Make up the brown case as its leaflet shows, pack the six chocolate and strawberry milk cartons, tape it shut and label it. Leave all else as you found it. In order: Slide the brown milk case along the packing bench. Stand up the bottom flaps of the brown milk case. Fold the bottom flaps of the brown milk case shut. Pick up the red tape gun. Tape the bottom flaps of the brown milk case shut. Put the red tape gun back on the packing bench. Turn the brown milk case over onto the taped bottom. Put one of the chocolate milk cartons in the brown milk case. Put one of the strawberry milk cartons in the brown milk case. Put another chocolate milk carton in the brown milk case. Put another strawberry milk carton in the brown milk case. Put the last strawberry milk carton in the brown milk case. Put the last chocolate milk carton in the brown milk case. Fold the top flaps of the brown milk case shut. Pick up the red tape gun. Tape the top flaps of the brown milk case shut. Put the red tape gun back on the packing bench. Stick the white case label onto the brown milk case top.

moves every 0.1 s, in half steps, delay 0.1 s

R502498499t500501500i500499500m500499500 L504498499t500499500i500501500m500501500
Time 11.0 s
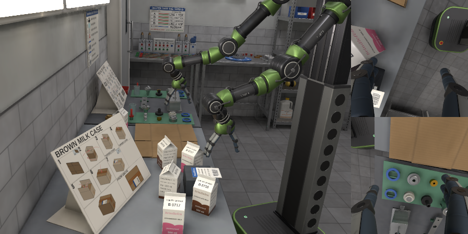C520 R507650722500600500406500466126t500425646i512574647m488574647e572563713 L556660581500600500594500534126t500575645i512426647m488426647e615566593

R502500492499500504500t500505500i500495500m500495500 L506498500499500504500t500491500i500509500m500509500
R499506481497498510500 L510498501498500508500t500488500i500512500m500512500
R499514458492496521500t500504500i500496500m500496500 L518496503493500517500t500489500i500511500m500511500
R496522429487496534500t500504500i500496500m500496500 L527494507491500527500t500489500i500511500m500511500
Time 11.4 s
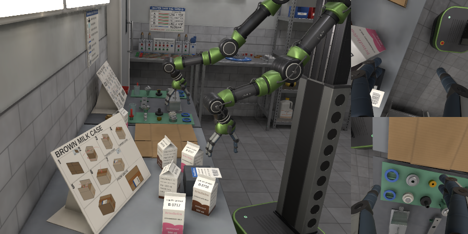C520 R507651719495600498406495465121t500430646i512568647m488568647e575565712 L556660581496600499594504534109t500564646i512438647m488438647e620570595

R500526401484496545500t500504500i500496500m500496500 L536496526486504536500t500489500i500511500m500511500
R504524379480496553500t500504500i500496500m500496500 L539500556484508543500t500489500i500511500m500511500
R510518372479498556500t500504500i500496500m500496500 L540506591483514549500t500489500i500511500m500511500
R511514375477498556500t500504500i500496500m500496500 L535508623481518555500t500489500i500511500m500511500
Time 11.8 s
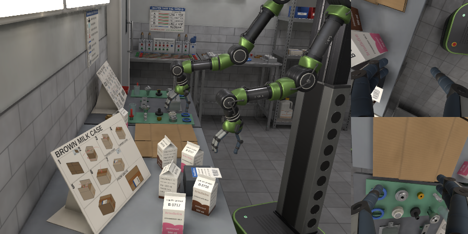C520 R506655701469594488412467465111t500435646i512563647m488563647e592575708 L561660588474596491592527529083t500551646i512451647m488451647e642581602

R512508395481500549500t500504499i500497499m500497499 L534510644482520557500t500489500i500511500m500511500
R509506422484500537500t500504499i500497499m500497499 L535512654483522562500t500489500i500511500m500511500
R505502452489500524500t500504500i500496500m500496500 L536512657487526563500t500489500i500512500m500512500
R503502474t500506500i500495500m500495500 L539512655491528564500t500488500i500512500m500512500
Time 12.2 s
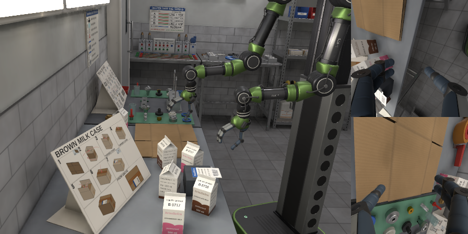C520 R507656686448583480423444470100t500441645i512558647m488558647e605580706 L566662616439578487578562512053t500536646i512466647m488466647e666584607

Rt500506500i500495500m500495500 L539510655495532563500t500488500i500512500m500512500
Rt500505500i500495500m500495500 L539510654499534564500t500487500i500513500m500513500
R502498501t500505500i500495500m500495500 L538508651502536561500t500487500i500513500m500513500
Rt500506500i500495500m500495500 L538506645505536557500t500494498i500505499m500505499
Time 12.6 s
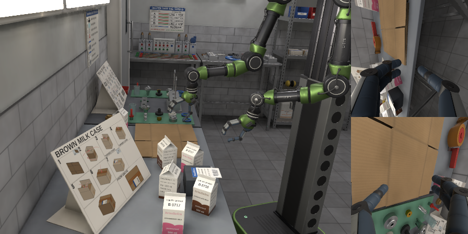C520 R507656685447582479424443470089t500447645i512553647m488553647e606581706 L571663638417556496556583499026t500522646i512479647m488479647e678584602

Rt500505500i500495500m500495500 L535504625506534545500t500483494i500513496m500513496
Rt500505500i500495500m500495500 L528504595508528533500t500494498i500505498m500505498
Rt500505500i500495500m500495500 L519504561505518520500t500486495i500511496m500511496
Rt500505500i500495500m500495500 L511502530504510509500t500506503i500497502m500496502
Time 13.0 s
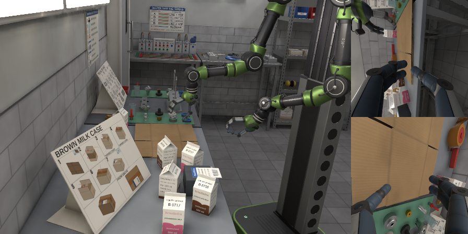C520 R507656685447582479424443470076t500453645i512547646m488547646e606581706 L575663655407536512536593495005t500510642i512488644m488488644e677584600

Rt500505500i500495500m500495500 Lm500496502
Rt500505500i500495500m500495500 L503500503
Rt500505500i500495500m500495500 Lm500498501
Rt500505500i500495500m500495500
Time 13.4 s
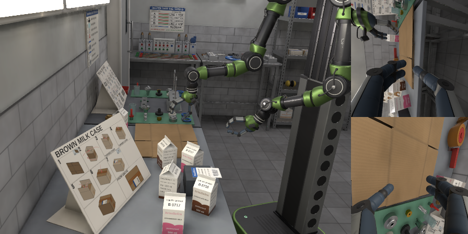C520 R507656685447582479424443470065t500459645i512541646m488541646e606581706 L576663657407535514534594495015t500517645i512484647m488484646e677584600

Rt500505500i500495500m500495500
Rt500505500i500495500m500495500
Rt500505500i500495500m500495500
R504498499t500505500i500495500m500495500
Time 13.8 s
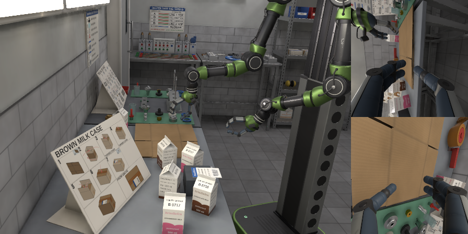C520 R507656685447582479424443470052t500466645i512535646m488535646e606581706 L576663657407535514534594495016t500517645i512484647m488484646e677584600

Rt500505500i500495500m500495500
Rt500505500i500495500m500495500
Rt500505500i500495500m500495500
Rt500505500i500495500m500495500
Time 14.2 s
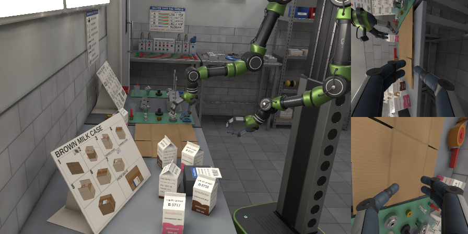C520 R507656685447582479424443470042t500471645i512530647m488530647e606581706 L576663657407535514534594495016t500517645i512484647m488484646e677584600

Rt500505500i500495500m500495500
Rt500505500i500495500m500495500
Rt500505500i500495500m500495500
Rt500505500i500495500m500495500 B504504499
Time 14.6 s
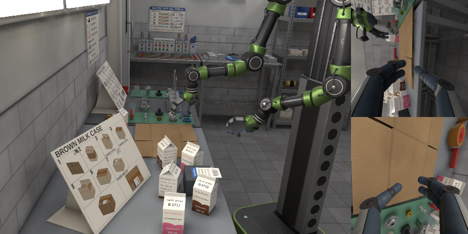C520 R507656685447582479424443470030t500477645i512524647m488524647e606581706 L576663657407535514534594495016t500517645i512484647m488484646e677584600

Rt500505500i500495500m500495500 B513513498
Rt500505500i500495500m500495500 B524525495
Rt500505500i500495500m500495500 B533535493
Rt500505500i500495500m500495500 B538540493
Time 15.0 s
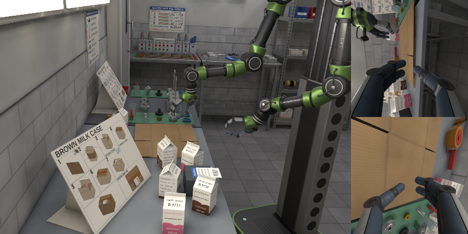C520 R503656677446582479423442471018t500483645i512518647m488518647e602581695 L571662648407534515534594494016t500517645i512484647m488484646e671584588

Rt500505500i500495500m500495500 B538540493
Rt500505500i500495500m500495500 B534536494
Rt500505500i500495500m500495500 B527528495
Rt500505500i500495500m500495500 B516517497
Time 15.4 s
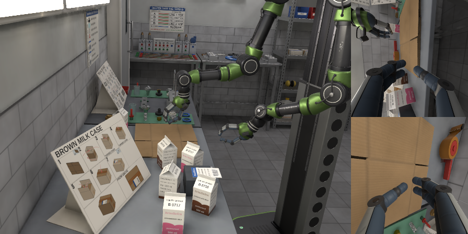C520 R493657658447582481423443472007t500489645i512513647m488513647e594581677 L561663628408535517534594495016t500517645i512484647m488484646e661584569

Rt500505500i500495500m500495500 B507505498
Rt500504500i500495500m500495500 B508497499
Rt500503500i500495500m500495500 B519493500
Rt500502499i500498499m500498499 B532491500
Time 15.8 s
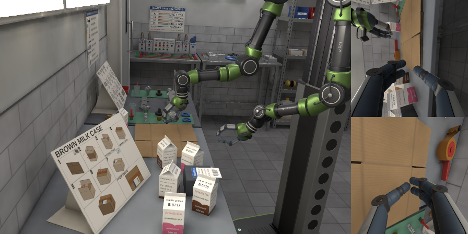C520 R491655659446582481423442473000t500494645i512507647m488507647e589581676 L558662629408534517533594494016t500517645i512484647m488484646e656584567

Rt500511494i500491496m500491496 B543489500
R486508492t500522487i500484491m500484491 B550487500
Rt500526482i500479488m500479488 B554486500
Rt500519489i500485492m500485492 B553486500
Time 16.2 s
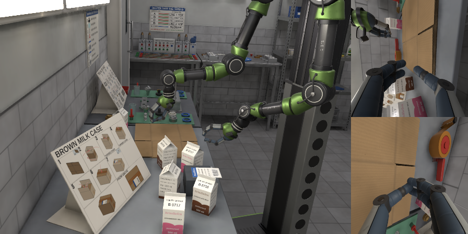C520 R468656657446582481423443472000t500501642i512503645m488503645e568581675 L535663626408535517534594494016t500517645i512484647m488484646e635584566

Rt500510494i500491496m500491496 B549487500
Rt500503499i500497499m500497499 B543488500
Rt500497501i500502501m500502501 B534491500
Rt500496502i500503501m500503501 B524494500
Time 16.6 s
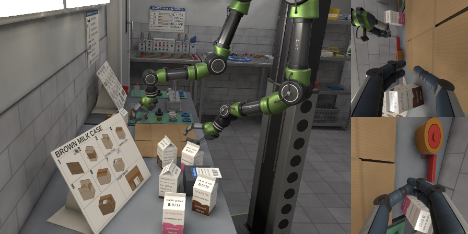C520 R448657656446582481422443473000t500499643i512505645m488505645e550581674 L515663626408535517534594494016t500517645i512484647m488484646e616584565

B512497500
hold
hold
hold
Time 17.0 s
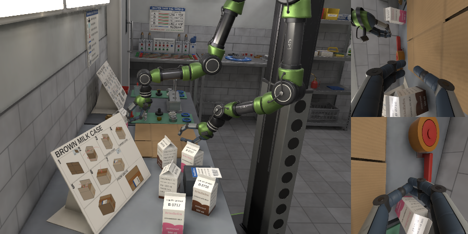C520 R447656656446582481423443473000t500498643i512505646m488505646e547581674 L514663626408535517534594494016t500517645i512484647m488484646e613584565

Rt500497500
hold
hold
Rt500498501 L498500499
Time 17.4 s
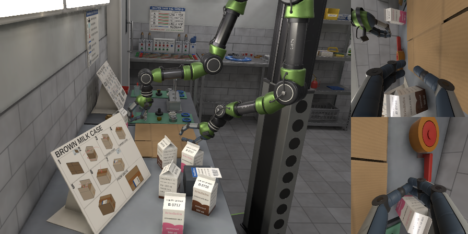C520 R446656656446582481423443473000t500497643i512505646m488505646e546581674 L514663626408535517534594494016t500517645i512484647m488484646e613584565

hold
hold
hold
hold
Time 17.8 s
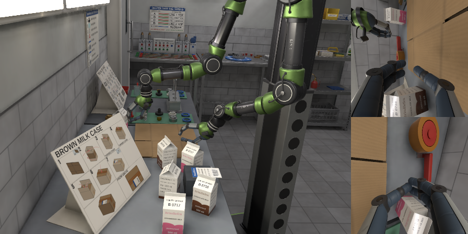C520 R446656656446582481423443473000t500496643i512506646m488506646e546581674 L514663626408535517534594494016t500517645i512484647m488484646e612584565

Rt500500501
hold
R500508500t500501500i500499500m500499500
R502520501
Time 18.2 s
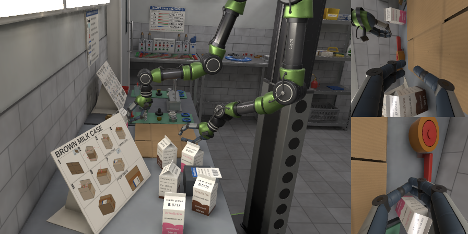C520 R446657656446582481423443473000t500497644i512506646m488506646e546581674 L513663626408535517534594494016t500517645i512484647m488484646e612584565

R500544500
R500568500
R498574499
R500562500
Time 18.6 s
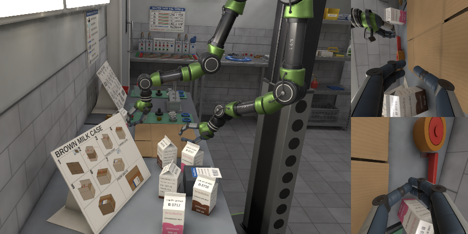C520 R446666656446582481423443473000t500497644i512506646m488506646e542580673 L514663626408535517534594494016t500517645i512484647m488484646e613584565

R502538499i500498500m500498500
R504518499t500501500
hold
hold
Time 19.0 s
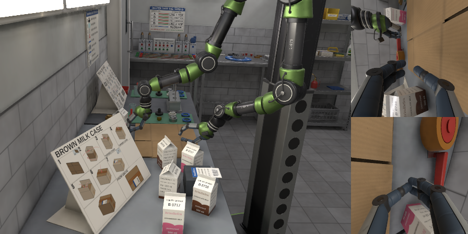C520 R446671656446582481423443473000t500497644i512506647m488506647e540579673 L513663626408535517534594494016t500517645i512484647m488484646e612584565

hold
hold
R499508498 L497498505500504500500
R499518498500498500500 L491498512500506500500
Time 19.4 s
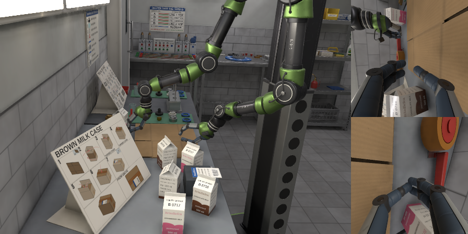C520 R446671656446582481423443473000t500497644i512506647m488506647e540579673 L513663626408535517534594494016t500517645i512484647m488484646e612584565

R497532495 L487498517500508500500
R497538495 L485498519499508502500
R499534498499498502500 L490498514
R502528499
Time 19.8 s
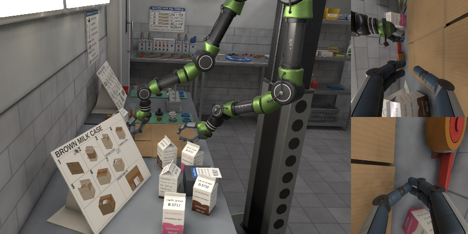C520 R445678655446582480423443472000t500497644i512506647m488506647e535577672 L511663629408534521533594492016t500517645i512484647m488484646e611584567

R510518501 L501500502500502500500
R523512500
R539506502
R553504504 L502498499
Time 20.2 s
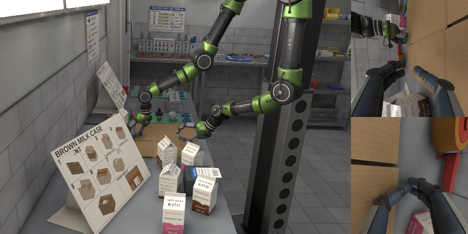C520 R447680655446582480424442472000t500498643i512506647m488506647e536577672 L511663629409534522533594492016t500517645i512484647m488484646e611584567

R562502506i500498499m500498499
R565502505
R567502506
R567502506
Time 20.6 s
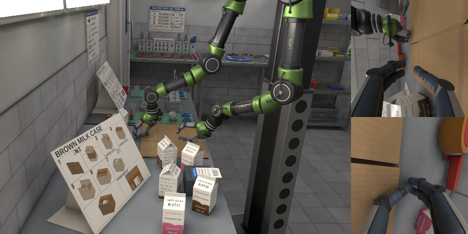C520 R456680656446582480423442472000t500498643i512506647m488506647e547581674 L511663629409534522533594492016t500517645i512484647m488484646e611584567

R567502506
R565502505
R563502505
R559502505
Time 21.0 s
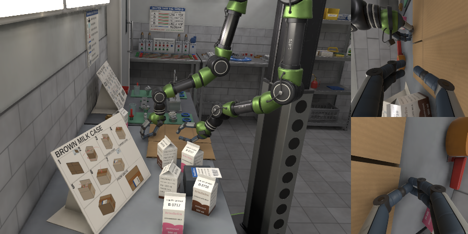C520 R466680657446582480423442471000t500498643i512506647m488506647e558584675 L511663629409534522533594492016t500517645i512484647m488484646e611584567

R545502504
R531498502
R515482500
R505460495
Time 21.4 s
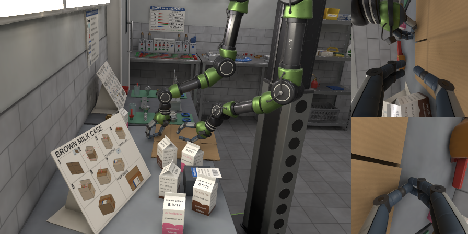C520 R472678658446582480423443471000t500497644i512506647m488506647e564584676 L511663629409534522533594492016t500517645i512484647m488484646e611584567

R499434473500502500500
R500418446501504498500
R505416406501508496500t500497501i500501500m500501500
R507422374501510496500t500491501i500506500m500506500
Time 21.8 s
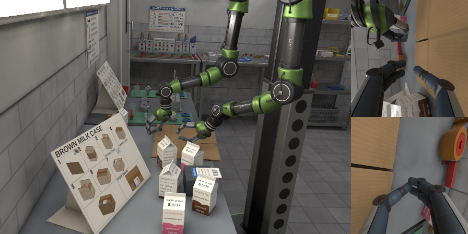C520 R472666648447583482422444474000t500496644i512506647m488506647e567584676 L511663629409534522533594492016t500517645i512484647m488484646e611584567

R511434352501512496500t500487501i500510500m500510500
R514440342499514498500t500489501
R517442343499514498500
R517446351501514498500
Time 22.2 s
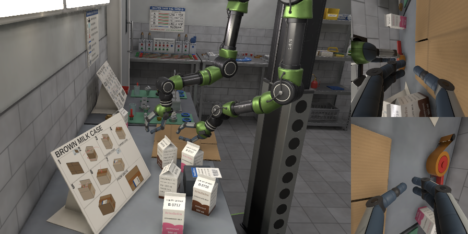C520 R473657626446583486419445479014t500484645i512515647m488515647e563584672 L511663629409534522533594492016t500517645i512484647m488484646e611584567

R516456380501512498500
R513468414
R509482453
R504490478
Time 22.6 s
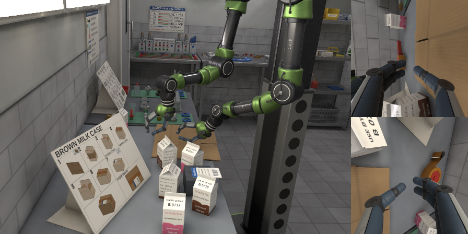C520 R475651609446584489418445483015t500483645i512516647m488516647e558583666 L511663629409534522533594492016t500517645i512484647m488484646e611584567

hold
hold
R502498501
hold
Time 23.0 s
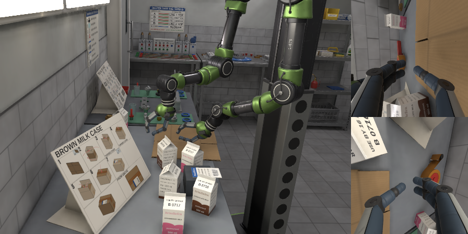C520 R475651608447584489418445483015t500483645i512516647m488516647e557583665 L511663629409534522533594492016t500517645i512484647m488484646e611584567

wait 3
L504498501
hold
hold
L502500501
hold
hold
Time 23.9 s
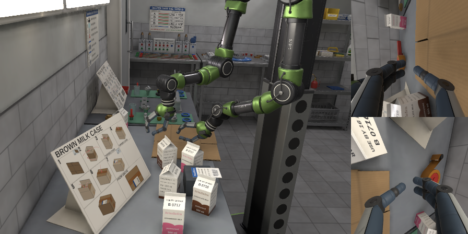C520 R475651608447584489418446483015t500483645i512516647m488516647e557583666 L511663629409534522533594492016t500517645i512484647m488484646e611584567

B497501500
B487504500
B472507500
B458511500
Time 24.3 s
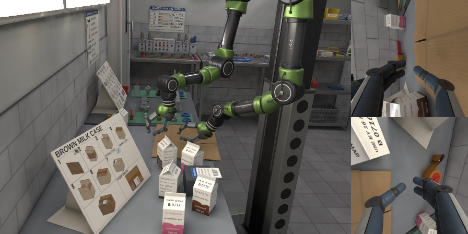C520 R479652609447584489417446483015t500483645i512516647m488516647e563583666 L515663629409535522534594492016t500517645i512484647m488484646e616584567

B448514500
B443516500
B441516500
B445515500
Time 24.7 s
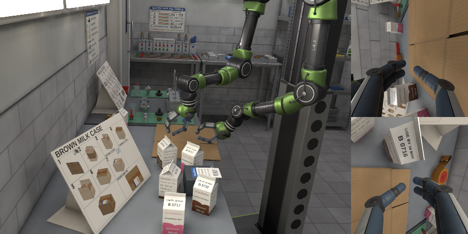C520 R506650610446584489418445483015t500483645i512516647m488516647e587583667 L542662630409534522533594492016t500517645i512484647m488484646e641584568

B452513500
B464510500
B477506500
B491501500
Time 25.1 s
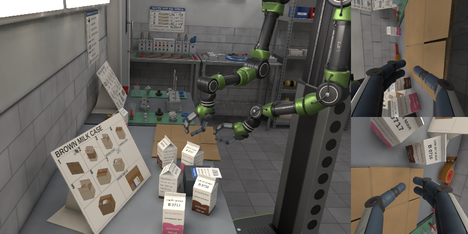C520 R524650611446584489418445483015t500483645i512516647m488516647e604583667 L559662631408534522533594492016t500517645i512484647m488484646e657584569

B496492499
B494479497
B488465495
B483454493
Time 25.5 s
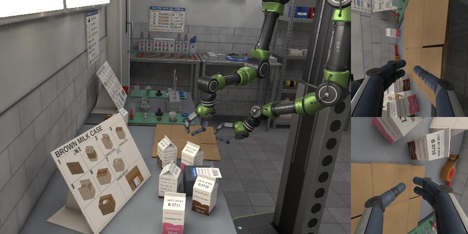C520 R521652618447584490418446483015t500483645i512516647m488516647e604583676 L557663638409534523534594492016t500517645i512484647m488484646e657584577

B479447492
B477443491
B477442492
B479446492
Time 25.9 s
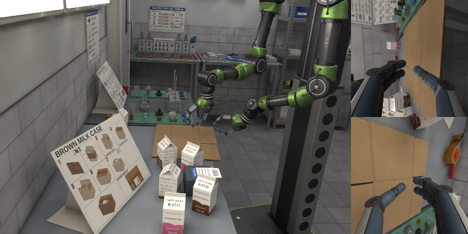C520 R524651649446584490417445486015t500483645i512516647m488516647e608583703 L560662669409534525533594491016t500517645i512484647m488484646e658584602

B482453493
B486463494
B491476496
B496490498
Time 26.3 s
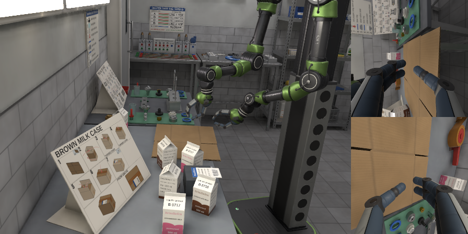C520 R525651669446584491417445487015t500483645i512516647m488516647e609583721 L561663688410534526533594490016t500517645i512484647m488484646e658584620

hold
hold
hold
hold
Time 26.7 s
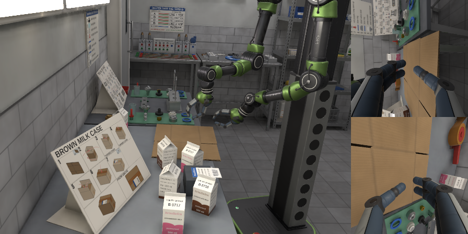C520 R525651667446584492417446487015t500483645i512516647m488516647e610583721 L562663686410534527533594491016t500517645i512484647m488484646e658584620

hold
hold
hold
hold
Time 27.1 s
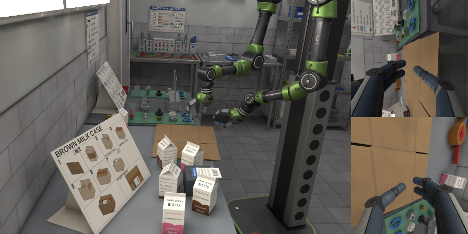C520 R525651669446584492417445487015t500483645i512516647m488516647e610583722 L562663688410534527533594490016t500517645i512484647m488484646e658584620

hold
R489512495
R474528495
R449556490
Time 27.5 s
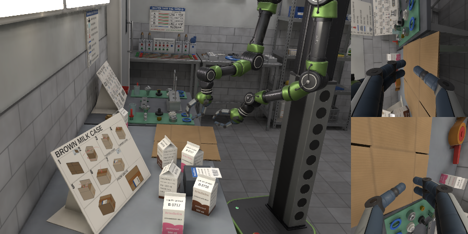C520 R524653668446584492417446487015t500483645i512516647m488516647e608582720 L562663687410534527533594490016t500517645i512484647m488484646e658584620

R428574483
R430574481 L500502500
R445556483
R470532490
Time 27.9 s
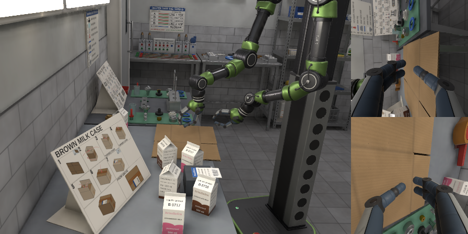C520 R512664665446584492417446487015t500483645i512516647m488516647e595578713 L561663687410534527533594490016t500517645i512484647m488484646e658584620

L504498501
hold
hold
hold
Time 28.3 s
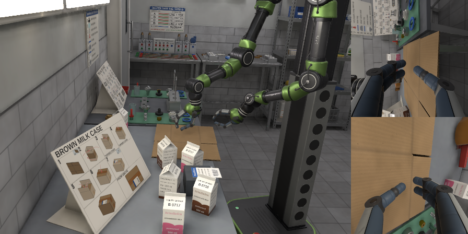C520 R511666665446584492417445487015t500483645i512516647m488516647e593576711 L562663687410534527533594490016t500517645i512484647m488484646e658584620

hold
hold
hold
R500500500
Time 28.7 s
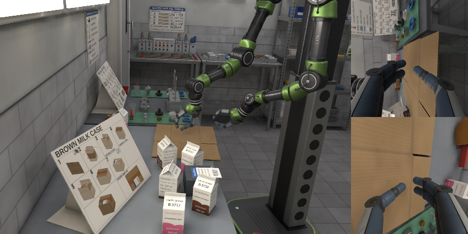C520 R511666665446584492417446487015t500483645i512516647m488516647e593576711 L561663687410534527533594490016t500517645i512484647m488484646e658584620

hold
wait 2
R503502497500502500500 L505506491500502500500
R503508495500506500500 L510516478500504500500
R506520487500510500500 L518534455500508500500
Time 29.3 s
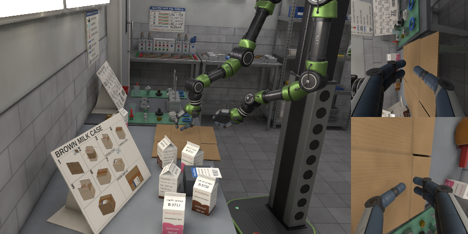C520 R511667664446584492417446488015t500483645i512516647m488516647e592576711 L562664686410534527533594490016t500517645i512484647m488484646e659584620

R507528481500514500500 L525550436500512500500
R510536478500514500500 L526558426500514500500
R512538480500514500500 L524560428500514500500
R510540486500510500500 L514552448499512502500
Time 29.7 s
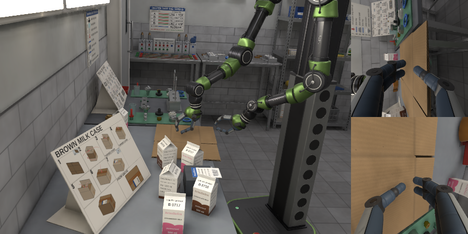C520 R511672662446584496416446494015t500483645i512516647m488516647e588573706 L565671677412535533532594488016t500517645i512484647m488484646e663584618

R508536492 L503542468
R507530498 L495530486
R506520500 L493520496
R504516501t500495502
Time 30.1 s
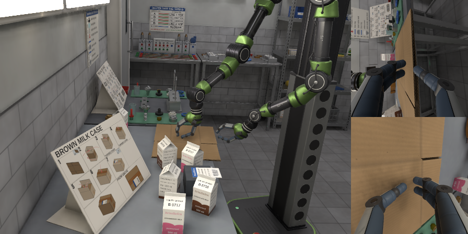C520 R513677660446584498416446497010t500489643i512516647m488516647e584570702 L566678671413534537531594487016t500517645i512484647m488484646e662584620

R501512502500500500500t500492503
Rt500489505
Rt500486505
Rt500484506
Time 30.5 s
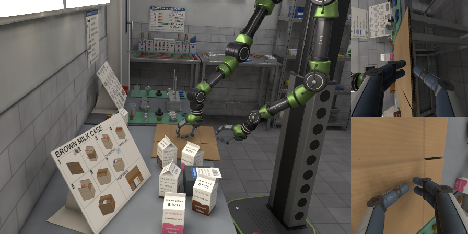C520 R513678660446584498416446497008t500491642i512516647m488516647e583569701 L566679671413534536531594486016t500517645i512484647m488484646e661584621

Rt500483506
Rt500481507
Rt500480507
Rt500478507 L498500501
Rt500477507
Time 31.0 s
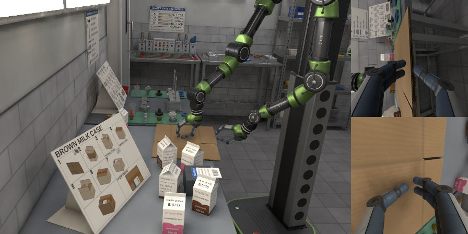C520 R513677660445584498416445497009t500489643i512516647m488516647e583569702 L565679672413534536531594486016t500517645i512484647m488484646e661584621

Rt500476507
Rt500475507
Rt500474507
Rt500473506
Rt500472506
Rt500471506 L496500501
Rt500470506 L491500502
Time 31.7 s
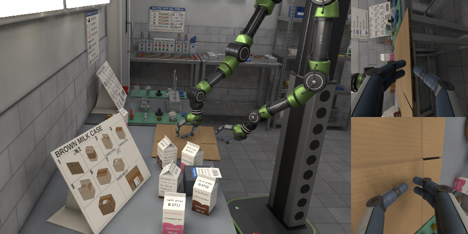C520 R512677660445584498416445497011t500487644i512516647m488516647e583569702 L565679672413534536531594486016t500517645i512484647m488484646e661584621

Rt500470506 L486498505
Rt500469506 L480498505
Rt500468506 L480498505501498498500
L482500504
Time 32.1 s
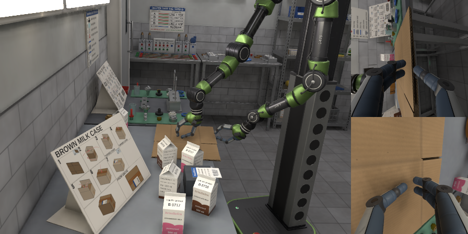C520 R512676660445584498416445497012t500487644i512516647m488516647e583569702 L563679672413534536531594486016t500517645i512484647m488484646e659584622

Rt500468505 L489498501
Rt500467505 L494496500
L494488498
Rt500467505 L494480500
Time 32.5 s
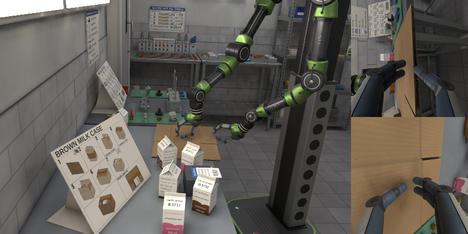C520 R512676660445583498417445497013t500486645i512516647m488516647e583569702 L562678673413535536532594487016t500518645i512484647m488484646e659584622

Rt500467505 L492470500
Rt500466505 L488460499
L484452500t500498500
L475446500501500502500t500496499
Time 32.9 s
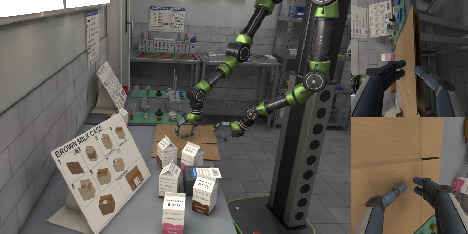C520 R512676660445583498417445497013t500485645i512516647m488516647e583569702 L562674673413535536532594487019t500520646i512484647m488484646e662584620

Rt500466504 L467442499
Rt500465504 L454440500t500494499
L442440501t500493499
L431446502
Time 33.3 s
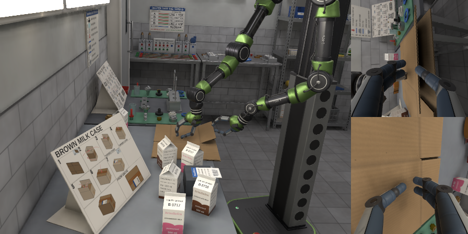C520 R511676659444583498417444497014t500485645i512516647m488516647e583569701 L558665672414535536533594487017t500519646i512484647m488484646e664584620

L435458503t500496499
L454472502
L492488500
L536500495t500499500
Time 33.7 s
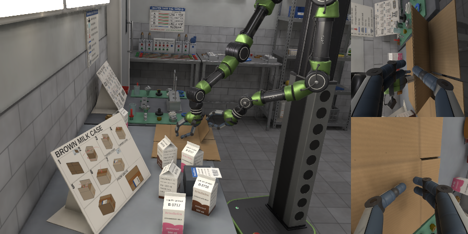C520 R511676659445583498417445497014t500484645i512516647m488516647e583569701 L550659673413535536532594487014t500515645i512484647m488484646e662584621

L565518480501500502500t500499500
L575538460501500504500
L566560439503500505500t500501500
L556578424502500507500
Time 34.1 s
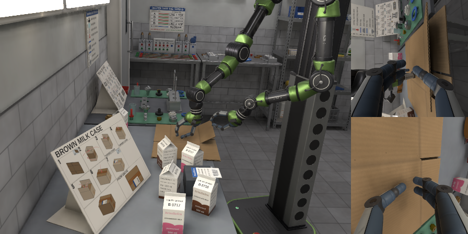C520 R511676659445583498417445497014t500484645i512516647m488516647e583569701 L559662669413533536531594487014t500515645i512484647m488484646e669583618

L543590425t500502500
L534596435503500505500
L521588452
L512570470
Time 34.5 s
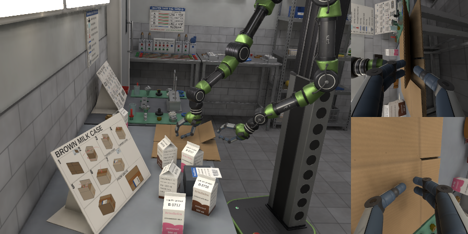C520 R511676659445583498417445497014t500484645i512516647m488516647e583569701 L567676658412530537527596489016t500517645i512484647m488484646e669583621

L504546485
L500524494498500499500
hold
hold
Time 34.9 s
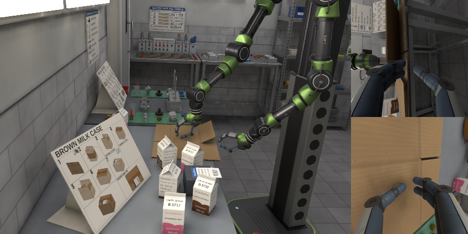C520 R511676659445583498417445497014t500484644i512516647m488516647e583569701 L568684655412529537527596489016t500517645i512484647m488484646e665584623

hold
L494502500
L485500500
L473500501500498500500
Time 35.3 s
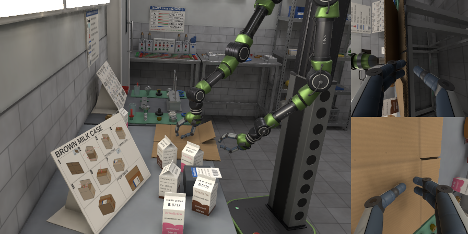C520 R511676659445583498417445497014t500484645i512516647m488516647e583569701 L567684655412529537527596489016t500517645i512484647m488484646e664584623

L462500502
L456502501
L452502500
L459502499
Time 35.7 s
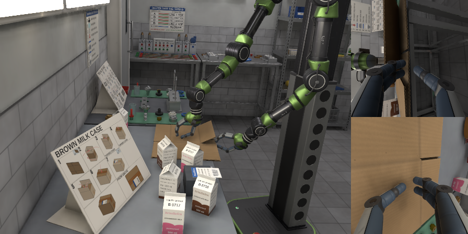C520 R511676659445583498417445497014t500484645i512516647m488516647e583569701 L562684655411529536527596489016t500517645i512484647m488484646e658584624

L465500501
hold
Lt500496500i500504500m500504500
L494500498i500505500
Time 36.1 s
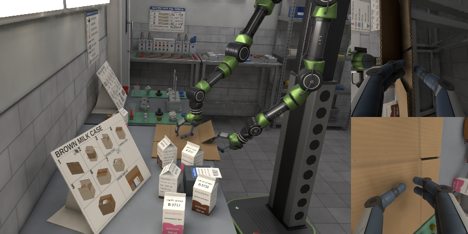C520 R511676659445583498417445497014t500484644i512516647m488516647e583569702 L557684655411529536527596489015t500517645i512484647m488484646e655584625

Lt500496500i500505500m500505500
Lt500496500i500505500m500505500
Lt500496500i500505500m500505500
Lt500495500i500505500m500505500
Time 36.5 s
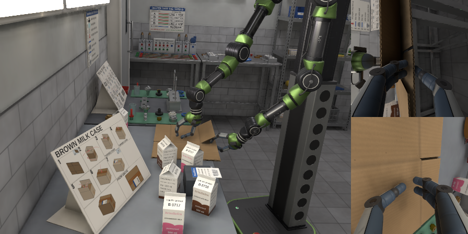C520 R511676659445583498417445497014t500484645i512516647m488516647e583569701 L556684655411529536527596489004t500512645i512491647m488491647e654584625

Lt500501500i500505500m500505500
Lt500494497i500505498m500504498
Lt500482490i500514493m500513493
Lt500471482i500521487m500520488
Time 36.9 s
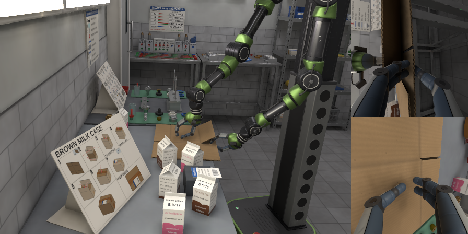C520 R511676659445583498417445497014t500484645i512516647m488516647e583569701 L556684655411529536527596489001t500511645i512493647m488493647e654584625

Lt500469480i500523486m500522487
Lt500470481
hold
R511518507t500467505
R511516507t500464504i500502500m500502500
R508508508
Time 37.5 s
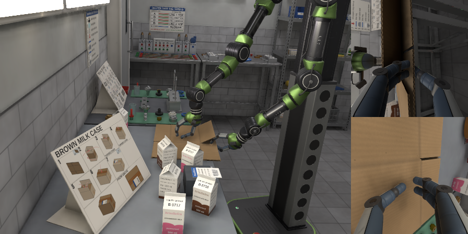C520 R511676659445583498417445497015t500484645i512516647m488516647e583569702 L556684655411529536527596489000t500509644i512494646m488494645e654585625

R508496508501498498500i500502500m500502500
R518476509
R532456511501498498500
R554432515500498500500t500476501
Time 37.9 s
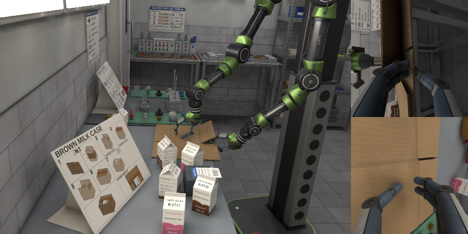C520 R511673660445584498416445496032t500468648i512518647m488518647e589573706 L556684655411529536527596489000t500509644i512494646m488494645e655585625

R571414519500498506500t500489500
R589418538500498516500t500517499 L502500501
R607440564499498527500t500527498
R620468592496496536500t500525497
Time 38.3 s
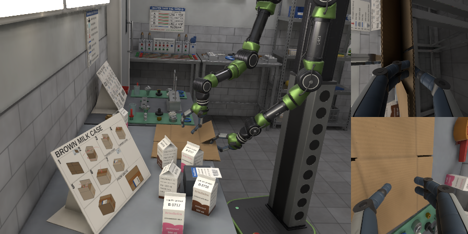C520 R523661663442581497419442496040t500461649i512518647m488518647e609582719 L556684655411529536527596489000t500509644i512494646m488494645e655585625

R626486609497496543500
R630498618498496547500t500506498
R629502620497496549500
R626508617497494549500
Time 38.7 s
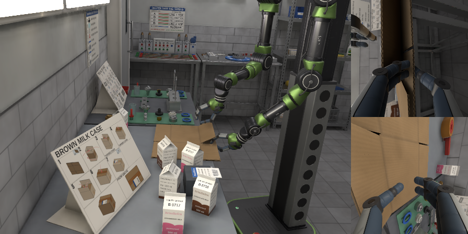C520 R545659683423563494437422495021t500480645i512518647m488518647e635583743 L556684655411529536527596489000t500509644i512494646m488494645e655585625

R618514608496494546500
R597534584496496536500
R573550559498496524500
R547554533498498514500
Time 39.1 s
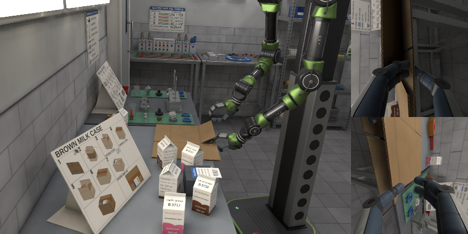C520 R560661697411546492455411495020t500480645i512518647m488518647e645577762 L556684655411529536527596489000t500509644i512494646m488494645e654585625

R525546515
R507532504
R492522500
R476518498
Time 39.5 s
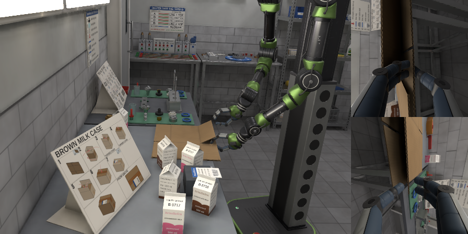C520 R564668700410542491459409496020t500480645i512518647m488518647e643578763 L556684655411529536527596489000t500509644i512494646m488494645e655584625

R462520496
R454522494
R450524495
R456520494
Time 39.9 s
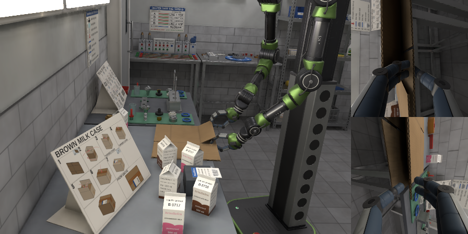C520 R558672699410542491459409496020t500480645i512518647m488518647e644580755 L556684655411529536527596489000t500509644i512494646m488494645e655585625

R464516496
R478510498
Rt500503500i500496500m500496500
Rt500504500i500495500m500495500
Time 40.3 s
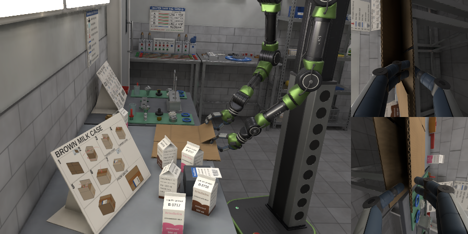C520 R552674699410542491459409496020t500481645i512518647m488518647e643581750 L556684655411529536527596489000t500509644i512494646m488494645e655585625

Rt500504500i500495500m500495500
Rt500504500i500495500m500495500
Rt500504500i500495500m500495500
Rt500504500i500495500m500495500
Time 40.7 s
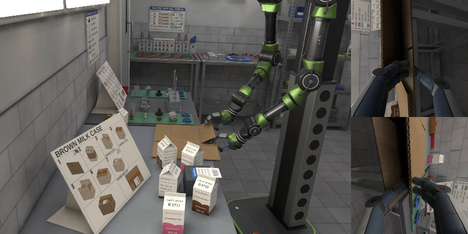C520 R552675699410542491458409496009t500486645i512512647m488512647e643581750 L556684655411529536527596489000t500509644i512494646m488494645e655585625

Rt500504500i500495500m500495500
Rt500504500i500499500m500494500
Rt500504500
Rt500503498i500495498m500496498
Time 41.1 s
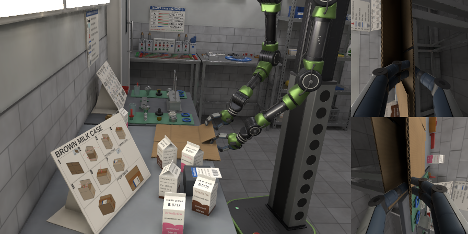C520 R552675699410542491458409496001t500490646i512509647m488507647e643581750 L556684655411529536527596489000t500509644i512494646m488494645e655585625

Rt500515492i500485493m500487493
Rt500525484i500477488m500478487
Rt500529481i500475486m500476486
Rm500476486
hold
hold
Rt500527483
hold
R504500501
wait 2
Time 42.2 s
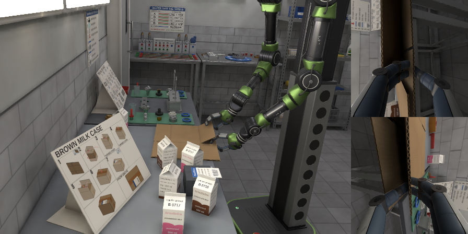C520 R552675699410542491459409496000t500492644i512507646m488505646e643581750 L556684655411529536527596489000t500509644i512494646m488494645e655585625

hold
R502494501
R502484501501500498500 L501500502
R502466501 L500500506
R502448501501500498500 L499500510t500472482i500523487m500522488
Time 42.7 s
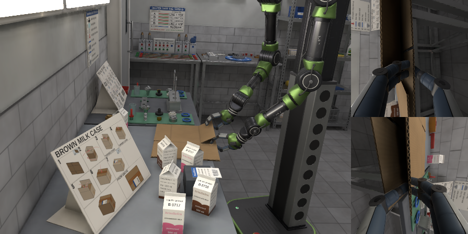C520 R552674699410542491458409496000t500492644i512507646m488505646e644581751 L556684656411529536527596489000t500509644i512494646m488494645e655585625

R500430500499500498500 L499500518
R499416498499500498500 L499500527
R499404498499500496500 L497500541
R497398495 L496500553
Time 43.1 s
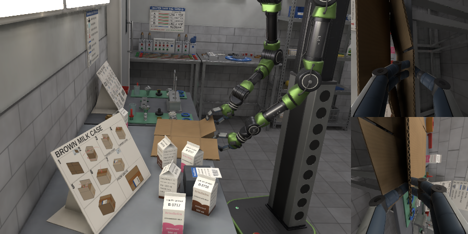C520 R553663699411544491456410496000t500492644i512507646m488505646e649578756 L556684658411529536527596489000t500509644i512494646m488494645e654585625

R496398493501498496500 L494500569
R496402491 L493500581
R495410480499494496500 L493500589
R494420467499490496500 L493500589
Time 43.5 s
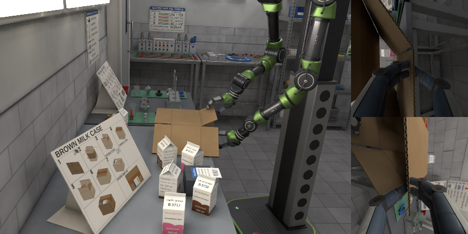C520 R552647699412546491454411495000t500492644i512507646m488506646e653576759 L556684668411529535527596489000t500509644i512494646m488494645e649584628

R496436447499488496500 L495500573
R496452429501484496500 L496500553
R497470412501484496500 L497500532
R497482404501482496500
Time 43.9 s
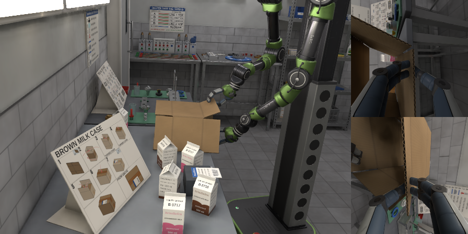C520 R551636691413548485453412492000t500492644i512507646m488505646e649578758 L555684678411529535527596489000t500509644i512494646m488494645e645584631

R498496400499482496500
R500506399499482496500 L500500506
R502518401501482496500
R501526403501482496500
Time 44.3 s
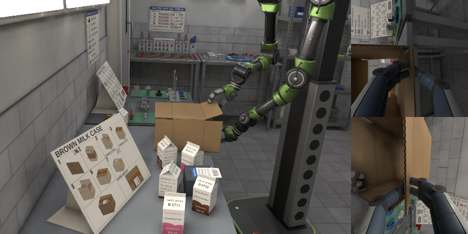C520 R551635675416549477453413488000t500492644i512507646m488505645e639581753 L555684680411529535527596489000t500509644i512494646m488494645e645584631

R500538407501486496500
R499546411499488496500
R498554417
R496554424501492496500t500528482m500478488
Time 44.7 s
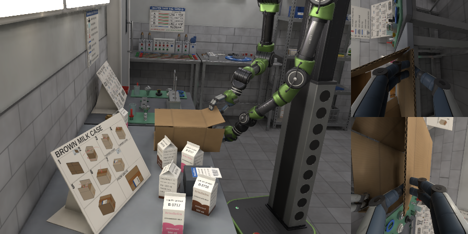C520 R552642658419550471453413484000t500491644i512507646m488504645e632583744 L554684680411529536527596489000t500509644i512494646m488494645e644584632

R495546441
R496534460
R498516485500498500500
R500498508497498503500i500475486m500479489
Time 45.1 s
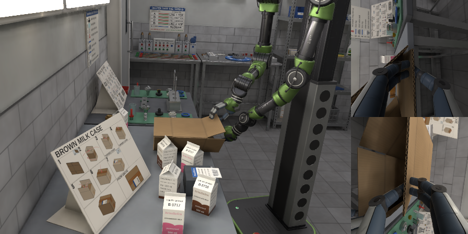C520 R551647650419551470452414483000t500491644i512507646m488504644e628584738 L554684680411529536527596489000t500509644i512494646m488494645e644584632

R503482536495498511500
R505472559495498517500
R507470581493498525500
R509474591492498531500
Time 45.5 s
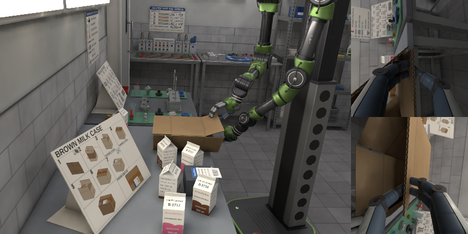C520 R551644655416545469458411485000t500491644i512507646m488504645e632583746 L554684680411529536527596489000t500509644i512494646m488494645e644584632

R508484600491498533500
R507494603493498535500
R505504603493498533500
R505512603492498531500
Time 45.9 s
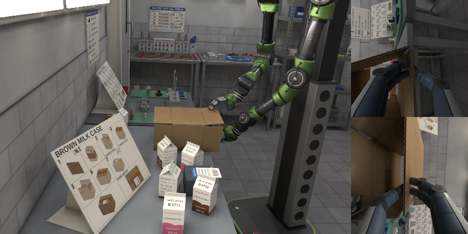C520 R552640671409526467476404489000t500491644i512507646m488505645e640579759 L554684680411529536527596489000t500509644i512494646m488494645e644584632

R505520599493498525500
R506526595495498519500
R506524578496498514500
R505522559498498508500t500522487i500481490m500483492
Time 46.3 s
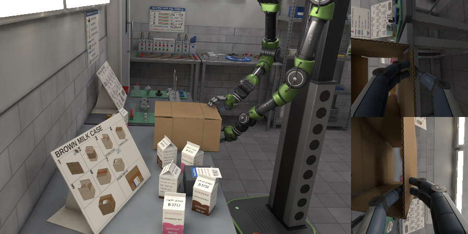C520 R552642687407512466490401492000t500491644i512506646m488506645e650576763 L554684680411529536527596489000t500509644i512494646m488494645e644584632

R505516535t500508496i500493497m500494498 Li500524486
R504510518499500502500t500499500i500501500m500501500
Rt500498500i500502500m500501500
Rt500497500i500503500m500502500
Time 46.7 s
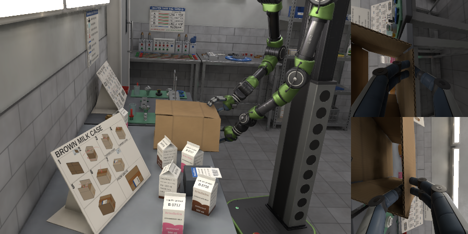C520 R552644693406509466493400493001t500490645i512508647m488508645e654575762 L554684680411529536527596489000t500509644i512494646m488494645e644584632

Rt500496500i500503500m500503500
Rt500492500i500510499m500509500
Rt500493501i500511499m500510500
R501500498i500510499m500510500
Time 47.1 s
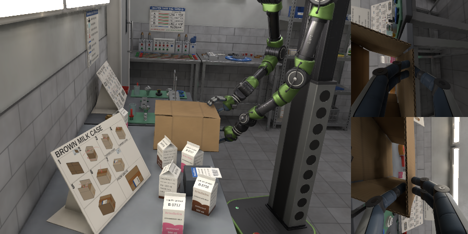C520 R552644693406509466493400493015t500484645i512516647m488515646e654575762 L554684680411529536527596489000t500509644i512494646m488494645e644584631

Rm500507501
Ri500499500m500502500
R502500499501500498500t500499500m500498500
R506500500499500496500i500496500m500497500
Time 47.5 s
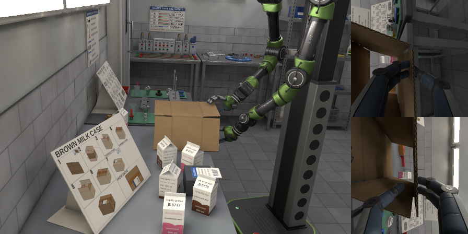C520 R552645693406509466493400493024t500481645i512522646m488522646e654575762 L554684680411529536527596489000t500509644i512494646m488494645e644584631

R516498500499500487500
R527498499500500477500i500496500m500498500
R539496500501500465500i500496500m500498500
R548496498501500459500
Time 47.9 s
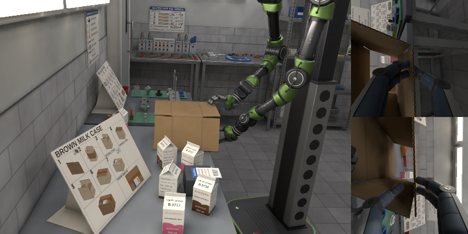C520 R555645693407516466485401494023t500480645i512520647m488520646e655573765 L555684680411529536527596489000t500509644i512494646m488494645e644584631

R552494498500498454500i500497500
R551494495499498456500
R540496496499498465500i500499500
R530498498499498475500i500501500
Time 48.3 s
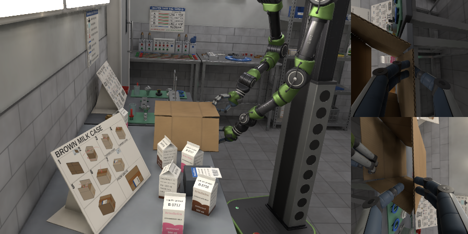C520 R563644693414539466461408493021t500480645i512517647m488519647e659571768 L555684680411529536527596489000t500509644i512494646m488494645e644584631

R517498498498500485500i500502500
R509498498
hold
hold
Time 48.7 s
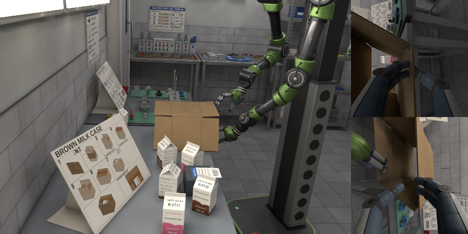C520 R566644693418546465453412494022t500480645i512519647m488519647e660570768 L555684680411529536527596489000t500509644i512494646m488494645e644584631

hold
hold
hold
R501500498
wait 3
R503492511499508496500t500496500i500504500m500504500 L501486498501500496500t500474485i500523486m500519490
R508484525496518491500t500487500i500513500m500513500 L501468498502500492500t500479490i500519490m500515493
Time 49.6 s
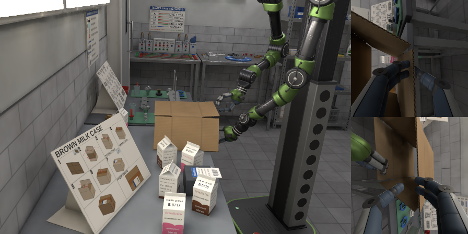C520 R566644693418546466453412494023t500479645i512520647m488520647e660570768 L554683680411529536527596489000t500509644i512494646m488494645e645584631

R517470552493538481500t500480500i500520500m500521500 L501436496506500487500t500484493i500515492m500511495
R526458573489556472500t500478500i500522500m500522500 L501406496509500482500t500487494i500513493m500509496
R530444589486572467500t500485500 L503382495510500478500t500488495i500511494m500507497
R530436595487580465500 L503368495511500474500t500490496i500510495m500506498
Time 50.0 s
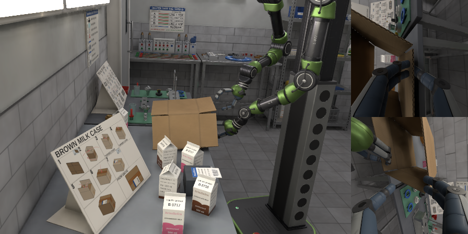C520 R569639704419556485442420513068t500456646i512542647m488542647e666567769 L554671679414536536536593493000t500510645i512494646m488494646e656584624

R523428593486586469500 L503362495511498474500t500491497i500509496m500506498
R511424590486588474500 L503360495514496473500t500492497m500505498
R492422585487590480500 L502362492514496473500i500508496
R472422581490592485500 L503364490512494470500t500493497
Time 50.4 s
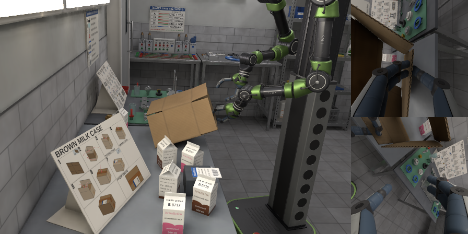C520 R572627720430569518445432548074t500454646i512545647m488545647e675565762 L555649678420547538551586500000t500509645i512494646m488493646e665584620

R448426579490592491500 L503364490512494470500
R427432578489592495500 L505364491511492468500t500494498i500507497
R407440574486592496500 L505366489512490464500
R394448569482592497500 L503370488512486464500
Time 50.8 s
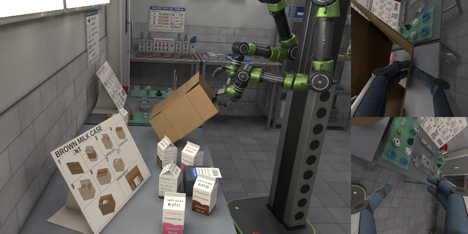C520 R562616733450574545475438575074t500454646i512545647m488545647e668573744 L557627677429559538566575507000t500509645i512494646m488492647e664584621

R384458560474590495500 L493386488511484466500m500507497
R381466551467586493500 L480406490510482472500t500495498
R380472536458580487500 L456432492507482481500
R381474520451574483500 L435456495505482489500
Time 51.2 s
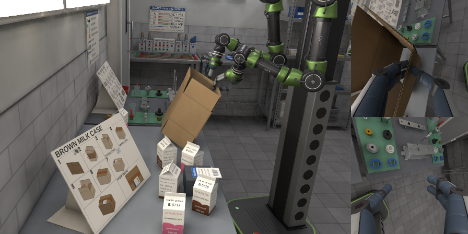C520 R543610742478585549514453587074t500454646i512545647m488545647e639583733 L555610675436568536576562518000t500509644i512493646m488492647e655584625

R385476504444568477500 L421472495503484495500
R389476491441564474500 L416482496503484497500
R394474480438560467500 L416486496502486499500
R394472471440558463500 L422490498502488499500
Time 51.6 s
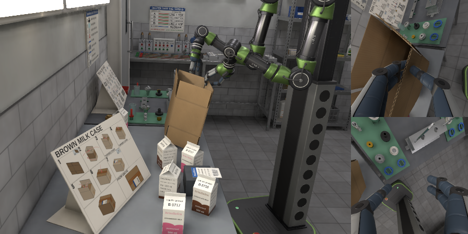C520 R523607740510598517546480587074t500454646i512545647m488545647e608583735 L539606675435569532576559527000t500508644i512492647m488491647e643584629

R392470469443558460500 L436494497501490498500
R390470468445562458500 L455496496
R389470472451564458500 L476498498500496500500t500497499i500510495m500509495
R393472475459562460500
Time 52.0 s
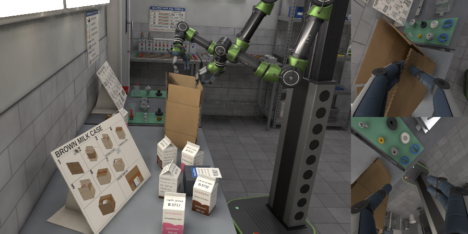C520 R507603735531594484567490573074t500454646i512545647m488545647e583574741 L532606674435570529576558529000t500508644i512492647m488491647e634583631

R412476482471550467500
R437482487482538476500
R467490493491522487500
R487494494
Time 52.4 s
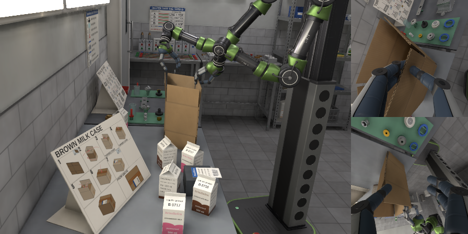C520 R494599733539584463581487557074t500454646i512545647m488545647e570566745 L531606674435570529576558530000t500508644i512492647m488491647e634582631

hold
hold
hold
hold
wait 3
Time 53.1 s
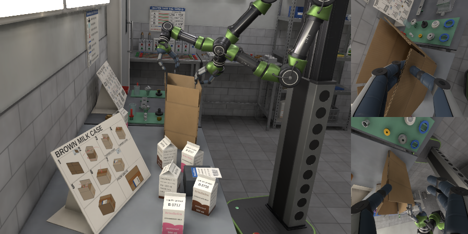C520 R494599732539584462582487556074t500454646i512545647m488545647e570566745 L531606674435570529576558530000t500508644i512492647m488491647e634582631

R505498497
hold
Lt500497500m500511495
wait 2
R498500506500502500500 Lt500498500i500505498m500505498
R494504515500504500500 Lt500500499i500501500m500500499
R490506522500506500500 Lt500502500i500499500m500499500
R490506522500506500500 Lt500503500i500498499m500498499
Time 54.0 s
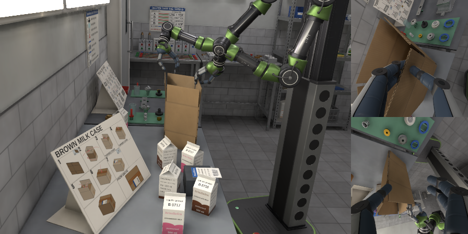C520 R493600734539584462583487555074t500454646i512545647m488545647e569565746 L531606674435570529576558530002t500509644i512491648m488489647e634582631

R494504515 Lt500505500i500497499m500497499
R498500508 L503496497t500510500i500490499m500492499
R502498501500502500500 L503480497499500504500t500514501i500486499m500488500
L505462495498498508500t500510501i500490500m500491500
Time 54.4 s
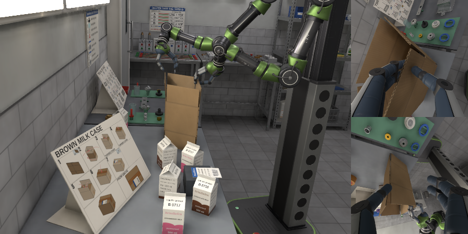C520 R491601736538584461584487553074t500454646i512545647m488545647e568564747 L531606674435570529576558530015t500516644i512485647m488484646e634583631

L511438489501496513500t500505501
L521424477507494512500t500505501i500495500m500495500
L533430440522486502500t500512501i500488500m500488500
L544448406539478492500t500520500i500480500m500480500
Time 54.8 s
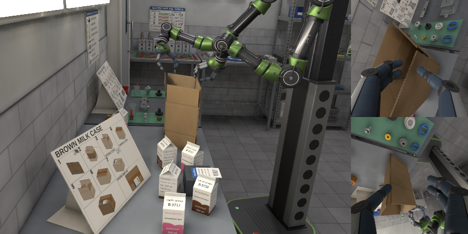C520 R491601736538584460584487552074t500454646i512545647m488545647e568565747 L533596672430565529571562532033t500526645i512475646m488475646e637583630

L546470369558470485500t500522500i500478500m500478500
R503498497 L544486350567464481500t500516500
L540494343571460482500
L538496351567462483500
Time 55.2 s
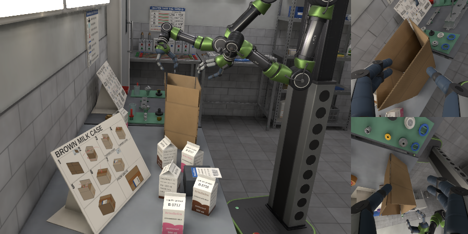C520 R492601736538584460584487552074t500454646i512545647m488545647e568565747 L540591652430561537568541561078t500548646i512453647m488453647e647584625

L530498380556470486500
L521498415540480490500
L513500452522488494500
hold
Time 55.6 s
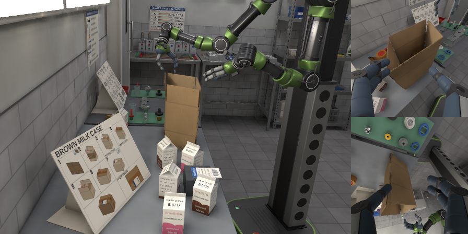C520 R492601736538584460584487552074t500454646i512545647m488545647e568564747 L544591633428555543559514580081t500550646i512452647m488452647e650584625

hold
hold
L502498499
hold
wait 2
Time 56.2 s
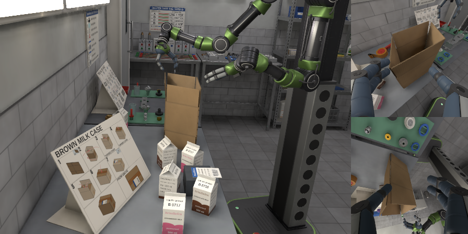C520 R491601736538584460584487552074t500454646i512545647m488545647e568565747 L544591631428554543557512581081t500550646i512452647m488452647e651584625

L504498499
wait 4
B500504502
B501515507
B501527512
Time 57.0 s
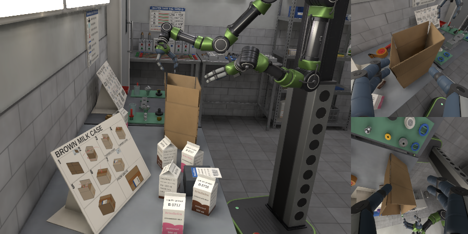C520 R491601735538583460584487553074t500454646i512545647m488545647e568565744 L545590630428555543557512581081t500550646i512452647m488452647e652584622

B502531513
B501522510
L504500493
hold
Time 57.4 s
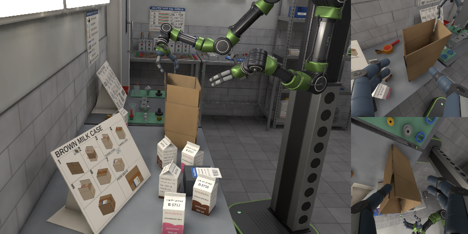C520 R493600716539584463582486555074t500454646i512545647m488545647e569565732 L550591613426554541554511583081t500550646i512452647m488452647e656584613

hold
L498496522
hold
hold
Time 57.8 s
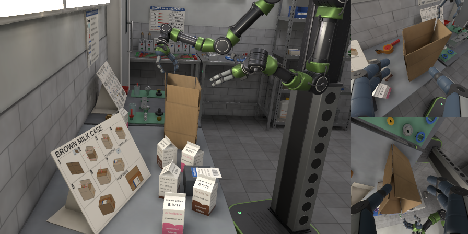C520 R492601722539583461582487555074t500454646i512545647m488545647e569564733 L549590618427555540555513583081t500550646i512452647m488452647e655584614

hold
hold
hold
hold
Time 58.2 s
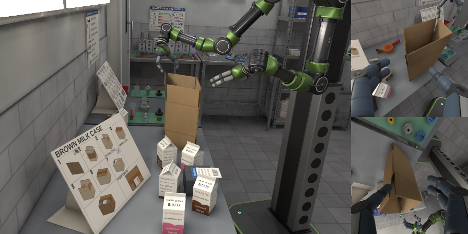C520 R492600718539584462582486555074t500454646i512545647m488545647e569565733 L549591615426554541554512583081t500550646i512452647m488452647e655584614

hold
hold
hold
R503496495 L492514492
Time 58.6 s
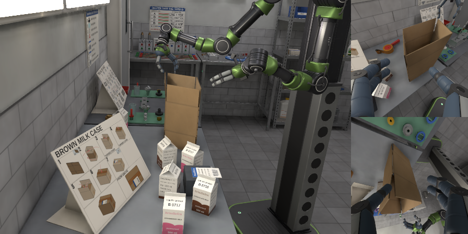C520 R492601720539583461582487555074t500454646i512545647m488545647e569565733 L549591617426554540554512583081t500550646i512452647m488452647e655584614

R502496494 L476530487
R501496496 L449558482
R501496498 L430574477
L429572479
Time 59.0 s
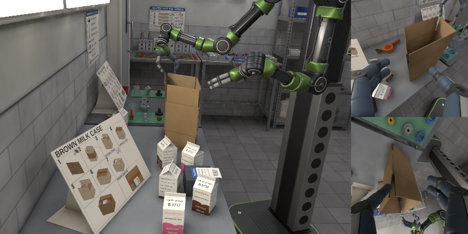C520 R492600719539584462582487555074t500454646i512545647m488545647e568564733 L544596614426554541555512583081t500550646i512452647m488452647e651584612

L443554482
L468530489
hold
hold
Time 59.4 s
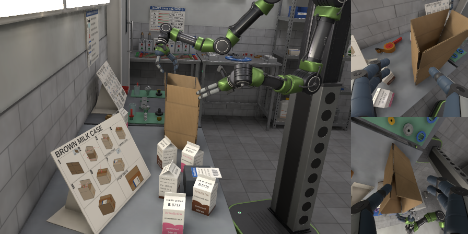C520 R492600719539584462582487555074t500454646i512545647m488545647e569564733 L534605612427554541555512583081t500550646i512452647m488452647e645583609

L502498499
hold
hold
hold
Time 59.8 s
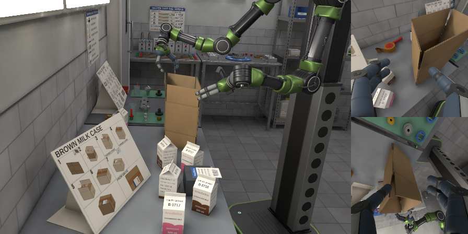C520 R492600719539584462582487555074t500454646i512545647m488545647e569564733 L534605612426554540555512583081t500550646i512452647m488452647e645583609

R503502490t500497500i500503500m500503500 L499502504501504504500t500501500i500498500m500498500
R504508478 L497506512504508507500
R505518458 L493512525508518515500
R503528441501502498500 L488518538513524520500
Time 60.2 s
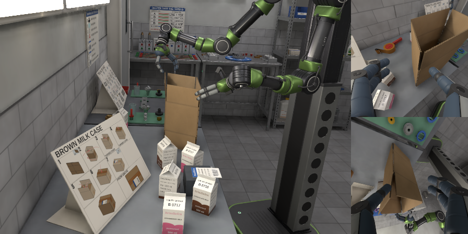C520 R492601717539584462582487555078t500452646i512547647m488547647e569565731 L534606613426552543556512582083t500551646i512450647m488450647e644583609

R503534428 L483522547516530525500
R504536424 L480524553516530525500i500501500m500501500
R505534427t500507500i500495500m500495500 L477522554516530525500t500494500i500505500m500505500
R507530436t500503500i500497500m500497500 L480520553515526523500t500497500i500503500m500503500
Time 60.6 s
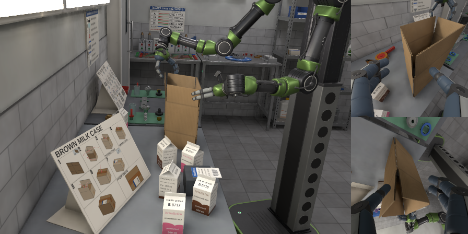C520 R492607706540583462583485555079t500451646i512547647m488547647e570567727 L530609621428538559567514573083t500551646i512450647m488450647e638582607

R508520448501500498500t500505500i500496500m500495500 L485514541512518518500t500496500i500505500m500505500
R505512464t500501500i500499500m500499500 L492508531507510512500t500495500i500504500m500504500
R503504474499500498500t500513498i500491499m500490499 L498502522504504507500t500482498i500514499m500514499
R502500478497500497500t500503500i500497500m500497500 L502500523t500496500i500505500m500505500
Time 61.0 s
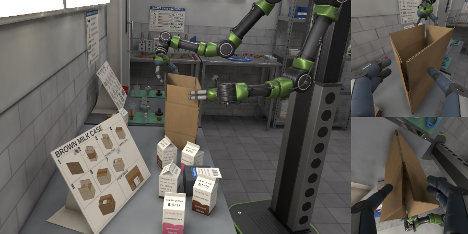C520 R493611697541583462582484555066t500458645i512542647m488542647e571567724 L527612628432527568573517566066t500541645i512458646m488458646e634581607

R499496473492502498500i500499500m500499500 L507500527502500501500t500492499i500508500m500508500
R497496466490502499500t500505500i500496500m500495500 L508500533t500504501i500498501m500498501
R498498460484504504500t500515498i500490499m500489499 L507502535501502498500t500503500m500498500
R499500458481504509500t500524494i500482497m500481497 L505502536501504498500t500505500
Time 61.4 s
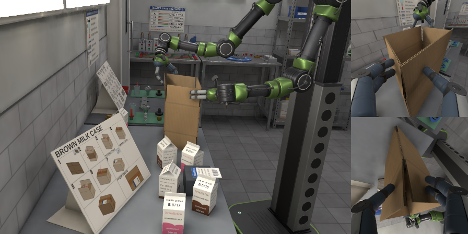C520 R492611692541581457583487555057t500464645i512536646m488540647e570567723 L528612633432526568573516567061t500539646i512459647m488462647e636582608

R503502459477508515500t500523494i500483497m500478496 L503504534501508498500i500501500
R505504460476510520500t500511497i500494499m500485498 L501508533501512498500
R508506463473512524500t500498501i500504501m500497500 L497510532500516500500t500499500i500501500
R511504468472512526500i500505502m500501501 L497512528500518500500t500493499i500505499m500506500
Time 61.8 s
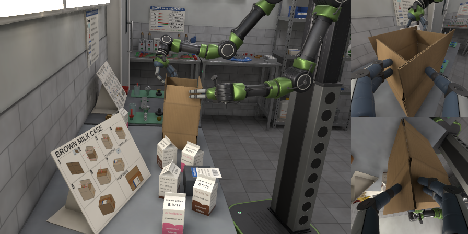C520 R492611687533578447585499553036t500476642i512524645m488534646e576570722 L528613638434526571575516564067t500542645i512457647m488458646e634581609

R510504480t500494502i500506501m500503501 L497510518498516499500
R508504492492506508500i500502500m500499500 L498508508499514498500t500494500i500505500
R505502505506502491500t500497501i500503500m500501500 L499502496t500498500i500501500m500507500
R502498517520500480500t500492500i500507500m500506500 L498496483t500503501i500498501m500504501
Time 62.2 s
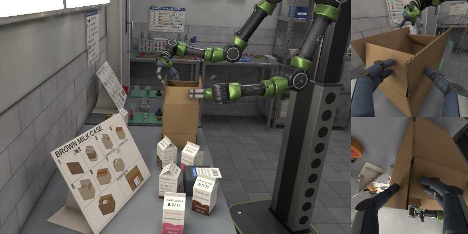C520 R492611684525575439587510549048t500469645i512530646m488537646e580573723 L528614640440527576580517557062t500538645i512461646m488455646e630580608

R502494523528496474500t500485500i500511500m500512500 L497490479501500498500t500506501i500496501m500502501
R501492525530494475500t500492500i500505500m500507501 L495486480503498497500t500507500i500496500m500500501
R506492516523492483500t500490500i500510500m500513500 L495486488503496495500t500513500i500488500m500490500
R508492508517490492500t500486501i500516501m500520500 L495488497503494495500t500519500i500477499m500482500
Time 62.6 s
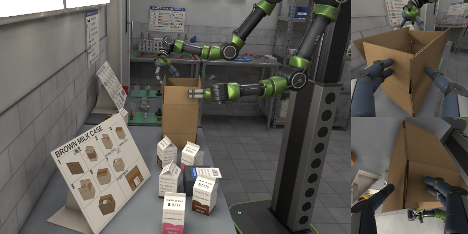C520 R492611688537579452585491551069t500457645i512539646m488548647e574569722 L527612637440527576580515558074t500546645i512455647m488455647e629580607

Rt500479501i500523501m500528498 Lt500519500i500474498m500481499
R506496500t500481500i500520500m500516499 L501496502501498498500i500487499
Rm500503500 L502498501i500497500
R502498499502500501500m500494501 Li500503501
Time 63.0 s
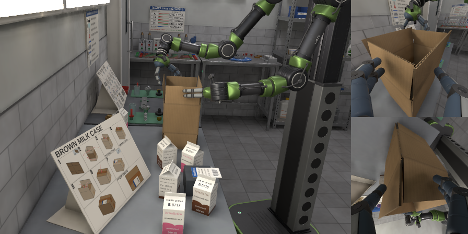C520 R493610689540581456584488554112t500437646i512561647m488571646e573568721 L526611637439528575579513560111t500564646i512433646m488437646e629580607

Lm500499500
Ri500501500
hold
R502498499t500505500i500495500m500495500 Lt500495500i500505500m500506500
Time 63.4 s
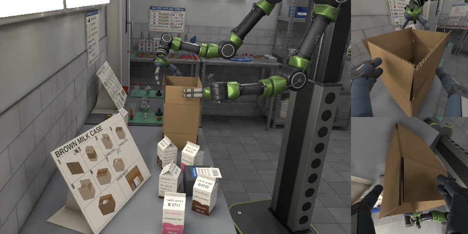C520 R493610688540581457584488554114t500434645i512565647m488565647e573568721 L526611637440528575579513559112t500565646i512436647m488436646e629580607

R505500497i500495500 L502498499
R505500495498502501500t500505500i500495500m500495500 L500500500t500495500i500504500
R506500491495504503500t500504501i500497501 L496500501t500496501i500503501m500504501
R508500488493506504500t500514501i500490501m500490501 L497500505501502498500t500489501i500508501m500509501
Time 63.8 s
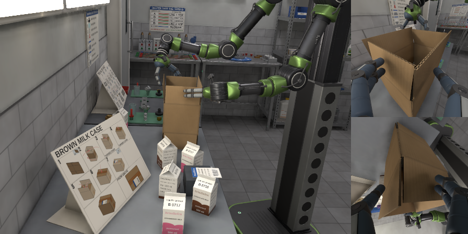C520 R494610688539581455584489553103t500440646i512559647m488560647e573569721 L526612637440528575579513559101t500559646i512441647m488442646e628580607

R507500483489508503500t500503500i500497500m500497500 L497500512t500498500i500501500m500503500
R506502479484510506500t500503500i500497500m500497501 L499502518t500493500i500506500m500506500
R504504476481512509500t500496499i500501499m500499500 L501504525501500498500t500505499i500499499m500496500
R504504476478512513500 L502506530m500495500
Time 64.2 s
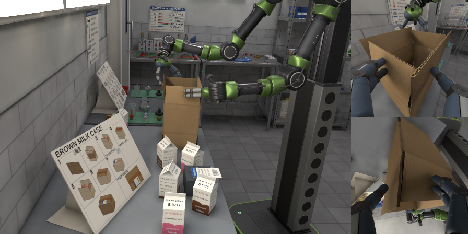C520 R494611685534578448587495549093t500445646i512555647m488557647e577571721 L525612639440528575580512559091t500553646i512444647m488446647e627579607

R506506477475510514500 L502508530t500506499i500498499m500495500
R508506479475508514500i500501500m500497500 L502512530t500502500m500499500
R507508481475508516500m500496500 L501516527500502500500i500502500m500503501
R506508485475508516500m500495500 L501518525500504500500t500496500i500504501
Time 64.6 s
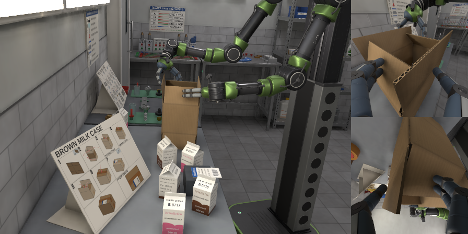C520 R494611681524572435589510545097t500443645i512559646m488556646e582574722 L525614644440528575579512560102t500558646i512442646m488436645e628580609

R506512487475508516500i500497501 L500522523501508498500t500493500i500507501m500509502
R506514487473508517500m500500501 L501524521
R505514489472510519500i500495501m500502500 L500526516501510496500t500496501
R506516491471510521500t500499500i500495502m500503500 L500526515502512494500m500509502
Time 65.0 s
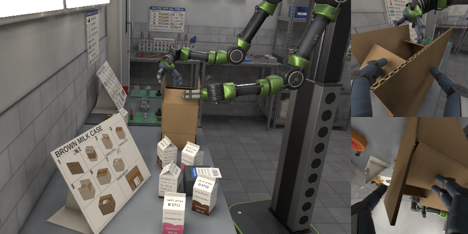C520 R494612680516564425589524539097t500443645i512560646m488555647e587576723 L525617647442528576581512557092t500552646i512447647m488437645e626579609

R506516493475510522500i500494502 L499526510502514494500t500495500i500505500m500513502
R505516495480510520500i500494502 L502526509502512494500t500494500i500505500m500514502
R503512497485508517500 L500520506501510496500t500494500i500505501m500514502
R505508497491506512500i500496501 L502516507t500506500i500497500m500509501
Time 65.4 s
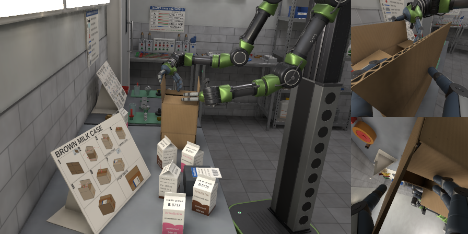C520 R495614679507557418588536532096t500443645i512556647m488557647e592578723 L524620647446529579584511553083t500547646i512452647m488441646e621577608

R504506499 Lt500508500m500509501
Lt500509499m500508500
Ri500499500 Lt500503499m500508500
Rt500499500i500500499 Lm500509501
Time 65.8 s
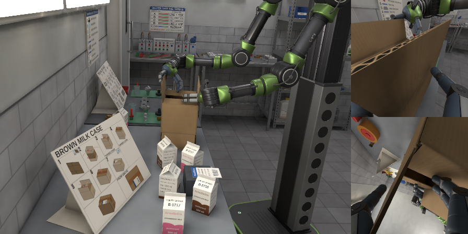C520 R495614679504556417587539531096t500442645i512554647m488557647e593579723 L524621648447529580585511552091t500555646i512448647m488445646e620576608

Ri500501500 Lt500499500i500499500
Rt500501500i500497500m500496500 Lm500505501
R504504499499496504500t500507501m500495501 L503504503503500497500t500495501i500503500m500506501
R507504498500492506500i500496500 L503504503503500495500t500490500i500507500m500509500
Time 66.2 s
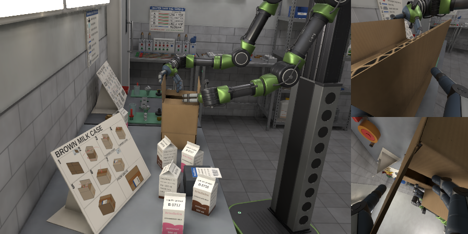C520 R495614679504556417587539531093t500443646i512553647m488554647e593579723 L524621648448529580585511552089t500553646i512448647m488447646e620576608

R512502495503484513500t500507500i500496500m500496500 L503504503504498493500t500486500i500511500m500513501
R516502494504480516500t500505500i500496500m500496500 L502504501502498492500t500503500i500498500m500501501
R520502495505480518500t500505500i500496500m500496500 Lt500506500
R520502495505482518500t500507500i500496500m500495500 Lt500508500m500497500
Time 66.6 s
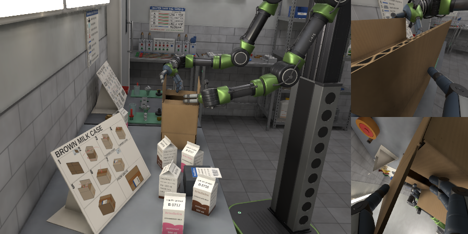C520 R497614678508558419581544539082t500449646i512547647m488549647e592578723 L524621648448529580585508553082t500550646i512451647m488451647e620576608

R519500497504484516500t500508500i500496500m500494500 Lt500503500
R519502497505484514500t500509500i500495500m500493500 Lm500496500
R519502499506484510500t500510499i500494499m500493499 Lt500499500m500496500
R519502499508484508500t500512499i500493500m500492499 Lm500495499
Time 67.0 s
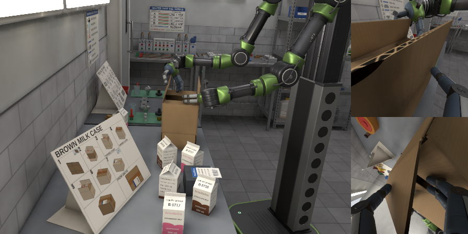C520 R499614678510561422573549548066t500456645i512539646m488541647e592579723 L524621648448529580585508553086t500553646i512449647m488451647e620576608

R519502499509484506500t500513498i500493499m500492499 Lm500495499
R519504499511484505500t500514499i500492500m500491500 Lm500494499
R519506499512484503500t500513498i500492499m500492499
R516508500514484502500t500512499m500493500 Lt500498500
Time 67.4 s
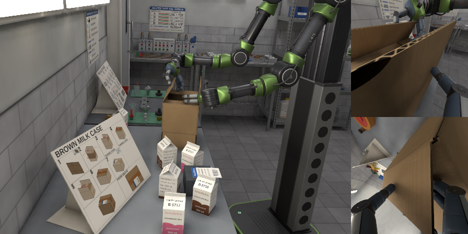C520 R501615678514565426568548555051t500464645i512530645m488532646e591578723 L525621648448529580585507552088t500554646i512449647m488450647e620576608

R515508500519482499500t500507499i500499500m500498500 L500502500501498498500
R514506504527480501500t500501500i500506501m500504500 Lt500497500m500494500
R512504508538474506500t500489501i500517502m500516501 Lt500496500
R511502511550470514500t500488501i500519501m500518501
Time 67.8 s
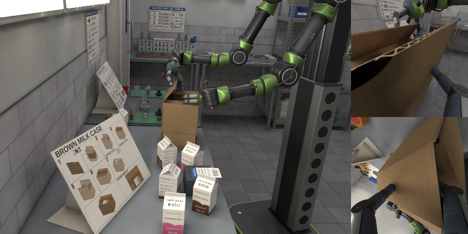C520 R503615680521576439559540570062t500457645i512533646m488539647e589577722 L525621648448530580585507552089t500554645i512449647m488447647e620576608

R510502515558466522500t500489501i500521501m500516500 Lm500496499
R509502521560464531500t500498500i500515500m500503499 L499500498t500496500
R508506523556464540500t500493500i500521499m500506500
R508508523548466544500t500495500i500513499m500504500 Lm500498500
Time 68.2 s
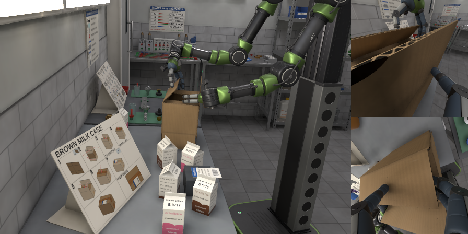C520 R503615683515593465541526587088t500444645i512551646m488548646e588577720 L525621648448530580585507552089t500554645i512449647m488447646e619576608

R505510520536468545500t500489500i500511500m500513500
R504514516526472542500t500496501i500501501m500507500 Lt500495501
R506522510518476534500t500493501i500505501m500510500 Lm500499500
R509532506512480524500i500503500
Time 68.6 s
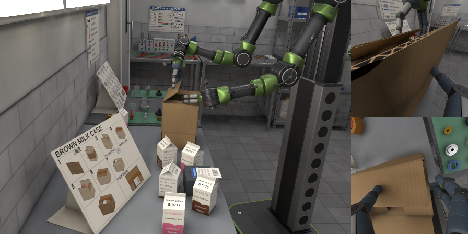C520 R503617687494598482520519596114t500430644i512562647m488560647e595579719 L525621648448530580585507552088t500553645i512449647m488446646e619576608

R510540503508486515500t500499501 Lm500501500
R510544501 L499498498
R509536498t500504502 L501490496m500502500
Rt500506502 L503482495500496500500t500498500i500501500m500503500
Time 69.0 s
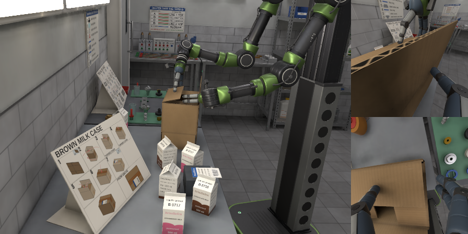C520 R504622687490598483515519597118t500428644i512563647m488563647e598581719 L525621648448530580585507552088t500552645i512449647m488446646e619576608

R504506499t500507502 L506476493499490498500t500493500i500504500m500505500
R500490500t500508502 L508474492498480493500m500505501
R494474500t500508502 L511472489497466487500t500496500i500502500m500502500
R485464500504498499500t500508502 L516474486495452480500t500502500i500497500m500498500
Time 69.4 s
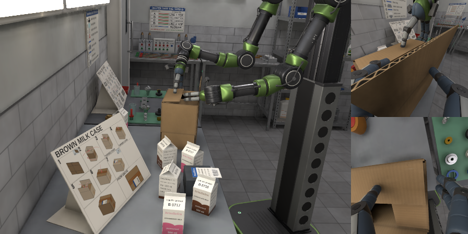C520 R503620686490598483515518597113t500432645i512563646m488563647e598580719 L525617646440534573578504562081t500550645i512452647m488451647e627579609

R471460499506494500500t500508501 L521474485495442474500t500513500i500487500m500488500
R452464493508486500500t500507501 L523474483496434470500t500504500i500496500m500497500
R428478483515474500500 L527474484497432472500t500509500i500491500m500492500
R409494467517464498500 L529474485497434474500
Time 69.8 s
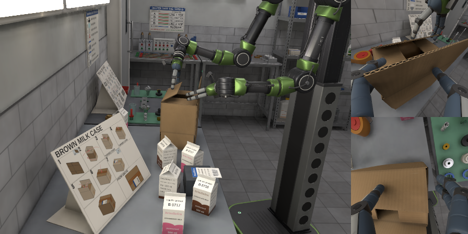C520 R495615685491599487506513599107t500439646i512563646m488563647e588577718 L529613643425547546551496586099t500559646i512442647m488442647e645584613

R411516445517466498500t500501500 L533470492497436481500t500513500i500487500m500487500
R428532431513474499500t500497499 L534470497496440484500t500511500i500489500m500489500
R458544426t500496499 L529472501496452491500
R485546434t500496499 L518476503497466495500
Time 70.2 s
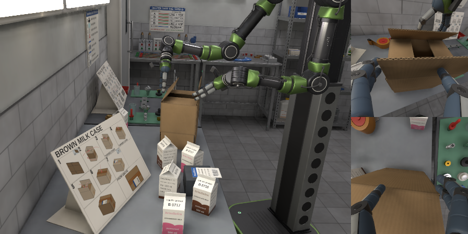C520 R483620676494600493492507599108t500438646i512563646m488563647e571567712 L532610642419555522523495597123t500571646i512430647m488430647e660584615

R504538454501498502500 L495484503499480498500
R512528470 L475492501
R512516487 L456502503
R510510494 L444508501t500499500
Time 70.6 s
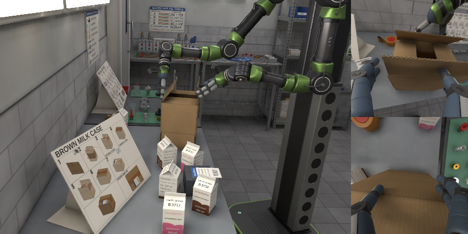C520 R484625670493600493492506599110t500436645i512563646m488563647e571566709 L529608642419556515515496599126t500574644i512430647m488430647e659584615

L440516500t500497501
Rt500499500 L440526498t500494502
L445536496t500492503
L452546495t500490504
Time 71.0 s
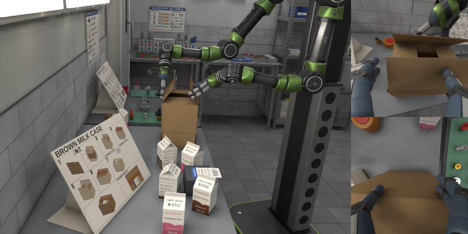C520 R484625670492599493493507600111t500435645i512563646m488563647e571567709 L521611643419556516516495599126t500578643i512430647m488430647e650584615

R508502500 L460552495t500488504
R506500500 L468556496t500487505
R504490501 L478550496498496501500t500486505
R504476501502496501500 L488542497t500487504
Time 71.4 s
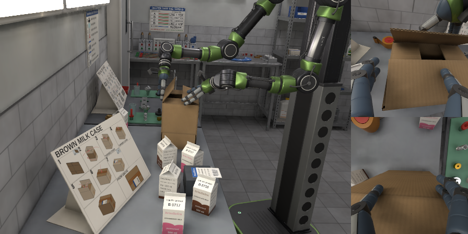C520 R484625670493600493492506600111t500435645i512563646m488563647e571566709 L515620642418555516515494599124t500571646i512430647m488430647e645584615

R512456501503498503500 L496528499t500489503
R522442502506498508500
R536436504508498508500 L502512499t500493502
R546438504510498511500 Lt500494502
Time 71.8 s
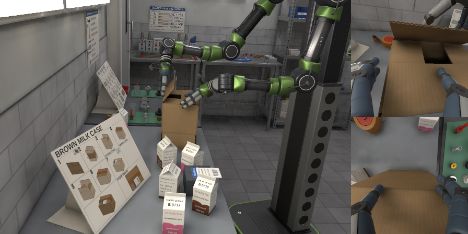C520 R487616670489599496491503600111t500435645i512563646m488563647e575569709 L515621642418555516515493599121t500568646i512430647m488430647e644584615

R553454504510502509500 Lt500495502
R557478503509504506500t500501500
R558510501506506502500 Lt500496502
R554536500502506499500
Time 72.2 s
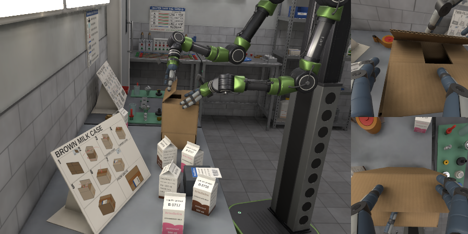C520 R495612670485599500493499600110t500436645i512563646m488563647e584574709 L515621642418555516515493599122t500569646i512430647m488430647e644584615

R543550501501506498500 Lt500496501
R533552501499504498500
R520540501
R512528501 Lt500496501
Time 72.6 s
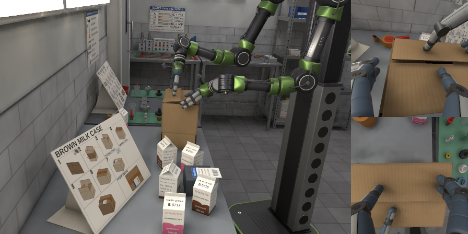C520 R501619670486599501496499600111t500436645i512563646m488565646e590577710 L515621642418555516515493599122t500569646i512430647m488430647e644584615

Rm500498500 Lt500497501
Rm500497501
hold
Rm500496501
Lt500498501
Rt500500501m500495502
R499506502t500496501i500503500m500498502 L502502501t500502501i500497500m500497500
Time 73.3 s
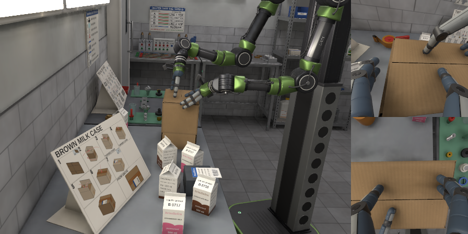C520 R501619670486599501496499600111t500436645i512563646m488565646e590577711 L515621642418555516515493599123t500570646i512430647m488430647e644583615

R495494503 L504490499
R488470507t500496500 L514468495t500503500
R475434514t500498499m500499501 L527440491
R469406529498502501500 L545422479t500502499
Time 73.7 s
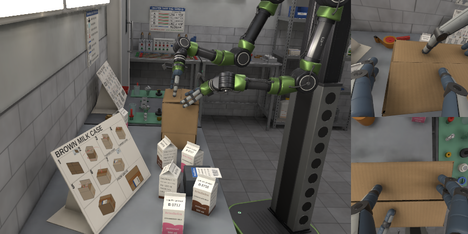C520 R499615671487599501496498600116t500432646i512566646m488564647e588576710 L516617641418555515514495599126t500573646i512427647m488427647e646584615

R472394544497506503500t500500499m500500501 L558414462494500500500
R483398570500512508500t500501500m500501500 L563418436490496499500t500493500i500508500m500508500
R502414600501520513500m500502499 L560430408485490500500t500489500i500511500m500512500
R520434626506526516500 L556444383480486499500t500489499i500510499m500511499
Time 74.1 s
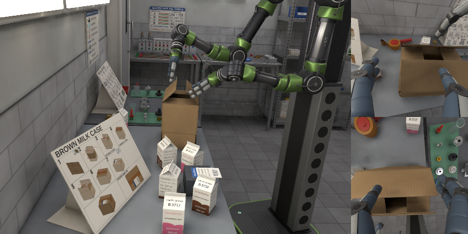C520 R495597684482598501504499600116t500432645i512566646m488565647e585575713 L526603630418556509511500599112t500565646i512436647m488437647e655585615

R536454644511532520500 L552454367476482498500t500490499i500509499m500510499
R546468653518534519500 L551458358472480497500t500489499i500510499m500511499
R552478655521534520500 L549460356470478496500t500488500i500511500m500512500
R553480655524534519500 L550460354470478496500t500488500i500512500m500513500
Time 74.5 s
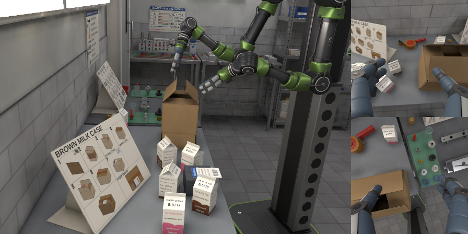C520 R501592706474596512520493598117t500433645i512566646m488566647e595580719 L533597609418558494502513599089t500554645i512446646m488448646e660585615

R553482655524534519500 L550460354468478496500t500487500i500512500m500513500
R553480655524534519500 L548460351468476496500t500488500i500512500m500512500
R553482651524534519500 L548460351466476495500t500488500i500512500m500512500
R546484630523530516500 L548460353467476493500t500488500i500512500m500512500
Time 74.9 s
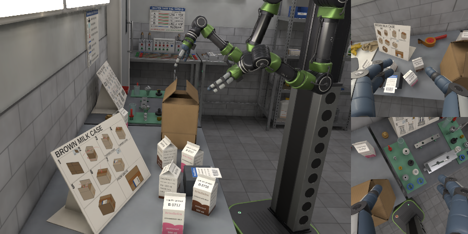C520 R510589735467589531542484589117t500433645i512566646m488566647e607583723 L542589582422556472489533594057t500537645i512462647m488464646e660584616

R536488599517524513500 L550460354467476493500t500494500i500507500m500501500
R524492564512516508500 L550460354467476493500t500491498i500507499m500506499
L550460352467474491500t500497500i500503500m500503500
L548460351467474491500t500493499i500506499m500506499
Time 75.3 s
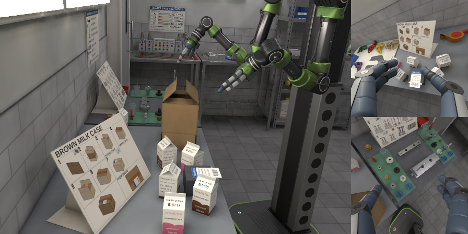C520 R514588745466585540550481584117t500433645i512566646m488566647e612584723 L550584561429553454480548586042t500529645i512469646m488470646e657585614

L548460353467474491500t500482495i500515497m500515497
R502498501 L547458355469476492500t500497500i500503500m500503500
L548460362470476490500t500506502i500498501m500498501
L542464381475480491500i500494502
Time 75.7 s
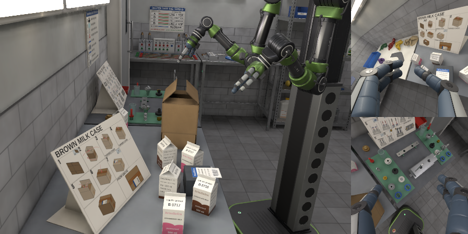C520 R514588746466585541551480584117t500433645i512566646m488566647e612584723 L557577536439547436472563573030t500523644i512475646m488476646e651584609

L535472410481484493500
L523482444487490494500
L512490470492494498500
hold
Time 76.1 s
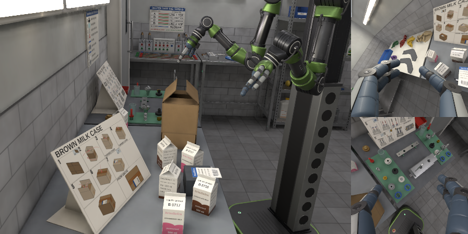C520 R514587746466585541551480584117t500433645i512566646m488566647e612584723 L562573524445543428470570565039t500529646i512472647m488473646e648584605

hold
hold
hold
B500502498
B502505492
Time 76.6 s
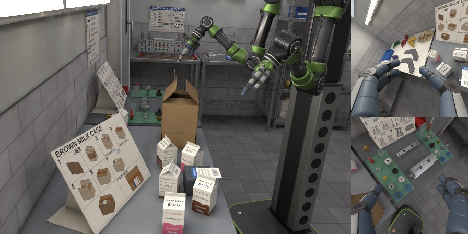C520 R514588746467585541551480584117t500433645i512566646m488566647e613584723 L561573524445542428470570565039t500529646i512472647m488473646e648584605

B504511484
B507517475
B509523466
B511528458
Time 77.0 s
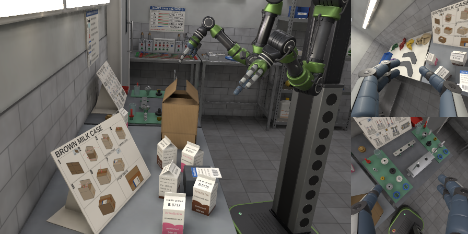C520 R520588750470585543558480579117t500433645i512566646m488566647e615584719 L548573525439542433475570567039t500529646i512472647m488473646e643584599

B513533451
B515538444
B517542437
B519545431
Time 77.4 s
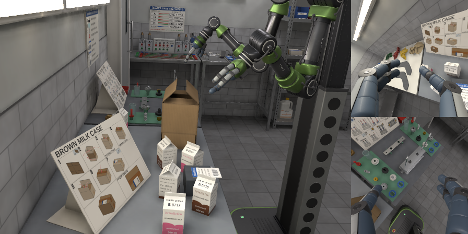C520 R531587754477585547569480570117t500433645i512566646m488566647e621584709 L527573527430542442485570570039t500529646i512472647m488473646e629584586

B521548427
B522551423
B523553420
B524554417
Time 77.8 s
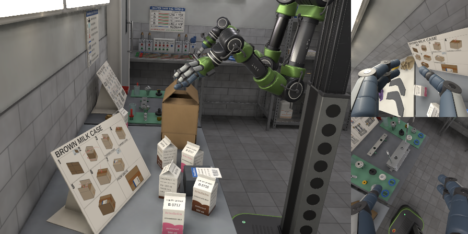C520 R549587758488585551583480553117t500433645i512566646m488566647e627584694 L493573538419542460501570571039t500529646i512472647m488473646e607584572

B524555416
B524555415
B524555416
B524554417
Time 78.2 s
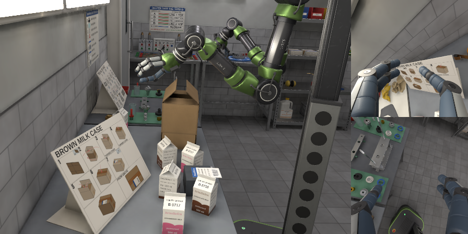C520 R569587758501585553593480531117t500433645i512566646m488566647e629584677 L461573558411542481519570569039t500529646i512472647m488473646e579584564

B523553420
B522550423
L504498501 B521547427
B519544432
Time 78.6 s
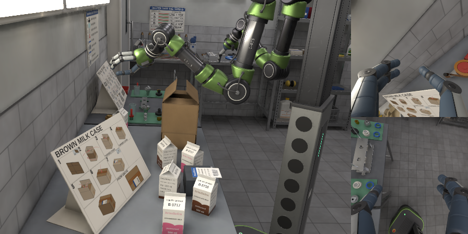C520 R589587752514585551598480506117t500433645i512566646m488566647e627584661 L433573587410543504536570562039t500529646i512472647m488473646e553584562

B517541438
B515537445
B513532452
B510527459
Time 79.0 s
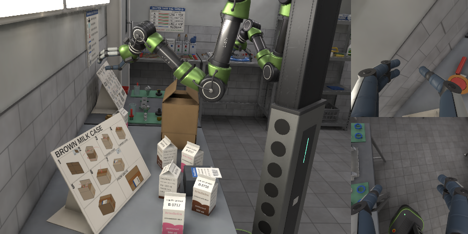C520 R599587747521585548598480492117t500433645i512566646m488566647e623584649 L422573605411543517544570556039t500529646i512472647m488473646e534584565

B508522467
B506516476
B504510485
B501504493
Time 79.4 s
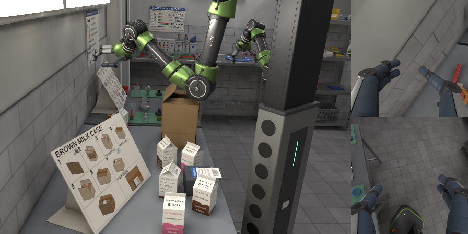C520 R604587744525585546597480484117t500433645i512566646m488566647e621584644 L416573616413543524548570553039t500529646i512472647m488473646e525584567

hold
hold
hold
hold
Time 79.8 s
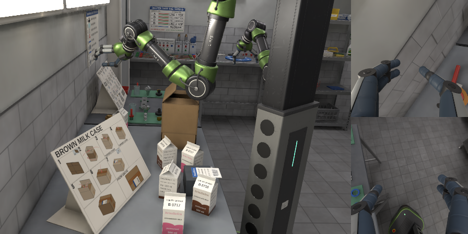C520 R605587744525585546597480484117t500433645i512566646m488566647e621584644 L418573617413542524548570553039t500529646i512472647m488473646e525584567

hold
hold
R501504498e500506500 L501506498e500506500
R503516497e500518500 L503516497e500518500
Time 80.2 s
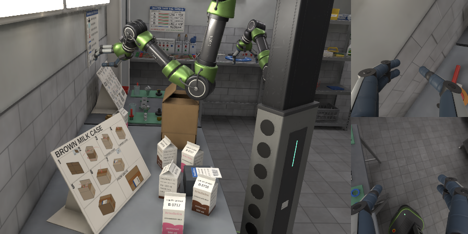C520 R605588744525585546597480484117t500433645i512566646m488566647e621584644 L417574617413542524548570553039t500529646i512472647m488473646e525584567

R505532497e500534500 L505532497e500534500
R502548499e500546500 L503546497e500546500
R502562499e501554496 L502560499e504554499
R501566498e501556496 L501564498e504556499
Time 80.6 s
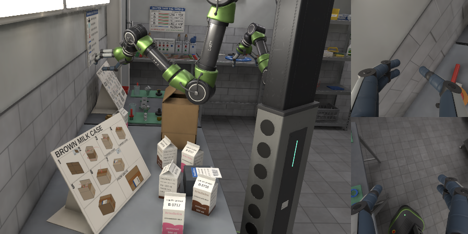C520 R605596744525585546597480484117t500433645i512566646m488566647e621590644 L417582616413542524548570553039t500529646i512472647m488473646e525590567

R501562498e501556498 L501562498e502556499
R501556498e500556500 L501556498e500556500
R501556498e500556500 L501556498e500556500
R502554499e500556500 L502554499e500556500
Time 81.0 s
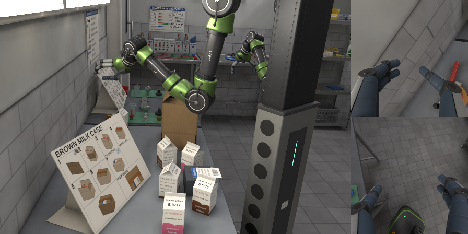C520 R605606744525585546597480484117t500433645i512566646m488566647e621599643 L417592616413542524548570553039t500529646i512472647m488473646e526599566

R502554499e499554502 L502554499e498554501
R502550499e499554502 L502550499e498554501
R501552498e499554502 L501552498e498554501
R501552498e499554502 L501552498e498554501
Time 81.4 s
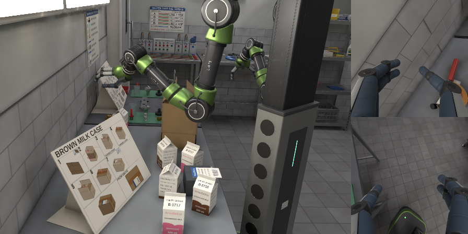C520 R605614744525585546597480484117t500433645i512566646m488566647e621608643 L417600616413542524548570553039t500529646i512472647m488473646e526608566

R501552498e499554502 L501552498e498554501
R501550498e499554504 L502548499e498554501
R502540499e498554508 L502540499e493554504
R502526499e498538508 L502526499e493538504
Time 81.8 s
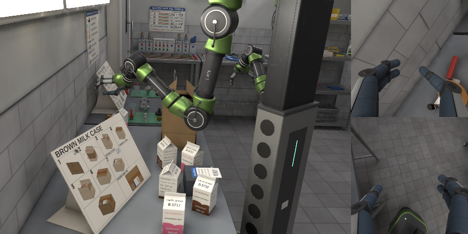C520 R605622744525585546597480484117t500433645i512566646m488566647e621617644 L417608616413542524548570553039t500529646i512472647m488473646e526617567

hold
R501502498 L501502498
hold
hold
R500500492 L499512504500502494500
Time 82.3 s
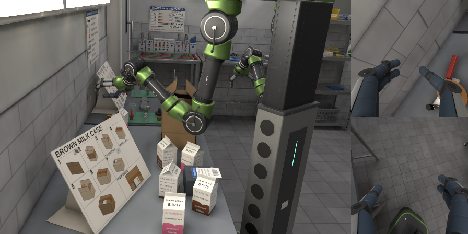C520 R605624744525585546597480484117t500433645i512566646m488566647e621620644 L417609616413542524548570553039t500529646i512472647m488473646e525620567

R500500485 L494530513500504484500
R499500481 L487562525500508469500
R499500479502502501500 L482590537500512454500
L477616546500516440500
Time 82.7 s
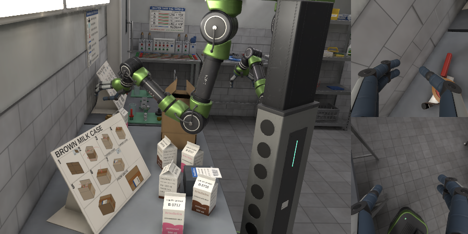C520 R605624741525585547597480484117t500433645i512566646m488566647e621620642 L415621621423558528563560550039t500529646i512472647m488473646e520619569

L476628551500518432500
L475634553501518428500
R501500498 L478632552501518428500
L481622547498520429500
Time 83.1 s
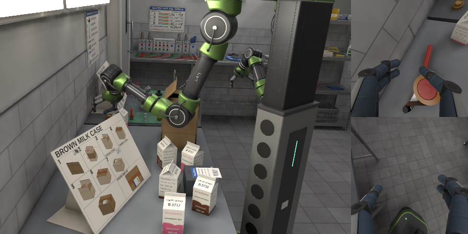C520 R604624741525585547597480483117t500433645i512566646m488566647e621620641 L412641629450580533584534543039t500529646i512472647m488473646e503614574

L485608540495520432500
L492578529494518445500
L499552518494516459500
L504526507496510476500
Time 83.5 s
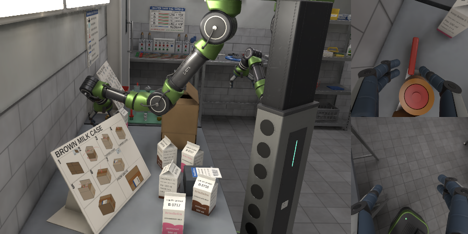C520 R604624741525585547597480483117t500433645i512566646m488566647e621620641 L410656635483592535594505533039t500529646i512472647m488473646e485603581

hold
L504502499
hold
hold
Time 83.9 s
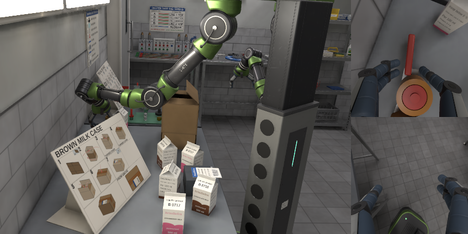C520 R605624741525585547597480483117t500433645i512566646m488566647e621620641 L411658635489593534595500531039t500529646i512472647m488473646e482600582

hold
hold
hold
R504500501 L504498501
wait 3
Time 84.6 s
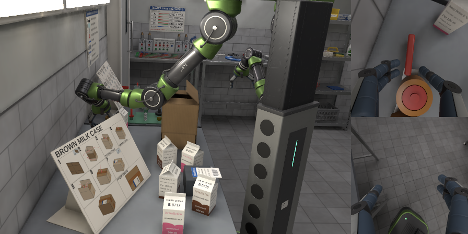C520 R605624741525585547597480483117t500433645i512566646m488566647e621620641 L411658636489593534595500531039t500529646i512472647m488473646e482600582

L502508499498500499500t500498500i500502500m500501501
L502518499496502499500t500495499i500503499m500502500
L501540498492502498500t500499500i500501500m500501500
L501558498490504497500m500501500
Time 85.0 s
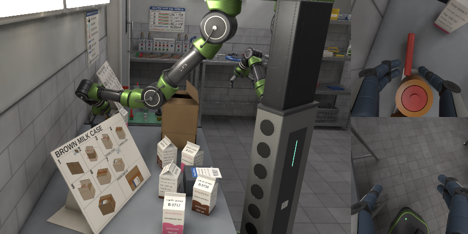C520 R605624741525585547597480483117t500433645i512566646m488566647e621620641 L411661636489594533595500531035t500526645i512474646m488474646e481599582

L501568498490504497500
L501568498492502498500
L500558500
L502548499
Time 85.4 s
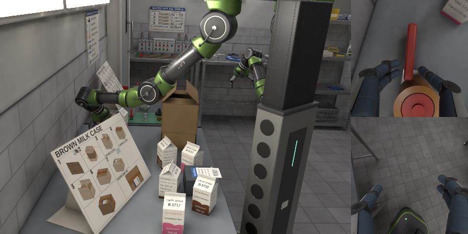C520 R605624741525585547597480483117t500433645i512566646m488566647e621620641 L411672636491596528596500529036t500527646i512474647m488474647e476595585

L502534499
L502522499
L502510499
hold
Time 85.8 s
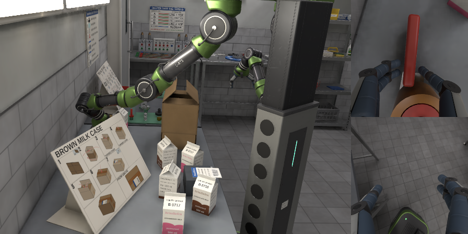C520 R605624741525585547597480483117t500433645i512566646m488566647e621620641 L411677636491596528596500529036t500527646i512474647m488474647e474592586

hold
Lt500496500i500504500m500504500
Lt500495500i500505500m500505500
Lt500495500i500505500m500505500
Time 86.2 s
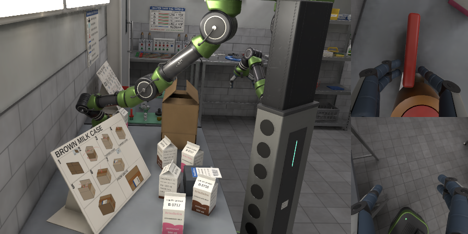C520 R605624741525585547597480483117t500433645i512566646m488566647e621620641 L411677636491596528596500529031t500524646i512476647m488477647e474593586

L502498499t500495500i500505500m500505500
Lt500495500i500505500m500505500
Lt500495500i500505500m500505500
Lt500495500i500505500m500505500
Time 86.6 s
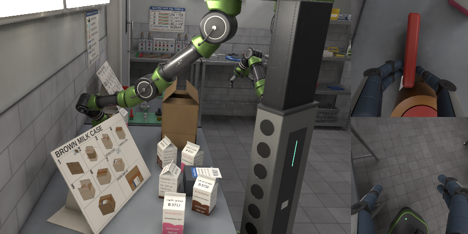C520 R605624741525585547597480483117t500433645i512566646m488566647e621620641 L411677635491596528596500529019t500519646i512482647m488482647e474592586

Lt500499500i500501500m500501500
Lt500488495i500509497m500509497
Lt500476488i500518492m500519492
Lt500468481i500525488m500526487
Lt500470482
Lt500470483i500525488m500526488
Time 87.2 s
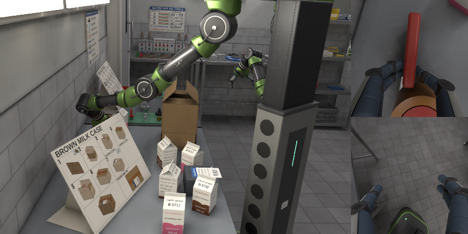C520 R605624741525585547597480483117t500433645i512566646m488566647e621620641 L411677636491596528596500529015t500516644i512483646m488483646e474593586

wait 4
L502494499
hold
hold
hold
L503484497498500499500
L503470497497498497500
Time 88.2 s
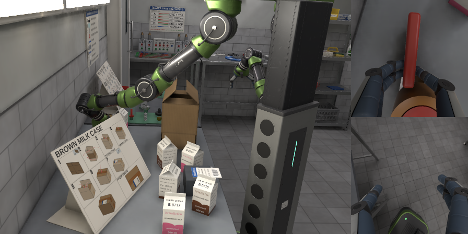C520 R605624741525585547597480483117t500433645i512566646m488566647e621620641 L411676635491596527596500530015t500516644i512484646m488483646e475593586

L495446497495492497500
L485426500491484495500
L472408505489472495500
L465402507487460494500
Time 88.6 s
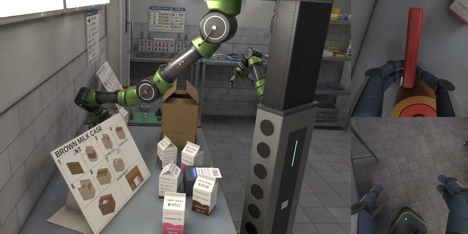C520 R605624741525585547597480483117t500433645i512566646m488566647e621620641 L408667635491597523593500537015t500516644i512484645m488483647e476594585

L465402505489454495500
L471406499491452495500
L481414493498454499500
L493424488507456506500
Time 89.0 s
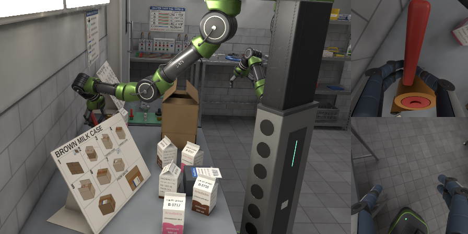C520 R604624741525585547597480483117t500433645i512566646m488566647e621620641 L403652636488598516580501560015t500516644i512484645m488483647e476595585

L506436485517460515500t500471484i500524490m500527487
L515444483521464520500
L523450483524466525500
L529452485524466527500
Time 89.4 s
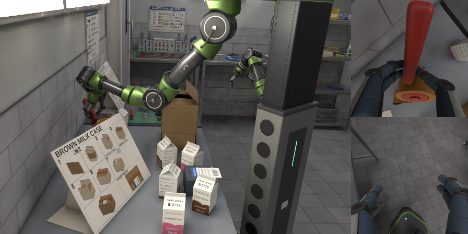C520 R605624741525585547597480483117t500433645i512566646m488566647e621620641 L404642633471593523563501577015t500516644i512484645m488483647e487605579

L535454487523466529500
L536450491519470528500
L531440494515476523500
L522432496510484515500
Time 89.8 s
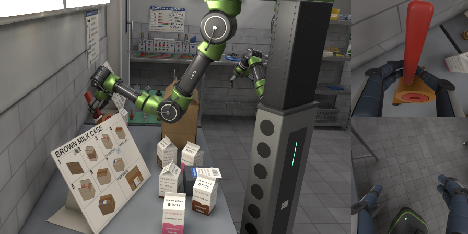C520 R605624741525585547597480483117t500433645i512566646m488566647e621620641 L408635632455585526551501586015t500516644i512484645m488483647e502613574

L514436495506490508500
L507448498
L504468499
L502482499m500528486
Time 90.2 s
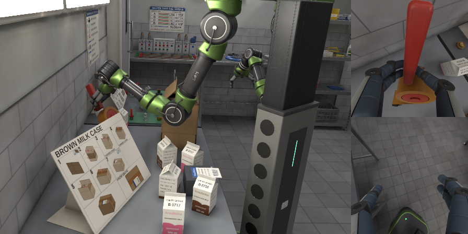C520 R605624741525585547597480483117t500433645i512566646m488566647e621620641 L409627632450583526547500588015t500516644i512484645m488483647e504614574

hold
hold
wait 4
L502498501
hold
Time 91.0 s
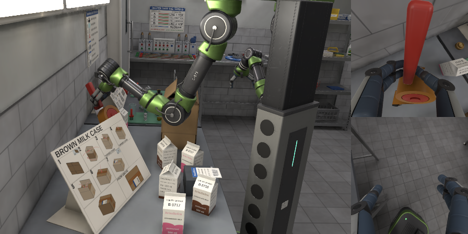C520 R605624741525585547597480483117t500433645i512566646m488566647e621620641 L409626632450583526547500588015t500516644i512484645m488483647e503614574

hold
L502496499
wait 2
R487500501499494502500t500504501i500497501m500498501 L504478499506502502500
R466500503499486502500t500515502i500488502m500489502 L506456502512504508500
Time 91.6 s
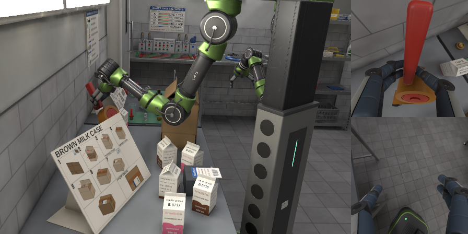C520 R603624741524585547597481485113t500435646i512565647m488565647e621620641 L409625632450582528547499588015t500516644i512484645m488483647e503614574

R428500505498472501500t500505501i500496501m500496501 L508414502523506516500
R394502509498460501500t500516502i500487502m500487502 L511380505531506523500
R365500507498448501500t500494499i500504499m500503499 L513350506537508524500
R352500504499444504500t500493498 L514336508538510521500i500523491m500528485
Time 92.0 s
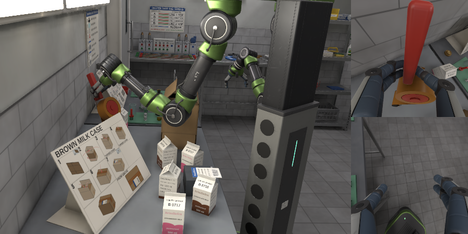C520 R589625743515585550598481503093t500446648i512556648m488556649e619620646 L410609633442571540550492586015t500516644i512484645m488483647e504614572

R345496500498442506500i500507498m500507498 L514328508535510516500
R344492495498442506500 L512328508532510513500
R343490489498444506500 L514328508530510510500
R343486483500444506500 L514330508530512510500
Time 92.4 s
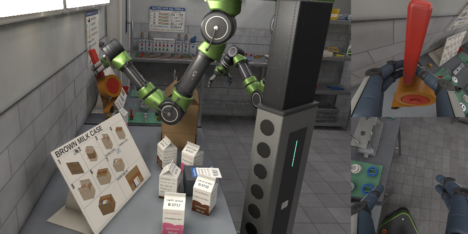C520 R562624742497586551592483535109t500436645i512563647m488563647e613618653 L412581635439557556556481581015t500516644i512484646m488483647e497611573

R345484477502444507500 L517332507530512510500
R346480473502446509500 L515342506528512510500
R349476470502446509500 L514370504523508508500
R350472464502448509500 L510406503517506505500
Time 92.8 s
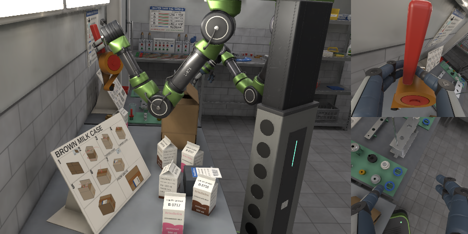C520 R536621738479585548578485561110t500436645i512563647m488563647e604614660 L413555637441544567562473573015t500516644i512484646m488483647e486605574

R352470458502448509500 L508446502
R354470450501448511500
R358468443501450511500
R361466438501450511500
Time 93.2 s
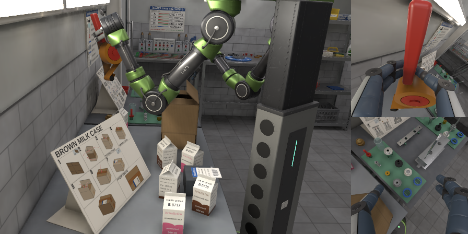C520 R511617731462583540557488581110t500436645i512563647m488563647e593609666 L414549637441541570564470571015t500516644i512484646m488483647e483603574

R365464431501452513500 L504496499502500501500
R367462423501452513500
R374462414501452513500
R377460409501452513500 Lt500472485i500524490m500529484
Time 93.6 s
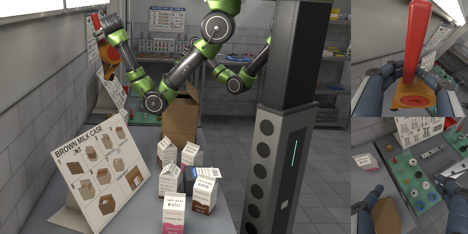C520 R485610716446580526531490595110t500436645i512563647m488563647e582603668 L414549637441540570564470571015t500516644i512484646m488483646e483603574

R383462402499452512500
R387460397498454514500
R395460391498454514500
R400458388498456514500
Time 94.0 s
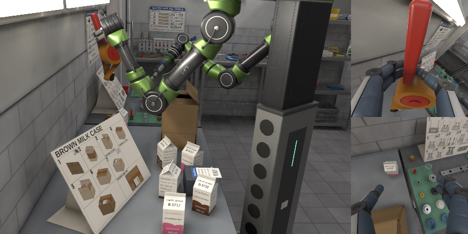C520 R466604699435576510505492600110t500436645i512563647m488563647e570596667 L414549637441540570564470571015t500516644i512484646m488483646e483603574

R408458386496458514500
R418460391497462512500
R437466411497468510500
R458474435498478508500
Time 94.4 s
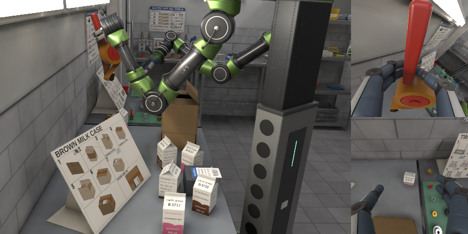C520 R453599683431572496487493599110t500436645i512563647m488563647e561589665 L414549637441540570564470571015t500516644i512484646m488483646e483603574

R479484463
R493492481499494504500
hold
R504498499
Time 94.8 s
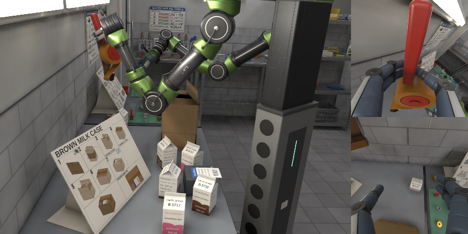C520 R450597678430571492481493598110t500436645i512563647m488563647e558587664 L414549637441540570564470571015t500516644i512484646m488483646e483603574

hold
L505496497
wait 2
R506496500
hold
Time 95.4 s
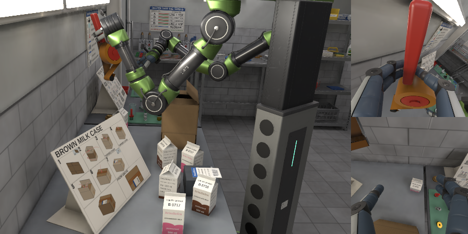C520 R450597678430570491481493598110t500436645i512563647m488563647e559587664 L414549637441540570564470571015t500516644i512484646m488483646e483603574

hold
hold
hold
B499496503
B497488509
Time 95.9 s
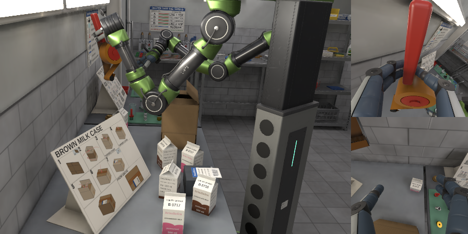C520 R450597678430570491481493598110t500436645i512563647m488563647e559587664 L414549637441540570564470571015t500516644i512484646m488483646e484603574

R506496500500500500500 B494479517
B492471524
B490464530
B489457536
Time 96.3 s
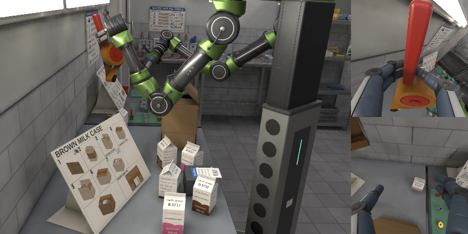C520 R454597674430571487476493597110t500436645i512563647m488563647e564587667 L420549631437540567560470574015t500516644i512484646m488483646e495603572

B487450541
B486444546
B485440550
R506498502 B485436553
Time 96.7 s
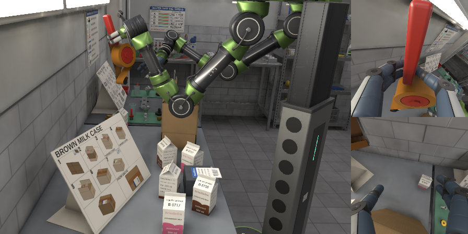C520 R465597665433571478462493592110t500436645i512563647m488563647e574587672 L438549617428540557548470582015t500516644i512484646m488483646e518603570

B484433555
B484430557
B483429558
B483430558
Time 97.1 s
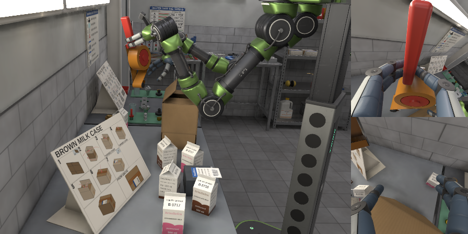C520 R478597657437571468449493586110t500436645i512563647m488563647e586587682 L458549606421540546536470588015t500516644i512484646m488483646e548603571

B484431557
B485433555
B485436553
B485441549
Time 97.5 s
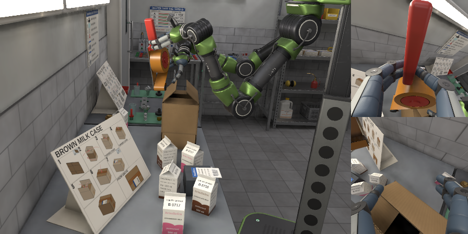C520 R495597650444571457434493575110t500436645i512563647m488563647e595587693 L485549596413540530519470594015t500516644i512484646m488483646e576603577

B487446545
B488452540
B489459534
B491467528
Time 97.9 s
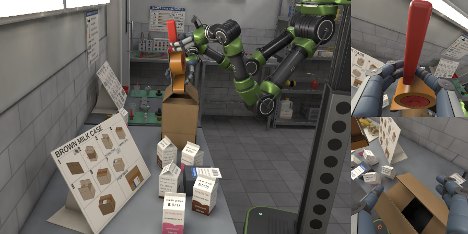C520 R506597648449571451426493567110t500436645i512563647m488563647e601587702 L502549593411540521509470595015t500516644i512484646m488483646e596603585

B493474522
B495482515
B497490508
hold
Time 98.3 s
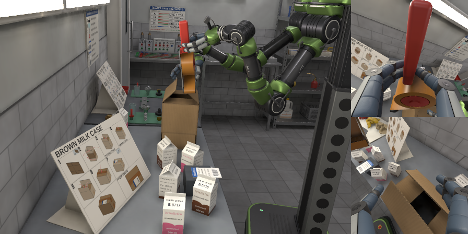C520 R511597647452570448422493563110t500436645i512563647m488563647e603587706 L510549592410540515503470595015t500516644i512484646m488483646e604603588

Lt500472486
hold
hold
hold
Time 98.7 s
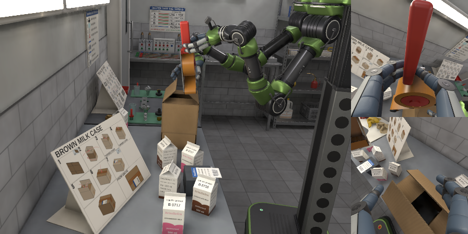C520 R511597646452571448422493563110t500436645i512563647m488563647e603587705 L510549591410540515503470595015t500516645i512484646m488483646e604603588

hold
hold
hold
hold
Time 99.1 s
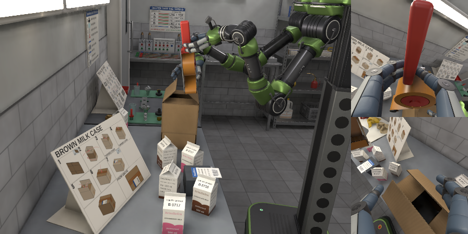C520 R511597647452571448422493563110t500436645i512563647m488563647e603587706 L511549592410540515503470595015t500516645i512484646m488483646e604603589

R501506504
R502518509 L505496503
R498536514500502500500
R496550515498506501500
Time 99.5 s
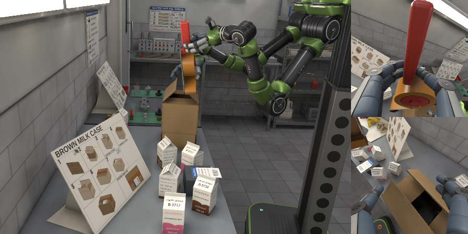C520 R511599647452571448422493563110t500436645i512563647m488563647e604588706 L510549592410540515503470595015t500516645i512484646m488483646e604603589

R496554514497510503500t500506501i500495501m500496501
R499552510494514507500t500503500i500496500m500497500
R503542505493516511500t500507501i500495501m500495501
R505532503490520514500t500517501i500487501m500487501 L505496503
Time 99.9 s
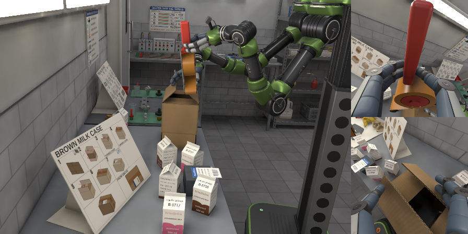C520 R510607649448569449426493567103t500440646i512559647m488561647e608593708 L510549592410540515503470595015t500516645i512484646m488483646e604603589

R508526502487522517500t500529500i500479501m500478501 L505494518499500502500
R508524502484522521500t500535497i500473500m500472500 L504492538497498503500
R508524502483522524500t500530494i500476497m500472497 L503486575494498507500
R508526502482522528500t500514496i500488498m500483498 L501482610489496510500
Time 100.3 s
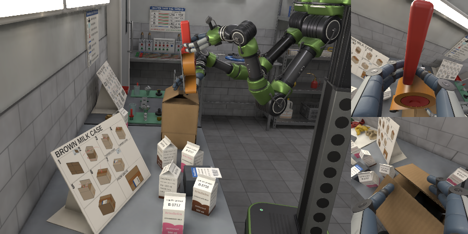C520 R510612649434557452437491577044t500474644i512532647m488537648e617601709 L511548597409539514503472596015t500516645i512484646m488483646e604604591

R508528502482522530500t500497500i500501499m500496499 L502480637487496511500
R508528502481520532500t500492502i500503500m500499500 L503478652486496513500
R508528500483518533500t500481503i500512501m500509500 L502476656486496515500
R508530500483518533500t500490502i500503500m500503500 L502476656486496515500
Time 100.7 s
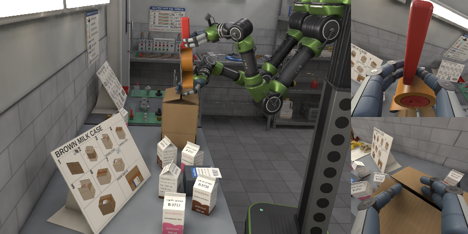C520 R510615649420539455448489584045t500471644i512533646m488532646e628608710 L510545620406533509502480598015t500516645i512484646m488484646e603606605

R504534499486516529500t500483501i500510500m500512500 L503482656484496512500
R502538501489514524500t500479500i500512500m500518500 L505486659485498510500
R499534502493510519500t500478499m500520500 L506494663486500507500
R501528502495506511500t500482498m500516499 L507500667484500504500
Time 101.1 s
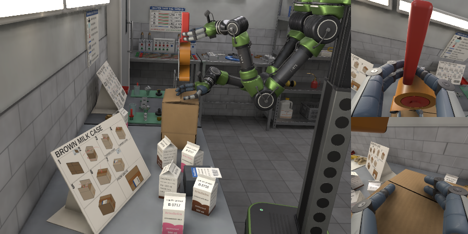C520 R510619649412525459456488589073t500454646i512544647m488544647e635612711 L510543642404528504501488599015t500516645i512484646m488484646e602606621

Rm500511499 L509506668485500502500
Rt500492499 L511508669483500502500
R505518497t500504501i500497500m500497501 L509514666483500502500
Rt500514501i500491500m500489501 L508518662483500502500
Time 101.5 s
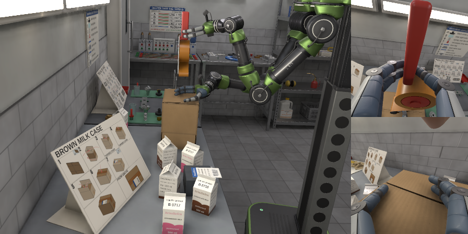C520 R510619650410519461458489590087t500446645i512548647m488553646e635612711 L511544670404528501501498600015t500516645i512484646m488484646e604604637

Rt500522499i500485499m500482500 L507528657483500502500
Rt500523498i500486499m500480499 L506538653483500502500
R502516501504500499500t500514499i500495500m500486500 L507546649481500501500
Rt500500501i500504500m500491500 L509552645481500501500
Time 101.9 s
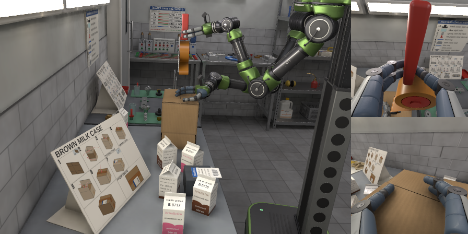C520 R510620650410519461458487590055t500467644i512533646m488546646e635612711 L511551699404527497500510600015t500517645i512484646m488484646e608601650

R505514497t500493501i500508500m500495500 L508558633483500502500
Rt500491501i500508500m500498500 L509570614487500503500
Rt500490501i500507501m500499500 L506588585491502502500
Rt500490501m500501500 L505602557
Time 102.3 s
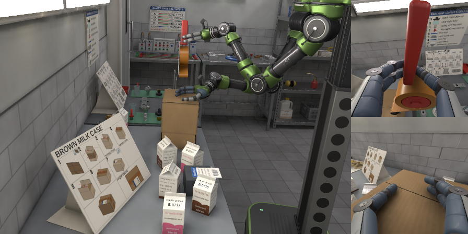C520 R510620650410519461458487590060t500465645i512541646m488544647e636612711 L512560718403526494499518598015t500517645i512484646m488484646e612600657

Rt500490501i500504500 L503612526502502501500
Rt500490501m500502500 L502610501506502500500
Rt500490500i500502500 L501598473513500499500
Ri500502500m500503500 L499584456517500498500
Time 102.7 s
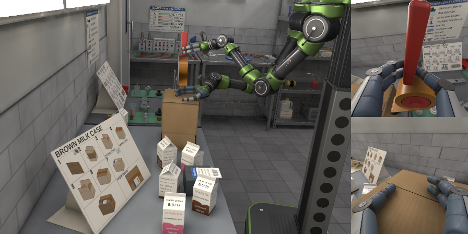C520 R510620650410519461458488590066t500462646i512545647m488544647e636612711 L512578723403525495500517598015t500517645i512484646m488484646e618605652

Rt500491500 L500562454517500498500
Rt500491500 L500542463515502500500
L500520477
L501508488
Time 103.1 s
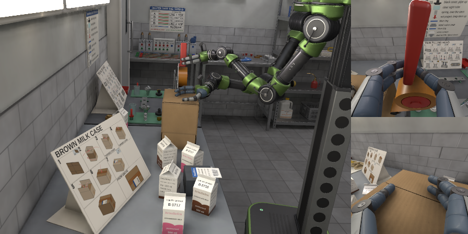C520 R510620650410519461458488590068t500461645i512547647m488545646e636612711 L512589716404526498500509600015t500517645i512484646m488484646e622610645

hold
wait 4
L501498496
L499498496
hold
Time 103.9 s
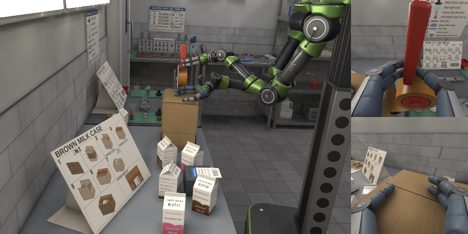C520 R510620650410519461458488590069t500460645i512547647m488545646e636612711 L512590716403526498501508600015t500517645i512484646m488484646e622610644

L499498496
hold
hold
L502498494498498501500
L501498490493496502500
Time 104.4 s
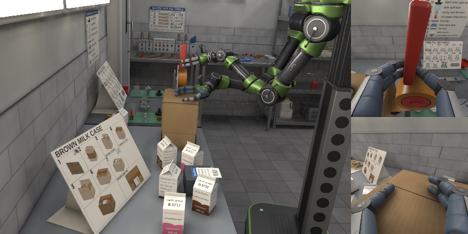C520 R510620650410519461458488590069t500460645i512547647m488545646e636612711 L512590715403526498500509600015t500517645i512484646m488484646e622610644

L500498484486494505500
L500496477479492507500
L501496471474492512500
L502496469472490513500
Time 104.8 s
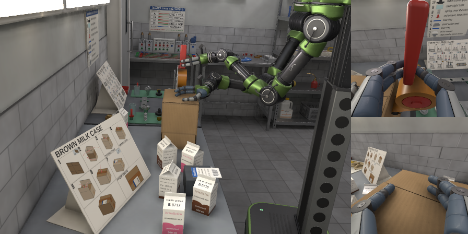C520 R510620650410519461458488590069t500460645i512547647m488545646e636612711 L512590712403521491495520598015t500517645i512483647m488485645e622610644

L503498468470490513500i500525488
L500498469472490511500
L499498473475492510500i500528486m500525487
L499498479481494507500
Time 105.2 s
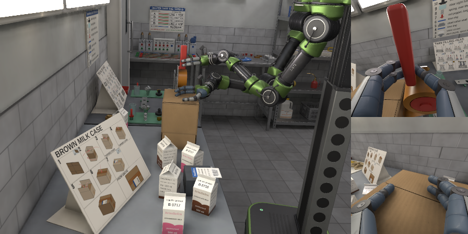C520 R510620650410519461458488590071t500458645i512547647m488545647e636612711 L512589708402513484489532594016t500518645i512481647m488487645e624611644

L500498485
Lm500522488
L500498492494498500500
hold
hold
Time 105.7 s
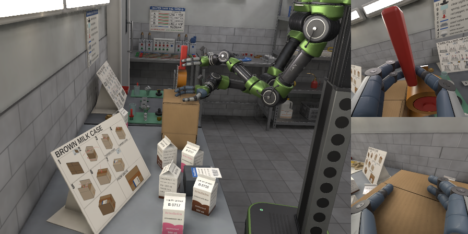C520 R510620650410519461458488590072t500457645i512547647m488545647e635612711 L512589707402512483488534593016t500518645i512481647m488488645e624611643

hold
L500500492494504498500i500530485m500521489
L500498492494510498500
L499490489495516497500
L499478489495518497500
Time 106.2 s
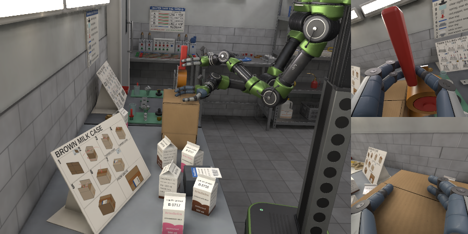C520 R510620650410519461458488590072t500457645i512547647m488545647e635612711 L512589707402513487493534594017t500518645i512481647m488488645e624612642

L499460487497516497500
L499446487
L500436485498504499500
L500432484500502500500
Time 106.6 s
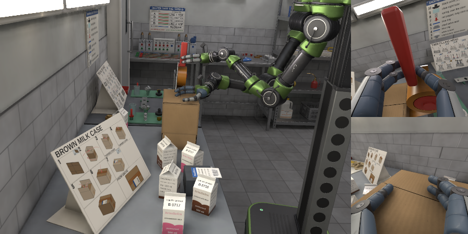C520 R510620650410519461458488590072t500457645i512547647m488545647e635612711 L512582706401514495500533594017t500518645i512481647m488488645e623611642

L501438473509502498500
L499444458517502498500i500531484m500520490
L499458435530502498500
L497472418538502498500
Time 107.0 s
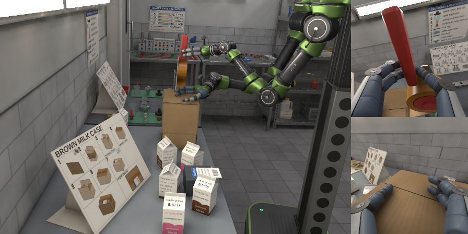C520 R510620650410519461458488590072t500457645i512547647m488545647e635612711 L512573701401516497501522597016t500518645i512481647m488488645e621611641

L497486404542500497500
L496498400542500497500
L496502400540500498500
L496508408535500499500
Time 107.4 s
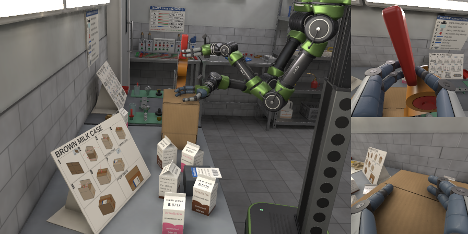C520 R510620650410519461458488590072t500457645i512547647m488545647e635612711 L511572686402518502502497600016t500518645i512481647m488487645e624615631

L497508425527500499500
L498510446519500499500
L501508467
Lt500470485m500519491
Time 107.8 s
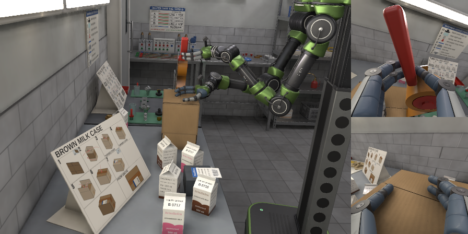C520 R510620650410519461458488590071t500457645i512547647m488545647e635612711 L511572676402517505502482598016t500518645i512482647m488487645e628617626

hold
hold
hold
R505510495t500494500i500501500m500502500 L499506496499502498500
R509504496t500492500i500503500m500504500 L498508491
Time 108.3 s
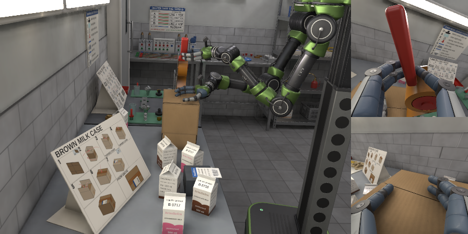C520 R510620650410519461458488590072t500457645i512547647m488545647e635612711 L511572676402517505502481598016t500518645i512482647m488487645e629617626

R518494503503504497500t500489500i500505500m500507500 L497508479501502496500
R532486511501510496500t500489500i500506500m500507500 L497510466503502497500
R551482524501520496500t500490500i500504500m500506500 L498510452505502497500
R567482535501528498500t500493500 L501510442505500497500
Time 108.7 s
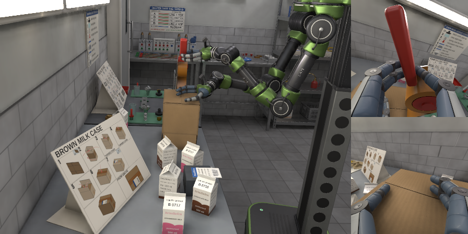C520 R514619651409521465462489592088t500447646i512552647m488552647e640614712 L510573671402518507503478598016t500518645i512482647m488487645e629617624

R570490540501530498500t500498500m500501500 L502510438505500497500
R562500538498528499500 L502510440502500499500
R542514528498520499500t500502500 L499510442502500499500
R524524517t500501500 L499510444502500499500i500531483m500518492
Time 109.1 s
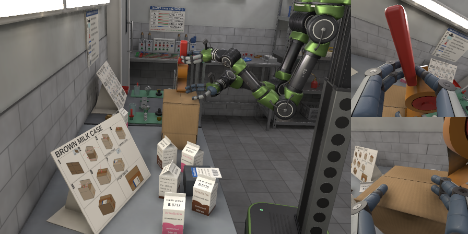C520 R524618658405522480477489597091t500445646i512553647m488553647e653618715 L510574661402519508503474597016t500518645i512482647m488487645e632618620

R511524507 L498510446502500499500
R506520502 L498510446502500499500
Rt500501500 L500510446502500501500
R504518501 L499510444504500501500
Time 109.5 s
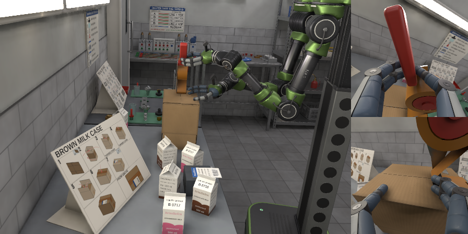C520 R525619658404521481479491597090t500445645i512553647m488553647e655619715 L510575651402518508503470595016t500518645i512482647m488487645e634619618

L499512435504500499500
R502518501505500497500 L497514427506500500500
L496516416507500498500
Rt500501500m500499500 L496518408509500498500
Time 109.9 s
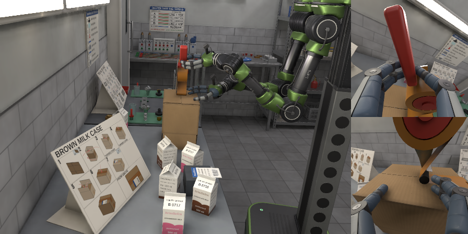C520 R525619658404521482479491597090t500446645i512553647m488553647e655619715 L510576641402518509503465594016t500518645i512481647m488487645e636619615

L495516401509500498500
L497516398510500501500
L497518398510500501500m500517493
L497518398510500501500
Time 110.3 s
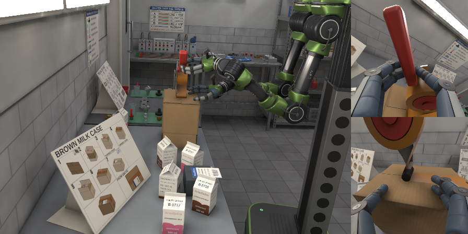C520 R525619658404521482479491597090t500446645i512553647m488554647e655619715 L509578625402518511503458591016t500518645i512481647m488487645e637619612

L496518400511500499500
Rm500498500 L495520401511500499500
L498520408515500498500
L498522417519500499500
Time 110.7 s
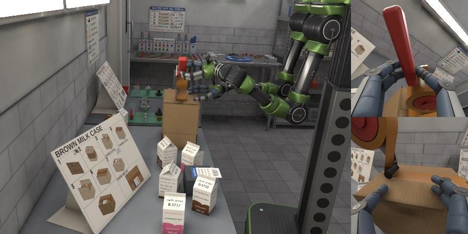C520 R525619658404521481479491597090t500446645i512553647m488554647e655619715 L508581609402517513503450586017t500518645i512481647m488487645e636619609

L499524434528500497500
Rt500501501 L499526448534502497500
L500526461540502496500
Rm500497500 L501526467543502495500
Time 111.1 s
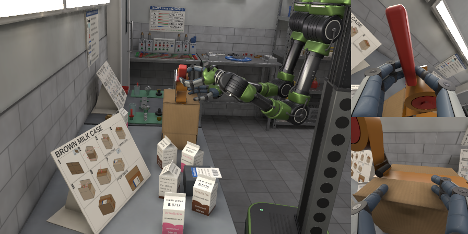C520 R525619658404521481479491597090t500446646i512553647m488554647e655619715 L508585599403516517502434575016t500518645i512482646m488487645e636619607

L500526471545502495500
Rt500501500 L499526473547502496500
L501524473548502498500
L501524473548502498500
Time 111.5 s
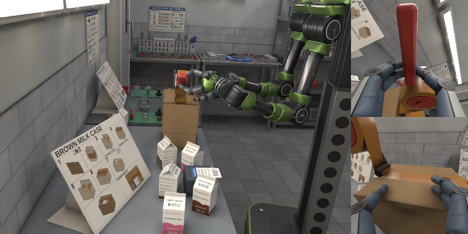C520 R525619658404521481479491597090t500446646i512553647m488554646e655619716 L508589594404513523501416555016t500518645i512484645m488486645e637619607

L501526471548502498500
L501528467548502498500t500470484i500528485m500520492
L501536459546502500500
Rm500496500 L501542451542502499500i500527486m500522491
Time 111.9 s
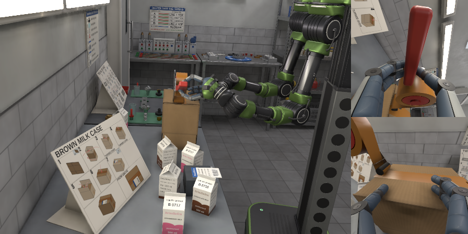C520 R525619658404521481479491597090t500446646i512553647m488554646e655619715 L508594589404508527501405531015t500517645i512485644m488484646e638619606

L499550444539500500500
L499554442537500500500
L499562448537500500500
L501570459535500499500
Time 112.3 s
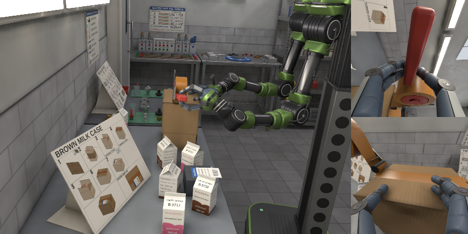C520 R525619658404521481479491597090t500446646i512553647m488553646e655619716 L508603580404502529501401511015t500517645i512485644m488484646e636619604

L499574473533500499500
L501574482532500498500
L501560488527500499500
L502544492519498499500
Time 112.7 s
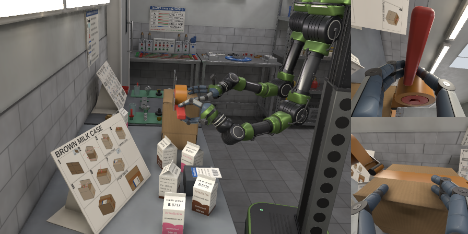C520 R525619658404521481479491597090t500446646i512553647m488553646e655619716 L508615575404498529501400493015t500517645i512485644m488484646e634618603

Rt500500499m500496501 L501524498
L500510500506500500500i500526487
hold
hold
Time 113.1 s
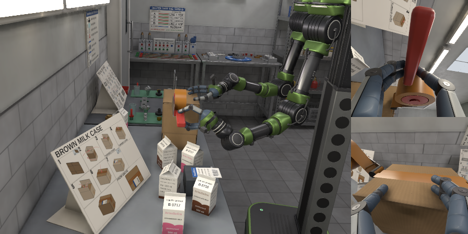C520 R525619658404521482480491597090t500446645i512553647m488553647e655619715 L507619575404496528500401489015t500517645i512485645m488484646e634618603

hold
Rt500501501
hold
L501496504
hold
L500496506
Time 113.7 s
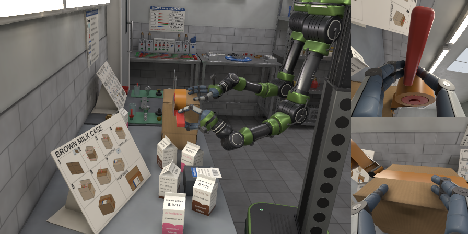C520 R525619658404521482479491597090t500446645i512553647m488553647e655619715 L507619575404496529500401489015t500517645i512485645m488484646e634618603

Rm500496500
hold
hold
L504498501
L506502502504500501500i500525488m500523490
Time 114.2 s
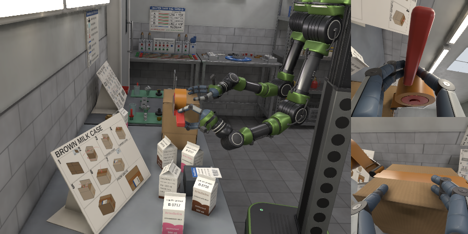C520 R525619658404521482479491597090t500446645i512553647m488553647e655619715 L508619575404496529500401489015t500517645i512485645m488484646e634618603

L509510505506502502500
L515520506510504503500
L519526507512504503500
L517524513512504503500
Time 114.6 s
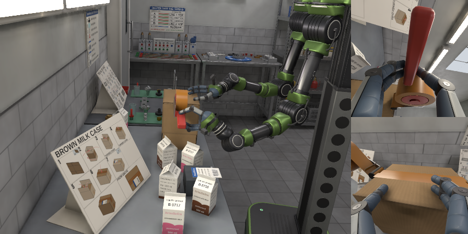C520 R525619658404521482479491597090t500446645i512553647m488553647e655619715 L510622576405494530501401485015t500517645i512485645m488484646e634618603

L514518518
L509508521
L504504522
L502500515
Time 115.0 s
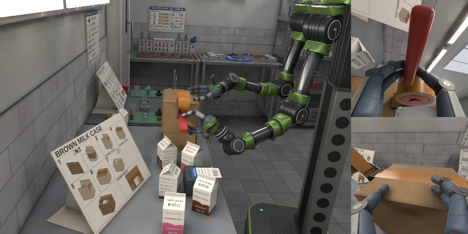C520 R525619658404521482480490597086t500450646i512553647m488553646e655619716 L511624578405493530502402483015t500517645i512485645m488484646e636619604

Rt500496500 L500500508498502499500
Rt500495500 L500506506494502500500
Rt500495500 L500512508488502499500
Rt500494500 L500516508485502500500
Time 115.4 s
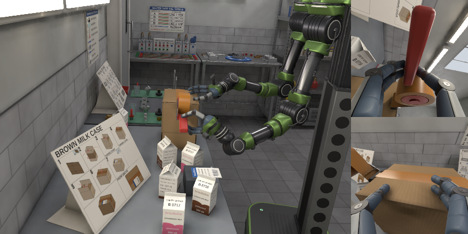C520 R525619659404521482480490597086t500449646i512553647m488552646e655619716 L511625578405494531502401486015t500517645i512485645m488484646e635619604

L500518508484502500500
Rt500493499 L501512504487500501500
Rt500493499m500497500 L500506500492500500500t500469484i500524489m500524490
Rt500493499m500498500 L501494488496500501500
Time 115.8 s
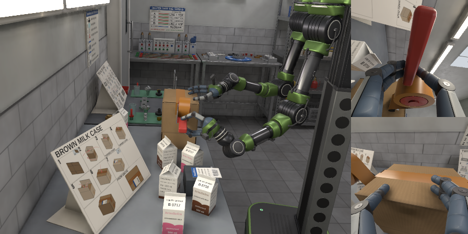C520 R525619659404520482480490597087t500448646i512553647m488551646e655619716 L511628578405497531502400495015t500517645i512485645m488484646e634618603

R502518499t500493499 L501486473496500499500
Rt500493499 L499476456494500500500
Rt500493499m500500501 L495466443492500500500
Rt500492499 L482450435490500499500
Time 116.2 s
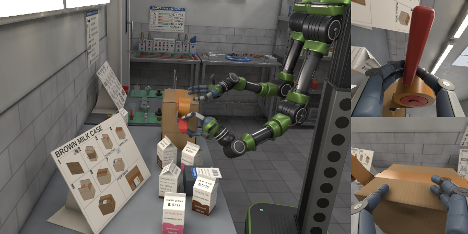C520 R525619659404520482480490597087t500447646i512553647m488551647e655619716 L510624571405498532502400500015t500517645i512485645m488483646e632617600

L468432435487500501500
L455418438484500500500m500525488
Rm500501500 L449412443484500500500
Rt500491498 L456424455485500500500
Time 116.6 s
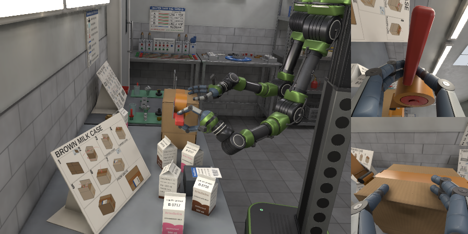C520 R525619659404520482480490598088t500447646i512553647m488551647e655619716 L504614562405501532502400509015t500517645i512485645m488483646e625614593

L469442471490500499500
Rm500502500 L483466485
Rt500490499
L498492499
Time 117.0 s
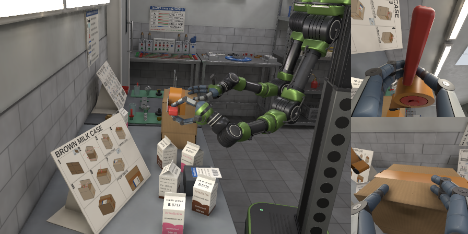C520 R525619659404520483480490598088t500447645i512553647m488552647e655619716 L500606558405503532501401514015t500517645i512485645m488483646e621612590

hold
hold
Rt500490498m500503499
R507512498t500484497i500505500m500508499 L508496500498498501500
R511502497t500483497m500510499 L523496500488498499500
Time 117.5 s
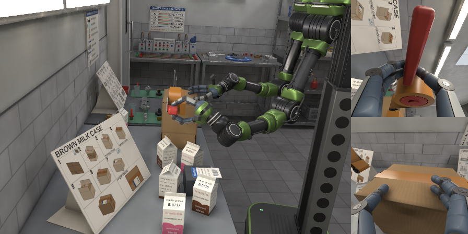C520 R525619659404521482480491598095t500443645i512555647m488555646e655619716 L500606558405503531501401515015t500517645i512485645m488483646e621612590

R520486503t500483497m500510499 L550492499472498497500
R532462513505500497500 L587486499451498491500
R540444538505502497500m500502500 L620482499433498488500
R544438574505508495500t500505502m500497501 L646478498419496484500
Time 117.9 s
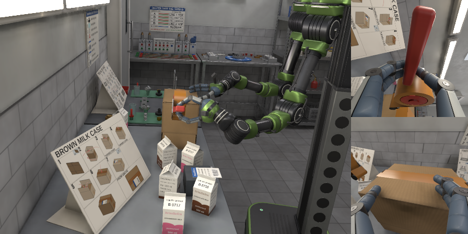C520 R528615660404523482480489597113t500429643i512557647m488562646e658619717 L511606557405514528497407538015t500517645i512485645m488483646e630616593

R543448611506512493500t500510503m500496501 L656478498412494480500
R542462636509516490500t500510503 L658478497409490476500
R541474648511518490500t500507501 L654480496406488473500
R544486653515520490500 L652482495405486468500
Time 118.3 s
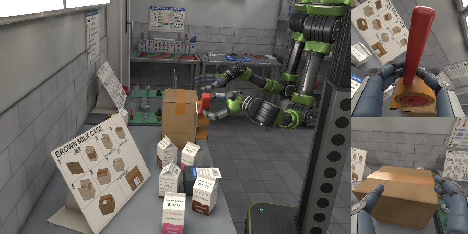C520 R535608680404528491486486598102t500439646i512557647m488559647e665620720 L536603557407536510484440578015t500517645i512485645m488483646e643619601

R546492653517522490500 L649482494407486462500
R545498655520522489500 L643484493413486456500
R545502655520524489500 L624484494427488456500t500470483i500524489m500525488
R543508655522524487500 L595488494446492461500
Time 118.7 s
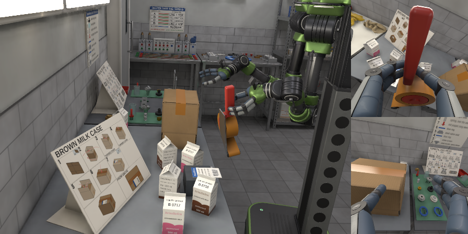C520 R543608709406534507498475597100t500441646i512557647m488559647e672621722 L562601555420555476469495595015t500517645i512485645m488484646e650621609

R543510655524526488500 L563492496467494470500
R543510655525526486500 L534496497
R543508655525526486500
R545504655523526485500
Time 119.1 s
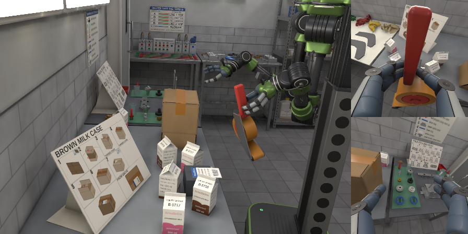C520 R550609735411539525509462592100t500441646i512557647m488559647e676621722 L567601554426560469467508594015t500517645i512485645m488484646e651621610

R548502654521526485500
R548500654521526485500
R547498656521526483500 L503496503498500499500
R545498655521528483500
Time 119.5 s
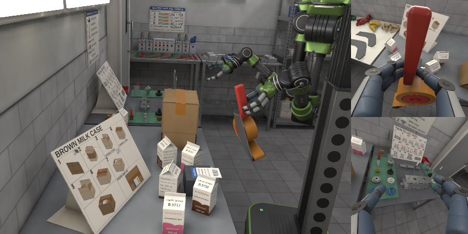C520 R557610757418542539516452586100t500441646i512557647m488559647e674621722 L567600554426560469467509594015t500517645i512485645m488484646e651621610

R545498655521528483500
R545500655519528482500 L502498501
R544500653519526482500
R545502649519524482500
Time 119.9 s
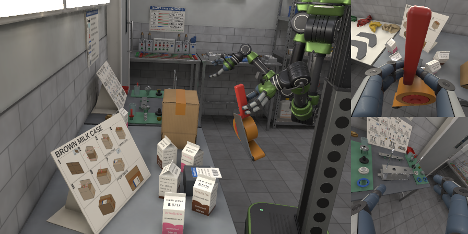C520 R564609782430544556524441577100t500441646i512557647m488559647e668621726 L567600554426560468467509594015t500517645i512485645m488484646e651621610

R539502631517522484500
R533502600514516487500
R522500566508512492500 Li500523490
R513500535
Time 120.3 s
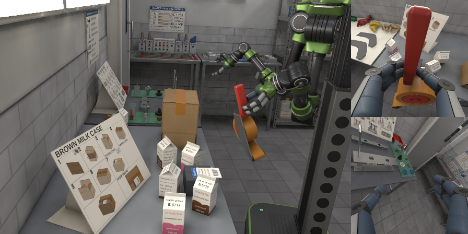C520 R569610801439545566526433569100t500441646i512557647m488559647e664620731 L567600554426560468467509594015t500517645i512485645m488484646e651621610

hold
hold
hold
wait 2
R501498498 L504498501
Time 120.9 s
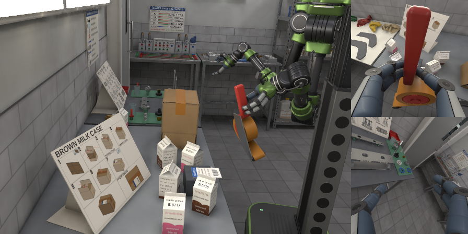C520 R570610803441545567526432569100t500441646i512557647m488559647e664620731 L567600554426560468467509594015t500517645i512484645m488484646e651621610

R501500496
hold
hold
hold
hold
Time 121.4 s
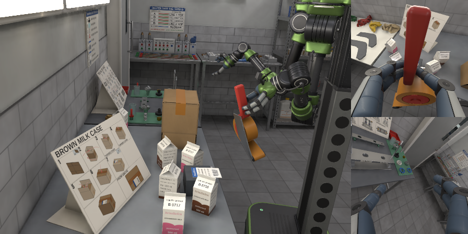C520 R570610802441544567527432568100t500441646i512557647m488559647e664620731 L567601554426560468467509594015t500517645i512484645m488484646e651621610

B501502498
B506508493
B512517484
R497498497 B520526475
B526534467
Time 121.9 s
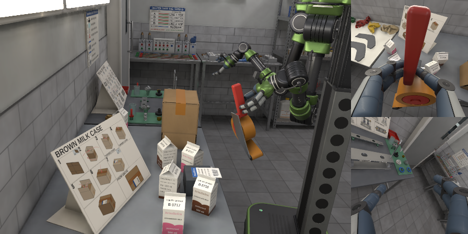C520 R571610803443545569529433568100t500441646i512557647m488559647e661620726 L561600555425559470470510595015t500517645i512484645m488484646e643621607

L494504492 B532542460
B536547455
B540551451
B542552448
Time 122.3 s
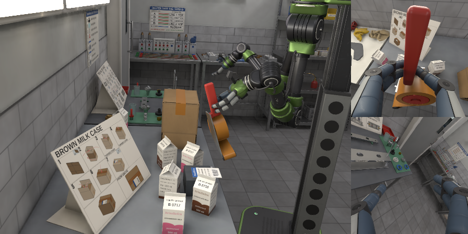C520 R570610800451544575537432564100t500441646i512557647m488559647e650620713 L530601554422560480481509598015t500517645i512484645m488484646e617621597

B542553447
B541552449
B539549452
B535545456
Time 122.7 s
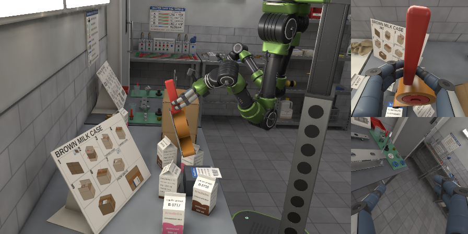C520 R569610797465544582547432557100t500441646i512557647m488559647e636620700 L488601562420560493498509600015t500517645i512484645m488484646e586621590

B530539461
B524532468
B518524477
B511515486
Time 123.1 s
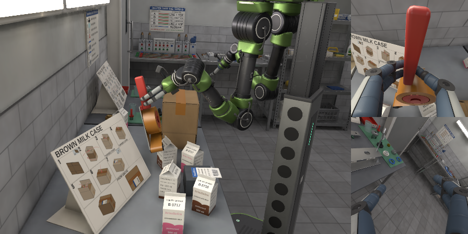C520 R569610796473544585552432552100t500441646i512557647m488559647e626620693 L467601569420560500507509599015t500517645i512484645m488484646e566621588

hold
hold
hold
hold
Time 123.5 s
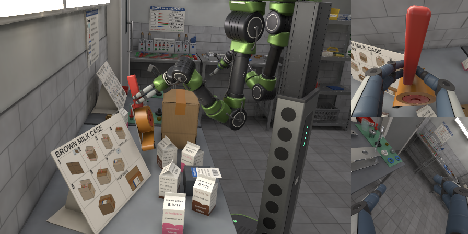C520 R570610796474544586553432551100t500441646i512557647m488559647e626620692 L465600571420559502509509599015t500517645i512484645m488484646e564621588

hold
hold
hold
hold
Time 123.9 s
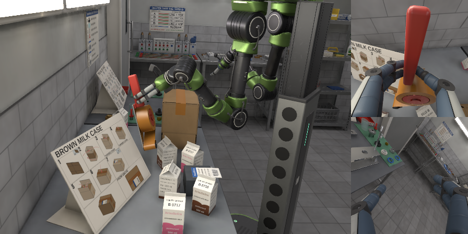C520 R569610796474545586552432551100t500441646i512557647m488559647e625620692 L464601571420560502509509599015t500517645i512484645m488484646e564621588

hold
hold
Li500523491m500526488
hold
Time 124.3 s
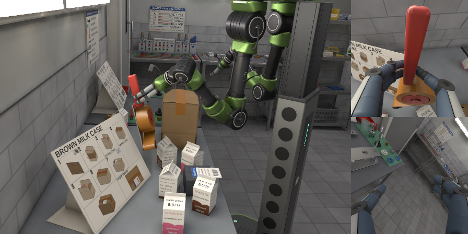C520 R570610796474544586553432551100t500441646i512557647m488559647e625620692 L464601571420559502509509599015t500517645i512484645m488484646e564621588

hold
R501498498 L503498513503498503500
R499498498 L502502530506496508500
R497498497 L495512559513494514500
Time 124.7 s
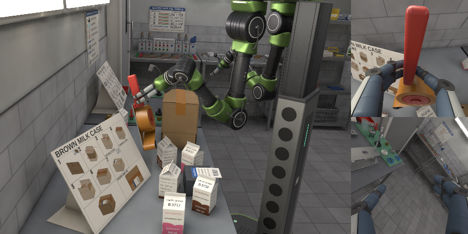C520 R570610796474544586553432551100t500441646i512557647m488559647e625620692 L464601572419559502508509599015t500516645i512484646m488484646e565621589

R497498497 L486524583516492519500
L473540600516494517500
L465554609513494514500
R501498498 L470566610507496506500
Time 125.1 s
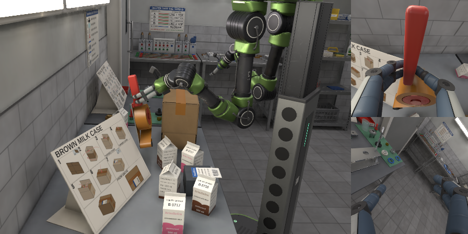C520 R569610796474545586553432551100t500441646i512557647m488559647e625620692 L460605585414551503504502600015t500516645i512484646m488484646e578620594

L482574611501496498500
L494576606492502490500
L501572598486508484500
L501558575484512481500
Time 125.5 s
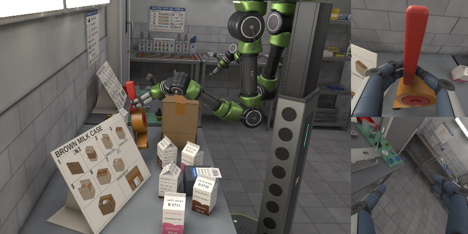C520 R569610795474544586553432551100t500441646i512557647m488559647e625620692 L457618603415552501502503600015t500516645i512484646m488484646e584619591

L499540549486512484500
L499522527493510488500
L499508510
hold
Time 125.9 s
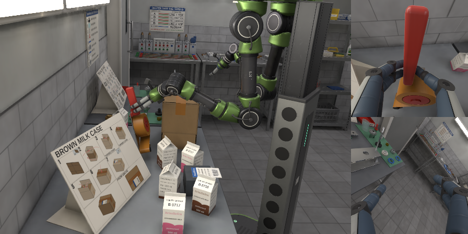C520 R568610795474545586553432551100t500441646i512557647m488559647e625620692 L456625611420559502509509599015t500516645i512484646m488484646e580620589

hold
L502496499500500500500
hold
hold
L496502501502498494500
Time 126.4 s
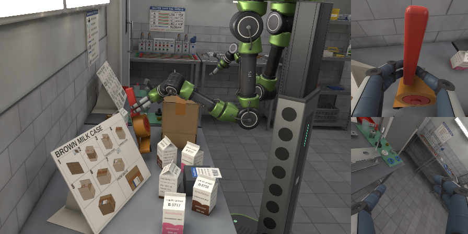C520 R569610795474545586553432551100t500441646i512557647m488559647e625620692 L456625612420560502510510599015t500516645i512484646m488484646e580620589

L487510501504498486500
L468524504505496472500
L451536505508496463500
L437548512506500454500
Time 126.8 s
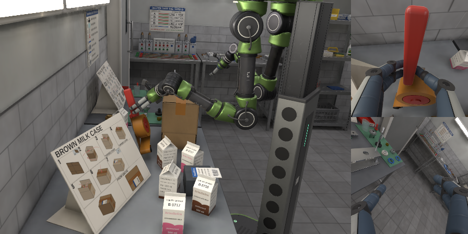C520 R569610795474544586553432551100t500441646i512557647m488559647e625620692 L453628612426567502509507599015t500516645i512484646m488484646e571621590

L431554519503506449500
L431558525498514448500
L433558532493520448500
L440560538492524454500
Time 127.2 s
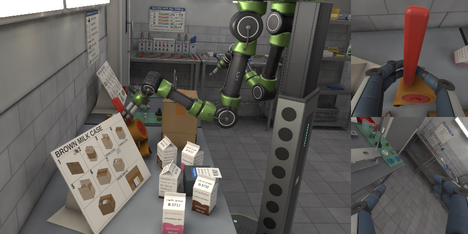C520 R568610795474544586553432551100t500441646i512557647m488559647e625620692 L442638616447585505514503599015t500516645i512484646m488484646e547619591

L445564541492524461500
L453570545492526467500
L460574549495526472500
L468576551496528476500
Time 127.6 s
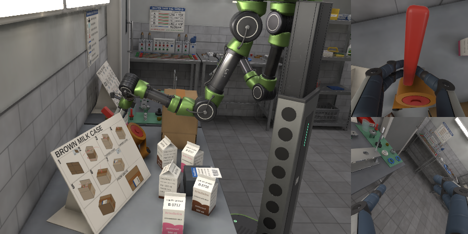C520 R568610795474544586553432551100t500441646i512557647m488559647e625620692 L432652624470595507530503595015t500517645i512484646m488484646e528612594

L476578550498528477500
L485578548497526479500
L489576542497522481500
L495568534496516484500
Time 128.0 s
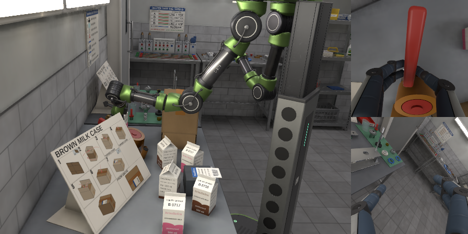C520 R568610795474544586553432551100t500441646i512557647m488559647e625620692 L429664631483598508543501590015t500517645i512484647m488484646e515605598

L496558524497512489500
L498548516496506493500
L499540510498504493500
L500530506499502496500
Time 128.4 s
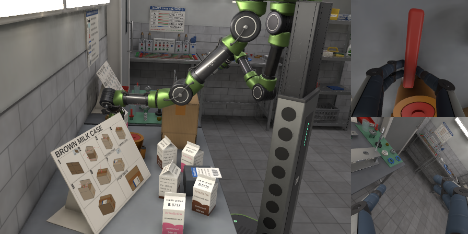C520 R568610795474544586553432551100t500441646i512557647m488559647e625620692 L428674635491599505549500587015t500517645i512484647m488484645e507598601

L499520502
L500510500501500498500
L502502501502500501500i500524488
hold
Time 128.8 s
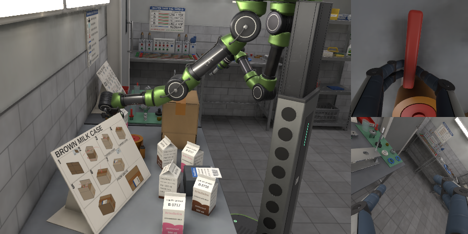C520 R569610795474544586553432551100t500441646i512557647m488559647e625620692 L428677636493600504550500587015t500517645i512484647m488484645e503595602

R500500500500498500500
hold
hold
hold
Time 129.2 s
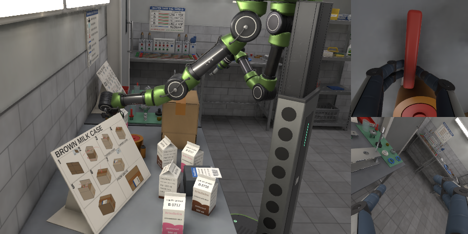C520 R569610796473545585552432552100t500441646i512557647m488559647e625620692 L428677636493600505550499587015t500517645i512484647m488485645e504595602

L502498499500500500500
hold
hold
hold
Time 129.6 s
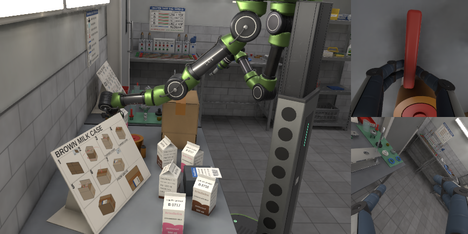C520 R568610796473545585552432552100t500441646i512557647m488559647e625620692 L428677636494600504550500587015t500517645i512484647m488485645e504595602

L502498499
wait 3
R500500492494502507500t500505500i500496500m500495500 L502498499500500500500t500478489i500518492m500517493
R496500484487504517500 Lt500493497i500505498m500505498
R492500469473508532500m500495500 L501494498501500502500t500501500i500499500m500499500
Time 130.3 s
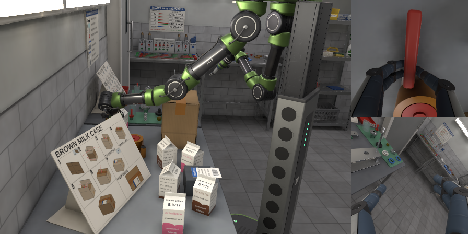C520 R568610795473545585554434552095t500443646i512556647m488556647e625620692 L428677636494600504550500587016t500517645i512484647m488484645e503595602

R487500455459510545500t500508500i500494500m500494500 L501484496t500502500i500498500m500498500
R483498441446510556500t500501500i500500499m500499500 L501458496t500503500i500497500m500497500
R482498437440510561500t500499500i500500499 L504428501t500504500i500495500m500496500
R480498435435510563500i500502500 L516406517507500498500t500510500i500490500m500491501
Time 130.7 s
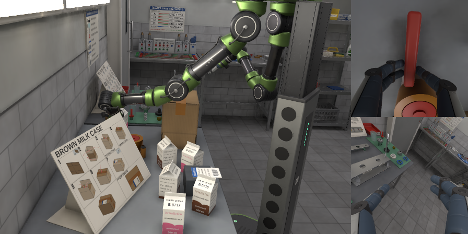C520 R566610787464556575570463561086t500448646i512552646m488552647e627620690 L427673636493600504550500587022t500521645i512481647m488481646e506597602

R480498435433512563500 L534398536514498495500t500497500i500504499m500502501
R480498435431510562500 L557396559523498490500t500496501m500503501
R482500437430510560500 L577400577531498486500t500496500i500506499
R484500438428508559500 L593400587534500482500t500495500i500504500m500505500
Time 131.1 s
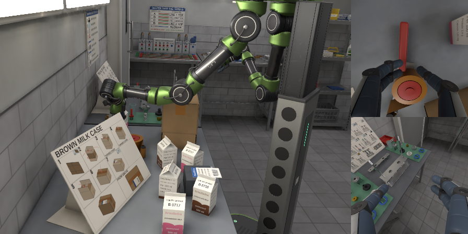C520 R562611776447565554578514561090t500446646i512553647m488553647e629621686 L433657642496599513549491587023t500521646i512482646m488480647e513603602

R483500440429508557500 L600400589536504483500t500495499i500503500m500503499
R483498440429508557500 L606398584535506485500t500486494i500510496m500511496
R484498438429506557500 L607396581535508485500t500496499i500503499m500504499
R484498438427506557500 L609392573535510487500t500490496i500508497m500509497
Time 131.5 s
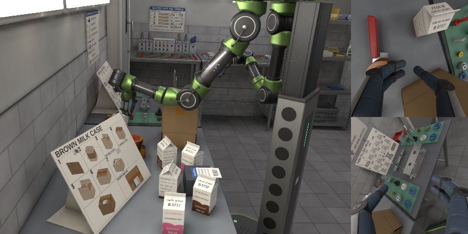C520 R558611764425561527566565538090t500446646i512553647m488553647e632621679 L451638659505594533548468582005t500511642i512489644m488489644e521608602

R484500438427504555500 L610390569533512486500t500502502i500499501m500499501
R485500440428504551500 L611390563533514486500t500506503i500496502m500495502
R486500444432502546500 L614390560531516486500
R491500456445502537500 L617392556531516486500i500496502
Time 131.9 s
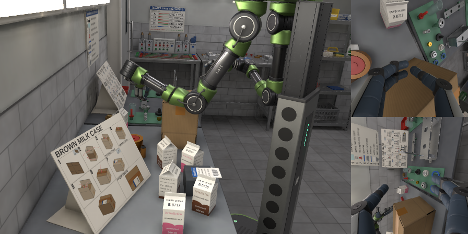C520 R555610755411545509546588508090t500446646i512553647m488553647e634620669 L467623669513587547551453572009t500514644i512487645m488487646e528611603

R494500469460502526500 L623396552529518485500
R498500483477502515500 L624402546529520485500
L620410539525520486500
L600428529520516489500
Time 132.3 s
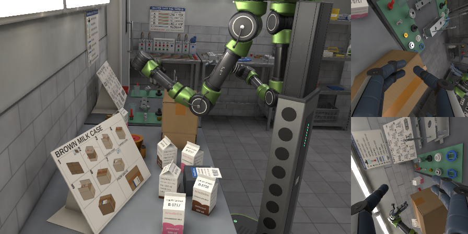C520 R553610750406533501533594487090t500446646i512553647m488553647e635620665 L489604678526576559553437557015t500516645i512485647m488485646e534614604

L573450520513512491500
L543472510508508494500
hold
hold
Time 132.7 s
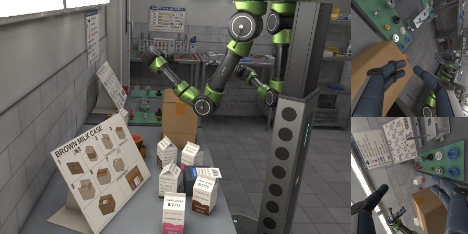C520 R553610750406533501533594486090t500446646i512553647m488553647e636620665 L499597681532572562554432550015t500516645i512485647m488484646e537615605

hold
hold
R502494499 L502494499
R502482499e499486502 L502482499e500484500
R502466499e499468502 L502466499e500466500
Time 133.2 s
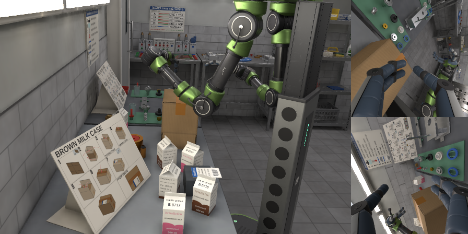C520 R553610750406533501533594486090t500446646i512553647m488553647e635619665 L499597681533571562554432550015t500516645i512485647m488484646e537614605

R501446498e499452504 L501448498e498450501
R501434498e499446504 L501434498e495444503
R501436498e499446504 L502436499e495442503
R502440499e499446504 L502438499e498444501
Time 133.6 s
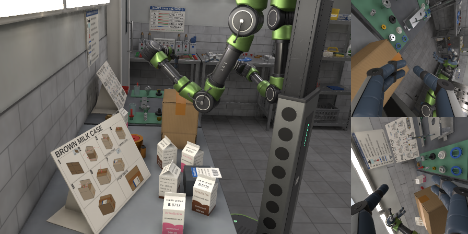C520 R553601750406533501533594486090t500446646i512553647m488553647e635611665 L499588681533571562554432550015t500516645i512485647m488484646e536606605

R502444499e499446502 L502442499e500446500
R502444499e499446502 L502444499e500446500
R502448499e499446502 L502448499e500446500
R502456499e500446500 L502458499e505448497
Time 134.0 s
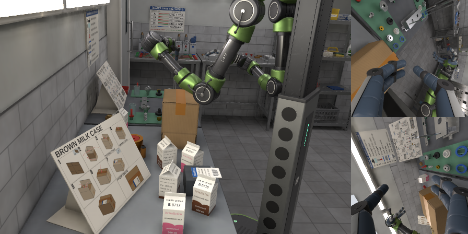C520 R553592750406533501533594486090t500446646i512553647m488553647e635602665 L499579681533571562554432550015t500516645i512485647m488484646e536597605

Re500460500 L502474499e505462497
hold
hold
hold
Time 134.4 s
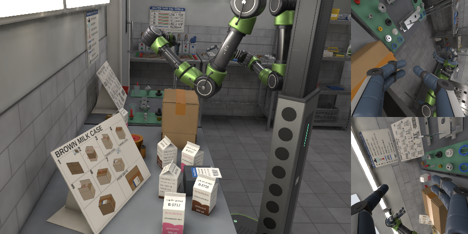C520 R553588750406533501533594486090t500446646i512553647m488553647e635597665 L499575681533571562554432550015t500516645i512485647m488484646e537592605

hold
B500499502
B498497511
B496493523
B493489537
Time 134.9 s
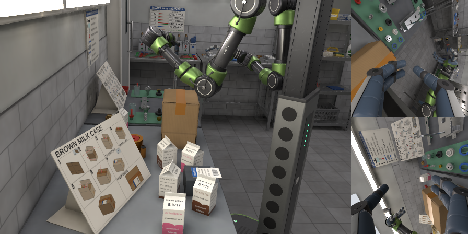C520 R551588749406533499533593487090t500446646i512553647m488553647e636597666 L498575679531571563553432551015t500516645i512485647m488484646e539592603

B491486548
B489483558
B488480566
L502498501 B488478573
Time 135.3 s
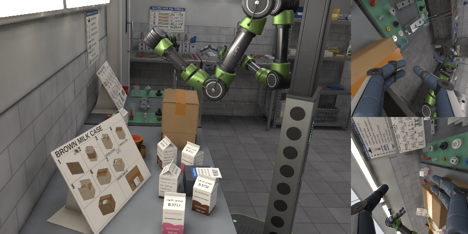C520 R540588741407533485534594492090t500446646i512553647m488553647e636597672 L498575664522571567545432558015t500516645i512485647m488484646e551592594

B488478577
B487477578
B487477577
B488478573
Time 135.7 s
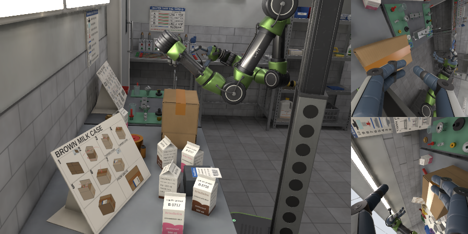C520 R525588726413533465535594500090t500446646i512553647m488553647e634597681 L502575642506571570530432567015t500516645i512485647m488484646e569592585

B489481568
B489483560
B491485550
B493489538
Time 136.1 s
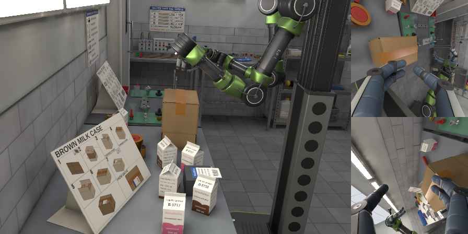C520 R516588712421533449535594507090t500446646i512553647m488553647e631597687 L509575624493571570517432571015t500516645i512485647m488484646e584592581

B496493526
B498496513
hold
hold
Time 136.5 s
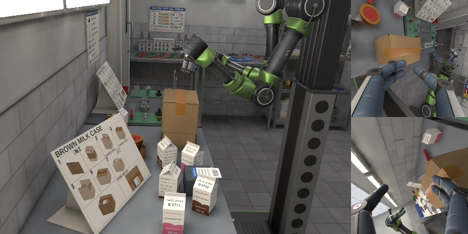C520 R513588706424533443534594509090t500446646i512553647m488553647e630597689 L512575618488571569512432572015t500516645i512485647m488484646e588592581

hold
hold
hold
hold
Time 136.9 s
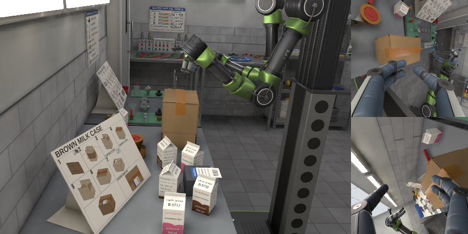C520 R513588706424533444534594509090t500446646i512553647m488553647e630597688 L512575618488571569512432572015t500516645i512485647m488484646e588592581

hold
hold
R501512502 L502512499
R502528507502500501500 L502530499
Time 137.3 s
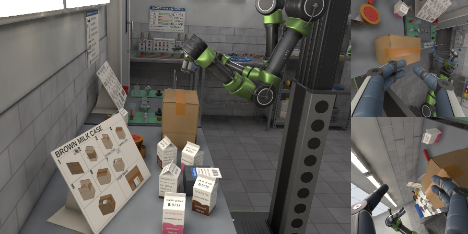C520 R513589706424533444534594509090t500446646i512553647m488553647e630597688 L512576618488571569512432572015t500516645i512485647m488484646e589592581

R503560511502498499500 L501566496
R504590516504498499500 L502596494
R504616518 L502624494502500499500
R504632518502502499500 L502638494
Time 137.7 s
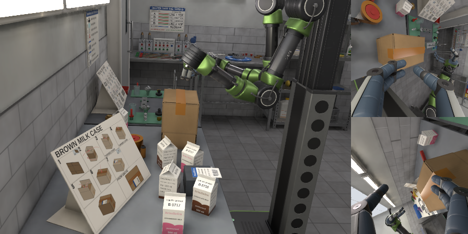C520 R513601709425534444534593511090t500446646i512553647m488553647e629597689 L511589617488571569512432572015t500516645i512485647m488484646e594594582

R504640516 L502646492
R503640511500504500500 L505648489
R504634499498502501500 L505648489
R504620486 L505646495499498502500
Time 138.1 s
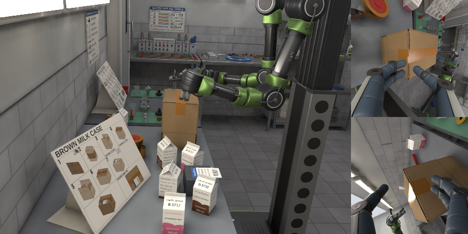C520 R513626710424533444534594510090t500446646i512553647m488553647e626598691 L512616616489570570512431571015t500516645i512485647m488484646e600596583

R505594481 L505638505
R503564480498498499500 L505628518498500501500
R503534488 L504600522
L503568519
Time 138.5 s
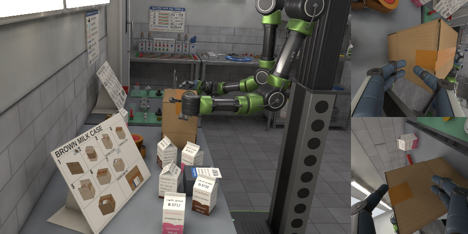C520 R514637708424533444534594509090t500446646i512553647m488553647e624598693 L512635618488570570512431571015t500516645i512485647m488484646e600596583

L503536511
hold
R502498499
L502500501
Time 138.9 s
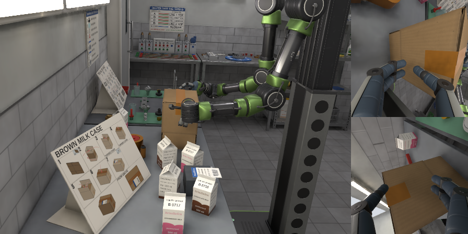C520 R514637707424533443534594509090t500446646i512553647m488553647e624598693 L512639619488571570512431572015t500516645i512485647m488484646e600596583

hold
hold
R500506492 L501504504
R498514483 L502512509
R495524472500498500500 L502522517500498500500
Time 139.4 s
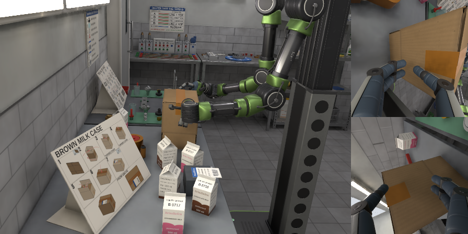C520 R513638706424533443534594509090t500446646i512553647m488553647e624598693 L512640620488571570512431572015t500516645i512485647m488484646e600596584

R493528465 L502528523
R495522464500498500500 L503522528
R498512468 L503512526499498502500
R500504475 L503504521
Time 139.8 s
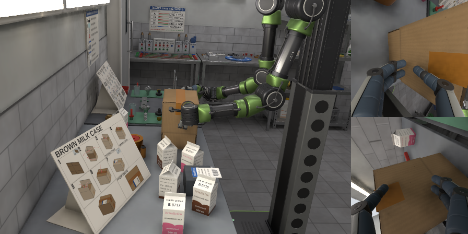C520 R512642701425533443534594509090t500446646i512553647m488553647e624598694 L512644624488571569512432572015t500516645i512485647m488484646e600596584

R503500482 L502500517
R504498486
R501496490501498496500 L502496509
R498484493501496488500 L500488508t500507502
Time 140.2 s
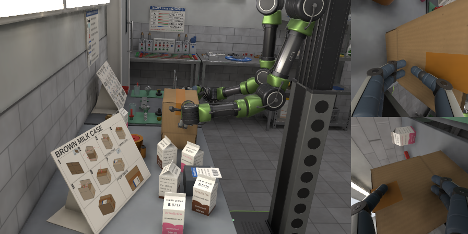C520 R512642699425533443535593508091t500445645i512553647m488553647e625598693 L512644626487571569512432572008t500510643i512485647m488484646e601596585

R493474496502494478500 L497476510t500509503
R490462499499492465500 L493462511t500511504
R487456501498492454500 L491456510500498500500t500513504
R485456500498492446500t500502500 L491456512t500514505
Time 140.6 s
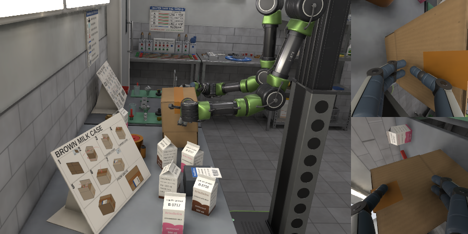C520 R510637700433544440549587509091t500445645i512553647m488554647e626598693 L511639626487571569511432572008t500510643i512485647m488484646e601596585

R481460501497492441500 L489464511t500515505
R479470501498492439500m500499500 L488474513t500517505
R479480503498492439500t500501501 L486484513500498500500t500518505
R479492501496494439500m500498500 L488496513t500519505
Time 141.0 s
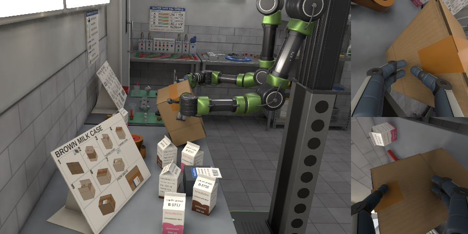C520 R507632701453562437575566510091t500446645i512553647m488555646e621598696 L509635627486571569510432572010t500511644i512485647m488484646e600596585

R481504501496494439500m500497501 L490504514t500519505
R484516500496494437500 L492516514500498500500t500519505
R484526498494494436500 L492526514t500520505
R484536498494496436500 L492536514t500520505
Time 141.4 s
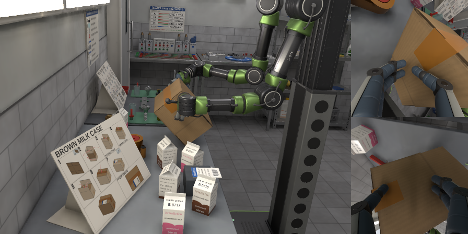C520 R504635702482574435594533511091t500446646i512553647m488554647e610598702 L506637628485571569509432572012t500514645i512485647m488484646e598596585

R486546496494496436500m500496500 L494546515499498502500t500520505
R488556497496496437500 L496556515t500521505
R489566495496496439500 L498566516500498500500
R491574494496498439500m500496501 L498572514t500521504
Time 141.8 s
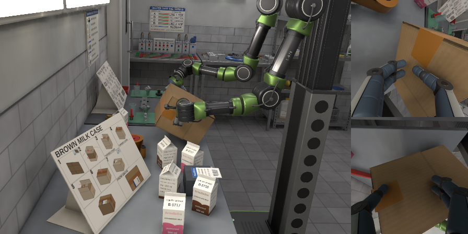C520 R502643704506574433599503512091t500446646i512553647m488554646e595595708 L505645629484571569509432572013t500515645i512485647m488484646e596595585

R494580492495500441500t500501500 L496576514
R496576491495500449500m500495501 L497574512t500522504
R499566489497500458500 L499566510
R501548488498500470500 L502550509
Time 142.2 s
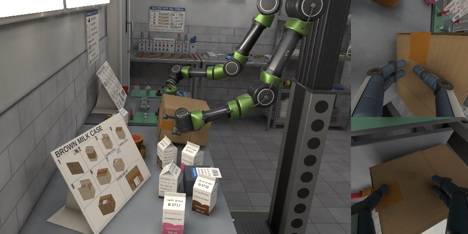C520 R501655704527568431596474512091t500446645i512553647m488554646e580589713 L504657629484571569508431572014t500516645i512485647m488484646e590593585

R505532491499500481500t500498500i500502500m500498501 L503532505t500524503i500497499m500498500
R506518500499500489500 L503518497t500524503i500497500
R506508510499500496500t500498500 L504508486t500524503m500498500
R505500520500500508500t500497500m500499501 L504498476
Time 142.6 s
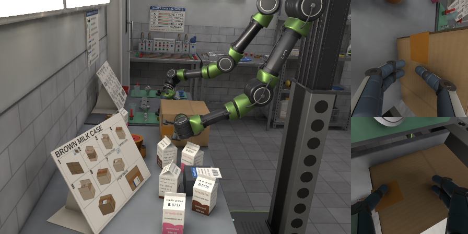C520 R501660705533565431593466513092t500445645i512555647m488554647e574586716 L504662628484571569508431572026t500526647i512482647m488483646e587592584

R505492528502500523500 L508492471t500514502
R509482527504500547500m500499501 L510482472t500505501
R515474521504500569500t500501500m500501500 L512476478t500490499
R520474512506500586500t500501500m500502499 L514474487t500483497
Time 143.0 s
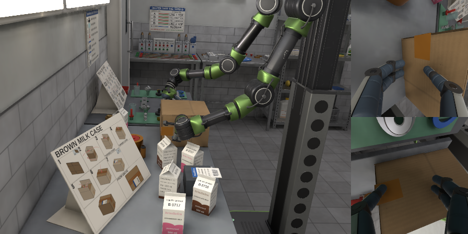C520 R501658709519571432598487513094t500443645i512555647m488553647e583590714 L505660624485571569509432572037t500536649i512482647m488482646e589593583

R524476504505502597500 L516480494t500483497
R522484502506502601500 L514486495
R523490500505504603500 L513492497
R520500501505506603500 L513500499
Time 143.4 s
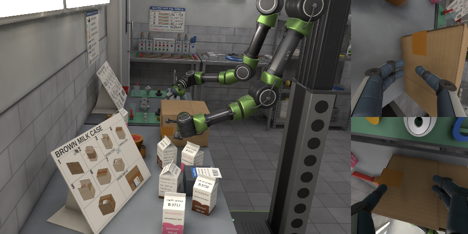C520 R504655710478572435591540514094t500444645i512555647m488555646e603597707 L508657623485571569509432572021t500520646i512482647m488482646e593594583

R521508499503508602500 L512504501
R520516501502508600500 L512510501
R518520503501510596500 L512514501
R514518504500510577500 L512516501
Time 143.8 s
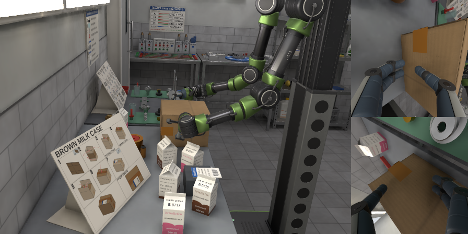C520 R506657710441550437556582512094t500444645i512555647m488555646e609598704 L509658623484571569509432572020t500520646i512482647m488482646e594594583

R509512505501508556500 L508512500
R505506503502506532500 L506508500
R504502501
hold
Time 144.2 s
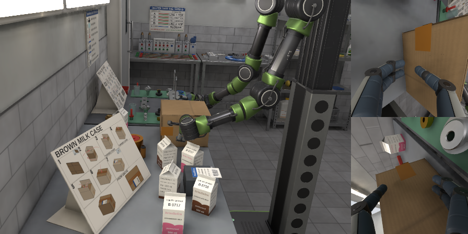C520 R507658710428533440534593511094t500444645i512555647m488555646e604597708 L510660624485571569509432572020t500520646i512482647m488482646e594594583

hold
hold
hold
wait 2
L501498498
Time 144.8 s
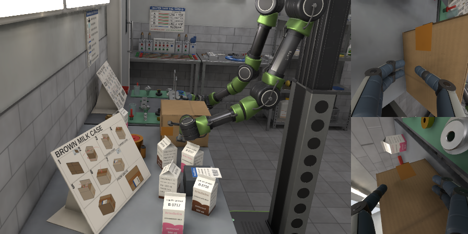C520 R507658710428533440534593511094t500444645i512555647m488555646e604597708 L510660623485571569509432572020t500520646i512482647m488482646e594594583

hold
R502498499
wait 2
R503498497499498502500t500503500i500498500m500497500 L504498509500498500500t500497499i500502499m500502499
R503498495t500510501i500492501m500492501 L507498521t500489496i500508497m500507497
R505498491500498500500t500504500i500497500m500496500 L511498536t500496498i500503499m500503499
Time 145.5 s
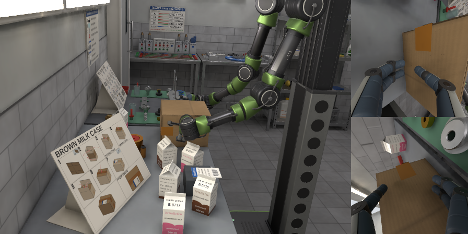C520 R507658710428533439533594511089t500447646i512553647m488552647e603597709 L510660625484571569508432573014t500516644i512484646m488484645e595595584

R506498485500498500500t500499500i500500499m500501500 L511498544499498502500t500490496i500508498m500508498
R508498479i500502500 L509498542t500504502i500498502m500498502
R506498479i500502500 L506498533t500498500i500502500m500501500
R503498480m500501500 L503500521t500506503i500496502m500496502
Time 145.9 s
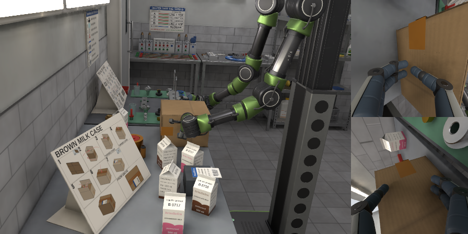C520 R508658707428533439533594511089t500446646i512553647m488553647e605597707 L512660632483571568508432573008t500512644i512488646m488487645e598595586

R502498484 L500498515i500497501
R501496488501498498500 L500496508
R503490490500498494500 L500490506t500506502
R501478490498498483500 L501478504t500508503
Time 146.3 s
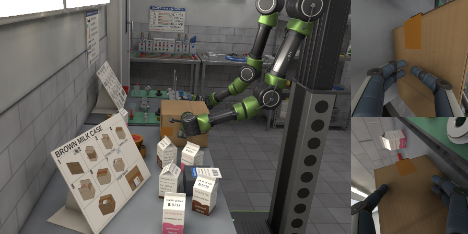C520 R508657706429535439535593513090t500446646i512553647m488555646e606597706 L511659633483571568508432573008t500510643i512485647m488485647e598595586

R498464491498498470500m500498501 L499464502t500510503
R497452489497496458500m500497501 L498454501t500511504
R495444488498496448500m500496501 L496448501t500512504
R495446488497496441500t500498500 L496452501t500514505
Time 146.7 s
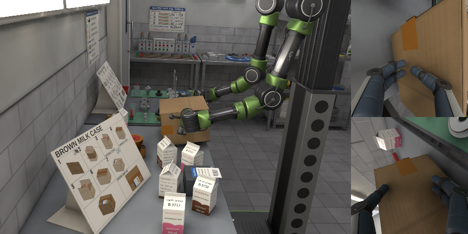C520 R507652706439548437552584513090t500447646i512553647m488555647e614598701 L511653632483571568508432573008t500510643i512485647m488485647e600596586

R492452490498496439500m500495501 L496458501t500515505
R494462490496496439500m500495500 L496466501t500516505
R494470490496498437500t500498499m500495500 L498474501t500517505
R497480489496498437500m500494500 L499482502t500518505
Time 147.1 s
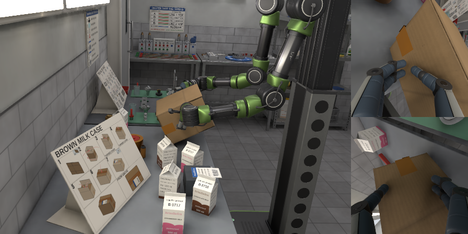C520 R506645705460565436578561514091t500446646i512553647m488555646e614598700 L510647631483571568508432573009t500512644i512485647m488485647e601596586

R497488489496500437500 L501490502500502500500t500519505
R499496487494500436500m500494501 L501500502t500519505
R499506487494500436500 L503508503t500519504
R501516488494500436500 L505518503t500519504
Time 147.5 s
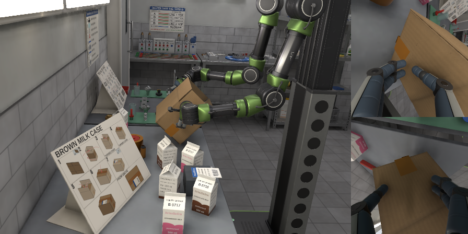C520 R506645705489575434595527514091t500446645i512553647m488555646e607598704 L510647630483571568508432573012t500514645i512485647m488485647e601596586

R501526488494502436500t500499501m500493502 L507526504t500520504
R504536486495502434500 L507536506500502500500
R506542485494502436500m500493501 L509542506t500520504
R508548486496502439500 L511548507
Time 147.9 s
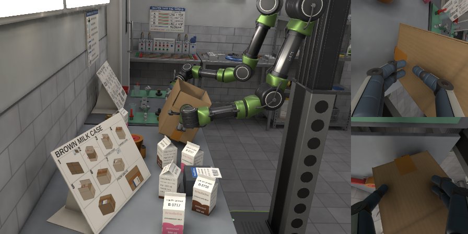C520 R506650705512573433599496514091t500445646i512553647m488554647e595595708 L510652630484571569508432573013t500515645i512485647m488485647e599596586

R508550486496504445500m500493501 L511550507
R508546488497504458500m500493501 L511544507t500521504
R508538488498504468500 L509536506
R508526494499502481500 L508526502
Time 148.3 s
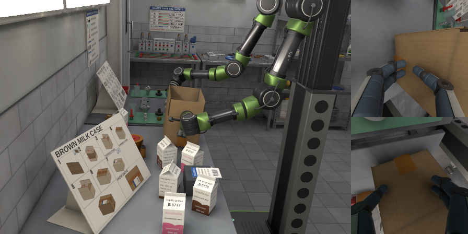C520 R507657704530566431595471513091t500445646i512553647m488553646e584591712 L511659630484571569508432573014t500516645i512485647m488485647e597595585

R506516500499502489500t500498500i500503500m500496501 L507516498t500524504i500497500m500497500
R505508512500502494500t500497500 L506508485
R503504521i500502500m500497501 L505502474t500521503
R501500525 L503500472t500515502
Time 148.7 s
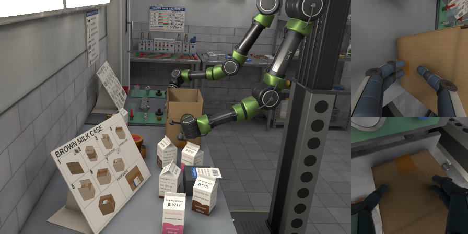C520 R508659707533564431593466513094t500442646i512555647m488552647e581589714 L512661627484571569508432572036t500535649i512482647m488482647e597595585

R500500523t500500499m500498501 L502500476t500506500
R502498515t500501500m500503500 L502498484t500487498
Rm500504499 Lt500482497
Rm500504499 L501498496t500484497
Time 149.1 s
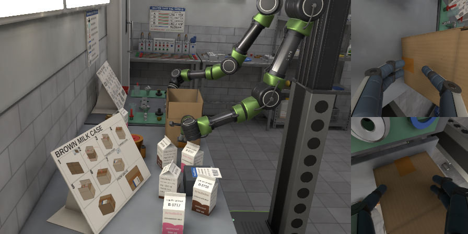C520 R508659709533564431593466513094t500443645i512555647m488553647e580589715 L512661625484571569508432573028t500528647i512482647m488482647e596595584

hold
hold
hold
R501482502 L503484497
R502462507 L502466492
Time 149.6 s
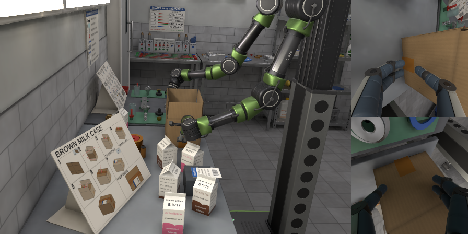C520 R508659709533564431593466512095t500443646i512555647m488555647e580589715 L512661624484571569508432573020t500520645i512482647m488482647e596595584

R505426518505498505500 L501438480499498498500
R511398530511494511500 L501416465496494493500t500503500i500497500m500497500
R524376548527488522500 L496410437489484480500
R537366562546484531500 L491416411480474468500t500502500
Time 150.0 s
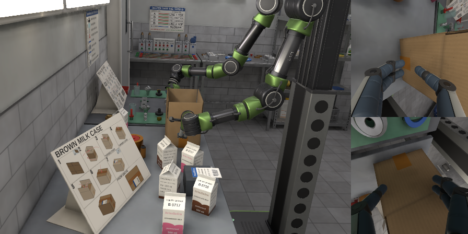C520 R509645714531570436595470513095t500443646i512555647m488555647e586591714 L511649619485573566503433575024t500521645i512480647m488480647e601596584

R552360570562486538500 L484432382474462458500
R560356570573488538500 L479444364471454455500
R565358567577492537500 L477456353472446457500
R564364563576494535500 L478464349471444461500
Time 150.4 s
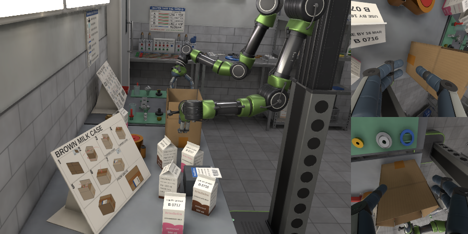C520 R516626725518591464598485512095t500443646i512555647m488555647e598596708 L509640601490584553475446580026t500522645i512479647m488479647e601596581

R552390551563496529500 L481474348470442467500
R540420538546496521500 L481480348467440470500
R523456523526498511500 L479486347466436474500
R511480511 L479490347463434476500
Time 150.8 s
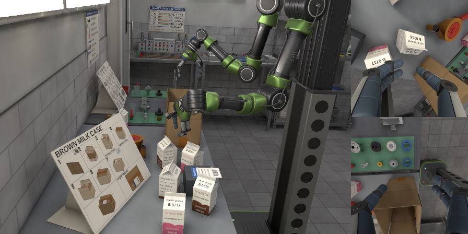C520 R524608734502600498599498511095t500443646i512555647m488555647e605597704 L505636573493594532436470571026t500522645i512479647m488479647e599595577

L479492347464430478500
L479494347464430480500
L480496352467430483500
L482496360471436486500
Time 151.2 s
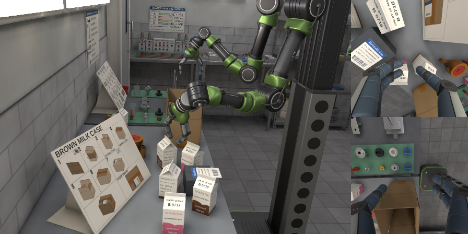C520 R524607735502600500599498511095t500443646i512555647m488555647e606597704 L502636550496599514413489548026t500522645i512479647m488479647e595593573

L486498389478450490500
L491498419483464493500
L497500456
hold
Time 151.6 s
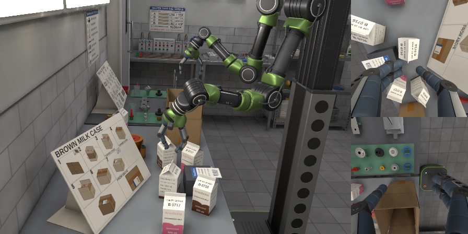C520 R524607735502600500599498511095t500443646i512555647m488555647e606597704 L499635531500600501402499522026t500522645i512479647m488479647e591592570

hold
L502498501
hold
hold
L502512501t500498500i500502500m500502500
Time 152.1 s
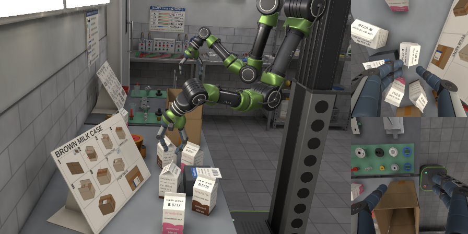C520 R524607735502600500599498511095t500443646i512555647m488555647e606597704 L499635530500600500402500521026t500522645i512479647m488479647e591591570

L502526499t500491497i500507498m500507498
L503548497t500498499i500502499m500502499
L503562497500502500500t500491497i500507498m500507498
L503564497t500501502i500500501m500500501
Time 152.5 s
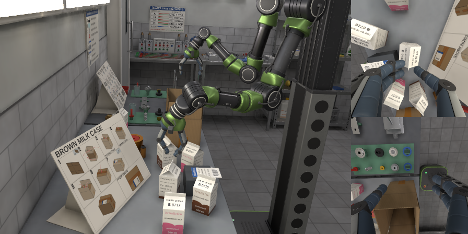C520 R524607735502600500599498511095t500443646i512555647m488555647e605597704 L499642530500600500402500521016t500516644i512484645m488484645e591592570

L502554499t500497500i500503500m500502500
L502538499t500501502i500500501m500500501
L502524501t500497501i500503501m500503501
L502512501t500497501i500503501m500503501
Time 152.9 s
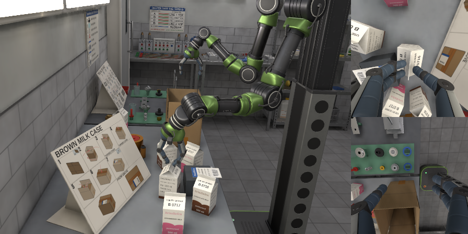C520 R524607735502600500599498511095t500443646i512555647m488555647e605597704 L499649530500600500402500522013t500515645i512485646m488485646e591592570

Lt500496500i500504500m500504500
Lt500495500i500505500m500505500
Lt500495500i500505500m500505500
Lt500495500i500505500m500505500
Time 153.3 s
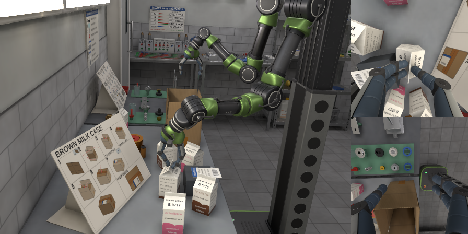C520 R524607735502600500599498511095t500443646i512555647m488555647e606597704 L499650530500600500402500522004t500510646i512490647m488489647e591592570

Lt500501500i500506500m500505500
Lt500494497i500505498m500504498
Lt500486493i500510495m500510495
Lt500478488i500515491m500515492
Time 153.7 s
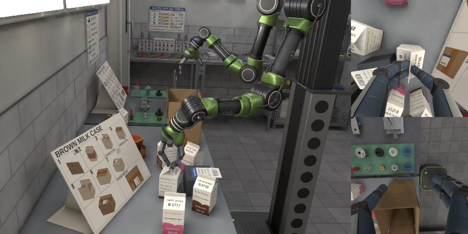C520 R524607735502600500599498511095t500443646i512555647m488555647e606597704 L499650530500600500402500522000t500509645i512493647m488493646e591592570

L502494501i500515492
L504476501m500515493
L503452503
R504498501 L502418509497502503500
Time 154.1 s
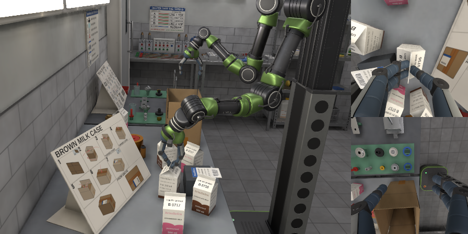C520 R524607734502600500599498511095t500443646i512555647m488555647e605597704 L499648530500600500402500522000t500508645i512493646m488493646e591592570

L502390523497506505500
L504382553491514510500
L508384587488522515500
L512392615484530521500
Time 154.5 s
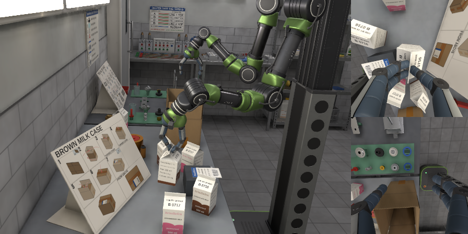C520 R524607734502600500599498511095t500443646i512555647m488555647e606597704 L499631536495600496404496528000t500508645i512493646m488492646e594593573

L517396631486534521500
L521398638488534520500
L520400640491534518500
L520402642496536514500
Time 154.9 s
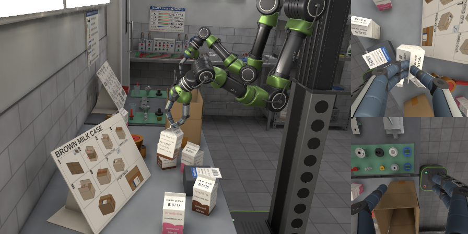C520 R524607735502600500599498511095t500443646i512555647m488555647e606597704 L502613561481598490413488548000t500508645i512492646m488493646e602596581

L520406642497536510500
L519408644500536506500
L519412646501536502500
L518414648502536501500
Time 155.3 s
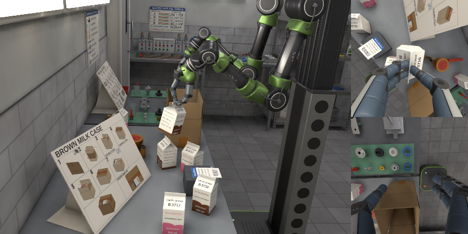C520 R524607735502600500599498511095t500443646i512555647m488555647e605597704 L504600582477597493424486563000t500508645i512492646m488493646e602596585

L520418650501538498500
L521422653501538498500
L525426654501538498500
L526430656498538499500
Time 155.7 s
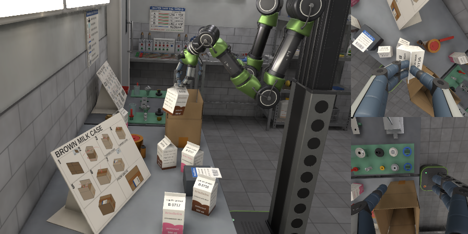C520 R524607735502600500599498511095t500443646i512555647m488555647e605597704 L507588607477597498439487578000t500508645i512492646m488493646e594594589

L528436657498538501500
L529446661496538501500
L529456663496538501500
L528466665496538501500
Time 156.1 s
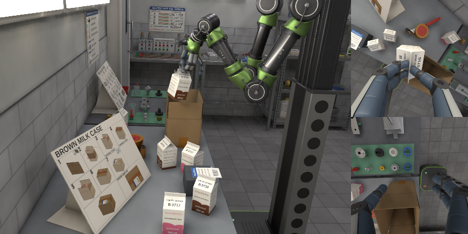C520 R524607735502600500599498511095t500443646i512555647m488555647e606597704 L511579633477597500457489589000t500508645i512492647m488493646e587591599

L528476665496538499500
L528490665495538495500
L528500665494538492500
L527508661492536490500
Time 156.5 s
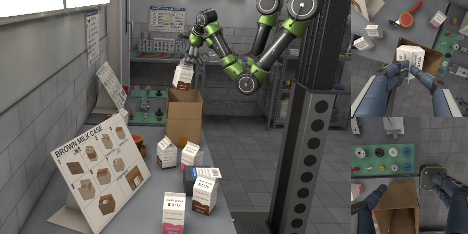C520 R524607735502600500599498511095t500443646i512555647m488555647e606597704 L516577664480598501479495598000t500508645i512492646m488493646e582586612

L528512650490534489500
L525512621492526490500
L520508586494518492500
L512504547t500481490i500516492m500516492
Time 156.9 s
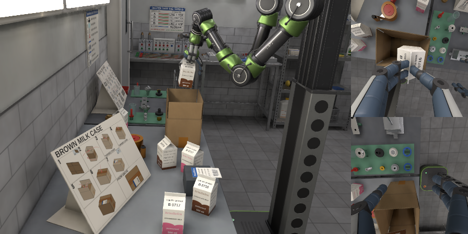C520 R524607735502600500599498511095t500443646i512555647m488555647e606597704 L519580683486599499493500600000t500508645i512492647m488493646e579581623

hold
L504498501502502501500
L503496497
hold
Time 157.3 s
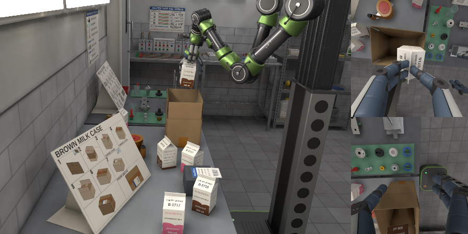C520 R524607735502600500599498511095t500443646i512555647m488555647e606597704 L520580685486599499495500600000t500508645i512492647m488493646e579580624

hold
hold
hold
L505494497
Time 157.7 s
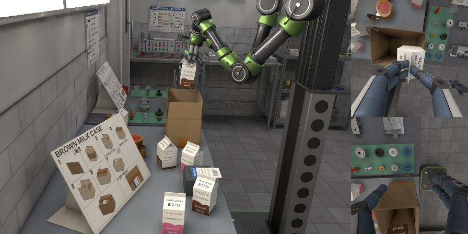C520 R524607735502600500599498511095t500443646i512555647m488555647e606597704 L520580685486599499495500600000t500508645i512492647m488493646e579580624

L505494495
hold
hold
hold
L501508496500500500500
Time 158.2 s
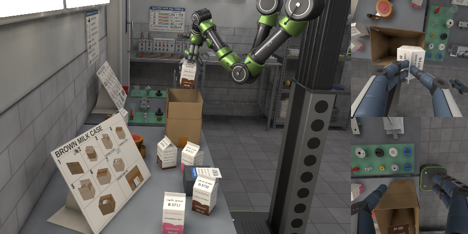C520 R524607735502600500599498511095t500443646i512555647m488555647e606597704 L520580685486599499495500600000t500508645i512492647m488493646e579580624

L497522495501500498500
L491550494500500494500
L489570495501500490500
L498586501502500486500
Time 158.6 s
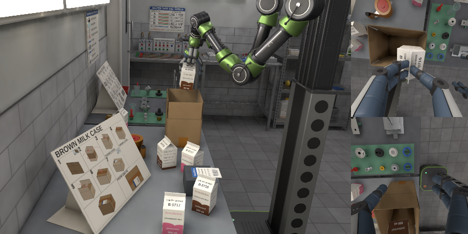C520 R524607735502600500599498511095t500443646i512555647m488555647e606597704 L519587685489599499495500600000t500508645i512492647m488493646e580581622

L506590510502500486500
L516590517502502486500
L518588517501500488500
L517588513
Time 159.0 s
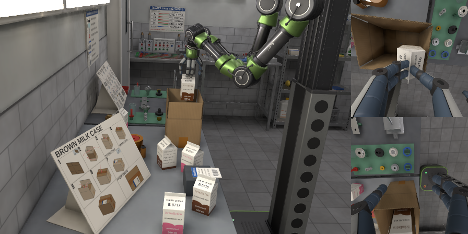C520 R524607735502600500599498511095t500443646i512555647m488555647e606597704 L520605687499600499495501600000t500508645i512492646m488493646e583584620

L511588507501500496500
L506590502
L505592497
L505594497
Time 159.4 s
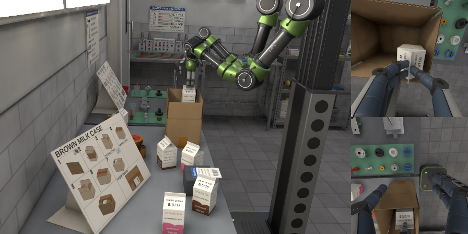C520 R524607735502600500599498511095t500443646i512555647m488555647e606597704 L521621688500600499495501600000t500508645i512492646m488493646e586586617

L507598498
L508600500
L510598503
L510586503
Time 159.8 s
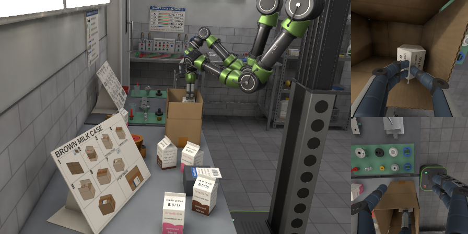C520 R524607735502600500599498511095t500443646i512555647m488555647e606597704 L522638689500600499495501600000t500508645i512492646m488493646e589588615

L508570500
L506552500
L504536499t500482491i500517491
L502522499
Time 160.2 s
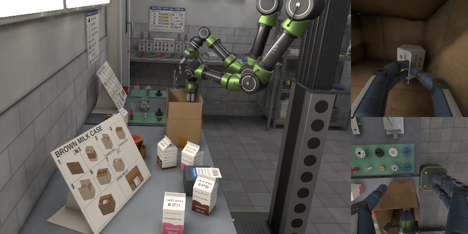C520 R524607735502600500599498511095t500443646i512555647m488555647e606597704 L523647689500600499495501600000t500508645i512493646m488493646e589588615

hold
L501502498
L503500497t500486493i500513494m500512494
L503496497t500495498i500504498m500504498
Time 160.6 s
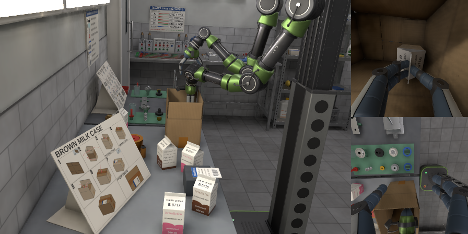C520 R524607735502600500599498511095t500443646i512555647m488555647e606597704 L523648689500600500495500600000t500508645i512493646m488493646e589588615

L501488496t500501500i500499500m500499500
L499464496t500502500i500498500m500498500
L498436493t500503500i500497500m500497500
L497398489t500503500i500496500m500496500
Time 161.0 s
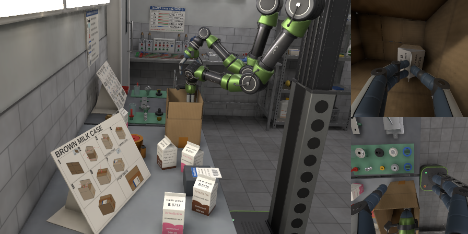C520 R524607735502600500599498511095t500443646i512555647m488555647e606597704 L522644689499600500495500600003t500511645i512491646m488491646e589588615

L495372482t500505500i500495500m500495500
L489358472499504502500i500496500m500496500
L486360459497508505500t500504500i500496500m500496500
L484384429491522518500t500507500i500492500m500492500
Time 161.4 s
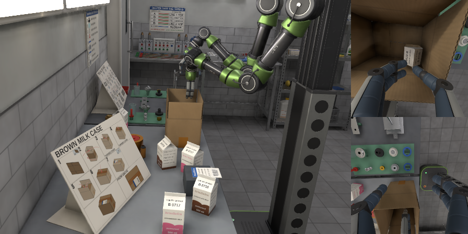C520 R524607735502600500599498511095t500443646i512555647m488555647e606597704 L520622685498600500497500600013t500516645i512486646m488486646e587588615

L484412398484536529500
L484442367479548540500i500495500m500495500
L485460349473556545500t500502500
L485476339471560548500
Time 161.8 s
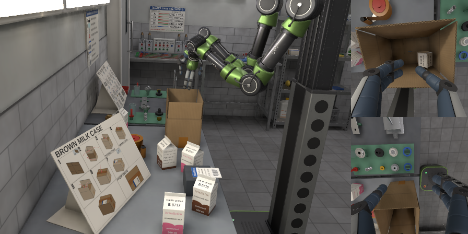C520 R524607735502600500599498511095t500443646i512555647m488555647e606597704 L517610666478597493519511598025t500522645i512479647m488479646e591591609

L485484334469562547500
L485494334468562543500
L483502334466560541500
L483512334463558536500
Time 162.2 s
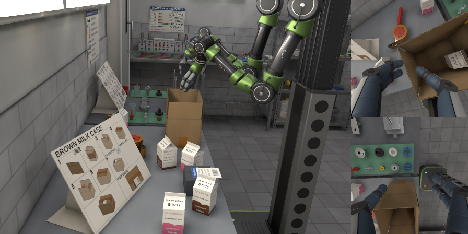C520 R524607735502600500599498511095t500443646i512555647m488555647e605597704 L513608636448585490547538579026t500522645i512479647m488479646e601596597

L483522334462558533500
L485528334461558529500
L485534334458560526500
L486538335457560520500
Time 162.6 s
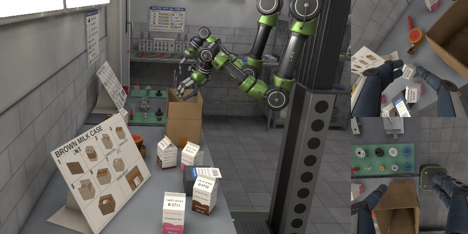C520 R524607735502600500599498511095t500443646i512555647m488555647e605597704 L509611612433574493559559555026t500522645i512479647m488479646e612598590

L486542337455562515500
L488546337454564508500
L490548336452566502500
L493546334454566496500
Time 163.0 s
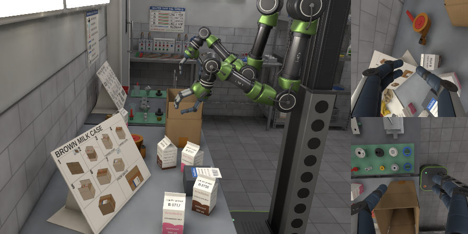C520 R524607735502600500599498511095t500443646i512555647m488555647e605597704 L506619583427568502568573509026t500522645i512479647m488479646e616598587

L495542335453568489500
L495538333455568484500
L495536333456568478500
L496530331459568475500
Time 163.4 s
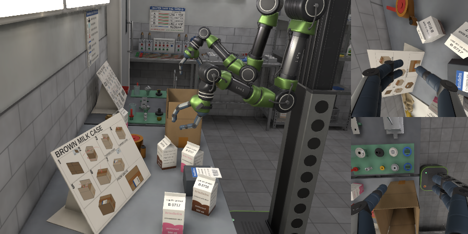C520 R524607735502600500599498511095t500443646i512555647m488555647e605597704 L505624559434574510569566470026t500522645i512479647m488479646e609597583

L496526331462568471500
L496520329463568469500
L496518331463570467500
L496518331464572465500
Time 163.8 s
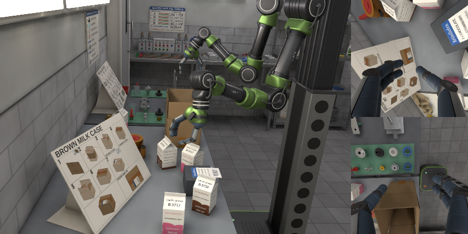C520 R524607735502600500599498511095t500443646i512555647m488555647e605597704 L505629532452586516559545433026t500522645i512479647m488479646e595594574

L496518331464574463500
L495520333464574463500
L495520335464576463500
L497520342464576463500
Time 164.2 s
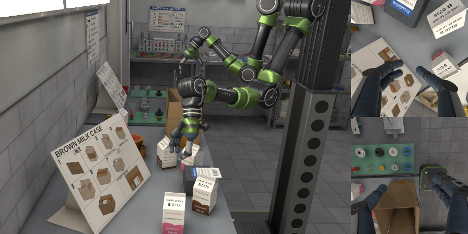C520 R524607735502600500599498511095t500443646i512555647m488555647e605597704 L504632505478596514532521408026t500522645i512479647m488479646e582586561

L498518352466574466500
L500514384472562472500
L502510416479544480500
L502506453487526488500
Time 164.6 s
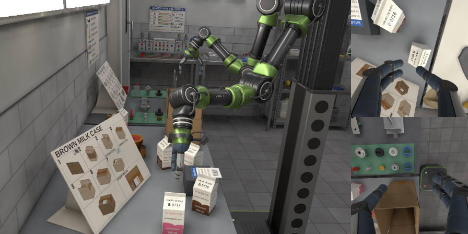C520 R524607734502600500599498511095t500443646i512555647m488555647e606597704 L504635484498600503498503400026t500522645i512479647m488479646e575578552

hold
hold
hold
hold
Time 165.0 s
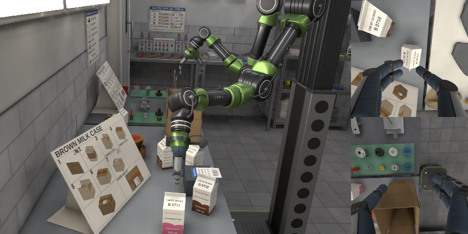C520 R524607735502600500599498511095t500443646i512555647m488555647e606597704 L504635481500600500493500400026t500522645i512479647m488479646e574577551

hold
hold
L501498502
L501498504
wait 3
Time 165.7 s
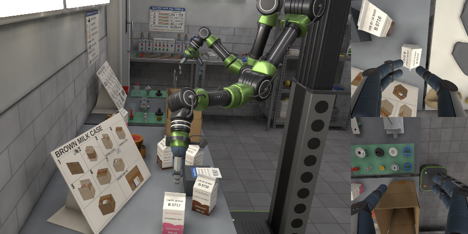C520 R524607734502600500599498511095t500443646i512555647m488555647e606597704 L504635481500600500493500400026t500522645i512479647m488479646e574577551

L498510499t500496500i500504500m500504500
L497524497t500497499i500502499m500502499
L493544494t500490497i500507498m500507498
L492560492t500497500i500502500m500502500
L495562495t500492497i500507498m500507498
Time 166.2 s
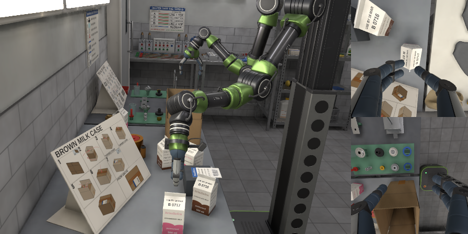C520 R524607735502600500599498511095t500443646i512555647m488555647e606597704 L503640481500600500493500400015t500516644i512483645m488483645e572575550

L499554498t500499502i500502501m500502501
L500538500t500499501i500502501m500502501
L502526501t500500502i500501502m500501502
Lt500497501i500503501m500503501
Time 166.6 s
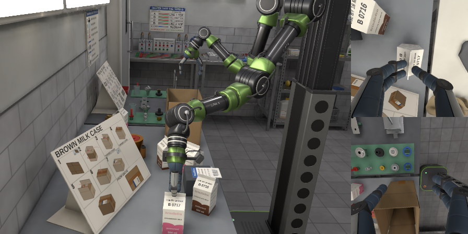C520 R524607734502600500599498511095t500443646i512555647m488555647e606597704 L502649480501600500493500400010t500513645i512486646m488486646e570573548

Lt500496500i500505500m500505500
Lt500495500i500506500m500506500
Lt500495500i500506500m500506500
Lt500496501i500501500m500500499
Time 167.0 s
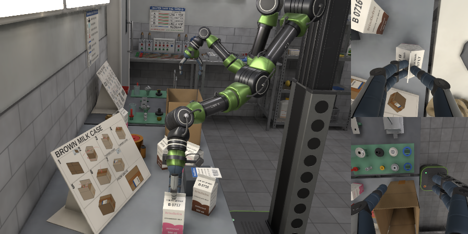C520 R524607735502600500599498511095t500443646i512555647m488555647e606597704 L502650480500600500493500400001t500509646i512490647m488490647e570573548

Lt500494497i500506497m500506497
Lt500486492i500512494m500512494
Lt500481487i500517491m500517492
Lt500482489
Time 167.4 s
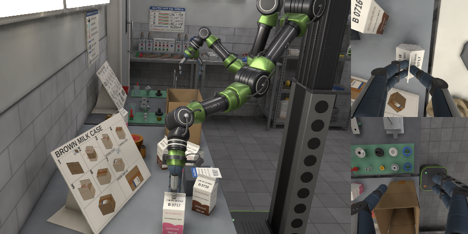C520 R524607734502600500599498511095t500443646i512555647m488555647e606597704 L502650480500600500493500400000t500507645i512491647m488491646e570573548

L502492501t500482490i500517492m500517493
L502476501m500516493
L501454502
L501422511499502502500
L500400525499504502500
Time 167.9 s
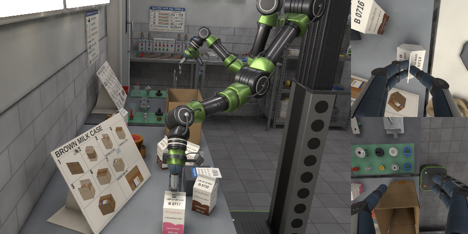C520 R524607734502600500599498511095t500443646i512555647m488555647e606597704 L502647480500600500493500400000t500507644i512492646m488492646e572575549

L499394558501510502500
L497402595501518504500
L499418628503526505500
L502428648503530505500
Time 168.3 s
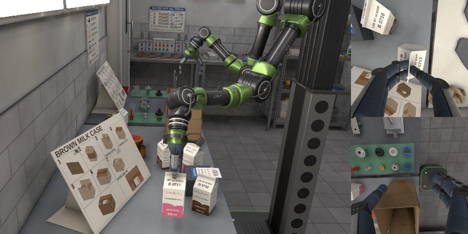C520 R524607734502600500599498511095t500443646i512555647m488555647e606597704 L502632489498600500487500401000t500507644i512492646m488492646e577582558

L505434657503532505500
L508436662502532507500
L510440662504534507500
L512440663504536507500
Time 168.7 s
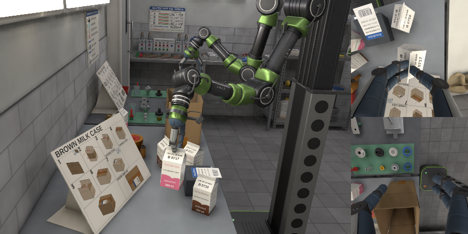C520 R524607734502600500599498511095t500443646i512555647m488555647e606597704 L502620518495600502467500406000t500507644i512492646m488492646e585589570

L510440662505536505500
L508440662503536505500
L506440661501536502500
L504438661499538502500
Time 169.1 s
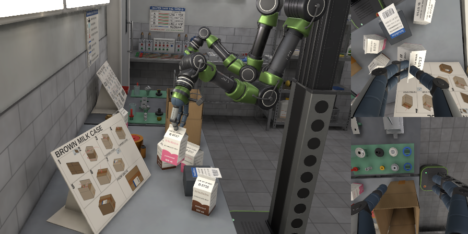C520 R524607735502600500599498511095t500443646i512555647m488555647e606597704 L503612541493600505451500413000t500507644i512492646m488492646e591593579

L502434660499538502500
L501432660498538499500
L501432660498536499500
L501430658497536497500
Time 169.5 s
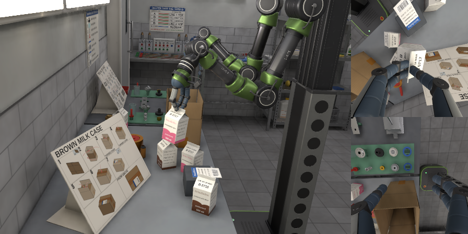C520 R524607735502600500599498511095t500443646i512555647m488555647e606597704 L503602567493600505433499425000t500507644i512492646m488492646e591593586

L503428658497536497500
L505428659495538497500
L509430660495538495500
L511432658495536495500
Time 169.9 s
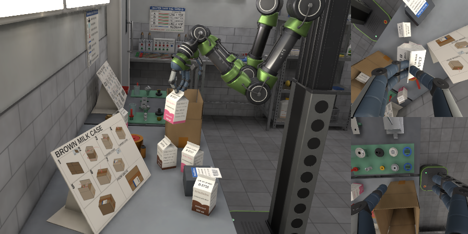C520 R524607735502600500599498511095t500443646i512555647m488555647e606597704 L504592593496600503419498441000t500507644i512492646m488492646e585591594

L513438661497536495500
L513444661497536497500
L512454663497538497500
L512462665497538497500
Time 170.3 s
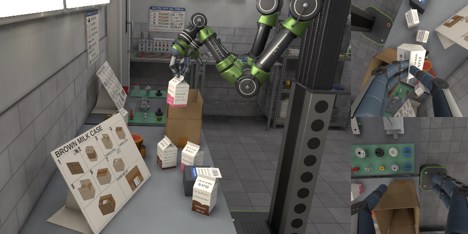C520 R524607735502600500599498511095t500443646i512555647m488555647e606597704 L505582620499600500409499459000t500507644i512492646m488492646e579586606

L511474667499538498500
L511484667500538500500
L512494663502536501500
L513498653504532501500
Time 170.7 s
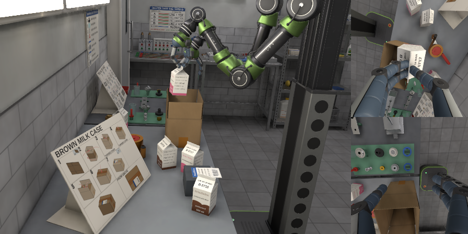C520 R524607735502600500599498511095t500443646i512555647m488555647e606597704 L506579648500600498402500479000t500507644i512492646m488492646e577581619

L513502622504526501500
L512502586504518501500
L506500545502512501500
L504498518
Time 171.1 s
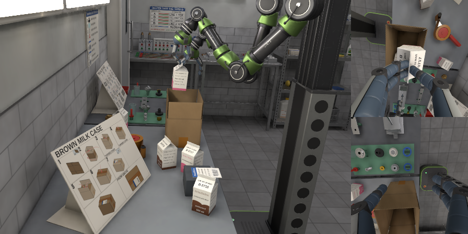C520 R524607735502600500599498511095t500443646i512555647m488555647e606597704 L508580668500600499400500494000t500507644i512492646m488492646e577578626

hold
hold
hold
hold
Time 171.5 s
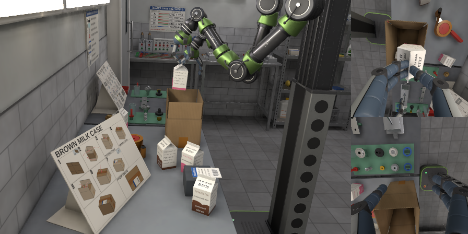C520 R524607735502600500599498511095t500443646i512555647m488555647e606597704 L508580669500600500400500495000t500507644i512492646m488492646e577578626

hold
hold
L503494495
L504494493
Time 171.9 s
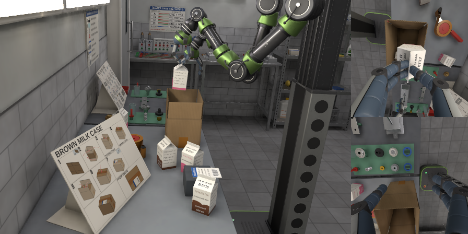C520 R524607735502600500599498511095t500443646i512555647m488555647e606597704 L508580669500600500400500495000t500507644i512492646m488492646e577578626

hold
hold
hold
hold
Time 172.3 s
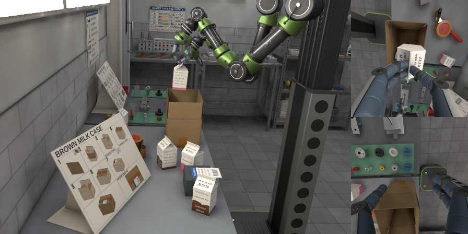C520 R524607735502600500599498511095t500443646i512555647m488555647e606597704 L508580669500600500400500495000t500507644i512492646m488492646e577578626

L506508500
L510522501
L515550500
L515570500
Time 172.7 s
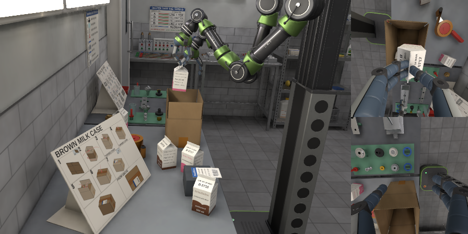C520 R524607735502600500599498511095t500443646i512555647m488555647e606597704 L509583669500600500400500496000t500507644i512492646m488492646e579580625

L507586496
L496590491
L485592486
L482590483
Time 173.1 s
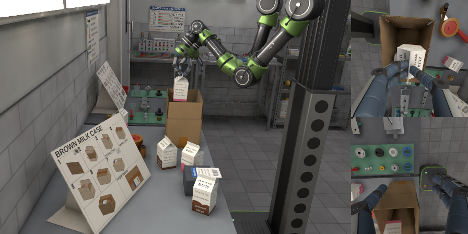C520 R524607735502600500599498511095t500443646i512555647m488555647e606597704 L508599668501600500400501496000t500507644i512492646m488492646e584584620

L485588486
L492588490
L497588495
L502590499
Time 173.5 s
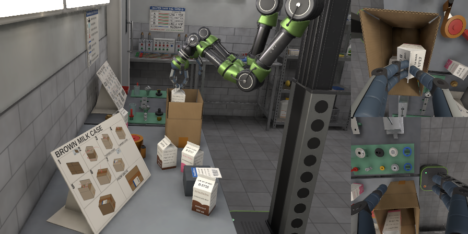C520 R524607735502600500599498511095t500443646i512555647m488555647e606597704 L506614667501600500400501495000t500507644i512492646m488492646e587587616

L502592501
L501596504
L498600508
L497598510
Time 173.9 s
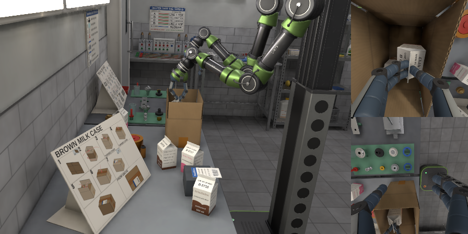C520 R524607735502600500599498511095t500443646i512555647m488555647e606597704 L506633668501600500400501495000t500507644i512492646m488492646e589589614

L498588508
L498572506
L499554502
L502538501
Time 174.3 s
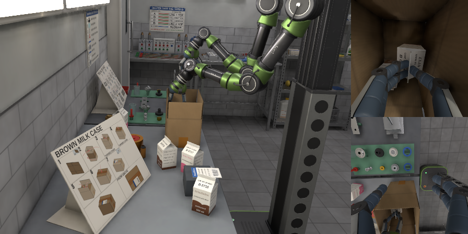C520 R524607735502600500599498511095t500443646i512555647m488555647e606597704 L505645669501600500400501496000t500507644i512492646m488492646e589588614

L502524499
L502512499
hold
L501500498t500486493i500513494m500512494
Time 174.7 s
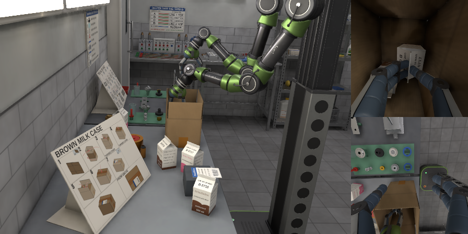C520 R524607735502600500599498511095t500443646i512555647m488555647e606597704 L505649669500600500400500495000t500507644i512492646m488492646e589588615

L502496499t500495498i500504498m500504498
L502488499t500501500i500499500m500499500
L502468499t500502500i500498500m500498500
L505444497t500503500i500497500m500497500
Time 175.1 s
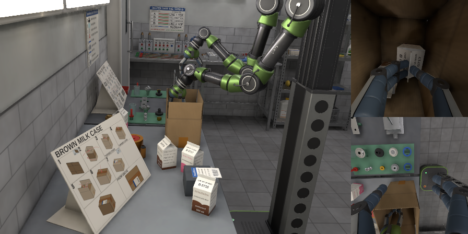C520 R524607735502600500599498511095t500443646i512555647m488555647e606597704 L505647669500600500400500495002t500509645i512490647m488490647e589588615

L509410498t500504500i500496500m500496500
L511382497t500507500i500495500m500496500
L514362493500498500500m500497500
L517358482t500504500i500496500m500497500
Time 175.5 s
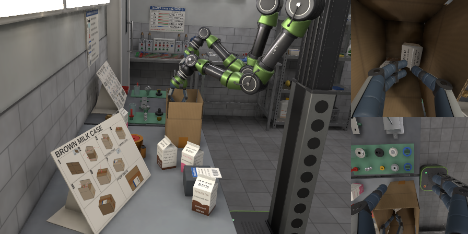C520 R524607735502600500599498511095t500443646i512555647m488555647e606597704 L506627669500600500400500495013t500516645i512486647m488486647e589588615

L519376453500492500500t500507501i500493500m500493500
L518402418499486502500
L520436381498480501500
L520460356498476501500t500502500
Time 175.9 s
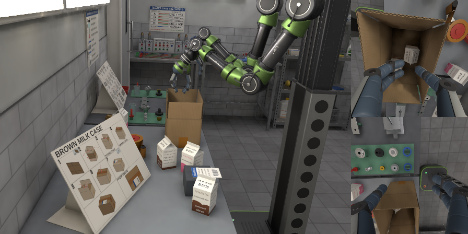C520 R524607735502600500599498511095t500443646i512555647m488555647e605597704 L509612659499600500401499489024t500521646i512480647m488480647e591590611

L522480340498472501500
L523492336498470499500
L526502335498470499500
L525512337499470498500
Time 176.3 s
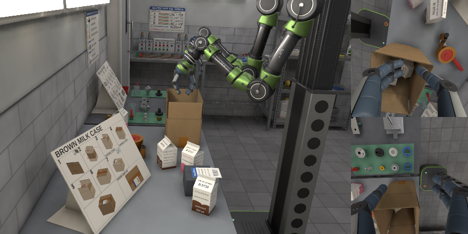C520 R524607735502600500599498511095t500443646i512555647m488555647e605597704 L512610632498600499404498473026t500522646i512479647m488479647e597594601

L525522337499470498500
L523530338499470496500
L522534340499468496500
L522538340499468496500
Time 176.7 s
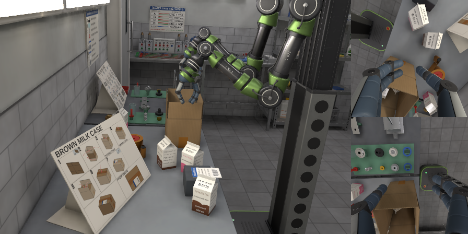C520 R524607735502600500599498511095t500443646i512555647m488555647e605597704 L516614606501600500410500457026t500522646i512479647m488479647e606597592

L524540341499468496500
L526540341499470498500
L528536342499468498500
L529534340498468499500
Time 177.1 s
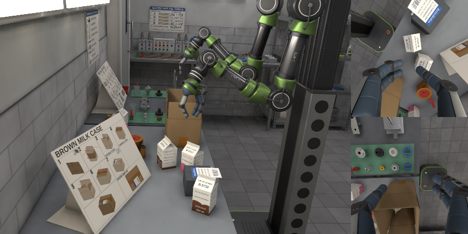C520 R524607735502600500599498511095t500443646i512555647m488555647e605597704 L520622576503600500421503439026t500522646i512479647m488479647e612598588

L529532340498468499500
L529532340498468499500
L529530340498468501500
L527530339498468501500
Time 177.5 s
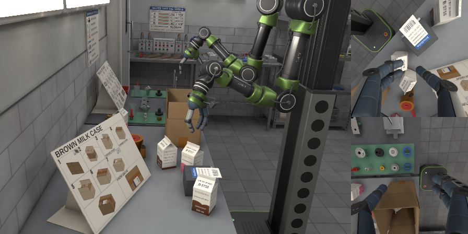C520 R524607735502600500599498511095t500443646i512555647m488555647e605597704 L524626554503600501431503427026t500522646i512479647m488479647e614598586

L527530339497470503500
L527530339497470503500
L528530344497470503500
L527528354497472503500
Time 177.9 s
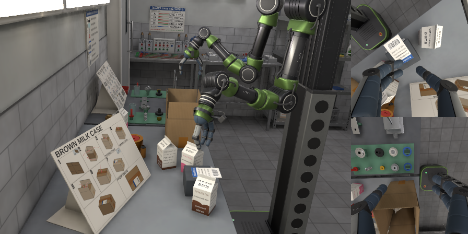C520 R524607735502600500599498511095t500443646i512555647m488555647e605597704 L529632524501600501447501415026t500522646i512479647m488479647e611598582

L523522384497478503500
L519516416497486503500
L511508453498492501500
hold
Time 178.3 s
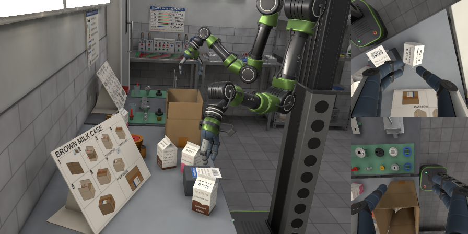C520 R524607734502600500599498511095t500443646i512555647m488555647e605597704 L532635511500600500454500411026t500522646i512479647m488479647e608597577

L502500494
hold
hold
hold
hold
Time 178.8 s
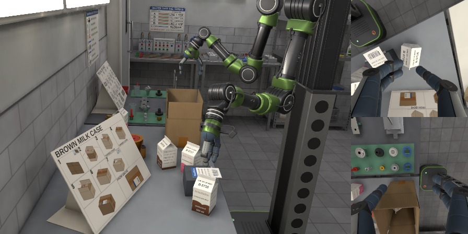C520 R524607735502600500599498511095t500443646i512555647m488555647e605597704 L532635510500600500454500411026t500522646i512479647m488479647e607597577

L501498502
L501498504
hold
hold
hold
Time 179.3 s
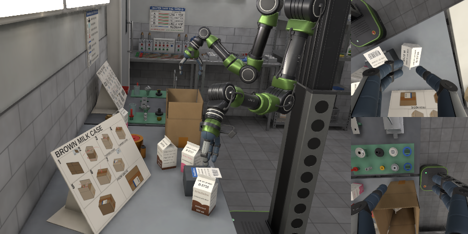C520 R524607735502600500599498511095t500443646i512555647m488555647e605597704 L532635511500600500454500411026t500522646i512479647m488479647e608597577

hold
L501512498t500498500i500502500m500501500
L499526498t500491497i500507498m500507498
L497546495t500498499i500502499m500502499
L495560495t500491497i500507498m500507498
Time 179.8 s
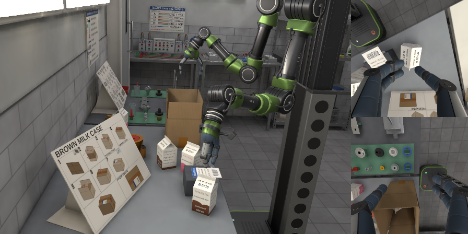C520 R524607735502600500599498511095t500443646i512555647m488555647e605597704 L531640510500600500454500411017t500517644i512483645m488483645e608597577

L497562497t500501501i500500501m500500501
L499554498t500497500i500502500m500502500
L500540500t500502502i500500501m500500501
L502526501t500498502i500503501m500503501
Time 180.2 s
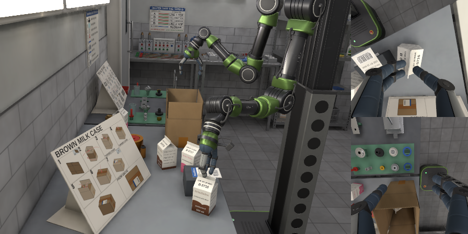C520 R524607735502600500599498511095t500443646i512555647m488555647e605597704 L530648510500600500454500411013t500515644i512485646m488485646e608597577

L502514501t500498501i500503501m500503501
L502506501t500496500i500504500m500504500
Lt500495500i500505500m500505500
Lt500495500i500505500m500505500
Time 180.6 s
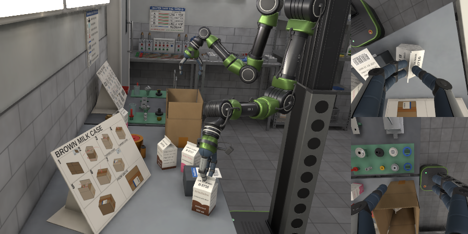C520 R524607735502600500599498511095t500443646i512555647m488555647e605597704 L530650510500600500454500411006t500512645i512489647m488489647e608597577

Lt500495500i500505500m500505500
Lt500495500i500503500m500501500
Lt500493496i500506497m500506497
Lt500485492i500512494m500512494
Lt500480488i500516492m500517492
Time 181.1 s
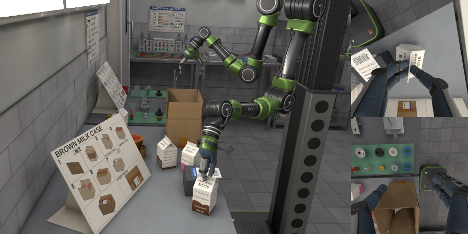C520 R524607735502600500599498511095t500443646i512555647m488555647e605597704 L530650510500600500454500411000t500508645i512492646m488491646e608597577

L502496501t500481489m500515492
L502484501i500516492m500516492
L502466501
L501434502m500516493
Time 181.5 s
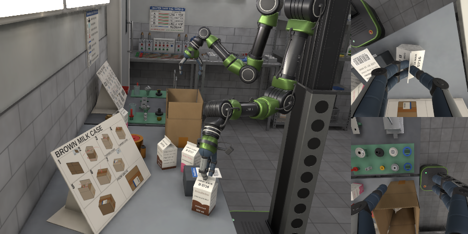C520 R524607734502600500599498511095t500443646i512555647m488555647e605597704 L530649510500600500454500411000t500507644i512492646m488492646e608597577

L499406510499502502500
L494384531497506503500
L487378557495510505500
L482380588494514507500
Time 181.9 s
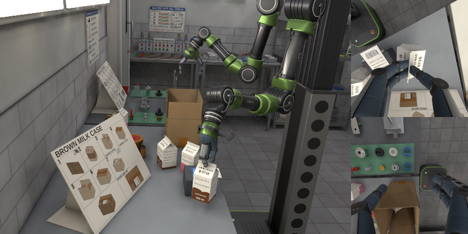C520 R524607734502600500599498511095t500443646i512555647m488555647e605597704 L529631515498600498451497413000t500507644i512492646m488492646e608597578

L481388611494518509500
L480394627494522509500
L482402636492524508500
L485408641492524506500
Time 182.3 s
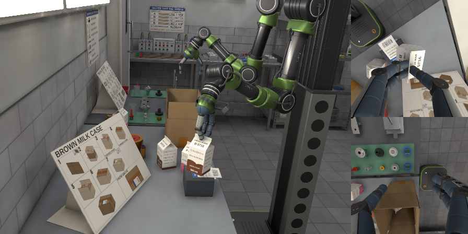C520 R524607735502600500599498511095t500443646i512555647m488555647e605597704 L525614535493600494441491420000t500507644i512492646m488492646e611598582

L486418645493526502500
L482426651494528500500
L479436654494528498500
L477442655495530497500
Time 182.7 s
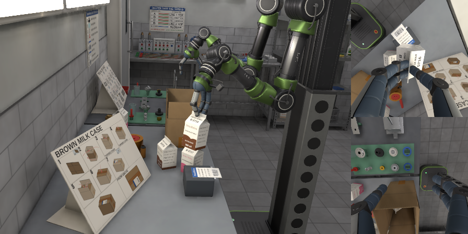C520 R524607735502600500599498511095t500443646i512555647m488555647e605597704 L522604557492599491431488429000t500507644i512492646m488492646e610598586

L476446657495530497500
L478446658495530497500
L480446658496530499500
L482446659498530501500
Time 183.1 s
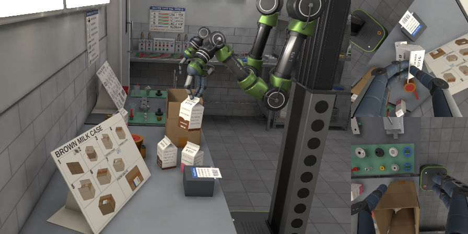C520 R524607735502600500599498511095t500443646i512555647m488555647e605597704 L518595582492599489420487442000t500507644i512492646m488492646e603597590

L484446659499530502500
L486444658501530502500
L489442657505530503500
L489444657507530504500
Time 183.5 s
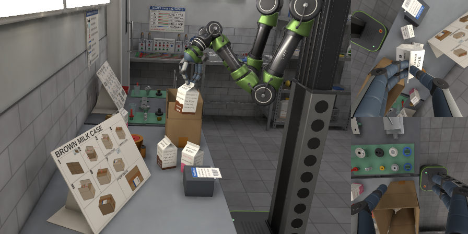C520 R524607735502600500599498511095t500443646i512555647m488555647e605597704 L515587608489599490411486456000t500507644i512492646m488492646e595594598

L489448657507530504500
L486454658508528502500
L486460658508528500500
L484468659509528496500
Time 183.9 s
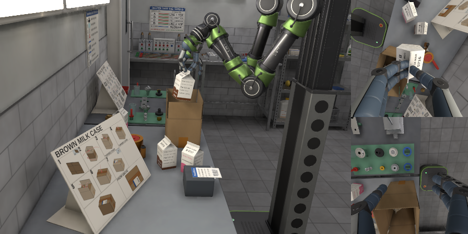C520 R524607735502600500599498511095t500443646i512555647m488555647e606597704 L512579634487599496406486470000t500507644i512492646m488492646e587589610

L482478661508528494500
L480488660505526491500
L482498661503524488500
L485504655500522485500
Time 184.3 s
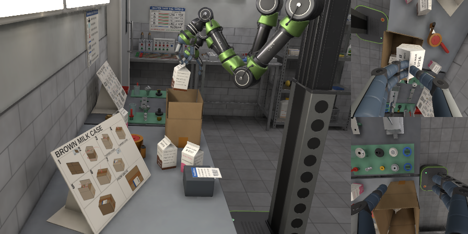C520 R524607735502600500599498511095t500443646i512555647m488555647e606597704 L509578661491600500402492485000t500507644i512492646m488492646e580581623

L490508646500518485500
L495508619499514487500t500483491i500517492m500516492
L498506584500510492500
L500502546
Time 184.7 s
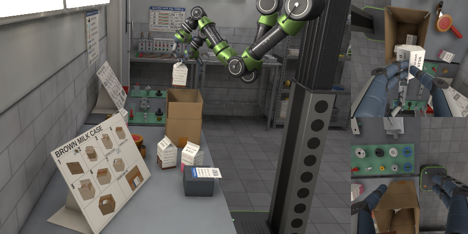C520 R524607735502600500599498511095t500443646i512555647m488555647e606597704 L507580683499600500400499494000t500507645i512492646m488492646e576573634

L502498517
hold
hold
hold
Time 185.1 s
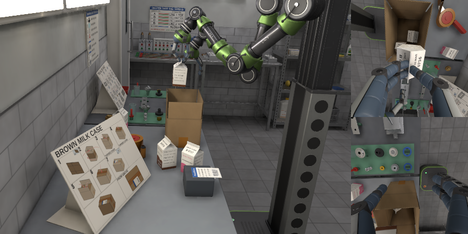C520 R524607735502600500599498511095t500443646i512555647m488555647e606597704 L507580686500600500400500495000t500507645i512492646m488492646e576572635

hold
hold
hold
L503494495
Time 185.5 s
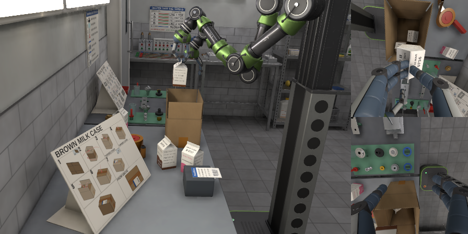C520 R524607735502600500599498511095t500443646i512555647m488555647e606597704 L507580686500600500400500495000t500507645i512492646m488492646e576572635

L504494493
hold
hold
hold
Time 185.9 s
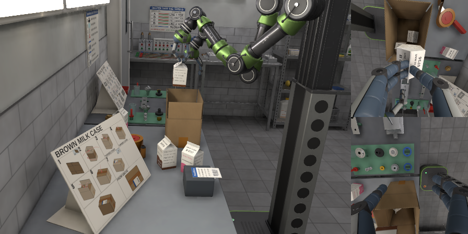C520 R524607735502600500599498511095t500443646i512555647m488555647e606597704 L507580685500600500400500495000t500507645i512492646m488492646e576572634

hold
R488496507502502501500t500508500i500492500m500492500 L505508497
R471492517502504501500t500511500i500489500m500488500 L507522498
R436488537501510502500t500511500i500489500m500488500 L511550499
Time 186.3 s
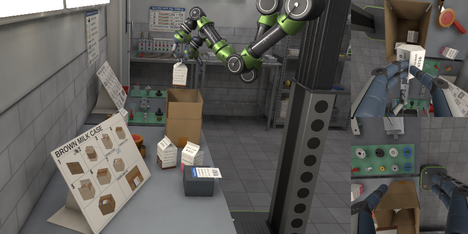C520 R522607736502600500599498510083t500449646i512549647m488549647e604597705 L508581685500600500400500495000t500507645i512492646m488492646e576573634

R407484554499514502500t500511500i500488500m500488500 L510572503
R382478570499518502500t500512500i500488500m500488500 L502586509
R370476577499518502500t500512500i500488500m500488500 L490590514
R365474580499520502500t500512500i500488500m500488500 L481588518500502500500
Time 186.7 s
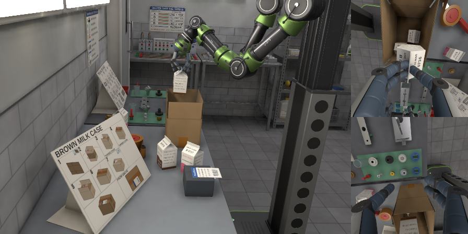C520 R501604748502600499600498500052t500465646i512534647m488533647e588592713 L507597687500600500400500495000t500507645i512492646m488492646e580576631

R365472580501520502500t500512500i500488500m500488500 L479586517
R369472579501520502500t500506500i500496500m500496500 L484586512
R379472573501518502500t500510497i500492498m500493498 L492586506
R404476557501514502500t500504500i500496500m500496500 L498588501
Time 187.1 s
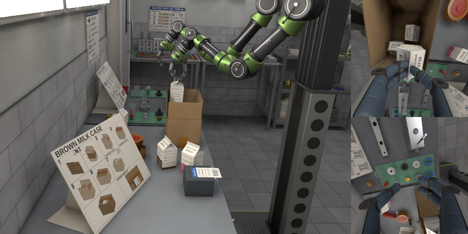C520 R482601760502600499600498490034t500474645i512526647m488526646e569581723 L504610689501600500400501496000t500507645i512492646m488492646e580577630

R431482540501510502500t500508498i500493499m500493499 L501588498
R463488521t500519493i500485496m500485496 L502592499
R485494508501504502500t500502500i500498500m500498500 L503596497
Rt500494502i500503501m500503501 L503598497
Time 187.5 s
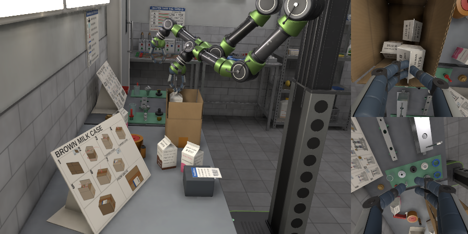C520 R473599765501600499599499486009t500489641i512515644m488514644e562575726 L504626690500600500400500496000t500507645i512492646m488492646e582579628

Rt500489504 L502598499
L502588499
Rt500498501 L502574499
L501556498
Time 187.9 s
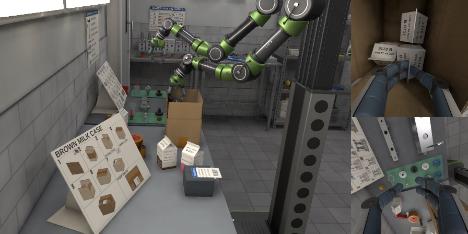C520 R473599765500600500599500485026t500478645i512521646m488520646e562575726 L504642690500600500400500496000t500507645i512492646m488492646e582579628

L501540498
L501524498
L501512498
L501504498
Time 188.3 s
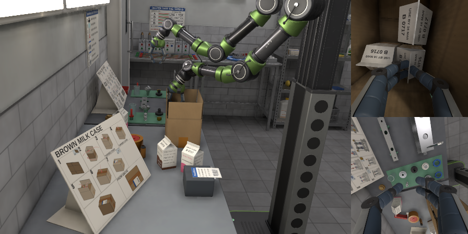C520 R473599765500600500599500485026t500478646i512521646m488521646e562575726 L504648690500600500400500496000t500507645i512492646m488492646e582579629

L501500498t500487494i500513494m500512495
L501496496t500496498i500505498m500504498
L503490497t500501500i500499500m500499500
L503470495t500502500i500498500m500498500
L504444493t500503500i500497500m500497500
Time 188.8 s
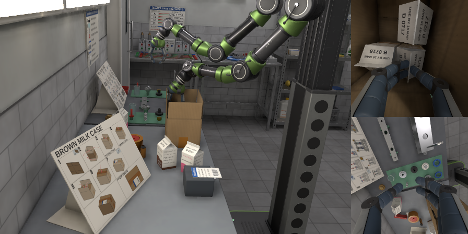C520 R473599765500600500599500485026t500478646i512521646m488521646e562575726 L504648690500600500400500496001t500509645i512491647m488490647e582579629

R503496497 L507406489t500504500i500496500m500496500
L513378483t500507500i500495500m500496500
L517358476501498498500t500507500m500497500
L520356464501496498500t500506500m500498500
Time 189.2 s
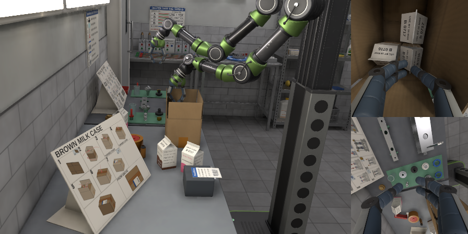C520 R473599765500600500599500485026t500478646i512521646m488521646e562575726 L505630688499600500400499495012t500515645i512486647m488486646e584581626

L519372437505492495500t500502500
L518398403510486492500
L518428370515482490500t500499500
L520452348519478491500
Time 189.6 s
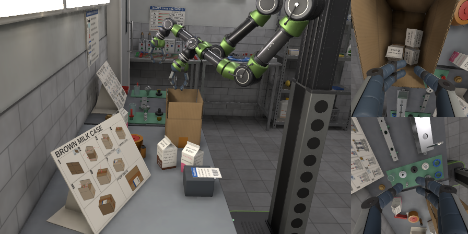C520 R473599765500600499599499485026t500478646i512521646m488521646e562575726 L507612675502600506401502489015t500517645i512485647m488485647e585585620

L522468334523476492500
L523478330525474492500
L523482330527474493500
L523486330526474495500
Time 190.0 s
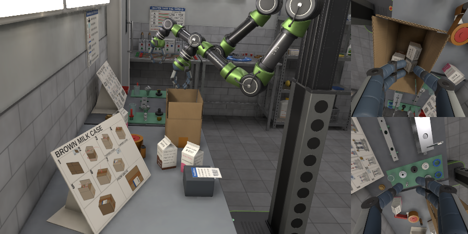C520 R473599765500600500599500485026t500478646i512521646m488521646e562575726 L510608652504598518403508477014t500517645i512485647m488485647e592592604

L522488332526474497500
L524488333526472497500
L524488333525470499500
L527486331525470499500
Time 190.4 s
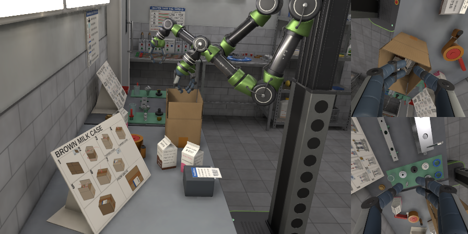C520 R473599765500600500599500485026t500478646i512521646m488521646e562575726 L514605622501593536409516463014t500517645i512485647m488485647e601596592

L527484331523470500500
L528482334520470501500
L528482336520468501500
L528484336522468504500
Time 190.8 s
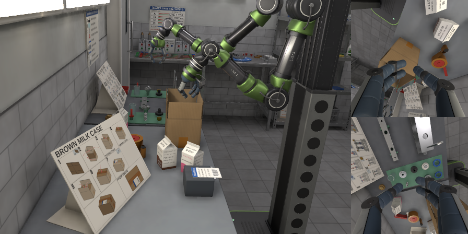C520 R473599765500600500599500485026t500478646i512521646m488521646e562575726 L517603598495588546415520451014t500517645i512485647m488485647e608597586

L527486339522468504500
L528488348519470505500
L525490378515474506500
L520492412511482505500
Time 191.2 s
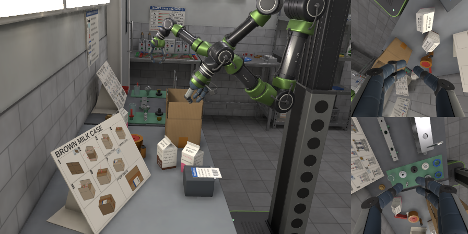C520 R473599765500600500599500485026t500478646i512521646m488521646e562575726 L521600570482581556425526439014t500517645i512485647m488485647e610598582

L511494451
L506498477
L504498493500498500500
hold
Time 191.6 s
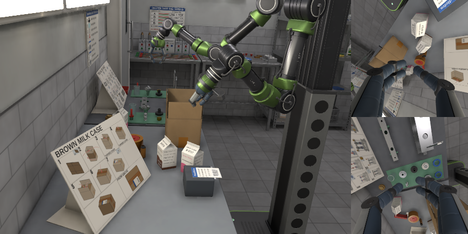C520 R473598765500600500599500485026t500478646i512521646m488521646e562575726 L523600564479579557427527437014t500517645i512485647m488485647e610597580

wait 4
L502500501
hold
hold
L502500501 B501502500
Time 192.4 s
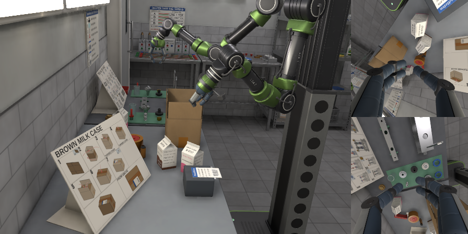C520 R473599765500600500599500485026t500478646i512521646m488521646e562575726 L523600564479579557428526436014t500517645i512485647m488485647e610597580

B506508500
B512518500
B518527501
B524536501
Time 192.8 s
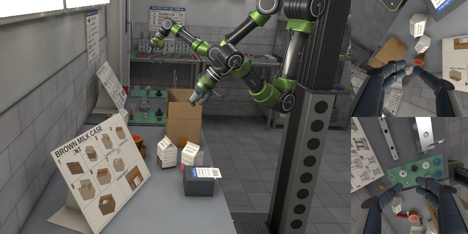C520 R470599762500600499599500485026t500478646i512521646m488521646e558574720 L520599561479580556428526436014t500517645i512485647m488485647e606597574

B529543502
B533549502
B535552502
B537555501
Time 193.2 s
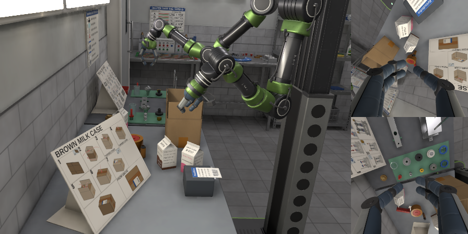C520 R455599736500600500599500486026t500478646i512521646m488521646e544574699 L506600536478579557428527436014t500517645i512485647m488485647e593597553

R506498502 B538557501
B538557501
B537554502
B534551502
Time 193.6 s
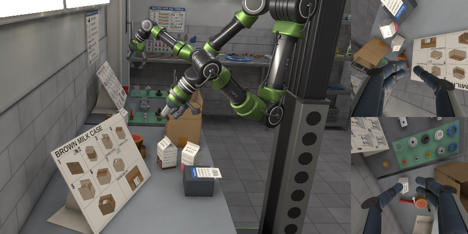C520 R442599715500600500599500486026t500478646i512521646m488521646e529575674 L493600514478579557428526435014t500517645i512485647m488485647e579597529

B531546502
R505498503 B527540501
B522532501
B516524501
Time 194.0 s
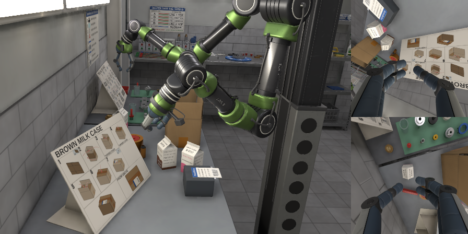C520 R428598692501600500599499487026t500478646i512521646m488521646e518575656 L481600492478579557429527435014t500517645i512485647m488485647e568597511

B510515500
hold
hold
hold
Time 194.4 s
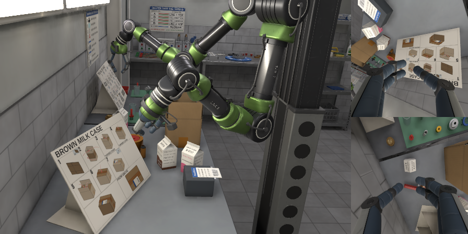C520 R426598689500600500599500487026t500478646i512521646m488521646e516575652 L478600488478579557429527435014t500517645i512485647m488485647e566598507

hold
hold
hold
hold
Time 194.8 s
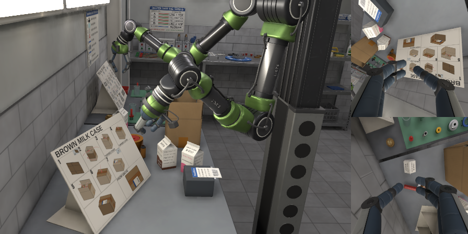C520 R426599690500600499599500487026t500478646i512521646m488521646e516575652 L479600490478580556429526435014t500517645i512485647m488485647e566597507

hold
hold
hold
hold
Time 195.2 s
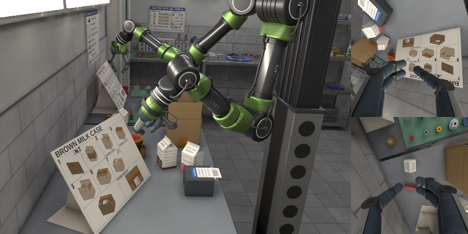C520 R426598689500600500599500487026t500478646i512521646m488521646e516575652 L478600489478579557429526435014t500517645i512485647m488485647e566597507

hold
hold
R502516499
R504542499 L504498499
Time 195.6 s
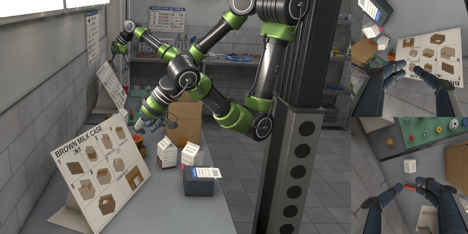C520 R426599689500600500599500487026t500478646i512521646m488521646e516575652 L478600489478579557429526435014t500517645i512485647m488485647e566597507

R506586500
R506622502
R506648502 L502498499
R506654502
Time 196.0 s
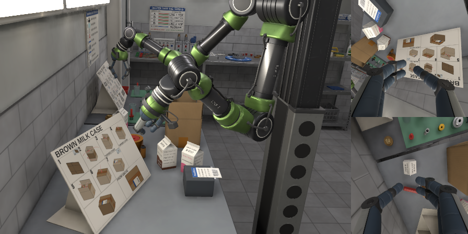C520 R426616689501600499599499487026t500478646i512521646m488521646e520578650 L479600489478579557429526435014t500517645i512485647m488485647e566598507

R504628499
R504594499
R504550499501500502500
R504522499
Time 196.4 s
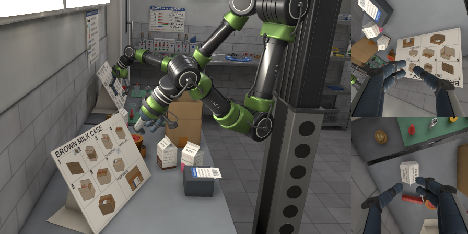C520 R427633690501600499599499487026t500478646i512521646m488521646e522580649 L479600489478579557429526435014t500517645i512485647m488485647e566597507

R504506499
hold
hold
hold
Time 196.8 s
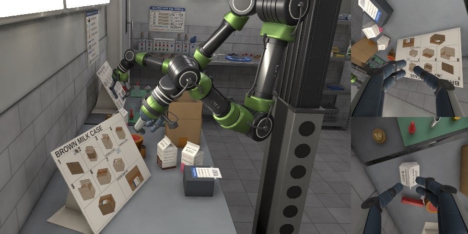C520 R427635690500600500599500487026t500478646i512521646m488521646e522580649 L479600489478579557429526435014t500517645i512485647m488485647e566597507

R500508494500502500500t500501499
R499522489t500507498i500496499m500497499
R498544483500504500500t500503500i500498500m500498500
R499560481500504500500t500504499i500497499m500497499
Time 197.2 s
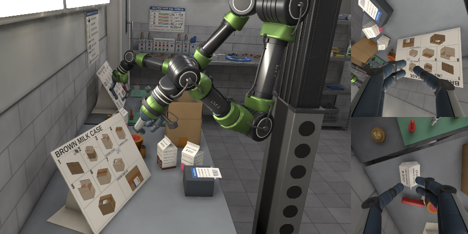C520 R426639688500600500599500486020t500482644i512519646m488519646e522580648 L479600489478579557429526435014t500517645i512485647m488485647e566597507

R500562484t500510497i500492498m500491498
R501554490t500503501i500497501m500497501
R501540496t500501502m500498502
R502526499t500500503i500499502m500499502
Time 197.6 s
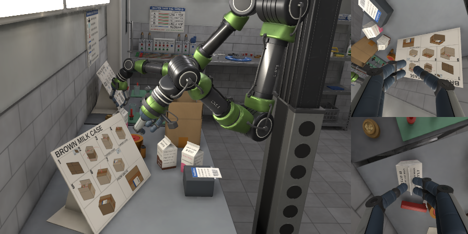C520 R426649686500600500599500484012t500486645i512515646m488515647e521580648 L479600489478579557429526435014t500517645i512485647m488485647e566597507

R502514499t500503501i500496501m500496501
Rt500505500i500495500m500495500
Rt500506500i500494500m500494500
Rt500506500i500494500m500494500
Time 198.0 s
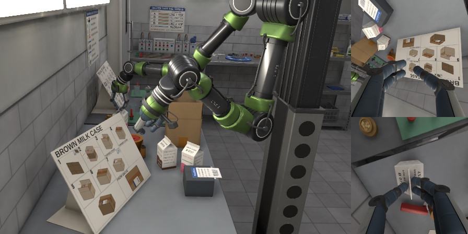C520 R426650686500600500599500484003t500490646i512511647m488511647e521580648 L479600489478579557429526435014t500517645i512485647m488485647e566597507

R502498501t500503499i500498499m500498499
Rt500508495i500492496m500492496
Rt500515491i500487493m500486493
Rt500519489i500483492m500483492
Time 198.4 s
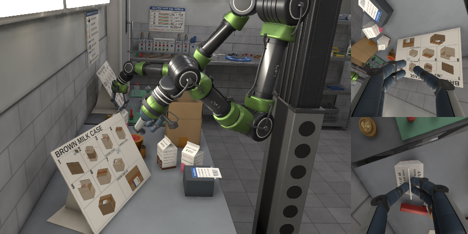C520 R426650686500600500599500484000t500493645i512510647m488510647e521580648 L479600489478579557429526435014t500517645i512485647m488485647e566597507

hold
R502494499
R504480499
R504460499i500485493
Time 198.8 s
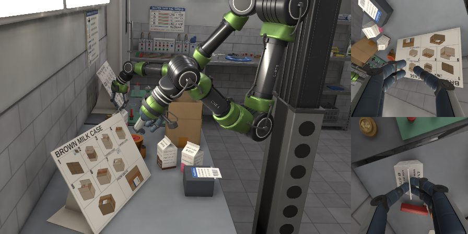C520 R426650686501600500599499484000t500493645i512509646m488509647e521580648 L479600489478579557429526435014t500517645i512485647m488485647e566597507

R504424499
R506392500
R517360498500496500500
R530346496501492498500
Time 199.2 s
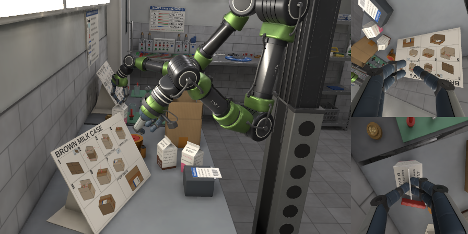C520 R427633686500600500599500485000t500493644i512509646m488509646e523582647 L479600489478579557429526435014t500517645i512485647m488485647e566597507

R545338494499486498500
R553338494499484498500
R560336493498484499500
R560336493500484500500
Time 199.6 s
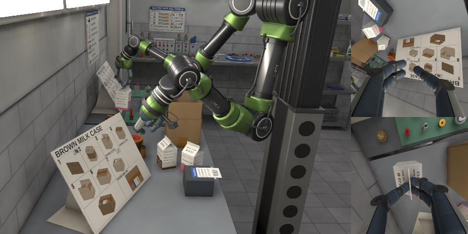C520 R436607686500600499600499494000t500493644i512509646m488509646e525582648 L479600489478579557429526435014t500517645i512485647m488485647e566597507

R560338491500484500500
R558348493500484500500
R548376492500486500500
R536410495500490500500
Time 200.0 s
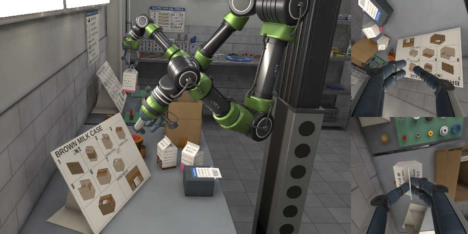C520 R443586685500600500600500501000t500493644i512509646m488509646e523580651 L479600489478579557429526435014t500517645i512485647m488485647e566597507

R521446497
hold
hold
hold
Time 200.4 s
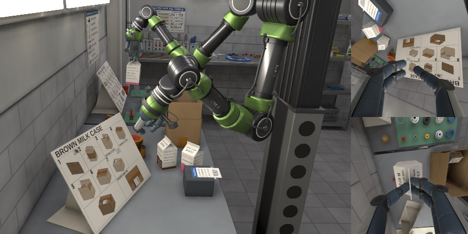C520 R446580685500600500600500503000t500493644i512509646m488509646e522579652 L479600489478579557429526435014t500517645i512485647m488485647e566597507

hold
B499500500
B492500500
B479500500
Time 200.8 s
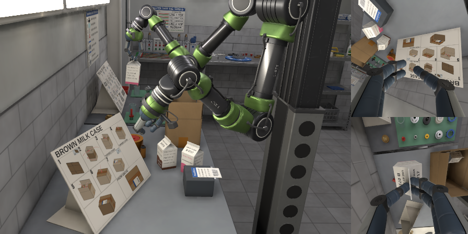C520 R446581685500600500600500504000t500493644i512509646m488509646e523579653 L479600489478580557429527435014t500517645i512485647m488485647e567597507

R509492498502498501500 B464500500
B452500500
B443500500
B439500500
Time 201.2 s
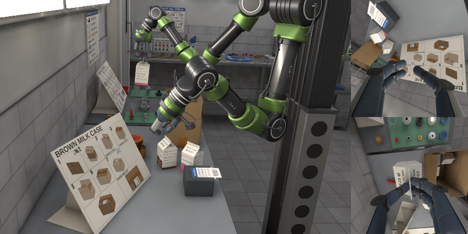C520 R465580686500600500600500504000t500493644i512509646m488509646e542579653 L498600490478579557429526435014t500517645i512485647m488485647e586598508

B439500499
B445501499
B453501500
B465500501
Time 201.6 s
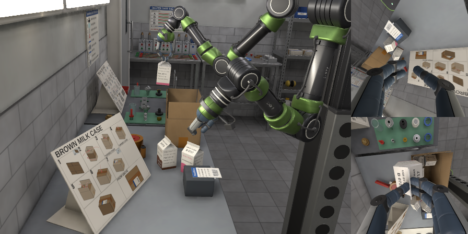C520 R490580687500600500600500504000t500493644i512509646m488509646e565579654 L523599491478579557429526435014t500517645i512485647m488485647e609597508

B479500500
B492502500
B496511500
B491525500
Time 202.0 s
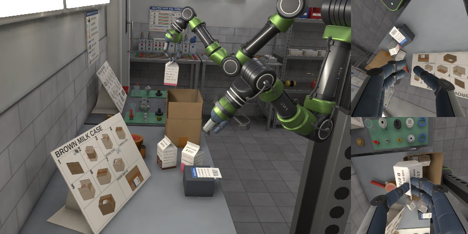C520 R495581686501600500600499504000t500493644i512509646m488509646e571579653 L528599490478580556429526435014t500517645i512485647m488485647e615597507

B483539500
B478548501
Rm500484492 B476552501
B477550500
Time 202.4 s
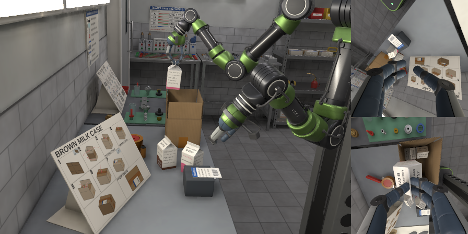C520 R507579663500600501600500505000t500493644i512509646m488509646e580579634 L540599467478579557429526435014t500517645i512485647m488485647e624598489

B480543500
B486531500
B494516500
hold
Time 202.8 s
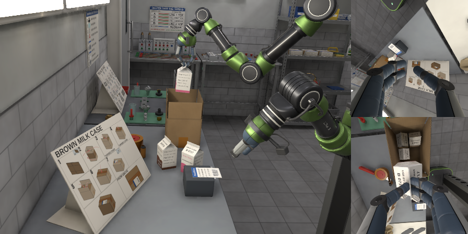C520 R512579651500600501600500504000t500493644i512509646m488508646e587579621 L545600456478579557429527435014t500517645i512485647m488485647e631597475

hold
hold
hold
hold
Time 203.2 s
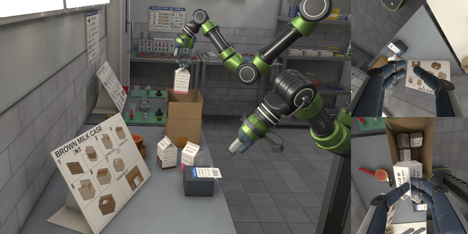C520 R510581655501600500600499504000t500493644i512509646m488508646e587579622 L543600459478580556429526435014t500517645i512485647m488485647e631597476

hold
hold
hold
hold
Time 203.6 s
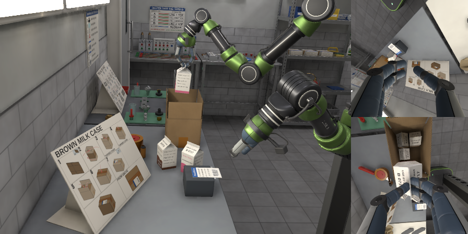C520 R511580653500600500600500504000t500493644i512509646m488508646e587579621 L544600457478579557429527435014t500517645i512485647m488485647e631597475

hold
hold
hold
R505494495
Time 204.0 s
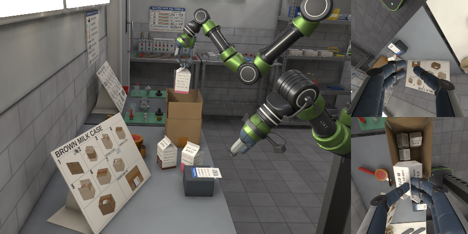C520 R511580654500600500600500504000t500493644i512509646m488508646e587579621 L544600458478580556429526435014t500517645i512485647m488485647e631597476

R505506497
R502524499
R502552499
R503572497
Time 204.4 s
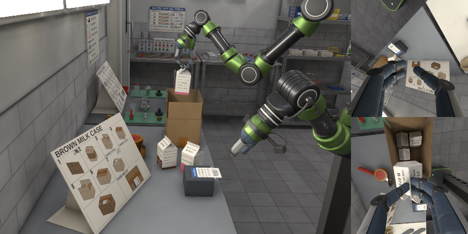C520 R511584653500600500600500504000t500493644i512509646m488508646e589580620 L544600458478579557429526435014t500517645i512485647m488485647e631597476

R497586487499500502500
R489588478
R483586473
R483586473
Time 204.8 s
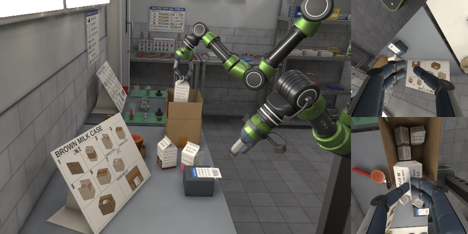C520 R509599651500600500600500504000t500493644i512509646m488508646e594585616 L544600458478579557429526435014t500517645i512485647m488485647e631597476

R487586480
R493588488
R499588496
R501588498t500517491i500484492m500484492
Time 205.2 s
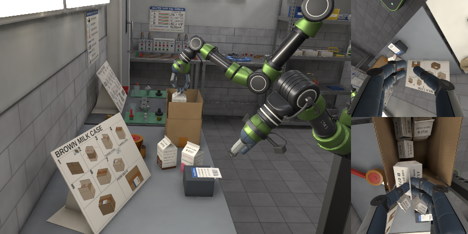C520 R507615648500600500600500504000t500493644i512509646m488508646e598588613 L544600458478579557429526435014t500517645i512485647m488485647e631597476

R501592498
R501596498
R498600499
R496598501
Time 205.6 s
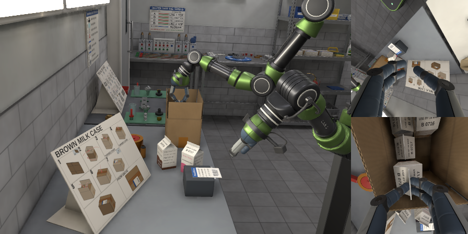C520 R506633649500600500600500504000t500493645i512509646m488508646e601589611 L544600458478579557429526435014t500517645i512485647m488485647e631597476

R496586501
R498570499
R501552498
R502538499
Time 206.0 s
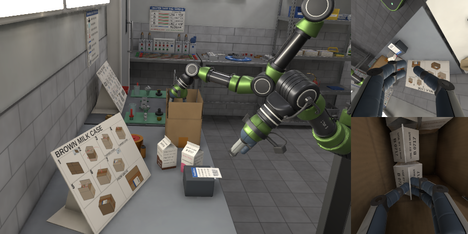C520 R505646649500600500600500504000t500493645i512509646m488508646e601589611 L544600458478579557429526435014t500517645i512485647m488485647e631597476

R502522499
R502510499
hold
R504502499t500513493i500488494m500488494
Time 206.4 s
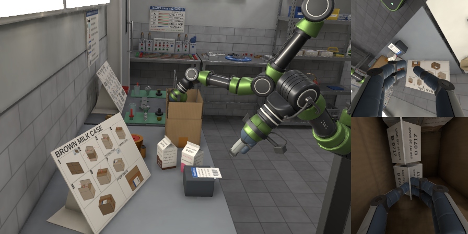C520 R505648649500600500600500504000t500493645i512509646m488508646e601589611 L544600458478579557429526435014t500517645i512485647m488485647e631597476

R504498501t500505498i500496498m500496498
R504492501t500499500i500501500m500501500
R504470501t500498500i500503500m500502500
R505444503t500497500i500503500m500503500
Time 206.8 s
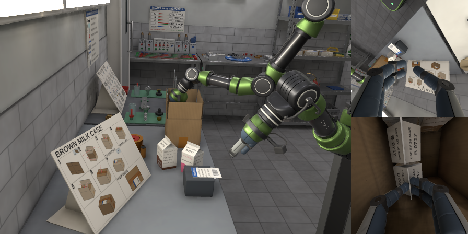C520 R505647649500600500600500504002t500490645i512510646m488510646e601589611 L544600458478579557429526435014t500517645i512485647m488485647e631597476

R508406508t500497499i500505500m500504500
R513378512t500494500m500504500
R516358510
R519356499501496498500t500494501i500504501m500504501
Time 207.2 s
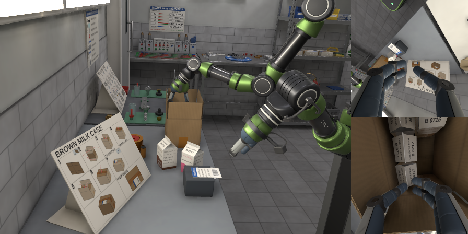C520 R507627651499600500600501504012t500485645i512515646m488514646e601589612 L544600458478579557429526435014t500517645i512485647m488485647e631597476

R520374466501488496500t500493500i500507500m500507500
R522402427502478494500t500494500i500506500
R526442389502468494500t500496500i500504500
R529478363500460494500m500502500
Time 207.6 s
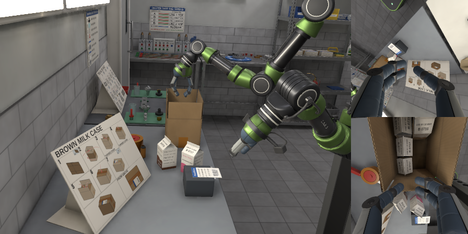C520 R511612639501600502599498517025t500478645i512520646m488520646e600589610 L544600458478579557429526435014t500517645i512485647m488485647e631597476

R532516351499454496500
R530542351497452497500
R531562353496452499500
R531568355496452501500
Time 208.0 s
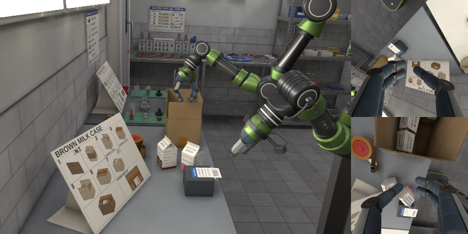C520 R515617617503600502592497540025t500478645i512521646m488520646e607593602 L544600458478579557429526435014t500517645i512485647m488485647e631597476

R531568355498454501500
R531566353497456503500
R533564356497456503500
R530560365497458503500
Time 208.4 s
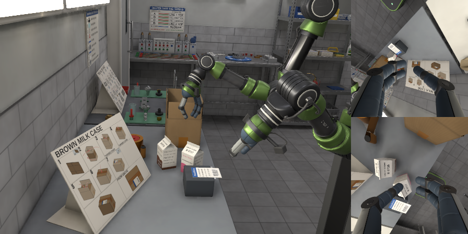C520 R520630590501600501576498565025t500478645i512521646m488520646e616596595 L544600458478579557429526435014t500517645i512485647m488485647e631597476

R525548393497466503500
R518534424498476501500
R511518458
hold
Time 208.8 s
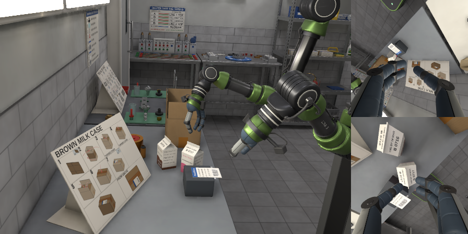C520 R523635577500600501567499574025t500478645i512521646m488520646e619597593 L544600458478579557429527435014t500517645i512485647m488485647e631597475

hold
R502500501
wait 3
R501498502
R501498504
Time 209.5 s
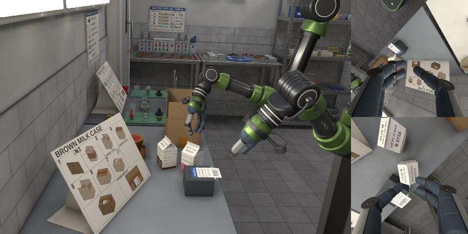C520 R523636577500600500567500574025t500478645i512521646m488520646e619597593 L544600458478579557429527435014t500517645i512485647m488485647e631597475

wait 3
R502500501
hold
hold
R502508499
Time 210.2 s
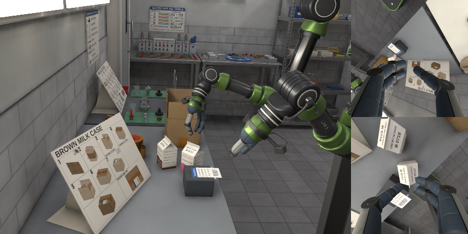C520 R523636578500600500567500574025t500478645i512521646m488520646e619597593 L544600458478579557429527435014t500517645i512485647m488485647e631597475

R503522495t500506498i500496499m500496499
R503542490t500503500i500497500m500497500
R503558490t500504499i500496499m500497499
R500562492t500511496i500491497m500491497
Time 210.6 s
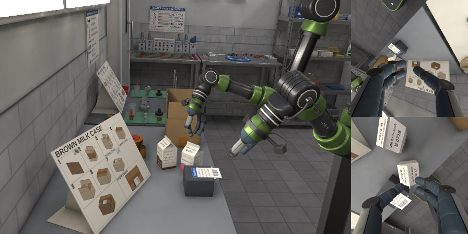C520 R523640576500600500567500574019t500482645i512518646m488518646e620597592 L544600458478579557429527435014t500517645i512485647m488485647e631597475

R502556494t500503501i500496501m500497501
R502542499499498502500
R502528499t500499503i500499502m500499502
R502514501t500503501i500496500m500496500
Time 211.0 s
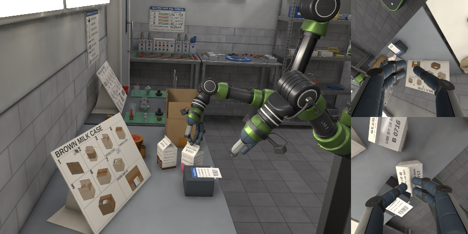C520 R523649576500600500567500575012t500485645i512514647m488514647e621597592 L544600458478579557429527435014t500517645i512485647m488485647e631597475

Rt500505500i500494500m500495500
Rt500505500i500495500m500495500
Rt500505500i500500499m500501500
Rt500505500i500501499m500501500
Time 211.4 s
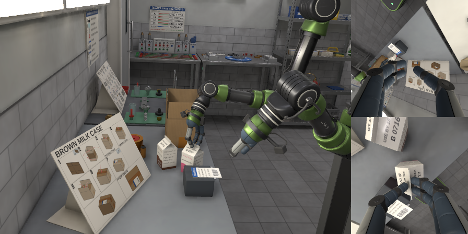C520 R523650576500600500566500575003t500490646i512510647m488510647e621597592 L544600458478579557429526435014t500517645i512485647m488485647e631597475

Rt500505498i500494498m500495498
Rt500511493i500486495m500488495
Rt500517489i500481492m500482492
Ri500482492
R502496501m500485493
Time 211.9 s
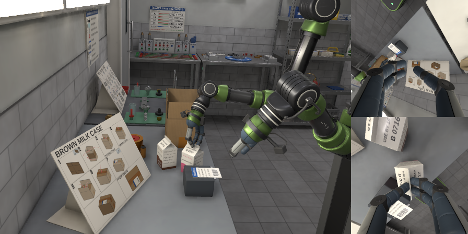C520 R523650576500600500566500575000t500493644i512509646m488509646e621597592 L544600458478579557429527435014t500517645i512485647m488485647e631597475

R502486501t500518490
R502472501i500484493
R501440502500502500500
R504412507498504501500
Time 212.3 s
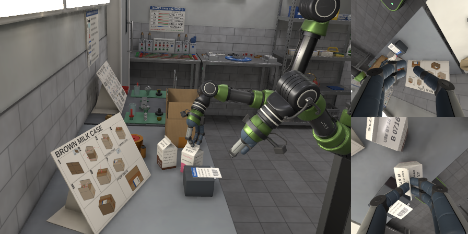C520 R523647576500600500567500575000t500493644i512508647m488509646e621597592 L544600458478579557429527435014t500517645i512485647m488485647e631597475

R512384524492514500500
R521376545485524500500
R526374573481536501500
R522382595481544501500
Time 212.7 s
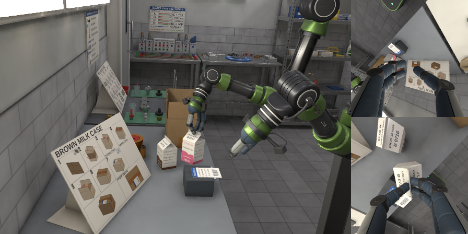C520 R524631580499600495573504569000t500493644i512508647m488509646e622597594 L544600458478579557429527435014t500517645i512485647m488485647e631597475

R503388613484544500500
R482394620490540499500
R465396623494534498500
R457396621496530499500
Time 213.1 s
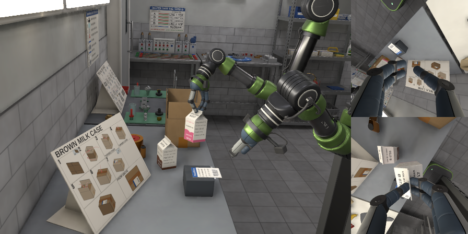C520 R524613597497599487587509549000t500493644i512508647m488509646e616596598 L544600458478579557429526435014t500517645i512485647m488485647e631597475

R462390616494528498500
R474382613490528497500
R491378611488530497500
R506380616486532496500
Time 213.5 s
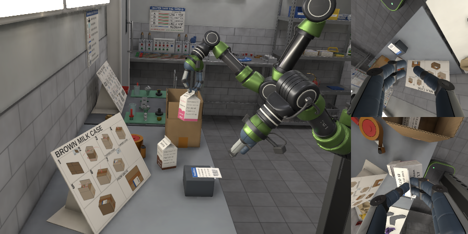C520 R518593619496598482595510531000t500493644i512508647m488509646e602590608 L544600458478579557429527435014t500517645i512485647m488485647e631597476

R513394622490532497500
R514414632497532497500
R505442642507528496500
R497468650516524494500
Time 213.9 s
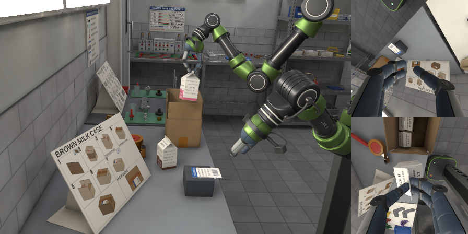C520 R519579640494598480599509513000t500493644i512508647m488509646e594584620 L544600458478579557429526435014t500517645i512485647m488485647e631597476

R489490650525518492500
R485504641530514489500t500517491i500483492
R486508612527508491500
R491508580522504494500
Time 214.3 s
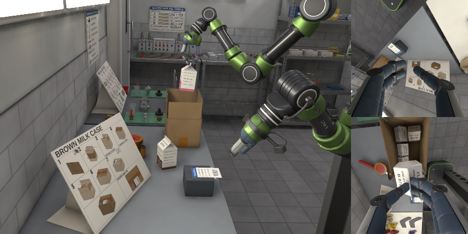C520 R516579664498600494600502505000t500493644i512508646m488509646e589578628 L544600458478579557429526435014t500517645i512485647m488485647e631597476

R497504543
R500498516509500498500
hold
hold
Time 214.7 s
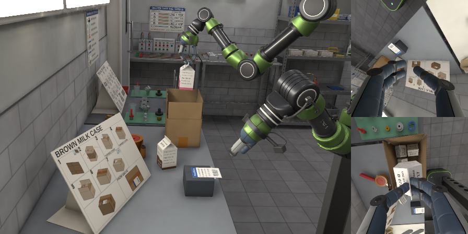C520 R516580670500600500600500504000t500493644i512508646m488509646e589576630 L544600458478579557429526435014t500517645i512485647m488485647e631597476

hold
hold
hold
hold
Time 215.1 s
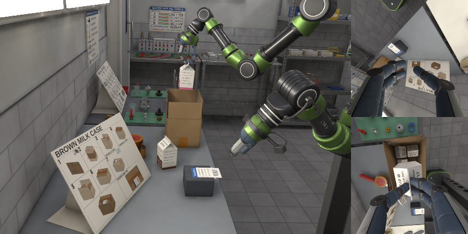C520 R516580670500600500600500505000t500493644i512508646m488509646e588576630 L544600458478579557429526435014t500517645i512485647m488485647e631597476

R505494495
hold
R503494495
hold
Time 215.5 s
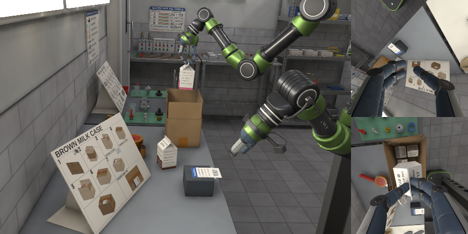C520 R516580670500600500600500505000t500493644i512508646m488509646e589576629 L544600458478579557429526435014t500517645i512485647m488485647e631597476

hold
R503494497
hold
R505500497
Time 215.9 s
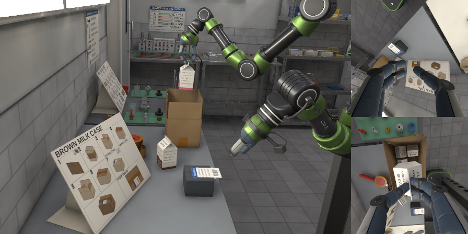C520 R516580670500600500600500505000t500493644i512508646m488509646e589576629 L544600458478579557429526435014t500517645i512485647m488485647e631597476

R509512498
R515532500
R522558502
R531576502
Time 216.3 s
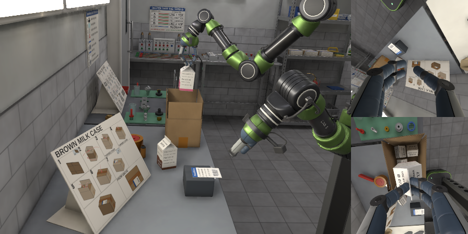C520 R517583670500600500600500505000t500493644i512508646m488509646e591579628 L544600458478579557429526435014t500517645i512485647m488485647e631597476

R539586500
R544588499499502502500
R542586497
R536586495
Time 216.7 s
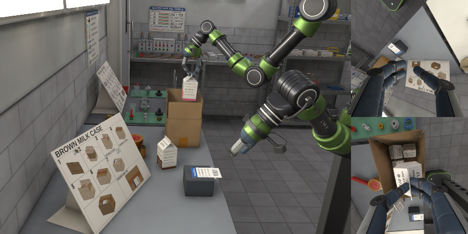C520 R523600670500600500600500504000t500493644i512508646m488509646e600586623 L544600458478579557429526435014t500517645i512485647m488485647e631597476

R524584494
R516586496i500483491
R507588498
R502590499
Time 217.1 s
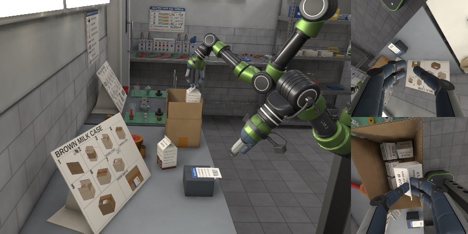C520 R526613670500600500600500504000t500493644i512508646m488509646e606590619 L544600458478579557429526435014t500517645i512485647m488485647e631597476

R499594498
R494596498
R488600499
R488594499
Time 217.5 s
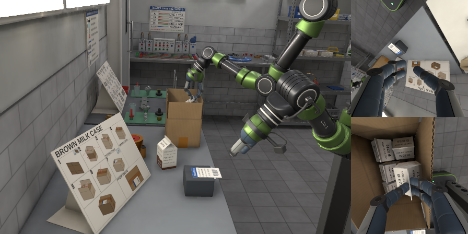C520 R525630670500600500600500504000t500493644i512508646m488509646e608591617 L544600458478579557429526435014t500517645i512485647m488485647e631597476

R490584499
R494568500
R496550499
R501534498
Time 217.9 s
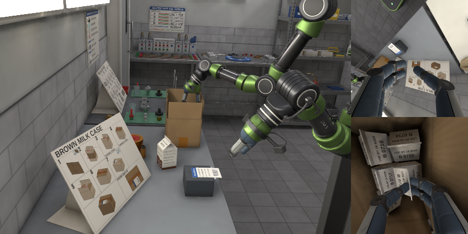C520 R523645670500600500600500504000t500493644i512508646m488509646e608591616 L544600458478579557429526435014t500517645i512485647m488485647e631597476

R501518498
R502508499
hold
R502498499t500508496i500491496m500493497
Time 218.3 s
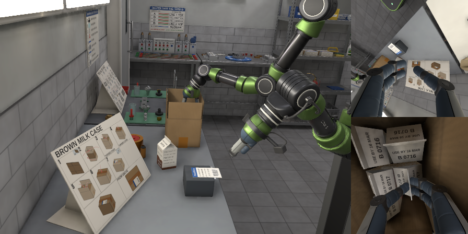C520 R523648670500600500600500504000t500493644i512508646m488509646e608591616 L544600458478579557429526435014t500517645i512485647m488485647e631597476

R502494499t500499500i500499500m500499500
R502482499t500499500i500502500m500502500
R502462499t500498500i500503500m500503500
R501434498t500498500i500504500m500504500
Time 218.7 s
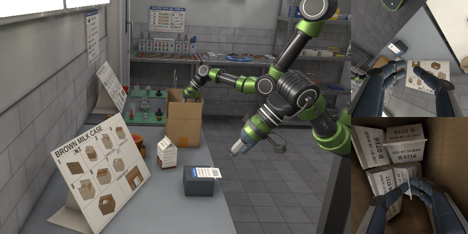C520 R523647670500600500600500504002t500490645i512509647m488510646e608591616 L544600458478579557429526435014t500517645i512485647m488485647e631597476

R497404497t500496500i500505500m500506500
R493374496t500495500i500504500m500507500
R488354492i500503500
R484358475501498498500m500501500
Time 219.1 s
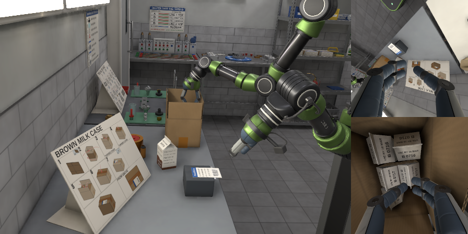C520 R522631670499600500600501504011t500486645i512514646m488515646e606590618 L544600458478579557429526435014t500517645i512485647m488485647e631597476

R477376448499496496500t500499501m500499501
R470406411500494494500t500493501i500507500m500505501
R464434379498492491500
R462462357498490491500
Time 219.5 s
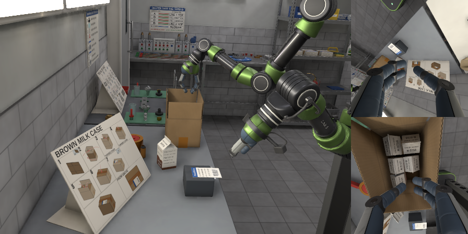C520 R517612661501600500600499506019t500481646i512517647m488518647e601588616 L544600458478579557429526435014t500517645i512485647m488485647e631597475

R461484346496486493500
R461508345495480495500
R458528348493472496500
R455548353490466497500
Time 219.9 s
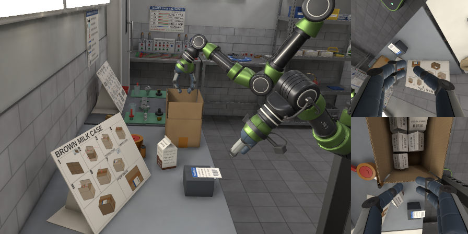C520 R511610636506600499599495515026t500478646i512521647m488521647e598589608 L544600458478579557429526435014t500517645i512485647m488485647e631597476

R453562361490462499500
R452572365491462502500
R453578367495468505500
R455578368500478508500
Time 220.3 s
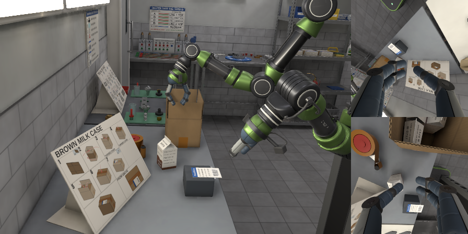C520 R503620613507600496593495535026t500478646i512521647m488521647e596588602 L544600458478579557429526435014t500517645i512485647m488485647e631597476

R461576369506490510500
R469564386507498512500
R479546409505502512500
R488528443504504509500
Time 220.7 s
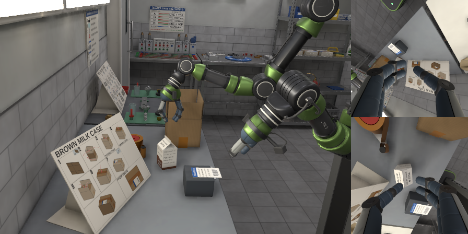C520 R495633590502600499591498541026t500478646i512521647m488521647e596589595 L544600458478579557429527435014t500517645i512485647m488485647e631597476

R495514472
hold
hold
R502498501
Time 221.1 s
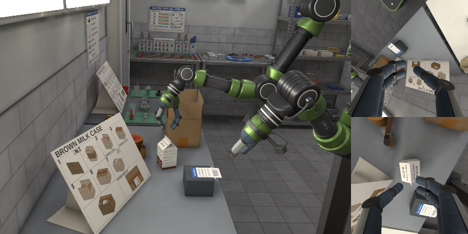C520 R494635587500600500592500540026t500478646i512521647m488521647e597589593 L544600458478579557429527435014t500517645i512485647m488485647e631597476

hold
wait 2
R501498502
hold
R501500504
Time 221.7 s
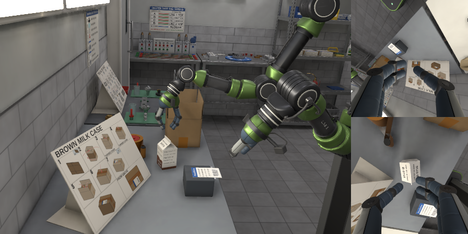C520 R494635587500600500592500540026t500478646i512521647m488521647e597589593 L544600458478579557429527435014t500517645i512485647m488485647e631597476

hold
hold
hold
R504510501t500504500i500496500m500496500
R504524501t500506498i500496499m500495499
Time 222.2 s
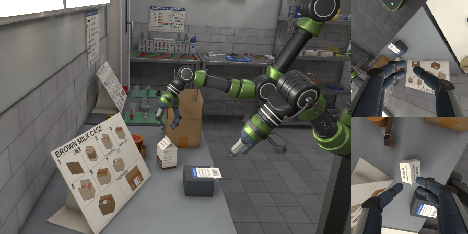C520 R494635587500600500592500540026t500478646i512521647m488521647e597589593 L544600458478579557429527435014t500517645i512485647m488485647e631597476

R504546501t500503500i500497500m500497500
R502558501t500506498i500496499m500495498
R501562502t500511496i500491497m500491497
R501554502t500503500i500497500m500496500
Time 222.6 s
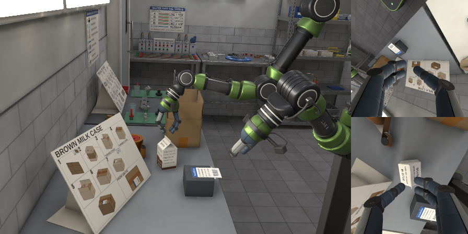C520 R494644587500600500592500540010t500487644i512515645m488514645e597590593 L544600458478579557429526435014t500517645i512485647m488485647e631597476

R502540501t500501502i500498501m500498501
R502526501t500499503i500499502m500499502
R502514501t500502501i500497501m500497501
R502506501t500505500i500496500m500495500
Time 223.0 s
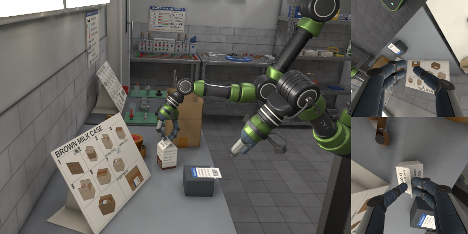C520 R494650587500600500592500540007t500488646i512513647m488512647e597590593 L544600458478579557429526435014t500517645i512485647m488485647e631597476

Rt500505500i500499500m500500499
Rt500505500m500501499
Rt500503498i500496498m500495498
Rt500510494i500489496m500488496
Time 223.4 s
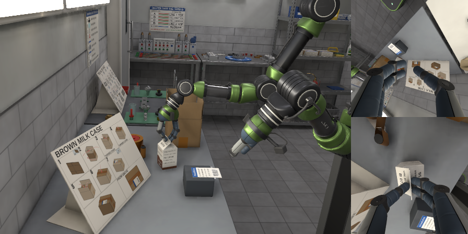C520 R494650587500600500592500540002t500493646i512512647m488512647e597590593 L544600458478579557429526435014t500517645i512485647m488485647e631597476

Rt500516490i500483493m500482493
R502498501t500517490i500484493m500483493
Rt500517490
R502494501
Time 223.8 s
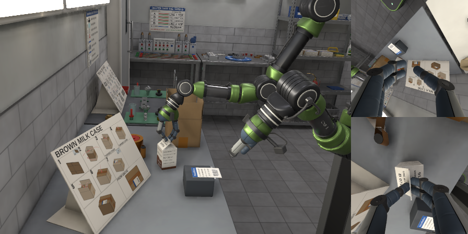C520 R494650587500600500592500540000t500493644i512509646m488509646e597590593 L544600458478579557429527435014t500517645i512485647m488485647e631597475

R504482501
R504466501
R501432502500502500500
R504402509
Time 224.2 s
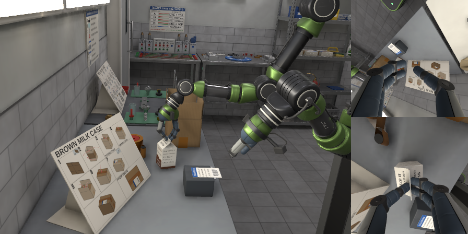C520 R495648587500600500592500540000t500494644i512509646m488509646e598590593 L544600458478579557429527435014t500517645i512485647m488485647e631597476

R510376525497506497500
R517366546495508497500
R525364569491514494500
R532366587491516494500
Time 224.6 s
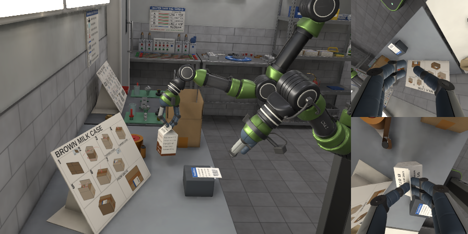C520 R496629592501600498593500537000t500494644i512509646m488509646e597589596 L544600458478579557429527435014t500517645i512485647m488485647e631597476

R538366597490518491500
R541366600489518493500
R540364598489518493500
R540364596489518493500
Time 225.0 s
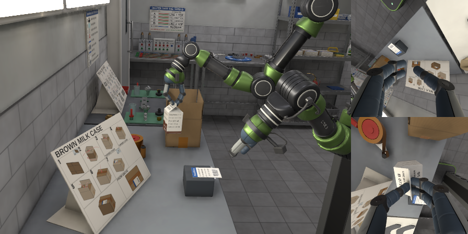C520 R501608607504600492596498527000t500494644i512509646m488509646e593587602 L544600458478579557429527435014t500517645i512485647m488485647e631597476

R540366598489518493500
R543372603491518495500
R544390615496518499500
R547412626506518502500
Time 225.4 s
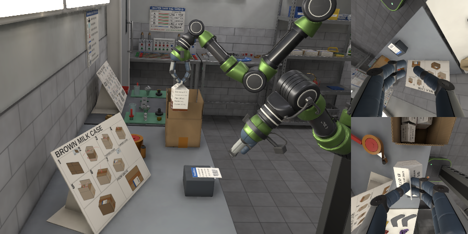C520 R509585625505599486599497516000t500494644i512509646m488509646e587582612 L544600458478579557429527435014t500517645i512485647m488485647e631597476

R545446634515518504500t500516491m500483492
R543474632523516506500
R535494609523514506500
R526502580519510505500
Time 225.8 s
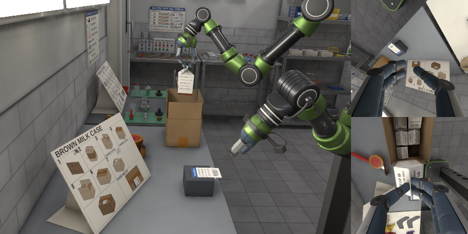C520 R514579645502600493600499507000t500494644i512509646m488509646e588580620 L544600458478579557429526435014t500517645i512485647m488485647e631597476

R515502543
hold
hold
hold
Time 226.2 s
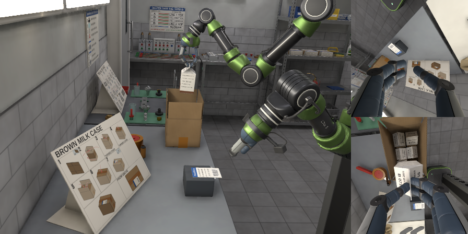C520 R516580653500600500600500504000t500494644i512509646m488508646e590581621 L544600458478579557429526435014t500517645i512485647m488485647e631597476

hold
hold
hold
R503494497
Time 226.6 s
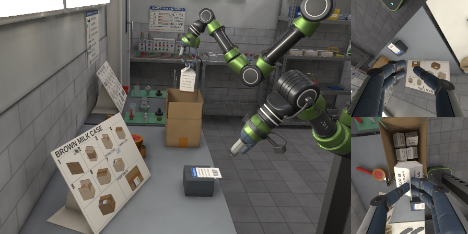C520 R516580653500600500600500504000t500494644i512509646m488508646e590581621 L544600458478579557429526435014t500517645i512485647m488485647e631597476

hold
hold
R507506498 L504502507505494497500t500509500i500491500m500491500
R510522501 L508508517513486491500t500517500i500483500m500482500
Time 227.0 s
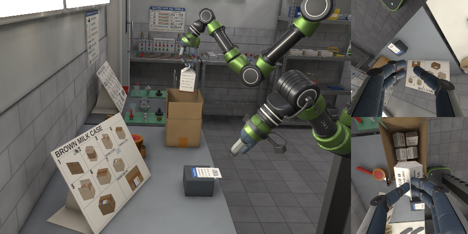C520 R516580653500600500600500504000t500494644i512509646m488508646e590581621 L544600458478579557429527435015t500517645i512485647m488485647e631597476

R518550503 L513516537527470483500t500524500i500476500m500475500
R524572504 L517524552540456475500t500526500i500473500m500473500
R534584497 L520530565548444467500t500527500i500472500m500472500
R542586489 L521532570551440464500t500525500i500473500m500474500
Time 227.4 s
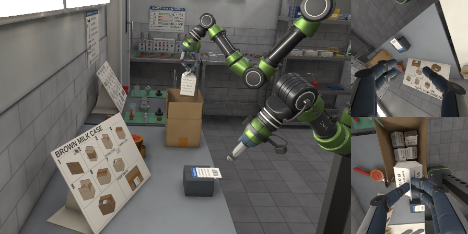C520 R519591654500600500600500504000t500494644i512509646m488508646e597586618 L546603466474570566448548429078t500548646i512453647m488453647e635598478

R545584479t500516492m500483491 L520532574552438460500
R544582477 L520534574551436458500i500491499m500491499
R532584480 L519532576551436456500
R522586487 L521532576552436454500
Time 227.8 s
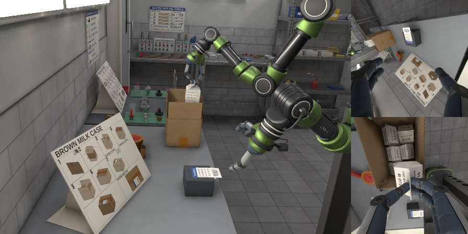C520 R525604651500600500600500504000t500493644i512509646m488508646e608592611 L548608477465559573483573433111t500564646i512436647m488436647e642598483

R512590493 L520532578550436451500t500501500
R505592497 L522532580548436451500
R501594498 L522532580547436450500
R494598498 L524532581546434452500
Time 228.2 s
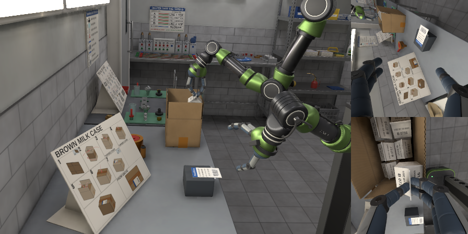C520 R527621650500600500600500504000t500493644i512509646m488508646e614594608 L551613492450548572530588462113t500566646i512436647m488436647e651598486

R490600497 L526532580546434452500
R486600496 L527534578544434452500
R488590497 L530532574546434452500
R490576497 L530532572548436453500
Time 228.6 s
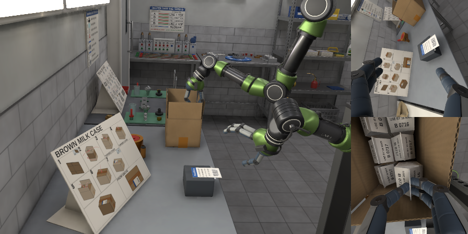C520 R525638650501600500600499504000t500493644i512509646m488508646e615595606 L554619506437546563560580502113t500566646i512436647m488436647e662596487

R496556499 L533528569550436453500
R500540500 L536526566552438452500
R502524499 L538524560556440453500
R502512499 L539524556558442454500
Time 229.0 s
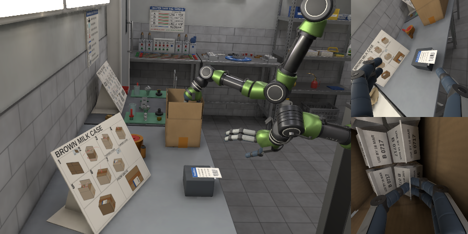C520 R524647650501600500600499504000t500493644i512509646m488508646e615595606 L558623516430547553570559540113t500566646i512436647m488436647e673593484

R503504497 L536522549558446455500
R502500499t500512494i500489495m500487494 L537520541555452457500
R502494499t500504498i500496498m500496498 L530516529545462464500
R502486499t500499500i500501500m500501500 L522512518531472475500
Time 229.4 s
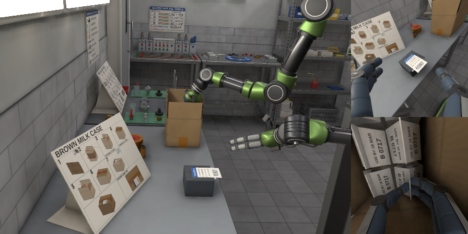C520 R524648650500600500600500504000t500492645i512509646m488508646e615595606 L565627524427550546561519577113t500566646i512436647m488436647e681590481

R502464501t500498500i500502500m500502500 L512506509518484486500
R499434504t500498500i500504500m500503500
R496400507t500497499i500505500m500504500
R491370510t500495500i500506500m500504500
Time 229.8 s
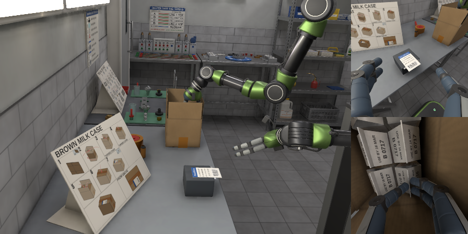C520 R523642650500600500600500504004t500490645i512511646m488511646e614595607 L566628526427551545557509582113t500566646i512436647m488436647e683589480

R488354507498498499500m500503500 L502498499
R482350497494492498500t500494501i500504501m500505501
R474372464483478493500t500487501i500511501m500512501
R468400427470464488500t500480500i500519500m500520500
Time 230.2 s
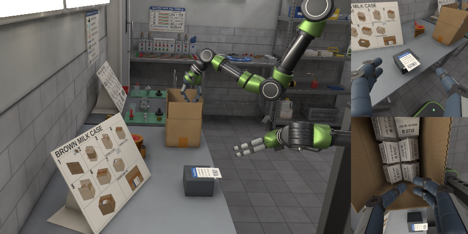C520 R520617650501600497600500508019t500481645i512518647m488518647e606591612 L566628526427551545557509582113t500566646i512436647m488436647e683589480

R461440390458450478500t500475500i500524500m500525500
R457468368452442471500t500473500i500527500m500527500
R454486357449438468500t500473500i500528500m500528500
R456492358451440468500t500476500i500525500m500525500
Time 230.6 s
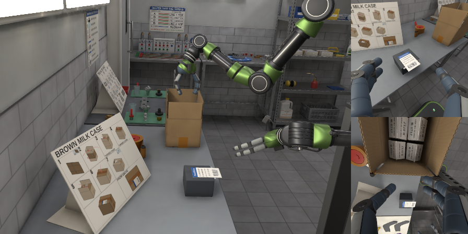C520 R513609630519595476592491539082t500450646i512549647m488548648e592584615 L566628526427551545557509582113t500566646i512436647m488436647e683589480

R466494381460450473500i500516499m500516499
R478496413470464480500m500508499
R489496449482480489500
hold
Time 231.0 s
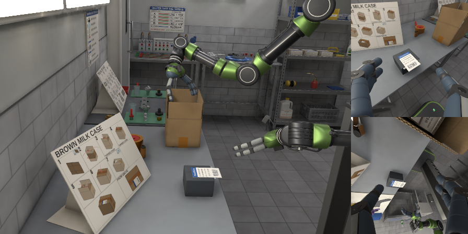C520 R509609615538586466579489560112t500435646i512564647m488564647e580577614 L566628526427551545557509582113t500566646i512436647m488436647e683589480

hold
hold
R502500499
hold
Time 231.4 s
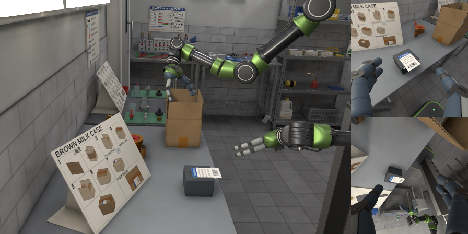C520 R509608613539585465578490562113t500435646i512565646m488564647e580576614 L566628526427551545557509582113t500566646i512436647m488436647e683589480

hold
hold
R502500499
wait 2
B500498500
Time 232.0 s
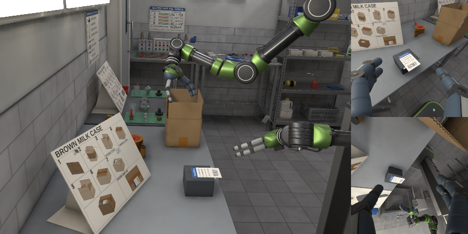C520 R509609613539585465578490562113t500435646i512565646m488564647e580576614 L566628526427551545557509582113t500566646i512436647m488436647e683589480

B501492500
B502484500
R501500504 B503475500
B503466500
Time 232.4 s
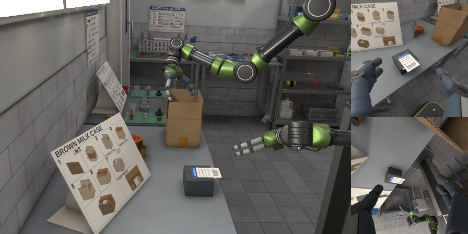C520 R508608616539585465578490562113t500435646i512565646m488564647e579576620 L565628529427551545557509582113t500566646i512436647m488436647e682589486

B504458500
B505452500
B505447500
B505442501
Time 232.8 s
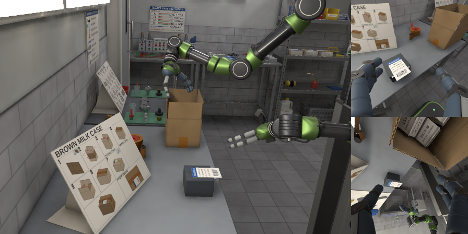C520 R505609635539585465578490562113t500435646i512565646m488564647e576576640 L563628548427551545557509582113t500566646i512436647m488436647e679589505

B506438501
B507436500
R501500502 B507435500
B506435500
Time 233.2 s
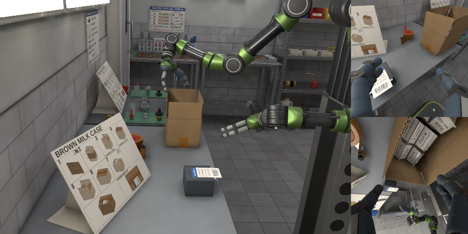C520 R501609661539585465578490562113t500435646i512565646m488564647e572576666 L559628574427551545557509582113t500566646i512436647m488436647e675589532

B506436500
B506438500
B506442501
B505447501
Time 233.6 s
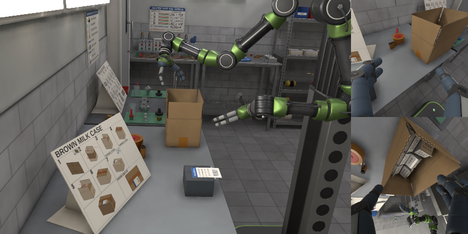C520 R497609689539585464578490562113t500435646i512565646m488564647e568576692 L555628601427551545556509582113t500566646i512436647m488436647e671589558

B505453500
B504460500
B503467500
B502475500
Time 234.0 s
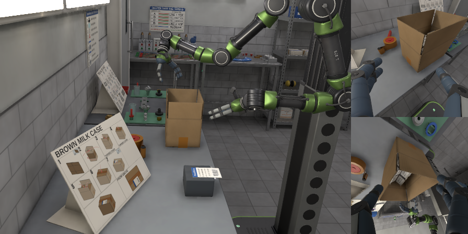C520 R494609707539585464578490562113t500435646i512565646m488564647e565576710 L552628620427551545556509582113t500566646i512436647m488436647e669589576

B502484500
B501493500
hold
hold
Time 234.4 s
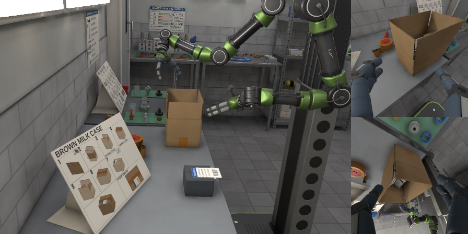C520 R493609713539585464578490562113t500435646i512565646m488564647e565576714 L551628626427551545556509582113t500566646i512436647m488436647e668589581

hold
hold
hold
hold
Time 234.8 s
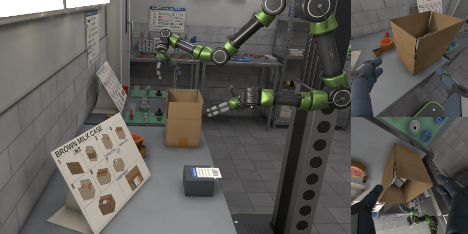C520 R493609712539585465578490562113t500435646i512565646m488564647e565576714 L551628625427551545556509582113t500566646i512436647m488436647e668589580

hold
hold
hold
R501512504499502502500 L490498499
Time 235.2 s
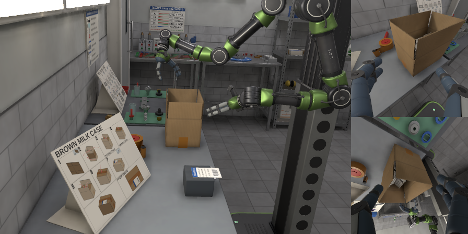C520 R493609713539585465578490562113t500435646i512565646m488564647e565576714 L551628626427551545556509582113t500566646i512436647m488436647e668589580

R499528512499504504500 L474498503500502500500
R500554516499506504500 L447500506
R503572513 L428500505
R507570506500500500500 L429498504
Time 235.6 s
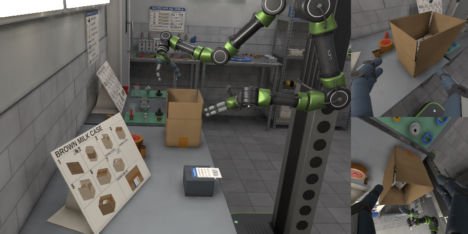C520 R493616715537585463579492560113t500435646i512565646m488564647e566577715 L544628627427551545557509582113t500566646i512436647m488436647e660592581

R511554499502496499500 L444498501
R509530496 L467498499
R507512496502498499500
R505502497 L499498498
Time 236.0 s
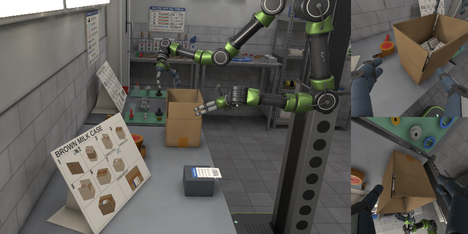C520 R493623715539585464578490562113t500435646i512565646m488564647e567578714 L536628627427551545557509582113t500566646i512436647m488436647e653595581

hold
hold
hold
R501502488 L498502508503504505500i500499500m500499500
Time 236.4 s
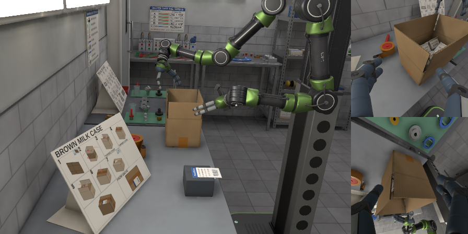C520 R494623715539585465578490561113t500435646i512565646m488564647e567578714 L536628627427551545557509582113t500566646i512436647m488436647e653595581

R502508478 L495506517506508508500
R503518457498500499500 L491512535511514513500
R503526443i500499500 L485518548514520518500
R506530433t500506501i500495501m500495501 L481522557517526523500t500494501i500505501m500505501
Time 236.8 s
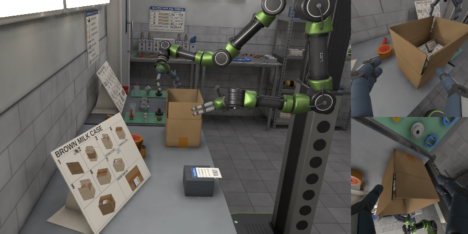C520 R494627708539585464578490562112t500435646i512564646m488564647e568579712 L534630633428543554563509577113t500566646i512435647m488435647e650596581

R506530431t500502500i500498500m500498500 L479522556517528523500t500498500i500502500m500502500
R508526438t500508501i500493501m500494501 L479518548515526521500t500492501i500506501m500506501
R508522448t500501499i500498499m500499499 L481514538512520516500t500499500i500502500m500502500
R507512465499502498500t500504500i500496500m500497500 L488508528508514510500t500495501i500504501m500504501
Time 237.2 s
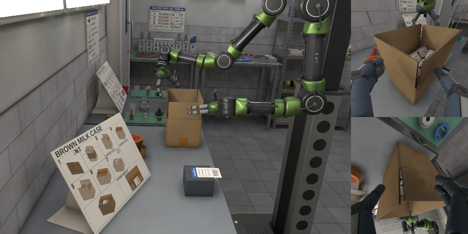C520 R495631699539585464578490562102t500440646i512559647m488560647e570582707 L530633641432530567572511569103t500560646i512440647m488440647e641597581

R508506477497504497500t500515501i500488501m500488501 L492502521505510505500t500484501i500512501m500512501
R507502481495506497500t500502500i500497500m500498500 L497500520501508502500t500501500i500499500m500499500
R508500479490508497500t500508501i500493501m500493501 L498498522500506500500t500497500i500503500m500503500
R505498472486510498500t500494498i500504499m500500499 L497500526500506500500t500502499i500498499m500498499
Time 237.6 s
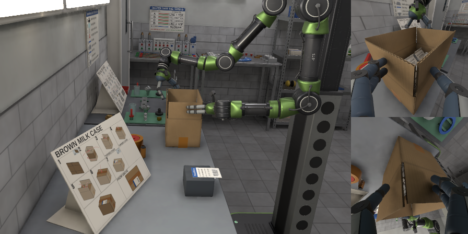C520 R495632696540583461580490560090t500447647i512552647m488556647e571583706 L530633645434528570575511566095t500556647i512443648m488443648e637598582

R506500471481512501500t500496499i500501500m500502500 L498500531t500498500i500503500m500502500
R506502471478514504500t500500499i500499500m500499500 L498502531501504498500t500498500m500502500
R508504471475514508500t500500499i500501500m500498500 L500504531t500497500i500504501
R509506473475514510500t500506500i500497500m500493501 L500508529i500504500m500504500
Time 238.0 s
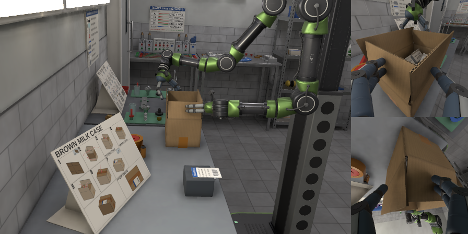C520 R496632691536578449583498556092t500446646i512553647m488559646e574584706 L529634649436528571576510565093t500554647i512443647m488443647e635598581

R507506475474512514500t500498500i500501499m500494500 L500510529m500506500
R506508479474510514500t500498500 L499514527t500499500i500503500m500507501
R505510483473508516500i500502500m500493501 L497516526500504500500i500501500m500509501
R506512485471508515500m500494501 L496518522500506500500t500501499i500501500m500507501
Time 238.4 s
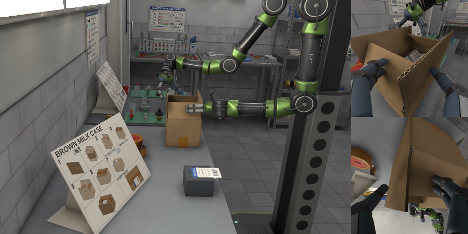C520 R496632688527572436585513551093t500445646i512556646m488554647e578586707 L529636653436529571576511564093t500553646i512446647m488440646e634598581

R508514488471508515500t500499500m500498500 L497520520500508500500m500509502
R507516489471510517500t500499500m500501500 L497522518501510498500t500496500i500503500m500509501
R506516491470510519500t500498500m500504500 L498524516501512496500i500504500m500510501
R506516493472510519500 L497526512503512497500t500495500
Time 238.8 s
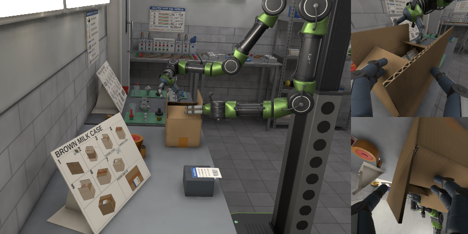C520 R496634687518563425585528544095t500444646i512558646m488554647e581588708 L529639656439529574579511561090t500552646i512449647m488441646e630598582

R508518494474510520500i500496502 L498526508501512496500i500503500m500511501
R506518493479510517500 L498524506501510496500t500495500i500503500m500511501
R505518491486508515500i500495502 L499518504501508496500t500495500m500511501
Ri500496502 Lt500495500i500503500m500511501
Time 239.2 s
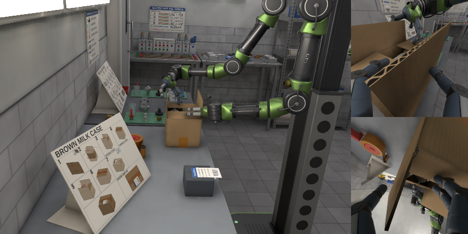C520 R497635686511556418584538537095t500443646i512555647m488556647e583589708 L529642657443529577582510557084t500550645i512452647m488445646e626598583

Ri500497501 L500508500t500494500i500503500m500510501
R502502499 Lt500496500i500501500m500508501
Lt500497500i500499500m500506501
Ri500501500 Lt500498500m500505501
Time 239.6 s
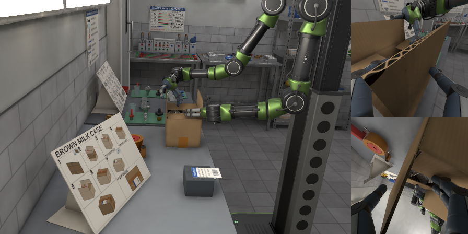C520 R497636686509556418584540536094t500443646i512553647m488556647e584589708 L529642657444529577582510556082t500550645i512453647m488447646e625598583

Li500498500m500504501
R502502499499498504500t500501500 Lt500499500
R505502497500494506500t500510501i500495500m500493501 L501504498501500496500t500501500i500498500m500502500
R511502497503488511500t500523500i500484500m500483501 L498506499501498496500t500502500i500497500m500501500
R516500496504482516500t500536495i500473498m500472498 L498506499502498494500t500502500
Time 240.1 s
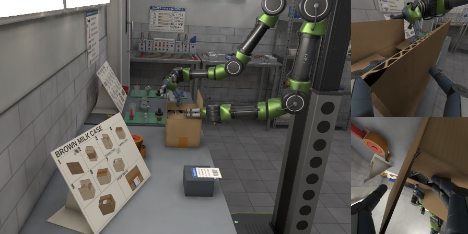C520 R497636685510556418583541538086t500449646i512551647m488552647e584589708 L529642657444529577582509556084t500551645i512451647m488448646e625598583

R518500496505478518500t500533493i500474497m500473497 L498506499502496494500
R519500497505480518500t500529491i500476494m500475494
R523502500505482514500t500519494i500488497m500487497
R524502502505484512500t500502500i500506502m500505501 Lt500499501
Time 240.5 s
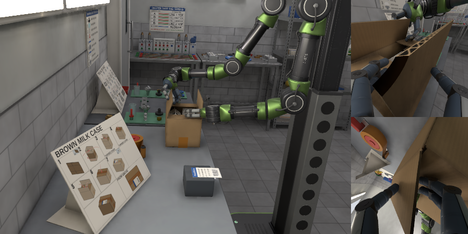C520 R498636684513559420574547547028t500475643i512520643m488521644e583589708 L528643657443529577581507558087t500554645i512449647m488450646e625598583

R526504505506484510500t500491502i500516503m500515503 Lm500498500
R526504503506484508500t500480502i500525503m500524503
R525506499509484506500t500492502i500517503m500510502 Lt500497501
R521508497510484503500t500492501i500523502m500509500
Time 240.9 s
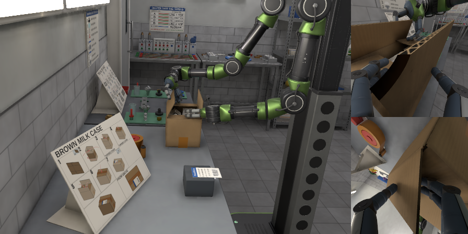C520 R501635686516563424567550555059t500457645i512527644m488538647e583589708 L528643657443530577581507558088t500554646i512449647m488448646e625598583

R520510495512484501500t500500501i500522503m500502500 Lt500497500
R519512497513484499500t500502501i500524503 Lt500499500m500501501
R521512497519482499500t500507500i500500502m500495500 Lt500495500i500504500m500505501
R519512499527480501500t500520498i500484498m500485498
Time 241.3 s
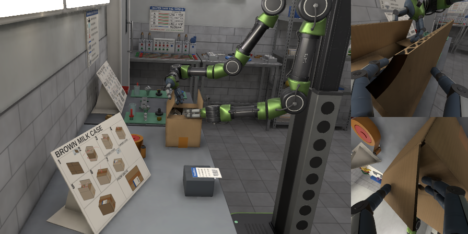C520 R503636686521568430562546563068t500452646i512535647m488539647e582589708 L528643657443530577581507558087t500554646i512450647m488449647e625598583

R518508503537474508500t500519498i500486498m500488499 Lt500494500m500505500
R512504509549470517500t500509500i500501500m500501500 Lt500494500i500503500m500506500
R507500519557466528500t500496500i500519501m500515501
R507500527559464536500t500492500i500524501m500518501 Li500501500m500505500
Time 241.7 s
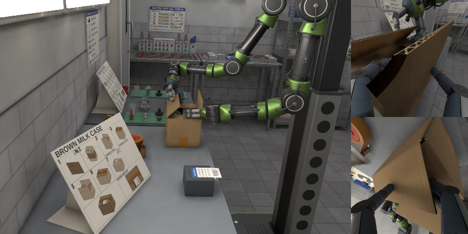C520 R505637687524581447551536578054t500458645i512527646m488532646e583589705 L528643657443529577581507558084t500553645i512454647m488450647e625598583

R507502529553464543500t500501500i500513500m500508500 Lt500496500i500499500m500503500
R505506526545466547500t500497501i500512500m500510500 Lt500497500i500498500m500502500
R504512522535468547500t500500501i500509500m500508500 Lt500498500
R504516518523470544500t500492501i500516500m500516500 Li500498500m500501500
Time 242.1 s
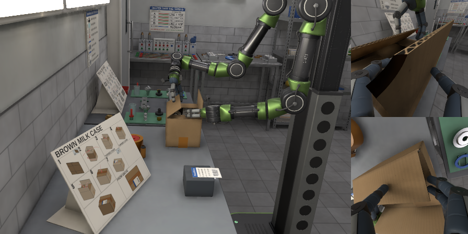C520 R505637692509596475527522594086t500444645i512547647m488547647e589592701 L528643657443529577581507558084t500553645i512453647m488451647e625598583

R505524512515476535500t500499501i500508500m500508500
R508534508510482525500t500495502i500511500m500511500 Lt500498501
R509540505507488514500t500496501 L501500498
R510542503 L501496496t500499500m500501500
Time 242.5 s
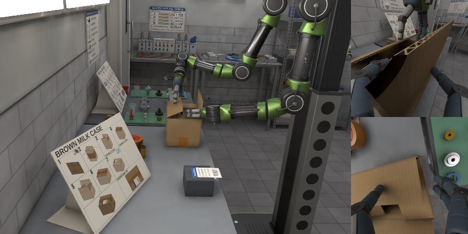C520 R505640694492598482511519598108t500435646i512560647m488560647e595594700 L528643657443530577581507558085t500554645i512452647m488450646e625598584

R508532500 L503490497i500499500
R507520498504498501500 L506480493500496500500t500498500i500498500m500501500
R503502497t500501501 L508474492499486496500t500500501i500496500m500497500
R499484498 L511472489499474489500t500501500i500496499
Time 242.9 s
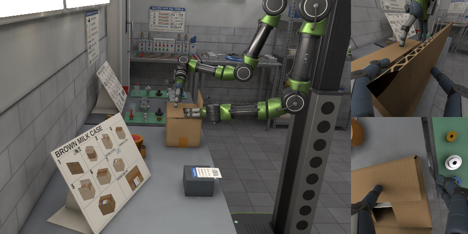C520 R505644695490598482509519598113t500433646i512563647m488563647e596595700 L528641657442530576581507558086t500554645i512451647m488451646e627598583

R490470497504498499500t500502500 L514472485496460482500t500507500i500491500m500491500
R480460497 L517474484496448476500t500511500i500489500m500489500
R461460492508492500500 L522476481495438472500t500509500
R438466485512480501500 L524474482498432470500t500504500
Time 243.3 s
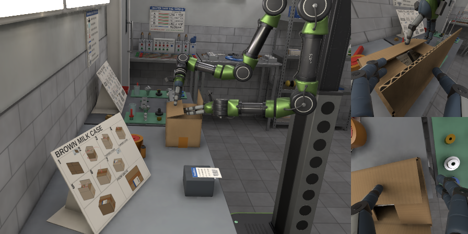C520 R502638694491598483508517598112t500435646i512563647m488563647e592594700 L530637654428540557562500578107t500564646i512440647m488440647e639598579

R421484470516470500500 L527474483497432472500t500505500i500493500m500493500
R414502452516466500500t500501500 L530472487498436477500t500508500i500491500m500491500
R422520436516468500500 L531470494496440482500t500506500i500494500m500494500
R444538425510478501500 L529468501497448489500i500497500m500497500
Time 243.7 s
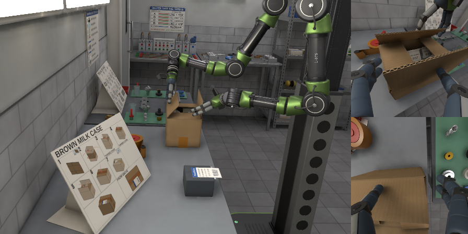C520 R489638688493599491491509599111t500436646i512564647m488563647e577587699 L535633651420553527529496596123t500571646i512431647m488431647e646596571

R471546424506488502500 L519468505500456494500
R496546439 L505476505501470496500
R511538459 L485486502t500499500
R514524479 L463496498
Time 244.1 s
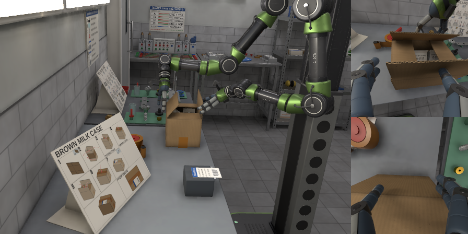C520 R486645677494600493485506599110t500436646i512564647m488563647e573585695 L537629651418556511511496599125t500572645i512430647m488430647e643596568

R511512490 L445504498
L435516497
R502502499t500499500 L431526494t500497501
L434538492t500496502
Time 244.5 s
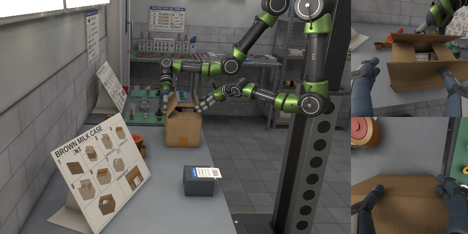C520 R486647676493599493485506599110t500436646i512564647m488564647e574585695 L530630651418556512512496599126t500573644i512430647m488430647e640597573

R504502499 L441548495t500496502
R504502501m500499500 L452556495t500495502
R502498501 L464558495
R500488500 L475556493498494499500t500495502
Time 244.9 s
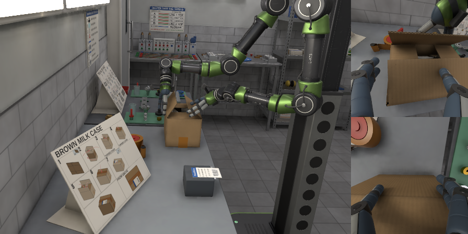C520 R486647676493599493485506599111t500436646i512564647m488564647e574585695 L522637651418556512511495599126t500573645i512430647m488430647e635598577

R502472501502500501500m500499500 L483546493
R508454502503500503500 L489532495t500494502
R520442503504500507500 L495522495
R534436505508500510500 Lt500494502
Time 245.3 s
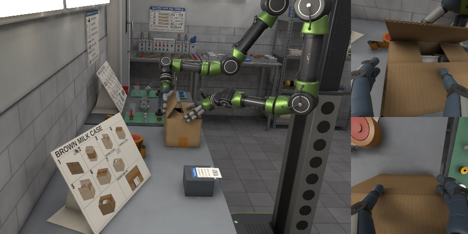C520 R487642676492600494485505599111t500435646i512564647m488563647e575586694 L519643651417555511510494599125t500572645i512430647m488430647e634598579

R546440506510502511500
R554456506510504509500 Lt500494502
R559482505509506506500t500501500m500499500
R559514503505506503500t500505501i500497501m500496501
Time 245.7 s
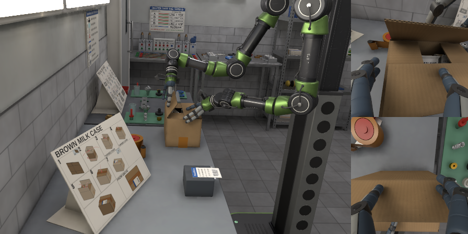C520 R493633677486599499486499599111t500435646i512564647m488563647e586591694 L519643651417555511509493599125t500572645i512430647m488430647e634598579

R553538502502508501500t500510501i500493501m500492501
R543550501499508498500t500499500i500500499m500499500
R531550502497506497500t500496499i500502499m500502500 Lt500493502
R518538501t500494499
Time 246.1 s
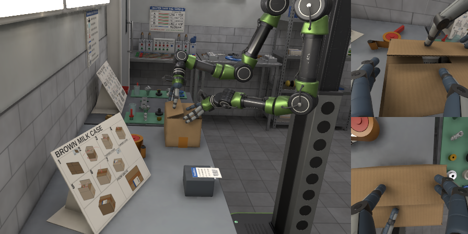C520 R501638678485599501490498599104t500439646i512560647m488561647e594594694 L519643651417555511509493599125t500572645i512430647m488430647e633598579

R510524501t500496499m500502500
Rt500499500m500501500
L499510496
Rt500499500
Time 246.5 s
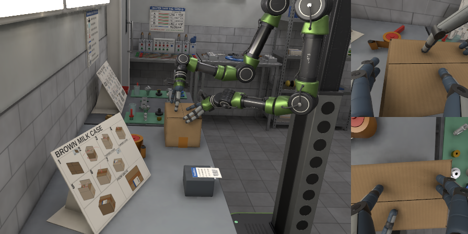C520 R502640678485599500490498600111t500435645i512563647m488564646e595594694 L519643651417555511509493599124t500571645i512430647m488430647e633598579

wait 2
R501502502t500496500i500504500m500504501 L502498494t500497503i500497500m500497500
R495486503 L508482492t500498503
R483452510t500496500 L520454487
R470418513m500502500 L532430480t500498501
R464398509497494503500t500501500i500499500 L542416466497498495500t500499500
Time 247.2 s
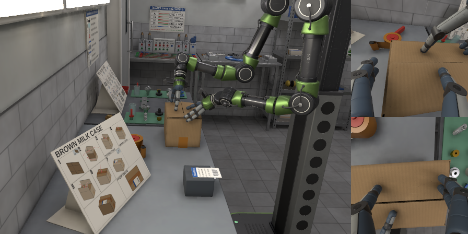C520 R501636678486599500491498600119t500431645i512567647m488568647e592594694 L521638650417555510509494599126t500571647i512427647m488427646e636598577

R465396493496488507500t500509502i500494501m500494501 L541414449500496492500t500498499i500504500m500504500
R471404453494474515500t500521504i500484503m500485503 L519422422505490481500t500492498i500512500m500512500
R479416409491460525500t500534502i500474503m500474503 L493432397508486471500m500512500
R486430374487450532500t500497499i500501499m500502499 L467446375510484461500t500491499i500510500m500511500
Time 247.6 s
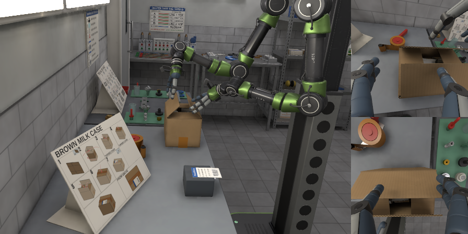C520 R495619673480598495479500598086t500451649i512552649m488554649e585591693 L525624639423563508504492600109t500564646i512437647m488437647e643597574

R490438354484444535500t500485496i500511497m500509497 L453458361510484457500t500490499i500510499m500511499
R494444347480444536500t500481497 L446474353506484456500t500489500i500511500m500511500
R494444345477444537500t500492498 L443488350500486454500t500489500i500511500m500512500
R495444343477444539500 L444500348498488454500t500488500i500512500m500513500
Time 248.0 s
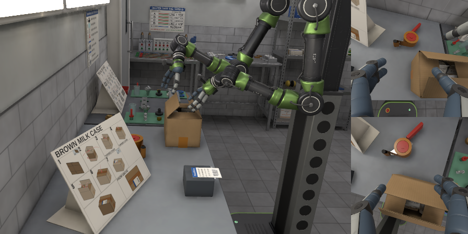C520 R493610652466592480453502588107t500437646i512561647m488562647e583590688 L518619619437577506494488599088t500553646i512447647m488448646e635598582

R494444345477444539500i500501500 L444506348497490451500t500488500i500511500m500512500
R495444348479446538500 L445508344495492451500t500488500i500511500m500512500
R497448356480452536500 L447506345495494451500t500488500i500512500m500512500
R498458384484462529500 L447506345497496451500t500489500i500512500m500511500
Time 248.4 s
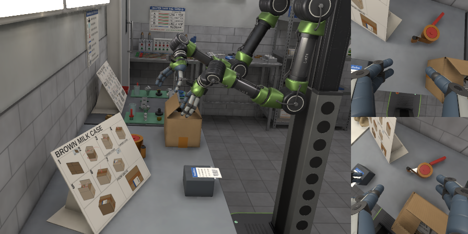C520 R491599623456578455426497567110t500436646i512563646m488563647e580588681 L508621590463593502486493599056t500537646i512462647m488465647e613597581

R501470418486472521500 L448504347498496452500t500495500i500505500m500505500
R502480455 L451504350498496454500t500496500i500505500m500504500
L457502360497494456500t500496499i500503499m500503499
L468500390499496467500t500488497i500509498m500509498
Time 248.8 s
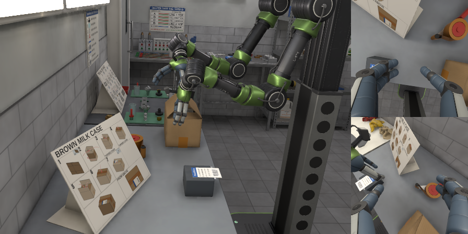C520 R491596612456571446419493558110t500436646i512563646m488563647e578586678 L501622568486599501483496598044t500531646i512469647m488471647e590590572

R504498501499498502500 L478496421498496477500t500496499i500503499m500503499
L489496458499498487500t500502501i500500501m500499501
Li500498501
L501498496499500498500t500504501m500497501
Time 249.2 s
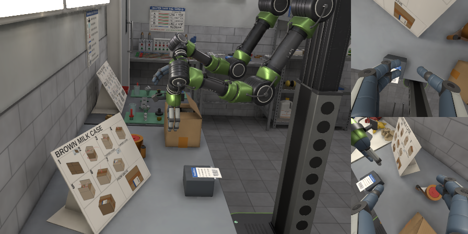C520 R491595611456571445418493557110t500436646i512563646m488563647e578586678 L498622555500600501480499598036t500527645i512473646m488474646e581584566

hold
hold
hold
hold
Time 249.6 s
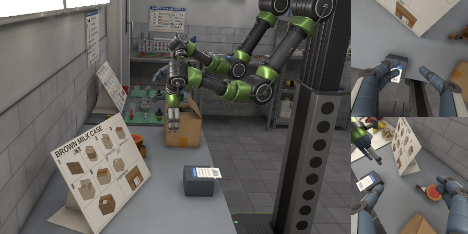C520 R491595611456571445418493557110t500436646i512563646m488563647e578586678 L498622554500600500481500598040t500529646i512472647m488472647e581584566

hold
R503498505 L503498505
L502498507
hold
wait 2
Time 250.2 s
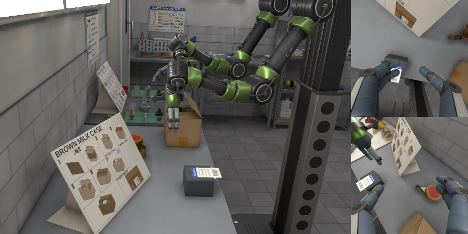C520 R491595612456571445418493557110t500436646i512563646m488563647e578586678 L498622555500600500480500598040t500529646i512472647m488472647e581584566

hold
L502498501 B501501497
B503502489
B506505476
B510507463
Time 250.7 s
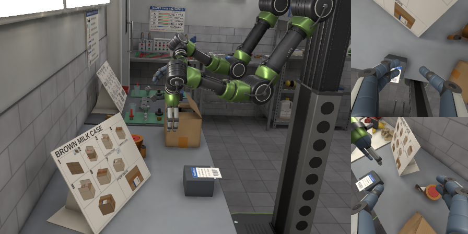C520 R490595614454571446419493559110t500436646i512563646m488563647e578586680 L495622557500600500483500598040t500529646i512472647m488472647e577584567

B514510452
B516511443
B518513435
B520513428
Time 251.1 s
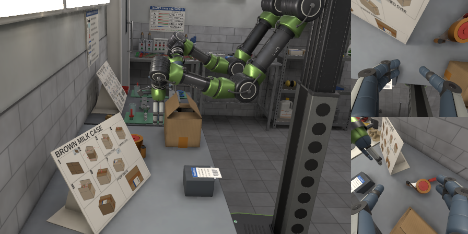C520 R482596633447571453429493570110t500436646i512563646m488563647e579586685 L479622576500600500497500600040t500529646i512472647m488472647e560584574

B522514423
B522514421
B522515422
B521514424
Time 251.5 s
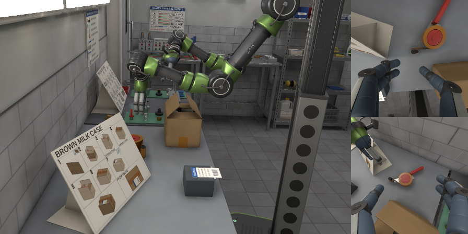C520 R475595668437571468449493586110t500436646i512563646m488563647e582586693 L458622613500600500523500597040t500529646i512472647m488472647e538584589

R504498501 B520513429
B518512435
B516511444
B513509453
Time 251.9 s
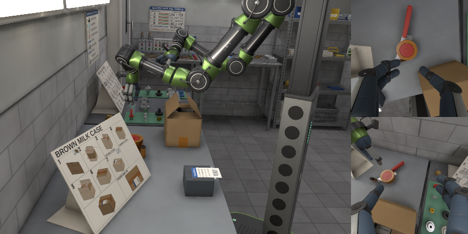C520 R476595692432571480465493593110t500436646i512563646m488563646e586586698 L449622642500600500539500592040t500529646i512472647m488472647e523584605

B510507465
B506505477
B502502490
hold
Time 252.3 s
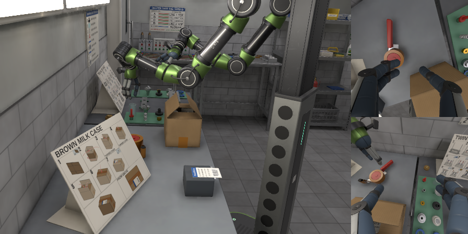C520 R478596705431571486473493596110t500436646i512563646m488563646e588586700 L447622657500600500548500588040t500529646i512472647m488472647e518584612

hold
hold
hold
hold
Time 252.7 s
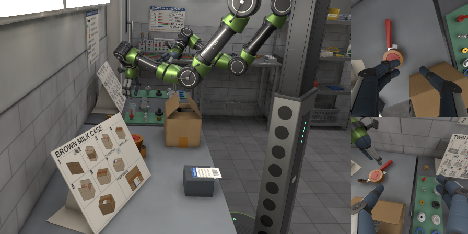C520 R479595704431571486473493596110t500436646i512563646m488563646e588586700 L447622657500600500548500588040t500529646i512472647m488472647e518584612

R502502501 L502502501
R504512499e498512501 L502512499e498512501
R505528497e498530501 L504528499e498530501
R504548499e498546501 L504548499e498546501
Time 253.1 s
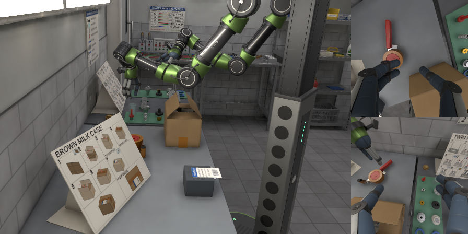C520 R478597705431571486473493596110t500436646i512563646m488563646e588588700 L447623657500600500548500588040t500529646i512472647m488472647e518586612

R502562501e500554500 L504562501e498554501
R502564501e500556500 L502564501e498554501
R502562501e500554500 L502560501e498554501
R504554501e498554501 L502554499e498552501
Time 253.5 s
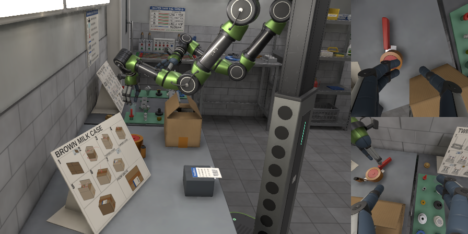C520 R478607705431571486473493596110t500436646i512563646m488563646e588597700 L447634657500600500548500588040t500529646i512472647m488472647e518595612

R504550499e498552501 L504550499e498552501
R504548499e498552501 L504548499e498552501
R502540499e493550502 L504540499e495550503
R502526501e493536504 L502526501e495538503
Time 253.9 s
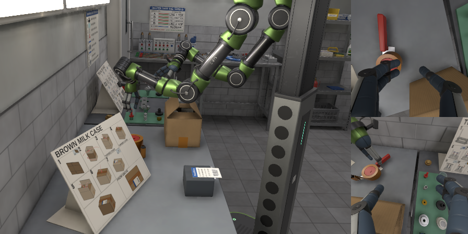C520 R479615705431571486473493596110t500436646i512563646m488563646e588606700 L447642657500600500548500588040t500529646i512472647m488472647e519604612

hold
hold
hold
R504500499
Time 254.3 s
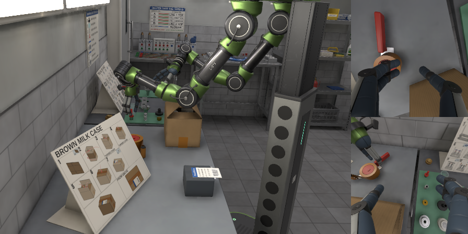C520 R478618705431571486473493596110t500436646i512563646m488563646e588609700 L447645657500600500548500588040t500529646i512472647m488472647e518607612

hold
hold
R499500502 L492506490
R497498505 L478516475
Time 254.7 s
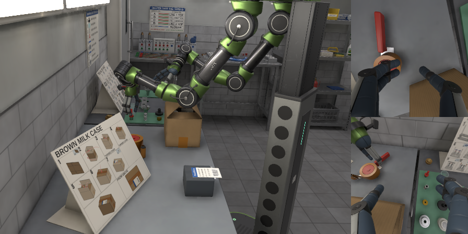C520 R479618705431571486473493596110t500436646i512563646m488563646e588609700 L447645657500600500548500588040t500529646i512472647m488472647e518607612

R495498509500502500500 L456534449
R495498509 L435550425
L421560408500502500500
L420562404
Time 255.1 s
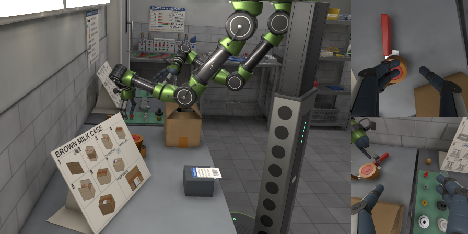C520 R477618706431571486474493596110t500436646i512563646m488563646e587608701 L437652646501600500548500588040t500529646i512472647m488472647e512604609

L434550420
L456536441
L476518467
hold
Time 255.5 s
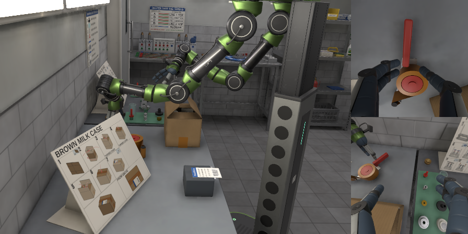C520 R477618706431571487474493596110t500436646i512563646m488563646e587608701 L428659636501600500549499587040t500529646i512472647m488472647e505599605

hold
hold
hold
L503510503t500499500m500501500
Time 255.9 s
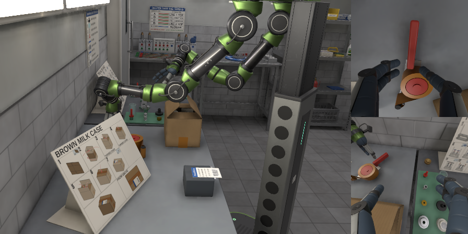C520 R477618706431571487474493596110t500436646i512563646m488563646e587608701 L427660634500600500549500587040t500529646i512472647m488472647e504598605

L505526503t500494499i500504499m500504499
L507550506499498502500t500499500i500501500m500501500
L507566506t500493498i500506499m500505499
L505570503t500501500i500500501m500500501
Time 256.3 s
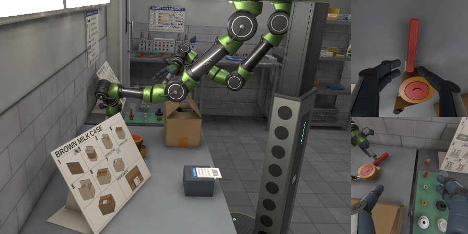C520 R477618706431571487474493596110t500436646i512563646m488563646e587608701 L428667635500600500548500588034t500526645i512475646m488474646e504598605

L504564501
L504548501t500503501m500498500
L504534501i500499500
hold
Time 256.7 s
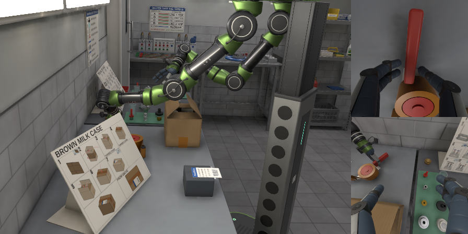C520 R477618706431571487474493596110t500436646i512563646m488563646e587608701 L428676635500600500548500588035t500527645i512475647m488474646e502596606

L504506501500500500500
hold
hold
hold
Lt500496500i500505500m500503500
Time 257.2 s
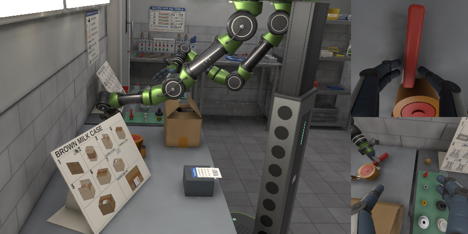C520 R477618706431571487474493596110t500436646i512563646m488563646e587608701 L428677636500600500548500588036t500527645i512474647m488474646e501596606

Lt500495500m500504500
Lt500495500i500505500m500504500
Lt500495500i500505500m500504500
Lt500495500i500505500m500504500
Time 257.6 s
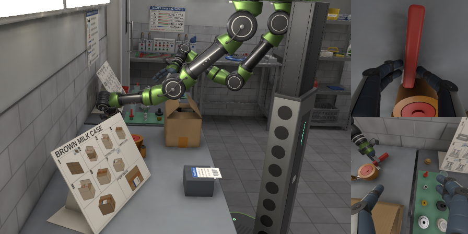C520 R477618706431571487474493596110t500436646i512563646m488563646e587608701 L428677636500600500548500588025t500521645i512480647m488478646e501596606

Lt500495500i500505500m500504500
Lt500498500i500506500m500504500
Lt500501500i500501500m500504501
Lm500504500
Lt500498500i500503499m500500499
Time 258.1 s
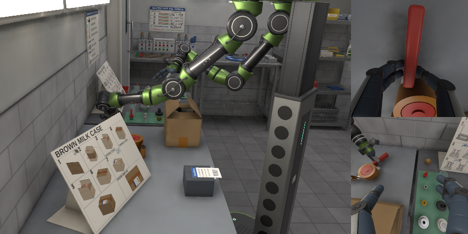C520 R477618706431571487474493596110t500436646i512563646m488563646e587608701 L428677635500600500548500588020t500520646i512483647m488483647e501596606

Lt500485495i500512496m500508497
Lt500474488i500521492m500517493
Lt500467481i500527487m500524489
Lt500469482i500528487m500524489
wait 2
Lm500524489
hold
L504492499
hold
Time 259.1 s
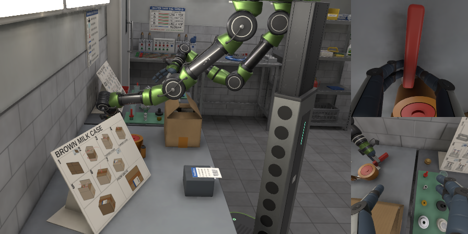C520 R477618706431571487474493596110t500436646i512563646m488563646e587608701 L428678636500600500548500588015t500516645i512484647m488484646e502596606

hold
hold
hold
R502498499 L505482497501500502500
R503500497 L508464494505498505500
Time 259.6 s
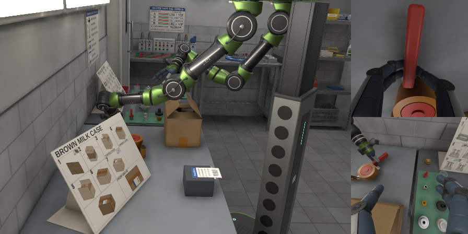C520 R477618706431571487474493596110t500436646i512563646m488563646e587608701 L428677635500600500548500588015t500516645i512484647m488484646e502596606

R504500493 L515432483507494512500
R506500493498498499500 L522406473510490517500
L534386459511486522500
L543376449512482526500
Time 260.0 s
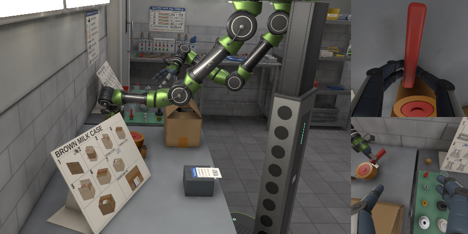C520 R477618705431571486474494596110t500436646i512563646m488563646e587608701 L430664632490599504543500590015t500516645i512484647m488484646e514606602

R504498499500500500500 L554378446514480533500
L563388444516480540500
L572406449517480544500
L577418454518482548500
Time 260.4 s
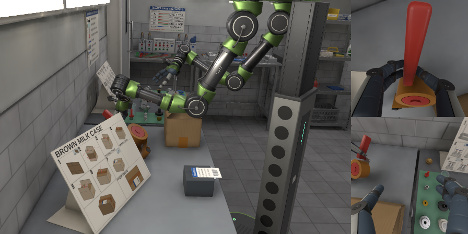C520 R477618705431571486473494596110t500436646i512563646m488563646e587608701 L437648624472596510534500594015t500516645i512484647m488483646e534616596

L575424460516484548500
L568422469513486545500
L552412485511492536500
L532402504513498528500
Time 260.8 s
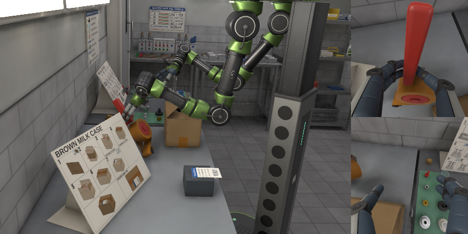C520 R478618705431571486473494596110t500436646i512563646m488563646e587608701 L449634617444582514525500597015t500516645i512484647m488483646e556621595

L512390534517506527500t500470483m500525487
R502500501 L498382560525512530500
L493376581531518531500
L492372591533520530500
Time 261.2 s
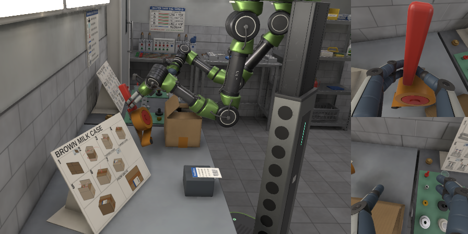C520 R477618705431571486473494596110t500436646i512563646m488563646e587608701 L450618624434571524529494596015t500516645i512484647m488483646e557621595

L490370597533522525500
L490370597532524521500
L490370599531524517500
L490372599531524517500
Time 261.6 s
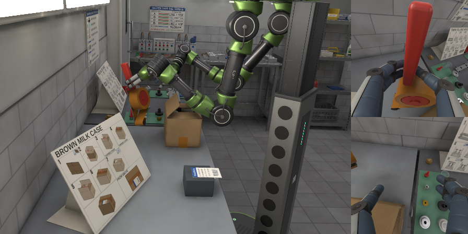C520 R478618705431571486474494596110t500436646i512563646m488563646e587608701 L447597640429555544542483589015t500516645i512484647m488483646e548619596

L491374595529522514500
L493382589527522514500
L495404571522518510500
L499430551517512507500
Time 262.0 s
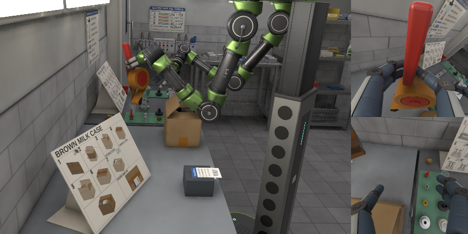C520 R477618705431571486474494596110t500436646i512563646m488563646e587608701 L445577656431541560554474580015t500516645i512484647m488483646e536616599

L500460529
L503480513506504502500
hold
hold
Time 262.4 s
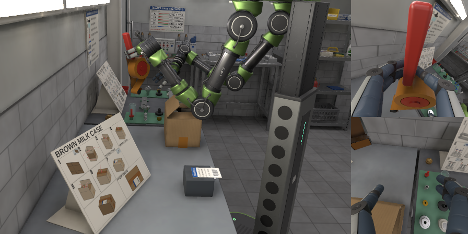C520 R477618705431571486474494596110t500436646i512563646m488563646e587608701 L445570661433536565558471576015t500516645i512484647m488483646e533615601

L504496499
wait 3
L506498500
hold
hold
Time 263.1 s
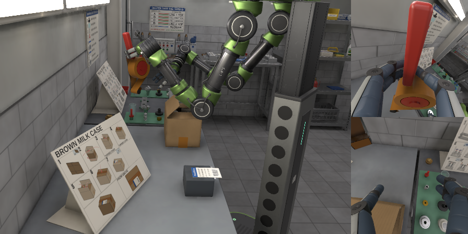C520 R477618705431571486474494596110t500436646i512563646m488563646e587608701 L445570661433535566559471575015t500516645i512484647m488483646e533615600

hold
hold
B498495506
B494488517
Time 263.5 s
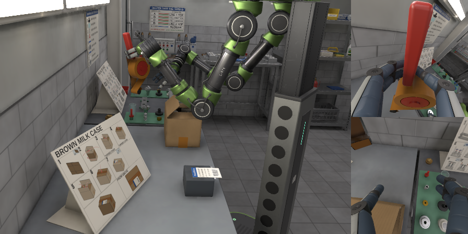C520 R477618704431571485473494596110t500436646i512563646m488563646e587608701 L445571660433536565558470576015t500516645i512484647m488483646e534615600

B490478531
B486470542
B482462552
B480455561
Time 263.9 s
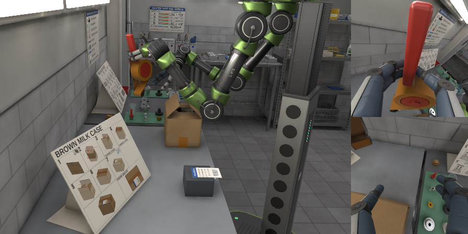C520 R481618694433571477462494592110t500436646i512563646m488563646e591609704 L454570647426535557549471582015t500516645i512484647m488483646e549615598

B478449569
B477446575
Lt500471484m500526487 B477444578
B477442579
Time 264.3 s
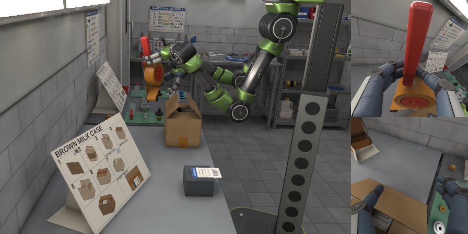C520 R492618676441571462441494580110t500436646i512563646m488563646e595608710 L477570623414535537528471591015t500516645i512484647m488483646e577615598

B476442578
B477445575
B479449570
B480454564
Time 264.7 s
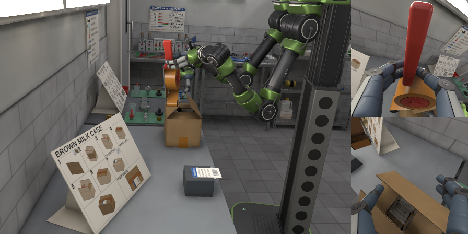C520 R504618663449571451427494568110t500436646i512563646m488563646e598608718 L499570609409535520510471595015t500516645i512484647m488483646e606615604

B482461555
B486468545
B490476533
B493485521
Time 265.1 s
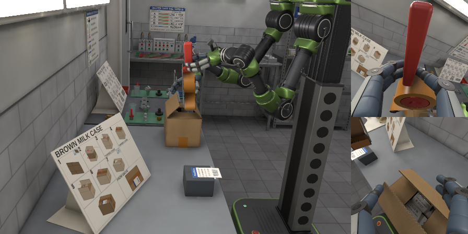C520 R513618656456571445418494557110t500436646i512563646m488563646e599608723 L516570601407535507496471596015t500516645i512484647m488483646e623615611

B497494509
hold
hold
hold
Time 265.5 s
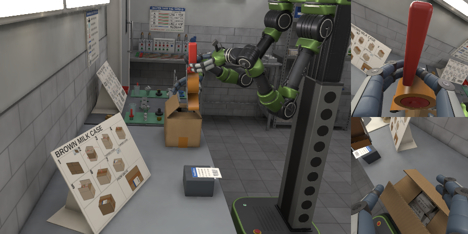C520 R514618655457571444417494555110t500436646i512563646m488563646e599608723 L518570600407536506495471595015t500516645i512484647m488483646e624615612

L505496503502500501500
hold
hold
hold
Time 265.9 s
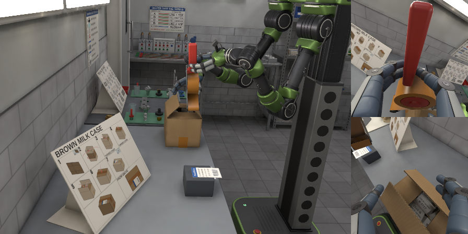C520 R514618655457571444417494555110t500436646i512563646m488563646e600608723 L518570600407535506495470595015t500516645i512484647m488483646e625615612

hold
hold
hold
hold
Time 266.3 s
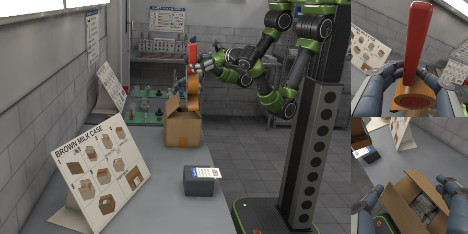C520 R514618655457571444417494555110t500436646i512563646m488563646e599608723 L518570600407535506495470595015t500516645i512484647m488483646e625615612

hold
R501492504 L499496510
R500488508499500502500 L498494516500502500500
R498486514499502502500 L494494521
R499490518499504502500 L494492521499504502500
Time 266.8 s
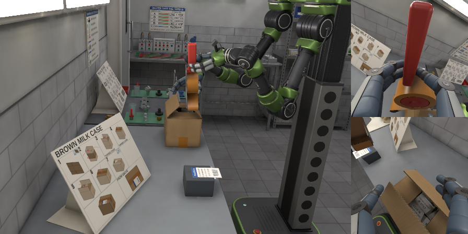C520 R514617655457571444417493556110t500436646i512563646m488563646e599608723 L517570602407535507496470595015t500516645i512484647m488483646e624615613

R501498519
R502506517
R501508511500502500500 L503496505
hold
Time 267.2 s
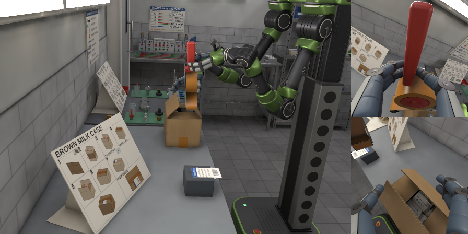C520 R513618658455570445418493557110t500436646i512563646m488563646e600609724 L516570603406535508497471596015t500516645i512484647m488483646e624615613

hold
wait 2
R504506501
R506518500
R507536496
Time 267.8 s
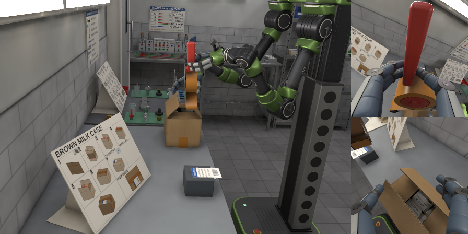C520 R513618658455571445418493557110t500436646i512563646m488563646e601609724 L516570603407535508497471596015t500516645i512484647m488483646e624615613

R508552494498500501500i500499500m500499500
R505556495497504503500t500506501i500495501m500495501
R507552498494510507500t500503500i500496500m500496500
R506542500491516510500t500506501i500494501m500495501
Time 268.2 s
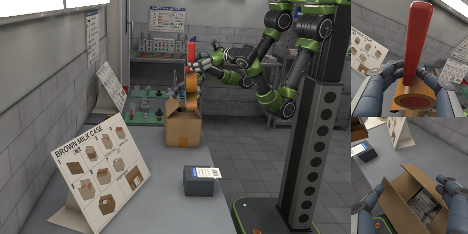C520 R514628657454569445419493559103t500440646i512560647m488560647e605611725 L516570603407535508497471596015t500516645i512484647m488483646e624615613

R506532502488520513500t500516501i500487501m500487501 L505496505
R508528502485522517500t500530500i500477501m500477501 L504494518
R506526502483522518500t500536497i500473500m500472500 L502492538498498501500
R506524502479522523500t500530493i500477497m500473497 L499486574493496504500
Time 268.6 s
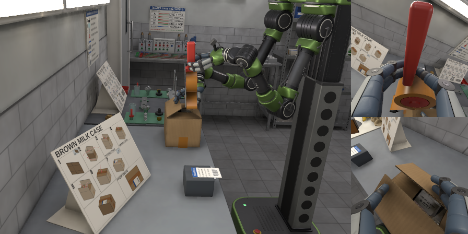C520 R514632656444562446426491567070t500458647i512543648m488548648e613615728 L517570605407535508497471596015t500516645i512484647m488483646e624615614

R506524502479522525500t500514496i500489498m500485498 L498482607488494505500
R508526502478522529500t500497499i500502499m500497499 L497478634486492507500
R510526503479520532500t500492502i500504500m500499500 L497476648485492508500
R508528502479518532500t500480503i500512501m500509501 L498474653483492508500
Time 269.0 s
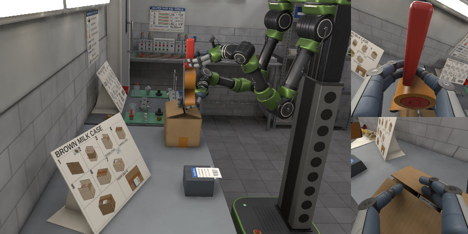C520 R515635656427544447437490577040t500475643i512531646m488532646e624619731 L515567624405532501494479597015t500516645i512484647m488483646e625617622

R506530502482518530500t500489503i500503501m500502501 L498476655483492508500
R503530503484516527500t500482501i500509500m500511500 L498482655484494506500
R501530502487514524500t500480500i500512500m500517500 L497488657484496506500t500471485m500527487
R499526502490510516500t500479499m500519499 L494496660484498504500
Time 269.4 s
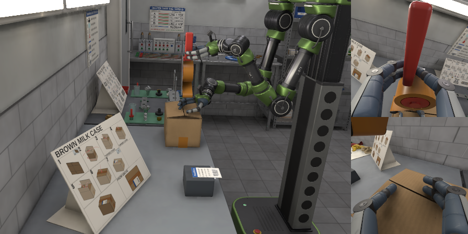C520 R515639657417526451447488584067t500457645i512541647m488540647e631620733 L514564650404528494490488599015t500516645i512484647m488483646e624617631

R499522502493506511500t500483499i500507500m500516499 L494504662485500502500
Rm500511499 L493506664484500500500
Rt500497500i500499500m500504500 L493510664484500500500
R502510499t500511501i500493500m500490501 L494514662484500500500
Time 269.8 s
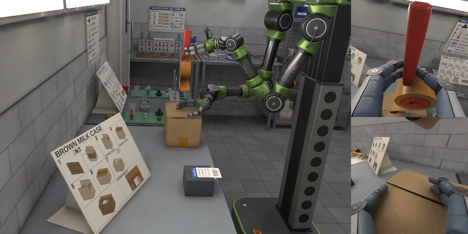C520 R514640657414520452449488586088t500445645i512547647m488553646e632620734 L513565673404527491489497599015t500516645i512484647m488484646e621615642

Rt500525499i500484499m500479500 L495520658484500500500
Rt500538495i500476497m500470498 L494530652484500500500
Rt500532494i500482497m500474497 L493538647484500500500
Rt500511498i500495500m500486499 L494546645482500499500
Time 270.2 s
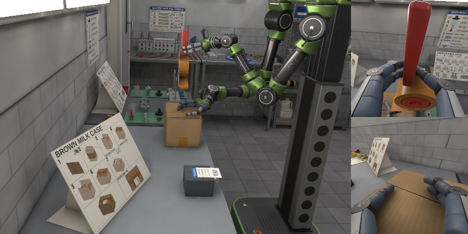C520 R514641657414520452450488586044t500472643i512529645m488539647e632620733 L511569699404526487488507599015t500516645i512484647m488484646e618611654

Rt500491502i500508502m500498500 L496552640482502499500
Rt500482504i500514502m500504500 L497560626484502500500
Rt500482503i500513501m500506500 L498572607487502501500
Rt500485502i500510500m500507500 L498588578
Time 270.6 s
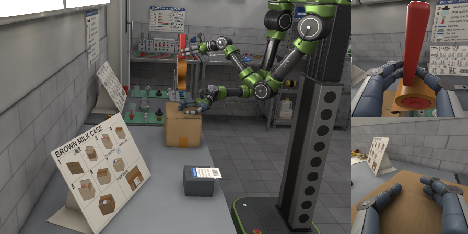C520 R514641657414520452450487585053t500467645i512537647m488537646e632620733 L510580724405525484488518598015t500516645i512484647m488484646e617607663

Rt500489501i500507500m500507500 L498602553
Rt500491500i500505500m500507500 L500610523502500501500
Rt500493500i500504500m500507500 L502608499506500500500
Rt500494500i500503500m500507500 L505596474513502499500
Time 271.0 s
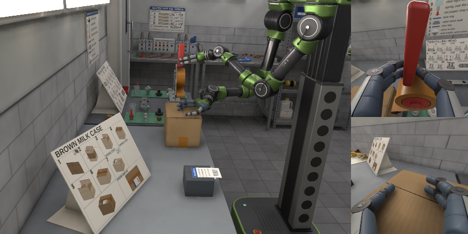C520 R514641657414520452450488585066t500459645i512544647m488540646e632620733 L509598730404525484488518598015t500516645i512484647m488484646e620609663

Rt500494500i500503500 L505580458518502501500
Rm500506500 L506560456516502500500
L505540464512500501500
Rt500494500 L504520478508500500500
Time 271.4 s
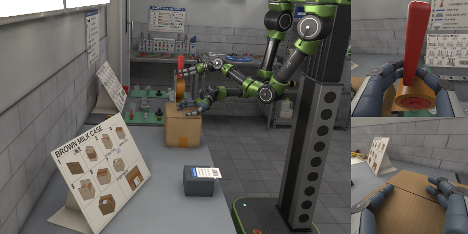C520 R514641657414520452450488586069t500458645i512546647m488543646e632620734 L510609725404526487489510599015t500516645i512484647m488484646e625613655

hold
hold
Ri500501500 L502496499500500500500
hold
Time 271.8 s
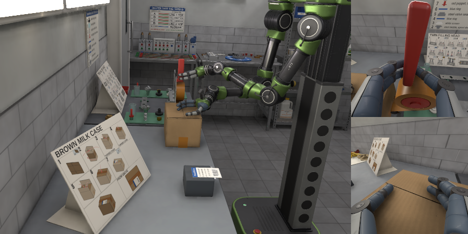C520 R514641657414520452450488586071t500457645i512547647m488544646e632620733 L510611723404526487489508599015t500516645i512484647m488484646e626614654

hold
L502496494498500501500
L502498492493498502500
L502498484486494505500
L504498478480492505500
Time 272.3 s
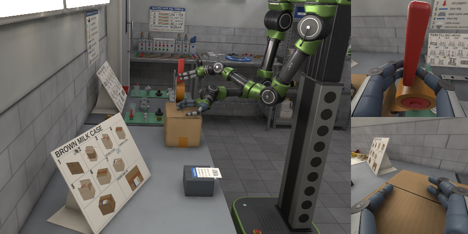C520 R514641657414520452450488586071t500457645i512547647m488544646e632620734 L510611722404524484487513598015t500516645i512484647m488484646e626614654

L503496472476490506500
L504496470471490507500
L504496468469488508500
L504498468469490506500
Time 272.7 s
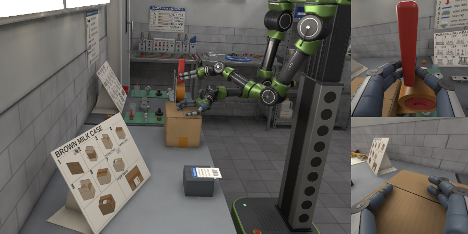C520 R514641657414520452450488586072t500457645i512547647m488544646e632620733 L510610718404518477482525595015t500516645i512482648m488485646e626614654

L503498474476492506500t500472485i500530485m500524487
L501500480481494503500
L502500486t500471485i500532483m500522488
hold
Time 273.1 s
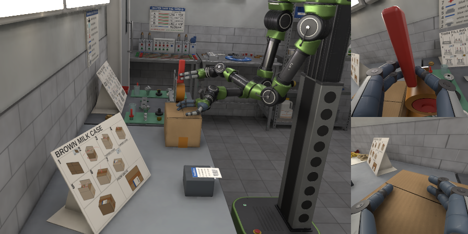C520 R514641657414520452450488586072t500457645i512547647m488544646e632620733 L510610715405514472478533592016t500518645i512481648m488487645e627614654

hold
hold
L502500492492504498500
L502498492492508498500
L503490490490514497500
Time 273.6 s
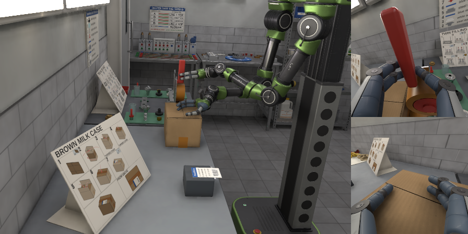C520 R514641657414520452450488586072t500457645i512547647m488544646e632620733 L510610715405514474479534592017t500518645i512481648m488487645e627614654

L503476488492518498500i500533483m500520490
L503458488
L503444488496510499500
L504438486498504499500
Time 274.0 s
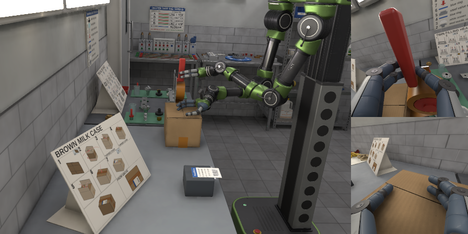C520 R514641657414520452450488586072t500457645i512547647m488544646e632620733 L510605714403515481487534593017t500518645i512481648m488488645e628615651

L502436484500502500500
L503440472508500500500
L504446455516500500500
L505458435529502501500
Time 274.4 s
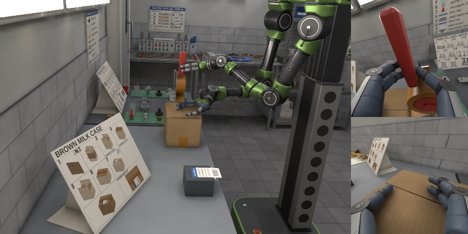C520 R514641657414520452450488586072t500456645i512547647m488544646e632620733 L511595710403516483488526596017t500518645i512481648m488488645e627615651

L506472417537502502500
L507486405541502503500i500534482m500519491
L508496401541502503500
L508504403539502502500
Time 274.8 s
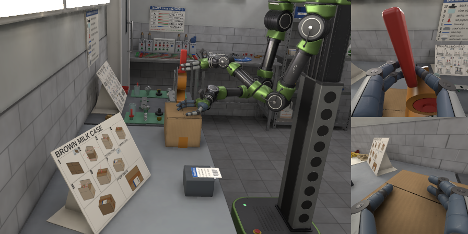C520 R514641657414520452450488586072t500456645i512547647m488545646e632620733 L511593698402518488489504599017t500518645i512481648m488488645e632618642

L508506409535502501500
L506508425527500501500
L505508443516500502500
L503508468508500502500
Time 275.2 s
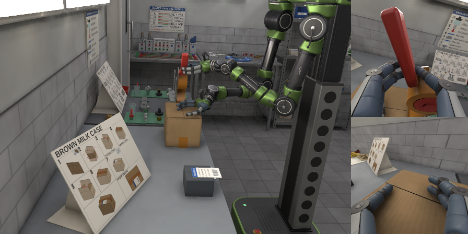C520 R514641657414520452450488586073t500456645i512547647m488545646e632620733 L512593685402519493490485598016t500518645i512482648m488487645e639620636

hold
hold
L502506499
L502506499
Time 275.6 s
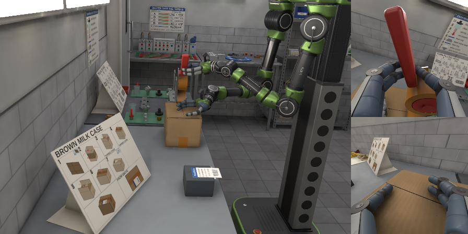C520 R514641657414520452450488586073t500456645i512547647m488546646e632620733 L512593684402518493490483598016t500518645i512482648m488487645e640620635

hold
R504504499t500495500i500501500m500502500 L501506496
R506496500t500493500i500503500m500504500 L502508494499500498500
R518488503502502499500t500491500i500505500m500507500 L502508486501498498500
R535478509502506499500t500491500i500505500 L503510474502498499500i500534481m500518491
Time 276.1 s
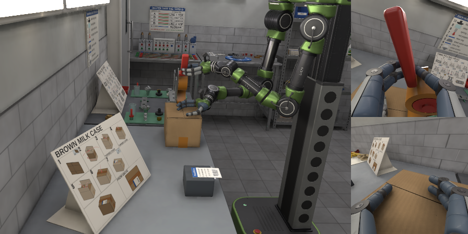C520 R515640657414520453450488586081t500451645i512549647m488549646e632620734 L512593683402519493490482598016t500518645i512482648m488487645e640620635

R559470520500512500500t500493500m500505500 L505510458504498499500
R583470531500520500500t500497500m500502500 L506510446504500499500
R601476540498524499500 L508512440504500499500
R608480544499526498500 L506512438504500501500
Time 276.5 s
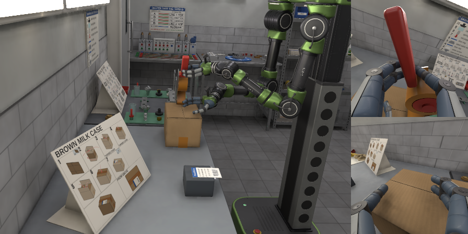C520 R529636662410522463460488591090t500445645i512552647m488553646e645621740 L513594674402519493489478597016t500518645i512482648m488488645e643621632

R595482540499524498500 L506512439504500501500
R575486530500520500500 L505512443504500499500
R547490519 L504512445502500499500m500517492
R525496509500506500500 L504512445502500499500
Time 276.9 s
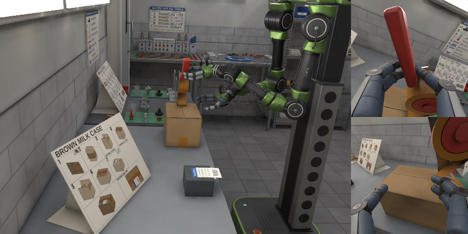C520 R540634668407522472469489594090t500445645i512553647m488553646e658619748 L514595666402519494489474596016t500518645i512482648m488487645e647621630

L505510443502500499500
L505510443502500499500
L506512438504500501500
L506514431504500501500
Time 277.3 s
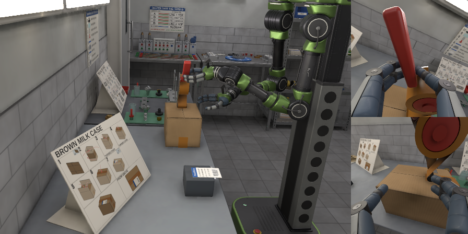C520 R541634668406522473470489595090t500445645i512553647m488553646e658619749 L514596657402519495489470595016t500518645i512482648m488487645e650621629

L507516419506500500500
L508516409508500500500
L508518403510500501500
L509518399510500501500
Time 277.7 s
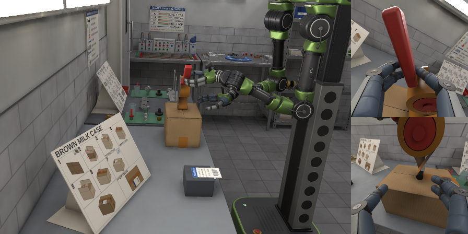C520 R541634668407522472470489595090t500445645i512553647m488553646e658619749 L515598643402519496490464593016t500518645i512481648m488488645e653621629

L509518399510500501500
L509518397510500501500i500535480m500516493
L509518399510500501500
L509520399510500501500
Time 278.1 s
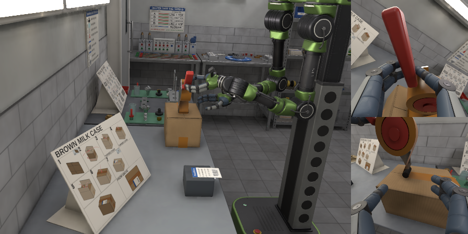C520 R541634668407522472470489595090t500445645i512553647m488553646e658619749 L516600626402518498490456589017t500518645i512481648m488488645e654621629

L508520403513500499500
L507522411516500500500
L506522425525500500500
L505526441533502501500
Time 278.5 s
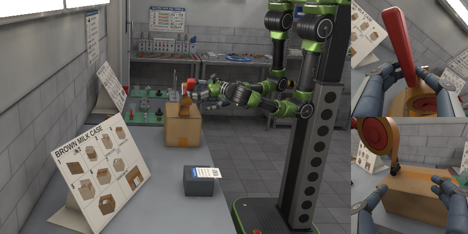C520 R541634668407522472470489595090t500445645i512553647m488553646e658619749 L517603612402518501491446584016t500518645i512482648m488487645e651621629

L506528456539504500500
L505528464544504499500
L504524468546504500500
L503524472546504500500
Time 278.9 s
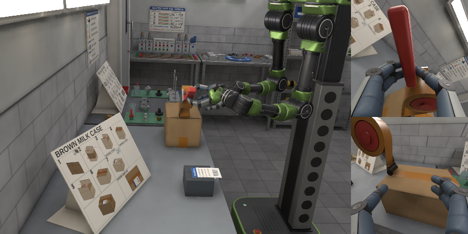C520 R541634668407523473470489595090t500445645i512553647m488553646e658619749 L517608605402518508492427568016t500518645i512483647m488487645e650621628

L503522472547506502500
L503522474547506502500
L503524474547504502500
L504526470547504502500
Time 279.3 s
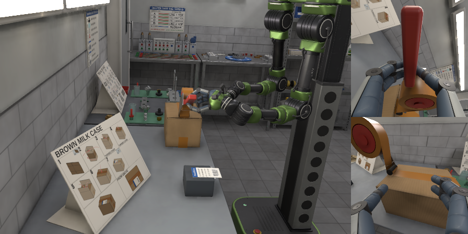C520 R541634668407523473470489595090t500445645i512553647m488553646e658619749 L517613600402513516495410544015t500518645i512485645m488485645e648621627

L505532464546504504500i500530483m500519492
L506538454545502504500
L504544445541500503500
L505550441539500502500
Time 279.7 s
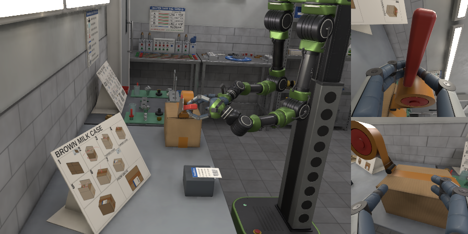C520 R541634668407523473470489595090t500445645i512553647m488553646e658619749 L518618594402508520497403524015t500518645i512486645m488485645e645621625

L505558443536500504500
L506566454536500504500i500528485m500521492
L505572466534500503500
L504576476532500503500
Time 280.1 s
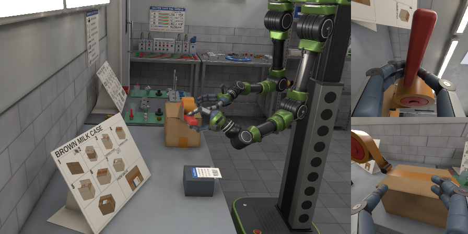C520 R541634668407523473470489595090t500445645i512553647m488553646e658619749 L518631585402501521499400502015t500518645i512486645m488484646e641620621

L502568484529500501500
L503552490523500500500
L503532495516500500500
hold
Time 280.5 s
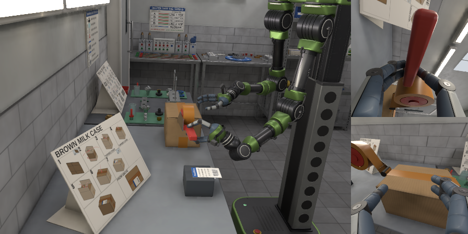C520 R540634668407523473470489595090t500445645i512553647m488553646e659619749 L518639583402499521499400491015t500518645i512486645m488484646e636619618

Lt500470485m500522491
hold
hold
hold
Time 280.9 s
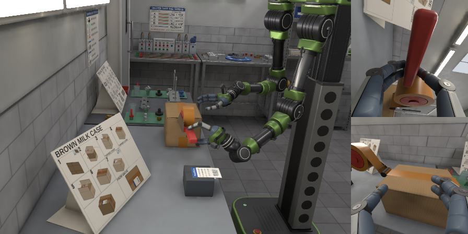C520 R541634668407523473470489595090t500445645i512553647m488553646e659619749 L519640583402498521499401490015t500518645i512486645m488484646e636619617

hold
L499496502
hold
L500496500
hold
Li500527486m500523490
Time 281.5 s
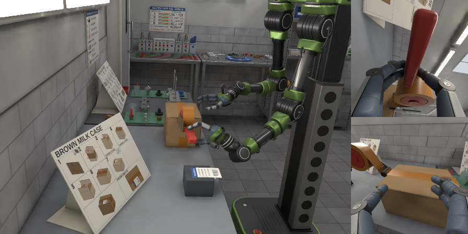C520 R541634668407523473470489595090t500445645i512553647m488553646e659619749 L518640582402498521499401490015t500518645i512486645m488484646e636619617

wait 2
L501500502504500501500
L503506505508502502500
L502516509512504503500
L501526513516506502500
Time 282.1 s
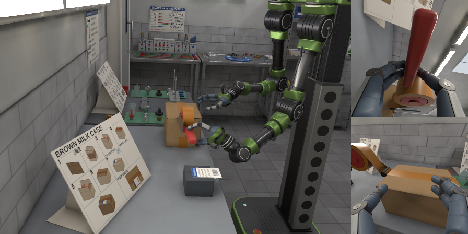C520 R541634668407522473470489595090t500445645i512553647m488553646e659619749 L518641583402497522500401487015t500518645i512486645m488484646e635619617

L500528516516506502500
L501522521
L500510523508504502500
L503504521
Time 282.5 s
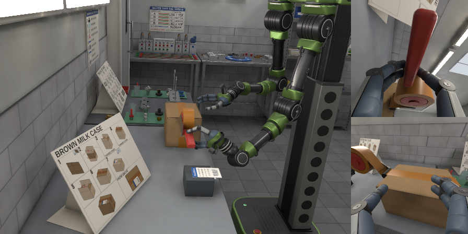C520 R540634667407523472469489595090t500445645i512553647m488553646e658619749 L518645585403495524501402481015t500518645i512486645m488484645e632618615

L502500517
L503502511500502500500t500470484i500526487
R502498507 L503504511496500499500
L503510511490500499500
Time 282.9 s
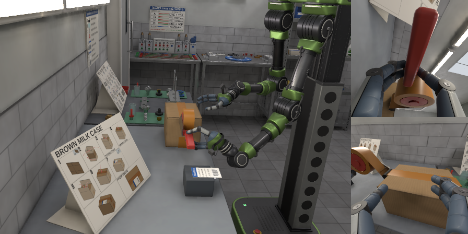C520 R541634667407523473469489595090t500445645i512553647m488553646e659619749 L518646585403494524501402481015t500518645i512486645m488484646e632618615

L501516511486502498500
L501518511484502498500
L500514508486502498500
L501506504490502499500
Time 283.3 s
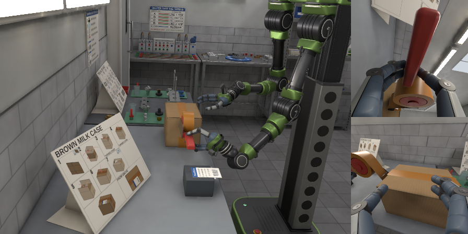C520 R541634668407523473470489595090t500445645i512553647m488553646e659619749 L518649586403497525500401490015t500518645i512486645m488484646e630617614

L504498493
L506488479496500499500
L504478464494500498500
L501468449492500500500i500526488m500524489
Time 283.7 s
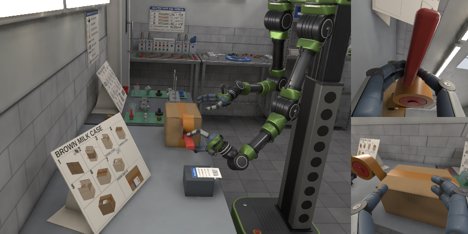C520 R541634668406522473470489595090t500445645i512553647m488553646e659619749 L518648583403499525499400494015t500518645i512486645m488484646e629617612

L491454440490500499500
L478436436487500501500
L465420439485500500500
L456410441484500500500
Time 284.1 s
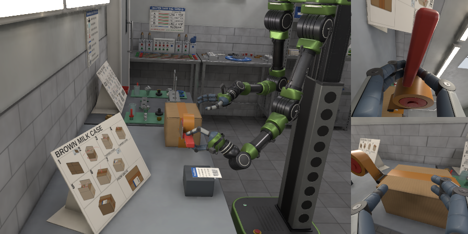C520 R541634668407522473470489595090t500445645i512553647m488553646e659619749 L516642574403501526499400501015t500518645i512486645m488484646e627615608

L459416452484500498500
L468434464488498499500
L480456480492498500500
hold
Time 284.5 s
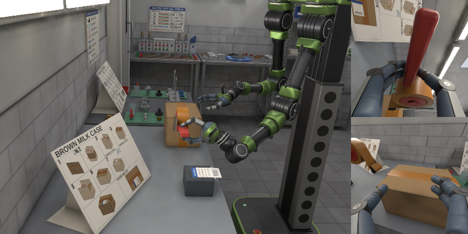C520 R540634668407523473470489595090t500445645i512553647m488553646e659619749 L509630566403504525498401510015t500518645i512486645m488484646e624613604

hold
L501494502502500501500
L501496502
hold
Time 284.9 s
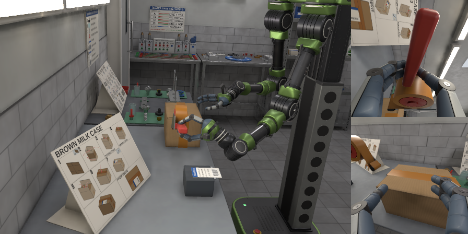C520 R541634668407523473470489595090t500445645i512553647m488553646e659619749 L508628565403505525498401512015t500518645i512486645m488484646e624613603

R503496503t500496500i500504500m500504500 L503496503500500500500i500525488
R508488502t500495500i500505500m500505500 L510492509490502499500
R514476504t500496500i500505500 L521486516474504497500
R519458513499502498500 L536474528446510494500
R522444527498506491500t500504500i500496500m500495500 L551464541420514491500
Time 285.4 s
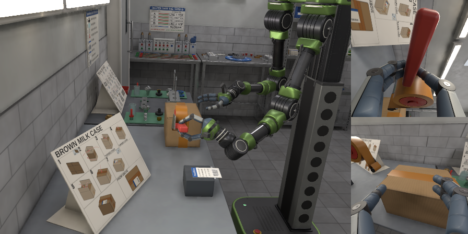C520 R542631668407523473470489595099t500441646i512558647m488557646e660619750 L511627567404510526497403526015t500518645i512486645m488484646e626614605

R513442559497514479500t500512500i500488500m500487500 L565456551400518488500
R500450591499524465500t500512500m500487500 L573454553390518485500
R484460620498534452500t500512500i500488500m500487500 L574452555387518482500
R475470638499542444500t500510500i500490500m500494500 L572452555385518479500
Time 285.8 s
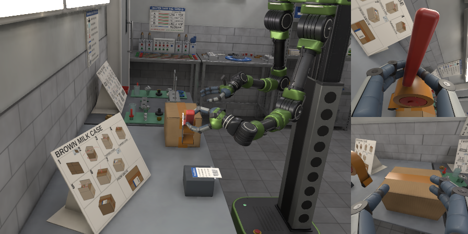C520 R543624678408535480476493597077t500452646i512547647m488546646e663618750 L520621574407529524496429571015t500518645i512486645m488484646e634618611

R468474649500548438500t500505500i500495500m500495500 L570454554388518476500
R467476653501552436500t500501500i500499500m500499500 L565456551396518472500
R467476655501556434500t500508499i500494500m500492500 L556464540416514473500
R469476653503560436500t500502500i500497500m500498500 L540472527440510478500t500469484i500524489m500525488
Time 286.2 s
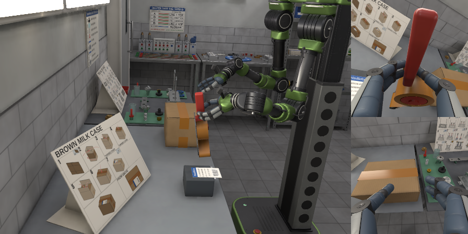C520 R538620702423564502500498600065t500458646i512541647m488540646e653620742 L531615583415552506498485599015t500518645i512486645m488484646e638619617

R470476649503560436500t500510499i500492499m500492500 L524484517467506485500
R473476638503556443500t500498500i500501500m500501500
R481480611502546453500 L505494503
R487484579503534466500i500503500
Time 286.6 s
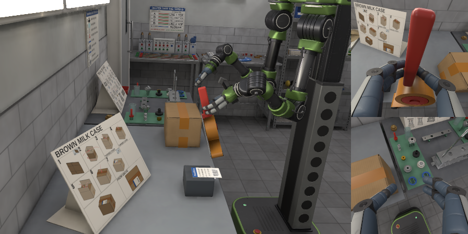C520 R533617726453586522530492595055t500464645i512536646m488535646e631620738 L535613585420559498501506600015t500518645i512486645m488485646e638619617

R494490546i500501500 L504494501500500500500
hold
hold
hold
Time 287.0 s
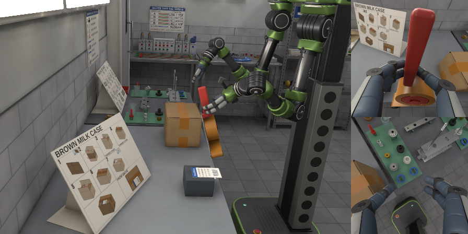C520 R532616734467590528540487591060t500461645i512538647m488537646e624619738 L535613585420559497501506600015t500518645i512486645m488485646e638619617

hold
hold
hold
L503496503498500499500
B501504496
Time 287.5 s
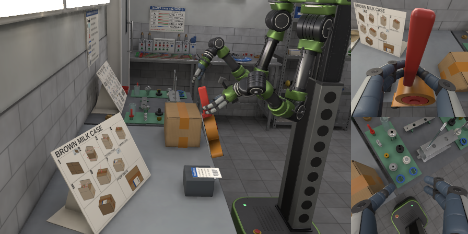C520 R532616734467590528540486591060t500461645i512538647m488537646e624619738 L535613585420559497501506600015t500518645i512486645m488485646e638619617

B504511488
L502498499 B507520478
B509528470
B512536462
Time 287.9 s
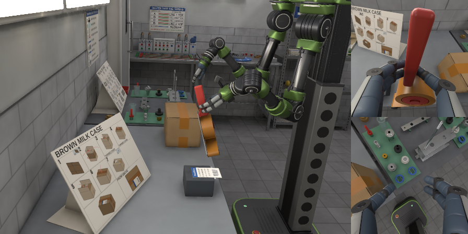C520 R534616734469590530546487588060t500461645i512538647m488537646e625619733 L526612586420559503508507599015t500518645i512486646m488485646e632619612

B515542455
B518548448
B520553441
B522558436
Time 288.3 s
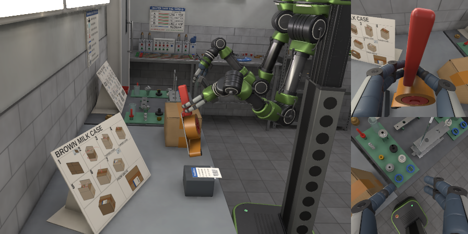C520 R536616733473590534557487581060t500461645i512538647m488537646e626619718 L508613587421559514522507597015t500518645i512486646m488485646e615619598

B523561432
B525564429
B526566427
B526568426
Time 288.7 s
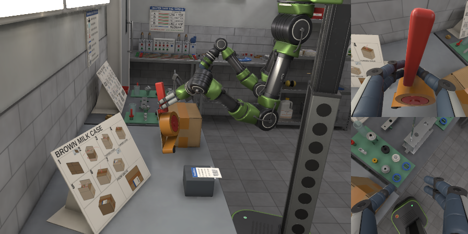C520 R539616732482590540575487565060t500461645i512538647m488537646e625619699 L478613596426559532544507590015t500518645i512486646m488485646e589619583

Li500524490m500525487 B526567425
B526566426
B525564429
B523561433
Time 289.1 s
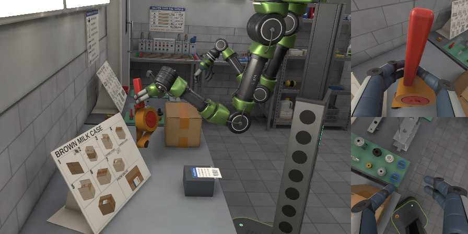C520 R542616730490590542586486550060t500461645i512538647m488537646e619619680 L456613609433559545560507580015t500518645i512486646m488485646e559619574

B521557437
B519552442
B517547449
B515541456
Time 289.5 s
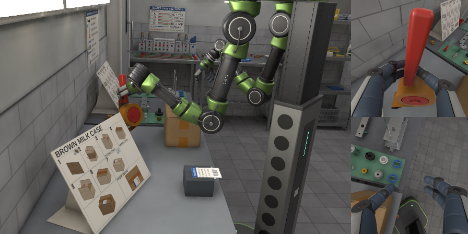C520 R544616728497590544593486534060t500461645i512538647m488537646e611619665 L438613623442559556573507568015t500518645i512486646m488485646e534619572

B512534463
B509526471
B506518480
B503510489
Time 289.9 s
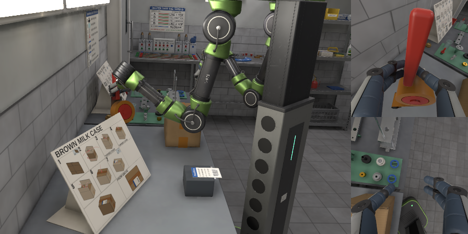C520 R545616727501590544596486526060t500461645i512538647m488537646e606619658 L430613632447559561579507561015t500518645i512486646m488485646e521619572

hold
hold
hold
hold
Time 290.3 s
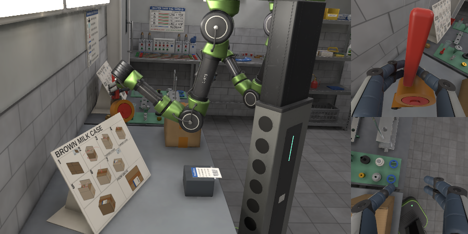C520 R546616727501590544596487525060t500461645i512538647m488537646e606619658 L431613633448559561579507561015t500518645i512486646m488485646e520619572

hold
L499508498497500495500
L497520497494498492500
L487542494490496485500
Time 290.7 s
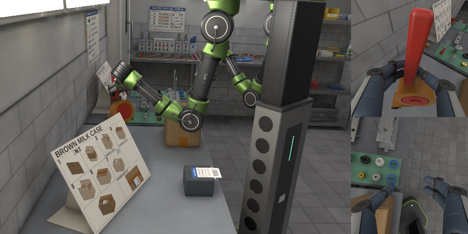C520 R545616727501590544596486525060t500461645i512538647m488537646e606619658 L430614633449561560579506561015t500518645i512486646m488485646e519619572

L477564492485494477500
L468582489481494472500
L461590492475494469500
L456588501470498467500
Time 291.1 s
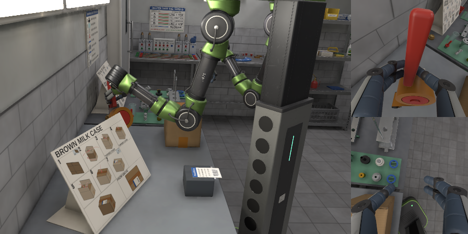C520 R545616727501590544596487525060t500461645i512538647m488537646e606619658 L425627632456573552578501563015t500518645i512486646m488485646e514618574

L454582510465504468500
L453576520463510469500
L455574527462514471500t500469483i500523490
L462576527467516477500
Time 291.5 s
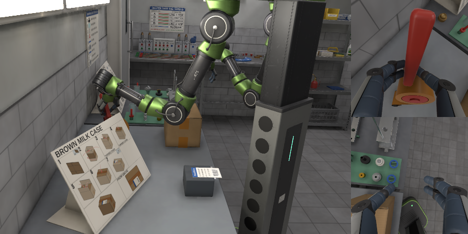C520 R545616727501590544596486525060t500461645i512538647m488537646e606619658 L416643635474590536581499559015t500518645i512486646m488485645e499612579

L469582525474518483500
L476588518484520490500
L482592512494520492500
L490594506498520493500
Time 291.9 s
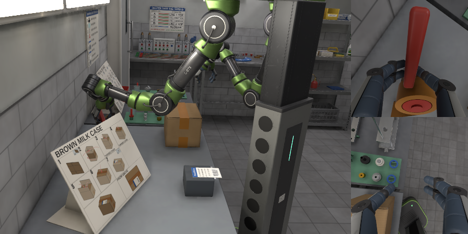C520 R545616727501590544596487525060t500461645i512538647m488537646e606619658 L412658638485594529587499550015t500518645i512485647m488486644e488606585

L495590503499518496500
L498578501499514498500
L500566500i500525489m500523490
L502552501500506500500
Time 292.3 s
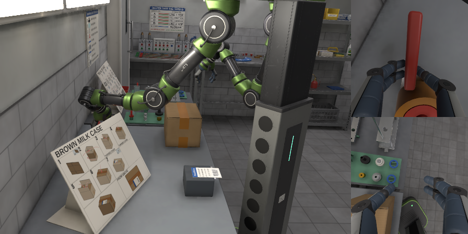C520 R545616727501590544596486525060t500461645i512538647m488537646e606619658 L411671638489595529590498544015t500518645i512485647m488486644e482601587

L501542502
L501530502
L502518501
L502508501
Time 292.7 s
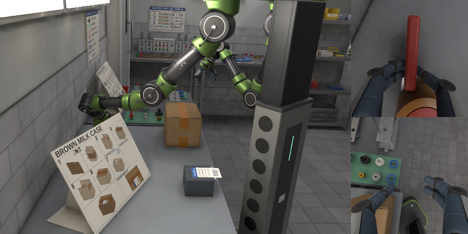C520 R545616727501590544596487525060t500461645i512538647m488537646e606619658 L411677639489595528591498542015t500518645i512485648m488486644e480599588

L502504499
L502500499i500526487m500522491
L502500499500500500500
hold
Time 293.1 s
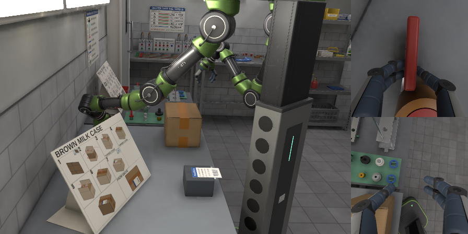C520 R546616727501590544596487525060t500461645i512538647m488537646e606619658 L411677639489595528591498542015t500518645i512485647m488486644e479598588

hold
R498500483503496497500t500508500i500492500m500492500 L501500498502502501500
R494502461506490493500t500512500i500488500m500488500 L499500498502506501500
R487506424512478485500t500512500i500488500m500488500 L497500497502512501500
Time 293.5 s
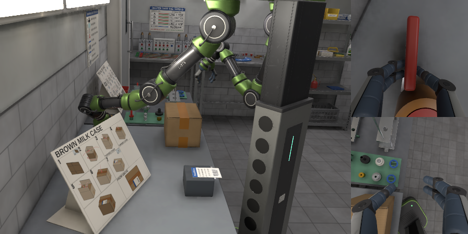C520 R545616725502589545595485527048t500467645i512532647m488532647e606619656 L411677639490595528591498542015t500518645i512485647m488486644e478598589

R482510390518466478500t500503500i500497500m500498500 L495500497502518501500
R477514361524458473500t500514496i500489497m500490497 L495500497502520501500
R479516347526452472500t500502500i500498500m500498500 L497500497502518501500t500476488i500521490m500516494
R481516341525450469500t500513496i500489497m500489497 L499500498502514501500t500491497i500507497m500506498
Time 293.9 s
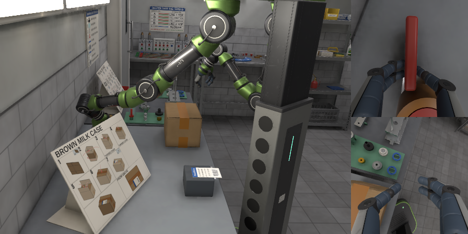C520 R542618705503583556584468543027t500478644i512522645m488523645e612621647 L410677639492595529594497533015t500518645i512485647m488486644e474593590

R483516340525448469500t500497502i500501501m500500501 L501498498t500501500i500499500m500499500
R483516340524446473500t500506499i500495499m500495499 L502490501t500502500i500498500m500498500
R483516340523444477500t500495503i500504502m500504502 L502476501t500503500i500497500m500497500
R483514340520444480500i500503501 L501450502t500503500i500496500m500496500
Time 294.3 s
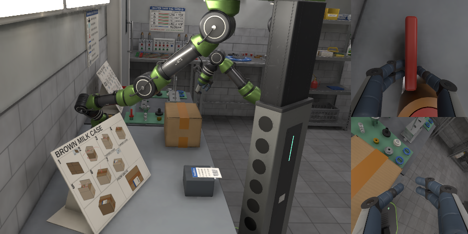C520 R537621676495572569559446561024t500480645i512521646m488521646e621621643 L409676638493595530595497530022t500522645i512481648m488483644e473592590

R485512341519442482500 L503424505501502504500t500509500i500488499m500489501
R487514341521442485500 L504406522505504512500t500507500i500490499m500491502
R487518341525440486500 L503398544510508523500t500499500i500498499m500498502
R486528343529440485500 L504394571515514535500t500496500
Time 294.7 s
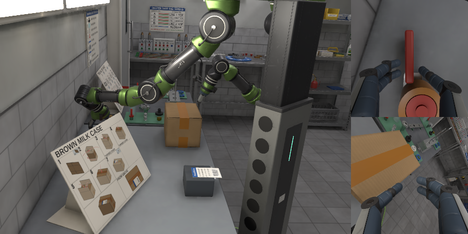C520 R535623653480565573535435567029t500477646i512523646m488523647e623621644 L409663641489594532596502528037t500528645i512473647m488475646e479598589

R483538346536440483500 L504392592521522545500i500504500m500502501
R483554355545442479500 L507388603522528549500
R483564363554444475500 L511386606520532549500
R488570377563450475500 L513382605518534548500
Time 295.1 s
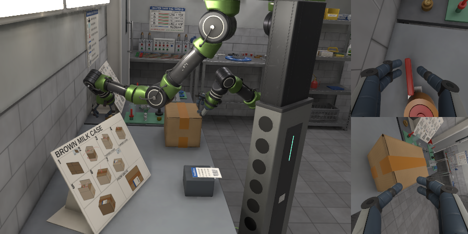C520 R531632627459547578502415552029t500477646i512523646m488523647e619621643 L409643660469583547595528514030t500524645i512477647m488477647e486602593

R490568390564456478500 L516380602516536548500
R496554416552466483500 L516380602516538550500
R499538442538476490500 L517378600516538550500
R502520469520486495500 L518380602515536552500
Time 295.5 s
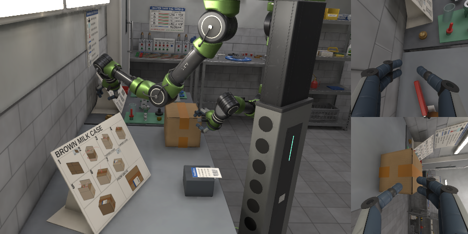C520 R530640613448527581487404524029t500477646i512523646m488523647e613621637 L411623677459568561585553498030t500524645i512477647m488477647e489602598

L518380602517534552500
R503502497502498499500 L518380602517532552500
L519380598519530553500
L518382594518530550500
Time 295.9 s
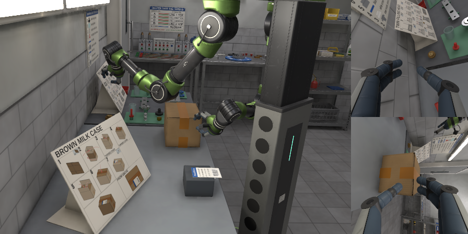C520 R530640612446526580485403521029t500477646i512523646m488523647e613620636 L413603694454548575564576490030t500524645i512477647m488477647e489599605

L518390588516528548500
L516412571510522538500
L511436551507516527500
L509464527
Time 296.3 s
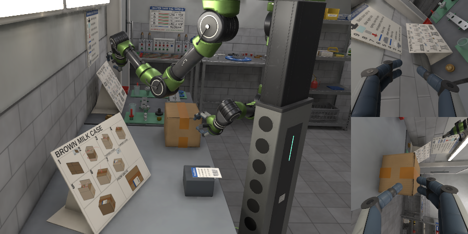C520 R530640612446526580485403521029t500477646i512523646m488523647e613620636 L415590705456535582547587488030t500524645i512477647m488477647e489596611

L505482512502504507500
hold
hold
hold
hold
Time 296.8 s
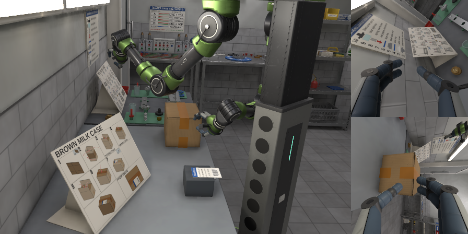C520 R530640612446526580485403521029t500477646i512523646m488523647e613620636 L416588706456533584544589488030t500524645i512477647m488477647e489595612

hold
B499499503
B497496510
B494491522
B491487534
B487483545
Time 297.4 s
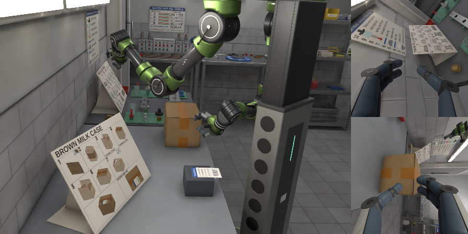C520 R531641610443526578484403521029t500477646i512523646m488523647e614621638 L413588699452533582545589490030t500524645i512477647m488477647e492595606

B485479554
B483476563
B482474570
L501498502 B480472575
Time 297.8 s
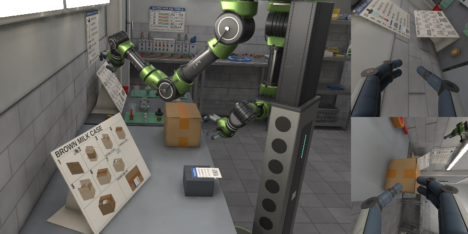C520 R541640601431526567481403518029t500477646i512523646m488523647e617621643 L409588669439533573546589498030t500524645i512477647m488477647e503595590

B480470579
B480469581
B480469580
B480470577
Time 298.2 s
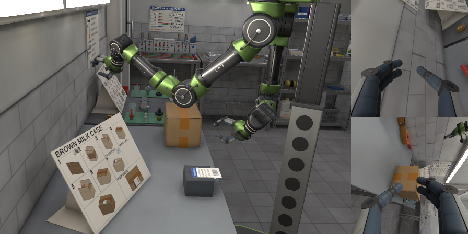C520 R554640592417526550478403513029t500477646i512523646m488523647e619621650 L411588628424533557545589509030t500524645i512477647m488477647e520595572

B480472574
B482474569
B484477561
B486480552
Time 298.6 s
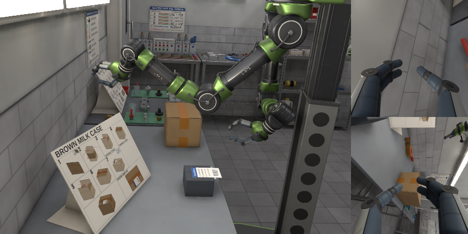C520 R569640587408526531475403508029t500477646i512523646m488523647e620620657 L421587591414533539542589518030t500524645i512477647m488477647e539595560

B488484542
B492488532
B495493520
B498497509
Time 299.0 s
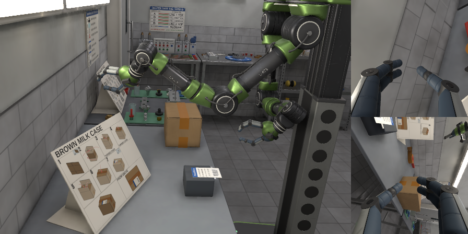C520 R578640586405526520475403505029t500477646i512523646m488523647e620620661 L430587572410533529540589523030t500524645i512477647m488477647e549595556

hold
hold
hold
hold
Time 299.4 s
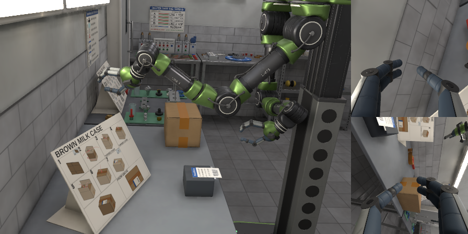C520 R577641585405526519474403505029t500477646i512523646m488523647e620621661 L430588571410533528540589523030t500524645i512477647m488477647e549595556

hold
R497508487
R490520468499502502500
R479540432
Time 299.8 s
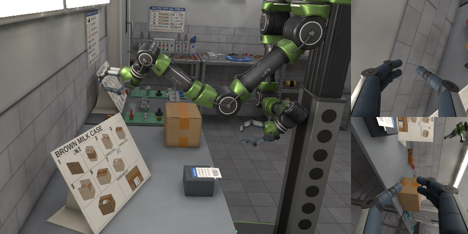C520 R577641584405526519475403505029t500477646i512523646m488523647e620620659 L430588572410533528540589523030t500524645i512477647m488477647e549595556

R469556399501502502500
R464568372501502502500
R461572361
R461572359
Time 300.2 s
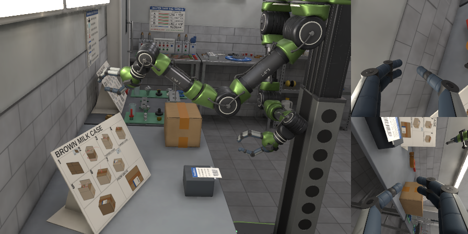C520 R572650568405524521477403504029t500477646i512523646m488523647e620616640 L430588572410533528540589523030t500524645i512477647m488477647e549595556

R462568365497496497500
R469552392
R480536422497496495500
R491518456497496495500
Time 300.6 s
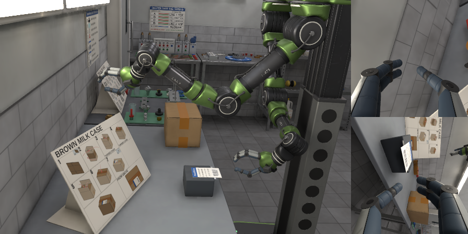C520 R566661547405524521477403505029t500477646i512523646m488523647e618605617 L430588571410533528540589523030t500524645i512477647m488477647e549595556

hold
hold
hold
hold
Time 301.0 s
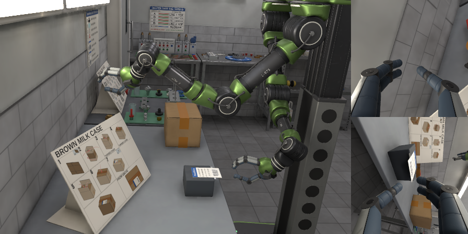C520 R565663543405526519475403505029t500477646i512523646m488523647e617603615 L430588572410533528540589523030t500524645i512477647m488477647e549595556

hold
hold
hold
R502500501
hold
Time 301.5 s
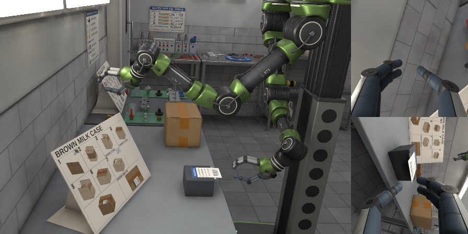C520 R565663543405526519475403505029t500477646i512523646m488523647e617603615 L430588572410533528540589523030t500524645i512477647m488477647e549595556

hold
hold
R496500501t500504499i500496500m500496500
R487500503m500495500
R472504503t500504500i500496500
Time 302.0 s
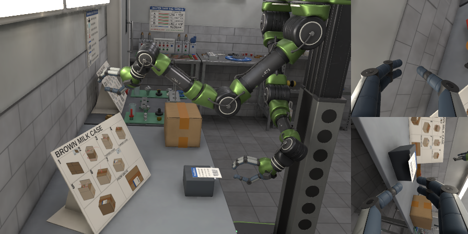C520 R565663542405526519475403505026t500478646i512521646m488521647e617603614 L430588572410533528540589523030t500524645i512477647m488477647e549595556

R462506504t500504499m500498499
R451508505500502500500t500501500m500499500
R447508506
R447508506
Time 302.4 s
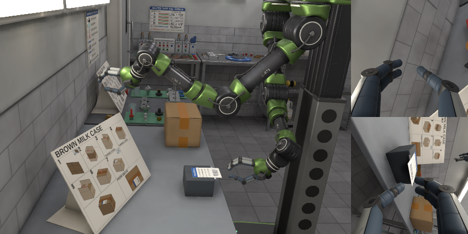C520 R557664543406526520475403505020t500482645i512519646m488518646e614602613 L430588572410533528540589523030t500524645i512477647m488477647e549595556

R449508505
R460506504
R472504505
R485500502
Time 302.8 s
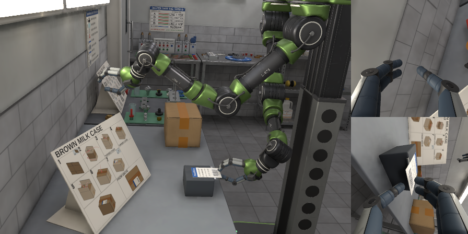C520 R550666543406526520475403506020t500481645i512519646m488518647e610600612 L430588572410533528540589523030t500524645i512477647m488477647e549595556

R495500503
R499498502
hold
Rt500504500i500497500m500496500
Ri500496500m500495500
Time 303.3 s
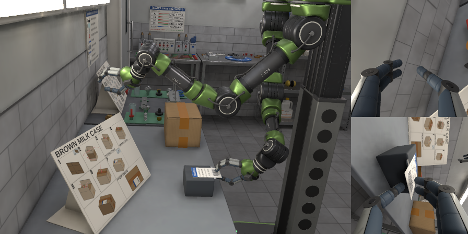C520 R548666543406526520475403506020t500481645i512518646m488518647e610600612 L430588572410533528540589523030t500524645i512477647m488477647e549595556

Rt500504500i500496500m500495500
Rt500504500i500496500m500495500
Rt500504500i500496500m500495500
Rt500504500i500496500m500495500
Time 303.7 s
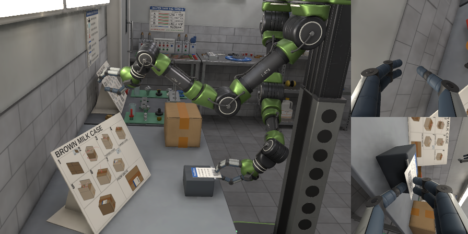C520 R548666543406526520475403506009t500487645i512514646m488512647e610600612 L430588572410533528540589523030t500524645i512477647m488477647e549595556

Rt500504500i500496500m500495500
Rt500504500i500496500m500495500
Rt500504500i500495500m500495500
Rt500504500i500495500m500500499
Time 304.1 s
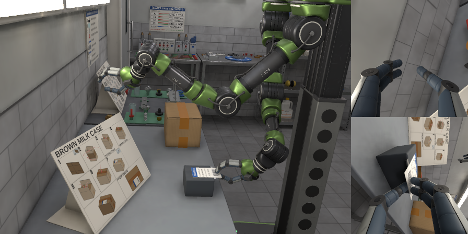C520 R549666543406526520475403506001t500491645i512509646m488508647e610600612 L430588572410533528540589523030t500524645i512477647m488477647e549595556

Ri500495500m500500499
Rt500505497i500497498m500494497
Rt500509495i500494496m500489496
Rt500512493i500491495m500487495
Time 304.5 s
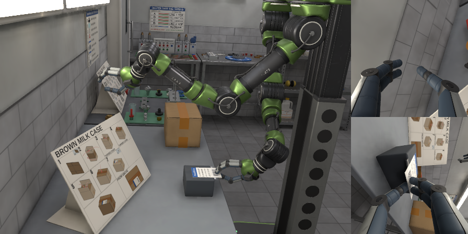C520 R549666543406526520475403506000t500492646i512508647m488508647e610600612 L430588572410533528540589523030t500524645i512477647m488477647e549595556

hold
hold
R506496502
R510490503t500511495
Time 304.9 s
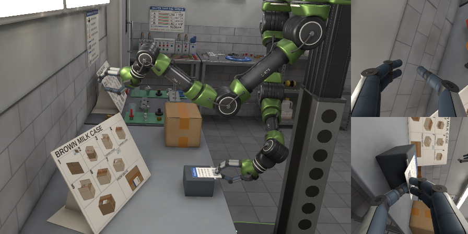C520 R548666543406526520475403505000t500493645i512507646m488507646e610600612 L430588572410533528540589523030t500524645i512477647m488477647e549595556

R518480503
R526470503
R531458502
R530448504
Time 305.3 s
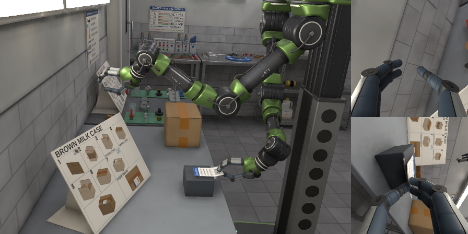C520 R552661544406526520474404506000t500494644i512507646m488506646e611603615 L430588572410533528540589523030t500524645i512477647m488477647e549595556

R523436506
R512426509501498502500
R484432527500492506500
R454446548501484511500
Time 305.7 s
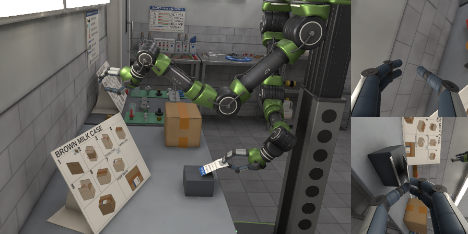C520 R553650546405525517475403505000t500494644i512507646m488506646e613607620 L430588571410533528540589523030t500524645i512477647m488477647e549595556

R420464576502476515500
R393474596505468514500
R379478610506460510500
R373478617508456502500
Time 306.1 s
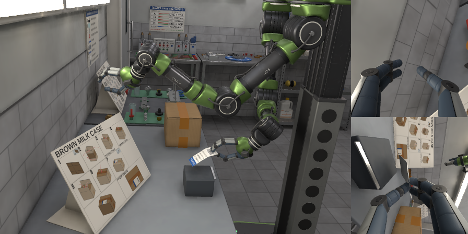C520 R538646558402520503480402500000t500494644i512507646m488506646e611616640 L430588572410533528540589523030t500524645i512477647m488477647e549595556

R375474618509454496500
R377466618511452490500
R381458617510452486500
R385450618510452484500
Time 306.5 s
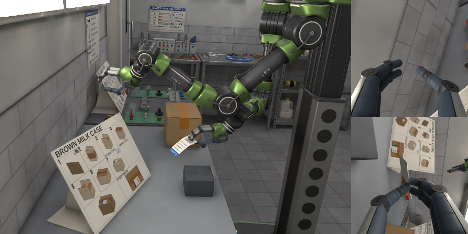C520 R516641576406525478477403489000t500494644i512507646m488506646e612620659 L430588572410533528540589523030t500524645i512477647m488477647e549595556

R387446619510454484500
R387444621512454485500
R387444621514452487500
R386446623516450488500
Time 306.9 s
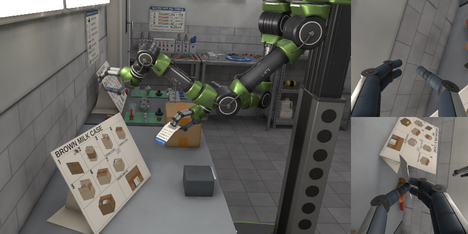C520 R495632598419537454473407474000t500494644i512507646m488506646e608620662 L430588572410533528540589523030t500524645i512477647m488477647e549595556

R388450625513448489500
R388452625513448491500
R392452624509448496500
R400452618506450500500
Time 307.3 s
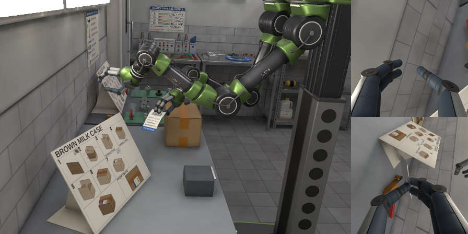C520 R477625617438544435478411460000t500494644i512507646m488506646e590616663 L430588572410533528540589523030t500524645i512477647m488477647e549595556

R422458597504460501500
R447468573501472502500i500491496m500490496
R475480541499484502500
hold
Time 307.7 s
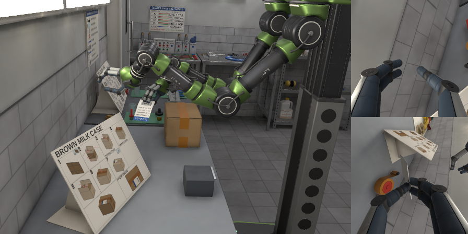C520 R468620629449544426486411457000t500494644i512507646m488506647e575610667 L430588572410533528540589523030t500524645i512477647m488477647e549595556

hold
hold
hold
hold
B499499501
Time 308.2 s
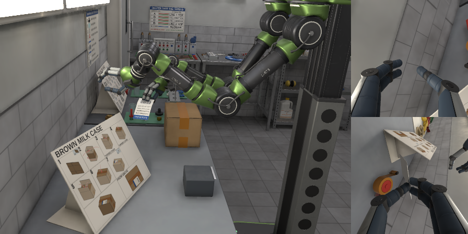C520 R468619629449544426486411457000t500494644i512507646m488506647e575610667 L430588572410533528540589523030t500524645i512477647m488477647e549595556

B496494503
B492488505
B487481508
R506496508 B482475511
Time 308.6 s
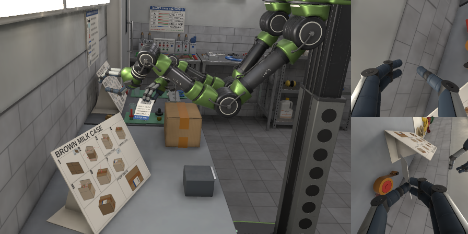C520 R469620629450544425486411457000t500494644i512507646m488506647e578610671 L433588572410533527540589524030t500524645i512477647m488477647e554596559

B478468515
B475463517
B471458519
B468454521
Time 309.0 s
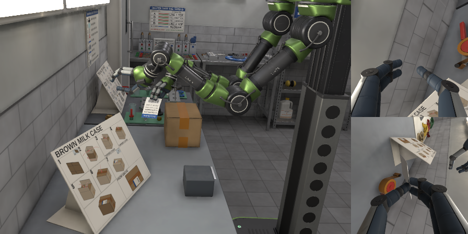C520 R480619636453544423488411456000t500494644i512507646m488506647e586610683 L446588577408533523538589525030t500524645i512477647m488477647e567596570

B466449523
B464446524
B462443526
B460441527
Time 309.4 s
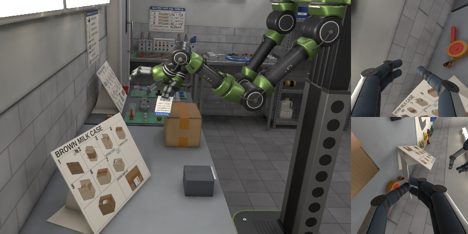C520 R494620646459544420491411456000t500494644i512507646m488506647e597610701 L464588585407533517537589528030t500524645i512477647m488477647e587595587

B459439527
B459439527
Rt500509496 B460440527
B460441527
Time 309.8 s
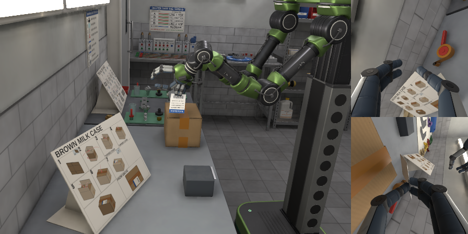C520 R512619662466544417496411455000t500494644i512507646m488506647e608610723 L488587599406533508534589531030t500524645i512477647m488477647e607595608

B461442526
B462444526
B465447524
B467451522
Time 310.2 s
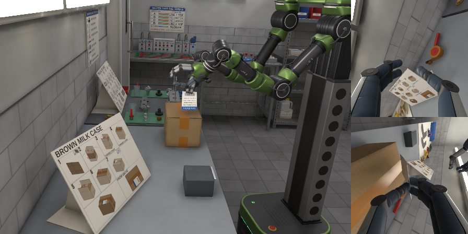C520 R526619676472543414499411455000t500494644i512507646m488506647e617610743 L506587611406533501531589533030t500524645i512477647m488477647e624595629

B470455520
B473460518
B476466516
B480472513
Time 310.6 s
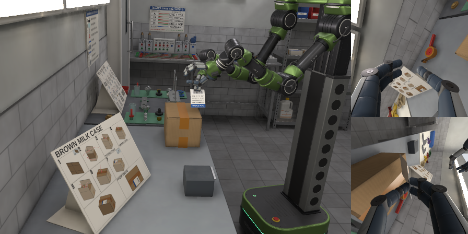C520 R534619686477543413501411455000t500494644i512507646m488506647e622610759 L517587620406533497530589535030t500524645i512477647m488477647e636595646

B484478510
B489484507
B493491504
hold
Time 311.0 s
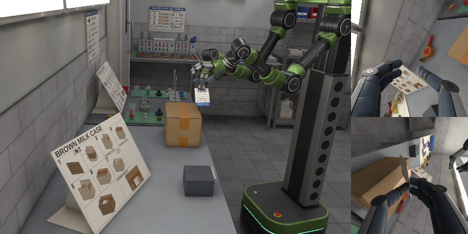C520 R539619692479543412502411455000t500494644i512507646m488506647e624610766 L524587625406533494529589536030t500524645i512477647m488477647e641595653

hold
R503498497502500501500
R502498499
hold
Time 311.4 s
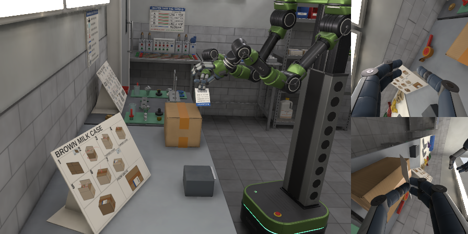C520 R538620691479544413502411454000t500494644i512507646m488506647e624610766 L524588624406533494529589536030t500524645i512477647m488477647e641595653

hold
hold
hold
hold
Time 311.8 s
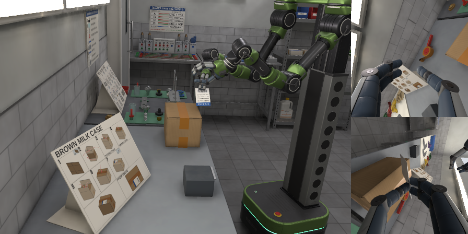C520 R539619691479544413503411454000t500494644i512507646m488506647e624610766 L524588625406533494529589536030t500524645i512477647m488477647e641595653

R494498492 L500506506497506495500
R484498483498500499500 L498516516492514490500
R465498462496500499500 L496536532484528481500
R449498445494498498500 L492556545477540471500
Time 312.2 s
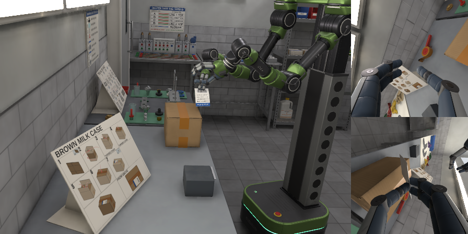C520 R537619689479544413502411455000t500494644i512507646m488506647e622608764 L524589626407536497533589532030t500524645i512477647m488477647e639594653

R438502431 L491570558471552463500
R438508430 L489578563468560458500
R451512443502500501500 L491584570466564456500
R469512463505500503500i500490495m500490495 L493584571467564454500
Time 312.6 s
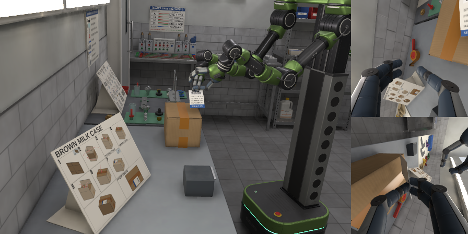C520 R526621677481542411502410457000t500494644i512507646m488506647e613600758 L522604637420558518559581500030t500524645i512477647m488477647e632588655

R486506482 L497580572466562456500
R496502493 L498572568469556461500
L500556554475546470500
L502540540483532479500
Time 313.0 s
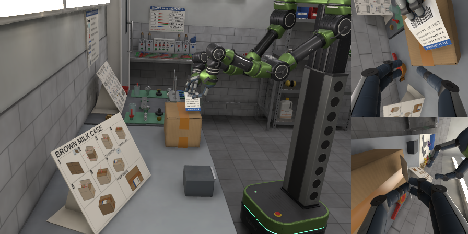C520 R524622675480544412503411455000t500493645i512506646m488505647e611598756 L521617648444578529570563466030t500524645i512477647m488477647e623578659

L503522521489518489500
L504510509495508495500
hold
hold
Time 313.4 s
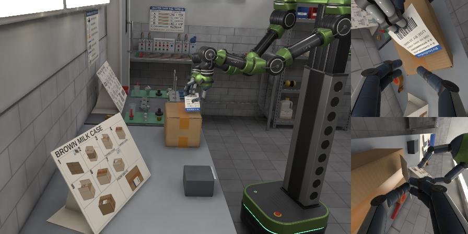C520 R523622675480544412503411455000t500493645i512506646m488505647e611598755 L521620650451582530570558458030t500524645i512477647m488477647e621575661

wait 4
L504498501
hold
hold
R501502504500502500500 L503500503
R500508508 L504504507
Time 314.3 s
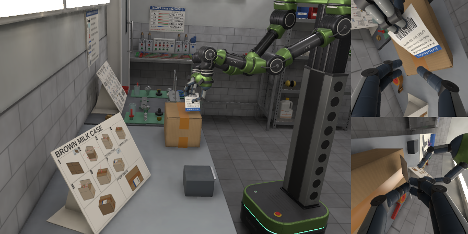C520 R523622675480544412503411455000t500493645i512506646m488506647e611598756 L521620650451582530570558458030t500524645i512477647m488477647e621575661

R498520516500506500500 L502512515
R497530520500506500500 L501516521
R498538524500506500500 L500520523
R498540522500504500500 L500524523
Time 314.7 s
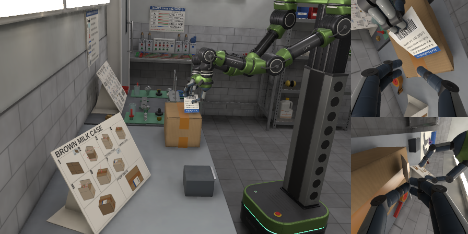C520 R523626677477544413502411455000t500493645i512506646m488506647e612600757 L521623653451582530570558458030t500524645i512477647m488477647e621575662

R500538523 L500526523
R501536521 L500526523
R503536519 L501524521
R504532518 L503524519
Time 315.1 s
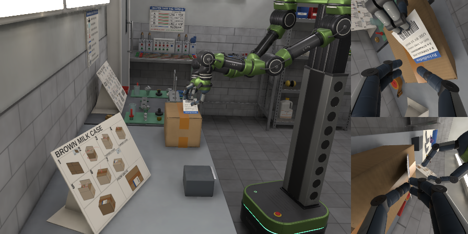C520 R522633681477544413501411455000t500493645i512506646m488506647e613601759 L520627657451582530570558458030t500524645i512477647m488477647e621576664

R502524515 L504518516
R501516511 L503512511
hold
hold
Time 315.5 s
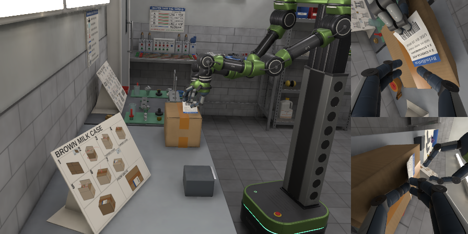C520 R522637683477544413501411455000t500493645i512506646m488506647e614602760 L520630659451582530570558458030t500524645i512477647m488477647e621577665

hold
L504498501
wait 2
L503502505500502500500
L501508511500504500500
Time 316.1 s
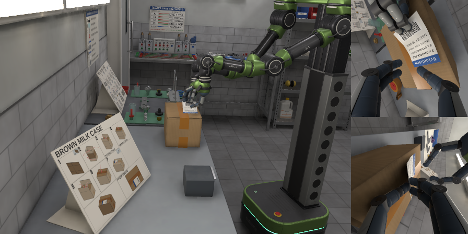C520 R522637683477544413501411454000t500494645i512506646m488506647e614602760 L520630659451582530570558458030t500524645i512477647m488477647e621577665

L499516518500508500500
L497524526500510500500
L498528524500510500500
L499532518
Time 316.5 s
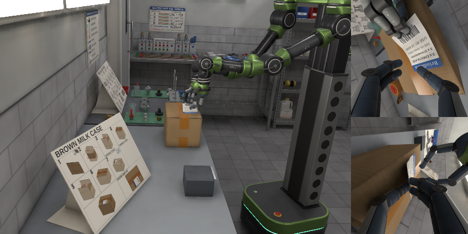C520 R522637683477544413501411454000t500493645i512506646m488506647e614602760 L520634662453582532568557454030t500524645i512477647m488477647e620575666

L502530509500504500500
L503528505
L504520501
Rt500506497i500493496m500492496 L504516501t500502501
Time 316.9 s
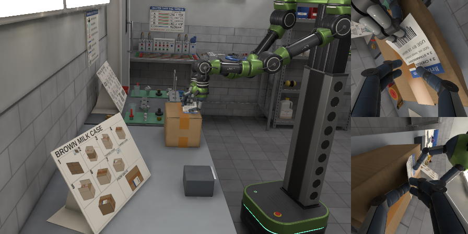C520 R522637683476544413501411455000t500493645i512506645m488506647e614602760 L519638663453582533567557453026t500520644i512477647m488477647e619574667

Rt500502499i500498499m500497499 Lt500504502
Rt500499500i500501500m500501500 Lt500506502
R500498500t500498500i500503500m500502500 Lt500508503
Rt500497500i500504500m500503500 Lt500509503
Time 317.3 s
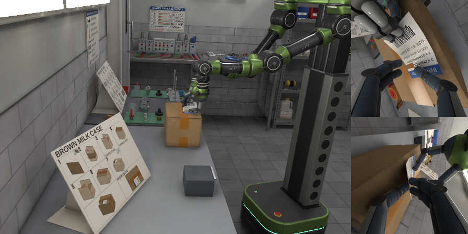C520 R522637683477544413501411455000t500492645i512507645m488507647e614602760 L519638663453582533567557453024t500519644i512477647m488477647e619573666

Rt500496500i500505500m500504500 Lt500511503
Rt500489500i500509501m500510500 Lt500512504
Rt500487501m500509500 Lt500513504
Rt500487501 Lt500513504
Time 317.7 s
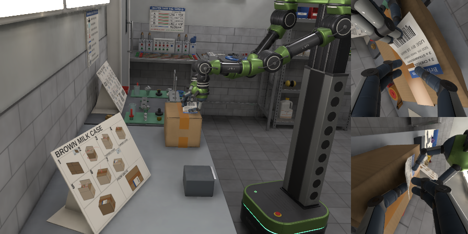C520 R522636682476544413502411454015t500484645i512516646m488516647e614602760 L519638663453582533567557453026t500520644i512477647m488477647e619573667

Rt500489501 Lt500514503
L504512501500500500500t500514503
Rt500493501 Lt500515503
R500506506 Lt500516503
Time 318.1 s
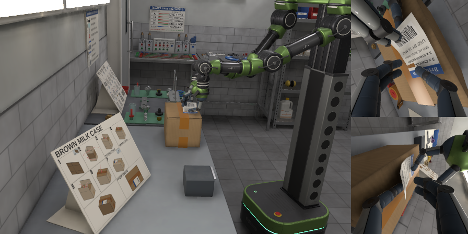C520 R522635682476544414502411454021t500480645i512517646m488518647e613602759 L519638663453582533567558453026t500520645i512477647m488477647e619573667

Ri500501501 Lt500517503
Ri500501500
Lt500517504
Rt500496500 L506514502t500518504
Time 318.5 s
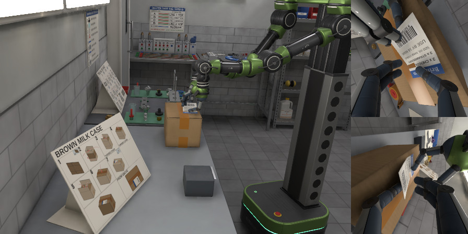C520 R522635682476545414501411454022t500478646i512518646m488518647e613602760 L519638663453582533567558453027t500521645i512477647m488477647e619573667

Rt500497500
Rt500498500 Lt500518503
Lt500519503
Rt500499500
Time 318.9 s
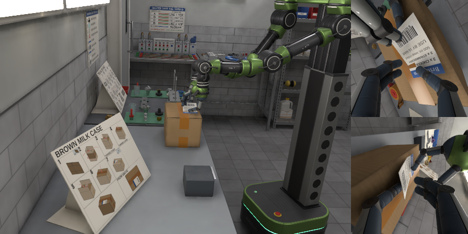C520 R522635682476545414501411454022t500478646i512518646m488518647e613602760 L519637663453582533567558453028t500522645i512477647m488477647e619573667

hold
Rt500499500 Lt500520503
hold
Rt500499500
Lt500521503
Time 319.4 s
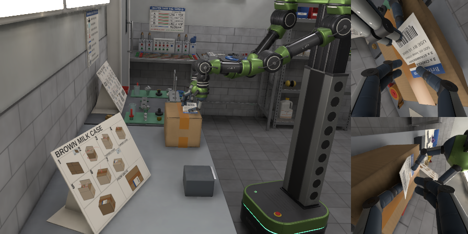C520 R522635683476545414501411454021t500480645i512518646m488518647e614602760 L519637664453582533567558453029t500523645i512477647m488477647e619573667

Rt500499500 Lt500521502
hold
Lt500521502
Rt500499500
Lt500521503
hold
R500504500
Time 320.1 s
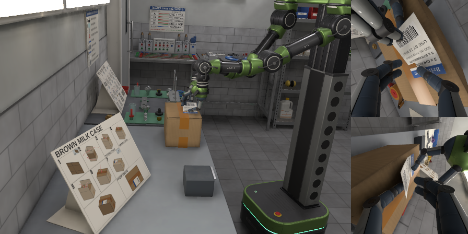C520 R522635683476545414501411454020t500481645i512518646m488518647e614602760 L519637664452582533566558453030t500524645i512477647m488477647e619573667

Lt500521503
hold
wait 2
Rt500498501
R501504502 Lt500521503
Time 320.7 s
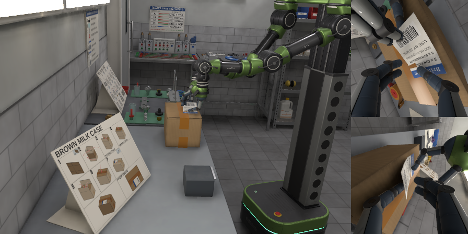C520 R522635683476545414501411454020t500481645i512518646m488518647e614602760 L519637664452582533566558453030t500524645i512477647m488477647e619573667

R501502504
R502502509t500498500 Lt500522503
R503500513
R503498519
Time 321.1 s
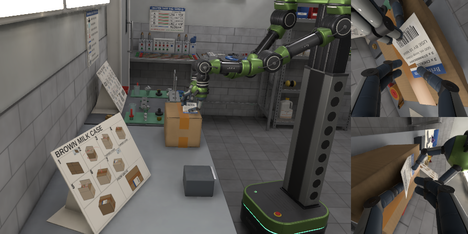C520 R522635684476544413501411454021t500480646i512518646m488518647e614602760 L519637664453582533566558453030t500524645i512477647m488477647e619573667

R503498521
R501496525
R503492536
R503488549t500501499
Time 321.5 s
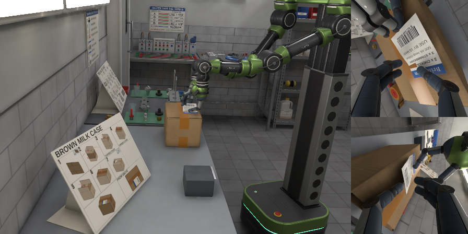C520 R523635688476544413501411454022t500479646i512518646m488518647e615604763 L519637664453582533566558453030t500524645i512477647m488477647e619573667

R505482568500496500500
R506480585t500502500
R506478593500494500500
R507478591
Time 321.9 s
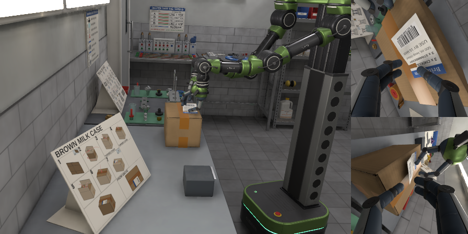C520 R523632701478544413502411454020t500480646i512518646m488518647e617606768 L519637664453582533566558453030t500524645i512477647m488477647e619573667

R505482574500496500500 Lt500521503
R505486551500496500500
R503492528
hold
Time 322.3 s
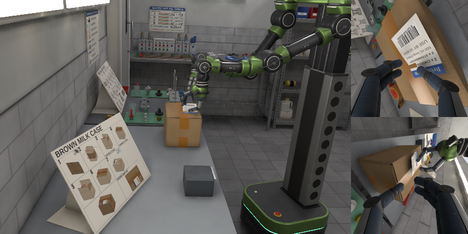C520 R524629711480544412503411455020t500481646i512518646m488518647e618607772 L519637664453582533566558453030t500524645i512477647m488477647e619573667

hold
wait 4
R501502496
hold
hold
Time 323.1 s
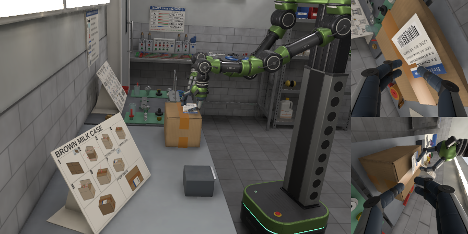C520 R524629711480544412503411455020t500481646i512518646m488518647e618607772 L519637664453582533566558453030t500524645i512477647m488477647e619573667

R501500498
hold
Lt500521504
hold
L508520500
L507520504501498498500
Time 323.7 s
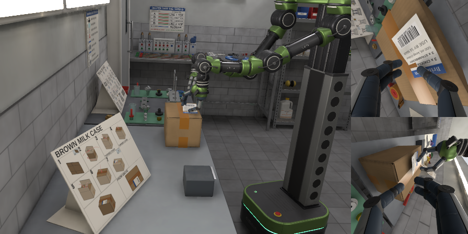C520 R524629711480544412503411455020t500481646i512518646m488518647e618607772 L519637664453582533567558453030t500524647i512477647m488477647e619573667

L508518510501496498500t500521502
L507518521501492498500
L507518529501492498500
L509518536502494499500
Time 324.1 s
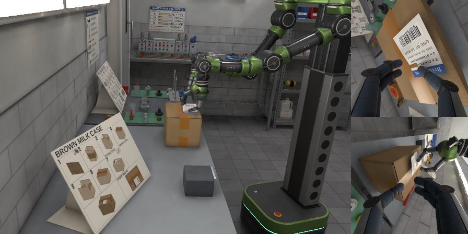C520 R524629711480544412503411454020t500481646i512518646m488518647e618607772 L518636665452582530569557455033t500528647i512477647m488477647e619574668

L508520539502496499500t500517501
L508520539t500515501
L507520537t500514501
L506522539t500512502
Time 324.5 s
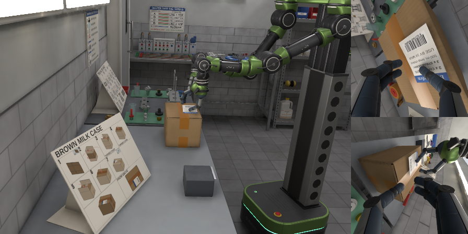C520 R524629711480544412503411454020t500481646i512518646m488518647e618607772 L518636669451582529569557456035t500529646i512477647m488477647e619575670

L506522539t500511502
L504522538t500510502
L505520536t500510502
L505520535t500509502
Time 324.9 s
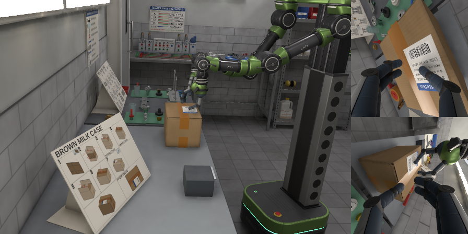C520 R524629711480544412503411454020t500481646i512518646m488518647e618607772 L518636674452582530569557456034t500528646i512477647m488477647e619575673

L505518535t500509502
L503518534t500509502
L503516534t500509502
L503516534t500509502
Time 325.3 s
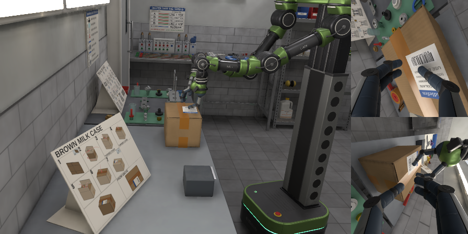C520 R524629711480544412503411454020t500481646i512518646m488518647e618607772 L518637678452582530569557456032t500526646i512477647m488477647e619575675

L504516532t500508502
L505516528
L504516524
hold
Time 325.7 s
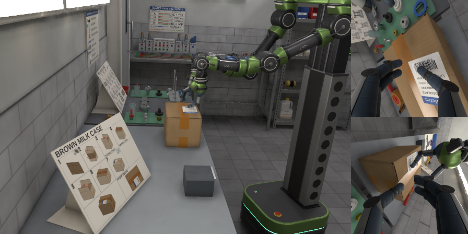C520 R524629711480544412503411454020t500481646i512518646m488518647e618607772 L518637682452582530569557456030t500525646i512477647m488477647e619576676

L505512512t500509502
L506506508
R501498504 L509492506501498502500
R506494510499502502500 L514470502500498506500
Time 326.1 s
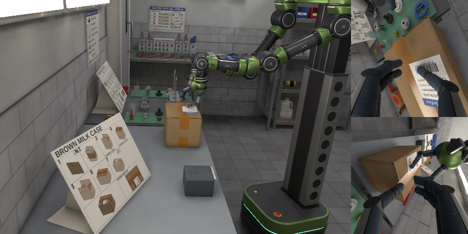C520 R524629711480544412503411454020t500481646i512518646m488518647e618607773 L518636683451582530569557456033t500527647i512477647m488477647e620576677

R513484522498506506500t500492500i500508500m500509500 L527448491500496515500t500516500i500492500m500492500
R523474539497508512500t500483500i500517500m500517500 L543430478500496525500t500523498i500484500m500483500
R529464553498512516500t500477500i500524500m500524500 L561422467499494535500t500514498i500482500m500481500
R534460565497514518500i500518500 L572420462497494541500t500504499
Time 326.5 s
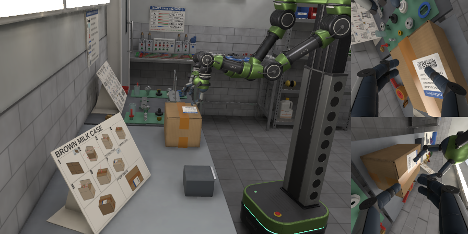C520 R526626717475542413506411455049t500466646i512532647m488532647e623611775 L523627681442576528563564457066t500547646i512464647m488464647e630590676

R535458570497514520500 L577420459498492545500
R535458571497514520500 L575424460498492545500t500497500
R530462564497512518500 L568432464497492541500m500499500
R524470550498510514500 L553448473498494531500i500499500
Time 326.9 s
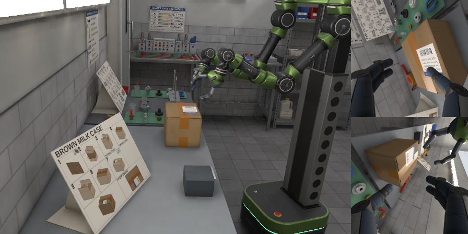C520 R532619729462537415512411456069t500457646i512542646m488543647e633615780 L535613674422558524546578458070t500545646i512458647m488457647e646604675

R516480533497508510500t500499500 L536466481499496520500
L518482488
hold
R502498501
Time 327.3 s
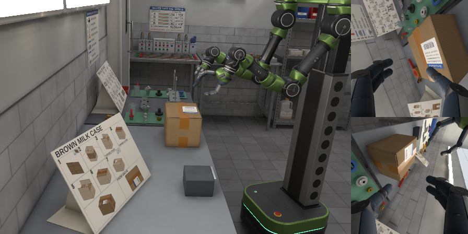C520 R533617732459535416514411456069t500456646i512542646m488543647e637617781 L538610672418553523541581459070t500544646i512457647m488457647e652608674

hold
hold
hold
hold
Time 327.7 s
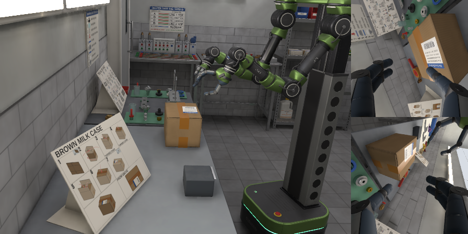C520 R533617732459535416514411456069t500456646i512542646m488543647e637617781 L538610672418553523541581459070t500544646i512457647m488457647e652608674

R504498501
hold
R504498501
hold
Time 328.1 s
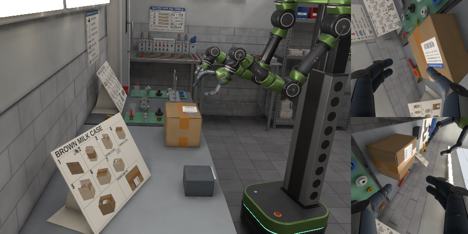C520 R533617733459535416514411456069t500456646i512542646m488543647e637617781 L538610672418553523541581459070t500544646i512457647m488457647e652608674

hold
hold
hold
hold
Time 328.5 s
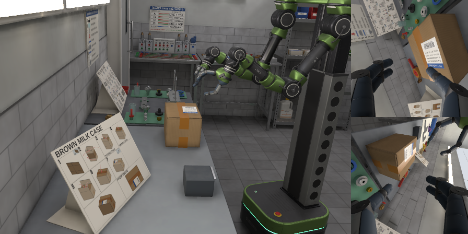C520 R533617733459535416514411456069t500456646i512542646m488543647e637617781 L538610672418553523541581459070t500544646i512457647m488457647e652608674

done
